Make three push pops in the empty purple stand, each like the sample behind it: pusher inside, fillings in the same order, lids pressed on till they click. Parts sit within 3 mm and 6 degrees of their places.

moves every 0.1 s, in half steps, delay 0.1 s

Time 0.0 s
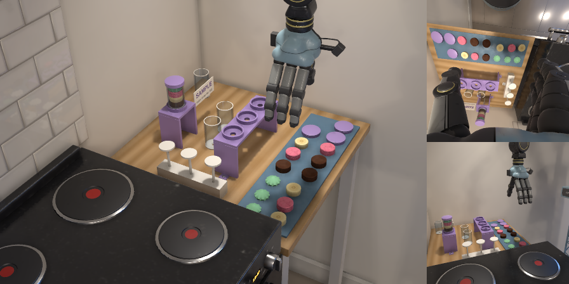C537 R543686540500600500455500411152t500408676i530590678m500590678r470590678e626544506

hold
B505500500
B517500500
B532500500
B545500500
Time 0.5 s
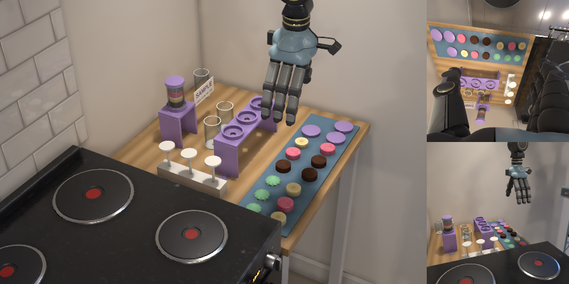C537 R539686542500600500455500411152t500408676i530590678m500590678r470590678e623544508

B554500500
B556500500
B552500500
B543500499
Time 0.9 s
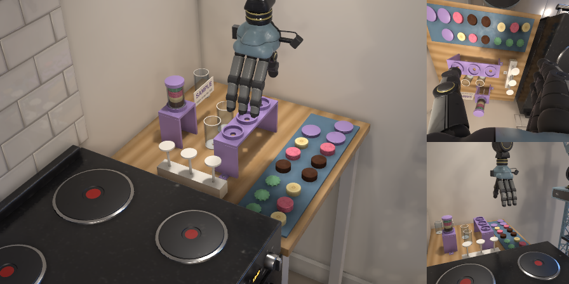C537 R519686552500600500455500411152t500408676i530590678m500590678r470590678e604544517

B530500499
B514500500
hold
hold
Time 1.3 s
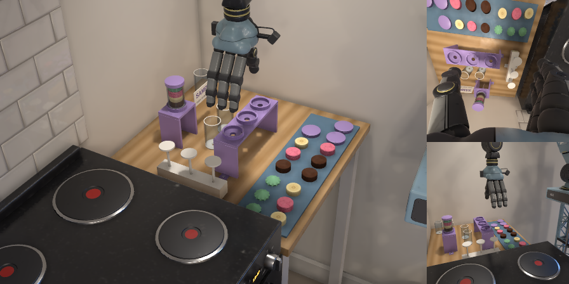C537 R510686557501600500455500411152t500408676i530590678m500590678r470590678e593544523

hold
hold
Ri500502499r500502499
Ri500511495r500511495
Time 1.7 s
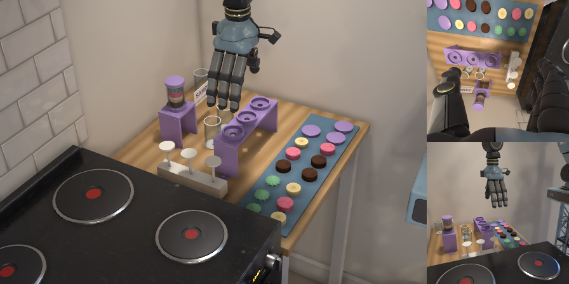C537 R510686557500600500455500411152t500408676i530590678m500590678r470590678e593544523

Ri500517491r500517491
Ri500523487r500523487
Ri500521487r500521487
Ri500518487r500518487
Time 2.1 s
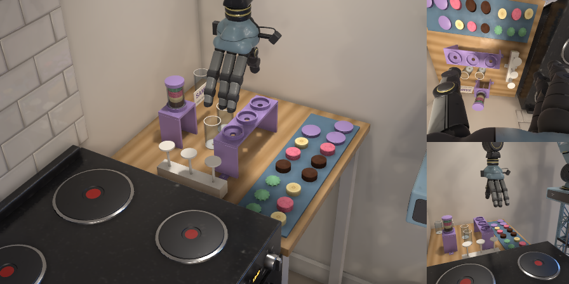C537 R510686557500600500455500411152t500407676i530611667m500590678r470611667e593544523

hold
hold
hold
R499496502500502500500t500504500m500497500
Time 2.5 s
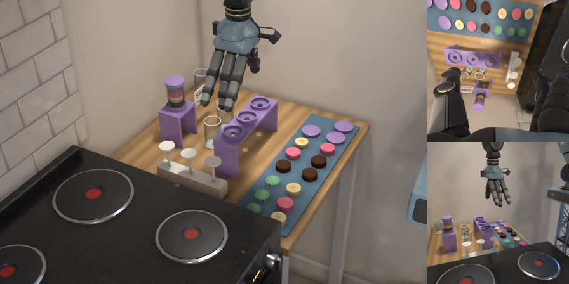C537 R510686557500600500455500411152t500407676i530624658m500590678r470624658e593544523

R497496503500504500500t500507500m500493500
R494502511500506500500t500509500m500491500
R489510522500510500500t500510499m500490499
R483522533500512500500t500510499m500490499
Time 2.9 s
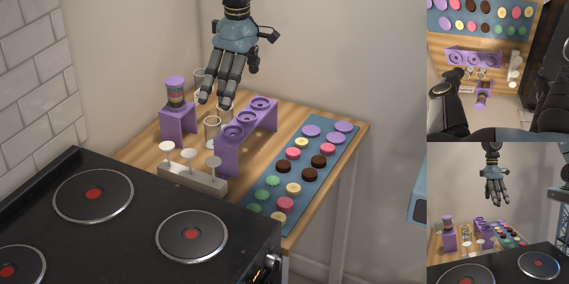C537 R509686559500600500452500412142t500416676i530624657m500581679r470624657e592544523

R478534539500514500500t500508500m500490500
R476542545500514500500t500507500m500490500
R474548551500514500500t500506500m500489500
R474550551502514501500t500507500m500489500
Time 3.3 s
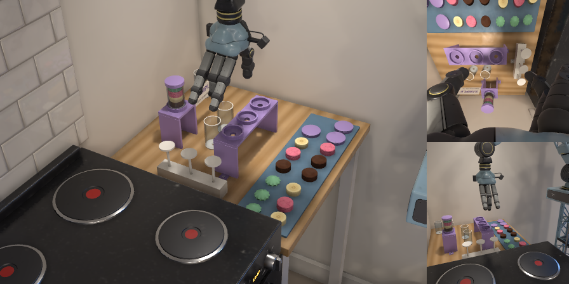C537 R505693567501600499443500418119t500426676i530624657m500568678r470624657e586549529

R473552548502514501500t500507500m500489500
R475550547502514501500t500508499m500489500
R475552547502514501500t500508499m500489500
R476552548502514501500t500509500m500489500
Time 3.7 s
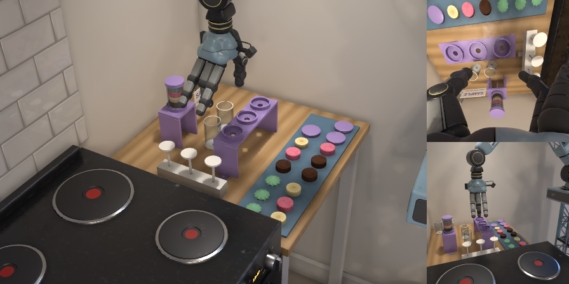C537 R499704578501600500435500424097t500434676i530624657m500555678r470624657e577557537

R476554548502514501500t500509500m500490500
R476552545500512503500t500509500m500495500
R477552541499512502500t500509500m500496500
R481548536500512500500t500509500
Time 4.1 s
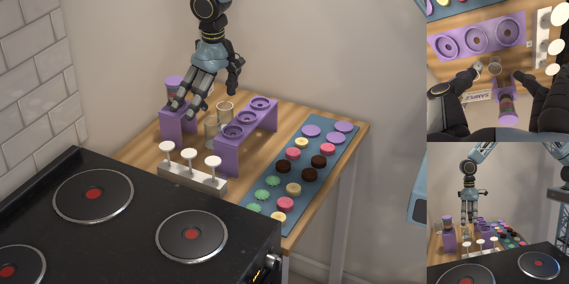C537 R494716587500600499428500431078t500444676i530624657m500545678r470624657e569567545

R486544530502512501500t500510500
R489536520502510501500t500502500i500499500m500496500r500499500
R494530513502508501500t500504500i500497502m500491499r500497502
R496530507t500502500i500501499m500501500r500501499
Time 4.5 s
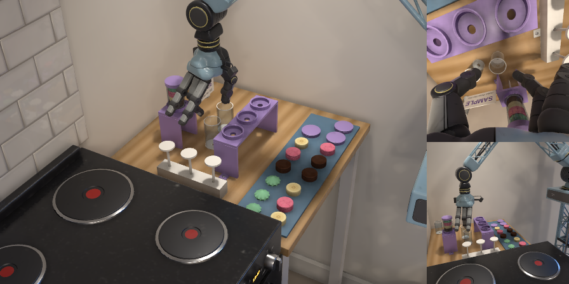C537 R491724593501600499422500437066t500451676i530622659m500541678r470622659e563575550

R499528502m500501500
R500520500t500503500i500508493m500504501r500508493
R500512500i500505496m500502500r500505496
hold
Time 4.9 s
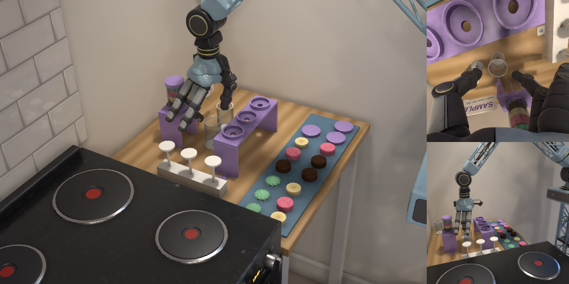C537 R491730594500600500421500438064t500454676i530624658m500541678r470624658e561579551

hold
hold
R501522498
R501542498
R501544498
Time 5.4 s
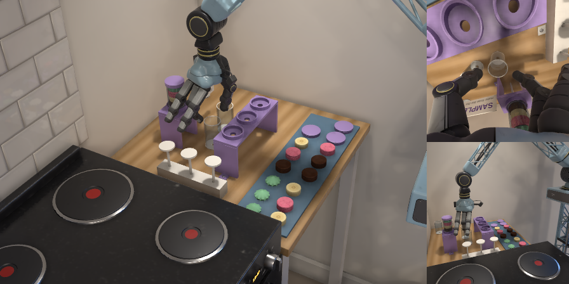C537 R491731594500600500421500438064t500455676i530625656m500542678r470625656e560580552

R500530500
R501514498
hold
R500500500
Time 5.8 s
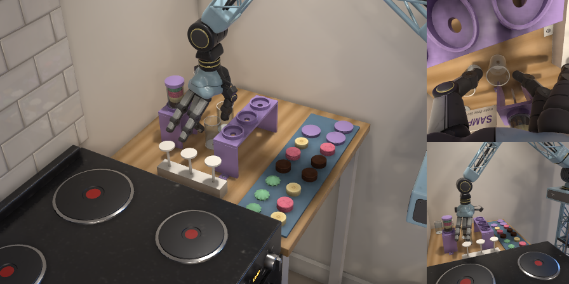C537 R491739593500600500421500438064t500455676i530625656m500542678r470625656e558584553

hold
Rt500502500m500498500
Rt500505500m500495500
Rt500505500
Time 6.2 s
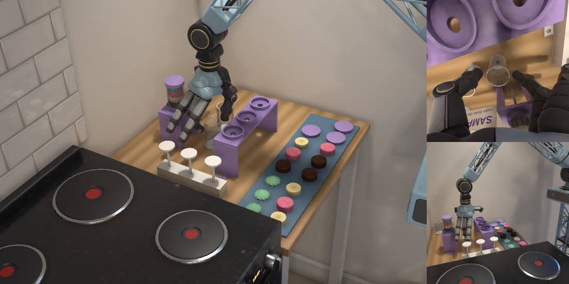C537 R491739593500600500422500438062t500456676i530625656m500541678r470625656e558584553

R498500499500498500500t500505500m500495500
Rt500505500m500495500
R500500500500498500500t500505500m500495500
Rt500505500m500495500
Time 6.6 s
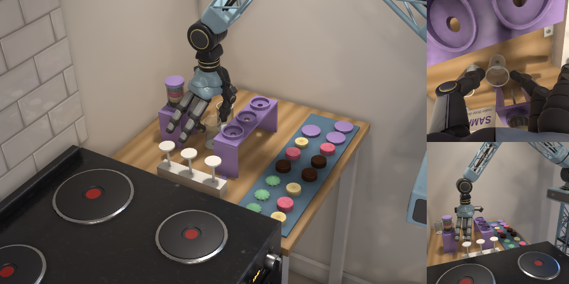C537 R491739593500600500422500437051t500461676i530625656m500535678r470625656e558584553

Rt500505500m500495500
R500496500500498500500t500502500i500499501m500498500r500499501
R500488500t500504499i500496503m500493498r500496503
R500474500t500507498i500493506m500489497r500493506
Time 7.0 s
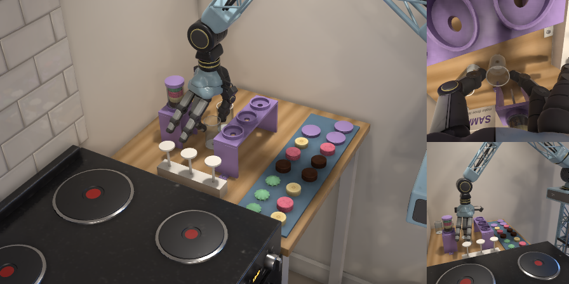C537 R491738593500600500423500436046t500464676i530624658m500533678r470624658e558583553

R501448498t500508498i500493506m500488497r500493506
R504424495t500509498i500492506m500487497r500492506
R509404486t500508498i500492506r500492506
R516398474i500492506r500492506
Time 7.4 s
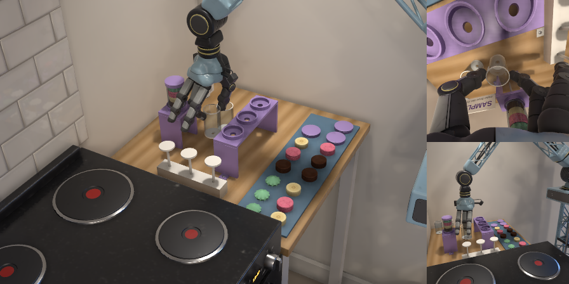C537 R491726593500600500423500436044t500465676i530615664m500533678r470615664e562578551

R524398458i500492505r500492505
R533408444i500492505r500492505
R539426431i500492505r500492505
R544444425i500492505r500492505
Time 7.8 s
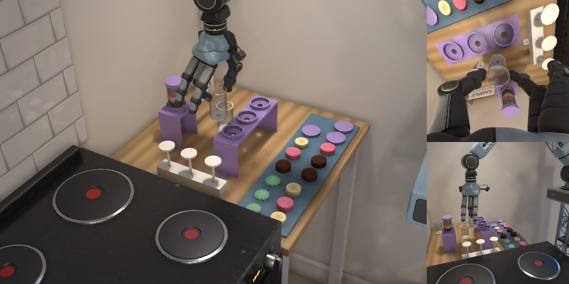C537 R497706583499600500423500436044t500465676i530606671m500533678r470606671e572563542

R543470426
R535492438
R522512461
R508518484
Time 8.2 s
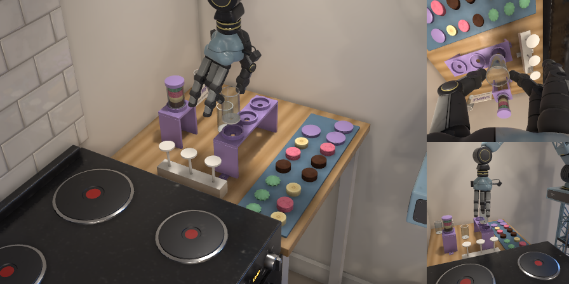C537 R505701569500600500423500436044t500465676i530599675m500533678r470599675e580552531

hold
R501504498
hold
R500500500
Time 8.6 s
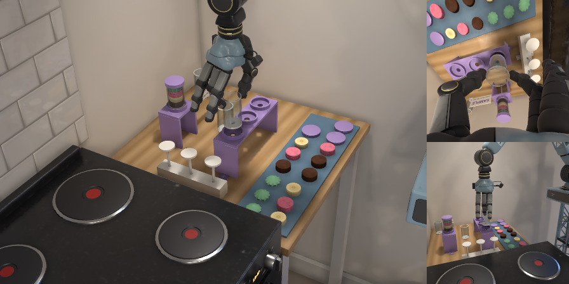C537 R505703568500600500423500436044t500465676i530599675m500533678r470599675e580553531

hold
hold
R500514500
R500528500
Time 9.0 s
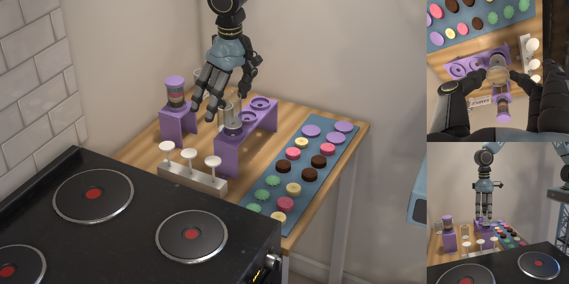C537 R505703568500600500423500436044t500465676i530599675m500533678r470599675e580553531

R497534500
R500528500
R501522498
R500516500
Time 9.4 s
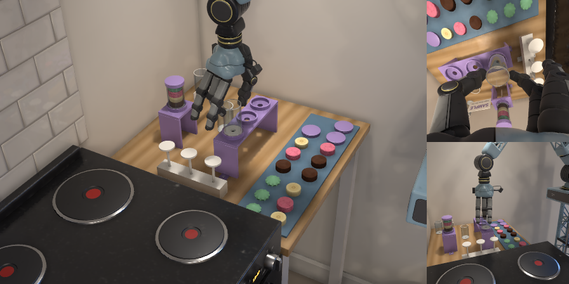C537 R505709568500600500423500436044t500465676i530599675m500533678r470599675e577556533

R500508500
hold
hold
hold
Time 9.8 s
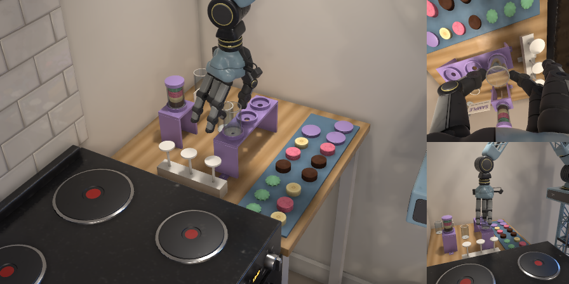C537 R505711568500600500423500436044t500465676i530599675m500533678r470599675e576556534

Rt500504499m500493499
R500502500t500501500m500499500
R500502500500498500500t500499500m500501500
hold
Rt500499500m500501500
Rt500499500m500501500
R500500500500498500500t500495500i500502499m500505500r500502499
R500498500t500490500i500513492m500508500r500513492
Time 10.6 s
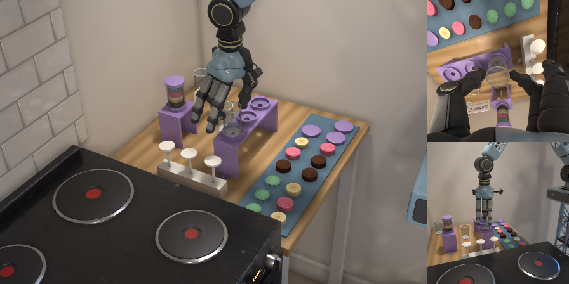C537 R505711568500600500423500436048t500463676i530599675m500535678r470599675e576557534

R500488500t500492500i500519488r500514491
R500478503t500496500i500518488r500514491
R499466517500496500500i500511491r500513490
R496460536500492500500i500507494r500511491e514492501
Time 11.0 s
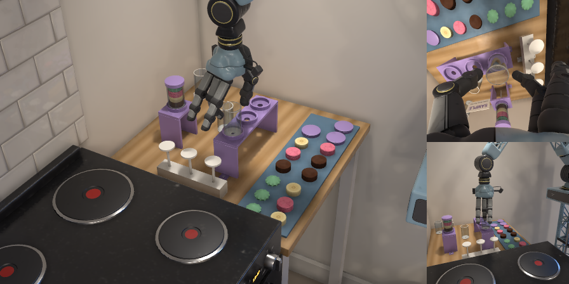C537 R505709568500600500424500435063t500455676i530616664m500542678r470613667e577556534

R492472566500490500500r500505496
R487492588500488500500i500508493r500503497
R487514604500488500500i500505496r500505496
R487528604500488500500i500504497r500504496
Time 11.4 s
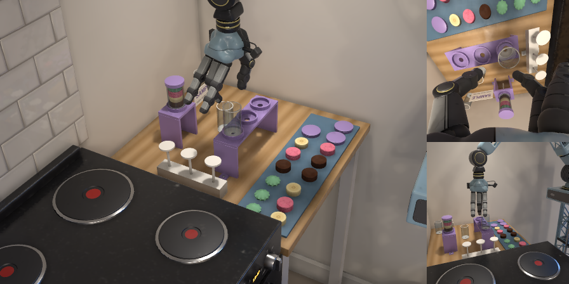C537 R504703580500600500429500430064t500455676i530621660m500542678r470621661e578557538

R490542598500488500500
R489554592502488501500
R490566582502490501500
R491572568502492501500
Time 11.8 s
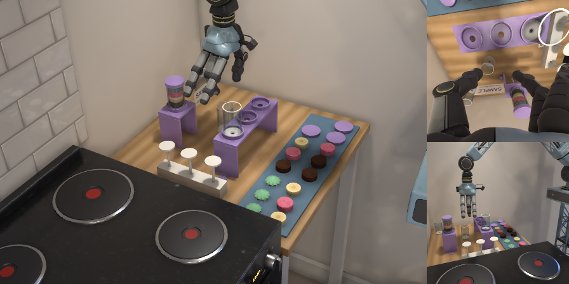C537 R501711601501600499436500423064t500455676i530624658m500542678r470624657e575568552

R496572546502494501500
R497564526502494501500
R500544510
R499528502
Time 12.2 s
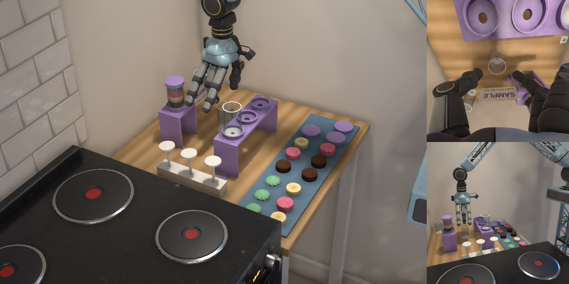C537 R500726612501600499440499420064t500455676i530624658m500542678r470624657e570580562

hold
R501504498
hold
hold
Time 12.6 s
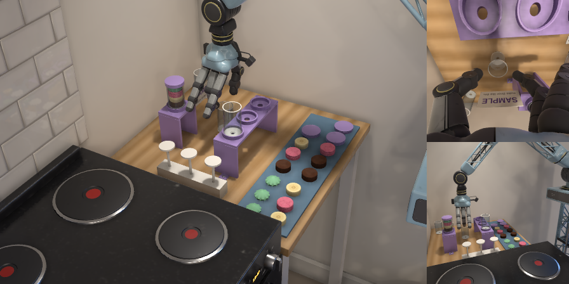C537 R500730613500600499440500420064t500455676i530624658m500542678r470625657e569582563

R498520499
R498542499
R498546499
R500532500
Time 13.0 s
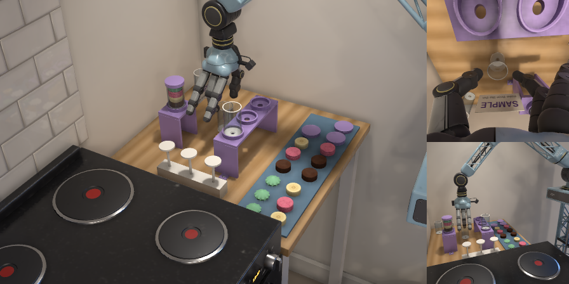C537 R500734612500600499440500420064t500455676i530624658m500542678r470625657e568585565

R501516498502500501500
R500506500
hold
hold
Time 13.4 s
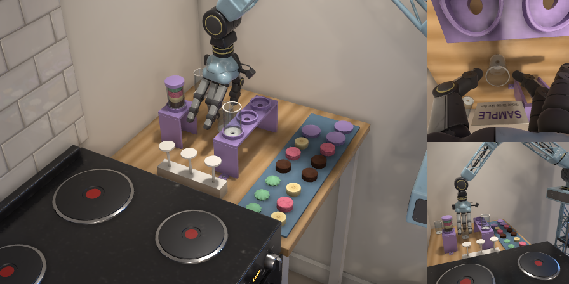C537 R500739612500600500440500420064t500455676i530624658m500542678r470625657e566587566

Rt500502500m500498500
Rt500505500m500495500
R500498500500502500500t500505500
Rt500505500m500495500
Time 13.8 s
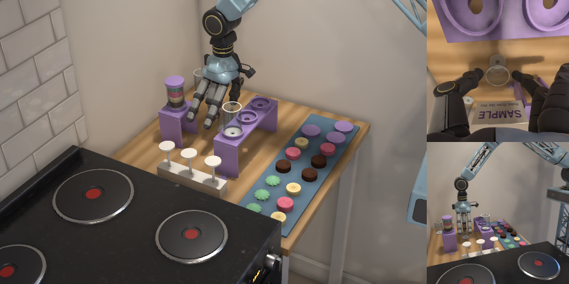C537 R500739612500600500440500420059t500458676i530624658m500540678r470625657e566587566

Rt500505500m500495500
R500500500500502500500t500505500m500495500
Rt500505500m500495500
Rt500505500m500495500
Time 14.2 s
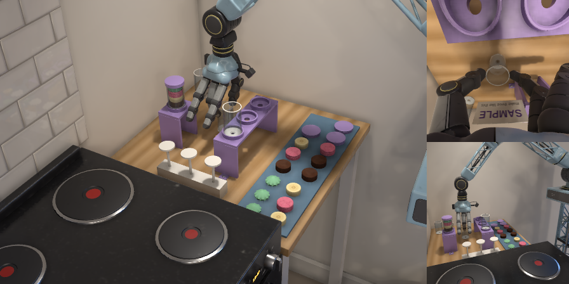C537 R500738612500600500439500421048t500463676i530624658m500534678r470625657e566587565

R500488500t500502499m500497499r500500501
R500474500t500504499i500498501m500492498r500496504
R501448498t500507498i500494505m500488497r500493506
R501426496500504500500t500508498i500491507m500488497r500490508
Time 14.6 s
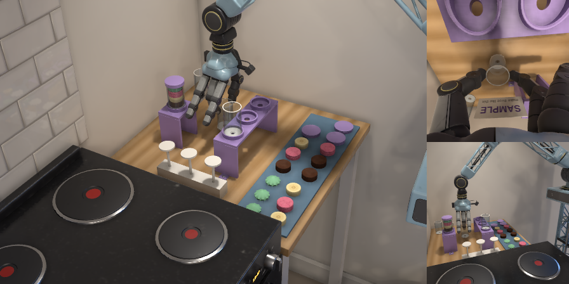C537 R500735612500600500439500421046t500464676i530621660m500533678r470623659e567585565

R508408484500516500500t500509498i500493506m500488497r500491507
R519404467498528499500i500495504r500494504
R529408452498536499500r500498502
R534418443498540499500i500498502m500487497
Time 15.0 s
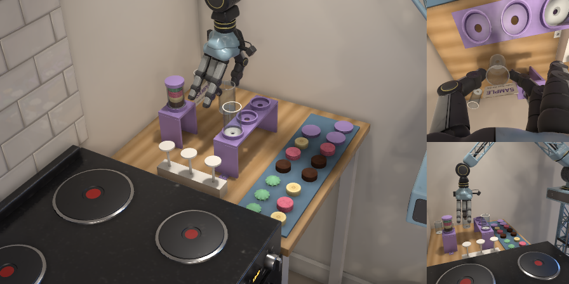C537 R502716608500600500428500430045t500465676i530611668m500533678r470608671e573573557

R536428437498540499500
R536438434498540499500r500499500
R538454438498540499500i500497502r500497502
R534468443498538499500i500496503r500496503
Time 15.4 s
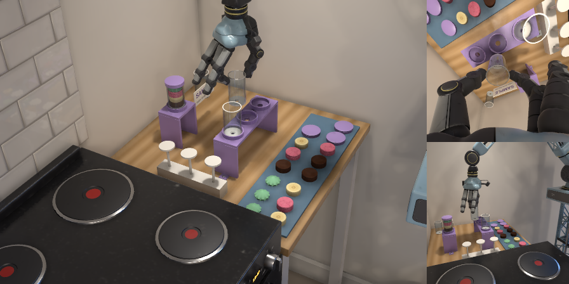C537 R511700593499600500409499458045t500465676i530608670m500533678r470607671e581556540

R527490455500532497500r500495503
R518508468500524497500i500499500r500499500
R508520484498516499500i500502498r500502499
R504522495498508499500r500499500
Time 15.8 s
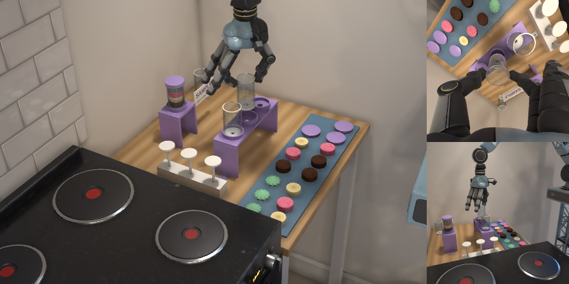C537 R515700586500600501403500475045t500465676i530603673m500533678r470604673e583552534

R503514500
Rr500501499
hold
R500500500
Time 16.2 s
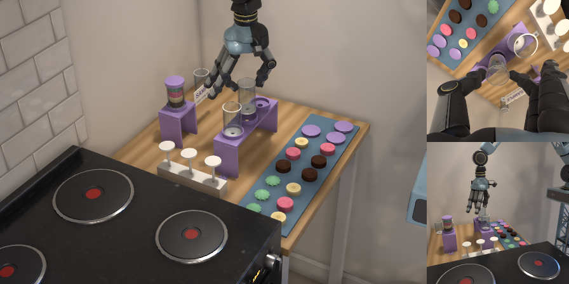C537 R515703585500600500403500477045t500465676i530602674m500533678r470600675e581553535

R498502499
R498512499
R498522499
R500530500
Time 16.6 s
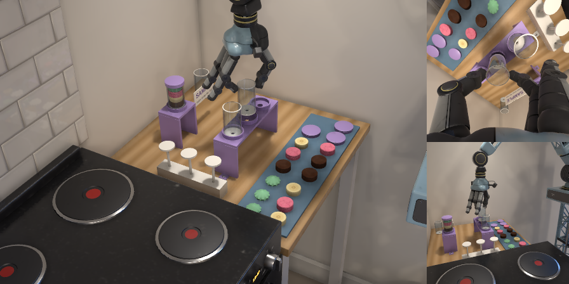C537 R515704585500600500403500476045t500465676i530602674m500533678r470602674e581554535

R500528500
R501522498
R500516500
R500510500
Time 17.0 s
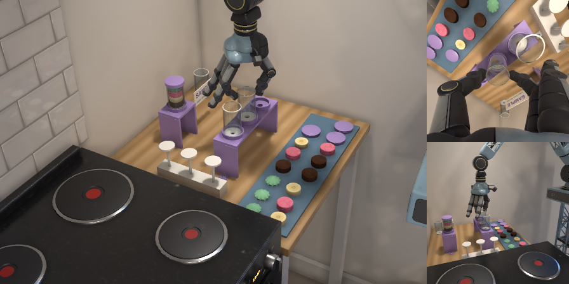C537 R515710585501600500403500476045t500465676i530602674m500533678r470602674e578556537

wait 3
Rt500506499i500505497m500491498r500504497
Rt500502500i500502499m500497500r500502499
Rt500499500i500501500m500501500r500501500
Ri500499500
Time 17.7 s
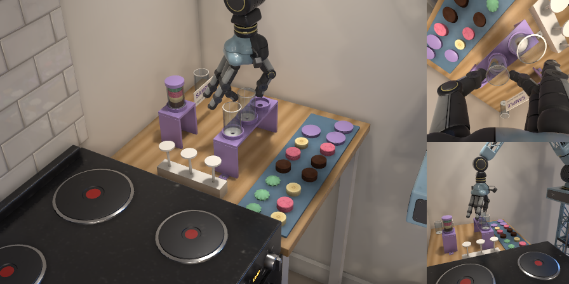C537 R515710585500600500403500476045t500464676i530603674m500533678r470602674e578557537

R500500500500498500500t500499500m500501500
Rt500499500i500498502m500501500r500499500
Rt500497500i500501500m500504500r500504498
Rt500493500i500509495m500507500r500510493
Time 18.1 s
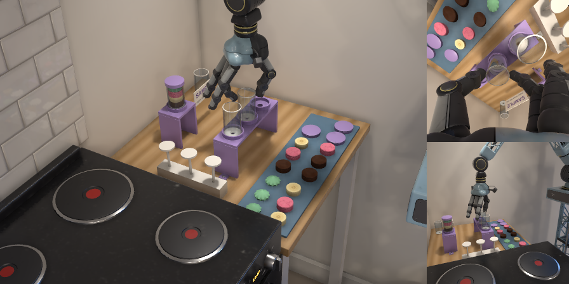C537 R515710585500600500403500476049t500463676i530601674m500534678r470602674e578557537

R500490500t500492500i500514491m500507500r500515490
R499478504500498500500t500495500i500517488r500513491
R492472519502492501500i500512491r500512491
R482476537503486503500i500505496
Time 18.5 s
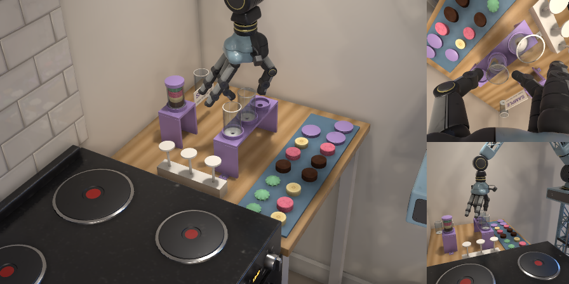C537 R515708585500600500403500475062t500456676i530613667m500541678r470616664e579556537

R471480564504482501500i500505496r500505495e492516519
R463484586504480501500i500506495r500503497e483528533
R457488599504480501500
R456492604506480502500
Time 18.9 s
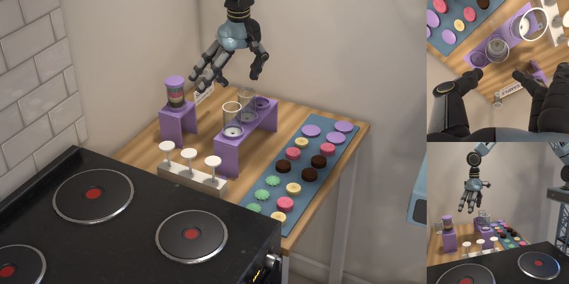C537 R509704598499600502407500463063t500456676i530621660m500542678r470623658e578559541

R455498602505480504500i500502498r500501499
R455502602505482504500
R453506604505482504500i500502498
R453510604506482505500i500503497
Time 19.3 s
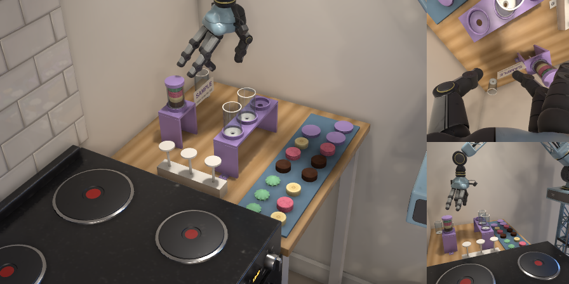C537 R499703623497600505414500449063t500456676i530622659m500542678r470624657e573572556

R456518601506480505500
R457524599505482504500
R456536598505482504500
R458546595506482505500
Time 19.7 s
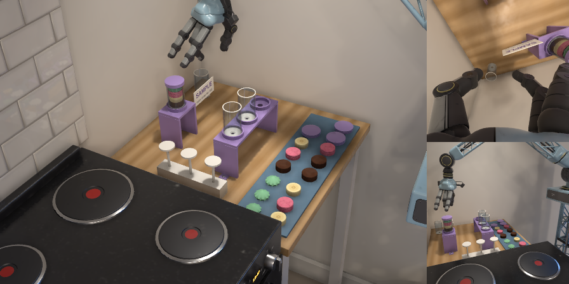C537 R491706641495600507421500439063t500456676i530622659m500542678r470624657e570585566

R464560582506482505500
R470570568506482505500
R479576548505486504500
R487568525505492504500
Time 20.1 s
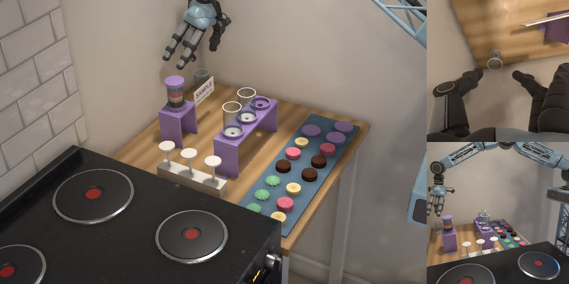C537 R483718659492599508430500429063t500456676i530622659m500542678r470624657e565606578

R494548508503496503500
R497530500
R498516499502498501500
hold
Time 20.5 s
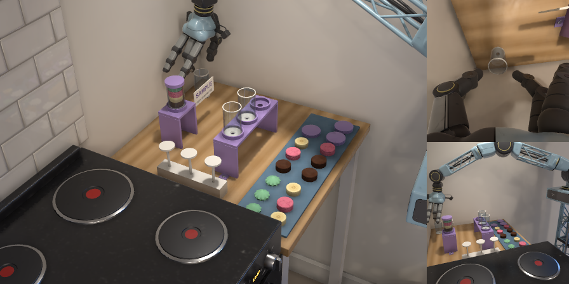C537 R481729663490599509433500426063t500456676i530622659m500542678r470624657e563616581

hold
hold
R500522500
R499544502
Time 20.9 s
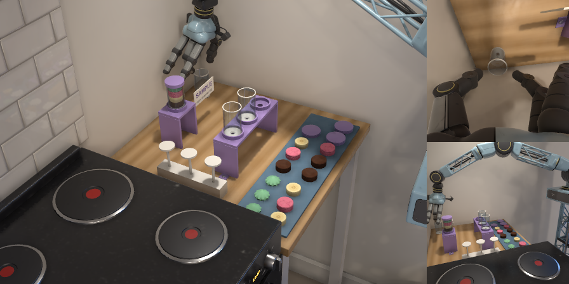C537 R481730663490599509434500425063t500456676i530622659m500542678r470624657e563615581

R499548502
R499534502
R500516500
hold
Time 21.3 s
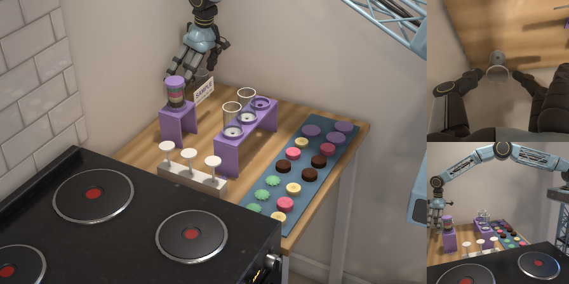C537 R481738663490599509433500425063t500456676i530622659m500542678r470624657e562621582

hold
hold
Rt500502500i500502498m500498500
R501500498500502500500t500505500m500495500
Rt500505500m500495500
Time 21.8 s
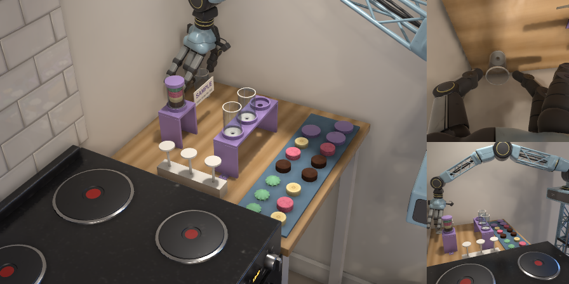C537 R481739663490599509433500425062t500456676i530622660m500541678r470624657e562621582

Rt500505500i500503497m500495500
R500500500500502500500t500505500m500495500
Rt500505500m500495500
Rt500505500m500495500
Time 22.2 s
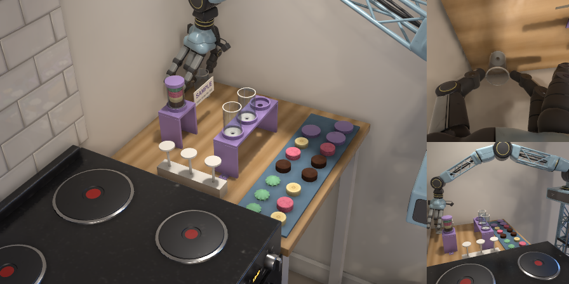C537 R481739663490599510432500427050t500462676i530621660m500535678r470624657e562621582

R500496500t500502500m500495500
R500488500t500503499i500503497m500495499r500499501
R500474500500502500500t500505498i500501499m500491497r500495504
R503448497500504500500t500508498i500496503m500488496r500493506
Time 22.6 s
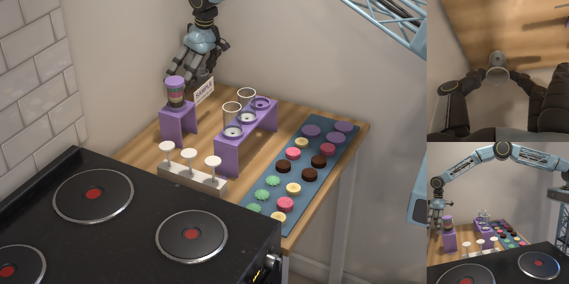C537 R481738663490599510432500427046t500464676i530621661m500533679r470624657e562620582

R505422494500508500500i500493505r500492506
R512404482500514500500t500509498i500493505m500488497r500492506
R521398471500520500500i500496503r500492506
R532402454500524500500r500492505
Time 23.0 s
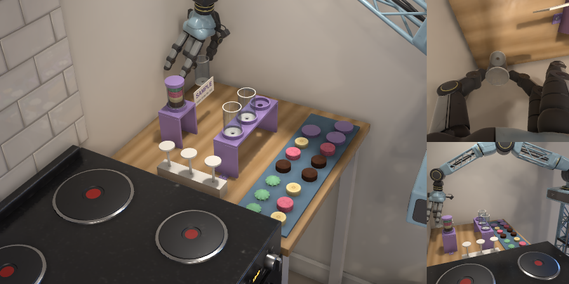C537 R482723661490599510428500431044t500464676i530609669m500532678r470615664e564609579

R543410442498528499500i500501499r500492505
R551426428498530499500r500492505
R559442422498532499500r500492505
R563456414498534499500r500492504
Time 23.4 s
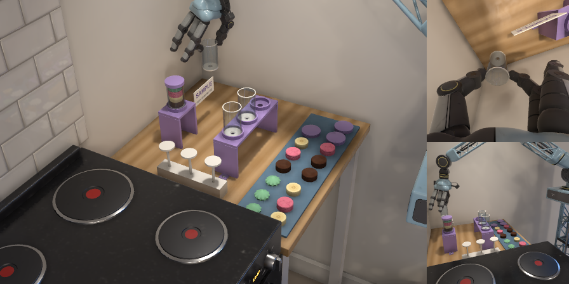C537 R491705650492599513416500446044t500464676i530605672m500532678r470606670e570586567

R565466411498536499500r500492504
R565478408497536497500
R568488408497536497500
R569498407497536497500
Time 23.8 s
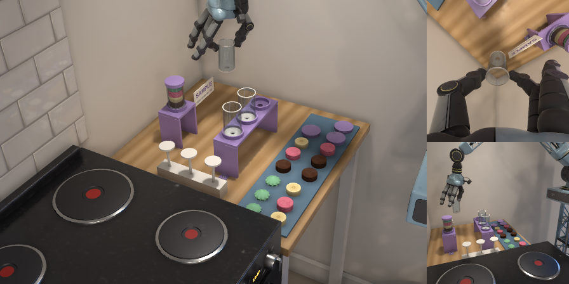C537 R504697631495599514405499469044t500464676i530603673m500532678r470597675e576567552

R568504408498538499500
R562510411498538499500
R559516419498536499500
R545518439498530499500
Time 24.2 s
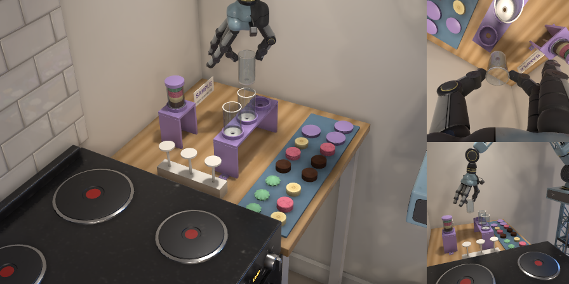C537 R518698612498599515400499496044t500464676i530603673m500532678r470596676e580555537

R530518460497524497500
R514518480497516497500
R505516494498508499500
hold
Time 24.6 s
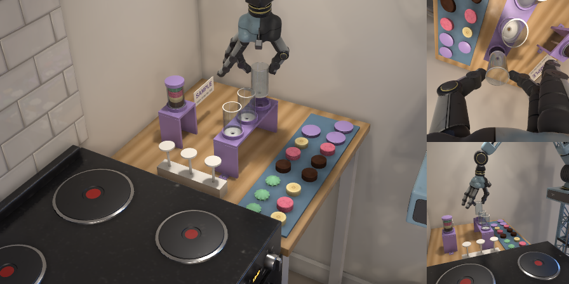C537 R525702603501599514401499515044t500464676i530603673m500532678r470595676e581553531

R501502498
hold
hold
R500514500
R500528500
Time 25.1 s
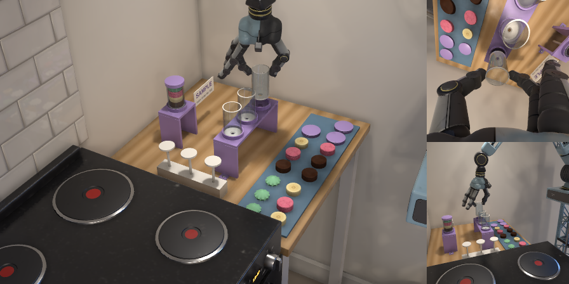C537 R525703602502599514401499516044t500464676i530603673m500532678r470596676e580553532

R500532500
R500528500
R500522500
R500518500
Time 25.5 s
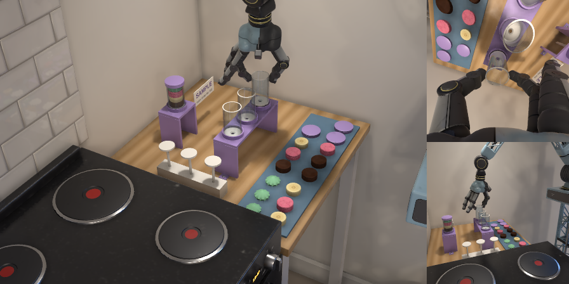C537 R525709602502599513401500516044t500464676i530603673m500532678r470595676e577556534

R500508500
hold
hold
hold
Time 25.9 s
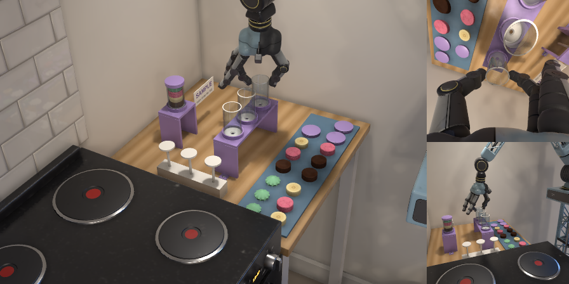C537 R525711602502599514401500516044t500464676i530603673m500532678r470595676e576557535

R500500500500502500500t500504499i500502499m500494499
Rt500499500i500501500m500499500
Rm500501500
R500502500500502500500
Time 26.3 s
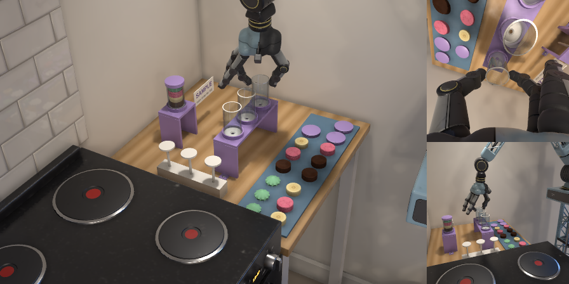C537 R525711602502599514401500517046t500463676i530603673m500533678r470595676e576557535

Rt500499500i500499501m500501500
Ri500501499m500501500r500502499
Rt500494500i500503498m500506500r500505497
R500498500500502500500t500490500i500513491m500508500r500516491
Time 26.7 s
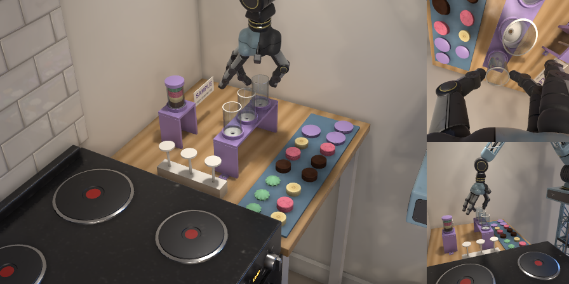C537 R525711602502599514402500517049t500462676i530603673m500535678r470596676e576557535

R500486500t500493500i500514490r500517490e497496487
R498472499500502500500t500497500i500512491r500516490e502488481
R493454486500512500500i500510492r500513491e512480473
R484442472497524500500i500507494r500510492e515476463
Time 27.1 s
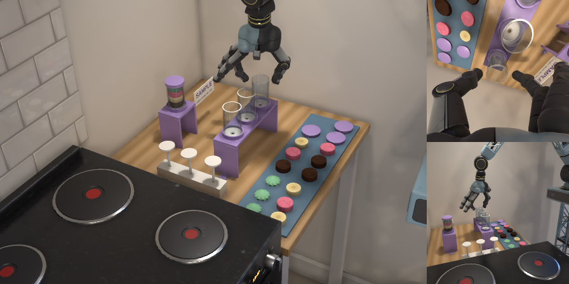C537 R525707602502599514402499520063t500455676i530618663m500542678r470615664e576556532

R472448449496532502500i500505496r500507494
R462462430496536502500
R456482418496538502500
R452494411495540503500
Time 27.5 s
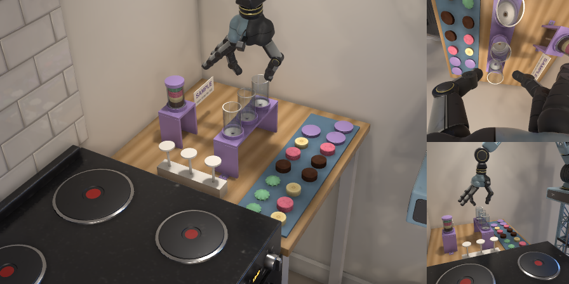C537 R517697588503599510411498546063t500455676i530624657m500542678r470624657e577551521

R451506408495540503500
R450514407495538503500
R450524407496538505500
R448530406496538505500i500500499
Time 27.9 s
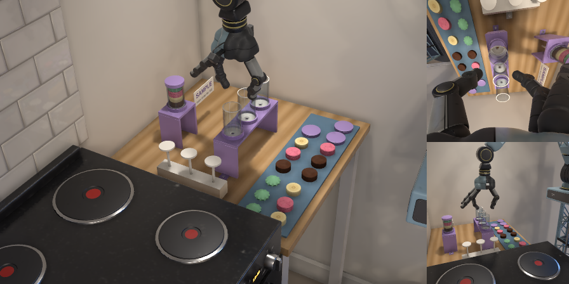C537 R508699571503600507426498567063t500455676i530624657m500542678r470624657e573551514

R450538407496538505500
R452546411496538505500i500501499
R456556418498538506500
R461564424498536506500
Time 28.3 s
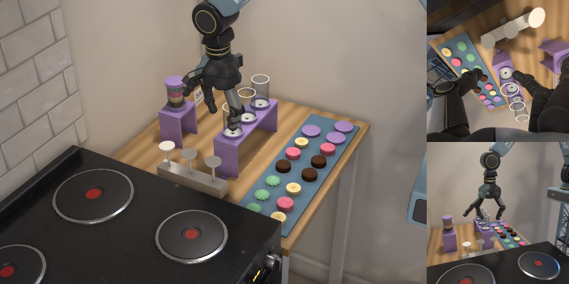C537 R497708551502600504448497585063t500455676i530625656m500542678r470624657e565555505

R472568443499530504500
R481564464499524504500
R491548482499516504500
R498530493
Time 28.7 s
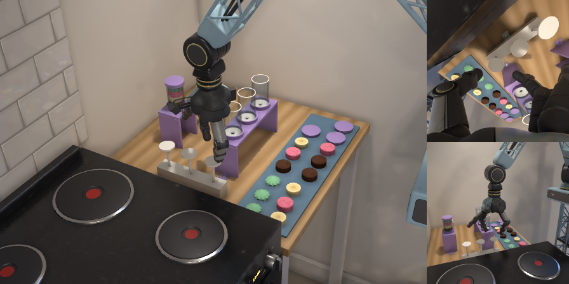C537 R492722541500600504467497594063t500455676i530625657m500542678r470624657e554562499

R500514500
hold
R502500501
hold
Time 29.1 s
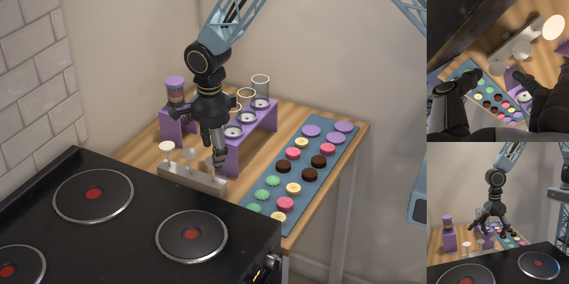C537 R491724541499600503468497595063t500455676i530625657m500542678r470624657e552564500

R500502500
R502518501500502500500
R502534501
R502538501
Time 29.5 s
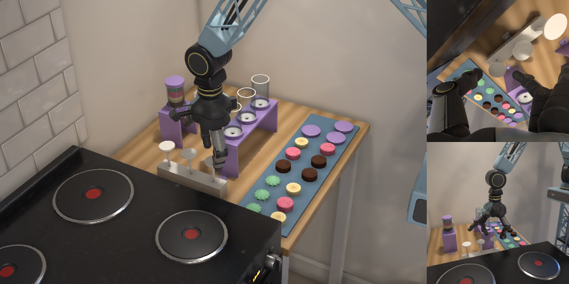C537 R492727541499600503469496595063t500455676i530625657m500542678r470624657e552565500

R500528500
R501514498
hold
hold
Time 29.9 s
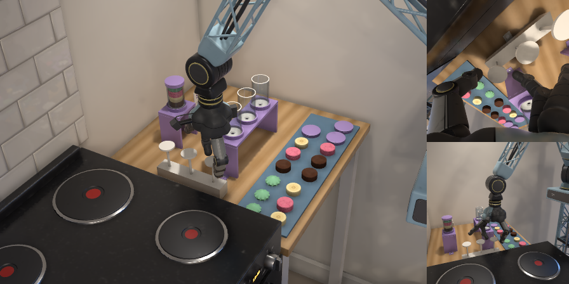C537 R492732541499600503469497595063t500455676i530625657m500542678r470624657e548568501

hold
R500498500500498500500t500503500m500497500
Rt500505500m500495500
hold
Rt500505500m500495500
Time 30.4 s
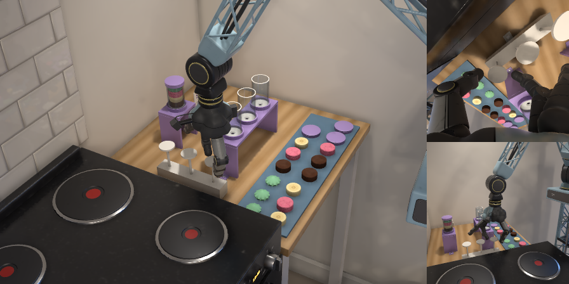C537 R492732540499600503468496595058t500458676i530625657m500539678r470624657e548568501

R500500500500498500500t500505500m500495500
Rt500505500m500495500
Rt500505500m500495500
R502500501500498500500t500505500m500495500
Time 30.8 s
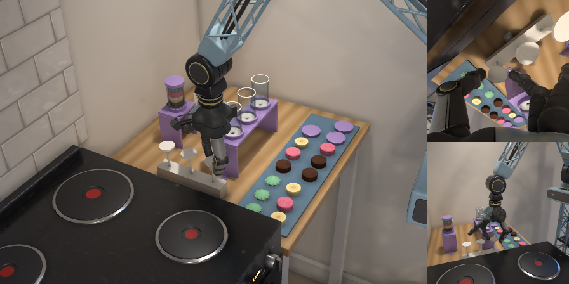C537 R492732540499600503467496594047t500463676i530625657m500533678r470624657e548568502

Rt500505500m500495500
R500498500t500505500m500495500
R500488500t500501500m500498500
R500474500t500503499i500497503m500493498r500497502
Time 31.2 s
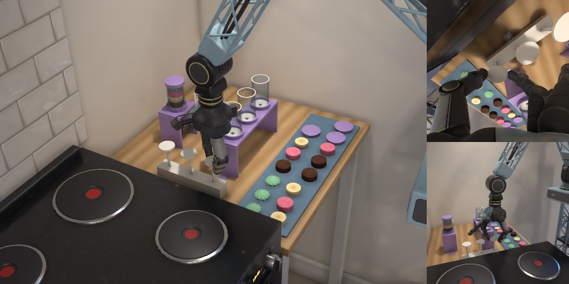C537 R492731541499600503467496594040t500467676i530625657m500530679r470624657e549567502

R500450500t500506498i500493506m500489496r500493506
R500428500t500507498i500493506m500488496r500492506
R502406501t500508498i500492506m500488497r500492506
R503394505i500492506r500492506
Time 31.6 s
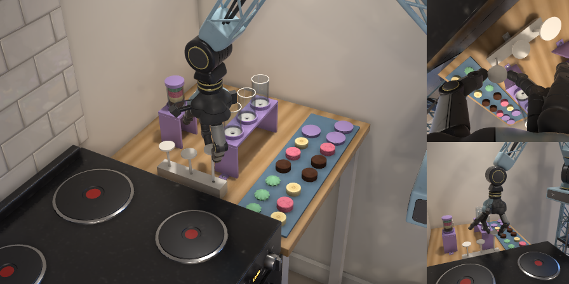C537 R492720541499600503467496594038t500467676i530619662m500528677r470617663e554562500

R507390514i500492506r500492505
R512392526i500492505r500492505
R521400541i500492505r500492505
R528408554i500492505r500492505
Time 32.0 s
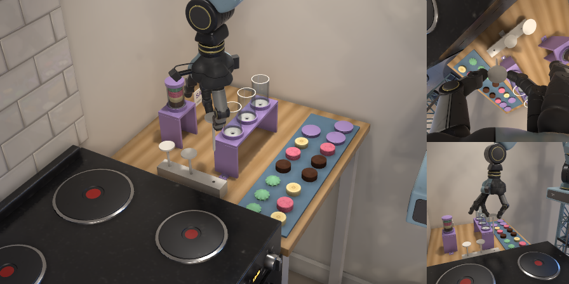C537 R494697544498600504467496594038t500467676i530608669m500528678r470607669e568552497

R535420568i500492505r500492504
R540430577r500491504
R545446587
R549458592
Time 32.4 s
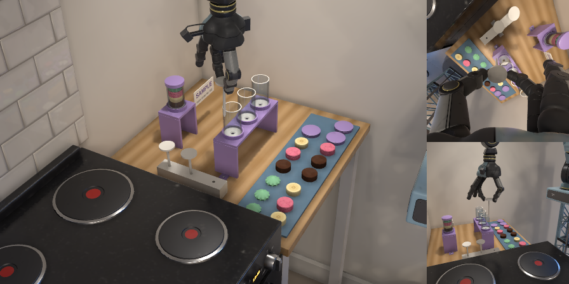C537 R502681558498600503467496594038t500467676i530600675m500528678r470597675e579545500

R551470596e514496527
R551480599
R551492599
R551502599
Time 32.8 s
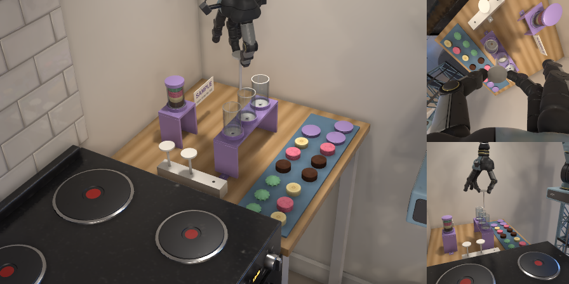C537 R513675579499600503467497594038t500467676i530599675m500528678r470595675e583544507

R552514597
R548526589
R538538570
R525550549
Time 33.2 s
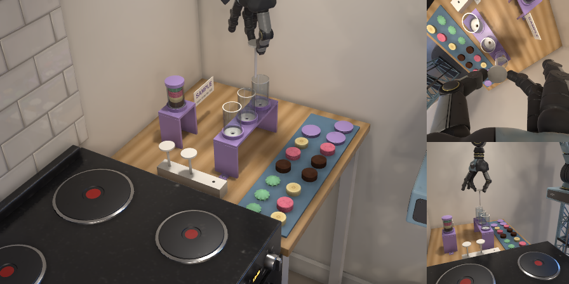C537 R523679598499600503467497594038t500467676i530599675m500528678r470595675e582546516

R512564523
R504576508
R500576500
R501566498
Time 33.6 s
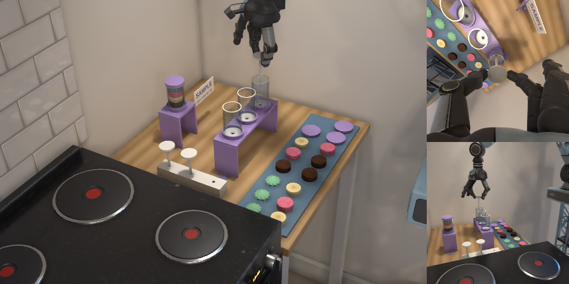C537 R525693603499600503467497594038t500467676i530599675m500528678r470595675e577552524

R501548498
R501530498
R500514500
hold
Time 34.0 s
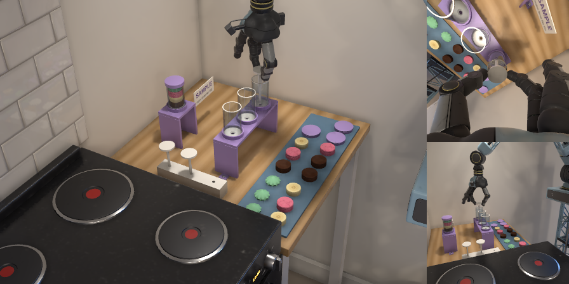C537 R526702603499600503467497594038t500467676i530599675m500528678r470595675e572556527

hold
R500506500
R498512499
R500514500
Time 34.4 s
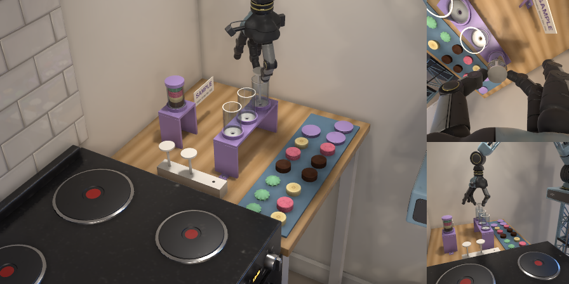C537 R526703603499600503467497594038t500467676i530599675m500528678r470595675e572556527

R500510500
R500506500
R500504500
hold
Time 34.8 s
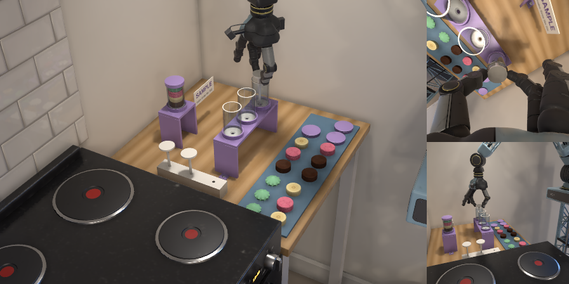C537 R525705603499600503467497594038t500467676i530599675m500528678r470595675e571557528

hold
hold
Rt500504499m500494499
Rt500501500m500499500
Rt500499500m500501500
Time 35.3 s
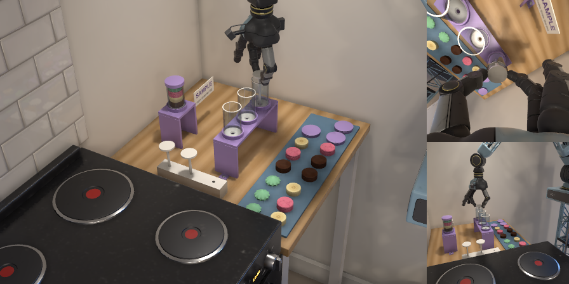C537 R525705603499600503467497594038t500467676i530599675m500529678r470595675e571557528

R500500500500502500500
Rt500499500
Rt500498500i500502499m500501500r500502499
R500500500500502500500t500494500i500503498m500506500r500504498
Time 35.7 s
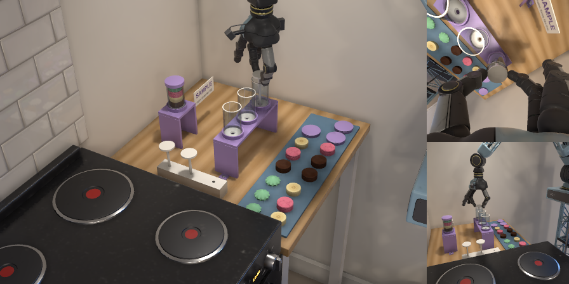C537 R525705603499600503468497595041t500466676i530599675m500530678r470595675e571557528

R500498500t500492500i500513492m500509500r500516492
R500488500t500495500i500514491m500507500r500520489
R500478497500502500500i500515490r500516490
R489468485500508500500i500512491r500513490
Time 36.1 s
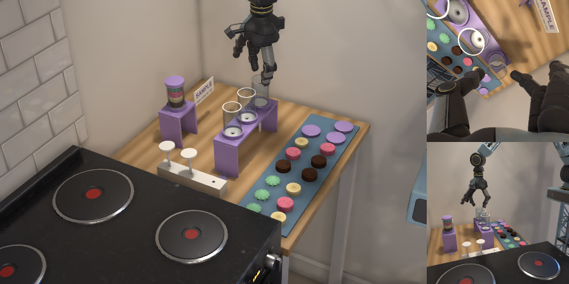C537 R525703603499600503469497595056t500459676i530614666m500538678r470614665e572556527

R473464470500514500500i500510492r500509492
R452470448500520500500r500507494
R438484431500524500500
R428498420500524500500i500502498
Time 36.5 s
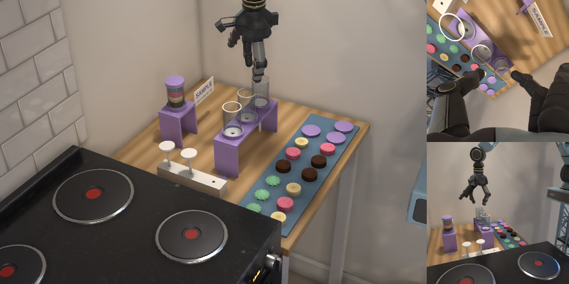C537 R518697595499600504480496598056t500459676i530623659m500539678r470623658e571554521

R424508417500522500500e460514444
R425514418500522500500r500501500
R425520418500522500500i500503497
R427526422500522500500i500503497
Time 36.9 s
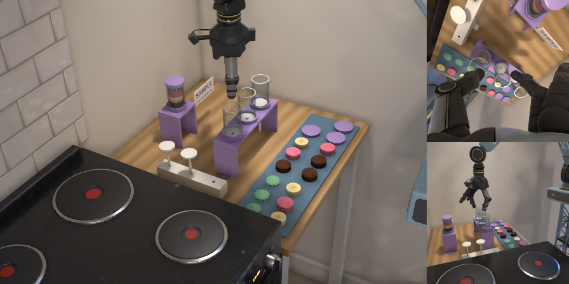C537 R501700576500600504499496600056t500459676i530622659m500539678r470625656e562557507

R429532423500520500500
R430538422499520502500
R433544424499522502500
R438554431499522502500
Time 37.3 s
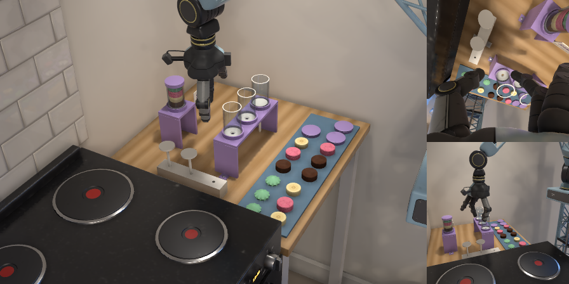C537 R487706561501600504513496599056t500459676i530622659m500539678r470625657e554562500

R446562440500520500500
R460562457500516500500
R475558474499512502500
R489542488
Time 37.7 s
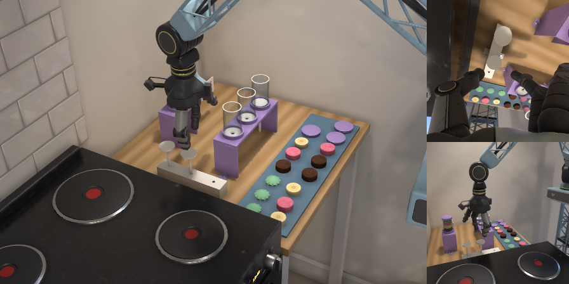C537 R477719550502600504527496596056t500459676i530622659m500539678r470625657e544572493

R498528496500502503500
R500512500502502501500i500504496
hold
R502500501
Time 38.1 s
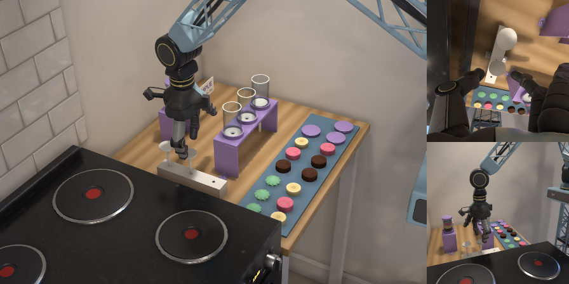C537 R476724549501600504529496596056t500459676i530622659m500539678r470625657e541576493

hold
hold
hold
R498518499
R498536499
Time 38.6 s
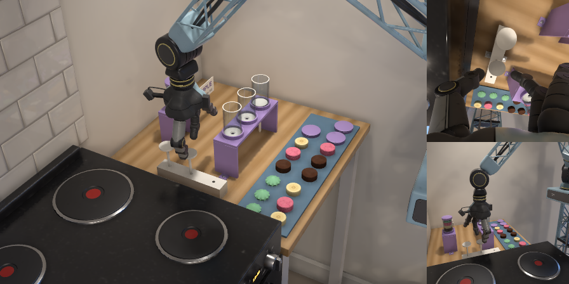C537 R476724549501600504529496596056t500459676i530622659m500539678r470625657e541576493

R497540500
R499528502
R502514501
hold
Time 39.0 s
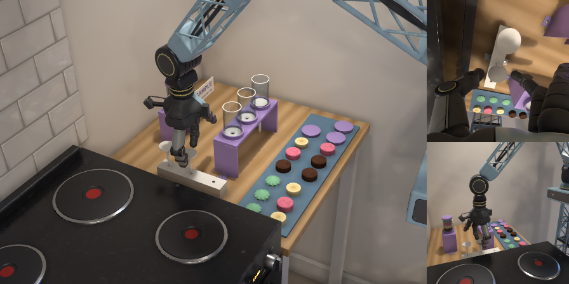C537 R476731549501600504529496596056t500459676i530622659m500539678r470625657e537580494

hold
hold
hold
Rt500502500i500503498m500498500
Rt500505500m500495500
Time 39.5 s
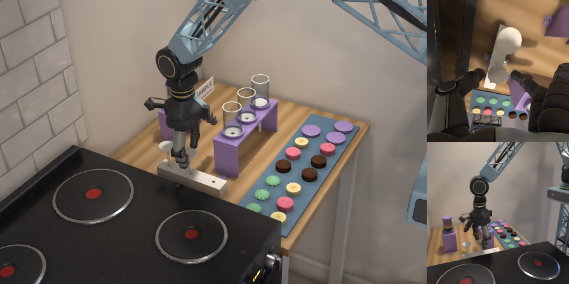C537 R476732549501600504529496596056t500459676i530622659m500539678r470625657e537580495

Rm500495500
R500500500500502500500t500505500m500495500
Rt500505500m500495500
R501500498500502500500t500505500m500495500
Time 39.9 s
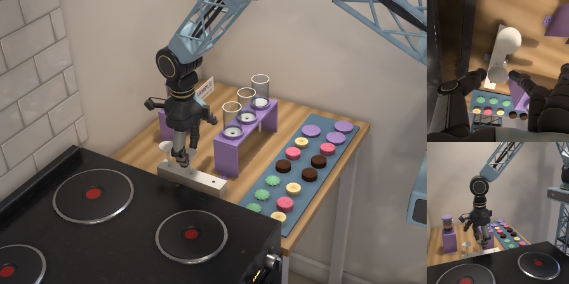C537 R476732549501600504530496595045t500464676i530624657m500533678r470625657e537580494

Rt500505500m500495500
R502496501t500501500m500499500
R502488501t500503499i500499501m500495498r500499501
R500476500t500505498i500494506m500490497r500496504
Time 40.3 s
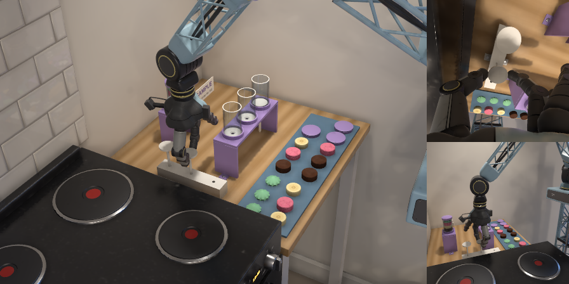C537 R476731549501600504530496595040t500467676i530625657m500531679r470625657e537580494

R500454500t500508498i500493506m500487496r500492507
R500432500500502500500i500492506r500492507
R502410501500504500500i500492506r500492507
R506398502500506500500i500492506r500491506
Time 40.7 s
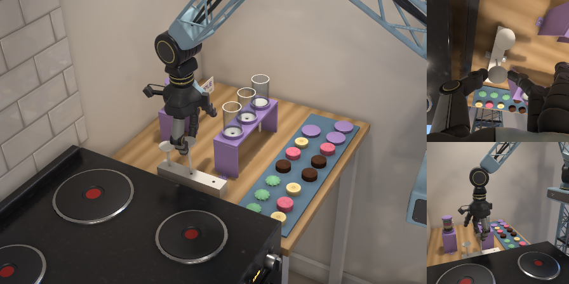C537 R476720549501600504531496595038t500468676i530616664m500529678r470617664e541575493

R511394512500512500500i500492505r500493505e544454482
R522396521498518499500i500492505r500496503
R533404532498524499500i500492505
R544410541498528499500i500492505
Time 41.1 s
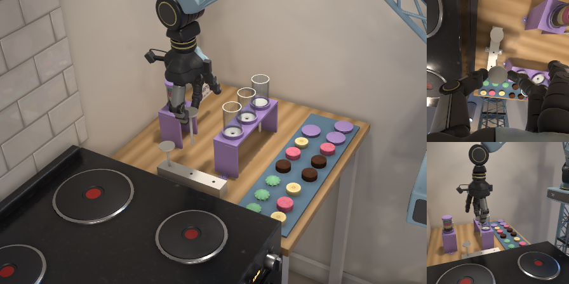C537 R479698552501600503541497591038t500468676i530607670m500529678r470607671e551564489

R553418549500530497500i500492504
R556426554500532497500
R561438561500534500500
R568448566500536500500i500496501
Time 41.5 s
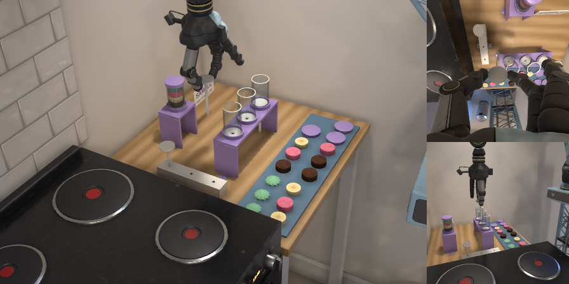C537 R490681562502600503561497580038t500468676i530598675m500529678r470608670e561556490

R570460566500536497500
R569474564500536497500
R566492565500536500500
R563508559500536500500
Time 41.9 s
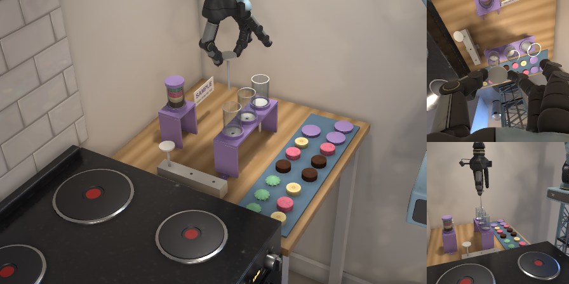C537 R505674576502600502579497561038t500468676i530594676m500529678r470608670e567552494

R552536548500534497500
R535562534500530497500e463526514
R519584518501518498500e456532513
R508592506e456534516
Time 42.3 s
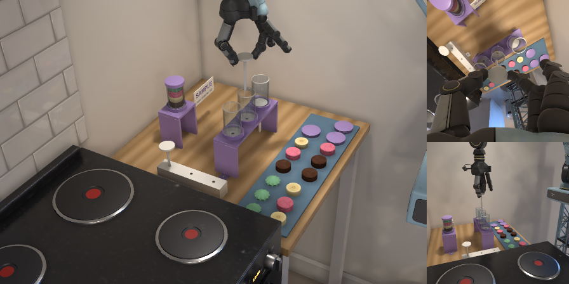C537 R515683585503600501591497541038t500468676i530594676m500529678r470608670e564554498

R502584501e462532515
R500568500
R500544500
R501526498
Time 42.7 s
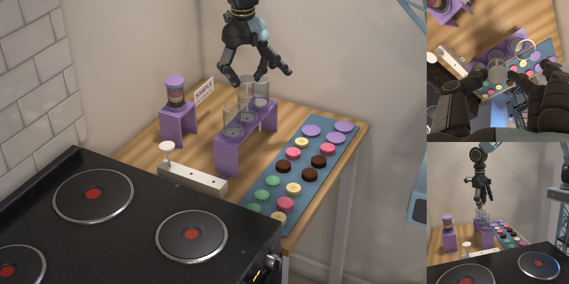C537 R515700585504600501592496540038t500468676i530594676m500529678r470608670e556561501

R500512500
hold
R500500500500502500500
hold
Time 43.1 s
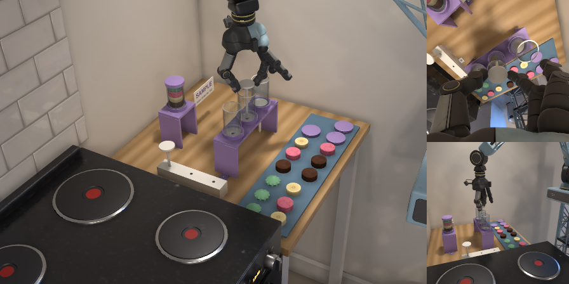C537 R515702585504600501592496540038t500468676i530594676m500529678r470608670e554563502

hold
R500506500
R500514500
R498516499
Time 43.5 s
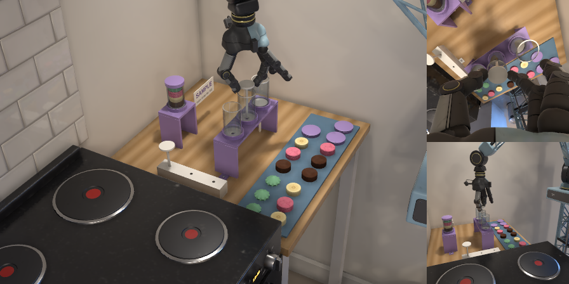C537 R515703585504600501592496539038t500468676i530594676m500529678r470608670e554563502

R500510500
R501504498
R501502498
R500502500
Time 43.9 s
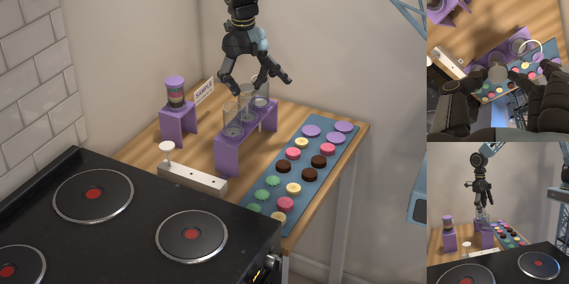C537 R515705585504600501592496539038t500468676i530594676m500529678r470608670e553564503

hold
hold
hold
Rt500504499m500494499
Rt500501500m500499500
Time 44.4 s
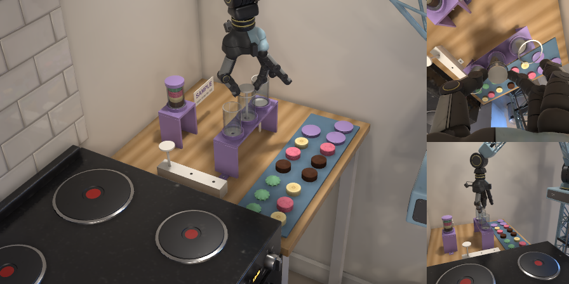C537 R515705585504600501592496539038t500468676i530594676m500529678r470608670e553564503

R500500500500502500500t500499500m500501500
Rt500499500
Rt500499500m500500499
Rt500498500i500502499m500501500r500501499
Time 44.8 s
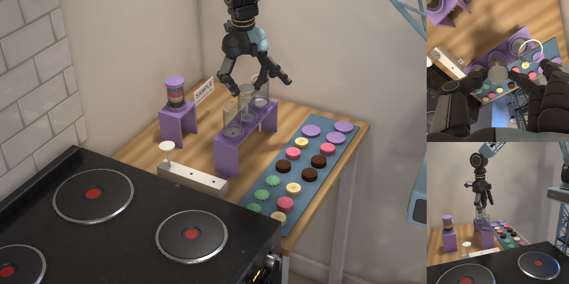C537 R515705585504600501592496539041t500467676i530594676m500531678r470608670e553564503

R500500500499502502500t500494500i500506498m500505500r500503498
R500498500t500492500i500517491m500508500r500507495
R502490501t500494500i500520489m500506500r500514489
R498480499t500497500i500519488r500511492
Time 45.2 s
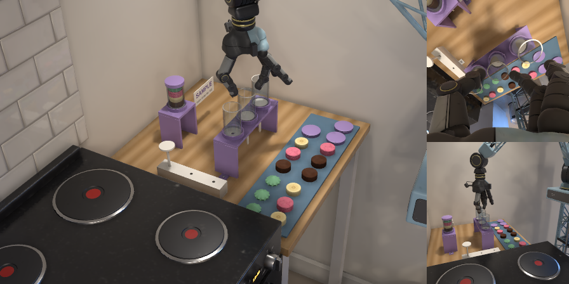C537 R515705585503600501593497538054t500460676i530609669m500538678r470613667e553564503

R491476495500502500500i500514490r500509493
R479476488501504498500i500508493r500508493
R457478477501504498500
R434480467500504500500i500503497r500504496
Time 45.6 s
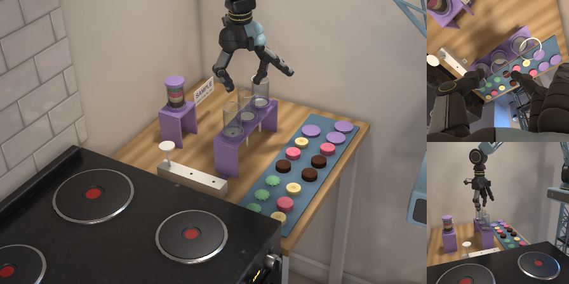C537 R512700584503600501593496536055t500460676i530621660m500538678r470621660e554563501

R418486458500506500500i500505496
R409492453500508500500r500504496
R406498451500506500500r500503497
R407506452499506502500i500501499
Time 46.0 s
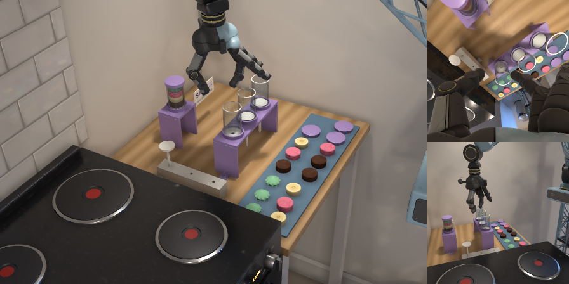C537 R494697575504600501595496531055t500460676i530624657m500538678r470621660e549566494

R408516455499506502500
R410526455499506502500r500503497
R413540454500506503500
R421550458500506503500
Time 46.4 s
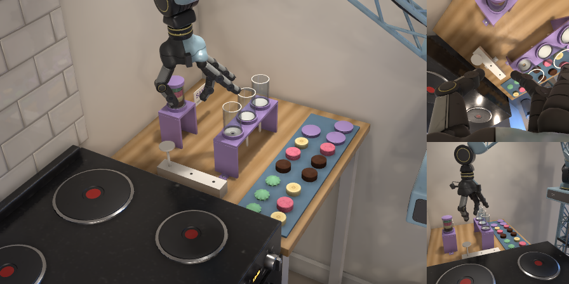C537 R473703564504600501596496527055t500460676i530625657m500538678r470620661e539577489

R434566467r500503497e455562486
R449576477499504502500
R470574486r500503497
R487560494500502503500r500503497
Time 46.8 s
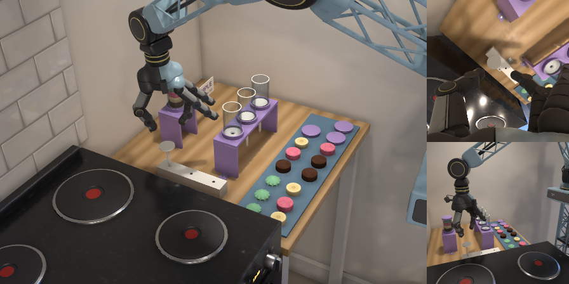C537 R462716558504600500597496524055t500460676i530625657m500538678r470618663e532588487

R497542500r500503497
R500526500
R500512500r500505496
R502504501500502500500
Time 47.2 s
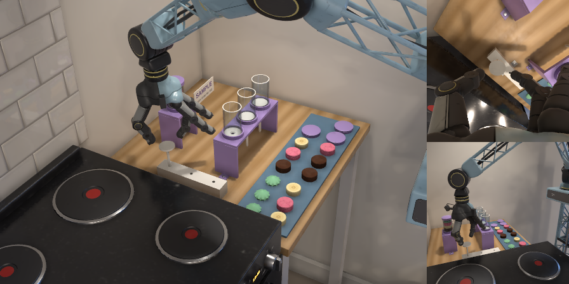C537 R461724558503600501597497524055t500460676i530625657m500538678r470616665e528593488

R502500501r500506495
Rr500505496
R500502500r500504496
R500518500
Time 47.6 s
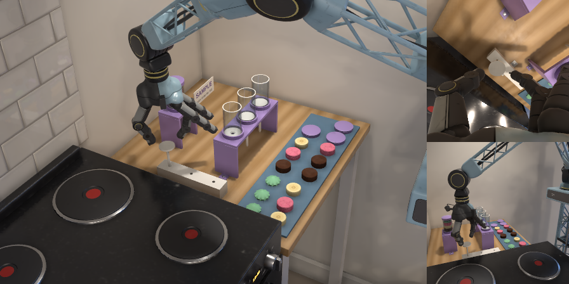C537 R461724558503600501597497523055t500460676i530625657m500538678r470622659e528594488

R500534500
R500538500
R500526500
R502514501
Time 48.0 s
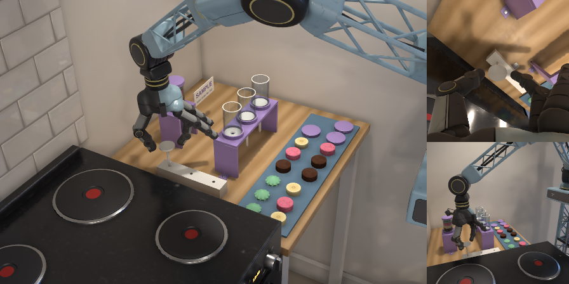C537 R461731558503600501597497523055t500460676i530625657m500538678r470624657e526597489

hold
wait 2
Rt500502500m500499500
R498500499500498500500t500505500m500495500
hold
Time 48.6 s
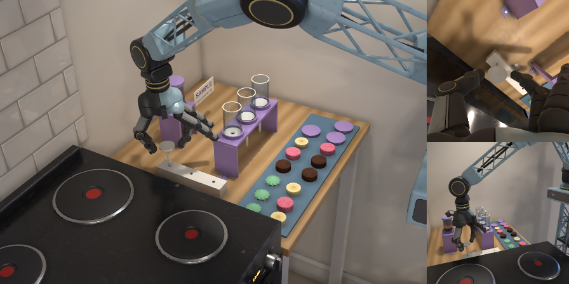C537 R461732558503600501597497523055t500460676i530625657m500538678r470624657e526598489

R500500500500498500500t500505500m500495500
Rt500505500m500495500
Rt500505500m500496500
R500498500500498500500t500505500m500496500
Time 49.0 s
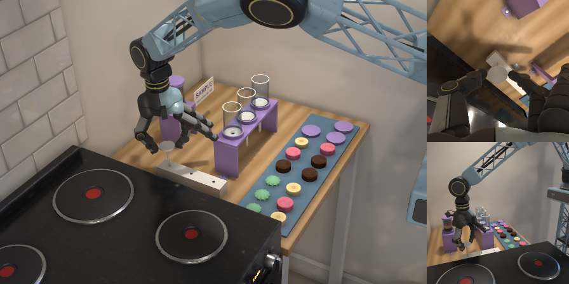C537 R461732558503600501597497524043t500465676i530625657m500532678r470624657e526598489

Rt500501500m500499500
R500488500t500503499i500498502m500495499r500498502
R500472500t500505498i500494505m500490497r500494505
R503446500t500507498i500493506m500488497r500493506
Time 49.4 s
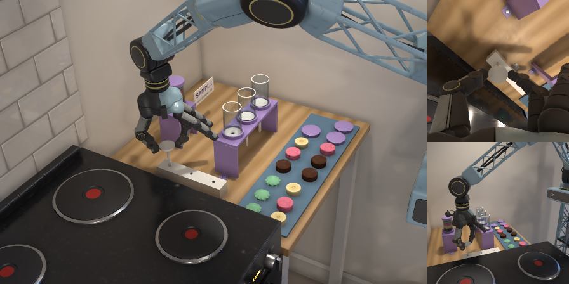C537 R461731558503600501597497525040t500468676i530624657m500531678r470624657e526597489

R506422499i500492506r500492506
R517404504t500508498i500492506m500488497r500492506
R532396508i500492506r500492506
R550396512i500492505r500492505
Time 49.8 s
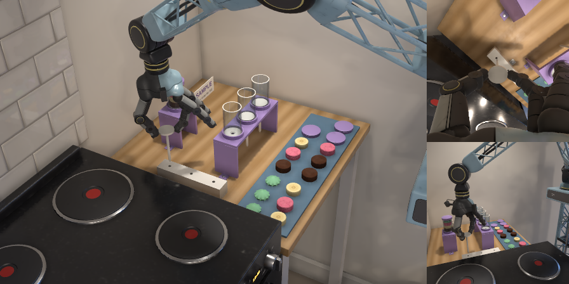C537 R462716558503600501597497525038t500468676i530615665m500529678r470615665e531588488

R560400515i500492505r500492505e554430488
R570408516i500492505r500492505e556432489
R576414518i500492505r500492505e559434491
R583420522i500493504r500492504
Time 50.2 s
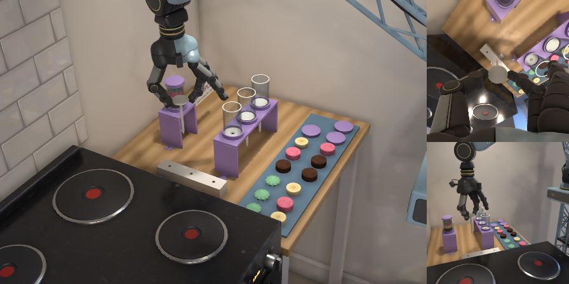C537 R474695561502600501597498525037t500468676i530605671m500529678r470605671e543573485

R589426521
R592440521r500496502
R592458521i500498500r500497501
R577492519
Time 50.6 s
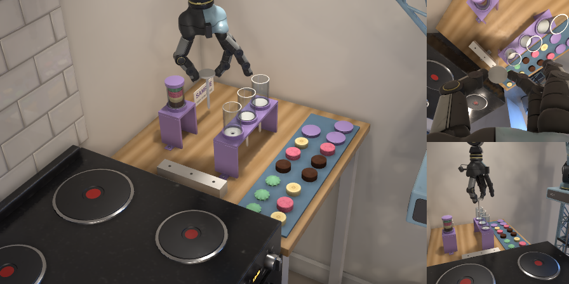C537 R492680565502600501597498525037t500468676i530599675m500529678r470597675e557559485

R557528516i500498501r500498501
R531568510i500497501
R513590503
R503590500
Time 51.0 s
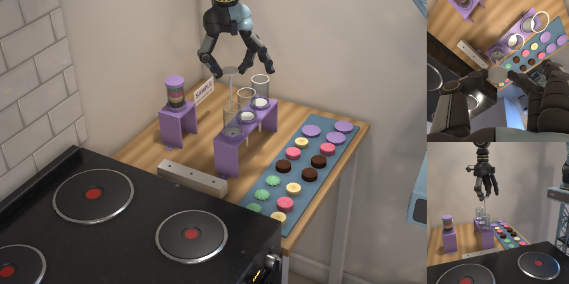C537 R505684568503600500597497525037t500468676i530596676m500529678r470595676e561556487

R500576500
R500552500
R502532501502500501500
R501514498
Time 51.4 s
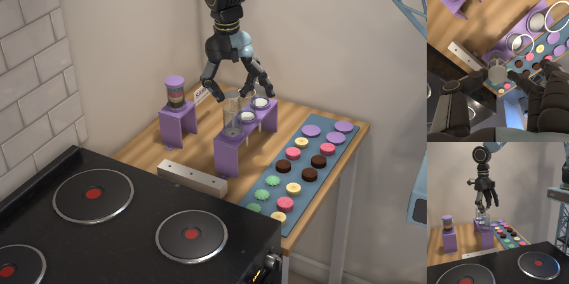C537 R505700568504600500597496525037t500468676i530594676m500529678r470595676e553562490

hold
R500500500
hold
hold
R500506500
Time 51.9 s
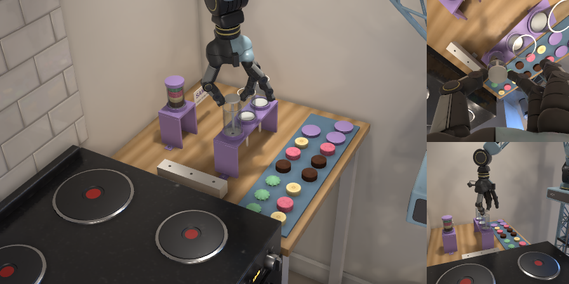C537 R505702568503600501597497525037t500468676i530594676m500529678r470595676e553563490

R498512499
R498514499
R500510500
R500506500
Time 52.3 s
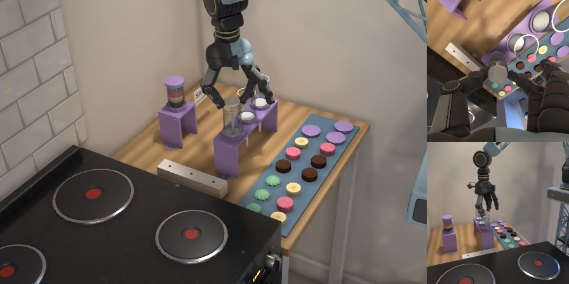C537 R505705568503600501597497525037t500468676i530594676m500529678r470595676e552564491

R500504500
hold
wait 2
Rt500504499m500494499
Rt500499500m500499500
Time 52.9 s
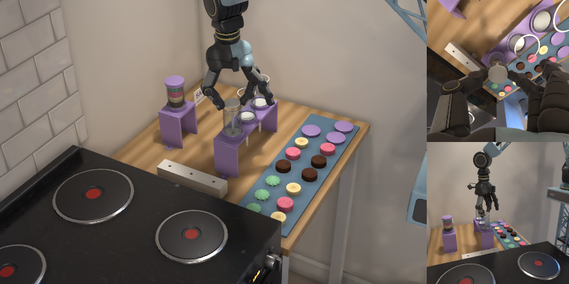C537 R505705568503600501597497525038t500468676i530594676m500529678r470595676e551564491

R500500500500502500500m500501500
Rt500499500
Rt500499500m500501500
R500498500500502500500
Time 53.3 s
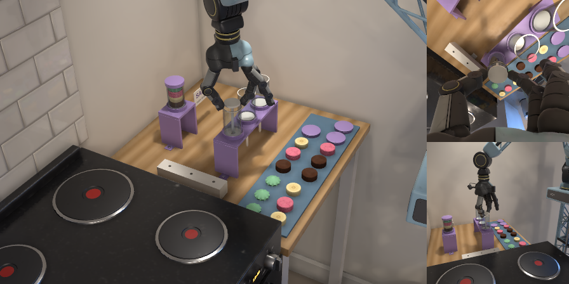C537 R505705568503600501597497524041t500467676i530594676m500531678r470595676e551564491

Rt500495500i500502499m500505500r500502499
R500498500t500494500i500515492m500506500r500516492
R502490501i500517491r500519489
R503478500i500521488r500516490
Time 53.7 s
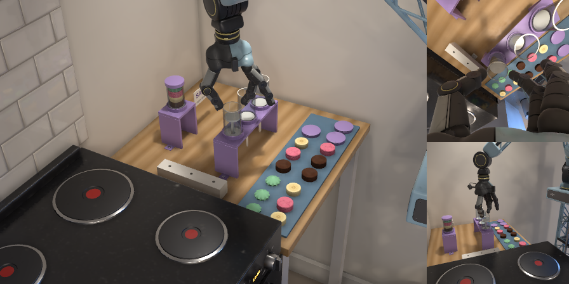C537 R505705568503600501597497523048t500463676i530598674m500535678r470599674e551564491

R515466497i500517488r500512491
R531464494i500511491r500512491
R557482490
R580508485r500505495
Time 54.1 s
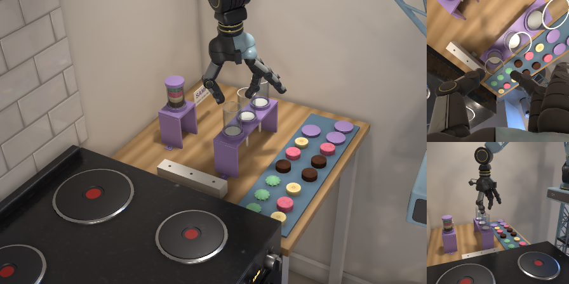C537 R508699567503600501597497523053t500461676i530619662m500537678r470619662e556560489

R589534483499500502500i500508493r500502498
R588554481
R580572485i500505496
R567582488i500502498e481516526
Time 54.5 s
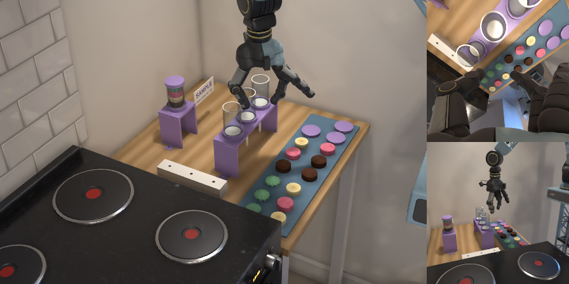C537 R525705564502600501597498523053t500461676i530623659m500537678r470624657e563554491

R553592489
R543598492
R529600496
R518596497
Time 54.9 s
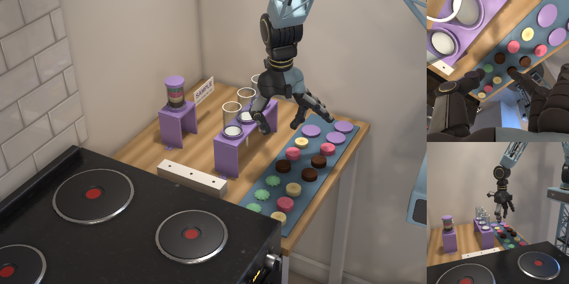C537 R537724561502600500597498523053t500461676i530625657m500537678r470624657e557560499

R507584498
R501568498
R500544500500500503500
R500526500
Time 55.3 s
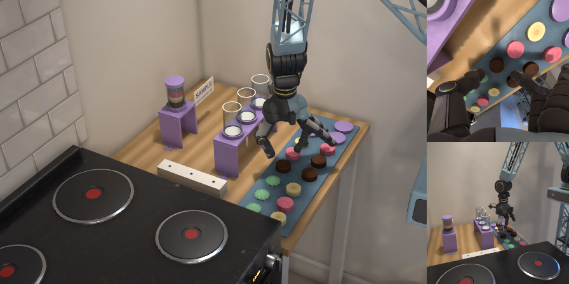C537 R539743561503600500597497523053t500461676i530625657m500537678r470624657e549569511

hold
R498504499
R500500500
hold
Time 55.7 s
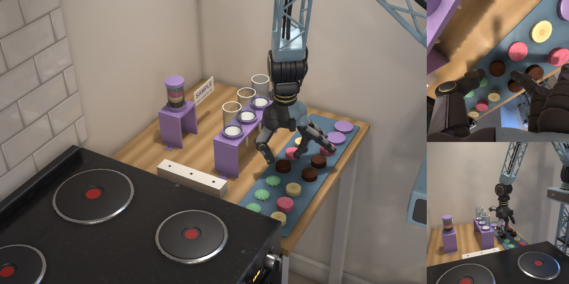C537 R539746561501600500597498523053t500461676i530625657m500537678r470624657e548571515

hold
hold
R498516499
R500532497
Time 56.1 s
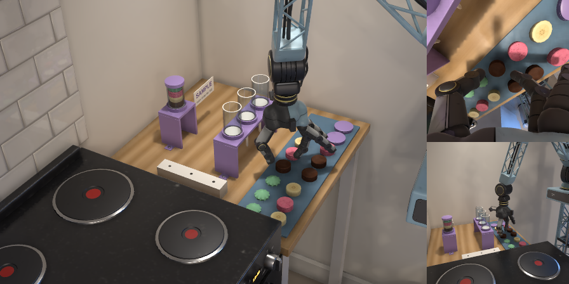C537 R539746561501600500597499523053t500461676i530625657m500537678r470624657e549571515

R500534497
R501524498
R500512500
hold
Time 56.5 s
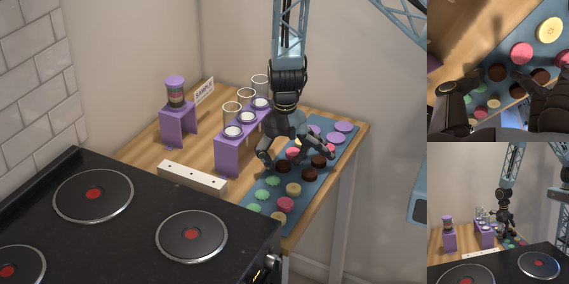C537 R539753561502600500597498524053t500461676i530625657m500537678r470624657e546575519

hold
hold
Rt500503500m500496500
Rt500505500m500495500
Rm500495500
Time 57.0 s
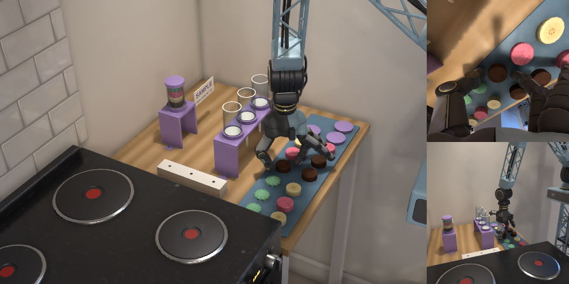C537 R539753561501600500597499523051t500462676i530625657m500536678r470624657e546575520

R500500500500498500500t500505500m500495500
Rt500505500m500495500
Rt500505500m500495500
R500500500500498500500t500500501m500499500
R500498500t500502499i500498502m500495498r500499501
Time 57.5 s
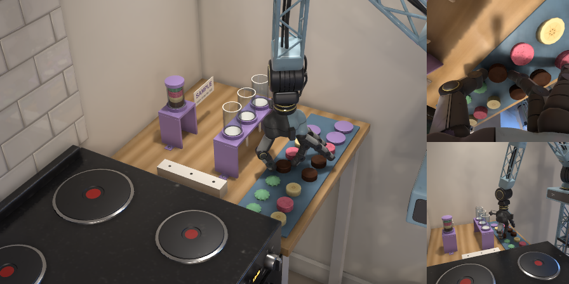C537 R539753561501600500597499524039t500467676i530625657m500530678r470624657e546575520

R500490500t500505498i500494505m500490497r500493506
R501476498t500508498i500493506m500488497
R501452498i500493506r500492506
R500430500t500508498i500492506m500489497r500492506
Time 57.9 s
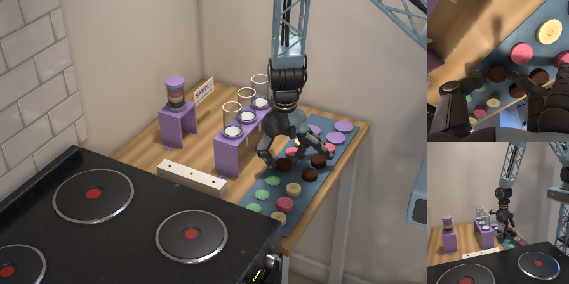C537 R539750561501600500597499525038t500468676i530620661m500529678r470620661e547574518

R500412500i500492506r500492506
R497400500i500492506r500492505
R490392502i500492505r500492505
R481392505i500494504r500492505
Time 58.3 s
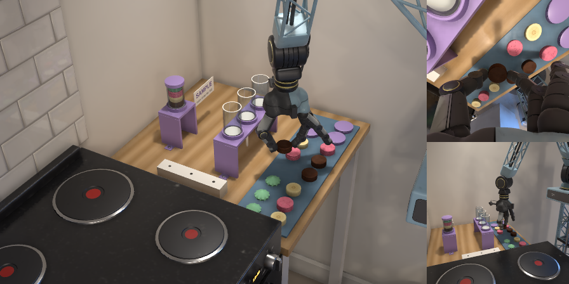C537 R539733561501600501597499525037t500468676i530611668m500529678r470610668e555563506

R464400509i500497502r500492505
R447408511i500497502r500493504
R430420515i500498501
R418432518
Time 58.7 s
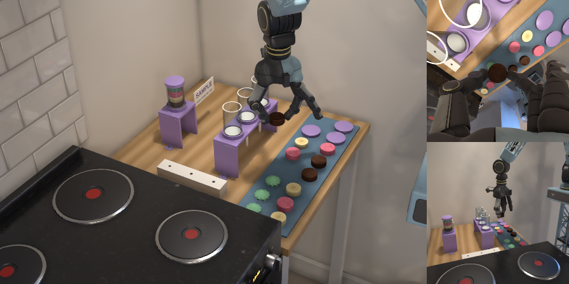C537 R532711562501600501597499525037t500468676i530606672m500529678r470601674e564554493

R410450522
R407466519i500498501r500498501
R418486518e457534496
R435502514
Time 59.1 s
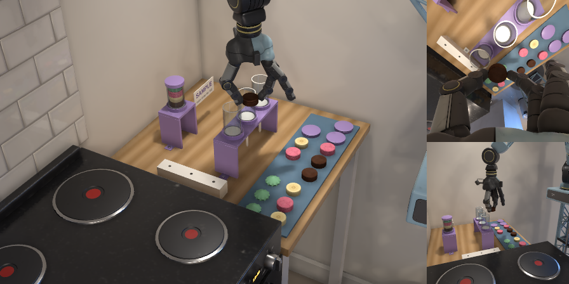C537 R514700566502600500597498525037t500468676i530604673m500529678r470598675e560557490

R461514509i500498501r500499500
R483516504
R497510503
R500504500i500498501r500498501
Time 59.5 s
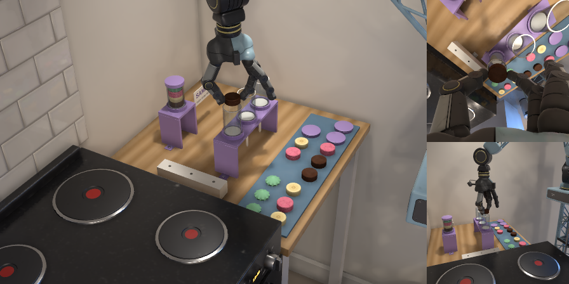C537 R505702568502600500597498525037t500468676i530601674m500529678r470596676e553562490

hold
hold
R498508499
R498514499
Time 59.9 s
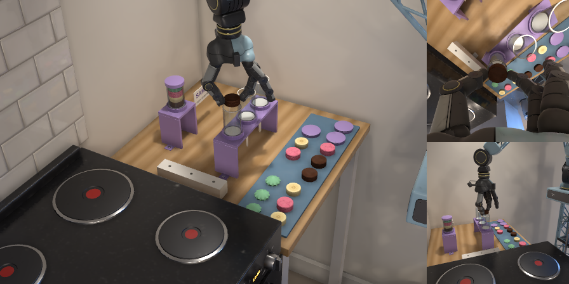C537 R505702568501600500597498525037t500468676i530600675m500529678r470595677e553562490

R500516500
R500512500
hold
R500504500
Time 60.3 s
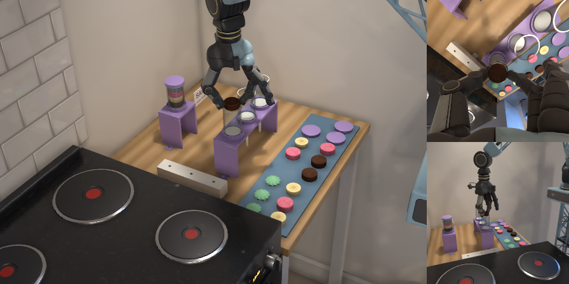C537 R505705568502600500597498525037t500468676i530600675m500529678r470594677e552564491

hold
hold
hold
Rt500504499m500494499
Rt500501500m500499500
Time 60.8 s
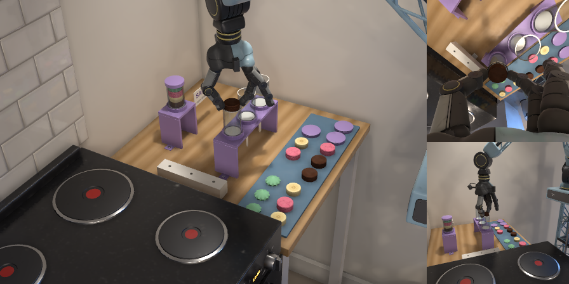C537 R505706568501600501597498525037t500468676i530600675m500529678r470594677e552564491

R500500500500502500500t500499500m500501500
Rt500499500
Rt500499500m500500499
R500498500500502500500t500498500m500501500
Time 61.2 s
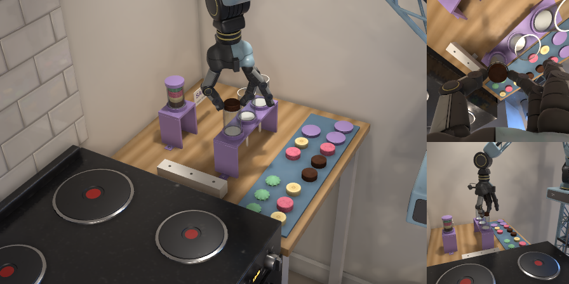C537 R505706568501600500597498524040t500467676i530600675m500531678r470594677e552564491

Rt500494500i500502499m500505500r500502499
R500498500t500493500i500513492m500507500r500516491
R502490501t500495500i500515490r500519489
R503480500i500514490m500503500r500519488
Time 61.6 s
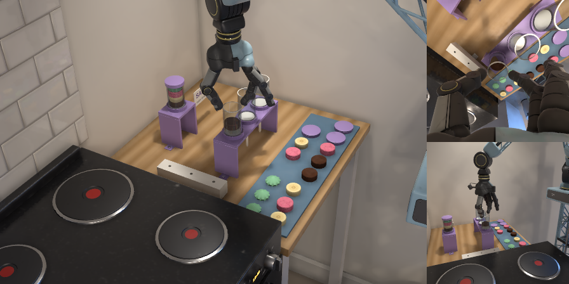C537 R505705568501600500597498523049t500462676i530603673m500535678r470599675e552564491

R515470494i500513490r500515489
R532468490i500510492r500511491
R558482480i500507494r500507494
R580502475r500504497
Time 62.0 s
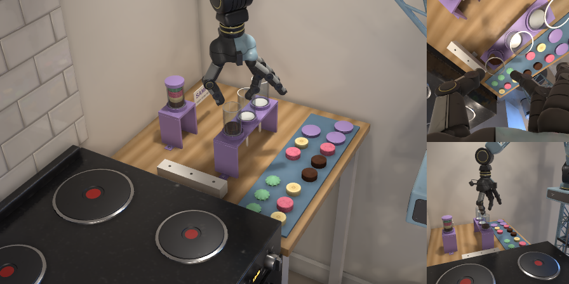C537 R508700567501600501597499523054t500460676i530621660m500537678r470620660e556560489

R591522471
R594536471i500501499r500501499
R592548470
R588554471
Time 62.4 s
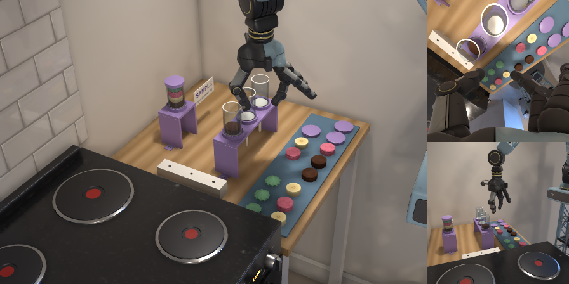C537 R526704561501600501597499523054t500460676i530624657m500537678r470624657e565553489

R583562472
R577568475
R570578478
R561582480e471524554
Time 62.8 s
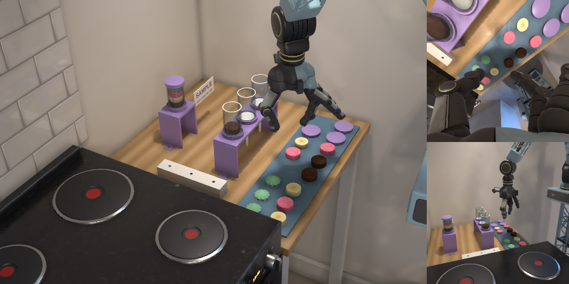C537 R544717555501600501597499523054t500460676i530624657m500537678r470625657e567552494

R550586484e455538548
R539586488e445550545
R525578492e454548553
R514564496e472536562
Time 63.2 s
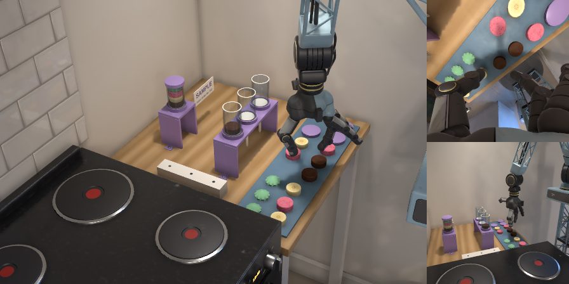C537 R554735551501600500597498523054t500460676i530624657m500537678r470625657e558560505

R507544498e490522559
R503528500e502512548
R500512500e506504528
Re504500511
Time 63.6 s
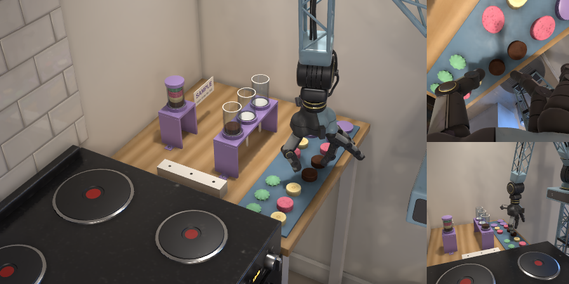C537 R556746551502600500597498524054t500460676i530624657m500537678r470625657e554566516

hold
hold
R500518500
R500534500
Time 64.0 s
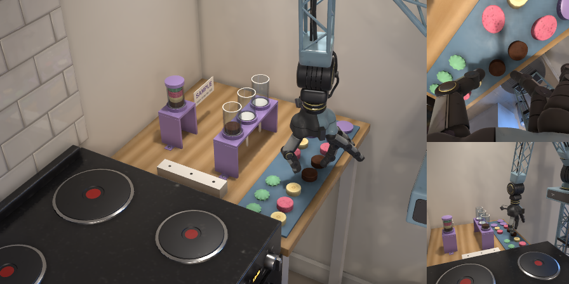C537 R556746551501600500597499523054t500460676i530624657m500537678r470625657e555566519

R499536502
R499524502e501516543
R498512499e505506525
Re504502511
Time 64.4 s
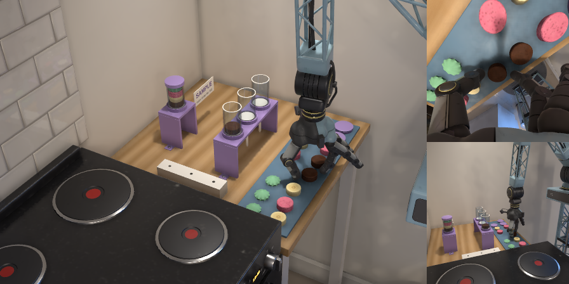C537 R556752551502600500597498523054t500460676i530624657m500537678r470625657e554570527

R500500500
hold
Rt500501500m500499500
Rt500505500m500495500
R500498500
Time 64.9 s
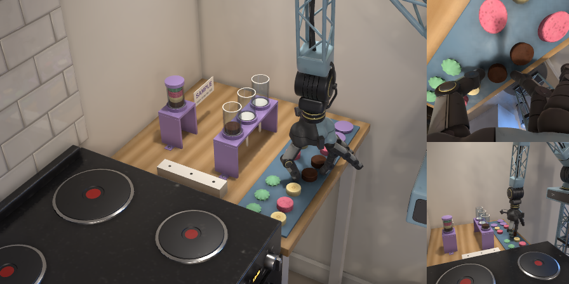C537 R556753551501600500597499523051t500461676i530624657m500536678r470625657e555570528

Rt500505500m500495500
R500500500500498500500t500505500m500495500
Rt500505500m500495500
Rt500505500m500495500
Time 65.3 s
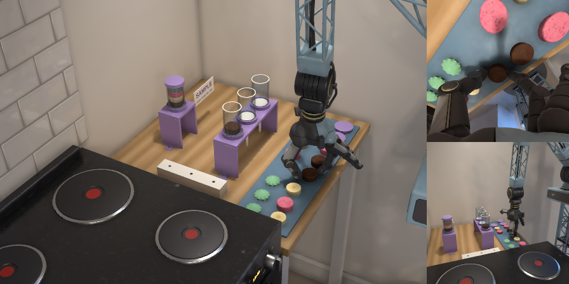C537 R556753551501600500597499524041t500466676i530624657m500531678r470625657e555570528

R500500500500498500500t500501500m500498500
R500498500t500503499i500498502m500494498r500497503
R500490500t500506498i500495505m500489497r500493506
R500476500t500507498i500493506m500488497r500493506
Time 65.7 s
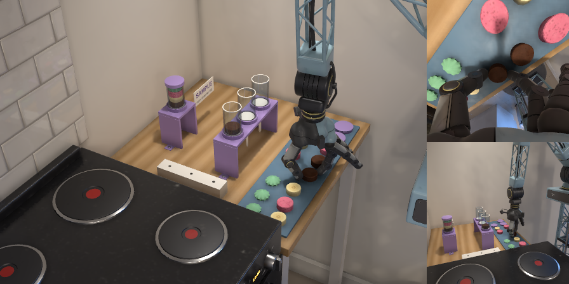C537 R556752551501600500597499525038t500468676i530624658m500529678r470623658e555570528

R499454502t500508498i500492506m500488497r500492506e509468442
R495434503i500492506r500492506e518456424
R490418510i500492506r500492506e530450419
R480412515i500492505r500492505e540448426
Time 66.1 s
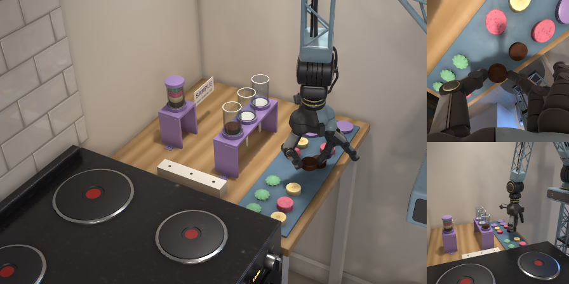C537 R555741551501600500597499525037t500468676i530614665m500528678r470613666e557564517

R470410527i500492505r500492505e539456431
R460410537i500492505r500492505e529468433
R450414542i500492505r500492505e519480443
R445420545i500492504r500492504e511488458
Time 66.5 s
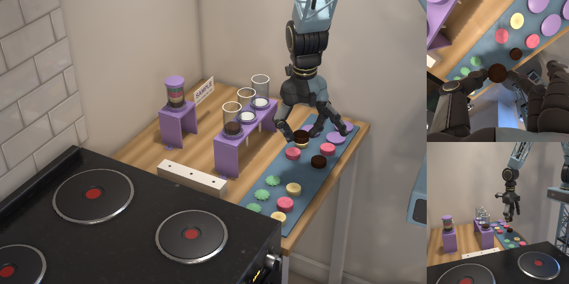C537 R548722557501600500597499525037t500468676i530604672m500528678r470604672e565554503

R440426551e502496473
R434432555i500496502e494502485
R429440558i500496502r500497501e485510496
R426446561e478516505
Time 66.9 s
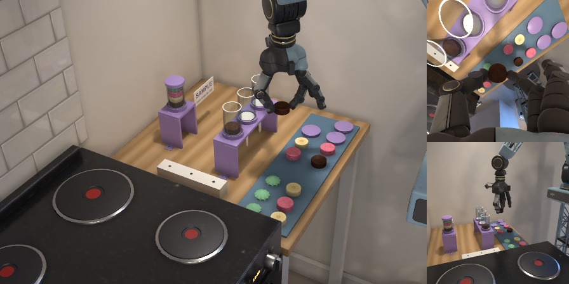C537 R536707568501600500597499525037t500468676i530597675m500528678r470597675e567552496

R425456563e470522514
R426468561
R436488553
R451506540
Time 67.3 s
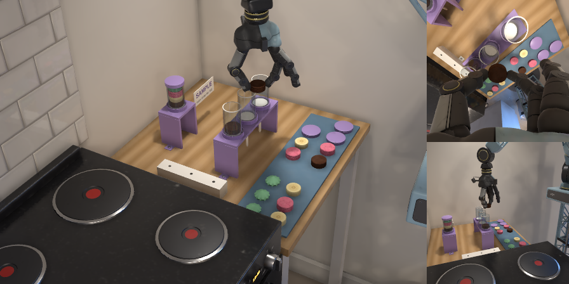C537 R520698581502600500597498525037t500468676i530595677m500528678r470595676e561557499

R473518524
R488520511
R497514503
hold
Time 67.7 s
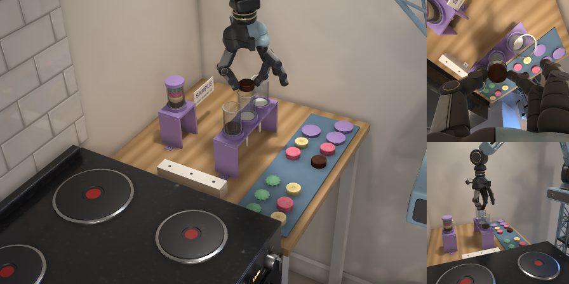C537 R515702585502600500597498525037t500468676i530595677m500528678r470595676e555562503

R501500498
hold
hold
R500506500
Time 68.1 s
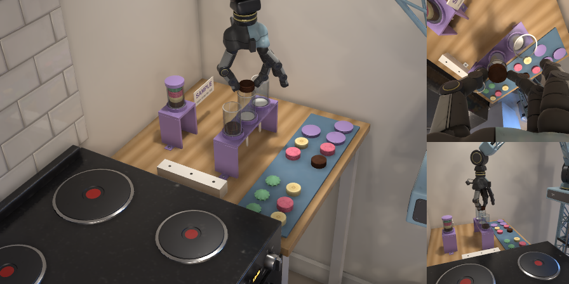C537 R515702585501600500597498525037t500468676i530595677m500528678r470595676e555562503

R500514500
R498516499
R500512500
R501508498
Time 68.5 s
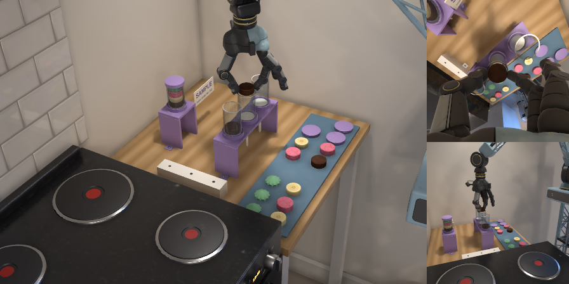C537 R515705585501600500597498525037t500468676i530595677m500528678r470595676e554563503

hold
R500502500
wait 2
Rt500507498m500490497
Rt500503499m500496499
R500500500500502500500t500499500m500501500
hold
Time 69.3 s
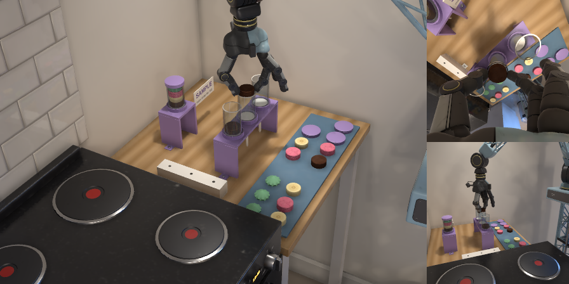C537 R515706585501600500597499525037t500468676i530595677m500529678r470595676e553563504

Rt500499500
R500500500500502500500t500499500m500501500
Rt500497500m500502500
R500498500t500493500i500507497m500507500r500507497
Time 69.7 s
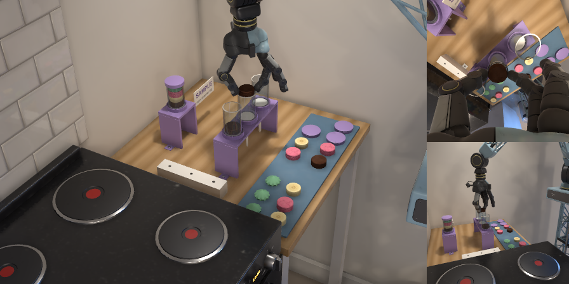C537 R515706585501600500597498524041t500466676i530595677m500531678r470595676e553564504

R500488500i500517491r500518490
R503478500t500496500i500517490r500520488
R515470494i500516490r500518488
R530470489i500514490r500513491
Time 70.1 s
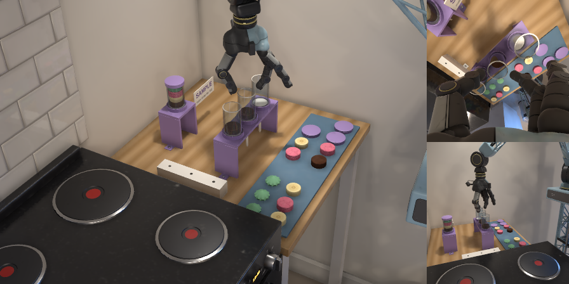C537 R515703585501600500597498523053t500461676i530608670m500537678r470610668e554562503

R555482478i500511491r500509493
R575502469i500507494
R587522463i500505496
R590536463r500501499
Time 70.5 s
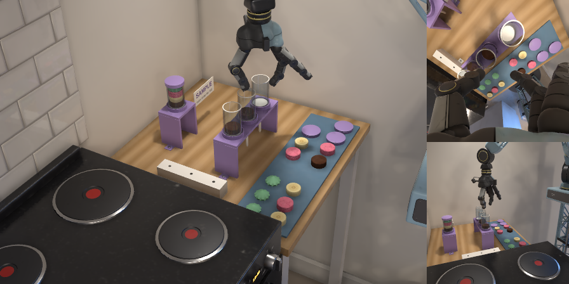C537 R526700581501600501597499523054t500460676i530621661m500537678r470623658e562556500

R589548464i500502498r500501499
R585554466i500502498
R578562468
R574570470
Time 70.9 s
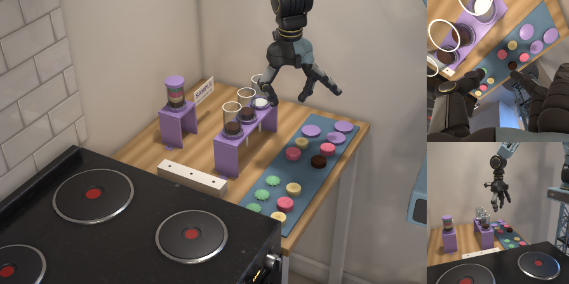C537 R546711572501600500597499523054t500460676i530623659m500537678r470624657e568552504

R568578473
R560582477
R546586481
R535586485e468544567
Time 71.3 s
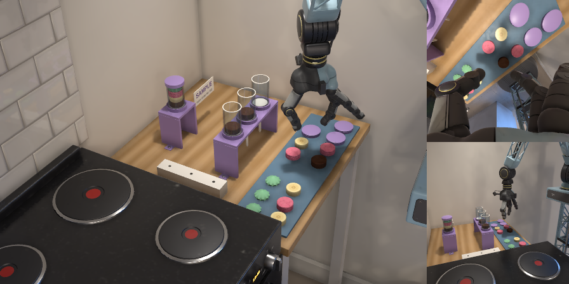C537 R559726567501600500597499523054t500460676i530623659m500537678r470625657e567555513

R523576491
R514564493
R507544498500502500500
R503528500e504514542
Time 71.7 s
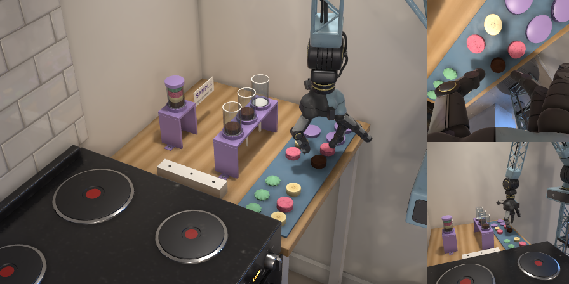C537 R564744565502600500597498523054t500460676i530623659m500537678r470625657e562565530

R498512499e508504525
hold
hold
hold
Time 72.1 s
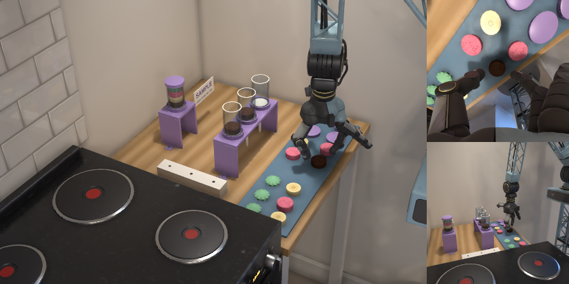C537 R564746565502600500597498523054t500460676i530623659m500537678r470625657e563565533

R498516499
R498532499
R500534500
R500524500
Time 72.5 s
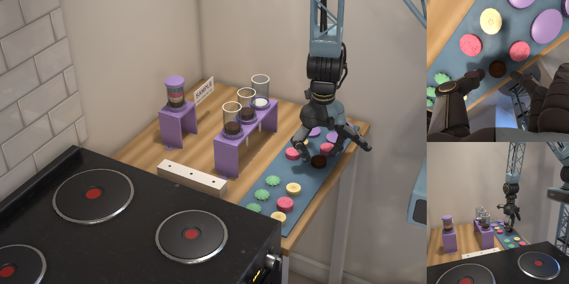C537 R564749564502600500597498523054t500460676i530623659m500537678r470625657e563568537

R501512498
R500504500
hold
hold
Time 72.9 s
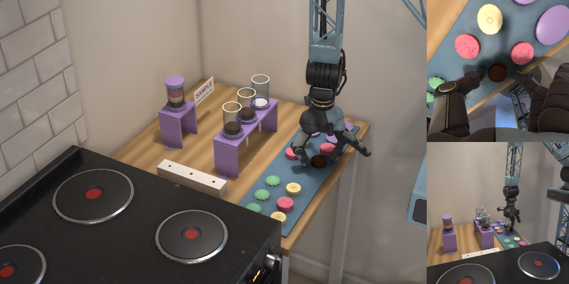C537 R564753564502600500597498523054t500460676i530623659m500537678r470625657e564570542

Rt500503500i500502498m500497500
R500500503500498500500t500505500m500495500
Rm500495500
Rt500505500m500495500
R500500500500498500500t500505500m500495500
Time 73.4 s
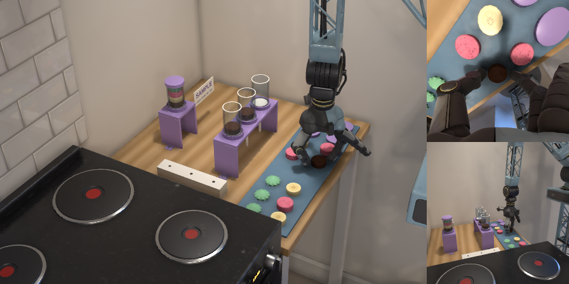C537 R564753565502600500597498524046t500464676i530622660m500533678r470625657e564570543

Rt500505500m500495500
Rt500501500m500499500
R500498500t500502500i500502498m500496499r500499501
R500490500t500505499i500499501m500491498r500494505
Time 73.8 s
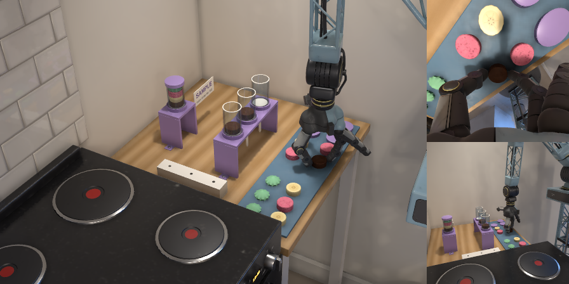C537 R564753565502600500597498525040t500467676i530622660m500531678r470625657e564570543

R499478502t500507498i500495504m500487496r500493506
R493464505i500492506m500489497r500492506
R487452510t500509498i500491507m500488497r500492506
R474438522i500492506r500492506e491470423
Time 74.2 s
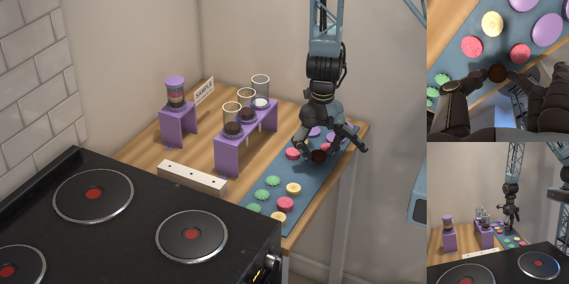C537 R563746566501600500597499524038t500468676i530614666m500529678r470615664e562566532

R462426536i500492505r500492505e497470422
R456418547i500497502r500492505e495474421
R448414551i500498501r500492505
R445412551i500496502r500492505
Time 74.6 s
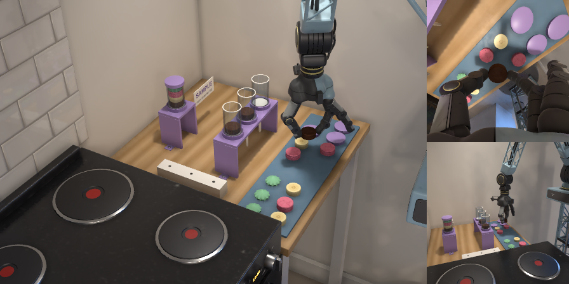C537 R554729575501600500597499524037t500468676i530608670m500529678r470606671e562560517

R446414554i500496502r500492505
R443418557i500496502r500494503
R442420558500498500500i500495502
R440422560
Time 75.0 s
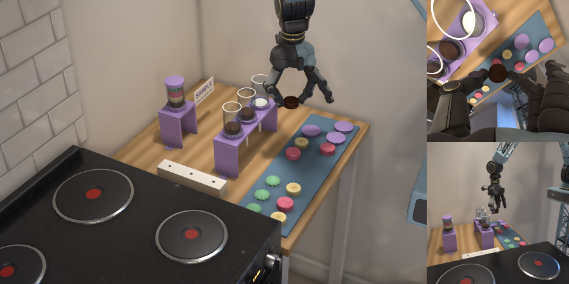C537 R544713585502600500597498524037t500468676i530603673m500529678r470598675e563557510

R439426561i500495502r500498500
R439438559i500495502r500498501
R441456555
R455488546
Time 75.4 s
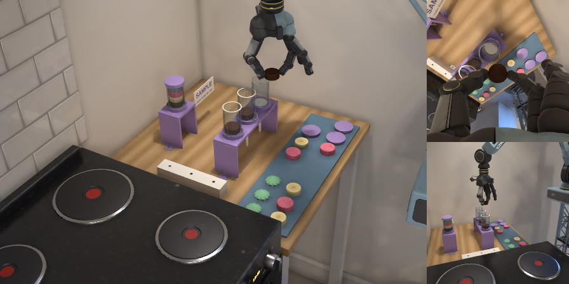C537 R531698597502600500597498525037t500468676i530596675m500529678r470596676e562558510

R469516531
R482528516
R493524505
R500514500
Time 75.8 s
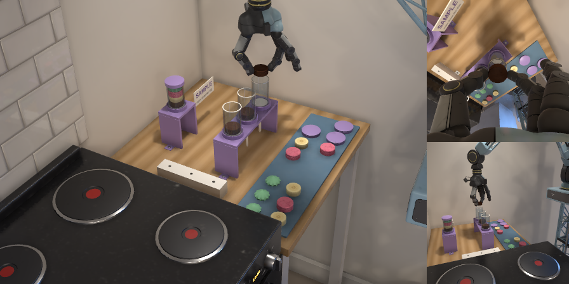C537 R525701603502600500597498525037t500468676i530595676m500529678r470595676e556563514

hold
hold
hold
R500508500
R499516502
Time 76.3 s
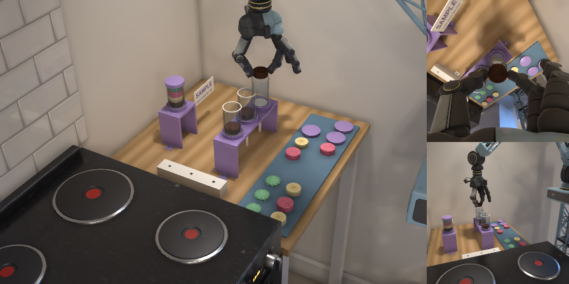C537 R526702603502600500597498525037t500468676i530595676m500529678r470595676e556564515

R499516502
R500510500
R501506498
R500504500
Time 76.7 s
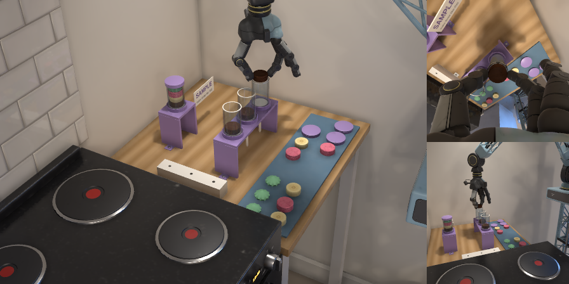C537 R525705603502600500597498525037t500468676i530595676m500529678r470595676e555565516

R500502500
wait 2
R500500500
Rt500506499m500491498
Rt500502499m500497499
R500500500500502500500t500499500m500501500
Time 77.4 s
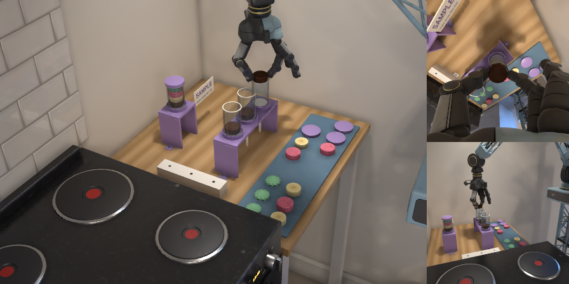C537 R525705603502600500597498525038t500468676i530595676m500529678r470595676e555565516

hold
Rt500499500
R500500500500502500500t500499500m500501500
Rt500497500m500503500
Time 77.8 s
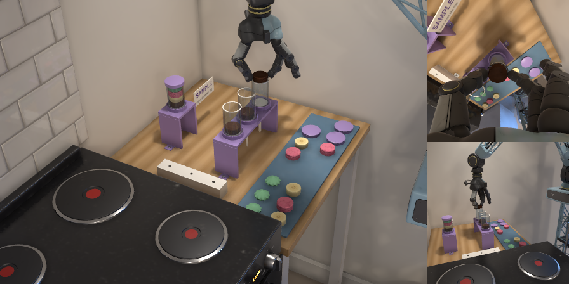C537 R525706603502600500597498524041t500467676i530595676m500531678r470595676e554566516

Rt500494500i500510495m500506500r500510495
R500498500t500495500i500517491m500504500r500517491
R502490501t500497500i500517490r500521487
R503480500i500516489r500517488
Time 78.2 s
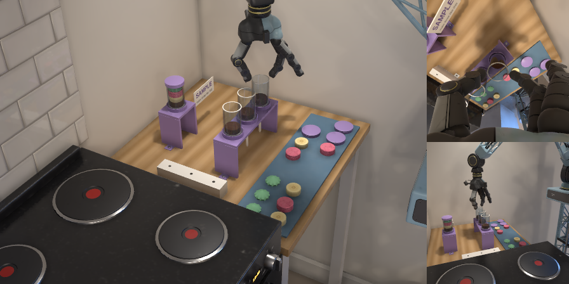C537 R525705603502600500597498523050t500462676i530607670m500536678r470608670e554566516

R512474492i500513490r500510492
R526476485i500510493r500508493
R549488475i500506495
R568504465r500504496
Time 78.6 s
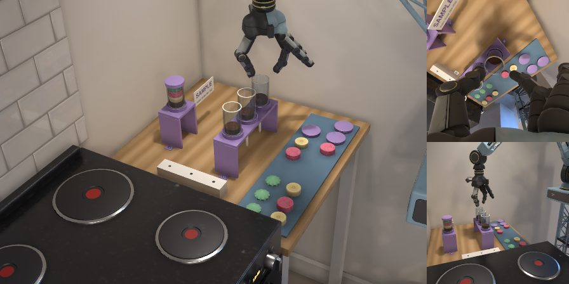C537 R529701601501600500597499523051t500462676i530623659m500536678r470621660e558562514

R578528458499500502500i500501499r500504496
R576550459i500501499r500505496
R566570467500502500500
R555582470r500503497
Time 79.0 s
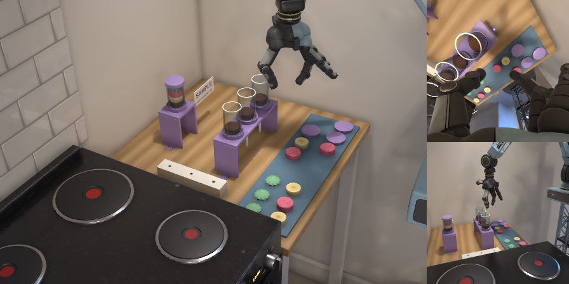C537 R545708592500600500597500523051t500462676i530624657m500536678r470623658e565557513

R543592476500500500500
R532596483
R522598489
R516594493
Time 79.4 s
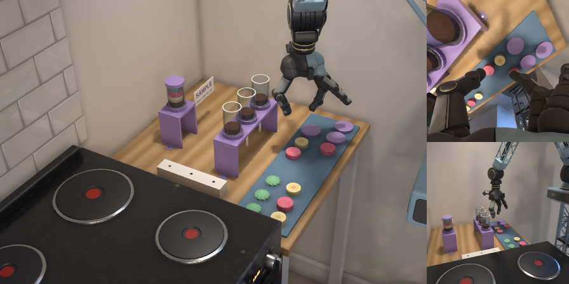C537 R553728588500600500597500523051t500462676i530624657m500536678r470625657e562561522

R509580495e477544553
R504562498
R501540498
R500526500
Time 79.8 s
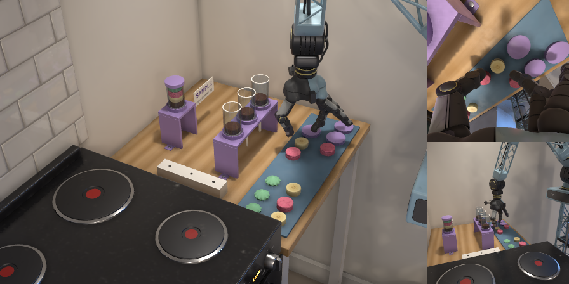C537 R555745587501600500597499523051t500462676i530624657m500536678r470625657e556572535

hold
hold
hold
hold
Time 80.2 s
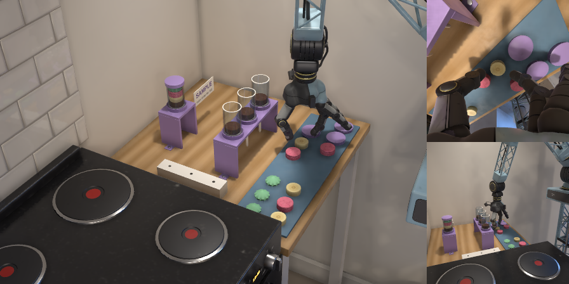C537 R555746587500600500597500523051t500462676i530624657m500536678r470625657e556573536

R502518501
R503534500
R503536500
R498526499
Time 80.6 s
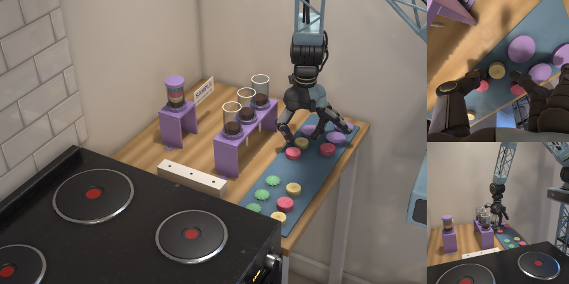C537 R555751587500600500597500523051t500462676i530624657m500536678r470625657e556575539

hold
R500504500
hold
hold
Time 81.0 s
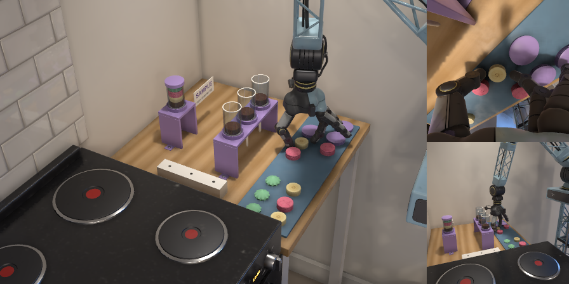C537 R555753587500600500597500523051t500462676i530624657m500536678r470625657e555577541

Rt500502500m500498500
R498500499t500505500m500495500
R498498499500498500500
Rt500505500m500495500
R500500500t500505500m500495500
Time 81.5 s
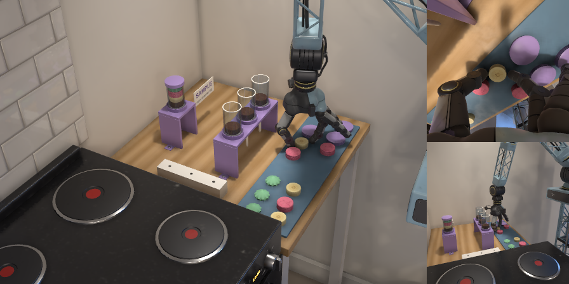C537 R555753587500600500597500524043t500466676i530624657m500532678r470625657e555577541

Rt500505500m500495500
R500500500500498500500t500505500m500495500
R500498500t500501500m500499500
R500490500t500503499i500498502m500494498r500497502
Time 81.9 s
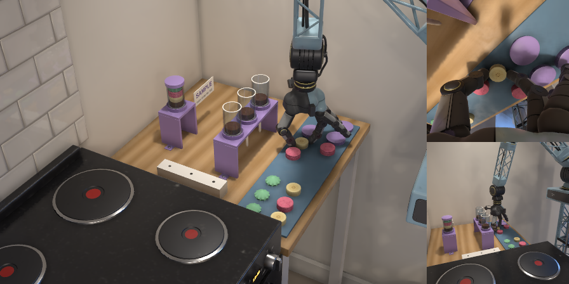C537 R555753587500600500597500525035t500470676i530624657m500528679r470625657e555577541

R500478500t500506498i500494505m500489496r500493506
R500456500t500507498i500493506m500488496r500493506
R500436500t500507498i500492506r500492506
R495416503t500508498i500492506m500489497r500492506
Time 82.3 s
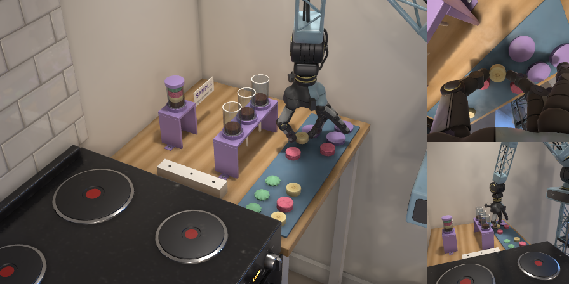C537 R555744587500600500597500525032t500470676i530617663m500526677r470617663e557571535

R489404507i500492506r500492506
R482398509i500492505r500492505
R477400512i500492505r500492505
R466404519i500492505r500492505
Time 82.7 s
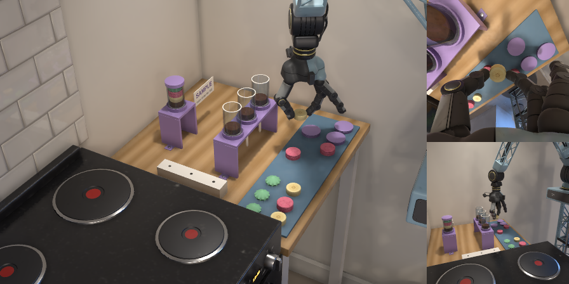C537 R552726588500600500597500525032t500471676i530609669m500526677r470608669e561563524

R457408524i500492505r500492505
R445414530i500492504r500492504
R438426534
R429442540i500495502r500496502
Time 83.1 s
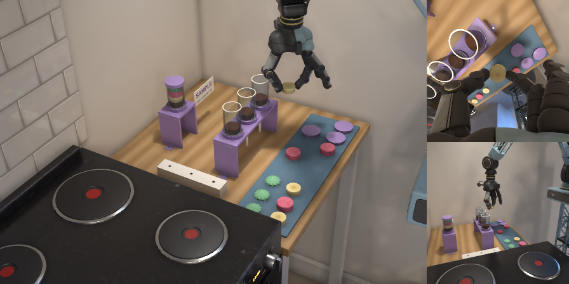C537 R541705594500600500597500525032t500471676i530598675m500526677r470598675e564557513

R424460541i500497502r500497501
R432482535
R449500528
R469510519
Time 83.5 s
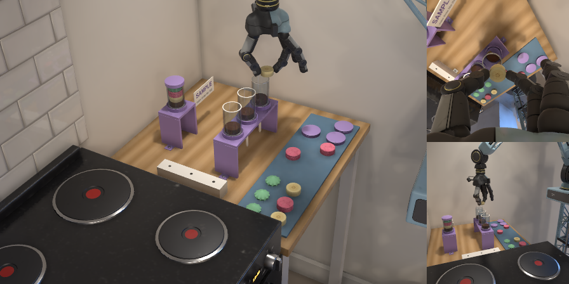C537 R529700601501600500597499525032t500471676i530596676m500526677r470595676e560560513

R485514509
R497510500
R500504500
hold
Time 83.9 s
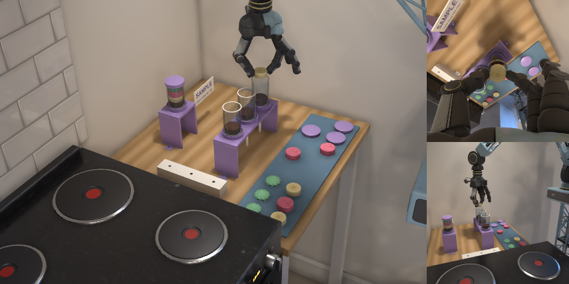C537 R526702603501600500597499525032t500471676i530595677m500526677r470595676e556564515

hold
R501506498
R501510498
R500510500
R500506500
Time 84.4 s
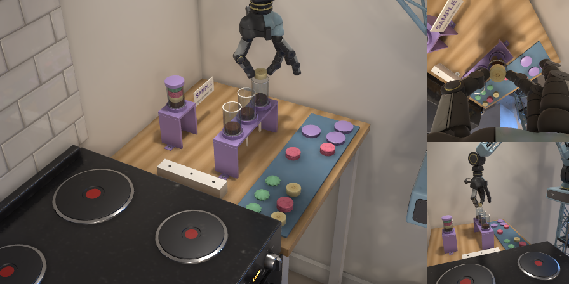C537 R526703603500600500597500525032t500471676i530595677m500526677r470595676e556564515

R500504500
hold
hold
hold
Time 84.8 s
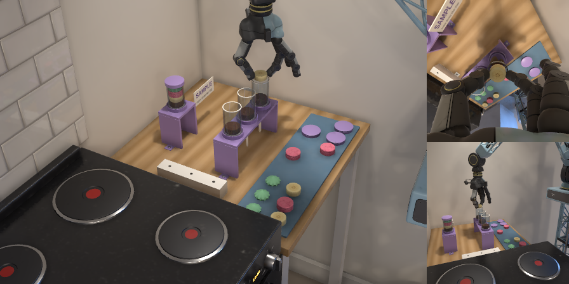C537 R526704603500600500597500525032t500471676i530595677m500526677r470595676e556564516

Rt500505498m500492498
R500500500500498500500t500502499m500497499
Rt500499500m500501500
hold
R501500498500498500500t500499500
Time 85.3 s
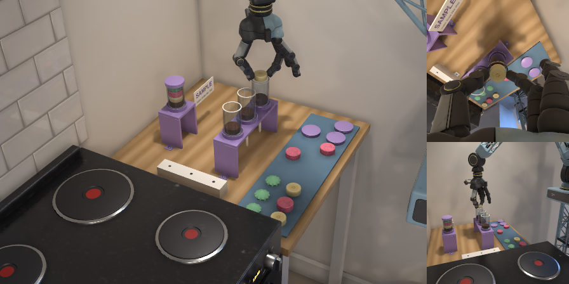C537 R526705603500600500597500526035t500470676i530595677m500528678r470595676e556564516

Rt500499500m500501500
Rt500497500m500503500
Rt500493500i500510495m500507500r500510495
Rt500493500i500517491m500507500r500517491
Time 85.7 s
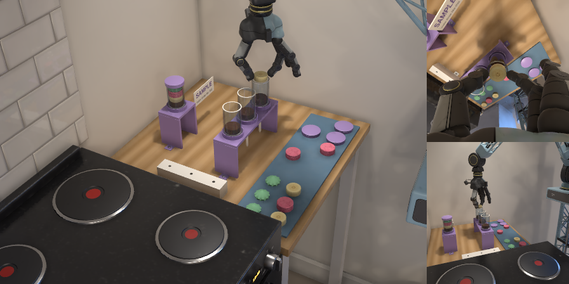C537 R526705602500600500596500526041t500466676i530597676m500531678r470597675e556564516

Rt500495500i500521487r500517490
Ri500516488m500502500r500516489
Ri500510491r500513490
R503500503499498504500i500509492r500510493
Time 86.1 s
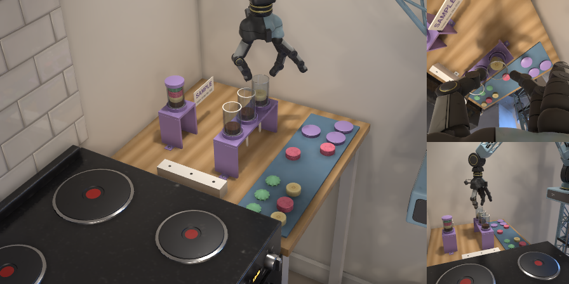C537 R526705602500600500596500526051t500462676i530616665m500536678r470615664e556564516

R518500507496498515500i500508493r500506495
R537502512492500525500r500503497e554470547
R548510514490500531500i500506495e557474557
R545516514490500531500i500503497r500503497e550484556
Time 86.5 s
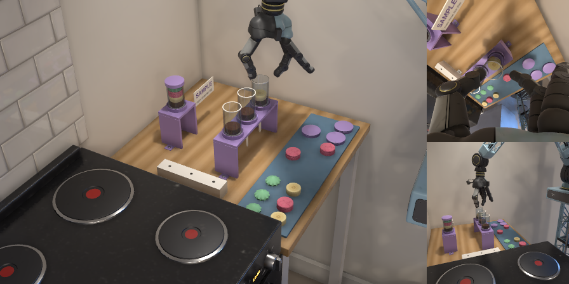C537 R530705604488599497596512527051t500462676i530620661m500536678r470620661e562561521

R529518509493502521500i500505496r500503497e533494542
R510516503r500503497e518498525
R498526496500500503500
R497540495r500503497
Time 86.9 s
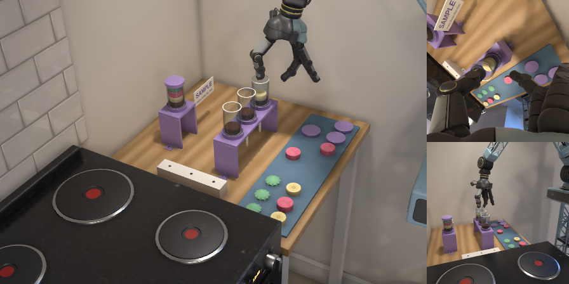C537 R535710605476597494593525526051t500462676i530623659m500536678r470618663e569560531

R500546497r500503497
R500540500r500503497
R500528500r500505496
R500516500
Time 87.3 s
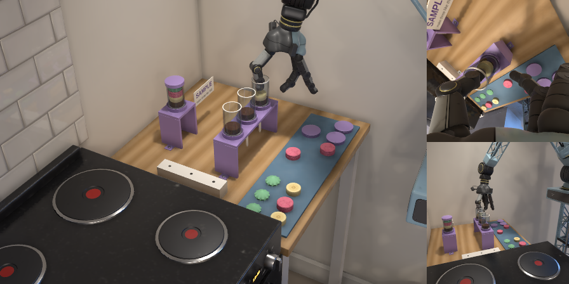C537 R534718605476597493593525526051t500462676i530623659m500536678r470616665e567563534

R502506501r500506495
R503502503r500505496
R503502505r500504496
R503500505
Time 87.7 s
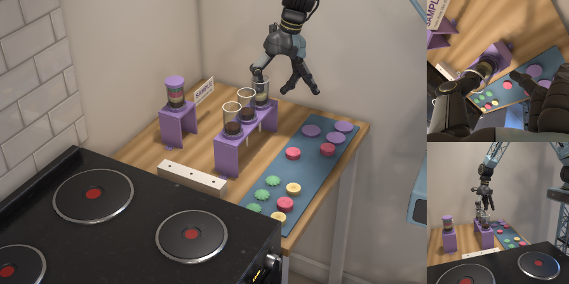C537 R535719605476597493593525526051t500461676i530623659m500536678r470622659e566564536

R502496504t500501500
R502490501
R500468497
R498448496
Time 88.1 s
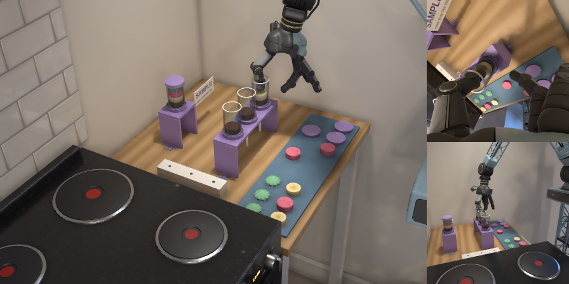C537 R535716606476597494593525526051t500462676i530623659m500536678r470624657e567562535

R498440496
R498448499
R499468502
R500488500
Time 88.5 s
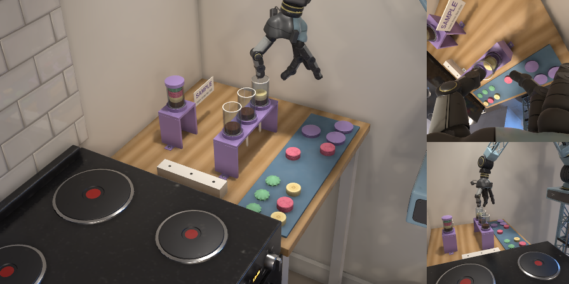C537 R535706605476597494593525526051t500462676i530623659m500536678r470624657e571558530

hold
hold
R501492496500500497500
R502484488
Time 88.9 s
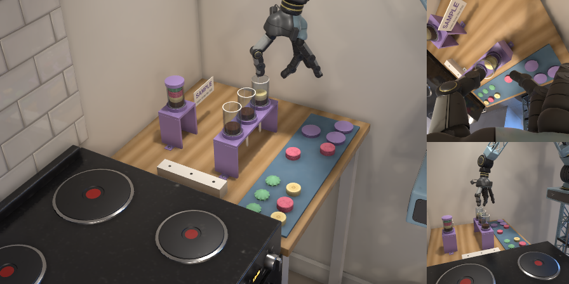C537 R535706605476597494593524526051t500462676i530623659m500536678r470624657e571557529

R504488464501500496500
R508500440502502494500
R509516420502502491500
R511530408503502490500
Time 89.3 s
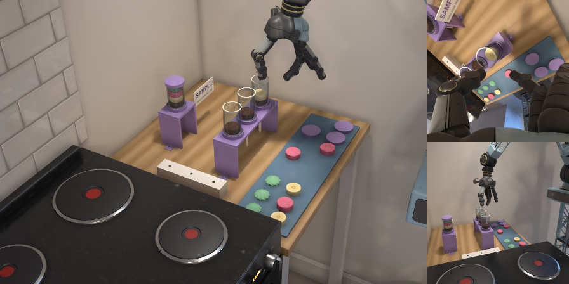C537 R536705594481598495595520525051t500462676i530623659m500536678r470624657e573553521

R512542404503500490500e488492449
R513546402502500491500e486496455
R513548405502502491500
R514552408502502491500
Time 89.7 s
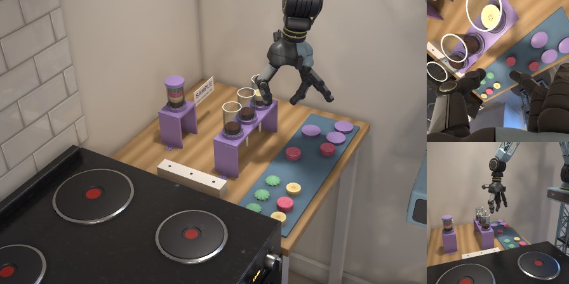C537 R539713576486599497596514525051t500462676i530623659m500536678r470624657e571552513

R511554408502502491500
R512556409501500493500
R513560412501500493500
R512562416502502491500
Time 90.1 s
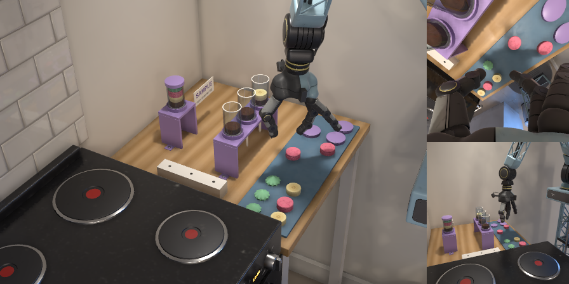C537 R541725557492600498597509524051t500462676i530623659m500536678r470624657e567553507

R509564420502502491500
R510564425501500493500
R510560444501500493500
R505552463
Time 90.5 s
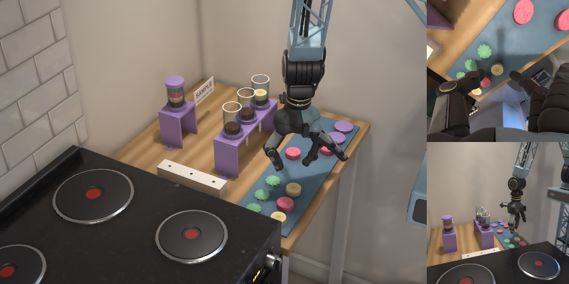C537 R544738540498600500597502524051t500462676i530623659m500536678r470624657e559559505

R501538477500500497500
R502524491
R498510499
R500504500
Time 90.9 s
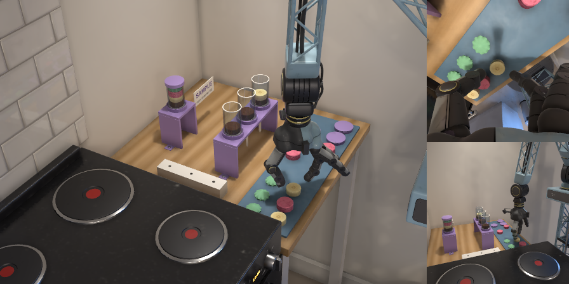C537 R544746536500600500597500523051t500462676i530623659m500536678r470624657e553564508

hold
hold
hold
hold
R499516502
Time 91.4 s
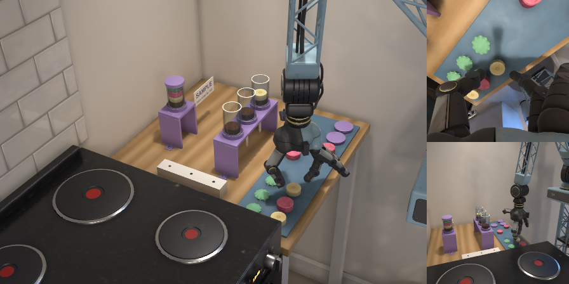C537 R544746536500600500597500524051t500462676i530623659m500536678r470624657e553565509

R497532503
R497536503
R500526500
R501512498
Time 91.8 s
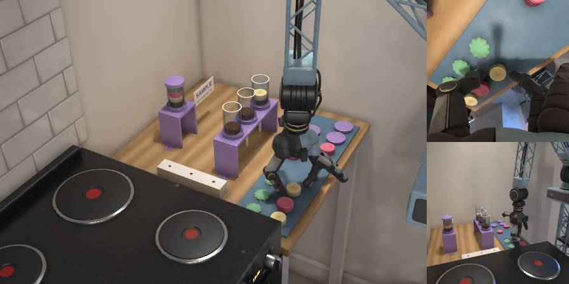C537 R543752537500600500597500524051t500462676i530623659m500536678r470624657e552568516

hold
hold
R500500500
Rt500502500m500499500
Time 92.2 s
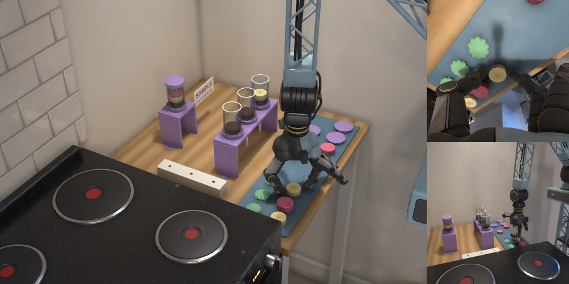C537 R544753537500600500597500524051t500462676i530623659m500536678r470624657e552569520

R501500498t500505500m500496500
hold
Rt500505500m500496500
R500500500500498500500t500505500m500496500
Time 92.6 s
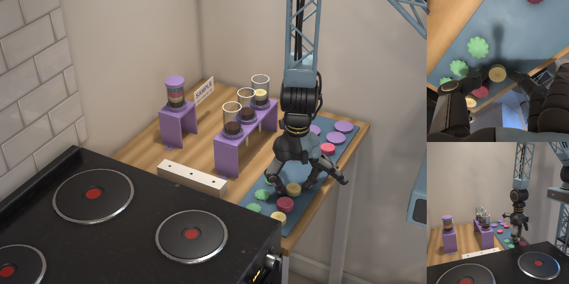C537 R544753537500600500597500524043t500466676i530623659m500533678r470624657e552569521

Rt500505500m500496500
Rt500505500m500496500
Rt500505500m500496500
R500498500500498500500t500501500i500501499m500497500
R500490500t500504499i500499501m500493498r500496504
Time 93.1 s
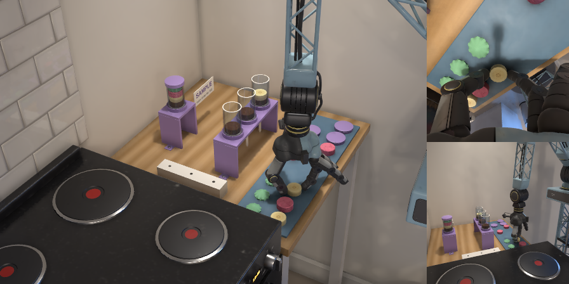C537 R544753537500600500597500525035t500471676i530623659m500529678r470624657e552569520

R500476500t500506498i500495504m500488497r500493506
R499452502t500507498i500492507r500493506e509470422
R496432505t500509498i500492507m500488497r500492506e522458410
R490414515i500492506r500492506e540450417
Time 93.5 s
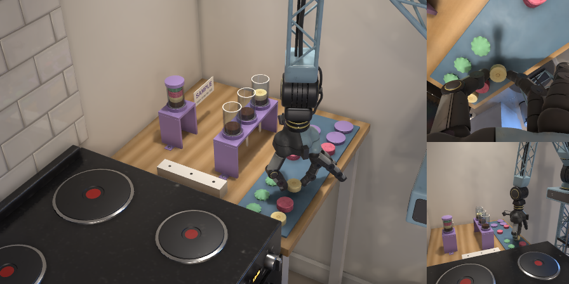C537 R544748537499600500597501525033t500471676i530618663m500527678r470619662e553566512

R484408529i500493505r500492506e545452423
R477406543r500492505e542460433
R469410550r500492505
R465416559i500501499r500492505
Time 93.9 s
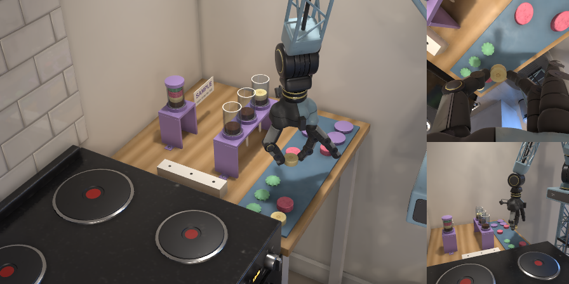C537 R541729542499600500597501525032t500472676i530607671m500527678r470609669e562555496

R461422566r500492504
R457428574
R454432578
R450440583r500496502
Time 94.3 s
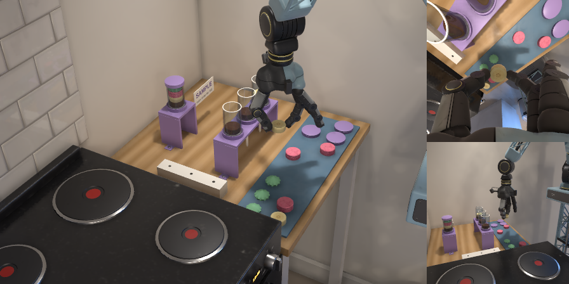C537 R533712555500600500597501525032t500472676i530603673m500527678r470599674e567552492

R449448585
R449458585
R450470583
R457490574
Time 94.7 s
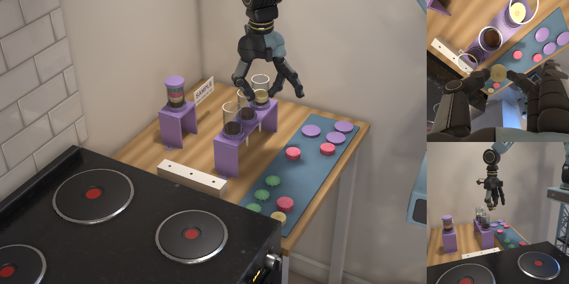C537 R523700573500600500597500525032t500472676i530603673m500527678r470596676e564554496

R467508556
R482518532
R493520512
R500514503
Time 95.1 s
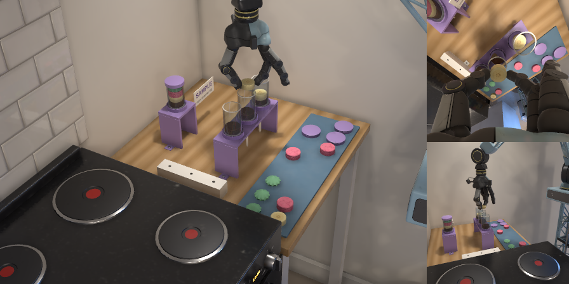C537 R516701585500600499597500525032t500472676i530603673m500527678r470595676e557560503

R500506500
hold
hold
R497504500
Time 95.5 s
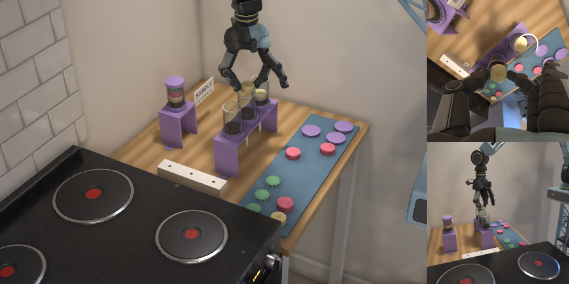C537 R515702585500600500597500525032t500472676i530603673m500527678r470595676e556561504

R497508500
R497508500
R500506500
R500504500
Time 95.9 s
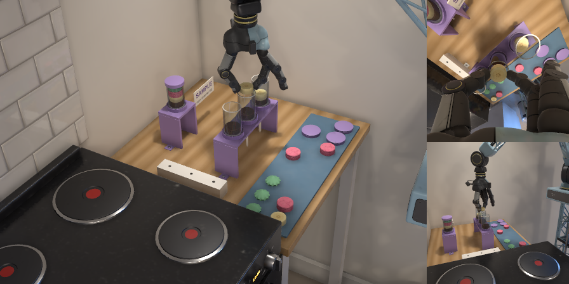C537 R515704585500600500597500525032t500472676i530603673m500527678r470595676e555562504

hold
hold
hold
Rt500504499i500503498m500494499
Rt500499500i500501500m500499500
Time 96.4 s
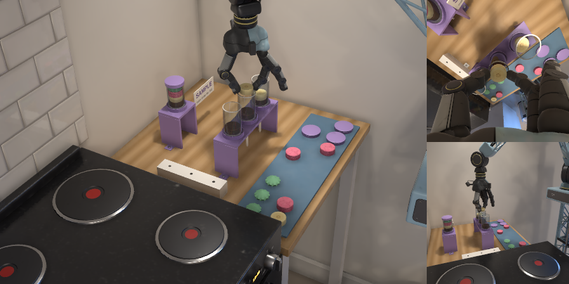C537 R515704585500600500597500525032t500472676i530603673m500527678r470595676e555562504

R500500500500498500500m500501500
Rt500499500
Rt500499500i500500501
Rt500498500m500501500r500502499
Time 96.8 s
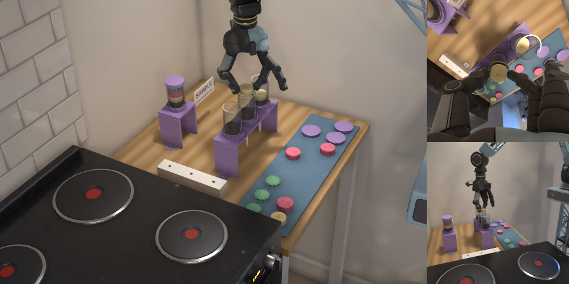C537 R515704585500600500597500526036t500471676i530603673m500530678r470595676e555562504

R501500498500498500500t500494500i500504498m500504500r500505497
Rt500490499i500509494m500509499r500517491
Rt500493500i500515490m500506500r500517490
Ri500509493m500503500r500516489
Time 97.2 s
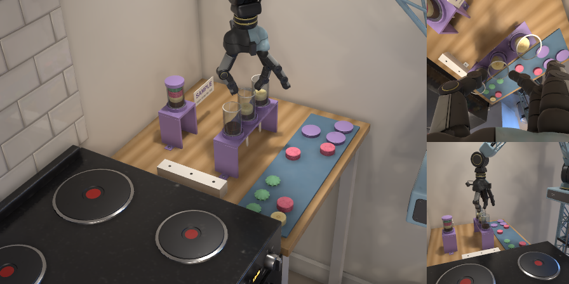C537 R515704585500600500596500527048t500464676i530609670m500535678r470608670e555562504

Rt500499500i500506495r500507494
Ri500505496r500508494
R503500503500500503500
R519502508497500513500i500507495r500507494
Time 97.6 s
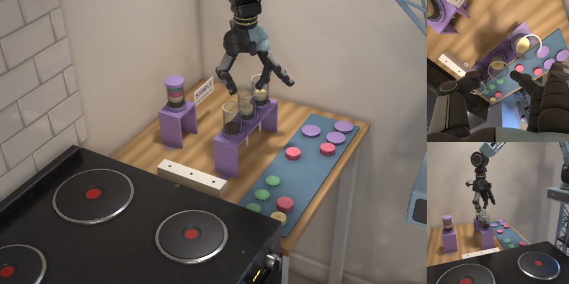C537 R515704585500600500596500527051t500462676i530614666m500537678r470615665e555562504

R541504513492500525500i500505496r500505496
R551510516490500531500i500505495r500505496e560466562
R549516517490500531500i500506495e548480558
R528518507493500521500r500505496e530490543
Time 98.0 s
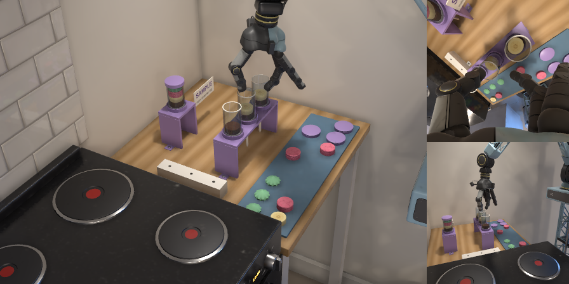C537 R522706588483598495595518527051t500462676i530620661m500537678r470621660e564557513

R512516502e516498528
R500526497
R497540497i500502498r500502498
R496546499
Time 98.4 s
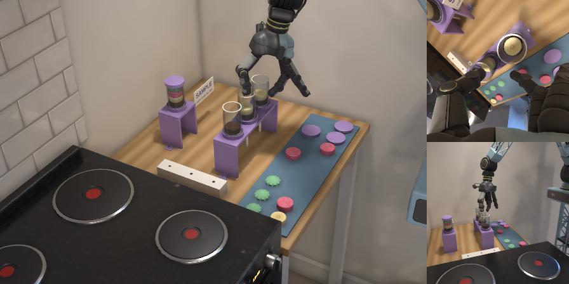C537 R524712587477597493593524526051t500462676i530623658m500537678r470623659e566558521

R499540502i500502498
R501528498
R501516498
R502506501
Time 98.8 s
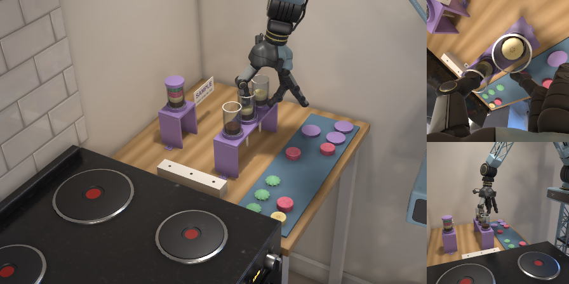C537 R524719588477597493593524526051t500462676i530623659m500537678r470623659e564561524

R503502503
R505502504
R506500505
R503496503
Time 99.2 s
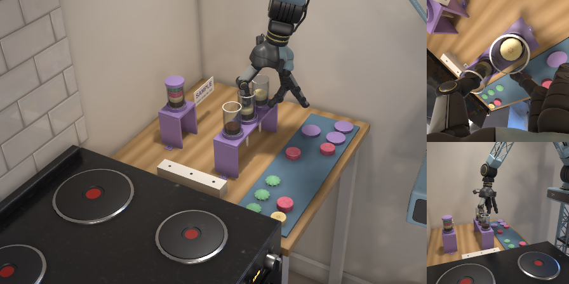C537 R525719588476597493593525526052t500461676i530623659m500537678r470623659e564561525

R500490500t500501500
R497468497
R497448497
R498440499
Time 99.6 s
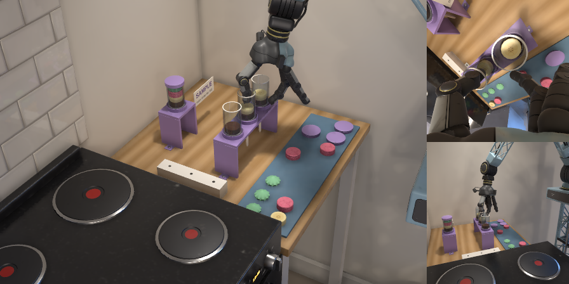C537 R525715588476597493593525526052t500462676i530623659m500537678r470623659e565559524

R498448499
R500468500
hold
R500500500
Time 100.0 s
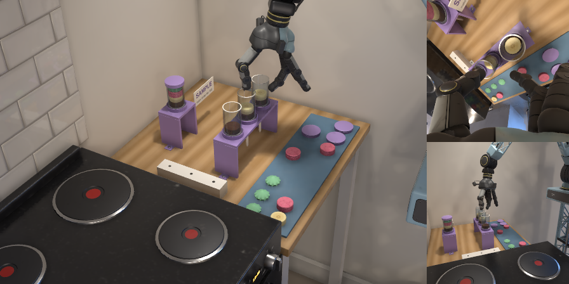C537 R525705588477597493593524526051t500462676i530623659m500537678r470623659e570554518

hold
R500498500
R502490494501500498500
R503482484503500497500
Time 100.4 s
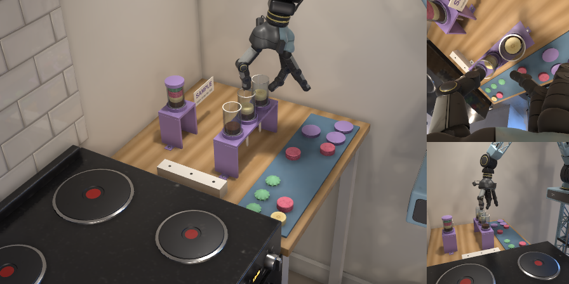C537 R525705588477597493593524526051t500462676i530623659m500537678r470623659e570554518

R503484456502502494500
R506494427501502493500
R509510401502502491500
R509522391503502490500
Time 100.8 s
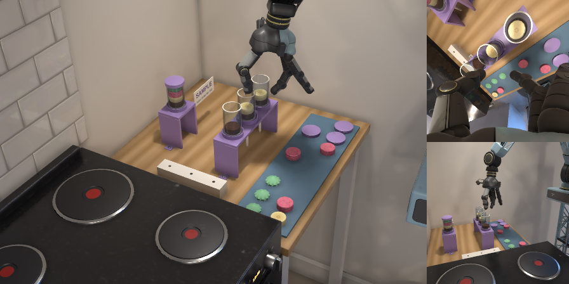C537 R526703577481598495595520526051t500462676i530623659m500537678r470623659e572551511

R510532387502500491500
R511538390502500491500
R511542392502502491500
R509546391502502491500
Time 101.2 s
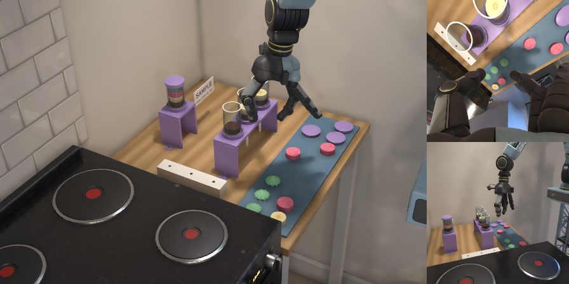C537 R528710554487599497596514525051t500462676i530623659m500537678r470623659e574548499

R510552394502500491500e475514446
R510554397501500493500
R510560400501500493500
R509564404501502493500
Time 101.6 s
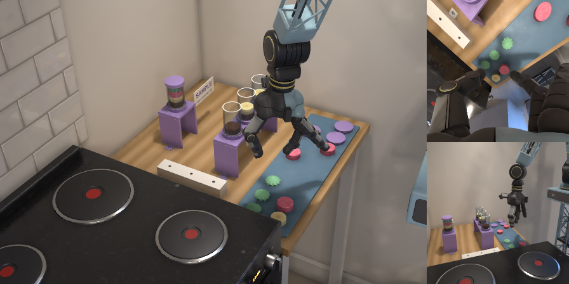C537 R530721531492600499597508524051t500462676i530623659m500537678r470623659e569550488

R508570411502502491500
R506574420501502493500
R507574441501500493500
R505566463
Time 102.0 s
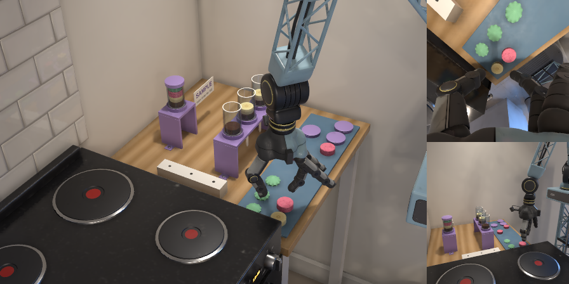C537 R531737513498600500597502523051t500462676i530623659m500537678r470623659e559558480

R501548480500500497500
R502530494
R501512498
hold
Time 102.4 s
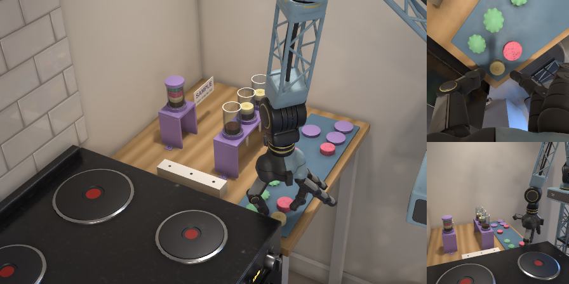C537 R532746509500600501597499523051t500462676i530623659m500537678r470623659e550565482

R499498502
hold
hold
hold
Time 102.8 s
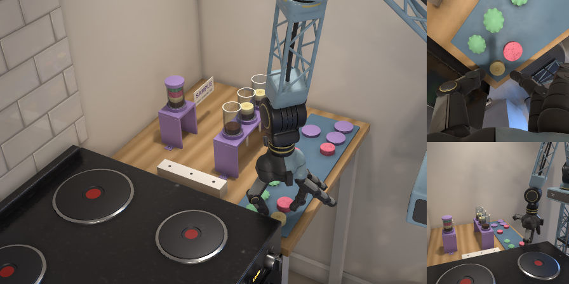C537 R532746510500600500597500523051t500462676i530623659m500537678r470623659e550565483

R500518500
R500534500
R499536502
R500524500
R500512497
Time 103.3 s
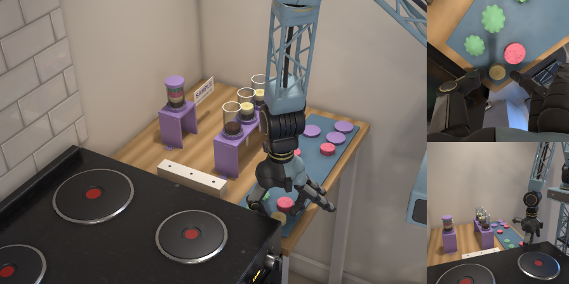C537 R532751510500600500597500523051t500462676i530623659m500537678r470623659e546569489

R500504500
hold
Rm500499500
hold
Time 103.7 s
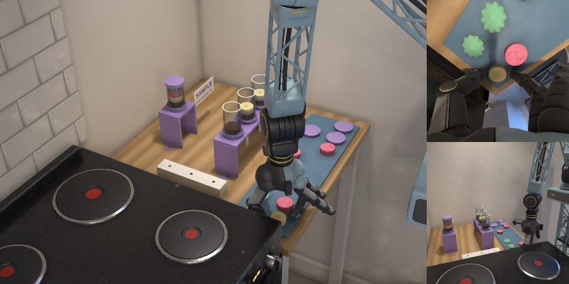C537 R532753510500600500597500523051t500462676i530623659m500537678r470623659e545570491

hold
Rt500504500i500502498m500496500r500502498
R499498502500498500500t500505500m500495500
Rt500505500m500495500
Rt500505500m500495500
Rt500505500m500495500
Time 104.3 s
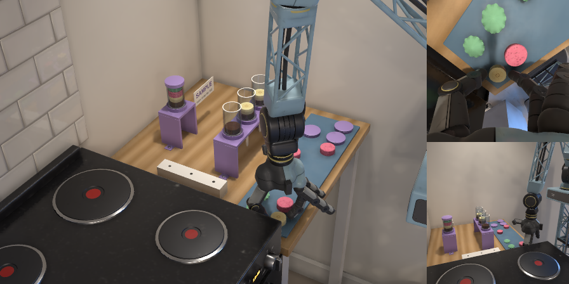C537 R531753510500600500597500524043t500466676i530622660m500532678r470622659e546570491

R501500498500498500500t500505500m500495500
Rt500505500m500495500
R500498500500498500500t500502499m500496499r500502498
R500488500t500505498i500499500m500492497r500499501
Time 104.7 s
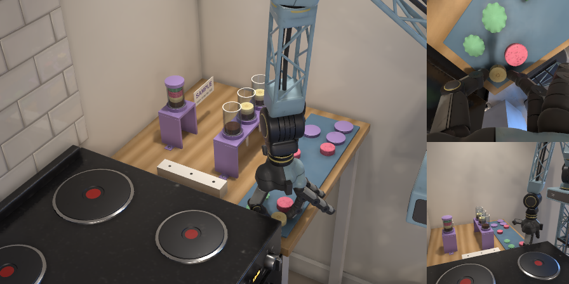C537 R531753510500600500597500524036t500470676i530622660m500529678r470622659e546570491

R499474502t500507498i500495504m500488496r500495504
R498450506t500507498i500493506r500492507e533466457
R493430515t500508498i500494504m500489497r500491507
R485416534i500495503m500489497r500492506
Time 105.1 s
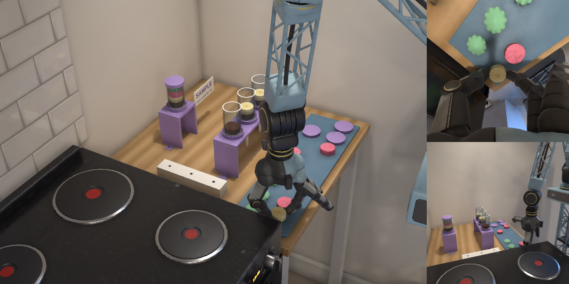C537 R531747510500600500597500525033t500470676i530614666m500527678r470617663e549566486

R477412551500500500500i500496503r500493505
R469414566i500492505
R467420574
R464424579i500498501
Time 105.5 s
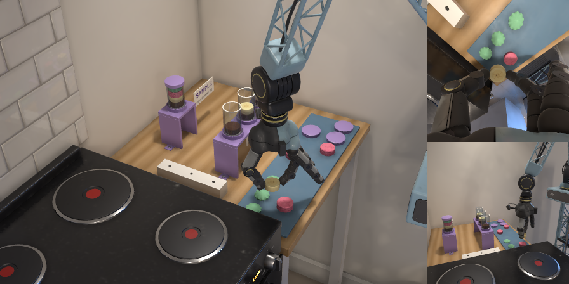C537 R527729520499600500597501525033t500471676i530608670m500527678r470609670e560557477

R461428582i500498501
R461434585i500497501
R459438588
R458442589i500497502
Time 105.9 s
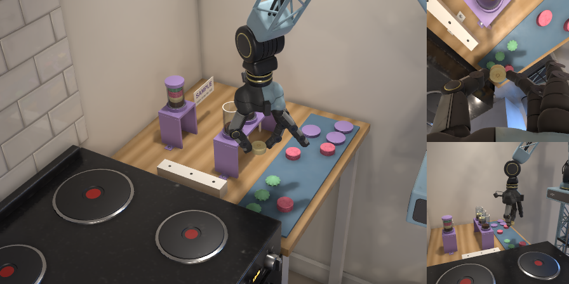C537 R520714536500600500597500525032t500471676i530603673m500527678r470608670e564554479

R458446592i500495502
R458452592
R459462588i500498501
R466482573i500498501
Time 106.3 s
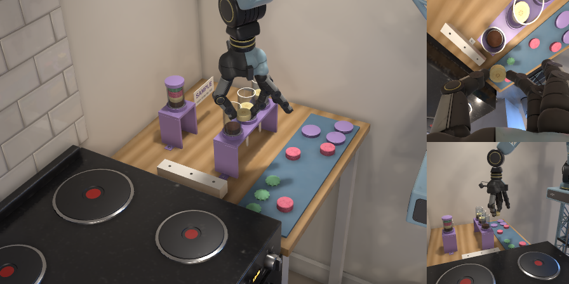C537 R511702555500600500597500525032t500471676i530597676m500527678r470608670e561556485

R473500558
R485514534
R494518513
R502512501
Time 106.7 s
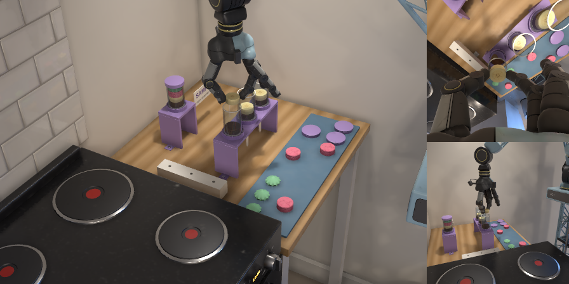C537 R505701568500600500597500525032t500471676i530595676m500527678r470608670e556560492

hold
R500500500
hold
hold
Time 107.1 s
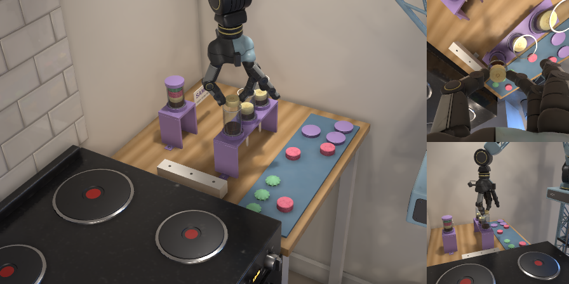C537 R505702568500600500597500525032t500471676i530595676m500527678r470608670e555561492

R500504500
R499508502
R499510502
R500508500
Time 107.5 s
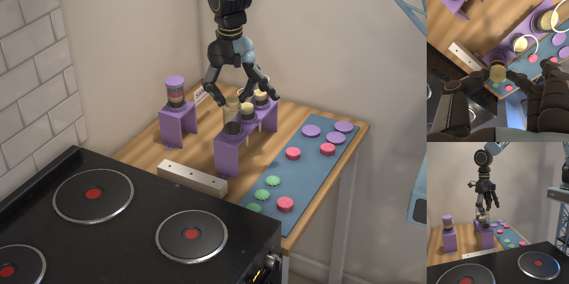C537 R505703568500600500597500525032t500471676i530595676m500527678r470608670e554561493

hold
hold
hold
Rt500504499m500494499
R500500500t500501500m500499500
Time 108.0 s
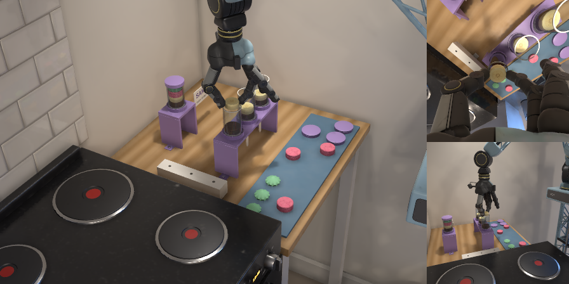C537 R505704568500600500597500525033t500471676i530595676m500527678r470608670e554562493

R500500500500498500500t500499500m500501500
Rt500499500
R500500500500498500500t500499500m500500499
Rt500498500m500500499
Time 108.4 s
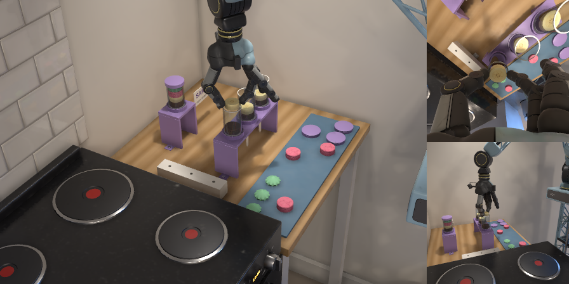C537 R505704568500600500597500526036t500469676i530595676m500529678r470608670e554562493

Rt500495500i500502499m500504500r500501499
R500500500500498500500t500491500i500515492m500508500r500509494
Rt500494500i500522487m500507501r500510493
Ri500522486m500504500r500511491
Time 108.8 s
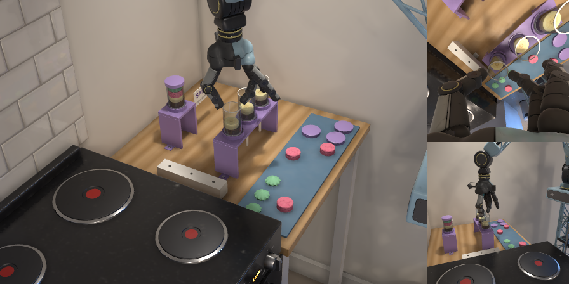C537 R505705568500600500596500527047t500464676i530604672m500534678r470612667e554562493

Ri500514490m500501500r500509492
Ri500508493r500507494
R504500501499500502500i500505496r500505496
R519502505494500513500i500503497
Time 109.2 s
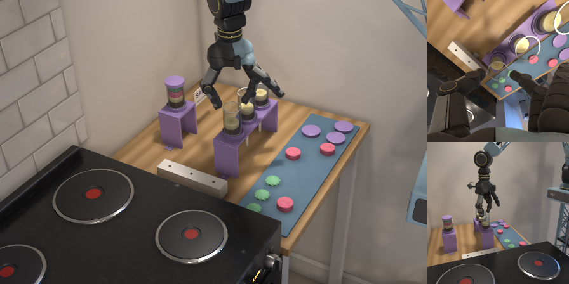C537 R505705568500600500596500527051t500462676i530621660m500536678r470623658e554562493

R538504510492500525500i500505496r500501499
R551508516492500532500e561460561
R548514514492500532500i500503497e551470558
R528516507495502519500e531486544
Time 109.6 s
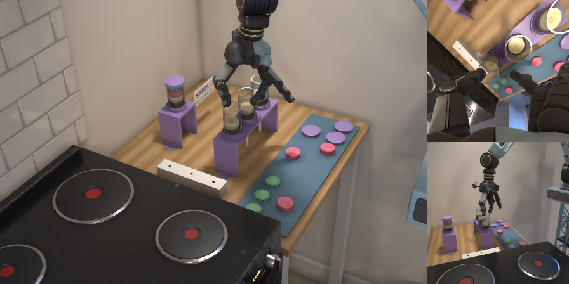C537 R512706570482598495595518527051t500462676i530624657m500536678r470625657e562556502

R510516503e513496529
R500526500499500502500e492510522
R496540499
R497546500
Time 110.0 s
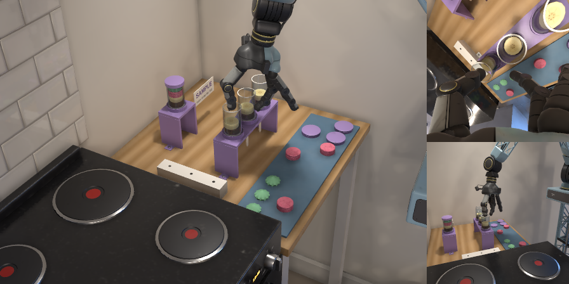C537 R514711571477597493593524526051t500462676i530625657m500536678r470625657e566555509

R500540500
R501528498
R500516500
R503508500
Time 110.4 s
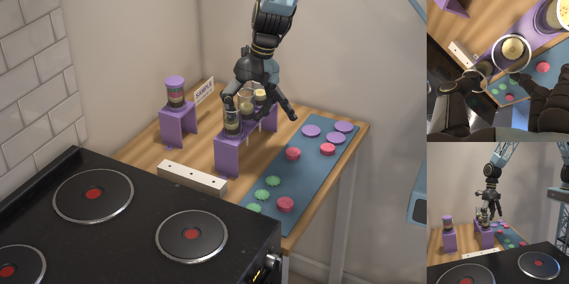C537 R514719571477597493593524526051t500462676i530625657m500536678r470625657e561559513

R504502501
R506500502
R506500502
R504498501t500501500
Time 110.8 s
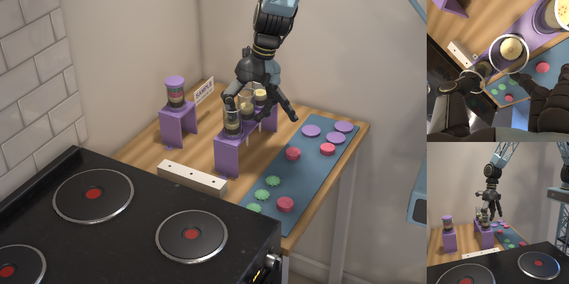C537 R515719571476597493593525526052t500461676i530625657m500536678r470625657e562559514

R501490498
R498468499
R496448499
R496440499
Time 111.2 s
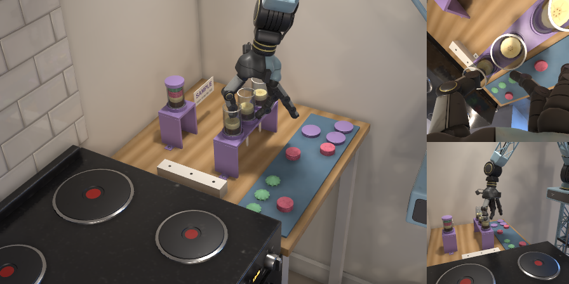C537 R514713571476597493593525526051t500462676i530625657m500536678r470625657e565556511

R500448500
R500468500
R500488500
hold
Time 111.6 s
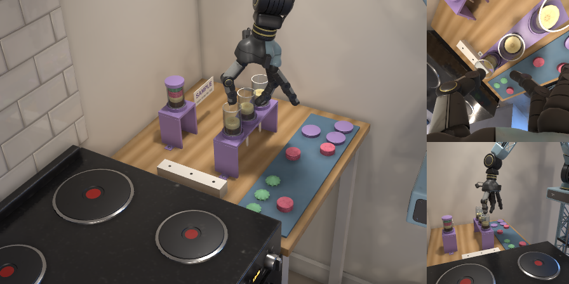C537 R515706571476597493593524526051t500462676i530625657m500536678r470625657e568553508

hold
R507492501500502497500t500498500m500501500
R516486503502502494500
R537488505503504490500
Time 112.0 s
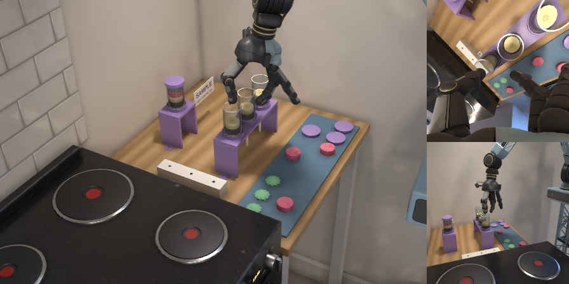C537 R515705571478597494594523525052t500461676i530625657m500537678r470625657e569552507

R560500505504506485500m500501500
R580518509504508483500
R589536511504510483500
R586556511504510483500
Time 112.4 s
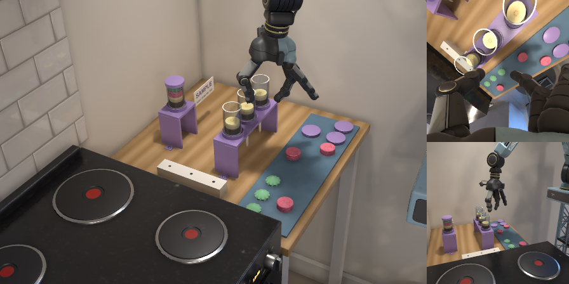C537 R529706572487599497597513522054t500460676i530625657m500537678r470625657e570551504

R576570511503508484500
R559584507501506486500
R547594505503504487500
R530598504503504490500
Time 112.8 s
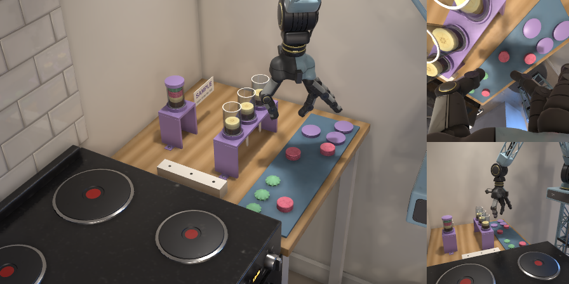C537 R544722574498600499599503516054t500460676i530625657m500538678r470625657e563557508

R517596501502504494500e443562544
R507584501e457554543
R503566500e473540542
R500544500e486526533
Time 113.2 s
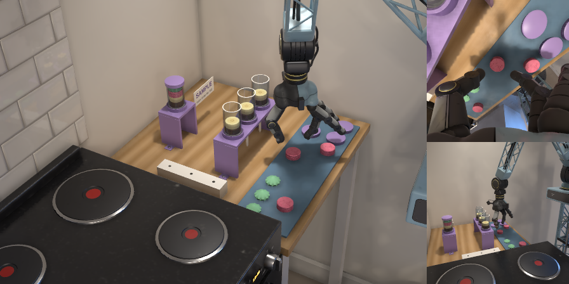C537 R547741574502600500599498514054t500460676i530625657m500538678r470625657e551569518

R500526500e493514521
R500512500500500500500e500506510
hold
hold
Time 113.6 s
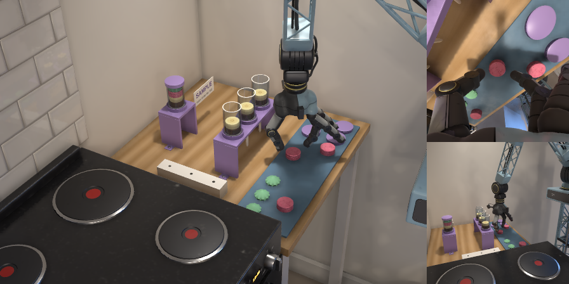C537 R547746575502600500599498514054t500460676i530625657m500538678r470625657e549573522

hold
R500516500
R500532500
R500534500
R500524500
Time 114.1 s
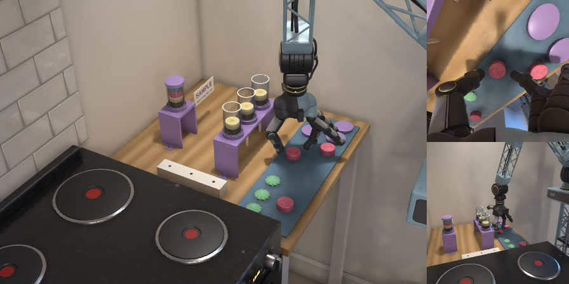C537 R547749574502600500599498514054t500460676i530625657m500538678r470625657e548575525

hold
hold
R502500501
hold
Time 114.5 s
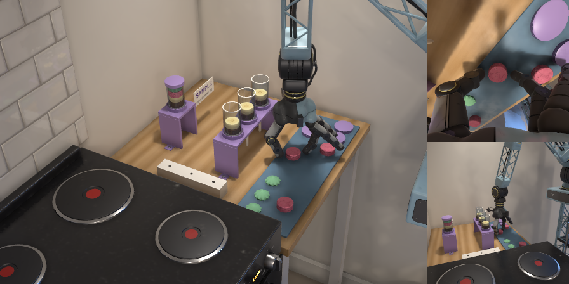C537 R547752574502600500599498514054t500460676i530625657m500538678r470625657e547577527

Rt500502500m500499500
Rt500505500m500495500
hold
R502498501500498500500t500505500m500495500
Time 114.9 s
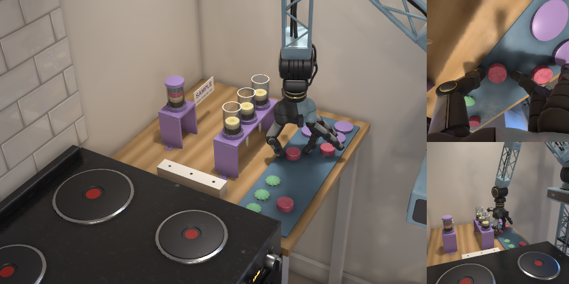C537 R547753574502600500599498514049t500463676i530625657m500535678r470625657e548577528

Rt500505500m500495500
R500500500500498500500t500505500m500495500
Rt500505500m500495500
Rt500501500m500498500
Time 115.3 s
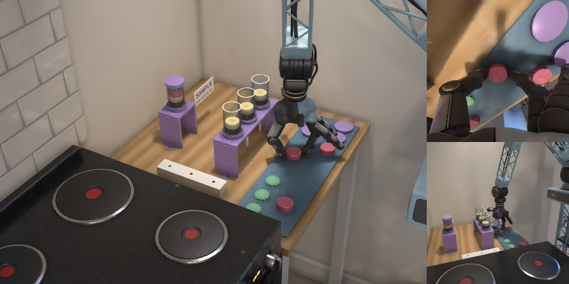C537 R547752575502600500599498516040t500468676i530625657m500530678r470625657e548577528

R500498500500498500500t500503499i500497503m500493498r500497503
R500490500t500506498i500493506m500489497r500493506
R500478500t500507498i500493506m500488497r500493506
R500454500t500508498i500492506m500488497r500492506
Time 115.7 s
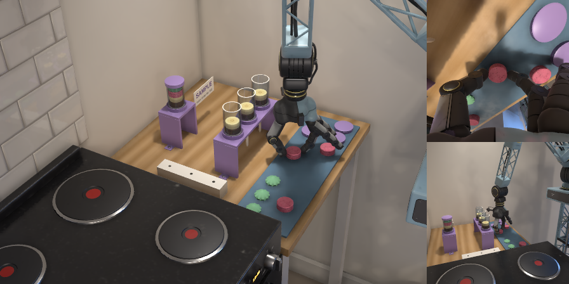C537 R547751575502600500599498517038t500468676i530621661m500529678r470621661e548577527

R500432500t500508498i500492506r500492506
R500410500i500492506r500492506
R497400500i500492505r500492505
R490394502i500492505r500492505
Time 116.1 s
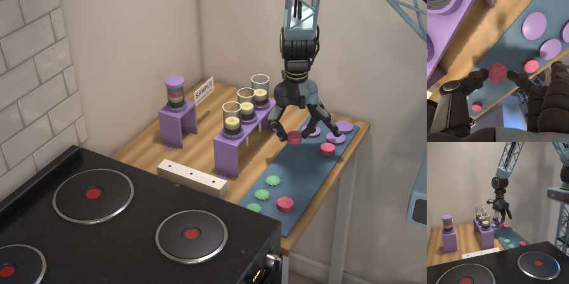C537 R547735575501600500599499517037t500468676i530611668m500529678r470611668e553568518

R482394506i500492505r500492505
R467400512i500492505r500492505
R453406516
R435420522
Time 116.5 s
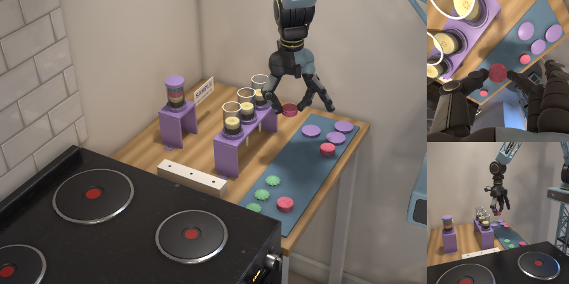C537 R543714576501600500599499516037t500468676i530601674m500529678r470601674e561558504

R423432525
R412450529
R409466529
R420488525
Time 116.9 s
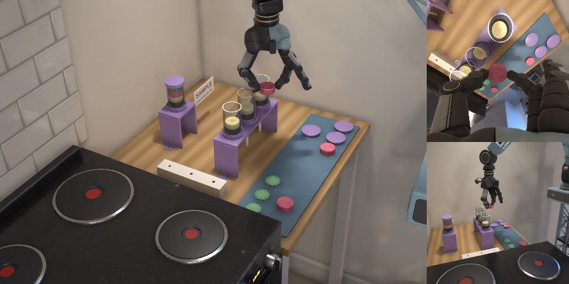C537 R526700582502600500599498516037t500468676i530600675m500529678r470599675e560557499

R439504520
R464514512
R485514506
R499510502
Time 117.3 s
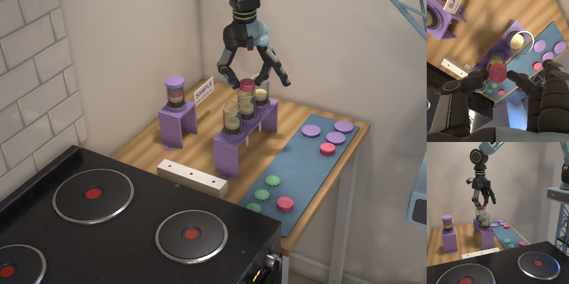C537 R515702585502600500599498517037t500468676i530599675m500529678r470599675e553564500

hold
R500500500
hold
R500502500
R500508500
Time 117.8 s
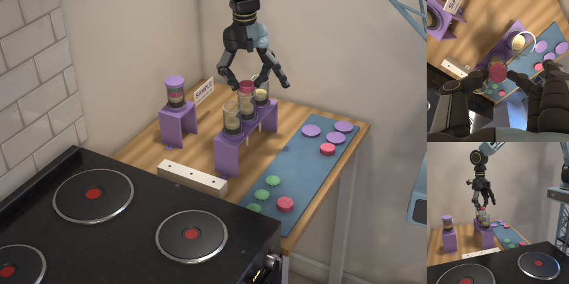C537 R515702585502600500599498517037t500468676i530599675m500529678r470599675e553564501

R500514500
R498516499e488510498
R498512499
R501508498
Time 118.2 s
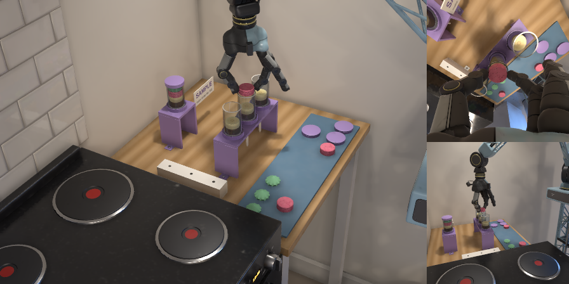C537 R515705585502600500599498517037t500468676i530599675m500529678r470599675e551565501

hold
hold
R498500499
hold
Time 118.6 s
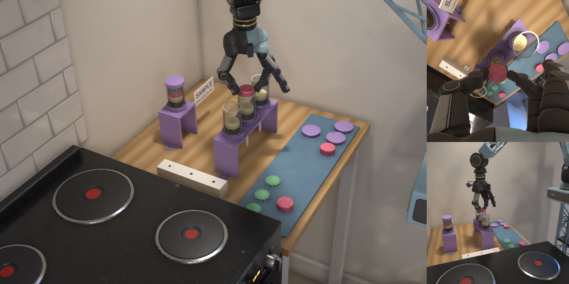C537 R515706585502600500599498517037t500468676i530599675m500529678r470599675e551566501

hold
Rt500506499m500491498
R500500500500502500500t500502499m500497499
Rt500499500m500501500
hold
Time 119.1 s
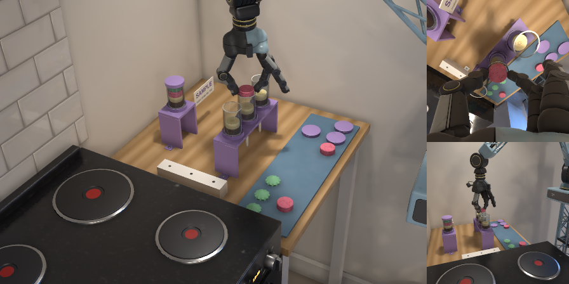C537 R515706585502600500599498516039t500468676i530599675m500530678r470599675e551566501

Rt500499500
R502498501500502500500t500499500m500501500
Rt500497500m500503500
R500498500t500492500i500508495m500507500r500508495
R500490500t500494500i500514491m500506500r500514491
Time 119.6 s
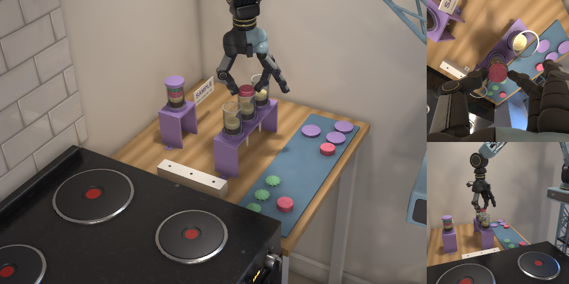C537 R515705585502600500599498515042t500466676i530599675m500532678r470599675e550566501

R503478500i500515490r500519487
R517470498i500515489r500515489
R537468496i500512491r500511491
R565482494i500509493r500507494
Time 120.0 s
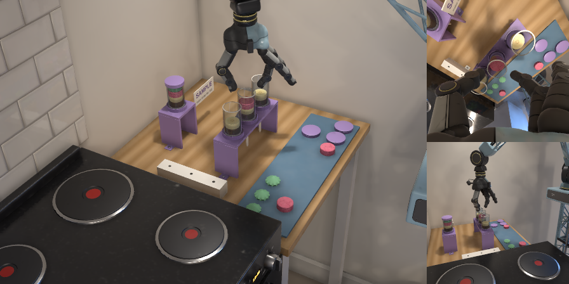C537 R516702585502600500599498515054t500460676i530615664m500538678r470617663e553564500

R589502490
R600524489
R601536490
R599546490
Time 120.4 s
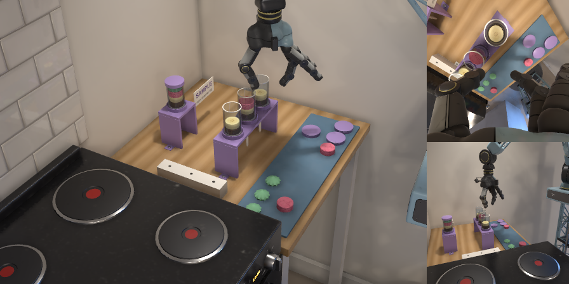C537 R536703583501600500599499515054t500460676i530624657m500538678r470624657e563556501

R595552488
R591560490
R587566491501502498500
R579574492
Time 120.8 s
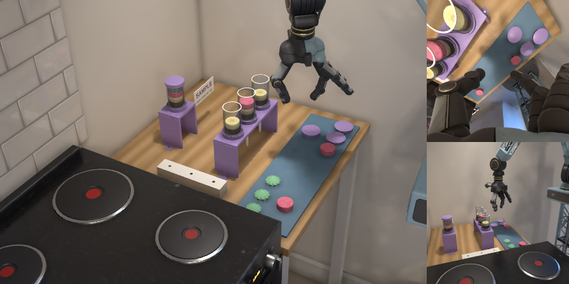C537 R553713581501600500599499515054t500460676i530624657m500538678r470624657e565555507

R570580490
R556584494e488532578
R542584496e482540576
R529578496e484542573
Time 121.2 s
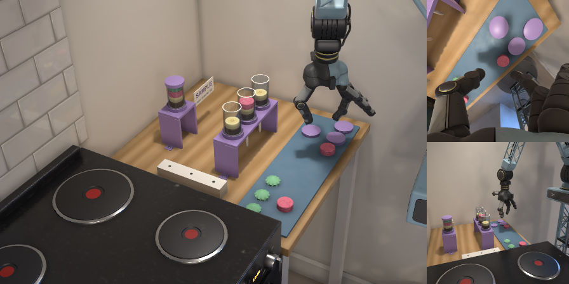C537 R568729579502600500599498514054t500460676i530624657m500538678r470624657e564559522

R518568497
R508548499
R503530500
R500514500
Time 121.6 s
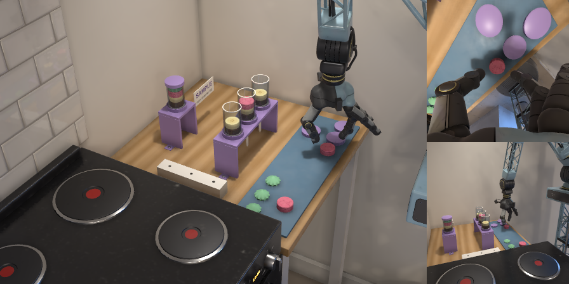C537 R572744578502600500599498514054t500460676i530624657m500538678r470624657e562567536

hold
hold
R500500500
hold
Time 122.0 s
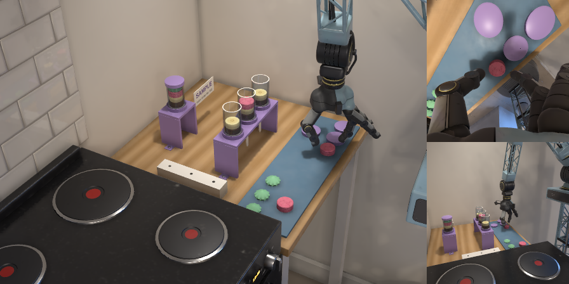C537 R572746578502600500599498514054t500460676i530624657m500538678r470624657e563568538

R500514500
R497528500
R497532500
R500526500
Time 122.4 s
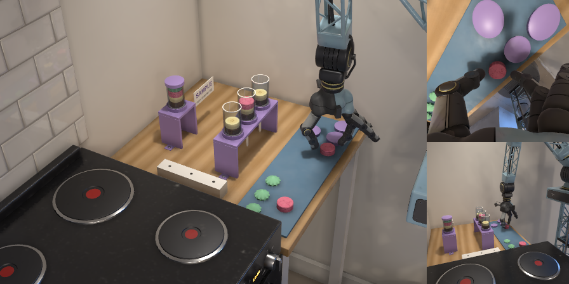C537 R572750578502600500599498514054t500460676i530624657m500538678r470624657e562570541

R501514498
hold
hold
R502500501t500501500m500499500
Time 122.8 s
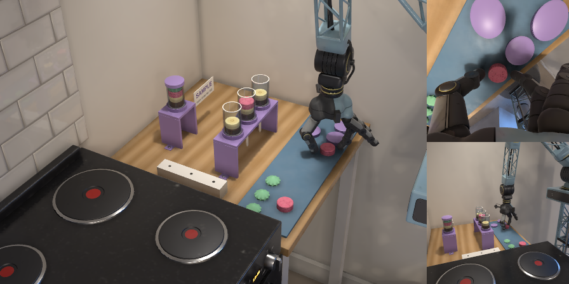C537 R572752578502600500599498514054t500460676i530624657m500538678r470624657e563572545

R502500501500498500500t500505500m500495500
hold
Rt500505500m500495500
R500500500500498500500t500505500m500495500
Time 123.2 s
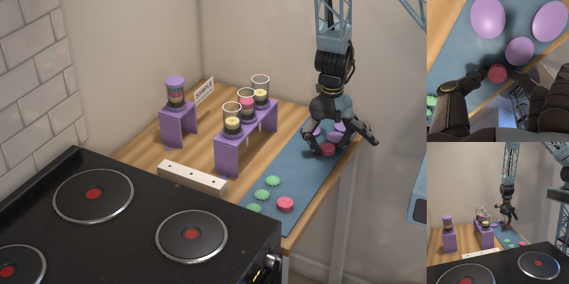C537 R572753578502600500599498515046t500464676i530624657m500534678r470624657e563572546

Rt500505500m500495500
Rt500505500m500495500
R500498500t500501499m500498499
R501490498t500504499i500498501m500493498r500497502
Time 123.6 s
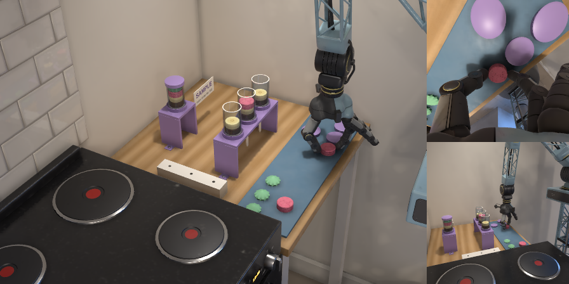C537 R572752578502600500599498516039t500468676i530624657m500531679r470624657e563572546

R501478498t500506498i500494505m500489497r500493506
R499454502t500508498i500493506m500488497r500492506
R493434502i500492506m500488497r500492506
R484416507500498500500t500508498i500492506r500492506e509450420
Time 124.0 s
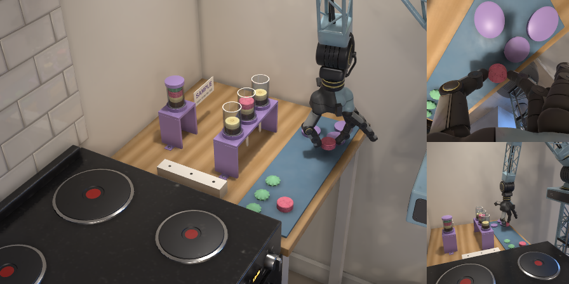C537 R572744579501600500599498516038t500468676i530617664m500529678r470616664e563567536

R473406514i500492506r500492505e513450415
R461404522i500492505r500492505
R451408525i500492505r500492505
R440414529i500493504r500492505
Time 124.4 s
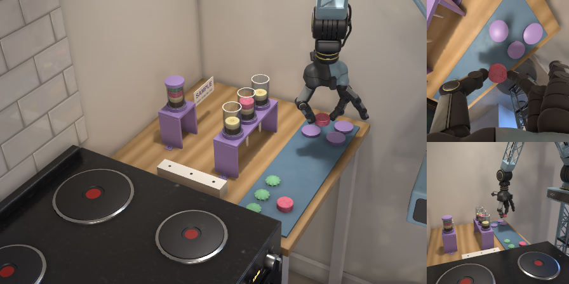C537 R564724582501600501599499517038t500468676i530607671m500529678r470606670e565557519

R436420533i500493504r500492504
R428426537i500494503r500491504
R424432539
R420440540i500496502r500496502
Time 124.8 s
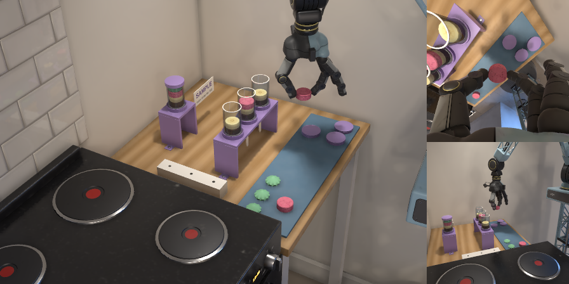C537 R550708590502600501599498517038t500468676i530599674m500529678r470596675e564556510

R416448542
R413458545i500496501
R416470542
R431492534
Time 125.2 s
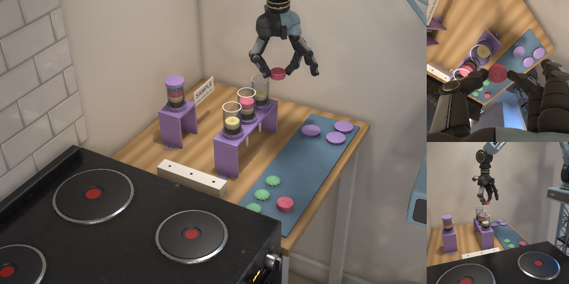C537 R533698599502600500599498517038t500468676i530595676m500529678r470595676e558560509

R448510525
R472520516
R491520508
R499512502
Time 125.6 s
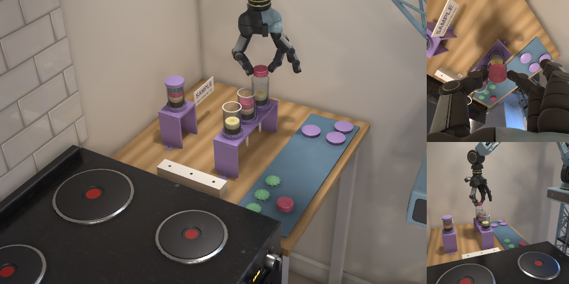C537 R526702603502600500599498517038t500468676i530595676m500529678r470595676e553565512

hold
hold
hold
R501508498
R501514498
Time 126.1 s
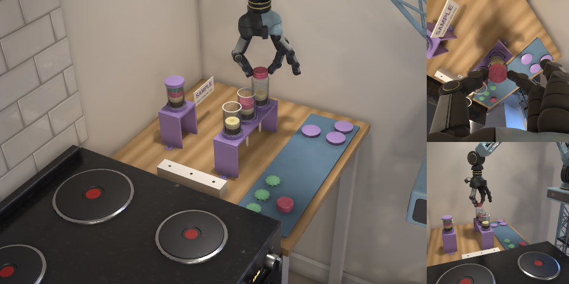C537 R525702603502600501599498517038t500468676i530595676m500529678r470595676e554565513

R502516501
R502512501
hold
R500502500
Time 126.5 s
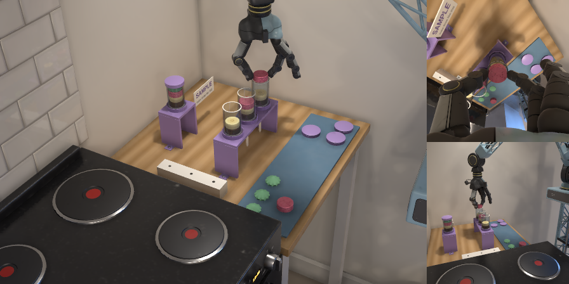C537 R526705602502600500599498517038t500468676i530595676m500529678r470595676e552567514

hold
hold
R500500500500502500500t500504499m500494499
Rt500500499m500499500
Rt500499500m500501500
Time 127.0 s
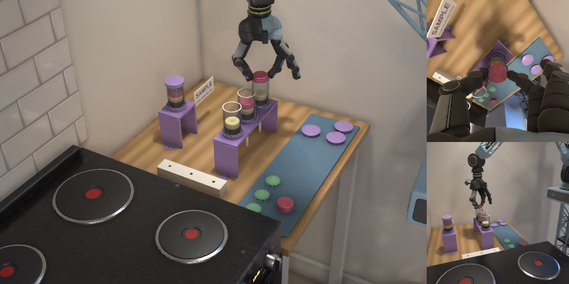C537 R526705602502600500599498516038t500468676i530595676m500529678r470595676e552567514

Rt500499500
R500500500500502500500t500499500m500501499
Rt500499500i500502499m500501500r500502499
Rt500495500i500504498m500505500r500504498
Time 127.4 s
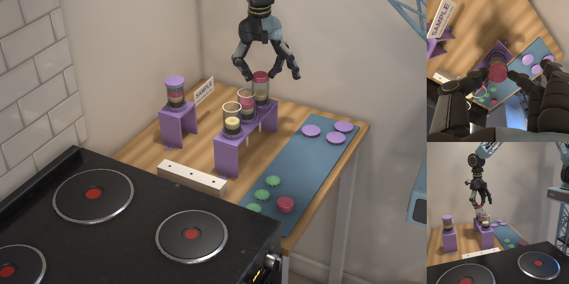C537 R526705602502600500599498515041t500466676i530595676m500531678r470595676e552567514

R502498501500502500500t500494500i500516492m500506500r500515492
R502488501i500520489r500517491
R500476497i500516490r500520487
R503462484i500514490r500515489
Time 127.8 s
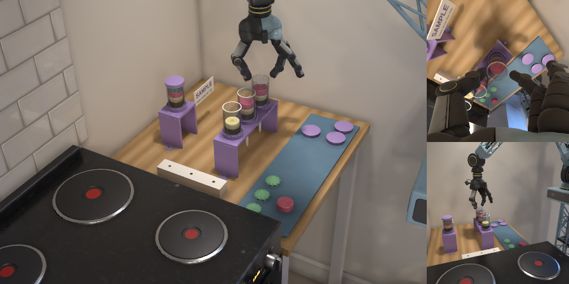C537 R526705603502600500599498514052t500461676i530609669m500536678r470607670e552567513

R506458464i500510492r500511492
R509476432r500506495
R512502409i500502498r500503498
R514524398i500504496
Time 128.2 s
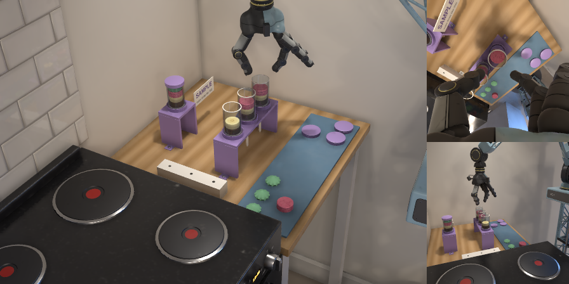C537 R527698595501600501599499514053t500460676i530622660m500537678r470623658e557560506

R515536396r500501499
R515546396
R515552396e504494454
R514556398e500500459
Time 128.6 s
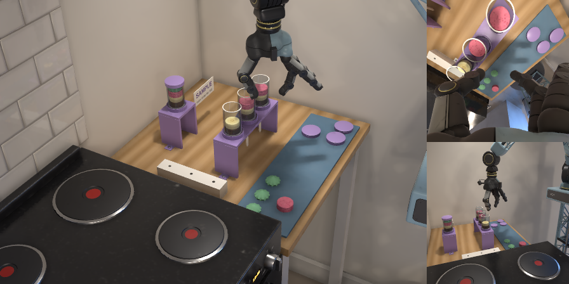C537 R530705573502600501599498514054t500460676i530622660m500537678r470624657e562556496

R514558401e497502466
R515560403e493504471
R515562406e489508475
R514566408e485514480
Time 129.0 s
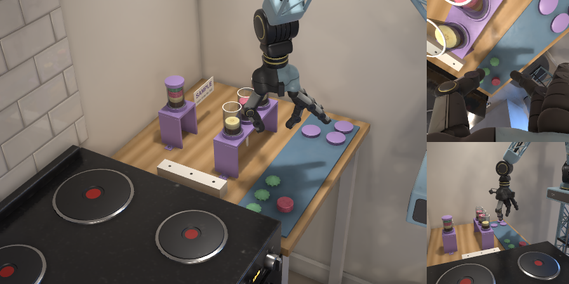C537 R533717552502600501599498514054t500460676i530622660m500537678r470625657e561556488

R512568409e480516486
R513570412e475520495
R512572419e471524507
R511566436e469526519
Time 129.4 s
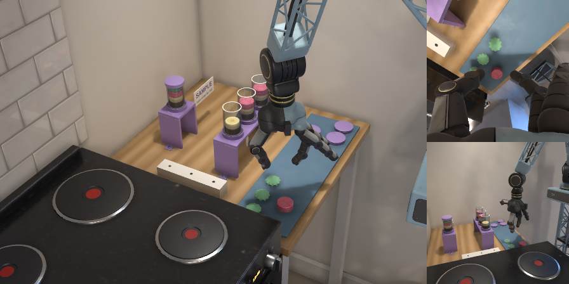C537 R535732533502600501599498514054t500460676i530622660m500537678r470625657e556560484

R508558455e472526528
R505542475e477520531
R503528490e486514527
R500512497e495506519
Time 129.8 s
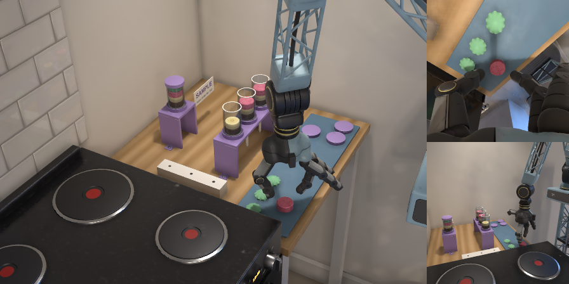C537 R537744523502600501599498514054t500460676i530622660m500537678r470625657e550565488

Re500502510
hold
hold
R502516501
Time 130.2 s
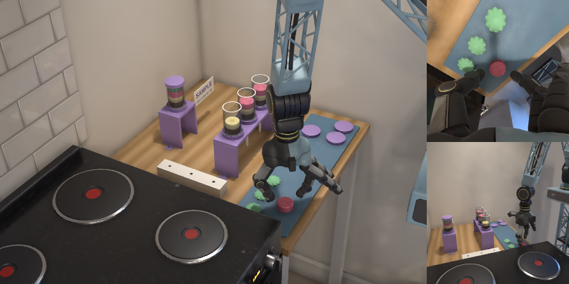C537 R537746522502600501599498514054t500460676i530622660m500537678r470625657e549566490

R502532501
R502534501
R500524500
R500512500
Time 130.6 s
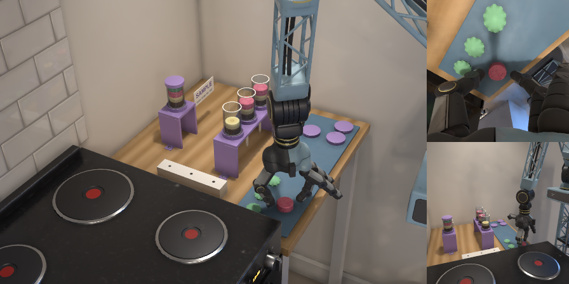C537 R537751522502600500599498514054t500460676i530622660m500537678r470625657e547569496

hold
hold
hold
Rt500501500i500503497m500499500
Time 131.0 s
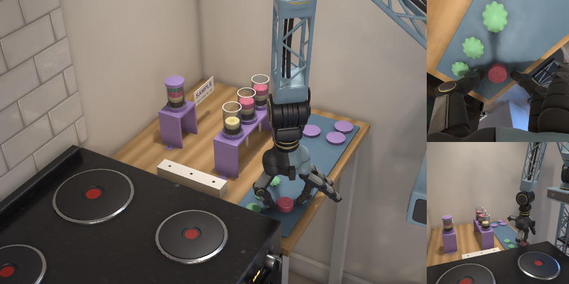C537 R537753522502600500599498514054t500460676i530622660m500537678r470625657e546570499

R500500500500498500500t500505500m500495500
hold
Rm500495500
R500500500500498500500t500504500m500495500
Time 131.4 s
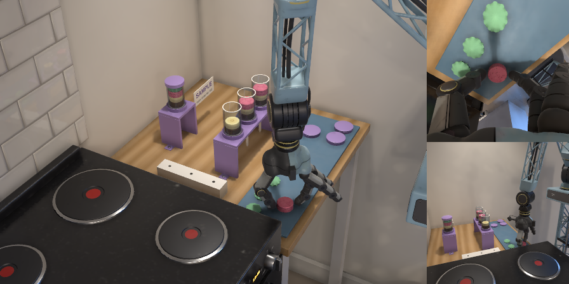C537 R537753522502600500599498515045t500464676i530621661m500533678r470625657e546570499

Rt500504500m500495500
Rt500504500m500495500
R500498500t500501500m500499500
R500490500t500503499i500503498m500495498r500498502
R499476502t500506498i500499501m500490497r500493506
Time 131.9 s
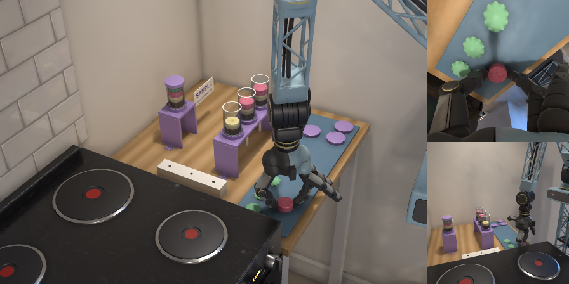C537 R537752522502600500599498516039t500467676i530621661m500530678r470625657e546570499

R498454506t500507498i500494505m500488497r500493506
R492436509500498500500i500492506m500489497r500492506
R485420521t500507498i500491507m500489497r500492506
R475412537500500500500i500493505r500492506
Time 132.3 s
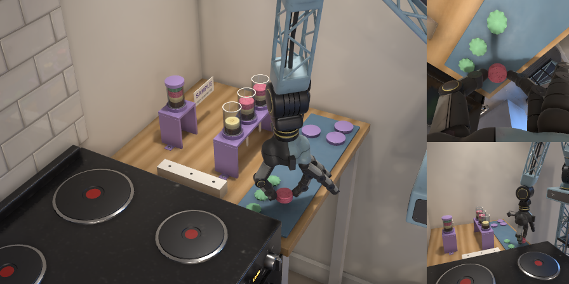C537 R536744523501600500599499516037t500468675i530616664m500528678r470617663e551565489

R465412549i500492505r500492505
R461418556i500495503r500492505
R456422563i500495503r500492505
R454426566i500494503r500492505
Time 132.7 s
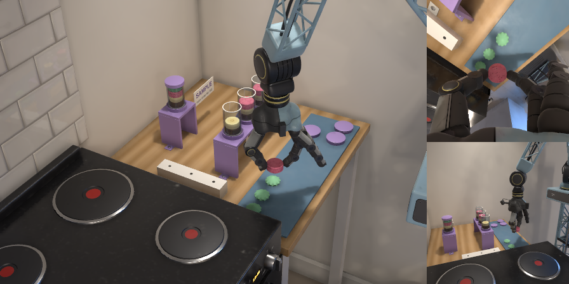C537 R530725533501600500599499516037t500468675i530607670m500528678r470607670e560558480

R453430570r500492504
R452434572i500495502r500495502
R447438573i500495502r500497501
R448444576i500495502r500497501
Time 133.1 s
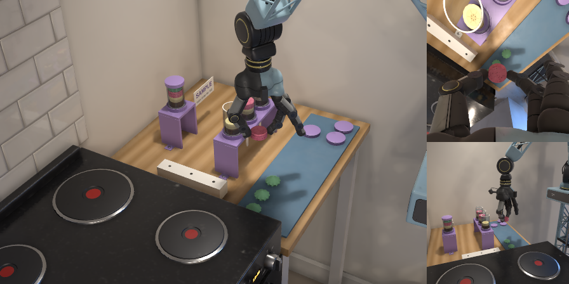C537 R519709548501600500599499516037t500468675i530600674m500528678r470598675e561556481

R449452575
R452462572i500497501
R457482558e468526523
R469502544
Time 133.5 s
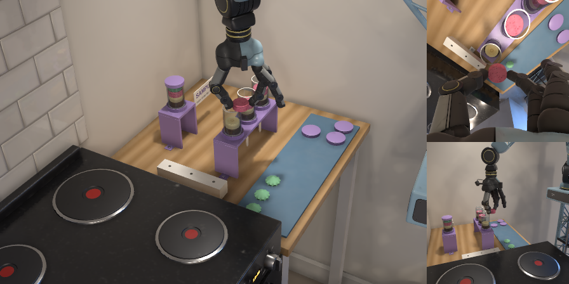C537 R509700562502600500599498516037t500468675i530596676m500528678r470595676e558559486

R482516524
R495518509
hold
R500504500
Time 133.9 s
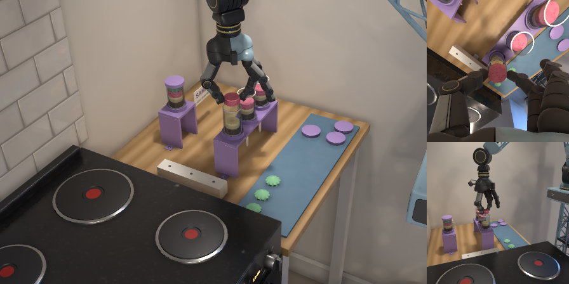C537 R505702568502600500599498516037t500468675i530594676m500528678r470595676e552563489

hold
hold
R500506500
R501514498
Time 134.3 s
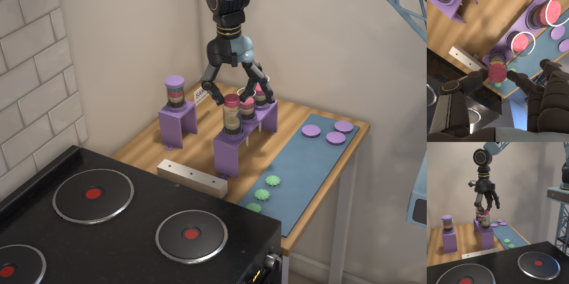C537 R505702568502600500599498516037t500468675i530594676m500528678r470595676e552563489

R500516500
R500510500
R500506500
hold
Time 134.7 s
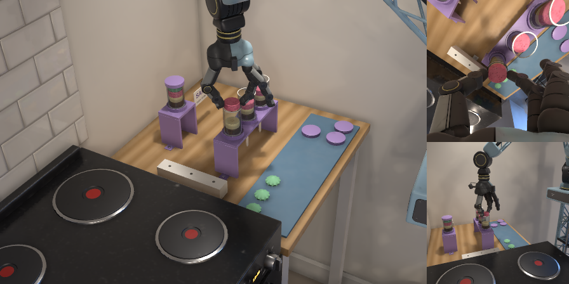C537 R505705568502600500599498516037t500468675i530594676m500528678r470595676e551564490

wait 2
Rt500505499m500491498
R500500500500498500500t500502500m500497500
Rt500499500m500501500
hold
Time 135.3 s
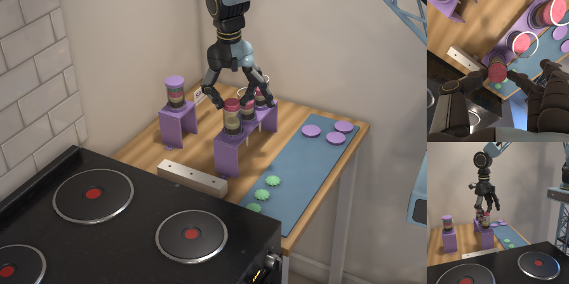C537 R505705568502600500599498517038t500467675i530594676m500529678r470595676e551565490

Rt500499500
R500500500500498500500t500499500m500501500
Rt500497500i500502499m500503500r500502499
R500498500t500493500i500511495m500508500r500511494
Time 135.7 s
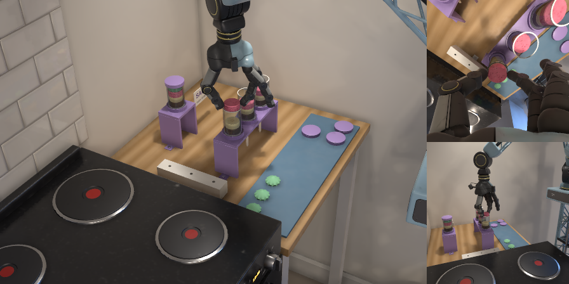C537 R505705568502600500598498518041t500466676i530594676m500530678r470595676e551565490

R500490500t500494500i500516491m500506500r500517491
R500478500t500497500i500517490m500504500r500516490
R503466500i500515490r500515490
R503460500i500511492r500512491
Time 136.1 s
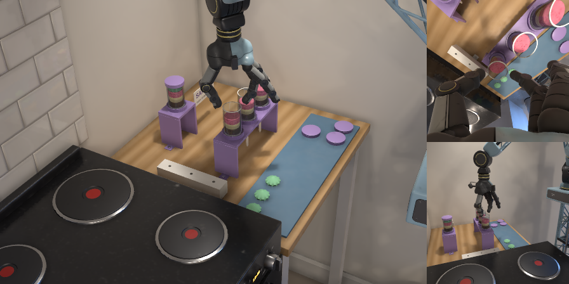C537 R505703568502600500598498518053t500461676i530609668m500537678r470610668e552564489

R500464500i500509493r500509493
R499472502i500507495r500506495
R500486500i500505496
hold
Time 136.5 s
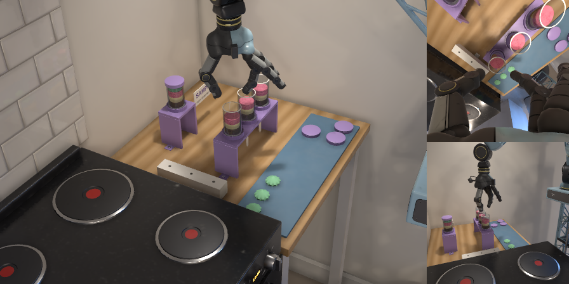C537 R505696568501600500598499518053t500461676i530623659m500537678r470623658e556560488

hold
Rt500499500m500501500
Rt500492503m500508502
Rt500475506m500525505
Rt500458503m500539502
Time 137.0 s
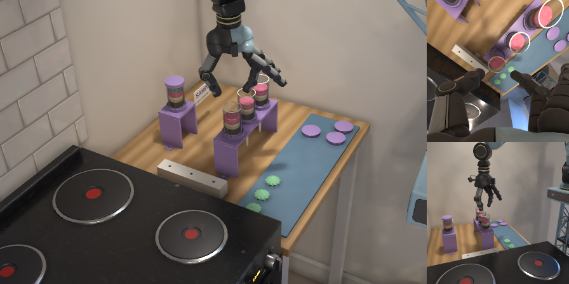C537 R505695568502600500598498518062t500456677i530624657m500542680r470624657e556560488

Rt500457498m500538499
Rt500469495m500529495
Rt500484496
Rt500492497
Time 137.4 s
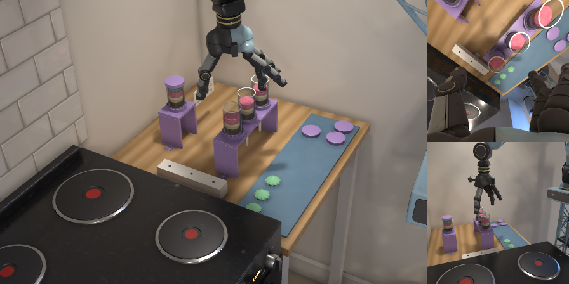C537 R505696568502600500598498518145t500415679i530624657m500583680r470624657e556560488

hold
Rt500500499m500498500
R500496500t500504499m500495500
R501494498t500507500m500492500
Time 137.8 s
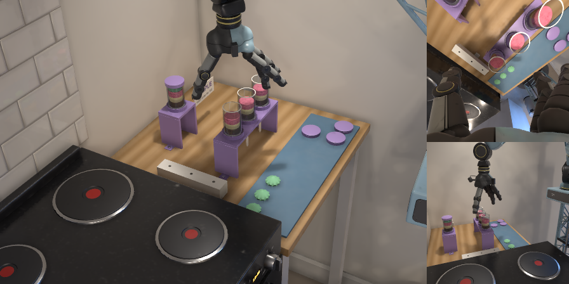C537 R505696568502600500598498518152t500409676i530624657m500589678r470624657e556560488

R507498495t500509500m500490500
R512504492t500510500m500490500
R517510488t500509500m500490500
R521516484t500508500m500490500
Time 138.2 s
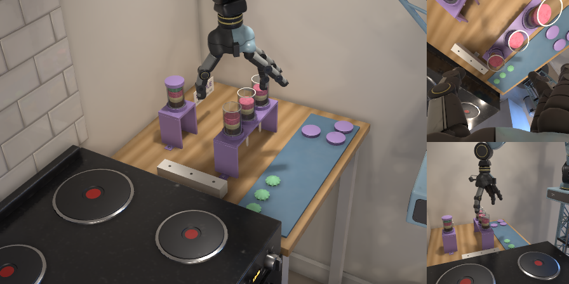C537 R507696567502600500598498518132t500420677i530624657m500575678r470624657e557559487

R525526479499502502500t500506500m500489500
R526532478t500506499m500489500
R532538477t500507499m500489500
R533542475t500508499m500489500
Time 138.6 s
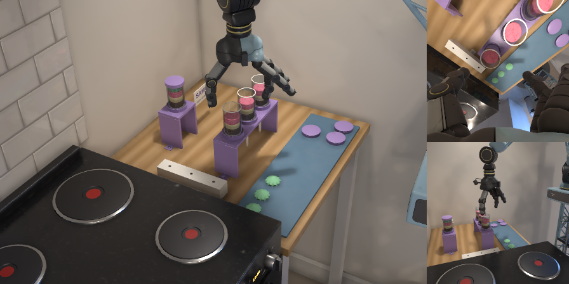C537 R512701563501600500599499517111t500428676i530624657m500562678r470624657e558558487

R533544475502502501500t500508500m500489500
R532546474t500509500m500489499
R532546474t500509500m500488493
R529548477500502500500t500510500m500488488
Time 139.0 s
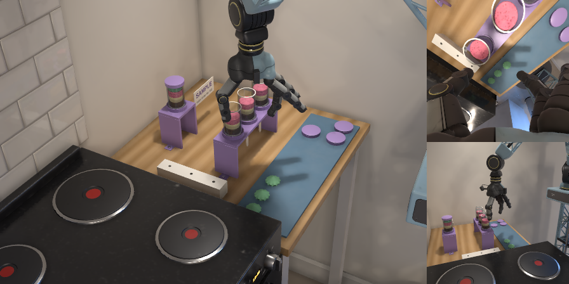C537 R518710558500600500599500517091t500436676i530625657m500550678r470624657e558558487

R528550479t500510500m500489485
R528550479t500509500m500496493
R525550479499500502500t500509497m500497494
R526550480t500510492m500498497
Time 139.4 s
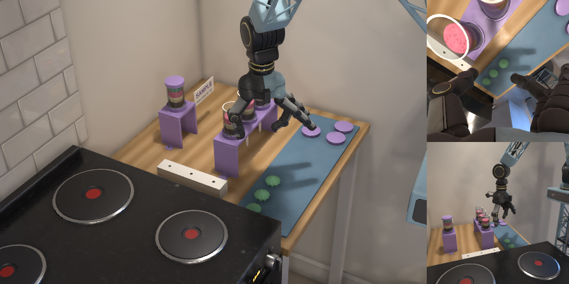C537 R524720553500600500599500516066t500447676i530625657m500536663r470624657e556560489

R524552483t500511487m500498497e481518520
R521554484500502500500t500511485e477520522
R517556486t500507494i500499501m500498499e477522531
R516556490t500500503i500495504m500495498r500496504e479524535
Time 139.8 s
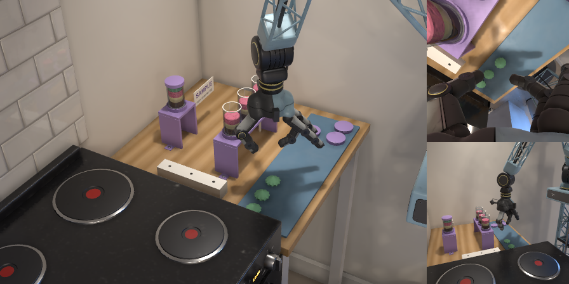C537 R529732549500600500599500515049t500461664i530625657m500534660r470624657e552564493

R511552493499500502500t500497502i500501500m500501500r500501500e481524536
R506546492t500501496m500502501e481522536
R504540495t500500498i500502499m500500501r500501499
R503534500t500502500i500496504m500495499r500498502
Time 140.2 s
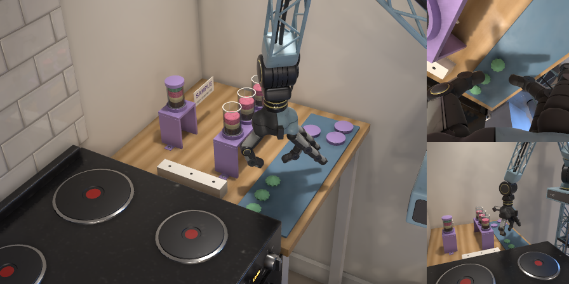C537 R531743547499600499599501515047t500463662i530624657m500533660r470624658e547569501

R500528500t500501498i500500499m500501500r500501499
R500520500i500501499
R500512500
R500508500i500505496r500502498
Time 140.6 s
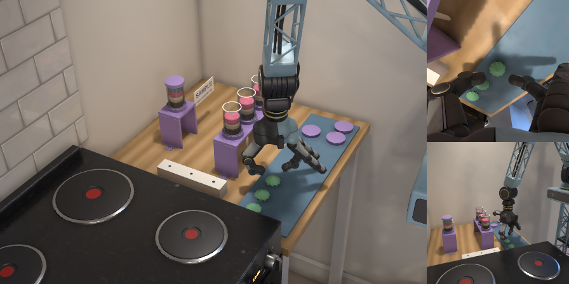C537 R531749547499600499599501515044t500464659i530622660m500532660r470623659e545573506

Ri500504496
Ri500502498
Rr500503497
hold
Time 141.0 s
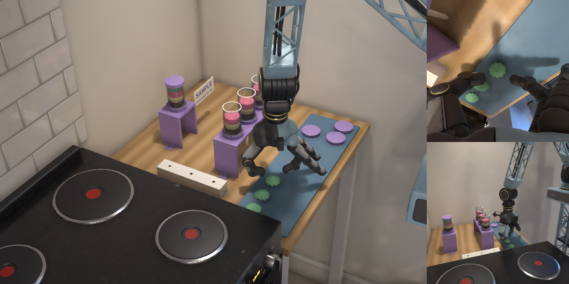C537 R531750547499600499599501515046t500464658i530625656m500534660r470622659e544573507

R500504500
R500518500
R500532503
R500532503
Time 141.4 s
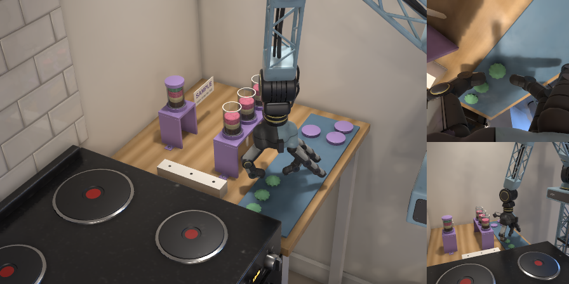C537 R531753547499600499599501515046t500464658i530625656m500534660r470622659e544574508

R500524500
R501512498
hold
hold
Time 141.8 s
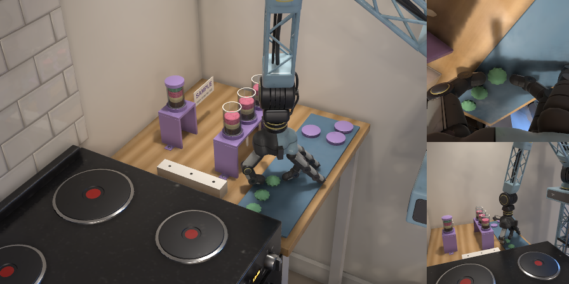C537 R531757547499600499599501515046t500464658i530625656m500534660r470622659e542578513

hold
Rt500502500m500497500r500502498
Rt500503500m500495500
Rm500495500
R500500500500498500500t500505500m500495500r500503497
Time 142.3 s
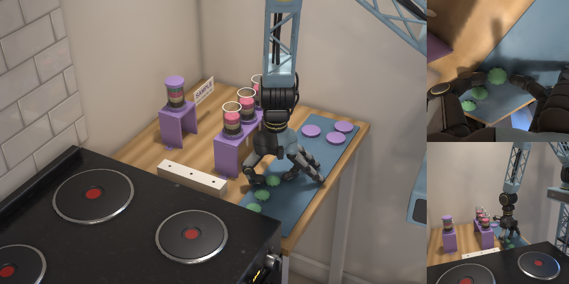C537 R531757547499600499599501515042t500466658i530625656m500531660r470622660e542578513

Rt500506500m500495500
Rm500495500
R500500500502498501500t500499499m500499500
R500498500t500500499i500497502m500497499r500502498
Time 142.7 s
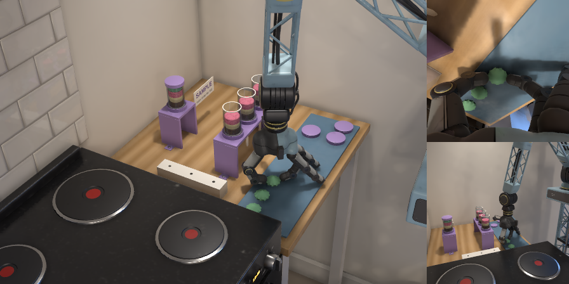C537 R531757547499600500599501516033t500470659i530625656m500527660r470621660e542577514

R500488500i500494506r500499500
R500474500t500502499i500493506m500497499r500499501
R500448500i500493506m500497499r500499501
R500424500i500494505
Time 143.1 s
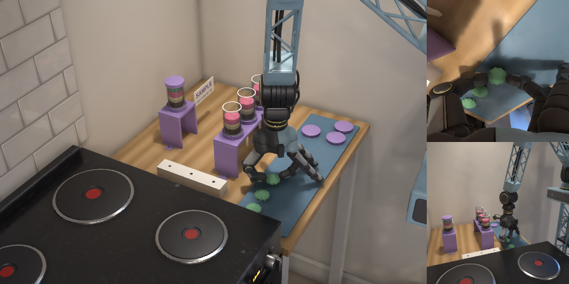C537 R531754547498600500599502516032t500469658i530620661m500525660r470617664e544575512

R499402502i500495503
R501392506t500502499i500497502r500499500
R499390520500500497500i500498501m500497499
R497394539i500498502r500499500
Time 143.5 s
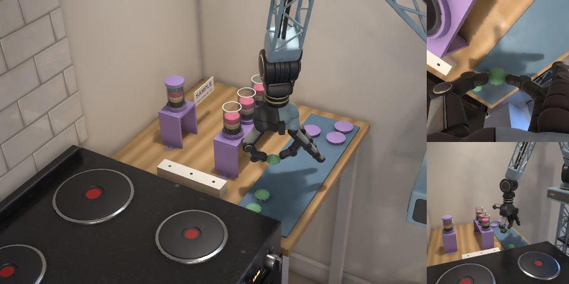C537 R531735548498600500599502517032t500470658i530613666m500525660r470617664e552563497

R493406562r500495504
R492418579
R491432593500500497500i500501499r500495503
R489446602i500503498r500499500
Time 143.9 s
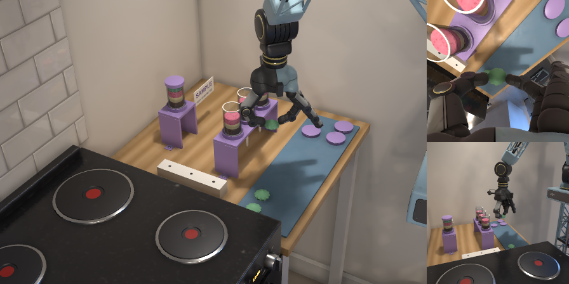C537 R530715559499600500599501516032t500470658i530612668m500525660r470613666e561556492

R488458609i500502498r500499500
R488468612501500498500
R488478612
R489488605501500498500i500498501e468536554
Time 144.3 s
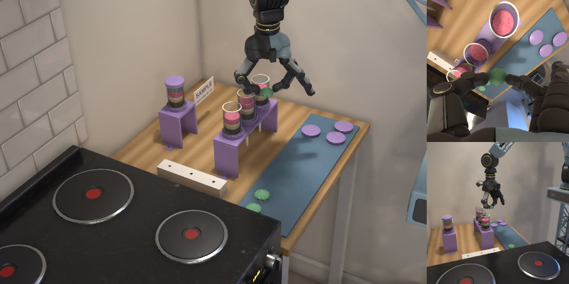C537 R528705581500600500599500516032t500470658i530613666m500525660r470611667e559558501

R490498590e471536548
R493508569
R495514540
R499516517
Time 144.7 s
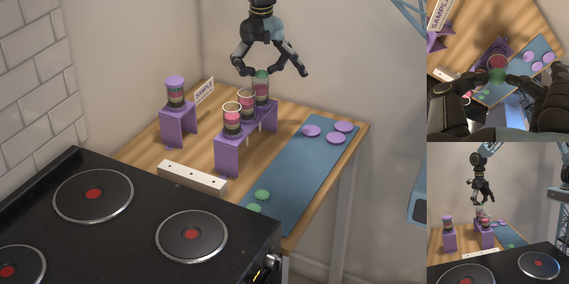C537 R526704600501600500599499517032t500470658i530611667m500525660r470610668e553566512

hold
R502502501
hold
hold
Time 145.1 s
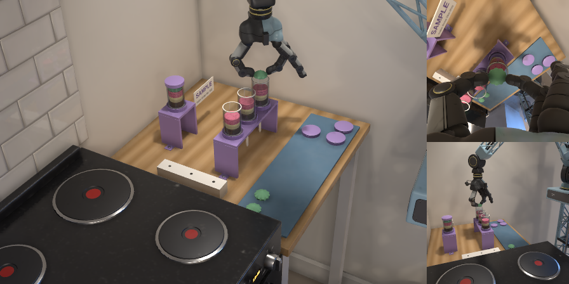C537 R526706602501600500599499517032t500470658i530611667m500525660r470610668e552567514

R500506500
R502510501
R502512501
R502508501
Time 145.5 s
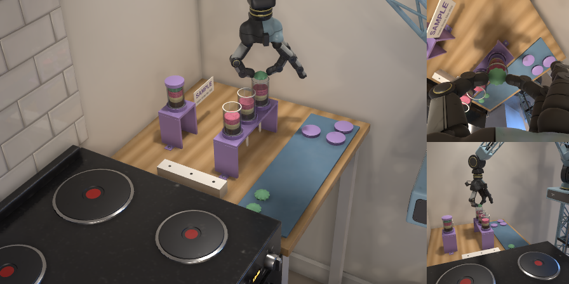C537 R526708603501600500599499517032t500470658i530611667m500525660r470610668e552568514

R500506500
hold
hold
hold
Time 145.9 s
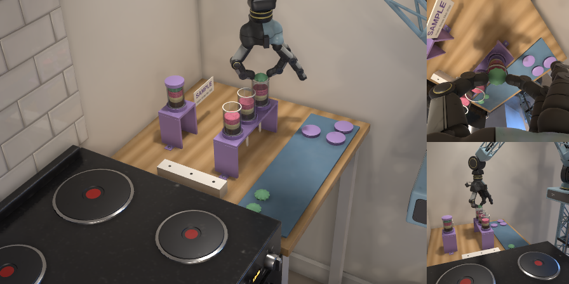C537 R526709603501600500599499516032t500470658i530611667m500525660r470610668e551568515

Rt500502500
Rt500501500m500499500
R500500500500502500500t500499500m500501500
hold
Rt500498500m500502500
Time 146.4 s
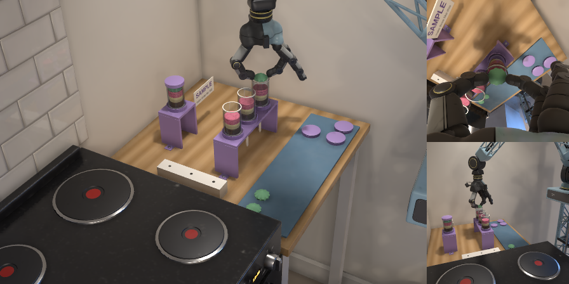C537 R526709603501600500599499516032t500470658i530611667m500525660r470610668e551568515

R500500500500502500500t500496500i500506496m500505500r500506496
Rt500494500i500509493m500507500r500510493
R500498500t500496500i500510492m500506500r500511492
R500490500i500507494r500508494
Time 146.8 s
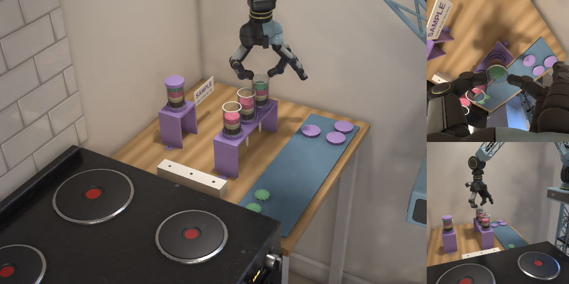C537 R526709603501600500599499515040t500466658i530616664m500530660r470616664e551569515

R500480497i500505496r500505496
R501476486
R500478469r500501499
R499484442
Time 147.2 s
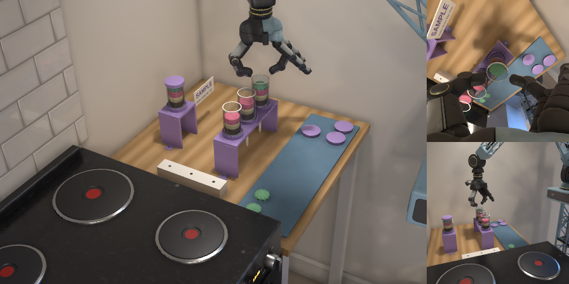C537 R526706602501600500599499515046t500464658i530624657m500533660r470624657e552567513

R497492415
R497502397
R496510391499500502500r500502498
R495518390
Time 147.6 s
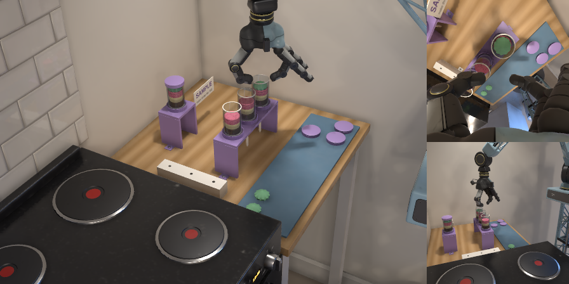C537 R525704586500600501599500515046t500464658i530624657m500533660r470623659e557560502

R498524389
R496534391
R497544394
R498556402r500503497e489508457
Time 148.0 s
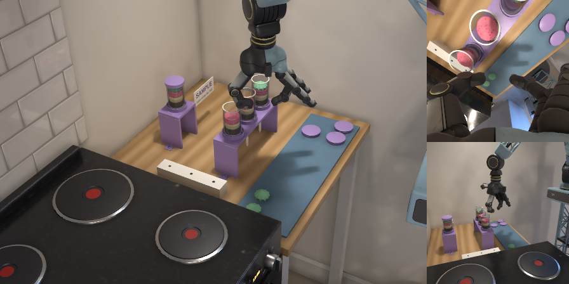C537 R524709562500600500599500515046t500464658i530624657m500533660r470623659e561556490

R498564408e480516468
R498576418499500502500e470524483
R499586432e463532498
R499596448
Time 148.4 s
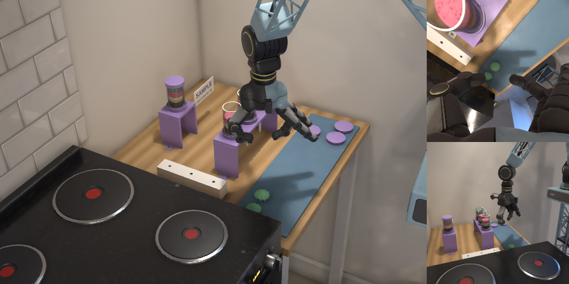C537 R524725541499600500599501515046t500464658i530624657m500533660r470622659e554562483

R499598460
R499586476
R500570490
R500548497
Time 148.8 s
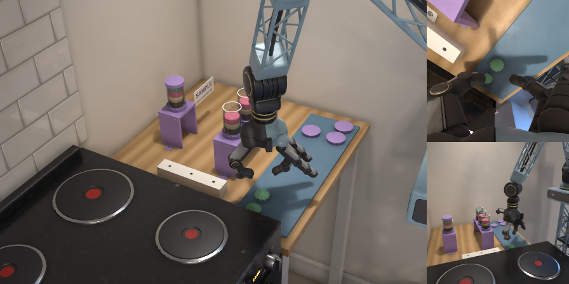C537 R523743534500600500599500515046t500464658i530624657m500533660r470622659e546569488

R500530500
R500514500
hold
hold
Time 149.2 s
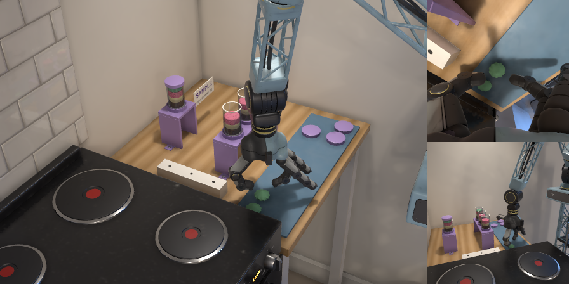C537 R523750533499600500599501515046t500464658i530624657m500533660r470622659e542574493

hold
hold
R500516500
R500532500
R499536502
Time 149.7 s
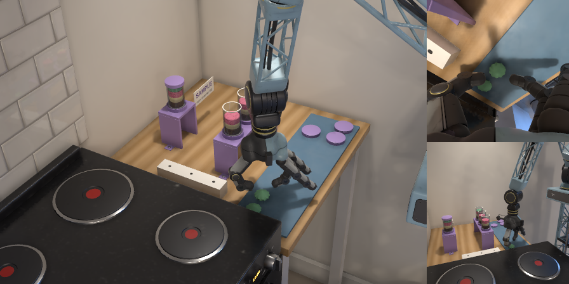C537 R523751533499600500599501515046t500464658i530624657m500533660r470622659e542575494

R500526500
R501512498
hold
hold
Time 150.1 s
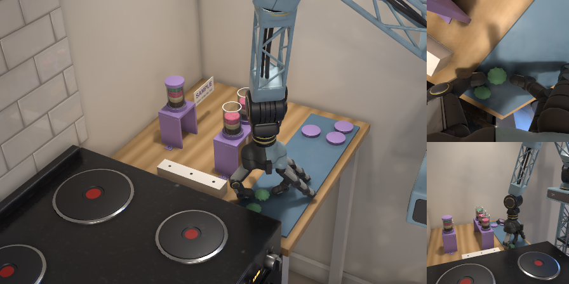C537 R523757533499600500599501515046t500464658i530624657m500533660r470622659e539578499

R499500502m500498500r500502498
Rt500504500m500495500
Rm500495500
R500500500500498500500t500503500m500495500r500503497
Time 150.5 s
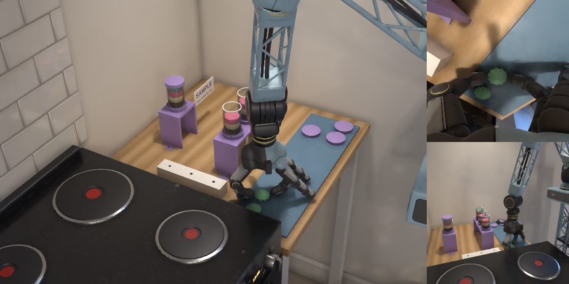C537 R523757533499600500599501515041t500466658i530624657m500530660r470621660e539578499

Rt500505500m500495500
R500500500500498500500t500505500m500495500
Rm500495500
R500498500t500500499m500498499
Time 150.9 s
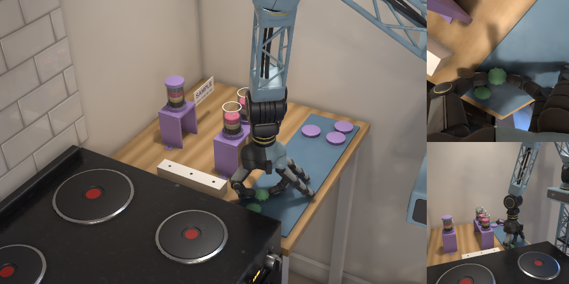C537 R523757533499600500599501516033t500469658i530624657m500526661r470621660e539578499

R500488500t500501499i500495504m500497498r500501499
R500476500t500502499i500493506m500496498r500499501
R500452500i500492506r500498502
R502430501i500493506r500498501
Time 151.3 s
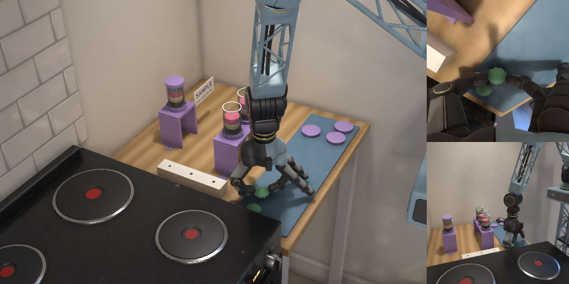C537 R523753533499600500599501516032t500469658i530619661m500525660r470619662e540577497

R502410507i500494505r500498501
R499398514i500495504r500498501
R495396532i500499501r500495504
R493402546
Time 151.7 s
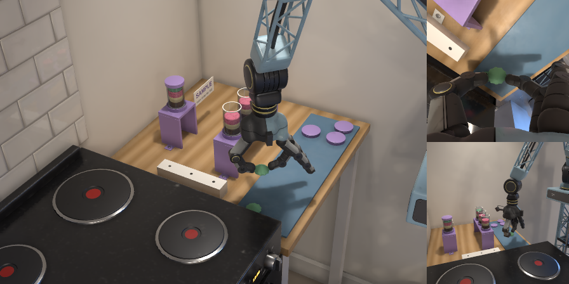C537 R523734536498600500599502516032t500469658i530612667m500525660r470616664e550566487

R490410562
R487418572500498497500t500503499i500503498r500499500
R487426582
R486434589r500500499
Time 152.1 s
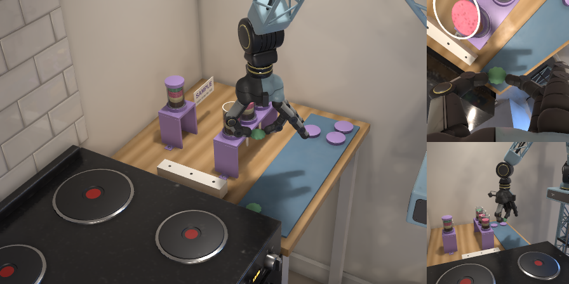C537 R521715549499600500599501517032t500469658i530615665m500525660r470612667e559558484

R485442597501500498500r500499501
R484452598
R484466601501500498500e474522538
R486478599e467528543
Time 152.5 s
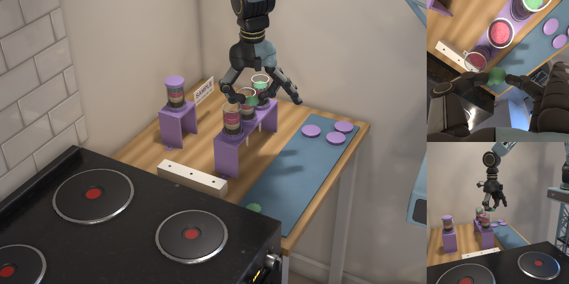C537 R517703571500600500599500517032t500470658i530615665m500525660r470611668e558559493

R487500585501500498500e468530546
R490516562
R495524535
R498520512
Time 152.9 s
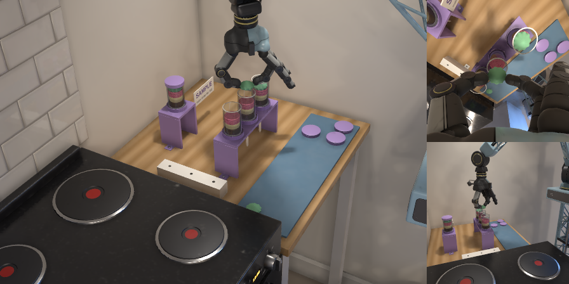C537 R516704585501600500599499517032t500470658i530615665m500525660r470611668e552564500

R500512500
hold
hold
hold
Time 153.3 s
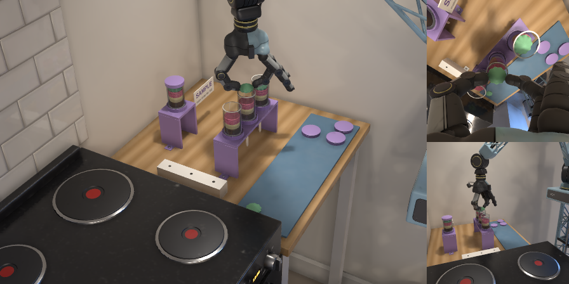C537 R515706585501600500599499517032t500470658i530615665m500525660r470611668e551565501

R500506500
R500510500
R500512500
R500508500
hold
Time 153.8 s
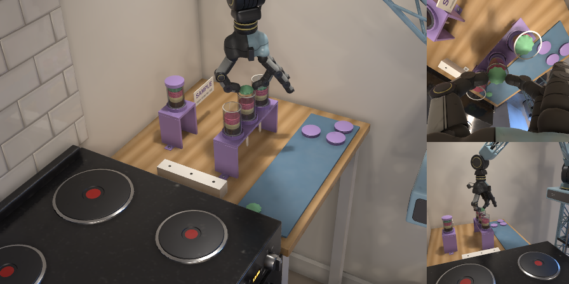C537 R515708585501600500599499517032t500470658i530615665m500525660r470611668e550566502

R500502500
hold
hold
hold
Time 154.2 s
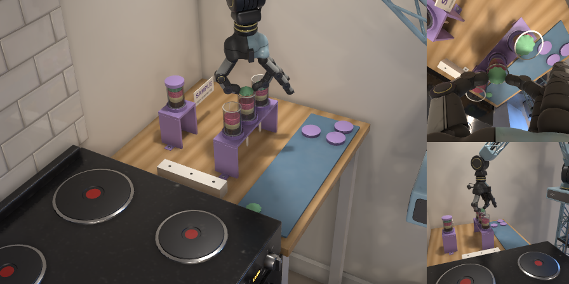C537 R515709585501600500599499517032t500470658i530615665m500525660r470611668e550567502

R503500500500502500500t500501499i500501499m500499500
Rt500501500i500501500m500499500
R500500500t500499500m500501500
Ri500501499
R500500500500502500500t500498500m500502500
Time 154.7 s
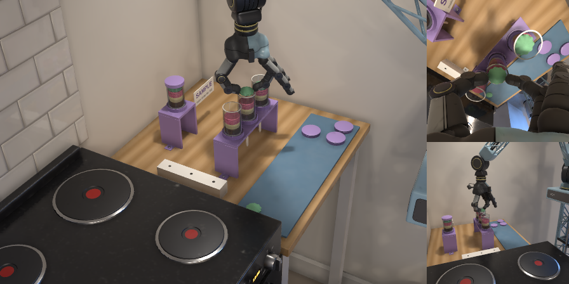C537 R516709585501600500599499516032t500469658i530615665m500525660r470611668e550566502

Rt500496500i500504497m500505500r500506496
R500498500500502500500t500494500i500506495m500508500r500510493
Rt500496500i500507494r500510492
R500488500r500507494
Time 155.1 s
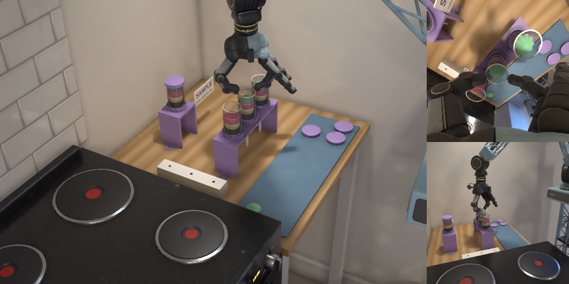C537 R516709585501600500599499515042t500465658i530619662m500531660r470619662e550567502

R500476497i500504497r500505496
R501468480r500505496
R503470456i500501499
R503486424
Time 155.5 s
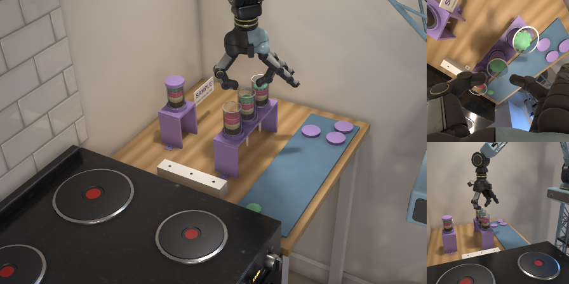C537 R516704582501600500599499515046t500464658i530624658m500534660r470624658e552564500

R503506402i500502498
R502524390499500502500r500502498
R502534390
R504544394
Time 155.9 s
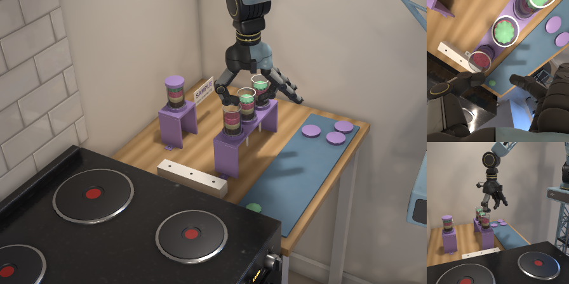C537 R516706562500600500599500514046t500464658i530622659m500534660r470623659e558559489

R504552397r500503497
R503560399
R503564404
R503572412499500502500e477524471
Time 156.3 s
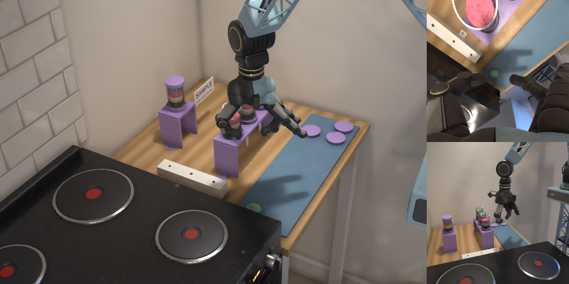C537 R516718540500600500599500515046t500464658i530622659m500534660r470623659e558559479

R502580419
R503590433
R503592446
R501586464
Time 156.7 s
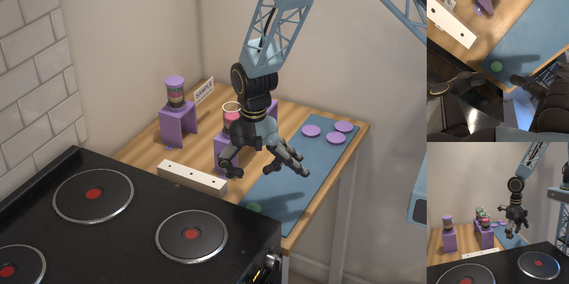C537 R517735524500600500599500514046t500464658i530623659m500534660r470622659e551565475

R501572480
R501550493
R501530498
R500512500
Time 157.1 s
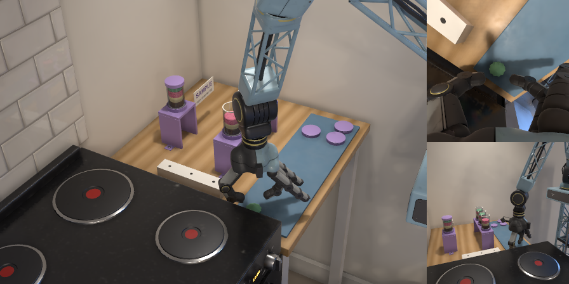C537 R517749520500600500599500515046t500464658i530623659m500534660r470622659e543574479

R500504500
hold
hold
R499516502
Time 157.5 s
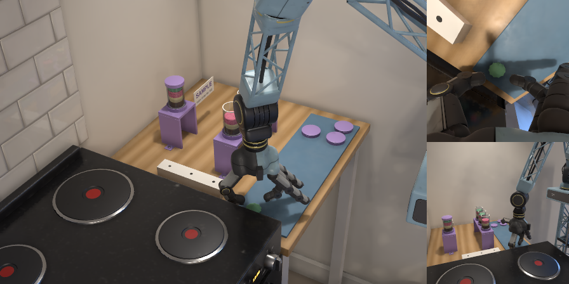C537 R517750520499600500599501515046t500464658i530623659m500534660r470622659e542575481

R499532502
R499534502
R499524502
R501512498
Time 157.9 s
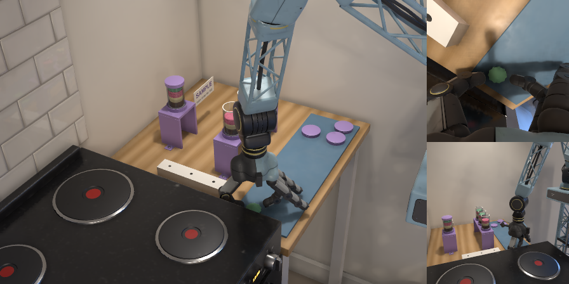C537 R517756520499600500599501515046t500464658i530623659m500534660r470622659e539578484

hold
hold
R500500500
Ri500502498m500498500r500502498
Rt500504500m500495500
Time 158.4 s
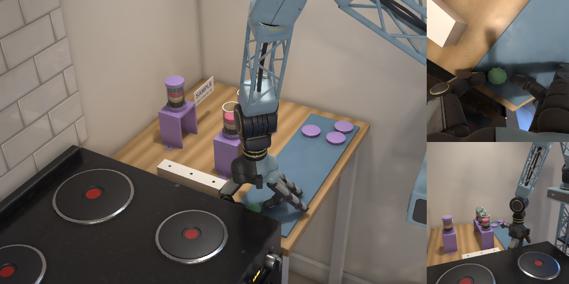C537 R517757520499600500599501515046t500464658i530623659m500534660r470622659e538579486

Rm500495500
Rm500495500
R500500500500498500500t500504500m500495500
Rt500505500m500495500
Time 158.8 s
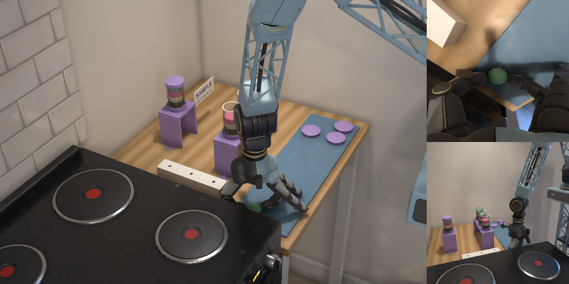C537 R517757520499600500599501515038t500467658i530622660m500529660r470621660e538579486

Rt500505500m500495500
R500500500500498500500t500500499m500499500
R500498500t500501498i500501499m500497498r500501499
R502490501i500499501r500499501
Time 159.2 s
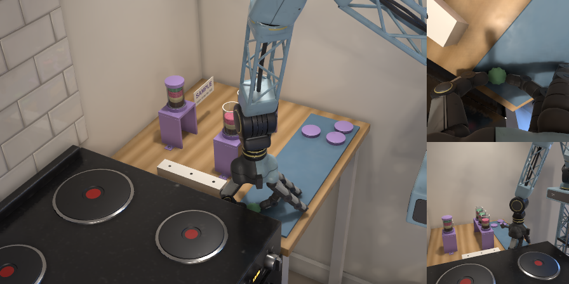C537 R517757520499600500599501516033t500470659i530622660m500526661r470621660e538579486

R500478500t500502499i500497502m500496498r500498502
R500456500i500497502m500497499r500498502
R500434500r500498502
R499414504i500495504
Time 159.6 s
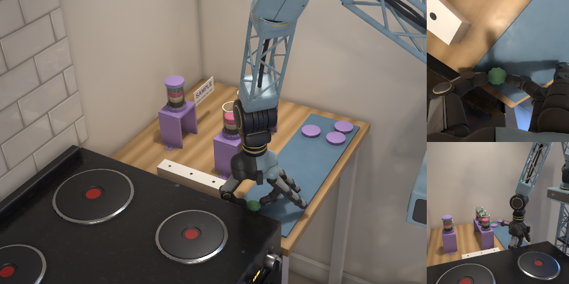C537 R517752520499600500599501516032t500469658i530618663m500525660r470619662e541576483

R497402513i500494504r500499501
R493400528
R490406541
R487414557
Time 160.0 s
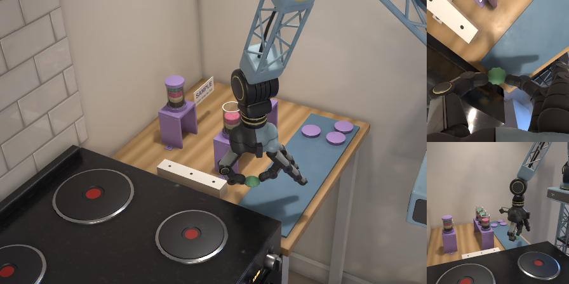C537 R516732523498600500599502516032t500469658i530612667m500525660r470618663e552564475

R483420568i500499501m500497499
R481430580
R479440586500500497500
R476450592
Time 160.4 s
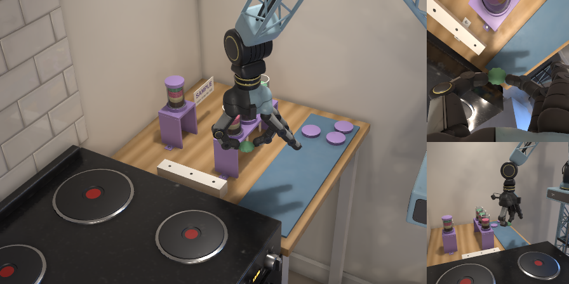C537 R513715536499600500599501516032t500469658i530611668m500525660r470617664e559558476

R477456595501500498500
R478466593501500498500e476518532
R479476589
R480490574
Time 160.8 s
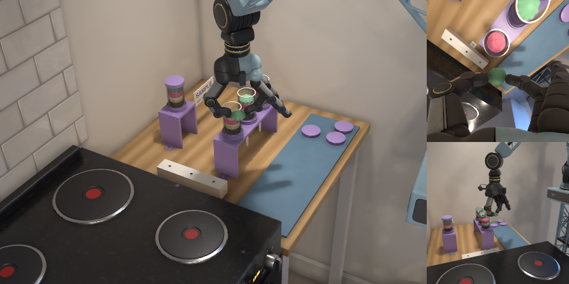C537 R508705558501600500599499516032t500469658i530610668m500525660r470617664e554562485

R487500557
R493508531
R495512512
hold
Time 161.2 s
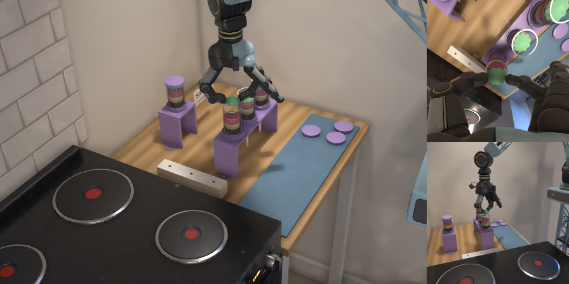C537 R505705568501600499599499516032t500469658i530610668m500525660r470617664e551564490

R502504501
hold
R500500500501500498500
hold
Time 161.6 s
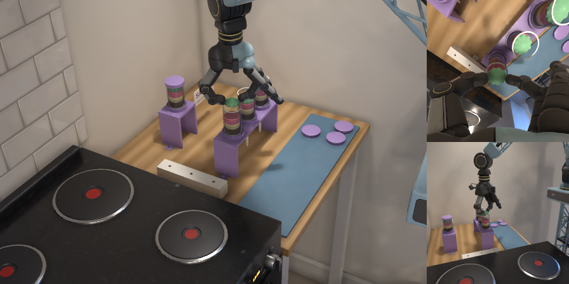C537 R505706568501600500599499516032t500469658i530610668m500525660r470617664e551565490

hold
R500506500
R502512501
R502512501
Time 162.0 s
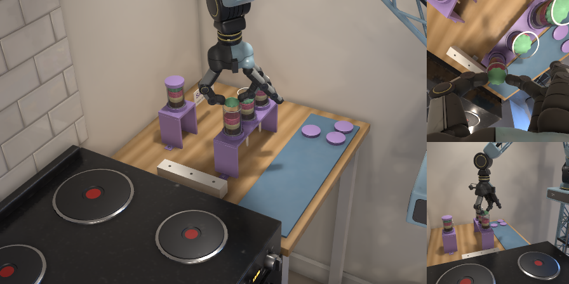C537 R505707568501600500599499516032t500469658i530610668m500525660r470617664e550565490

R500508500
R501504498
hold
R500502500
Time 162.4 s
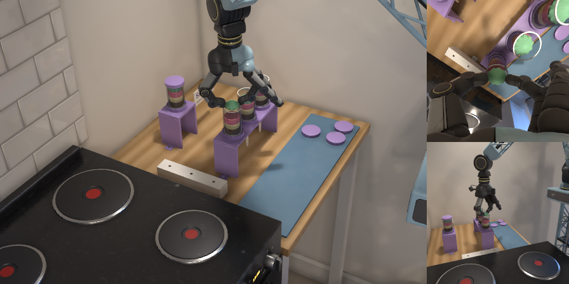C537 R505709568501600500599499516032t500469658i530610668m500525660r470617664e549566490

hold
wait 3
Rt500501500m500499500
R500500500500498500500t500499500m500501500
hold
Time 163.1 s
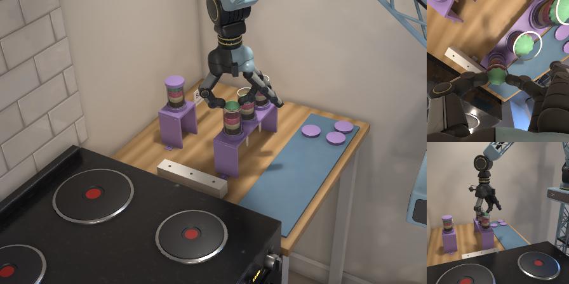C537 R505709568501600500599499516032t500469658i530610668m500525660r470617664e549566490

R500498500500498500500t500498500m500502500
Rt500496500i500506496m500505500r500503497
R500500500500498500500t500494500i500510493m500508500r500505495
R500500500t500496500i500511492
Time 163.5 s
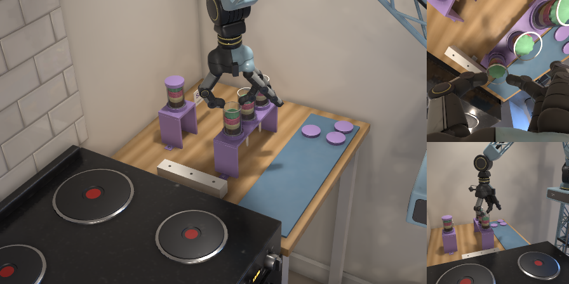C537 R505709568501600500598499518036t500468658i530612667m500527660r470617664e549566490

R502490501t500498500i500507494r500509492
R502478501i500504496
R500466500i500504496r500509492
R500460500r500505496
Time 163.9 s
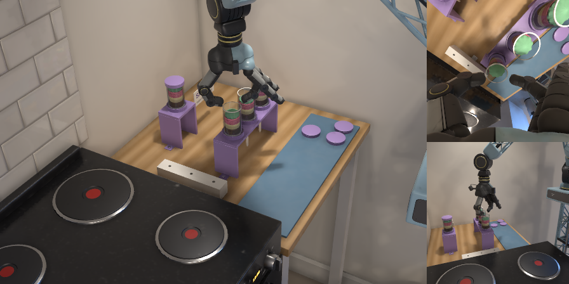C537 R505707568501600500598499518046t500464657i530620661m500533660r470620661e550565490

R500464500r500504496
R502472501r500501499
R500486500
hold
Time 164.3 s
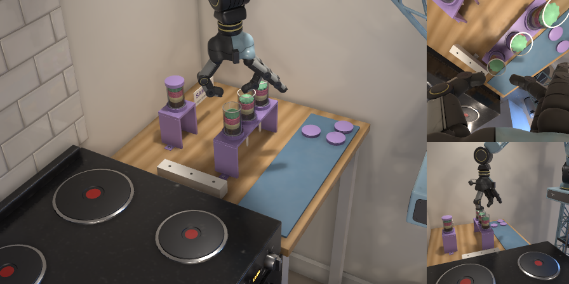C537 R506700568501600500598499518046t500464658i530620661m500533660r470625657e554562489

hold
hold
Rt500498503m500502503
Rt500491511m500514512
Rt500468520m500535519
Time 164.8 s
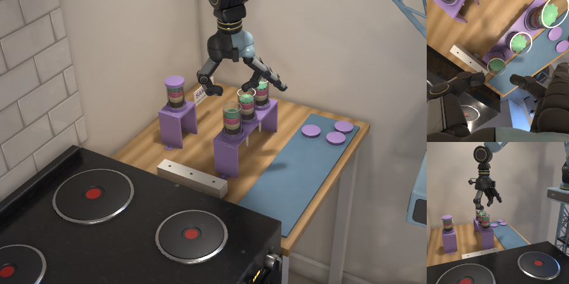C537 R505699568501600500598499518054t500461662i530621661m500538665r470624657e554562488

Rt500452516i500503497m500542515
Rt500459508m500535506
Rt500473499m500523499
Rt500488497i500503497
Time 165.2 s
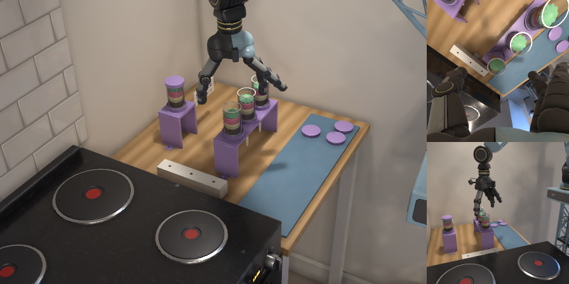C537 R505699568501600500598499518149t500413678i530619662m500585679r470624657e554562488

hold
Ri500503497
R503496503t500502499i500506494m500496500
R506490505500498500500t500505500i500507494m500493500
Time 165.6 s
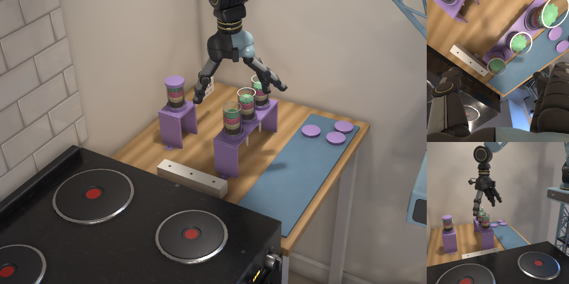C537 R505699568501600500598499518152t500409676i530618663m500590678r470624657e554562488

R520488511500496500500t500508500m500490500
R538488520500494500500t500510500m500490500
R557492534500494500500t500510500m500490500
R573496544500492500500t500508500m500490500
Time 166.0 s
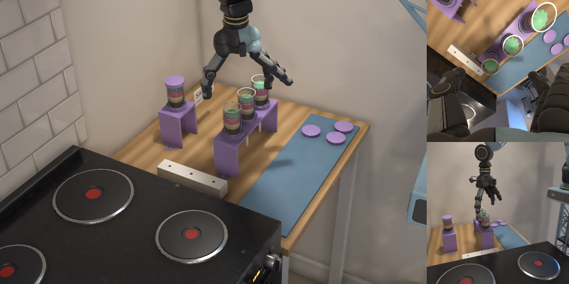C537 R511697571501600500598499522135t500419676i530624658m500577679r470624657e557559490

R582502549500492500500t500507499m500490499
R584508549500492500500t500506499m500489499
R584514549500492500500t500507500m500489500
R582522549500494500500t500508500m500489500
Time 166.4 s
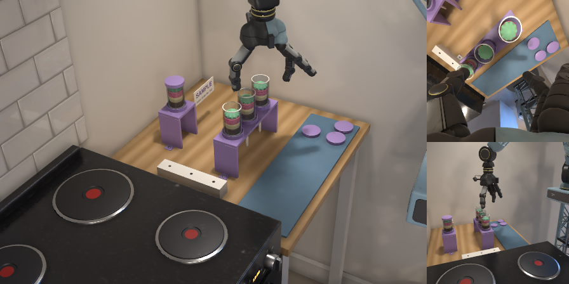C537 R528698581501600500596499528113t500427676i530624657m500564678r470624657e563555498

R582530549500494500500t500508500m500489501
R578536546501494498500t500509500m500489500
R575544544501494498500t500509500m500489500
R571554540500494500500t500509500m500490500
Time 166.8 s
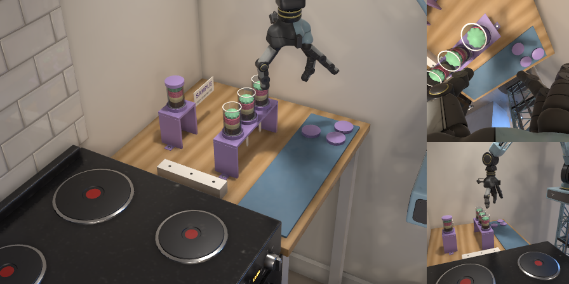C537 R545704591501600500595499532091t500436676i530624657m500550678r470624657e566555509

R565562538500494500500t500509500m500495500
R559570535500494500500t500509500m500496500e485532565
R548578529501494498500t500509500m500498500e481538567
R539586522t500510500e484542570
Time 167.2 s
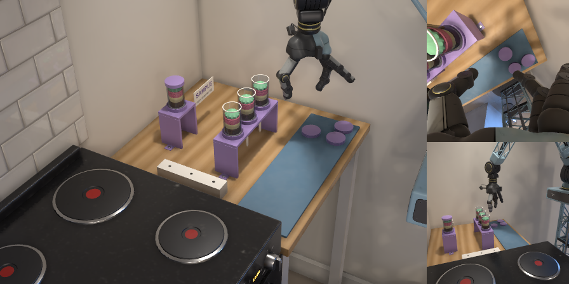C537 R558718599501600500593499537073t500446676i530624657m500543678r470624657e564560522

R529588516502498501500t500501500m500496500e487542569
R518586510502496501500t500503499i500498502m500492499r500497503e487544567
R509576505t500502500i500500499m500501500r500500499
R503562503t500501500m500502500r500501499
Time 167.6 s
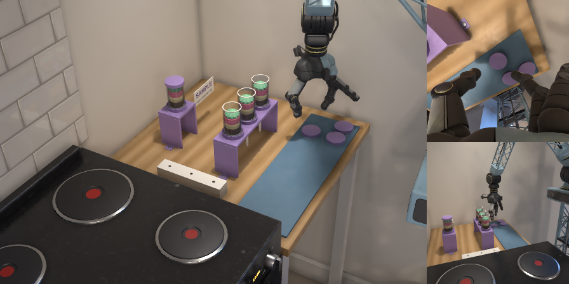C537 R563737602501600500592499540063t500452676i530624658m500538678r470623658e561569537

R501546498t500504500i500502498m500504500
R501530498t500503500i500503497m500502500
R500514500i500503497
R500504500i500505496
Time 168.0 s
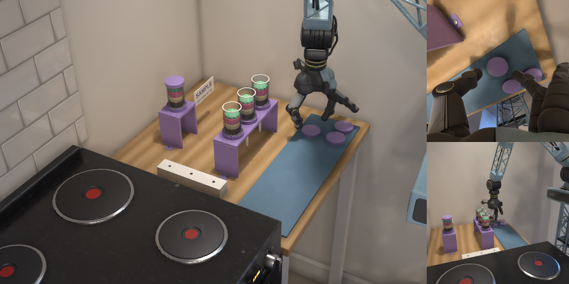C537 R564746602501600500592499540063t500455676i530620661m500542678r470625657e559576545

Ri500503497
hold
Ri500505496
R500510500i500505496
R499526502
R499536502
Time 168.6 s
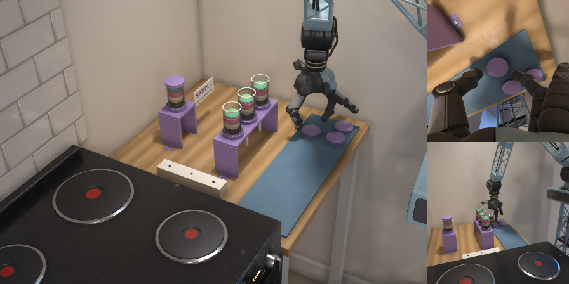C537 R564747602501600501592499539063t500455676i530622659m500542678r470625657e559576546

R499532502
R500520500
hold
hold
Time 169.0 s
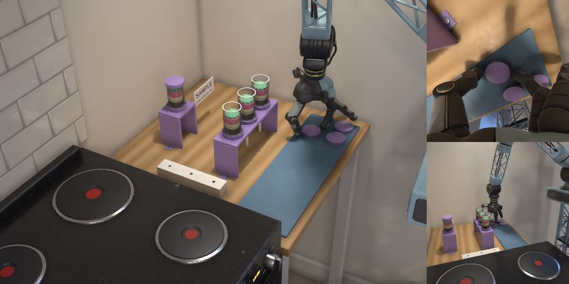C537 R564753602501600500592499539063t500455676i530624657m500542678r470625657e558580550

Rt500502500m500498500
Rt500505500m500495500
R500502500500498500500
Rt500505500m500495500
Rt500505500m500495500
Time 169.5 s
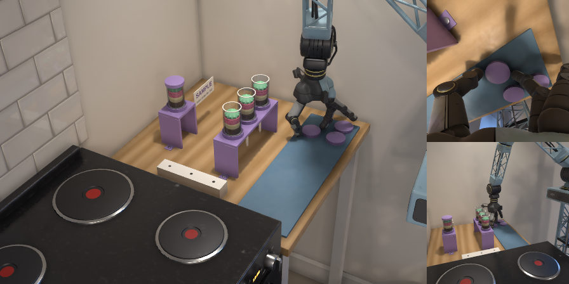C537 R564753602500600500592500540059t500457676i530624657m500539678r470625657e559580551

R500502500501498498500t500505500
Rt500505500m500495500
R502500501500498500500t500505500m500495500
R502492501t500502499m500498499r500499501
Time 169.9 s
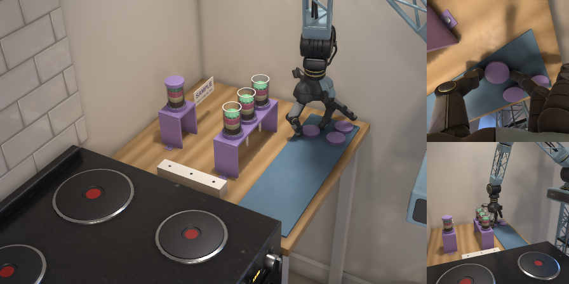C537 R563753602500600500591499541053t500459676i530624657m500535678r470625657e559580551

R500478500501498498500t500504499i500497503m500494499r500495505
R494454498501492498500i500494505r500493506
R489432494500482500500t500504499i500493506m500493499r500492506
R481414492500474500500t500505499i500493506r500495504
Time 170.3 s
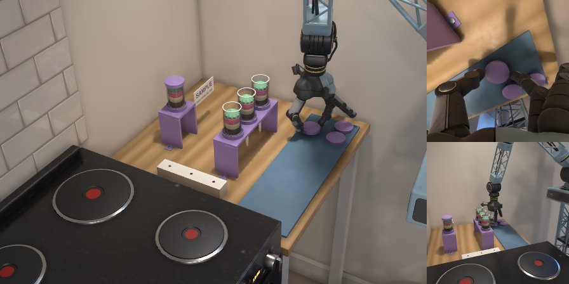C537 R563748602501600501590499543051t500460676i530622660m500535678r470621661e560577547

R469406487498466499500i500493505r500499501
R457404486498464499500i500496503r500501499
R453408485498462499500
R451414483500462500500i500496502
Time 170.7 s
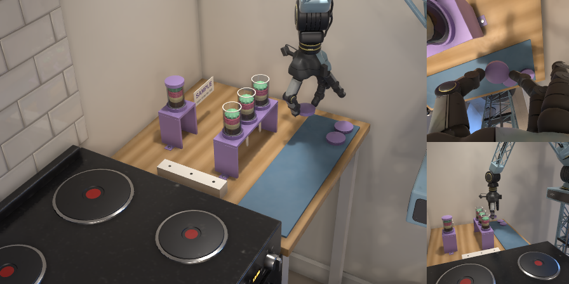C537 R557729600500600501578500562051t500460676i530613666m500535678r470613666e564565534

R447418482501462498500i500497502r500497502
R446422481500464497500i500496502r500496503
R446426481498464499500i500495503
R446432481498464499500
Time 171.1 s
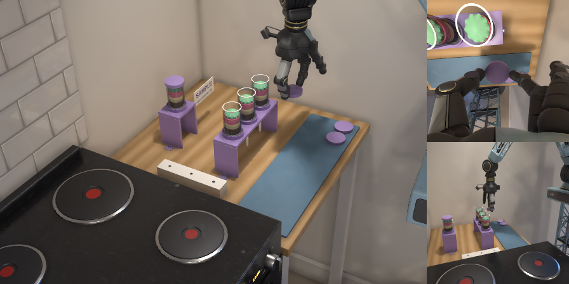C537 R546711596500600501558499581051t500460676i530610668m500535678r470611668e569556522

R447436482500462500500
R445444478500462500500r500501499
R446448481499464502500
R446456481497464500500
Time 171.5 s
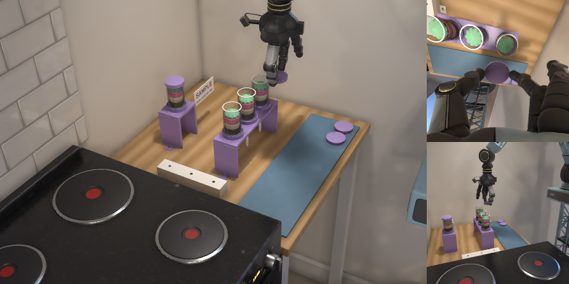C537 R535698592500600502534498594051t500460676i530606671m500535678r470610669e574551515

R447462482498464499500r500498501
R450474482500462500500
R453486482500462500500r500497502
R457504486500464500500r500497502
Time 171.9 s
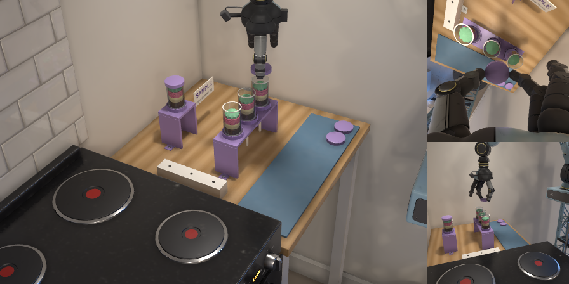C537 R523689588500600501504499600051t500460676i530606671m500535678r470609669e575549513

R463524488500468500500
R474542491499472502500
R487548494499478502500e474522512
R494542498500488500500e478518508
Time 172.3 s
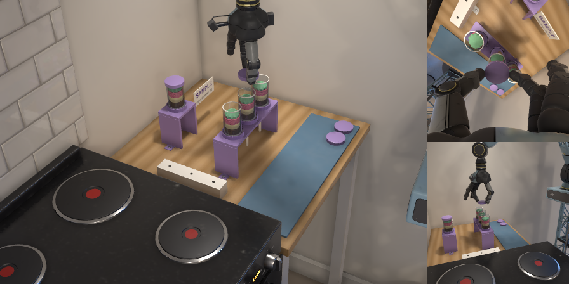C537 R516694586500600501483499599051t500460676i530606671m500535678r470606671e572552515

R498528499500496500500e486510507
R500512500
hold
hold
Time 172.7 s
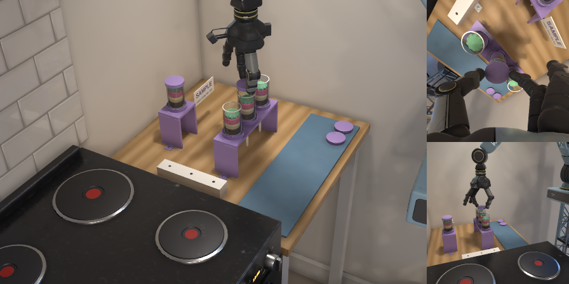C537 R515700585500600501477499597051t500460676i530606671m500535678r470606671e568554516

hold
R500510500
R499520502
R499526502
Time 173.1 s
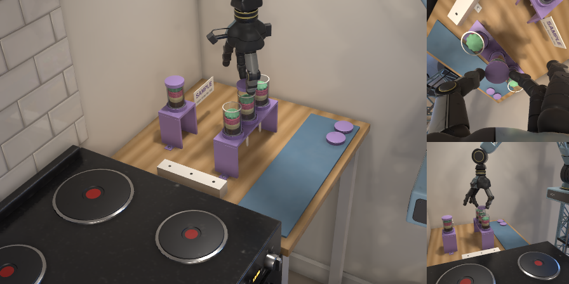C537 R515702585500600501477499597051t500460676i530606671m500535678r470606671e567555517

R499524502
R500518500
R500512500
R500506500
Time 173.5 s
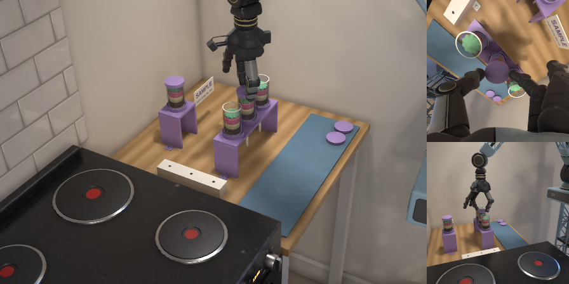C537 R515706586500600501477499597051t500460676i530606671m500535678r470606671e566557518

hold
hold
Rt500502500m500497499
R500500500500498500500t500499500m500499500
Rm500501500
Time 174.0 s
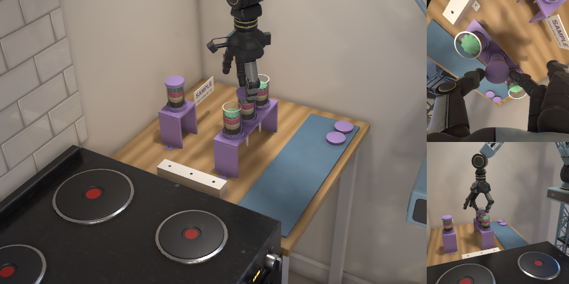C537 R515707586500600501477499597052t500460676i530606671m500535678r470606671e565557518

Rt500499500
R500500500500498500500t500499500m500501500
R500498500t500499500m500501500
R500486500t500495500i500501499m500506500r500501499
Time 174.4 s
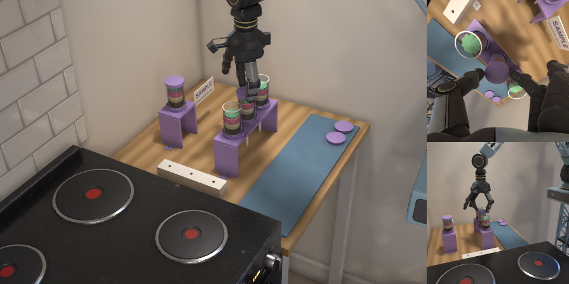C537 R515707586500600501476499597054t500459676i530606671m500536678r470606671e565557519

R500472503502500501500i500510494m500506500r500509494
R498474519504500501500t500497500i500514490r500514490
R492486538506502502500t500499500i500513490r500514490
R488498547507502501500t500501500i500505496r500509492
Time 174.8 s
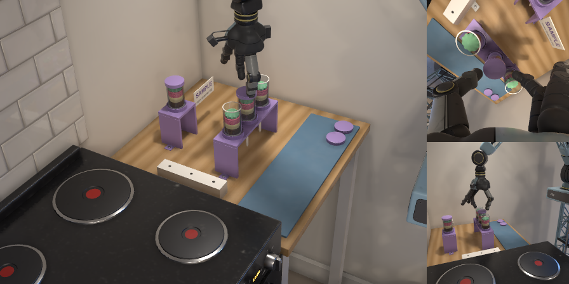C537 R515702588499600503476497597063t500455676i530617664m500542678r470616664e567556517

R489504545507502501500i500505495r500505495
R494512526r500503497
R500518510i500505496
R500518503502500501500i500505496r500502499
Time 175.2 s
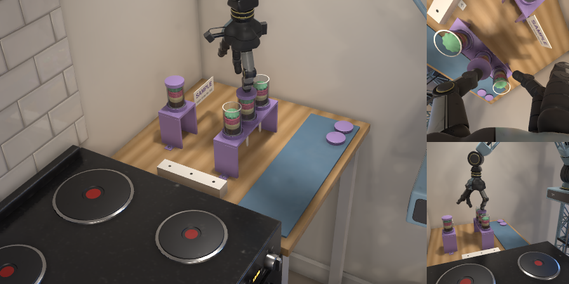C537 R513703596499600506477494597063t500455676i530617663m500542678r470624657e565558521

R500524503
R500526503i500505496
R500526500
R500526500
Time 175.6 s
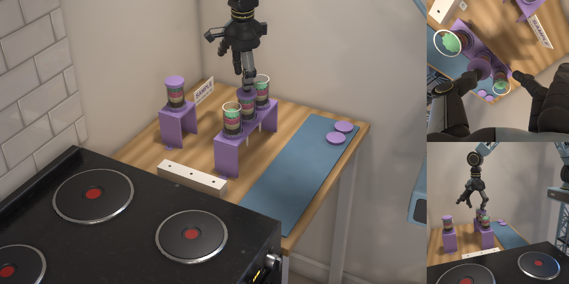C537 R513704596499600504477496597063t500455675i530622659m500542678r470625657e564559522

Rt500501502i500503497
hold
hold
R500508500
R502494501
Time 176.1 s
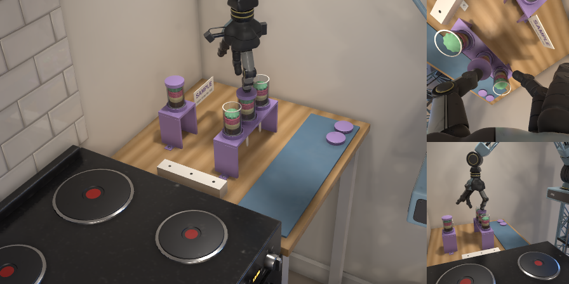C537 R513704596499600503477497597063t500456675i530622659m500542678r470625657e564559522

R504484501
R514476499
R538478498
R567486498500500500500t500500499
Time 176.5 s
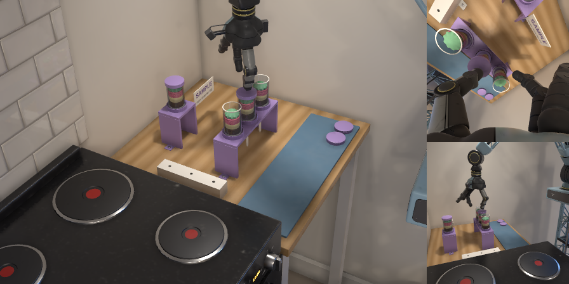C537 R514701596499600506477494597063t500456677i530622659m500542678r470625657e566557520

R593500497
R605514495497500500500
R608528495496500499500
R606536497
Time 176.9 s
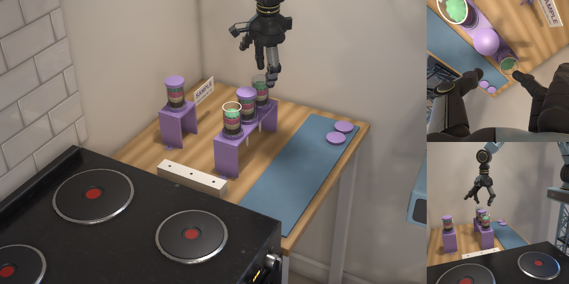C537 R531701595498600506477494597062t500456676i530622659m500542678r470625657e576551520

R602544496
R600550494498500499500
R598558495497500497500
R593564497
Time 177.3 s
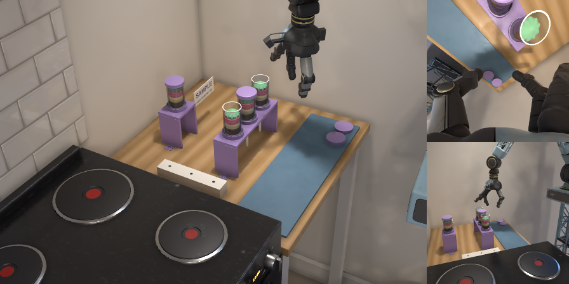C537 R553710594498600504477496597062t500456676i530622659m500542678r470625657e583549526

R586572496
R579578495498502499500
R567586498
R552590499497500500500
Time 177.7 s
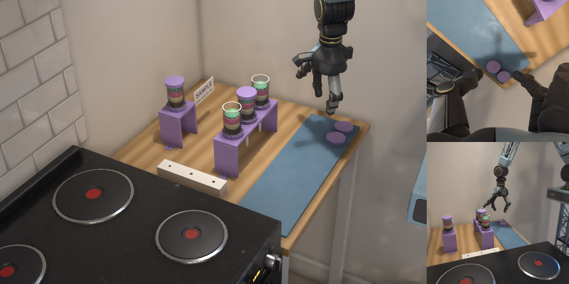C537 R573727592500600502477498597063t500456676i530622659m500542678r470625657e586555543

R535582498
R520568498
R507548498
R501530498
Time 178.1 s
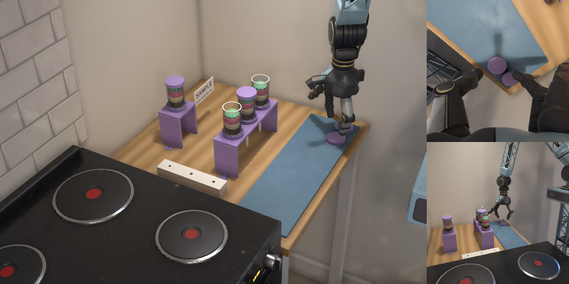C537 R580742592499600501477499597063t500456676i530622659m500542678r470625657e587563556

R502512501
hold
hold
hold
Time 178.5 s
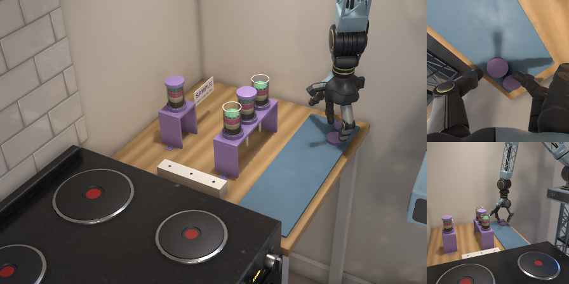C537 R580746592499600501477499597063t500456676i530622659m500542678r470625657e587565560

R500518500
R500536500
R500538500
R500526500
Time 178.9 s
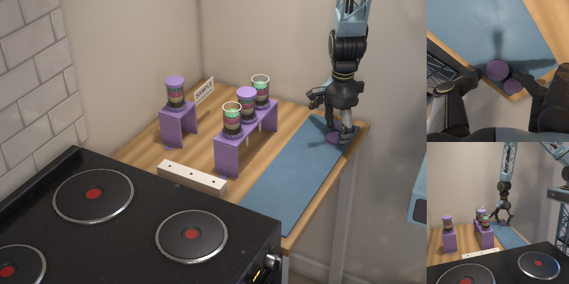C537 R580751592499600501477499597063t500456676i530622659m500542678r470625657e587568563

R501512498
R500506500
R500502500
hold
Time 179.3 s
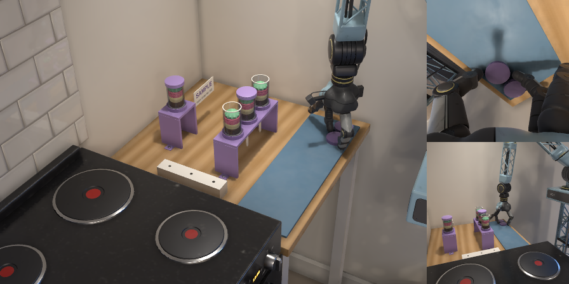C537 R580753592499600501477499597063t500456676i530622659m500542678r470625657e587571566

Rt500501500i500503498m500498500
Rt500505500m500495500
hold
R500500500500498500500m500495500
Rt500505500m500495500
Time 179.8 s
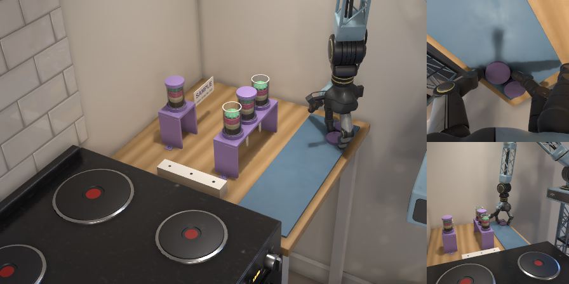C537 R580753592499600501477499597059t500457676i530624657m500539678r470625657e587571566

Rt500505500m500495500
Rt500505500m500495500
R500502500501498498500t500501500m500497499
R500500500t500503499i500495504m500493498r500497503
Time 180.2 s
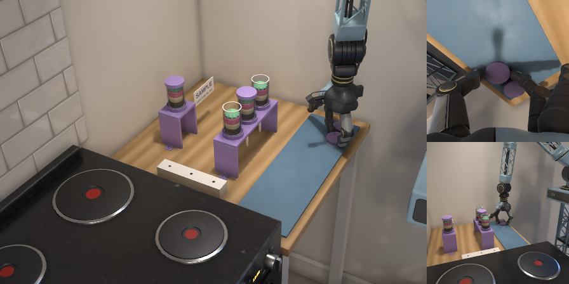C537 R580753592499600501476499597052t500461676i530625657m500536679r470625657e587571566

R500490500i500493506r500494505
R500476500t500504499i500492506r500492507
R500450500i500492506r500493506
R498426499i500492506r500494505
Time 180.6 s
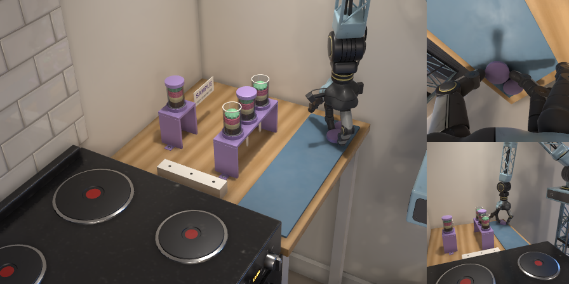C537 R580750592500600501475499597050t500461676i530617663m500535678r470619662e586569563

R494404498i500494504r500497502
R487394494500498500500i500493504r500498501
R472394490i500494504e502438393
R457398486
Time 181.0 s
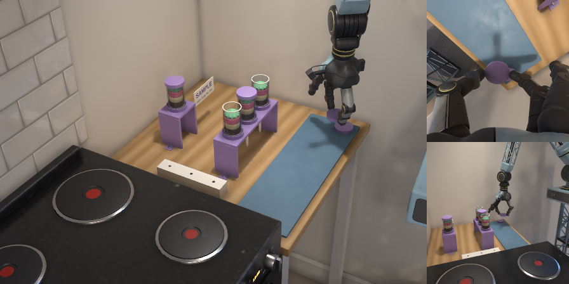C537 R578729591499600502474498597050t500461676i530608669m500535678r470610669e589556547

R438408480498498499500
R427418476
R415430474498498499500
R406440469
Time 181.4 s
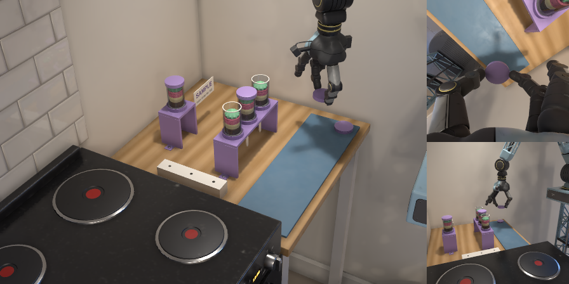C537 R565710587499600501474498596050t500461676i530606671m500535678r470608670e589546527

R402452468498498499500
R397460467500496500500
R396468466
R394474465500498500500
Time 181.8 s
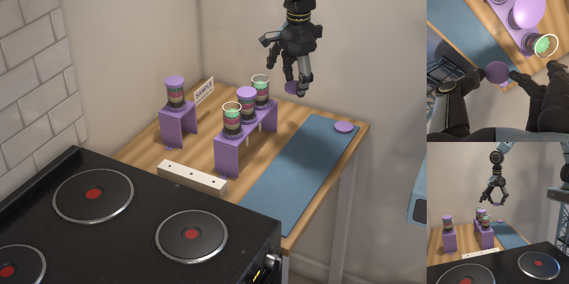C537 R544700581500600501472499596050t500461676i530606671m500535678r470608670e586544516

R394482465
R393488466499498502500
R396496466499496502500
R402502468
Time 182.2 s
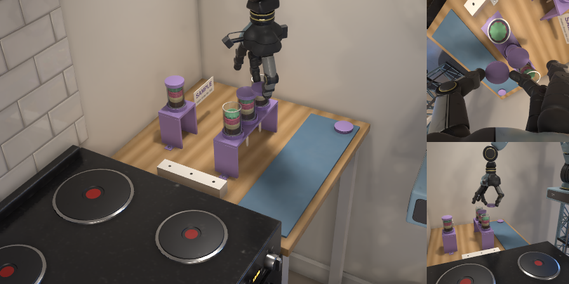C537 R522697574500600501471499596050t500461676i530606671m500535678r470608670e579547511

R419508472
R440512479502498501500
R466514488
R485514496499498502500
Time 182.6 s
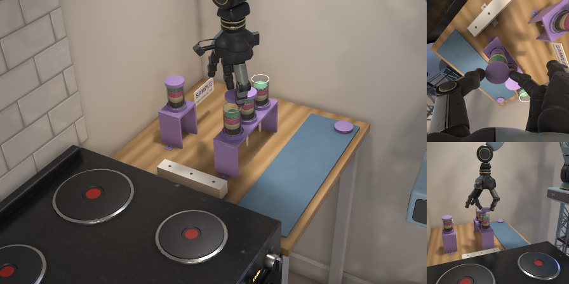C537 R506699568500600502469499595050t500461676i530606671m500535678r470608670e568553508

R497510500
hold
hold
hold
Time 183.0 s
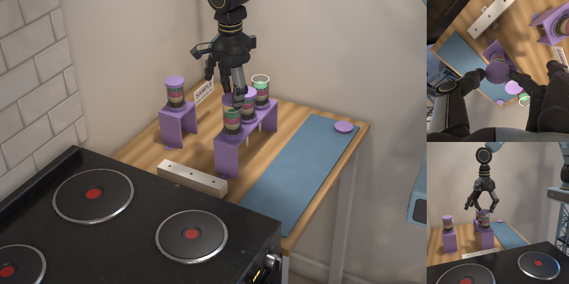C537 R505700568500600501468499595050t500461676i530606671m500535678r470608670e568553509

R499510502
R499520502
R497526500
R500526500
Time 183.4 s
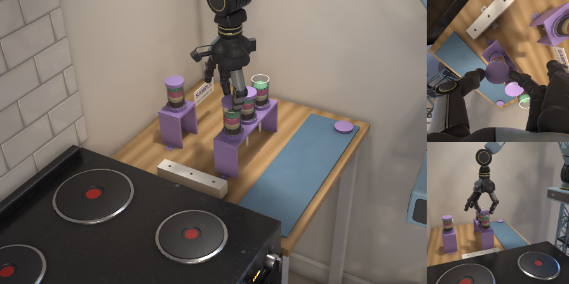C537 R505703568500600501469499595050t500461676i530606671m500535678r470608670e567554510

R500520500
R500512500
hold
hold
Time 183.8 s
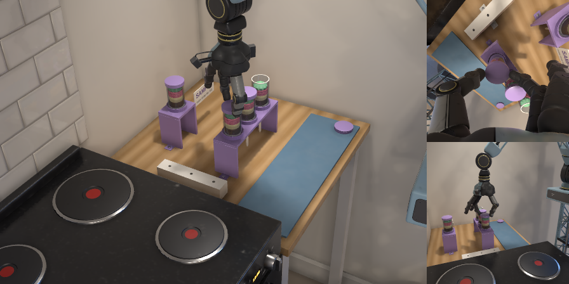C537 R505707568500600501469499595050t500461676i530606671m500535678r470608670e564556511

hold
Rm500496500r500505497
Rt500501500m500499500r500502499
R500500500500498500500t500499500m500501500r500499500
Rr500498501
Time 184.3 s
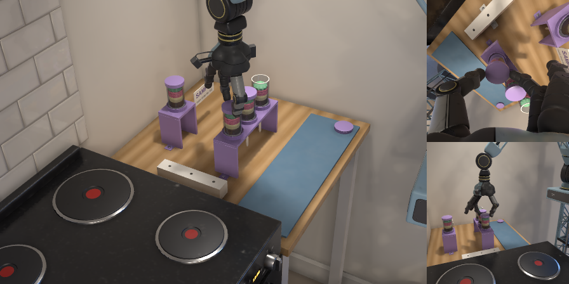C537 R505707568500600501468499595051t500461676i530606671m500536678r470610669e564556511

Rt500499500r500498501
R500498500t500498500m500501500r500497502
R500486500500498500500t500496500m500503500
R500474503t500495500m500504500
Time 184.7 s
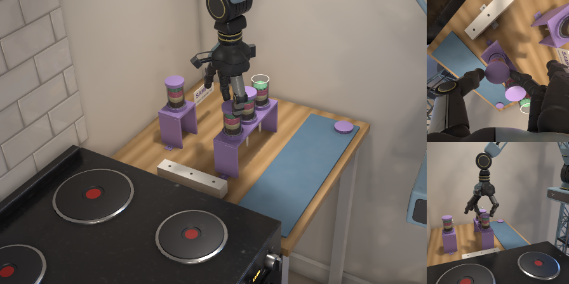C537 R505706568500600501468499595054t500459676i530606671m500537678r470607671e565556511

R495474519504500501500t500497500i500508495m500504500r500508495
R488484537506502502500i500513491m500503500r500514490
R485498547507502504500i500514490
R488506547507502504500i500511492
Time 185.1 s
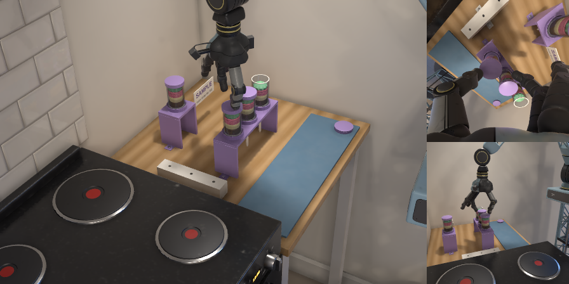C537 R503702573499600504468496595061t500456676i530615665m500541678r470615665e566555511

R491512529506502502500i500507494m500501500r500505496
R495516512r500505496
R500518500i500502498r500505496
R500524500r500505495
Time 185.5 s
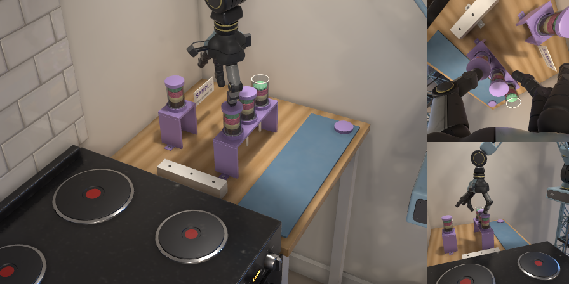C537 R502703579498600506468494595063t500456675i530623658m500542678r470620661e564557513

R500526500t500500501
R500526500r500504496
R500526500t500500502
hold
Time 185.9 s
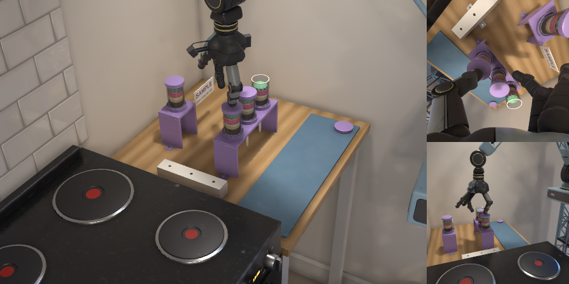C537 R502704578498600504468496595062t500456675i530624657m500542678r470620661e563558514

hold
R500510500
R502494501t500499502r500505496
R506488502507498501500t500499502
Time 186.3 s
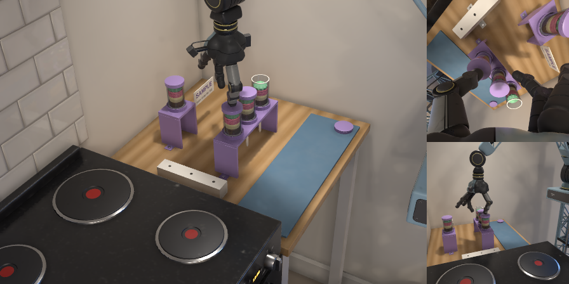C537 R502704579498600504468496595062t500456676i530624657m500542678r470621660e563558514

R517484504504494501500r500503497
R541486513502488501500t500500499
R567488522502486501500
R590492530500484500500e547472515
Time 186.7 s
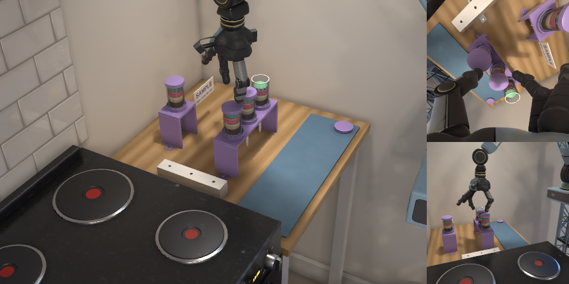C537 R510701581498600506462494592063t500456676i530624657m500542678r470625657e570553515

R600496533498484499500
R606504535498484499500
R607508536498484499500
R606512535498486499500
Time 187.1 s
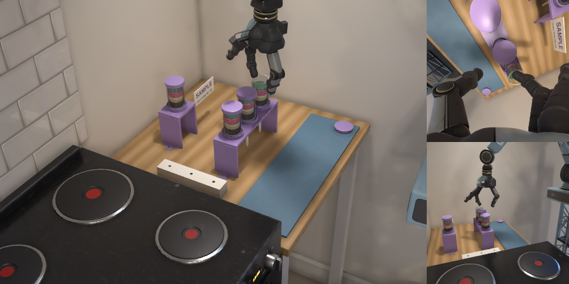C537 R529701587497600505452494588063t500456676i530624657m500542678r470625657e578549518

R604516534498486499500
R604524534498486499500
R603528533497486497500
R600536533498486496500
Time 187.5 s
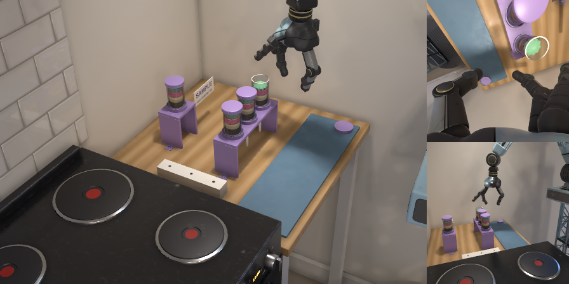C537 R551705594497600503443496582063t500455676i530624657m500542678r470625657e588547526

R598542532500486497500
R594550531498486499500
R590558530498486499500
R581570528500486497500
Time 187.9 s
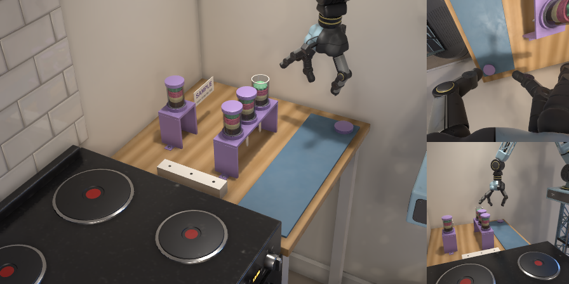C537 R571714600498600501434498575063t500455676i530624657m500542678r470625657e594548537

R572580523501488498500
R559588517500490500500
R544592516500492500500
R525584510500492500500
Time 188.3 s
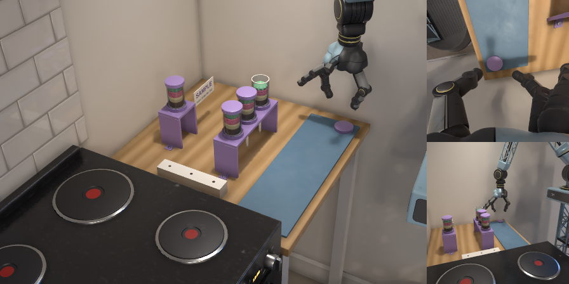C537 R585732605499600501428498569063t500455676i530624657m500542678r470625657e597556554

R513568503
R507546501501498498500
R503528500
R500514500
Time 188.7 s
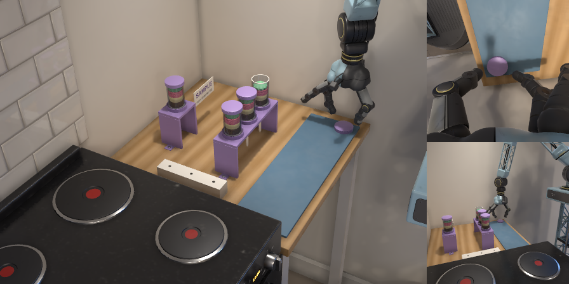C537 R588745606499600500425499567063t500455676i530624657m500542678r470625657e597566566

hold
hold
hold
R498518499
R498534499
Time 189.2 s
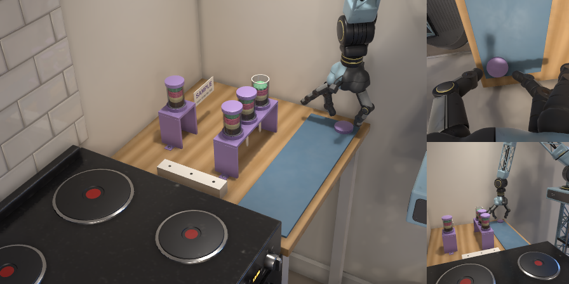C537 R588746606499600501426499567063t500455676i530624657m500542678r470625657e597568568

R498536499
R498526499
R500514500
hold
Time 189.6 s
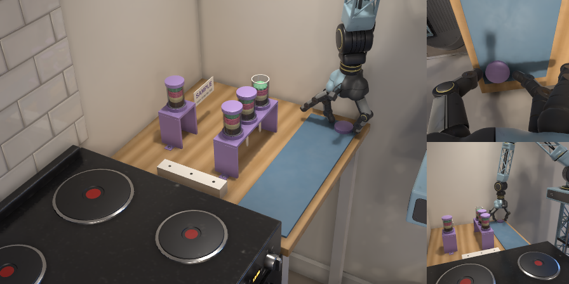C537 R588753606500600501426499567063t500455676i530624657m500542678r470625657e595572572

hold
hold
Rt500502500m500499500
R501500498500498500500t500505500m500495500
hold
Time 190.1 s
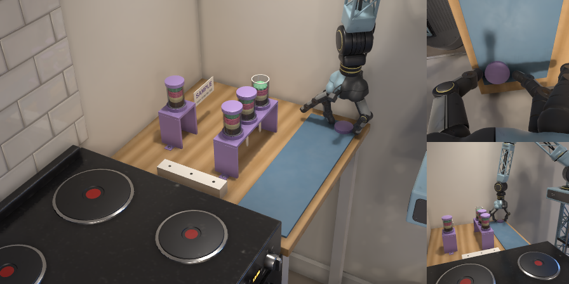C537 R588753606499600501426499567063t500456676i530624657m500541678r470625657e596573573

Rt500505500m500495500
R500500500500498500500t500505500m500495500
Rt500505500m500495500
Rt500501500m500499500
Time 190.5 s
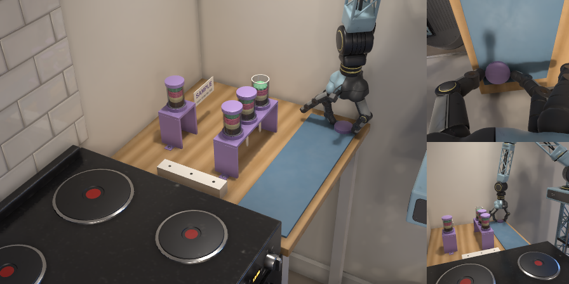C537 R588753606499600501424499565052t500461676i530624657m500537678r470625657e596573573

R500498500t500503499i500498502m500495499r500497503
R500488500i500493506m500493498r500493506
R500474500t500504499r500493506
R496448499500498500500i500492506m500494499r500492506
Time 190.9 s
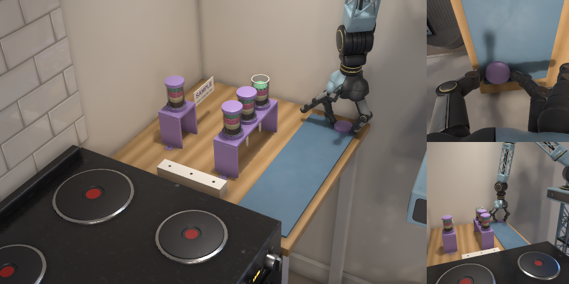C537 R588752606499600501424499565051t500462676i530622659m500536678r470622659e596572572

R488424498i500492506r500492506
R474406497i500492506r500492505
R458400497i500493505r500493505e484440412
R441402496r500494503e479448413
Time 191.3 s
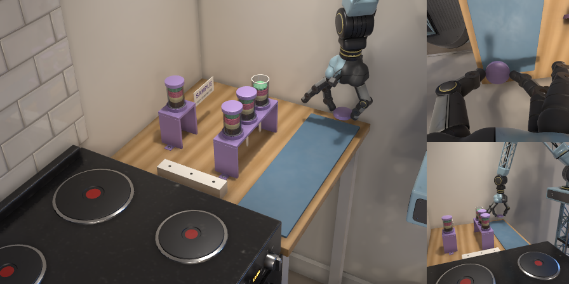C537 R586738606499600501424498565051t500462676i530612667m500536678r470612667e597562561

R430408497e479458418
R421414495
R414422497i500499500r500499501
R409428495
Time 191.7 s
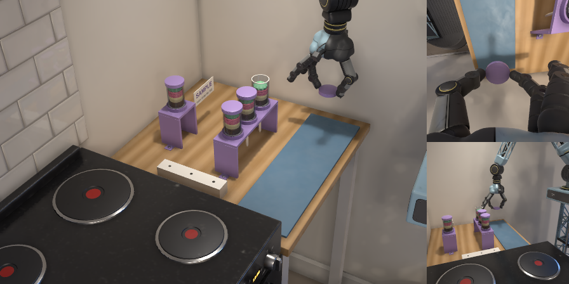C537 R572718605499600501424498565051t500462676i530608670m500536678r470606670e594552543

R403434495i500498501
R399442494
R397448493
R396456495
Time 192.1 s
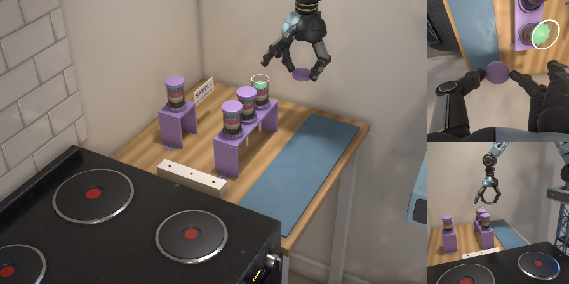C537 R552704604499600501424499565051t500462676i530606671m500536678r470605671e589549534

R397466493499500502500
R410488496
R430506497
R460518498
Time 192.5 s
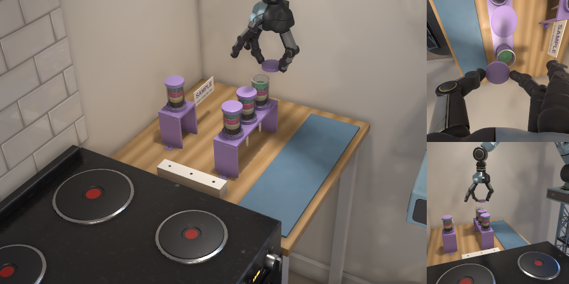C537 R531697603499600501424499565051t500462676i530605671m500536678r470605671e582552531

R484520500
R498512499
R501504498
hold
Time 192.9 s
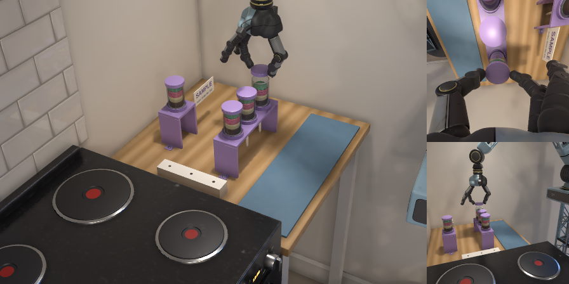C537 R526700603499600501424499565051t500462676i530605671m500536678r470605671e578554532

hold
R499512502
R497522500
R497528500
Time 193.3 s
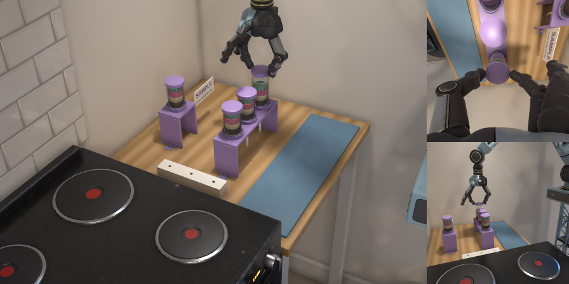C537 R526701602499600501424499565051t500462676i530605671m500536678r470605671e578555532

R500524500
R501518498
R500512500
hold
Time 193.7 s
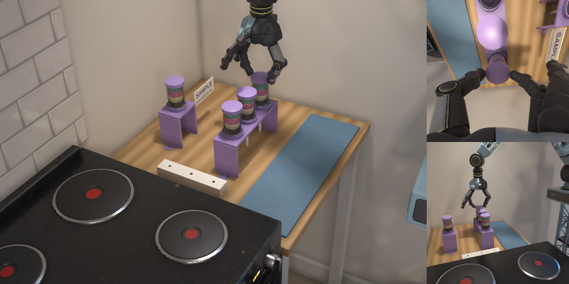C537 R525706602499600500424499565051t500462676i530605671m500536678r470605671e575557534

hold
hold
Rt500502500m500497500
Rt500499500m500499500
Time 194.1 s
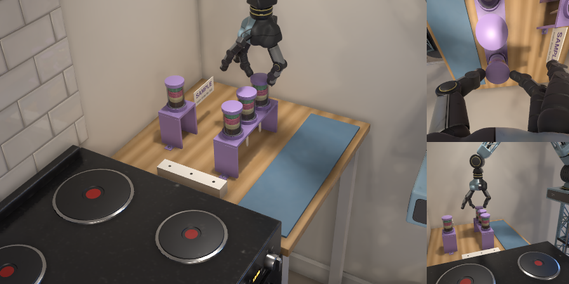C537 R525707602499600501424499565051t500462676i530605671m500536678r470605671e575557535

R500500500500498500500m500501500
Rt500499500
Rt500499500m500501500
R500498500t500498500m500501500
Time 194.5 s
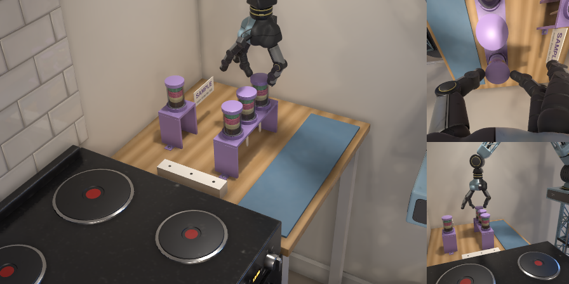C537 R525707602499600501423499564054t500460676i530605671m500537678r470605671e575557535

R500484500t500495500m500504500
R499472502t500496500i500502499m500504500r500502499
R487474513503500503500i500511493r500511493
R471484526503500505500i500514490m500502500r500514490
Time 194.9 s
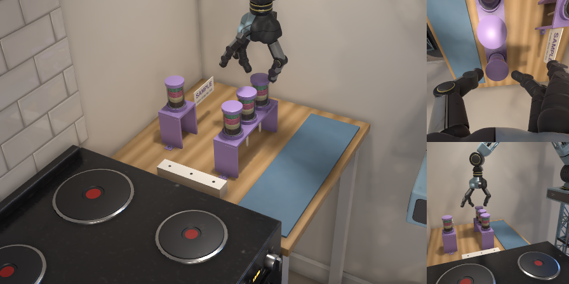C537 R525703603499600501423498564060t500457676i530607670m500540678r470607670e576556534

R462498534505502507500i500513490r500513490
R465504533505502507500i500509493r500509493
R479512519i500506495r500506495
R492516506
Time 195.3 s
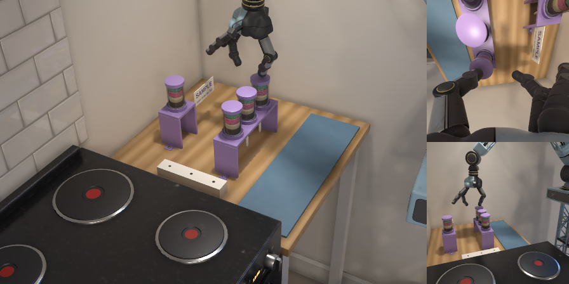C537 R518703609495600504424493565062t500456676i530623659m500541678r470623659e575558536

R499518502
R498524499i500503497
R498526499
R498526499t500500501
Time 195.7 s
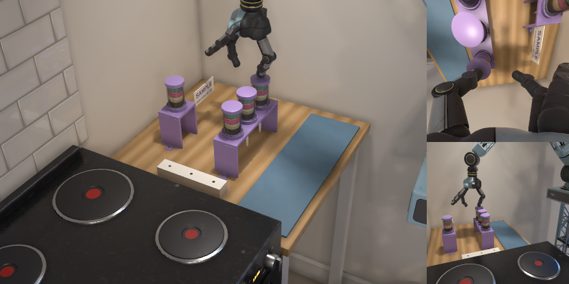C537 R517704610496600503424495565062t500456675i530622660m500541678r470624657e573559537

hold
Rt500499502
hold
hold
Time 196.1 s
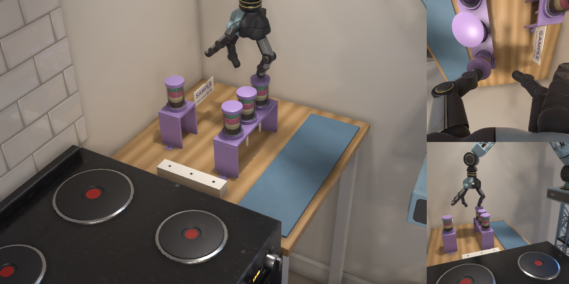C537 R517704610497600502424496565062t500456675i530622659m500541678r470624657e572560537

R500508500t500499502
R500490500
R500466500t500499502
R501442498t500500501
R501426498t500501499
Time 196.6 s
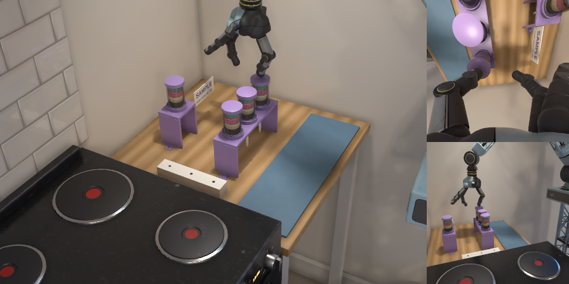C537 R517701610496600503424494565063t500455677i530622659m500541678r470624657e574558536

R500422500
R499426502
R500438500e515482476
R501456498
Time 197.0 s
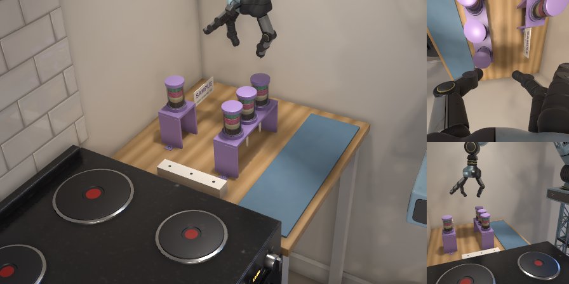C537 R517685610494600505424492565062t500456676i530622659m500541678r470624657e581552531

R498472499
R500486500
hold
hold
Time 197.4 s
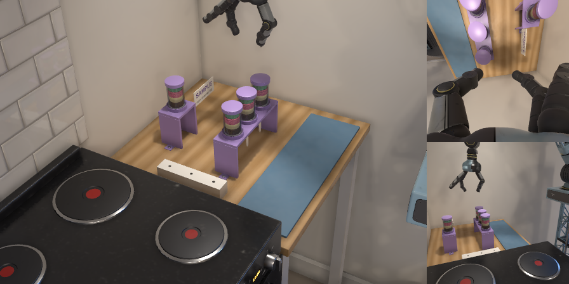C537 R517678610494600505424493565062t500456676i530622659m500541678r470624657e582550528

hold
hold
hold
hold
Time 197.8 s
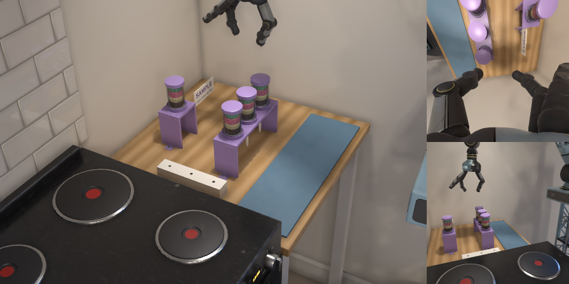C537 R517678610494600504424493565062t500456676i530622659m500541678r470624657e582550528

hold
hold
hold
hold
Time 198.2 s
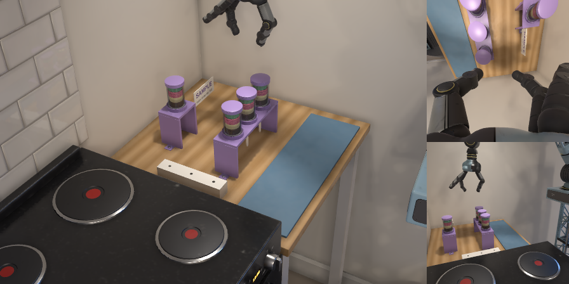C537 R517678610494600504424493565062t500456676i530622659m500541678r470624657e582550528

done
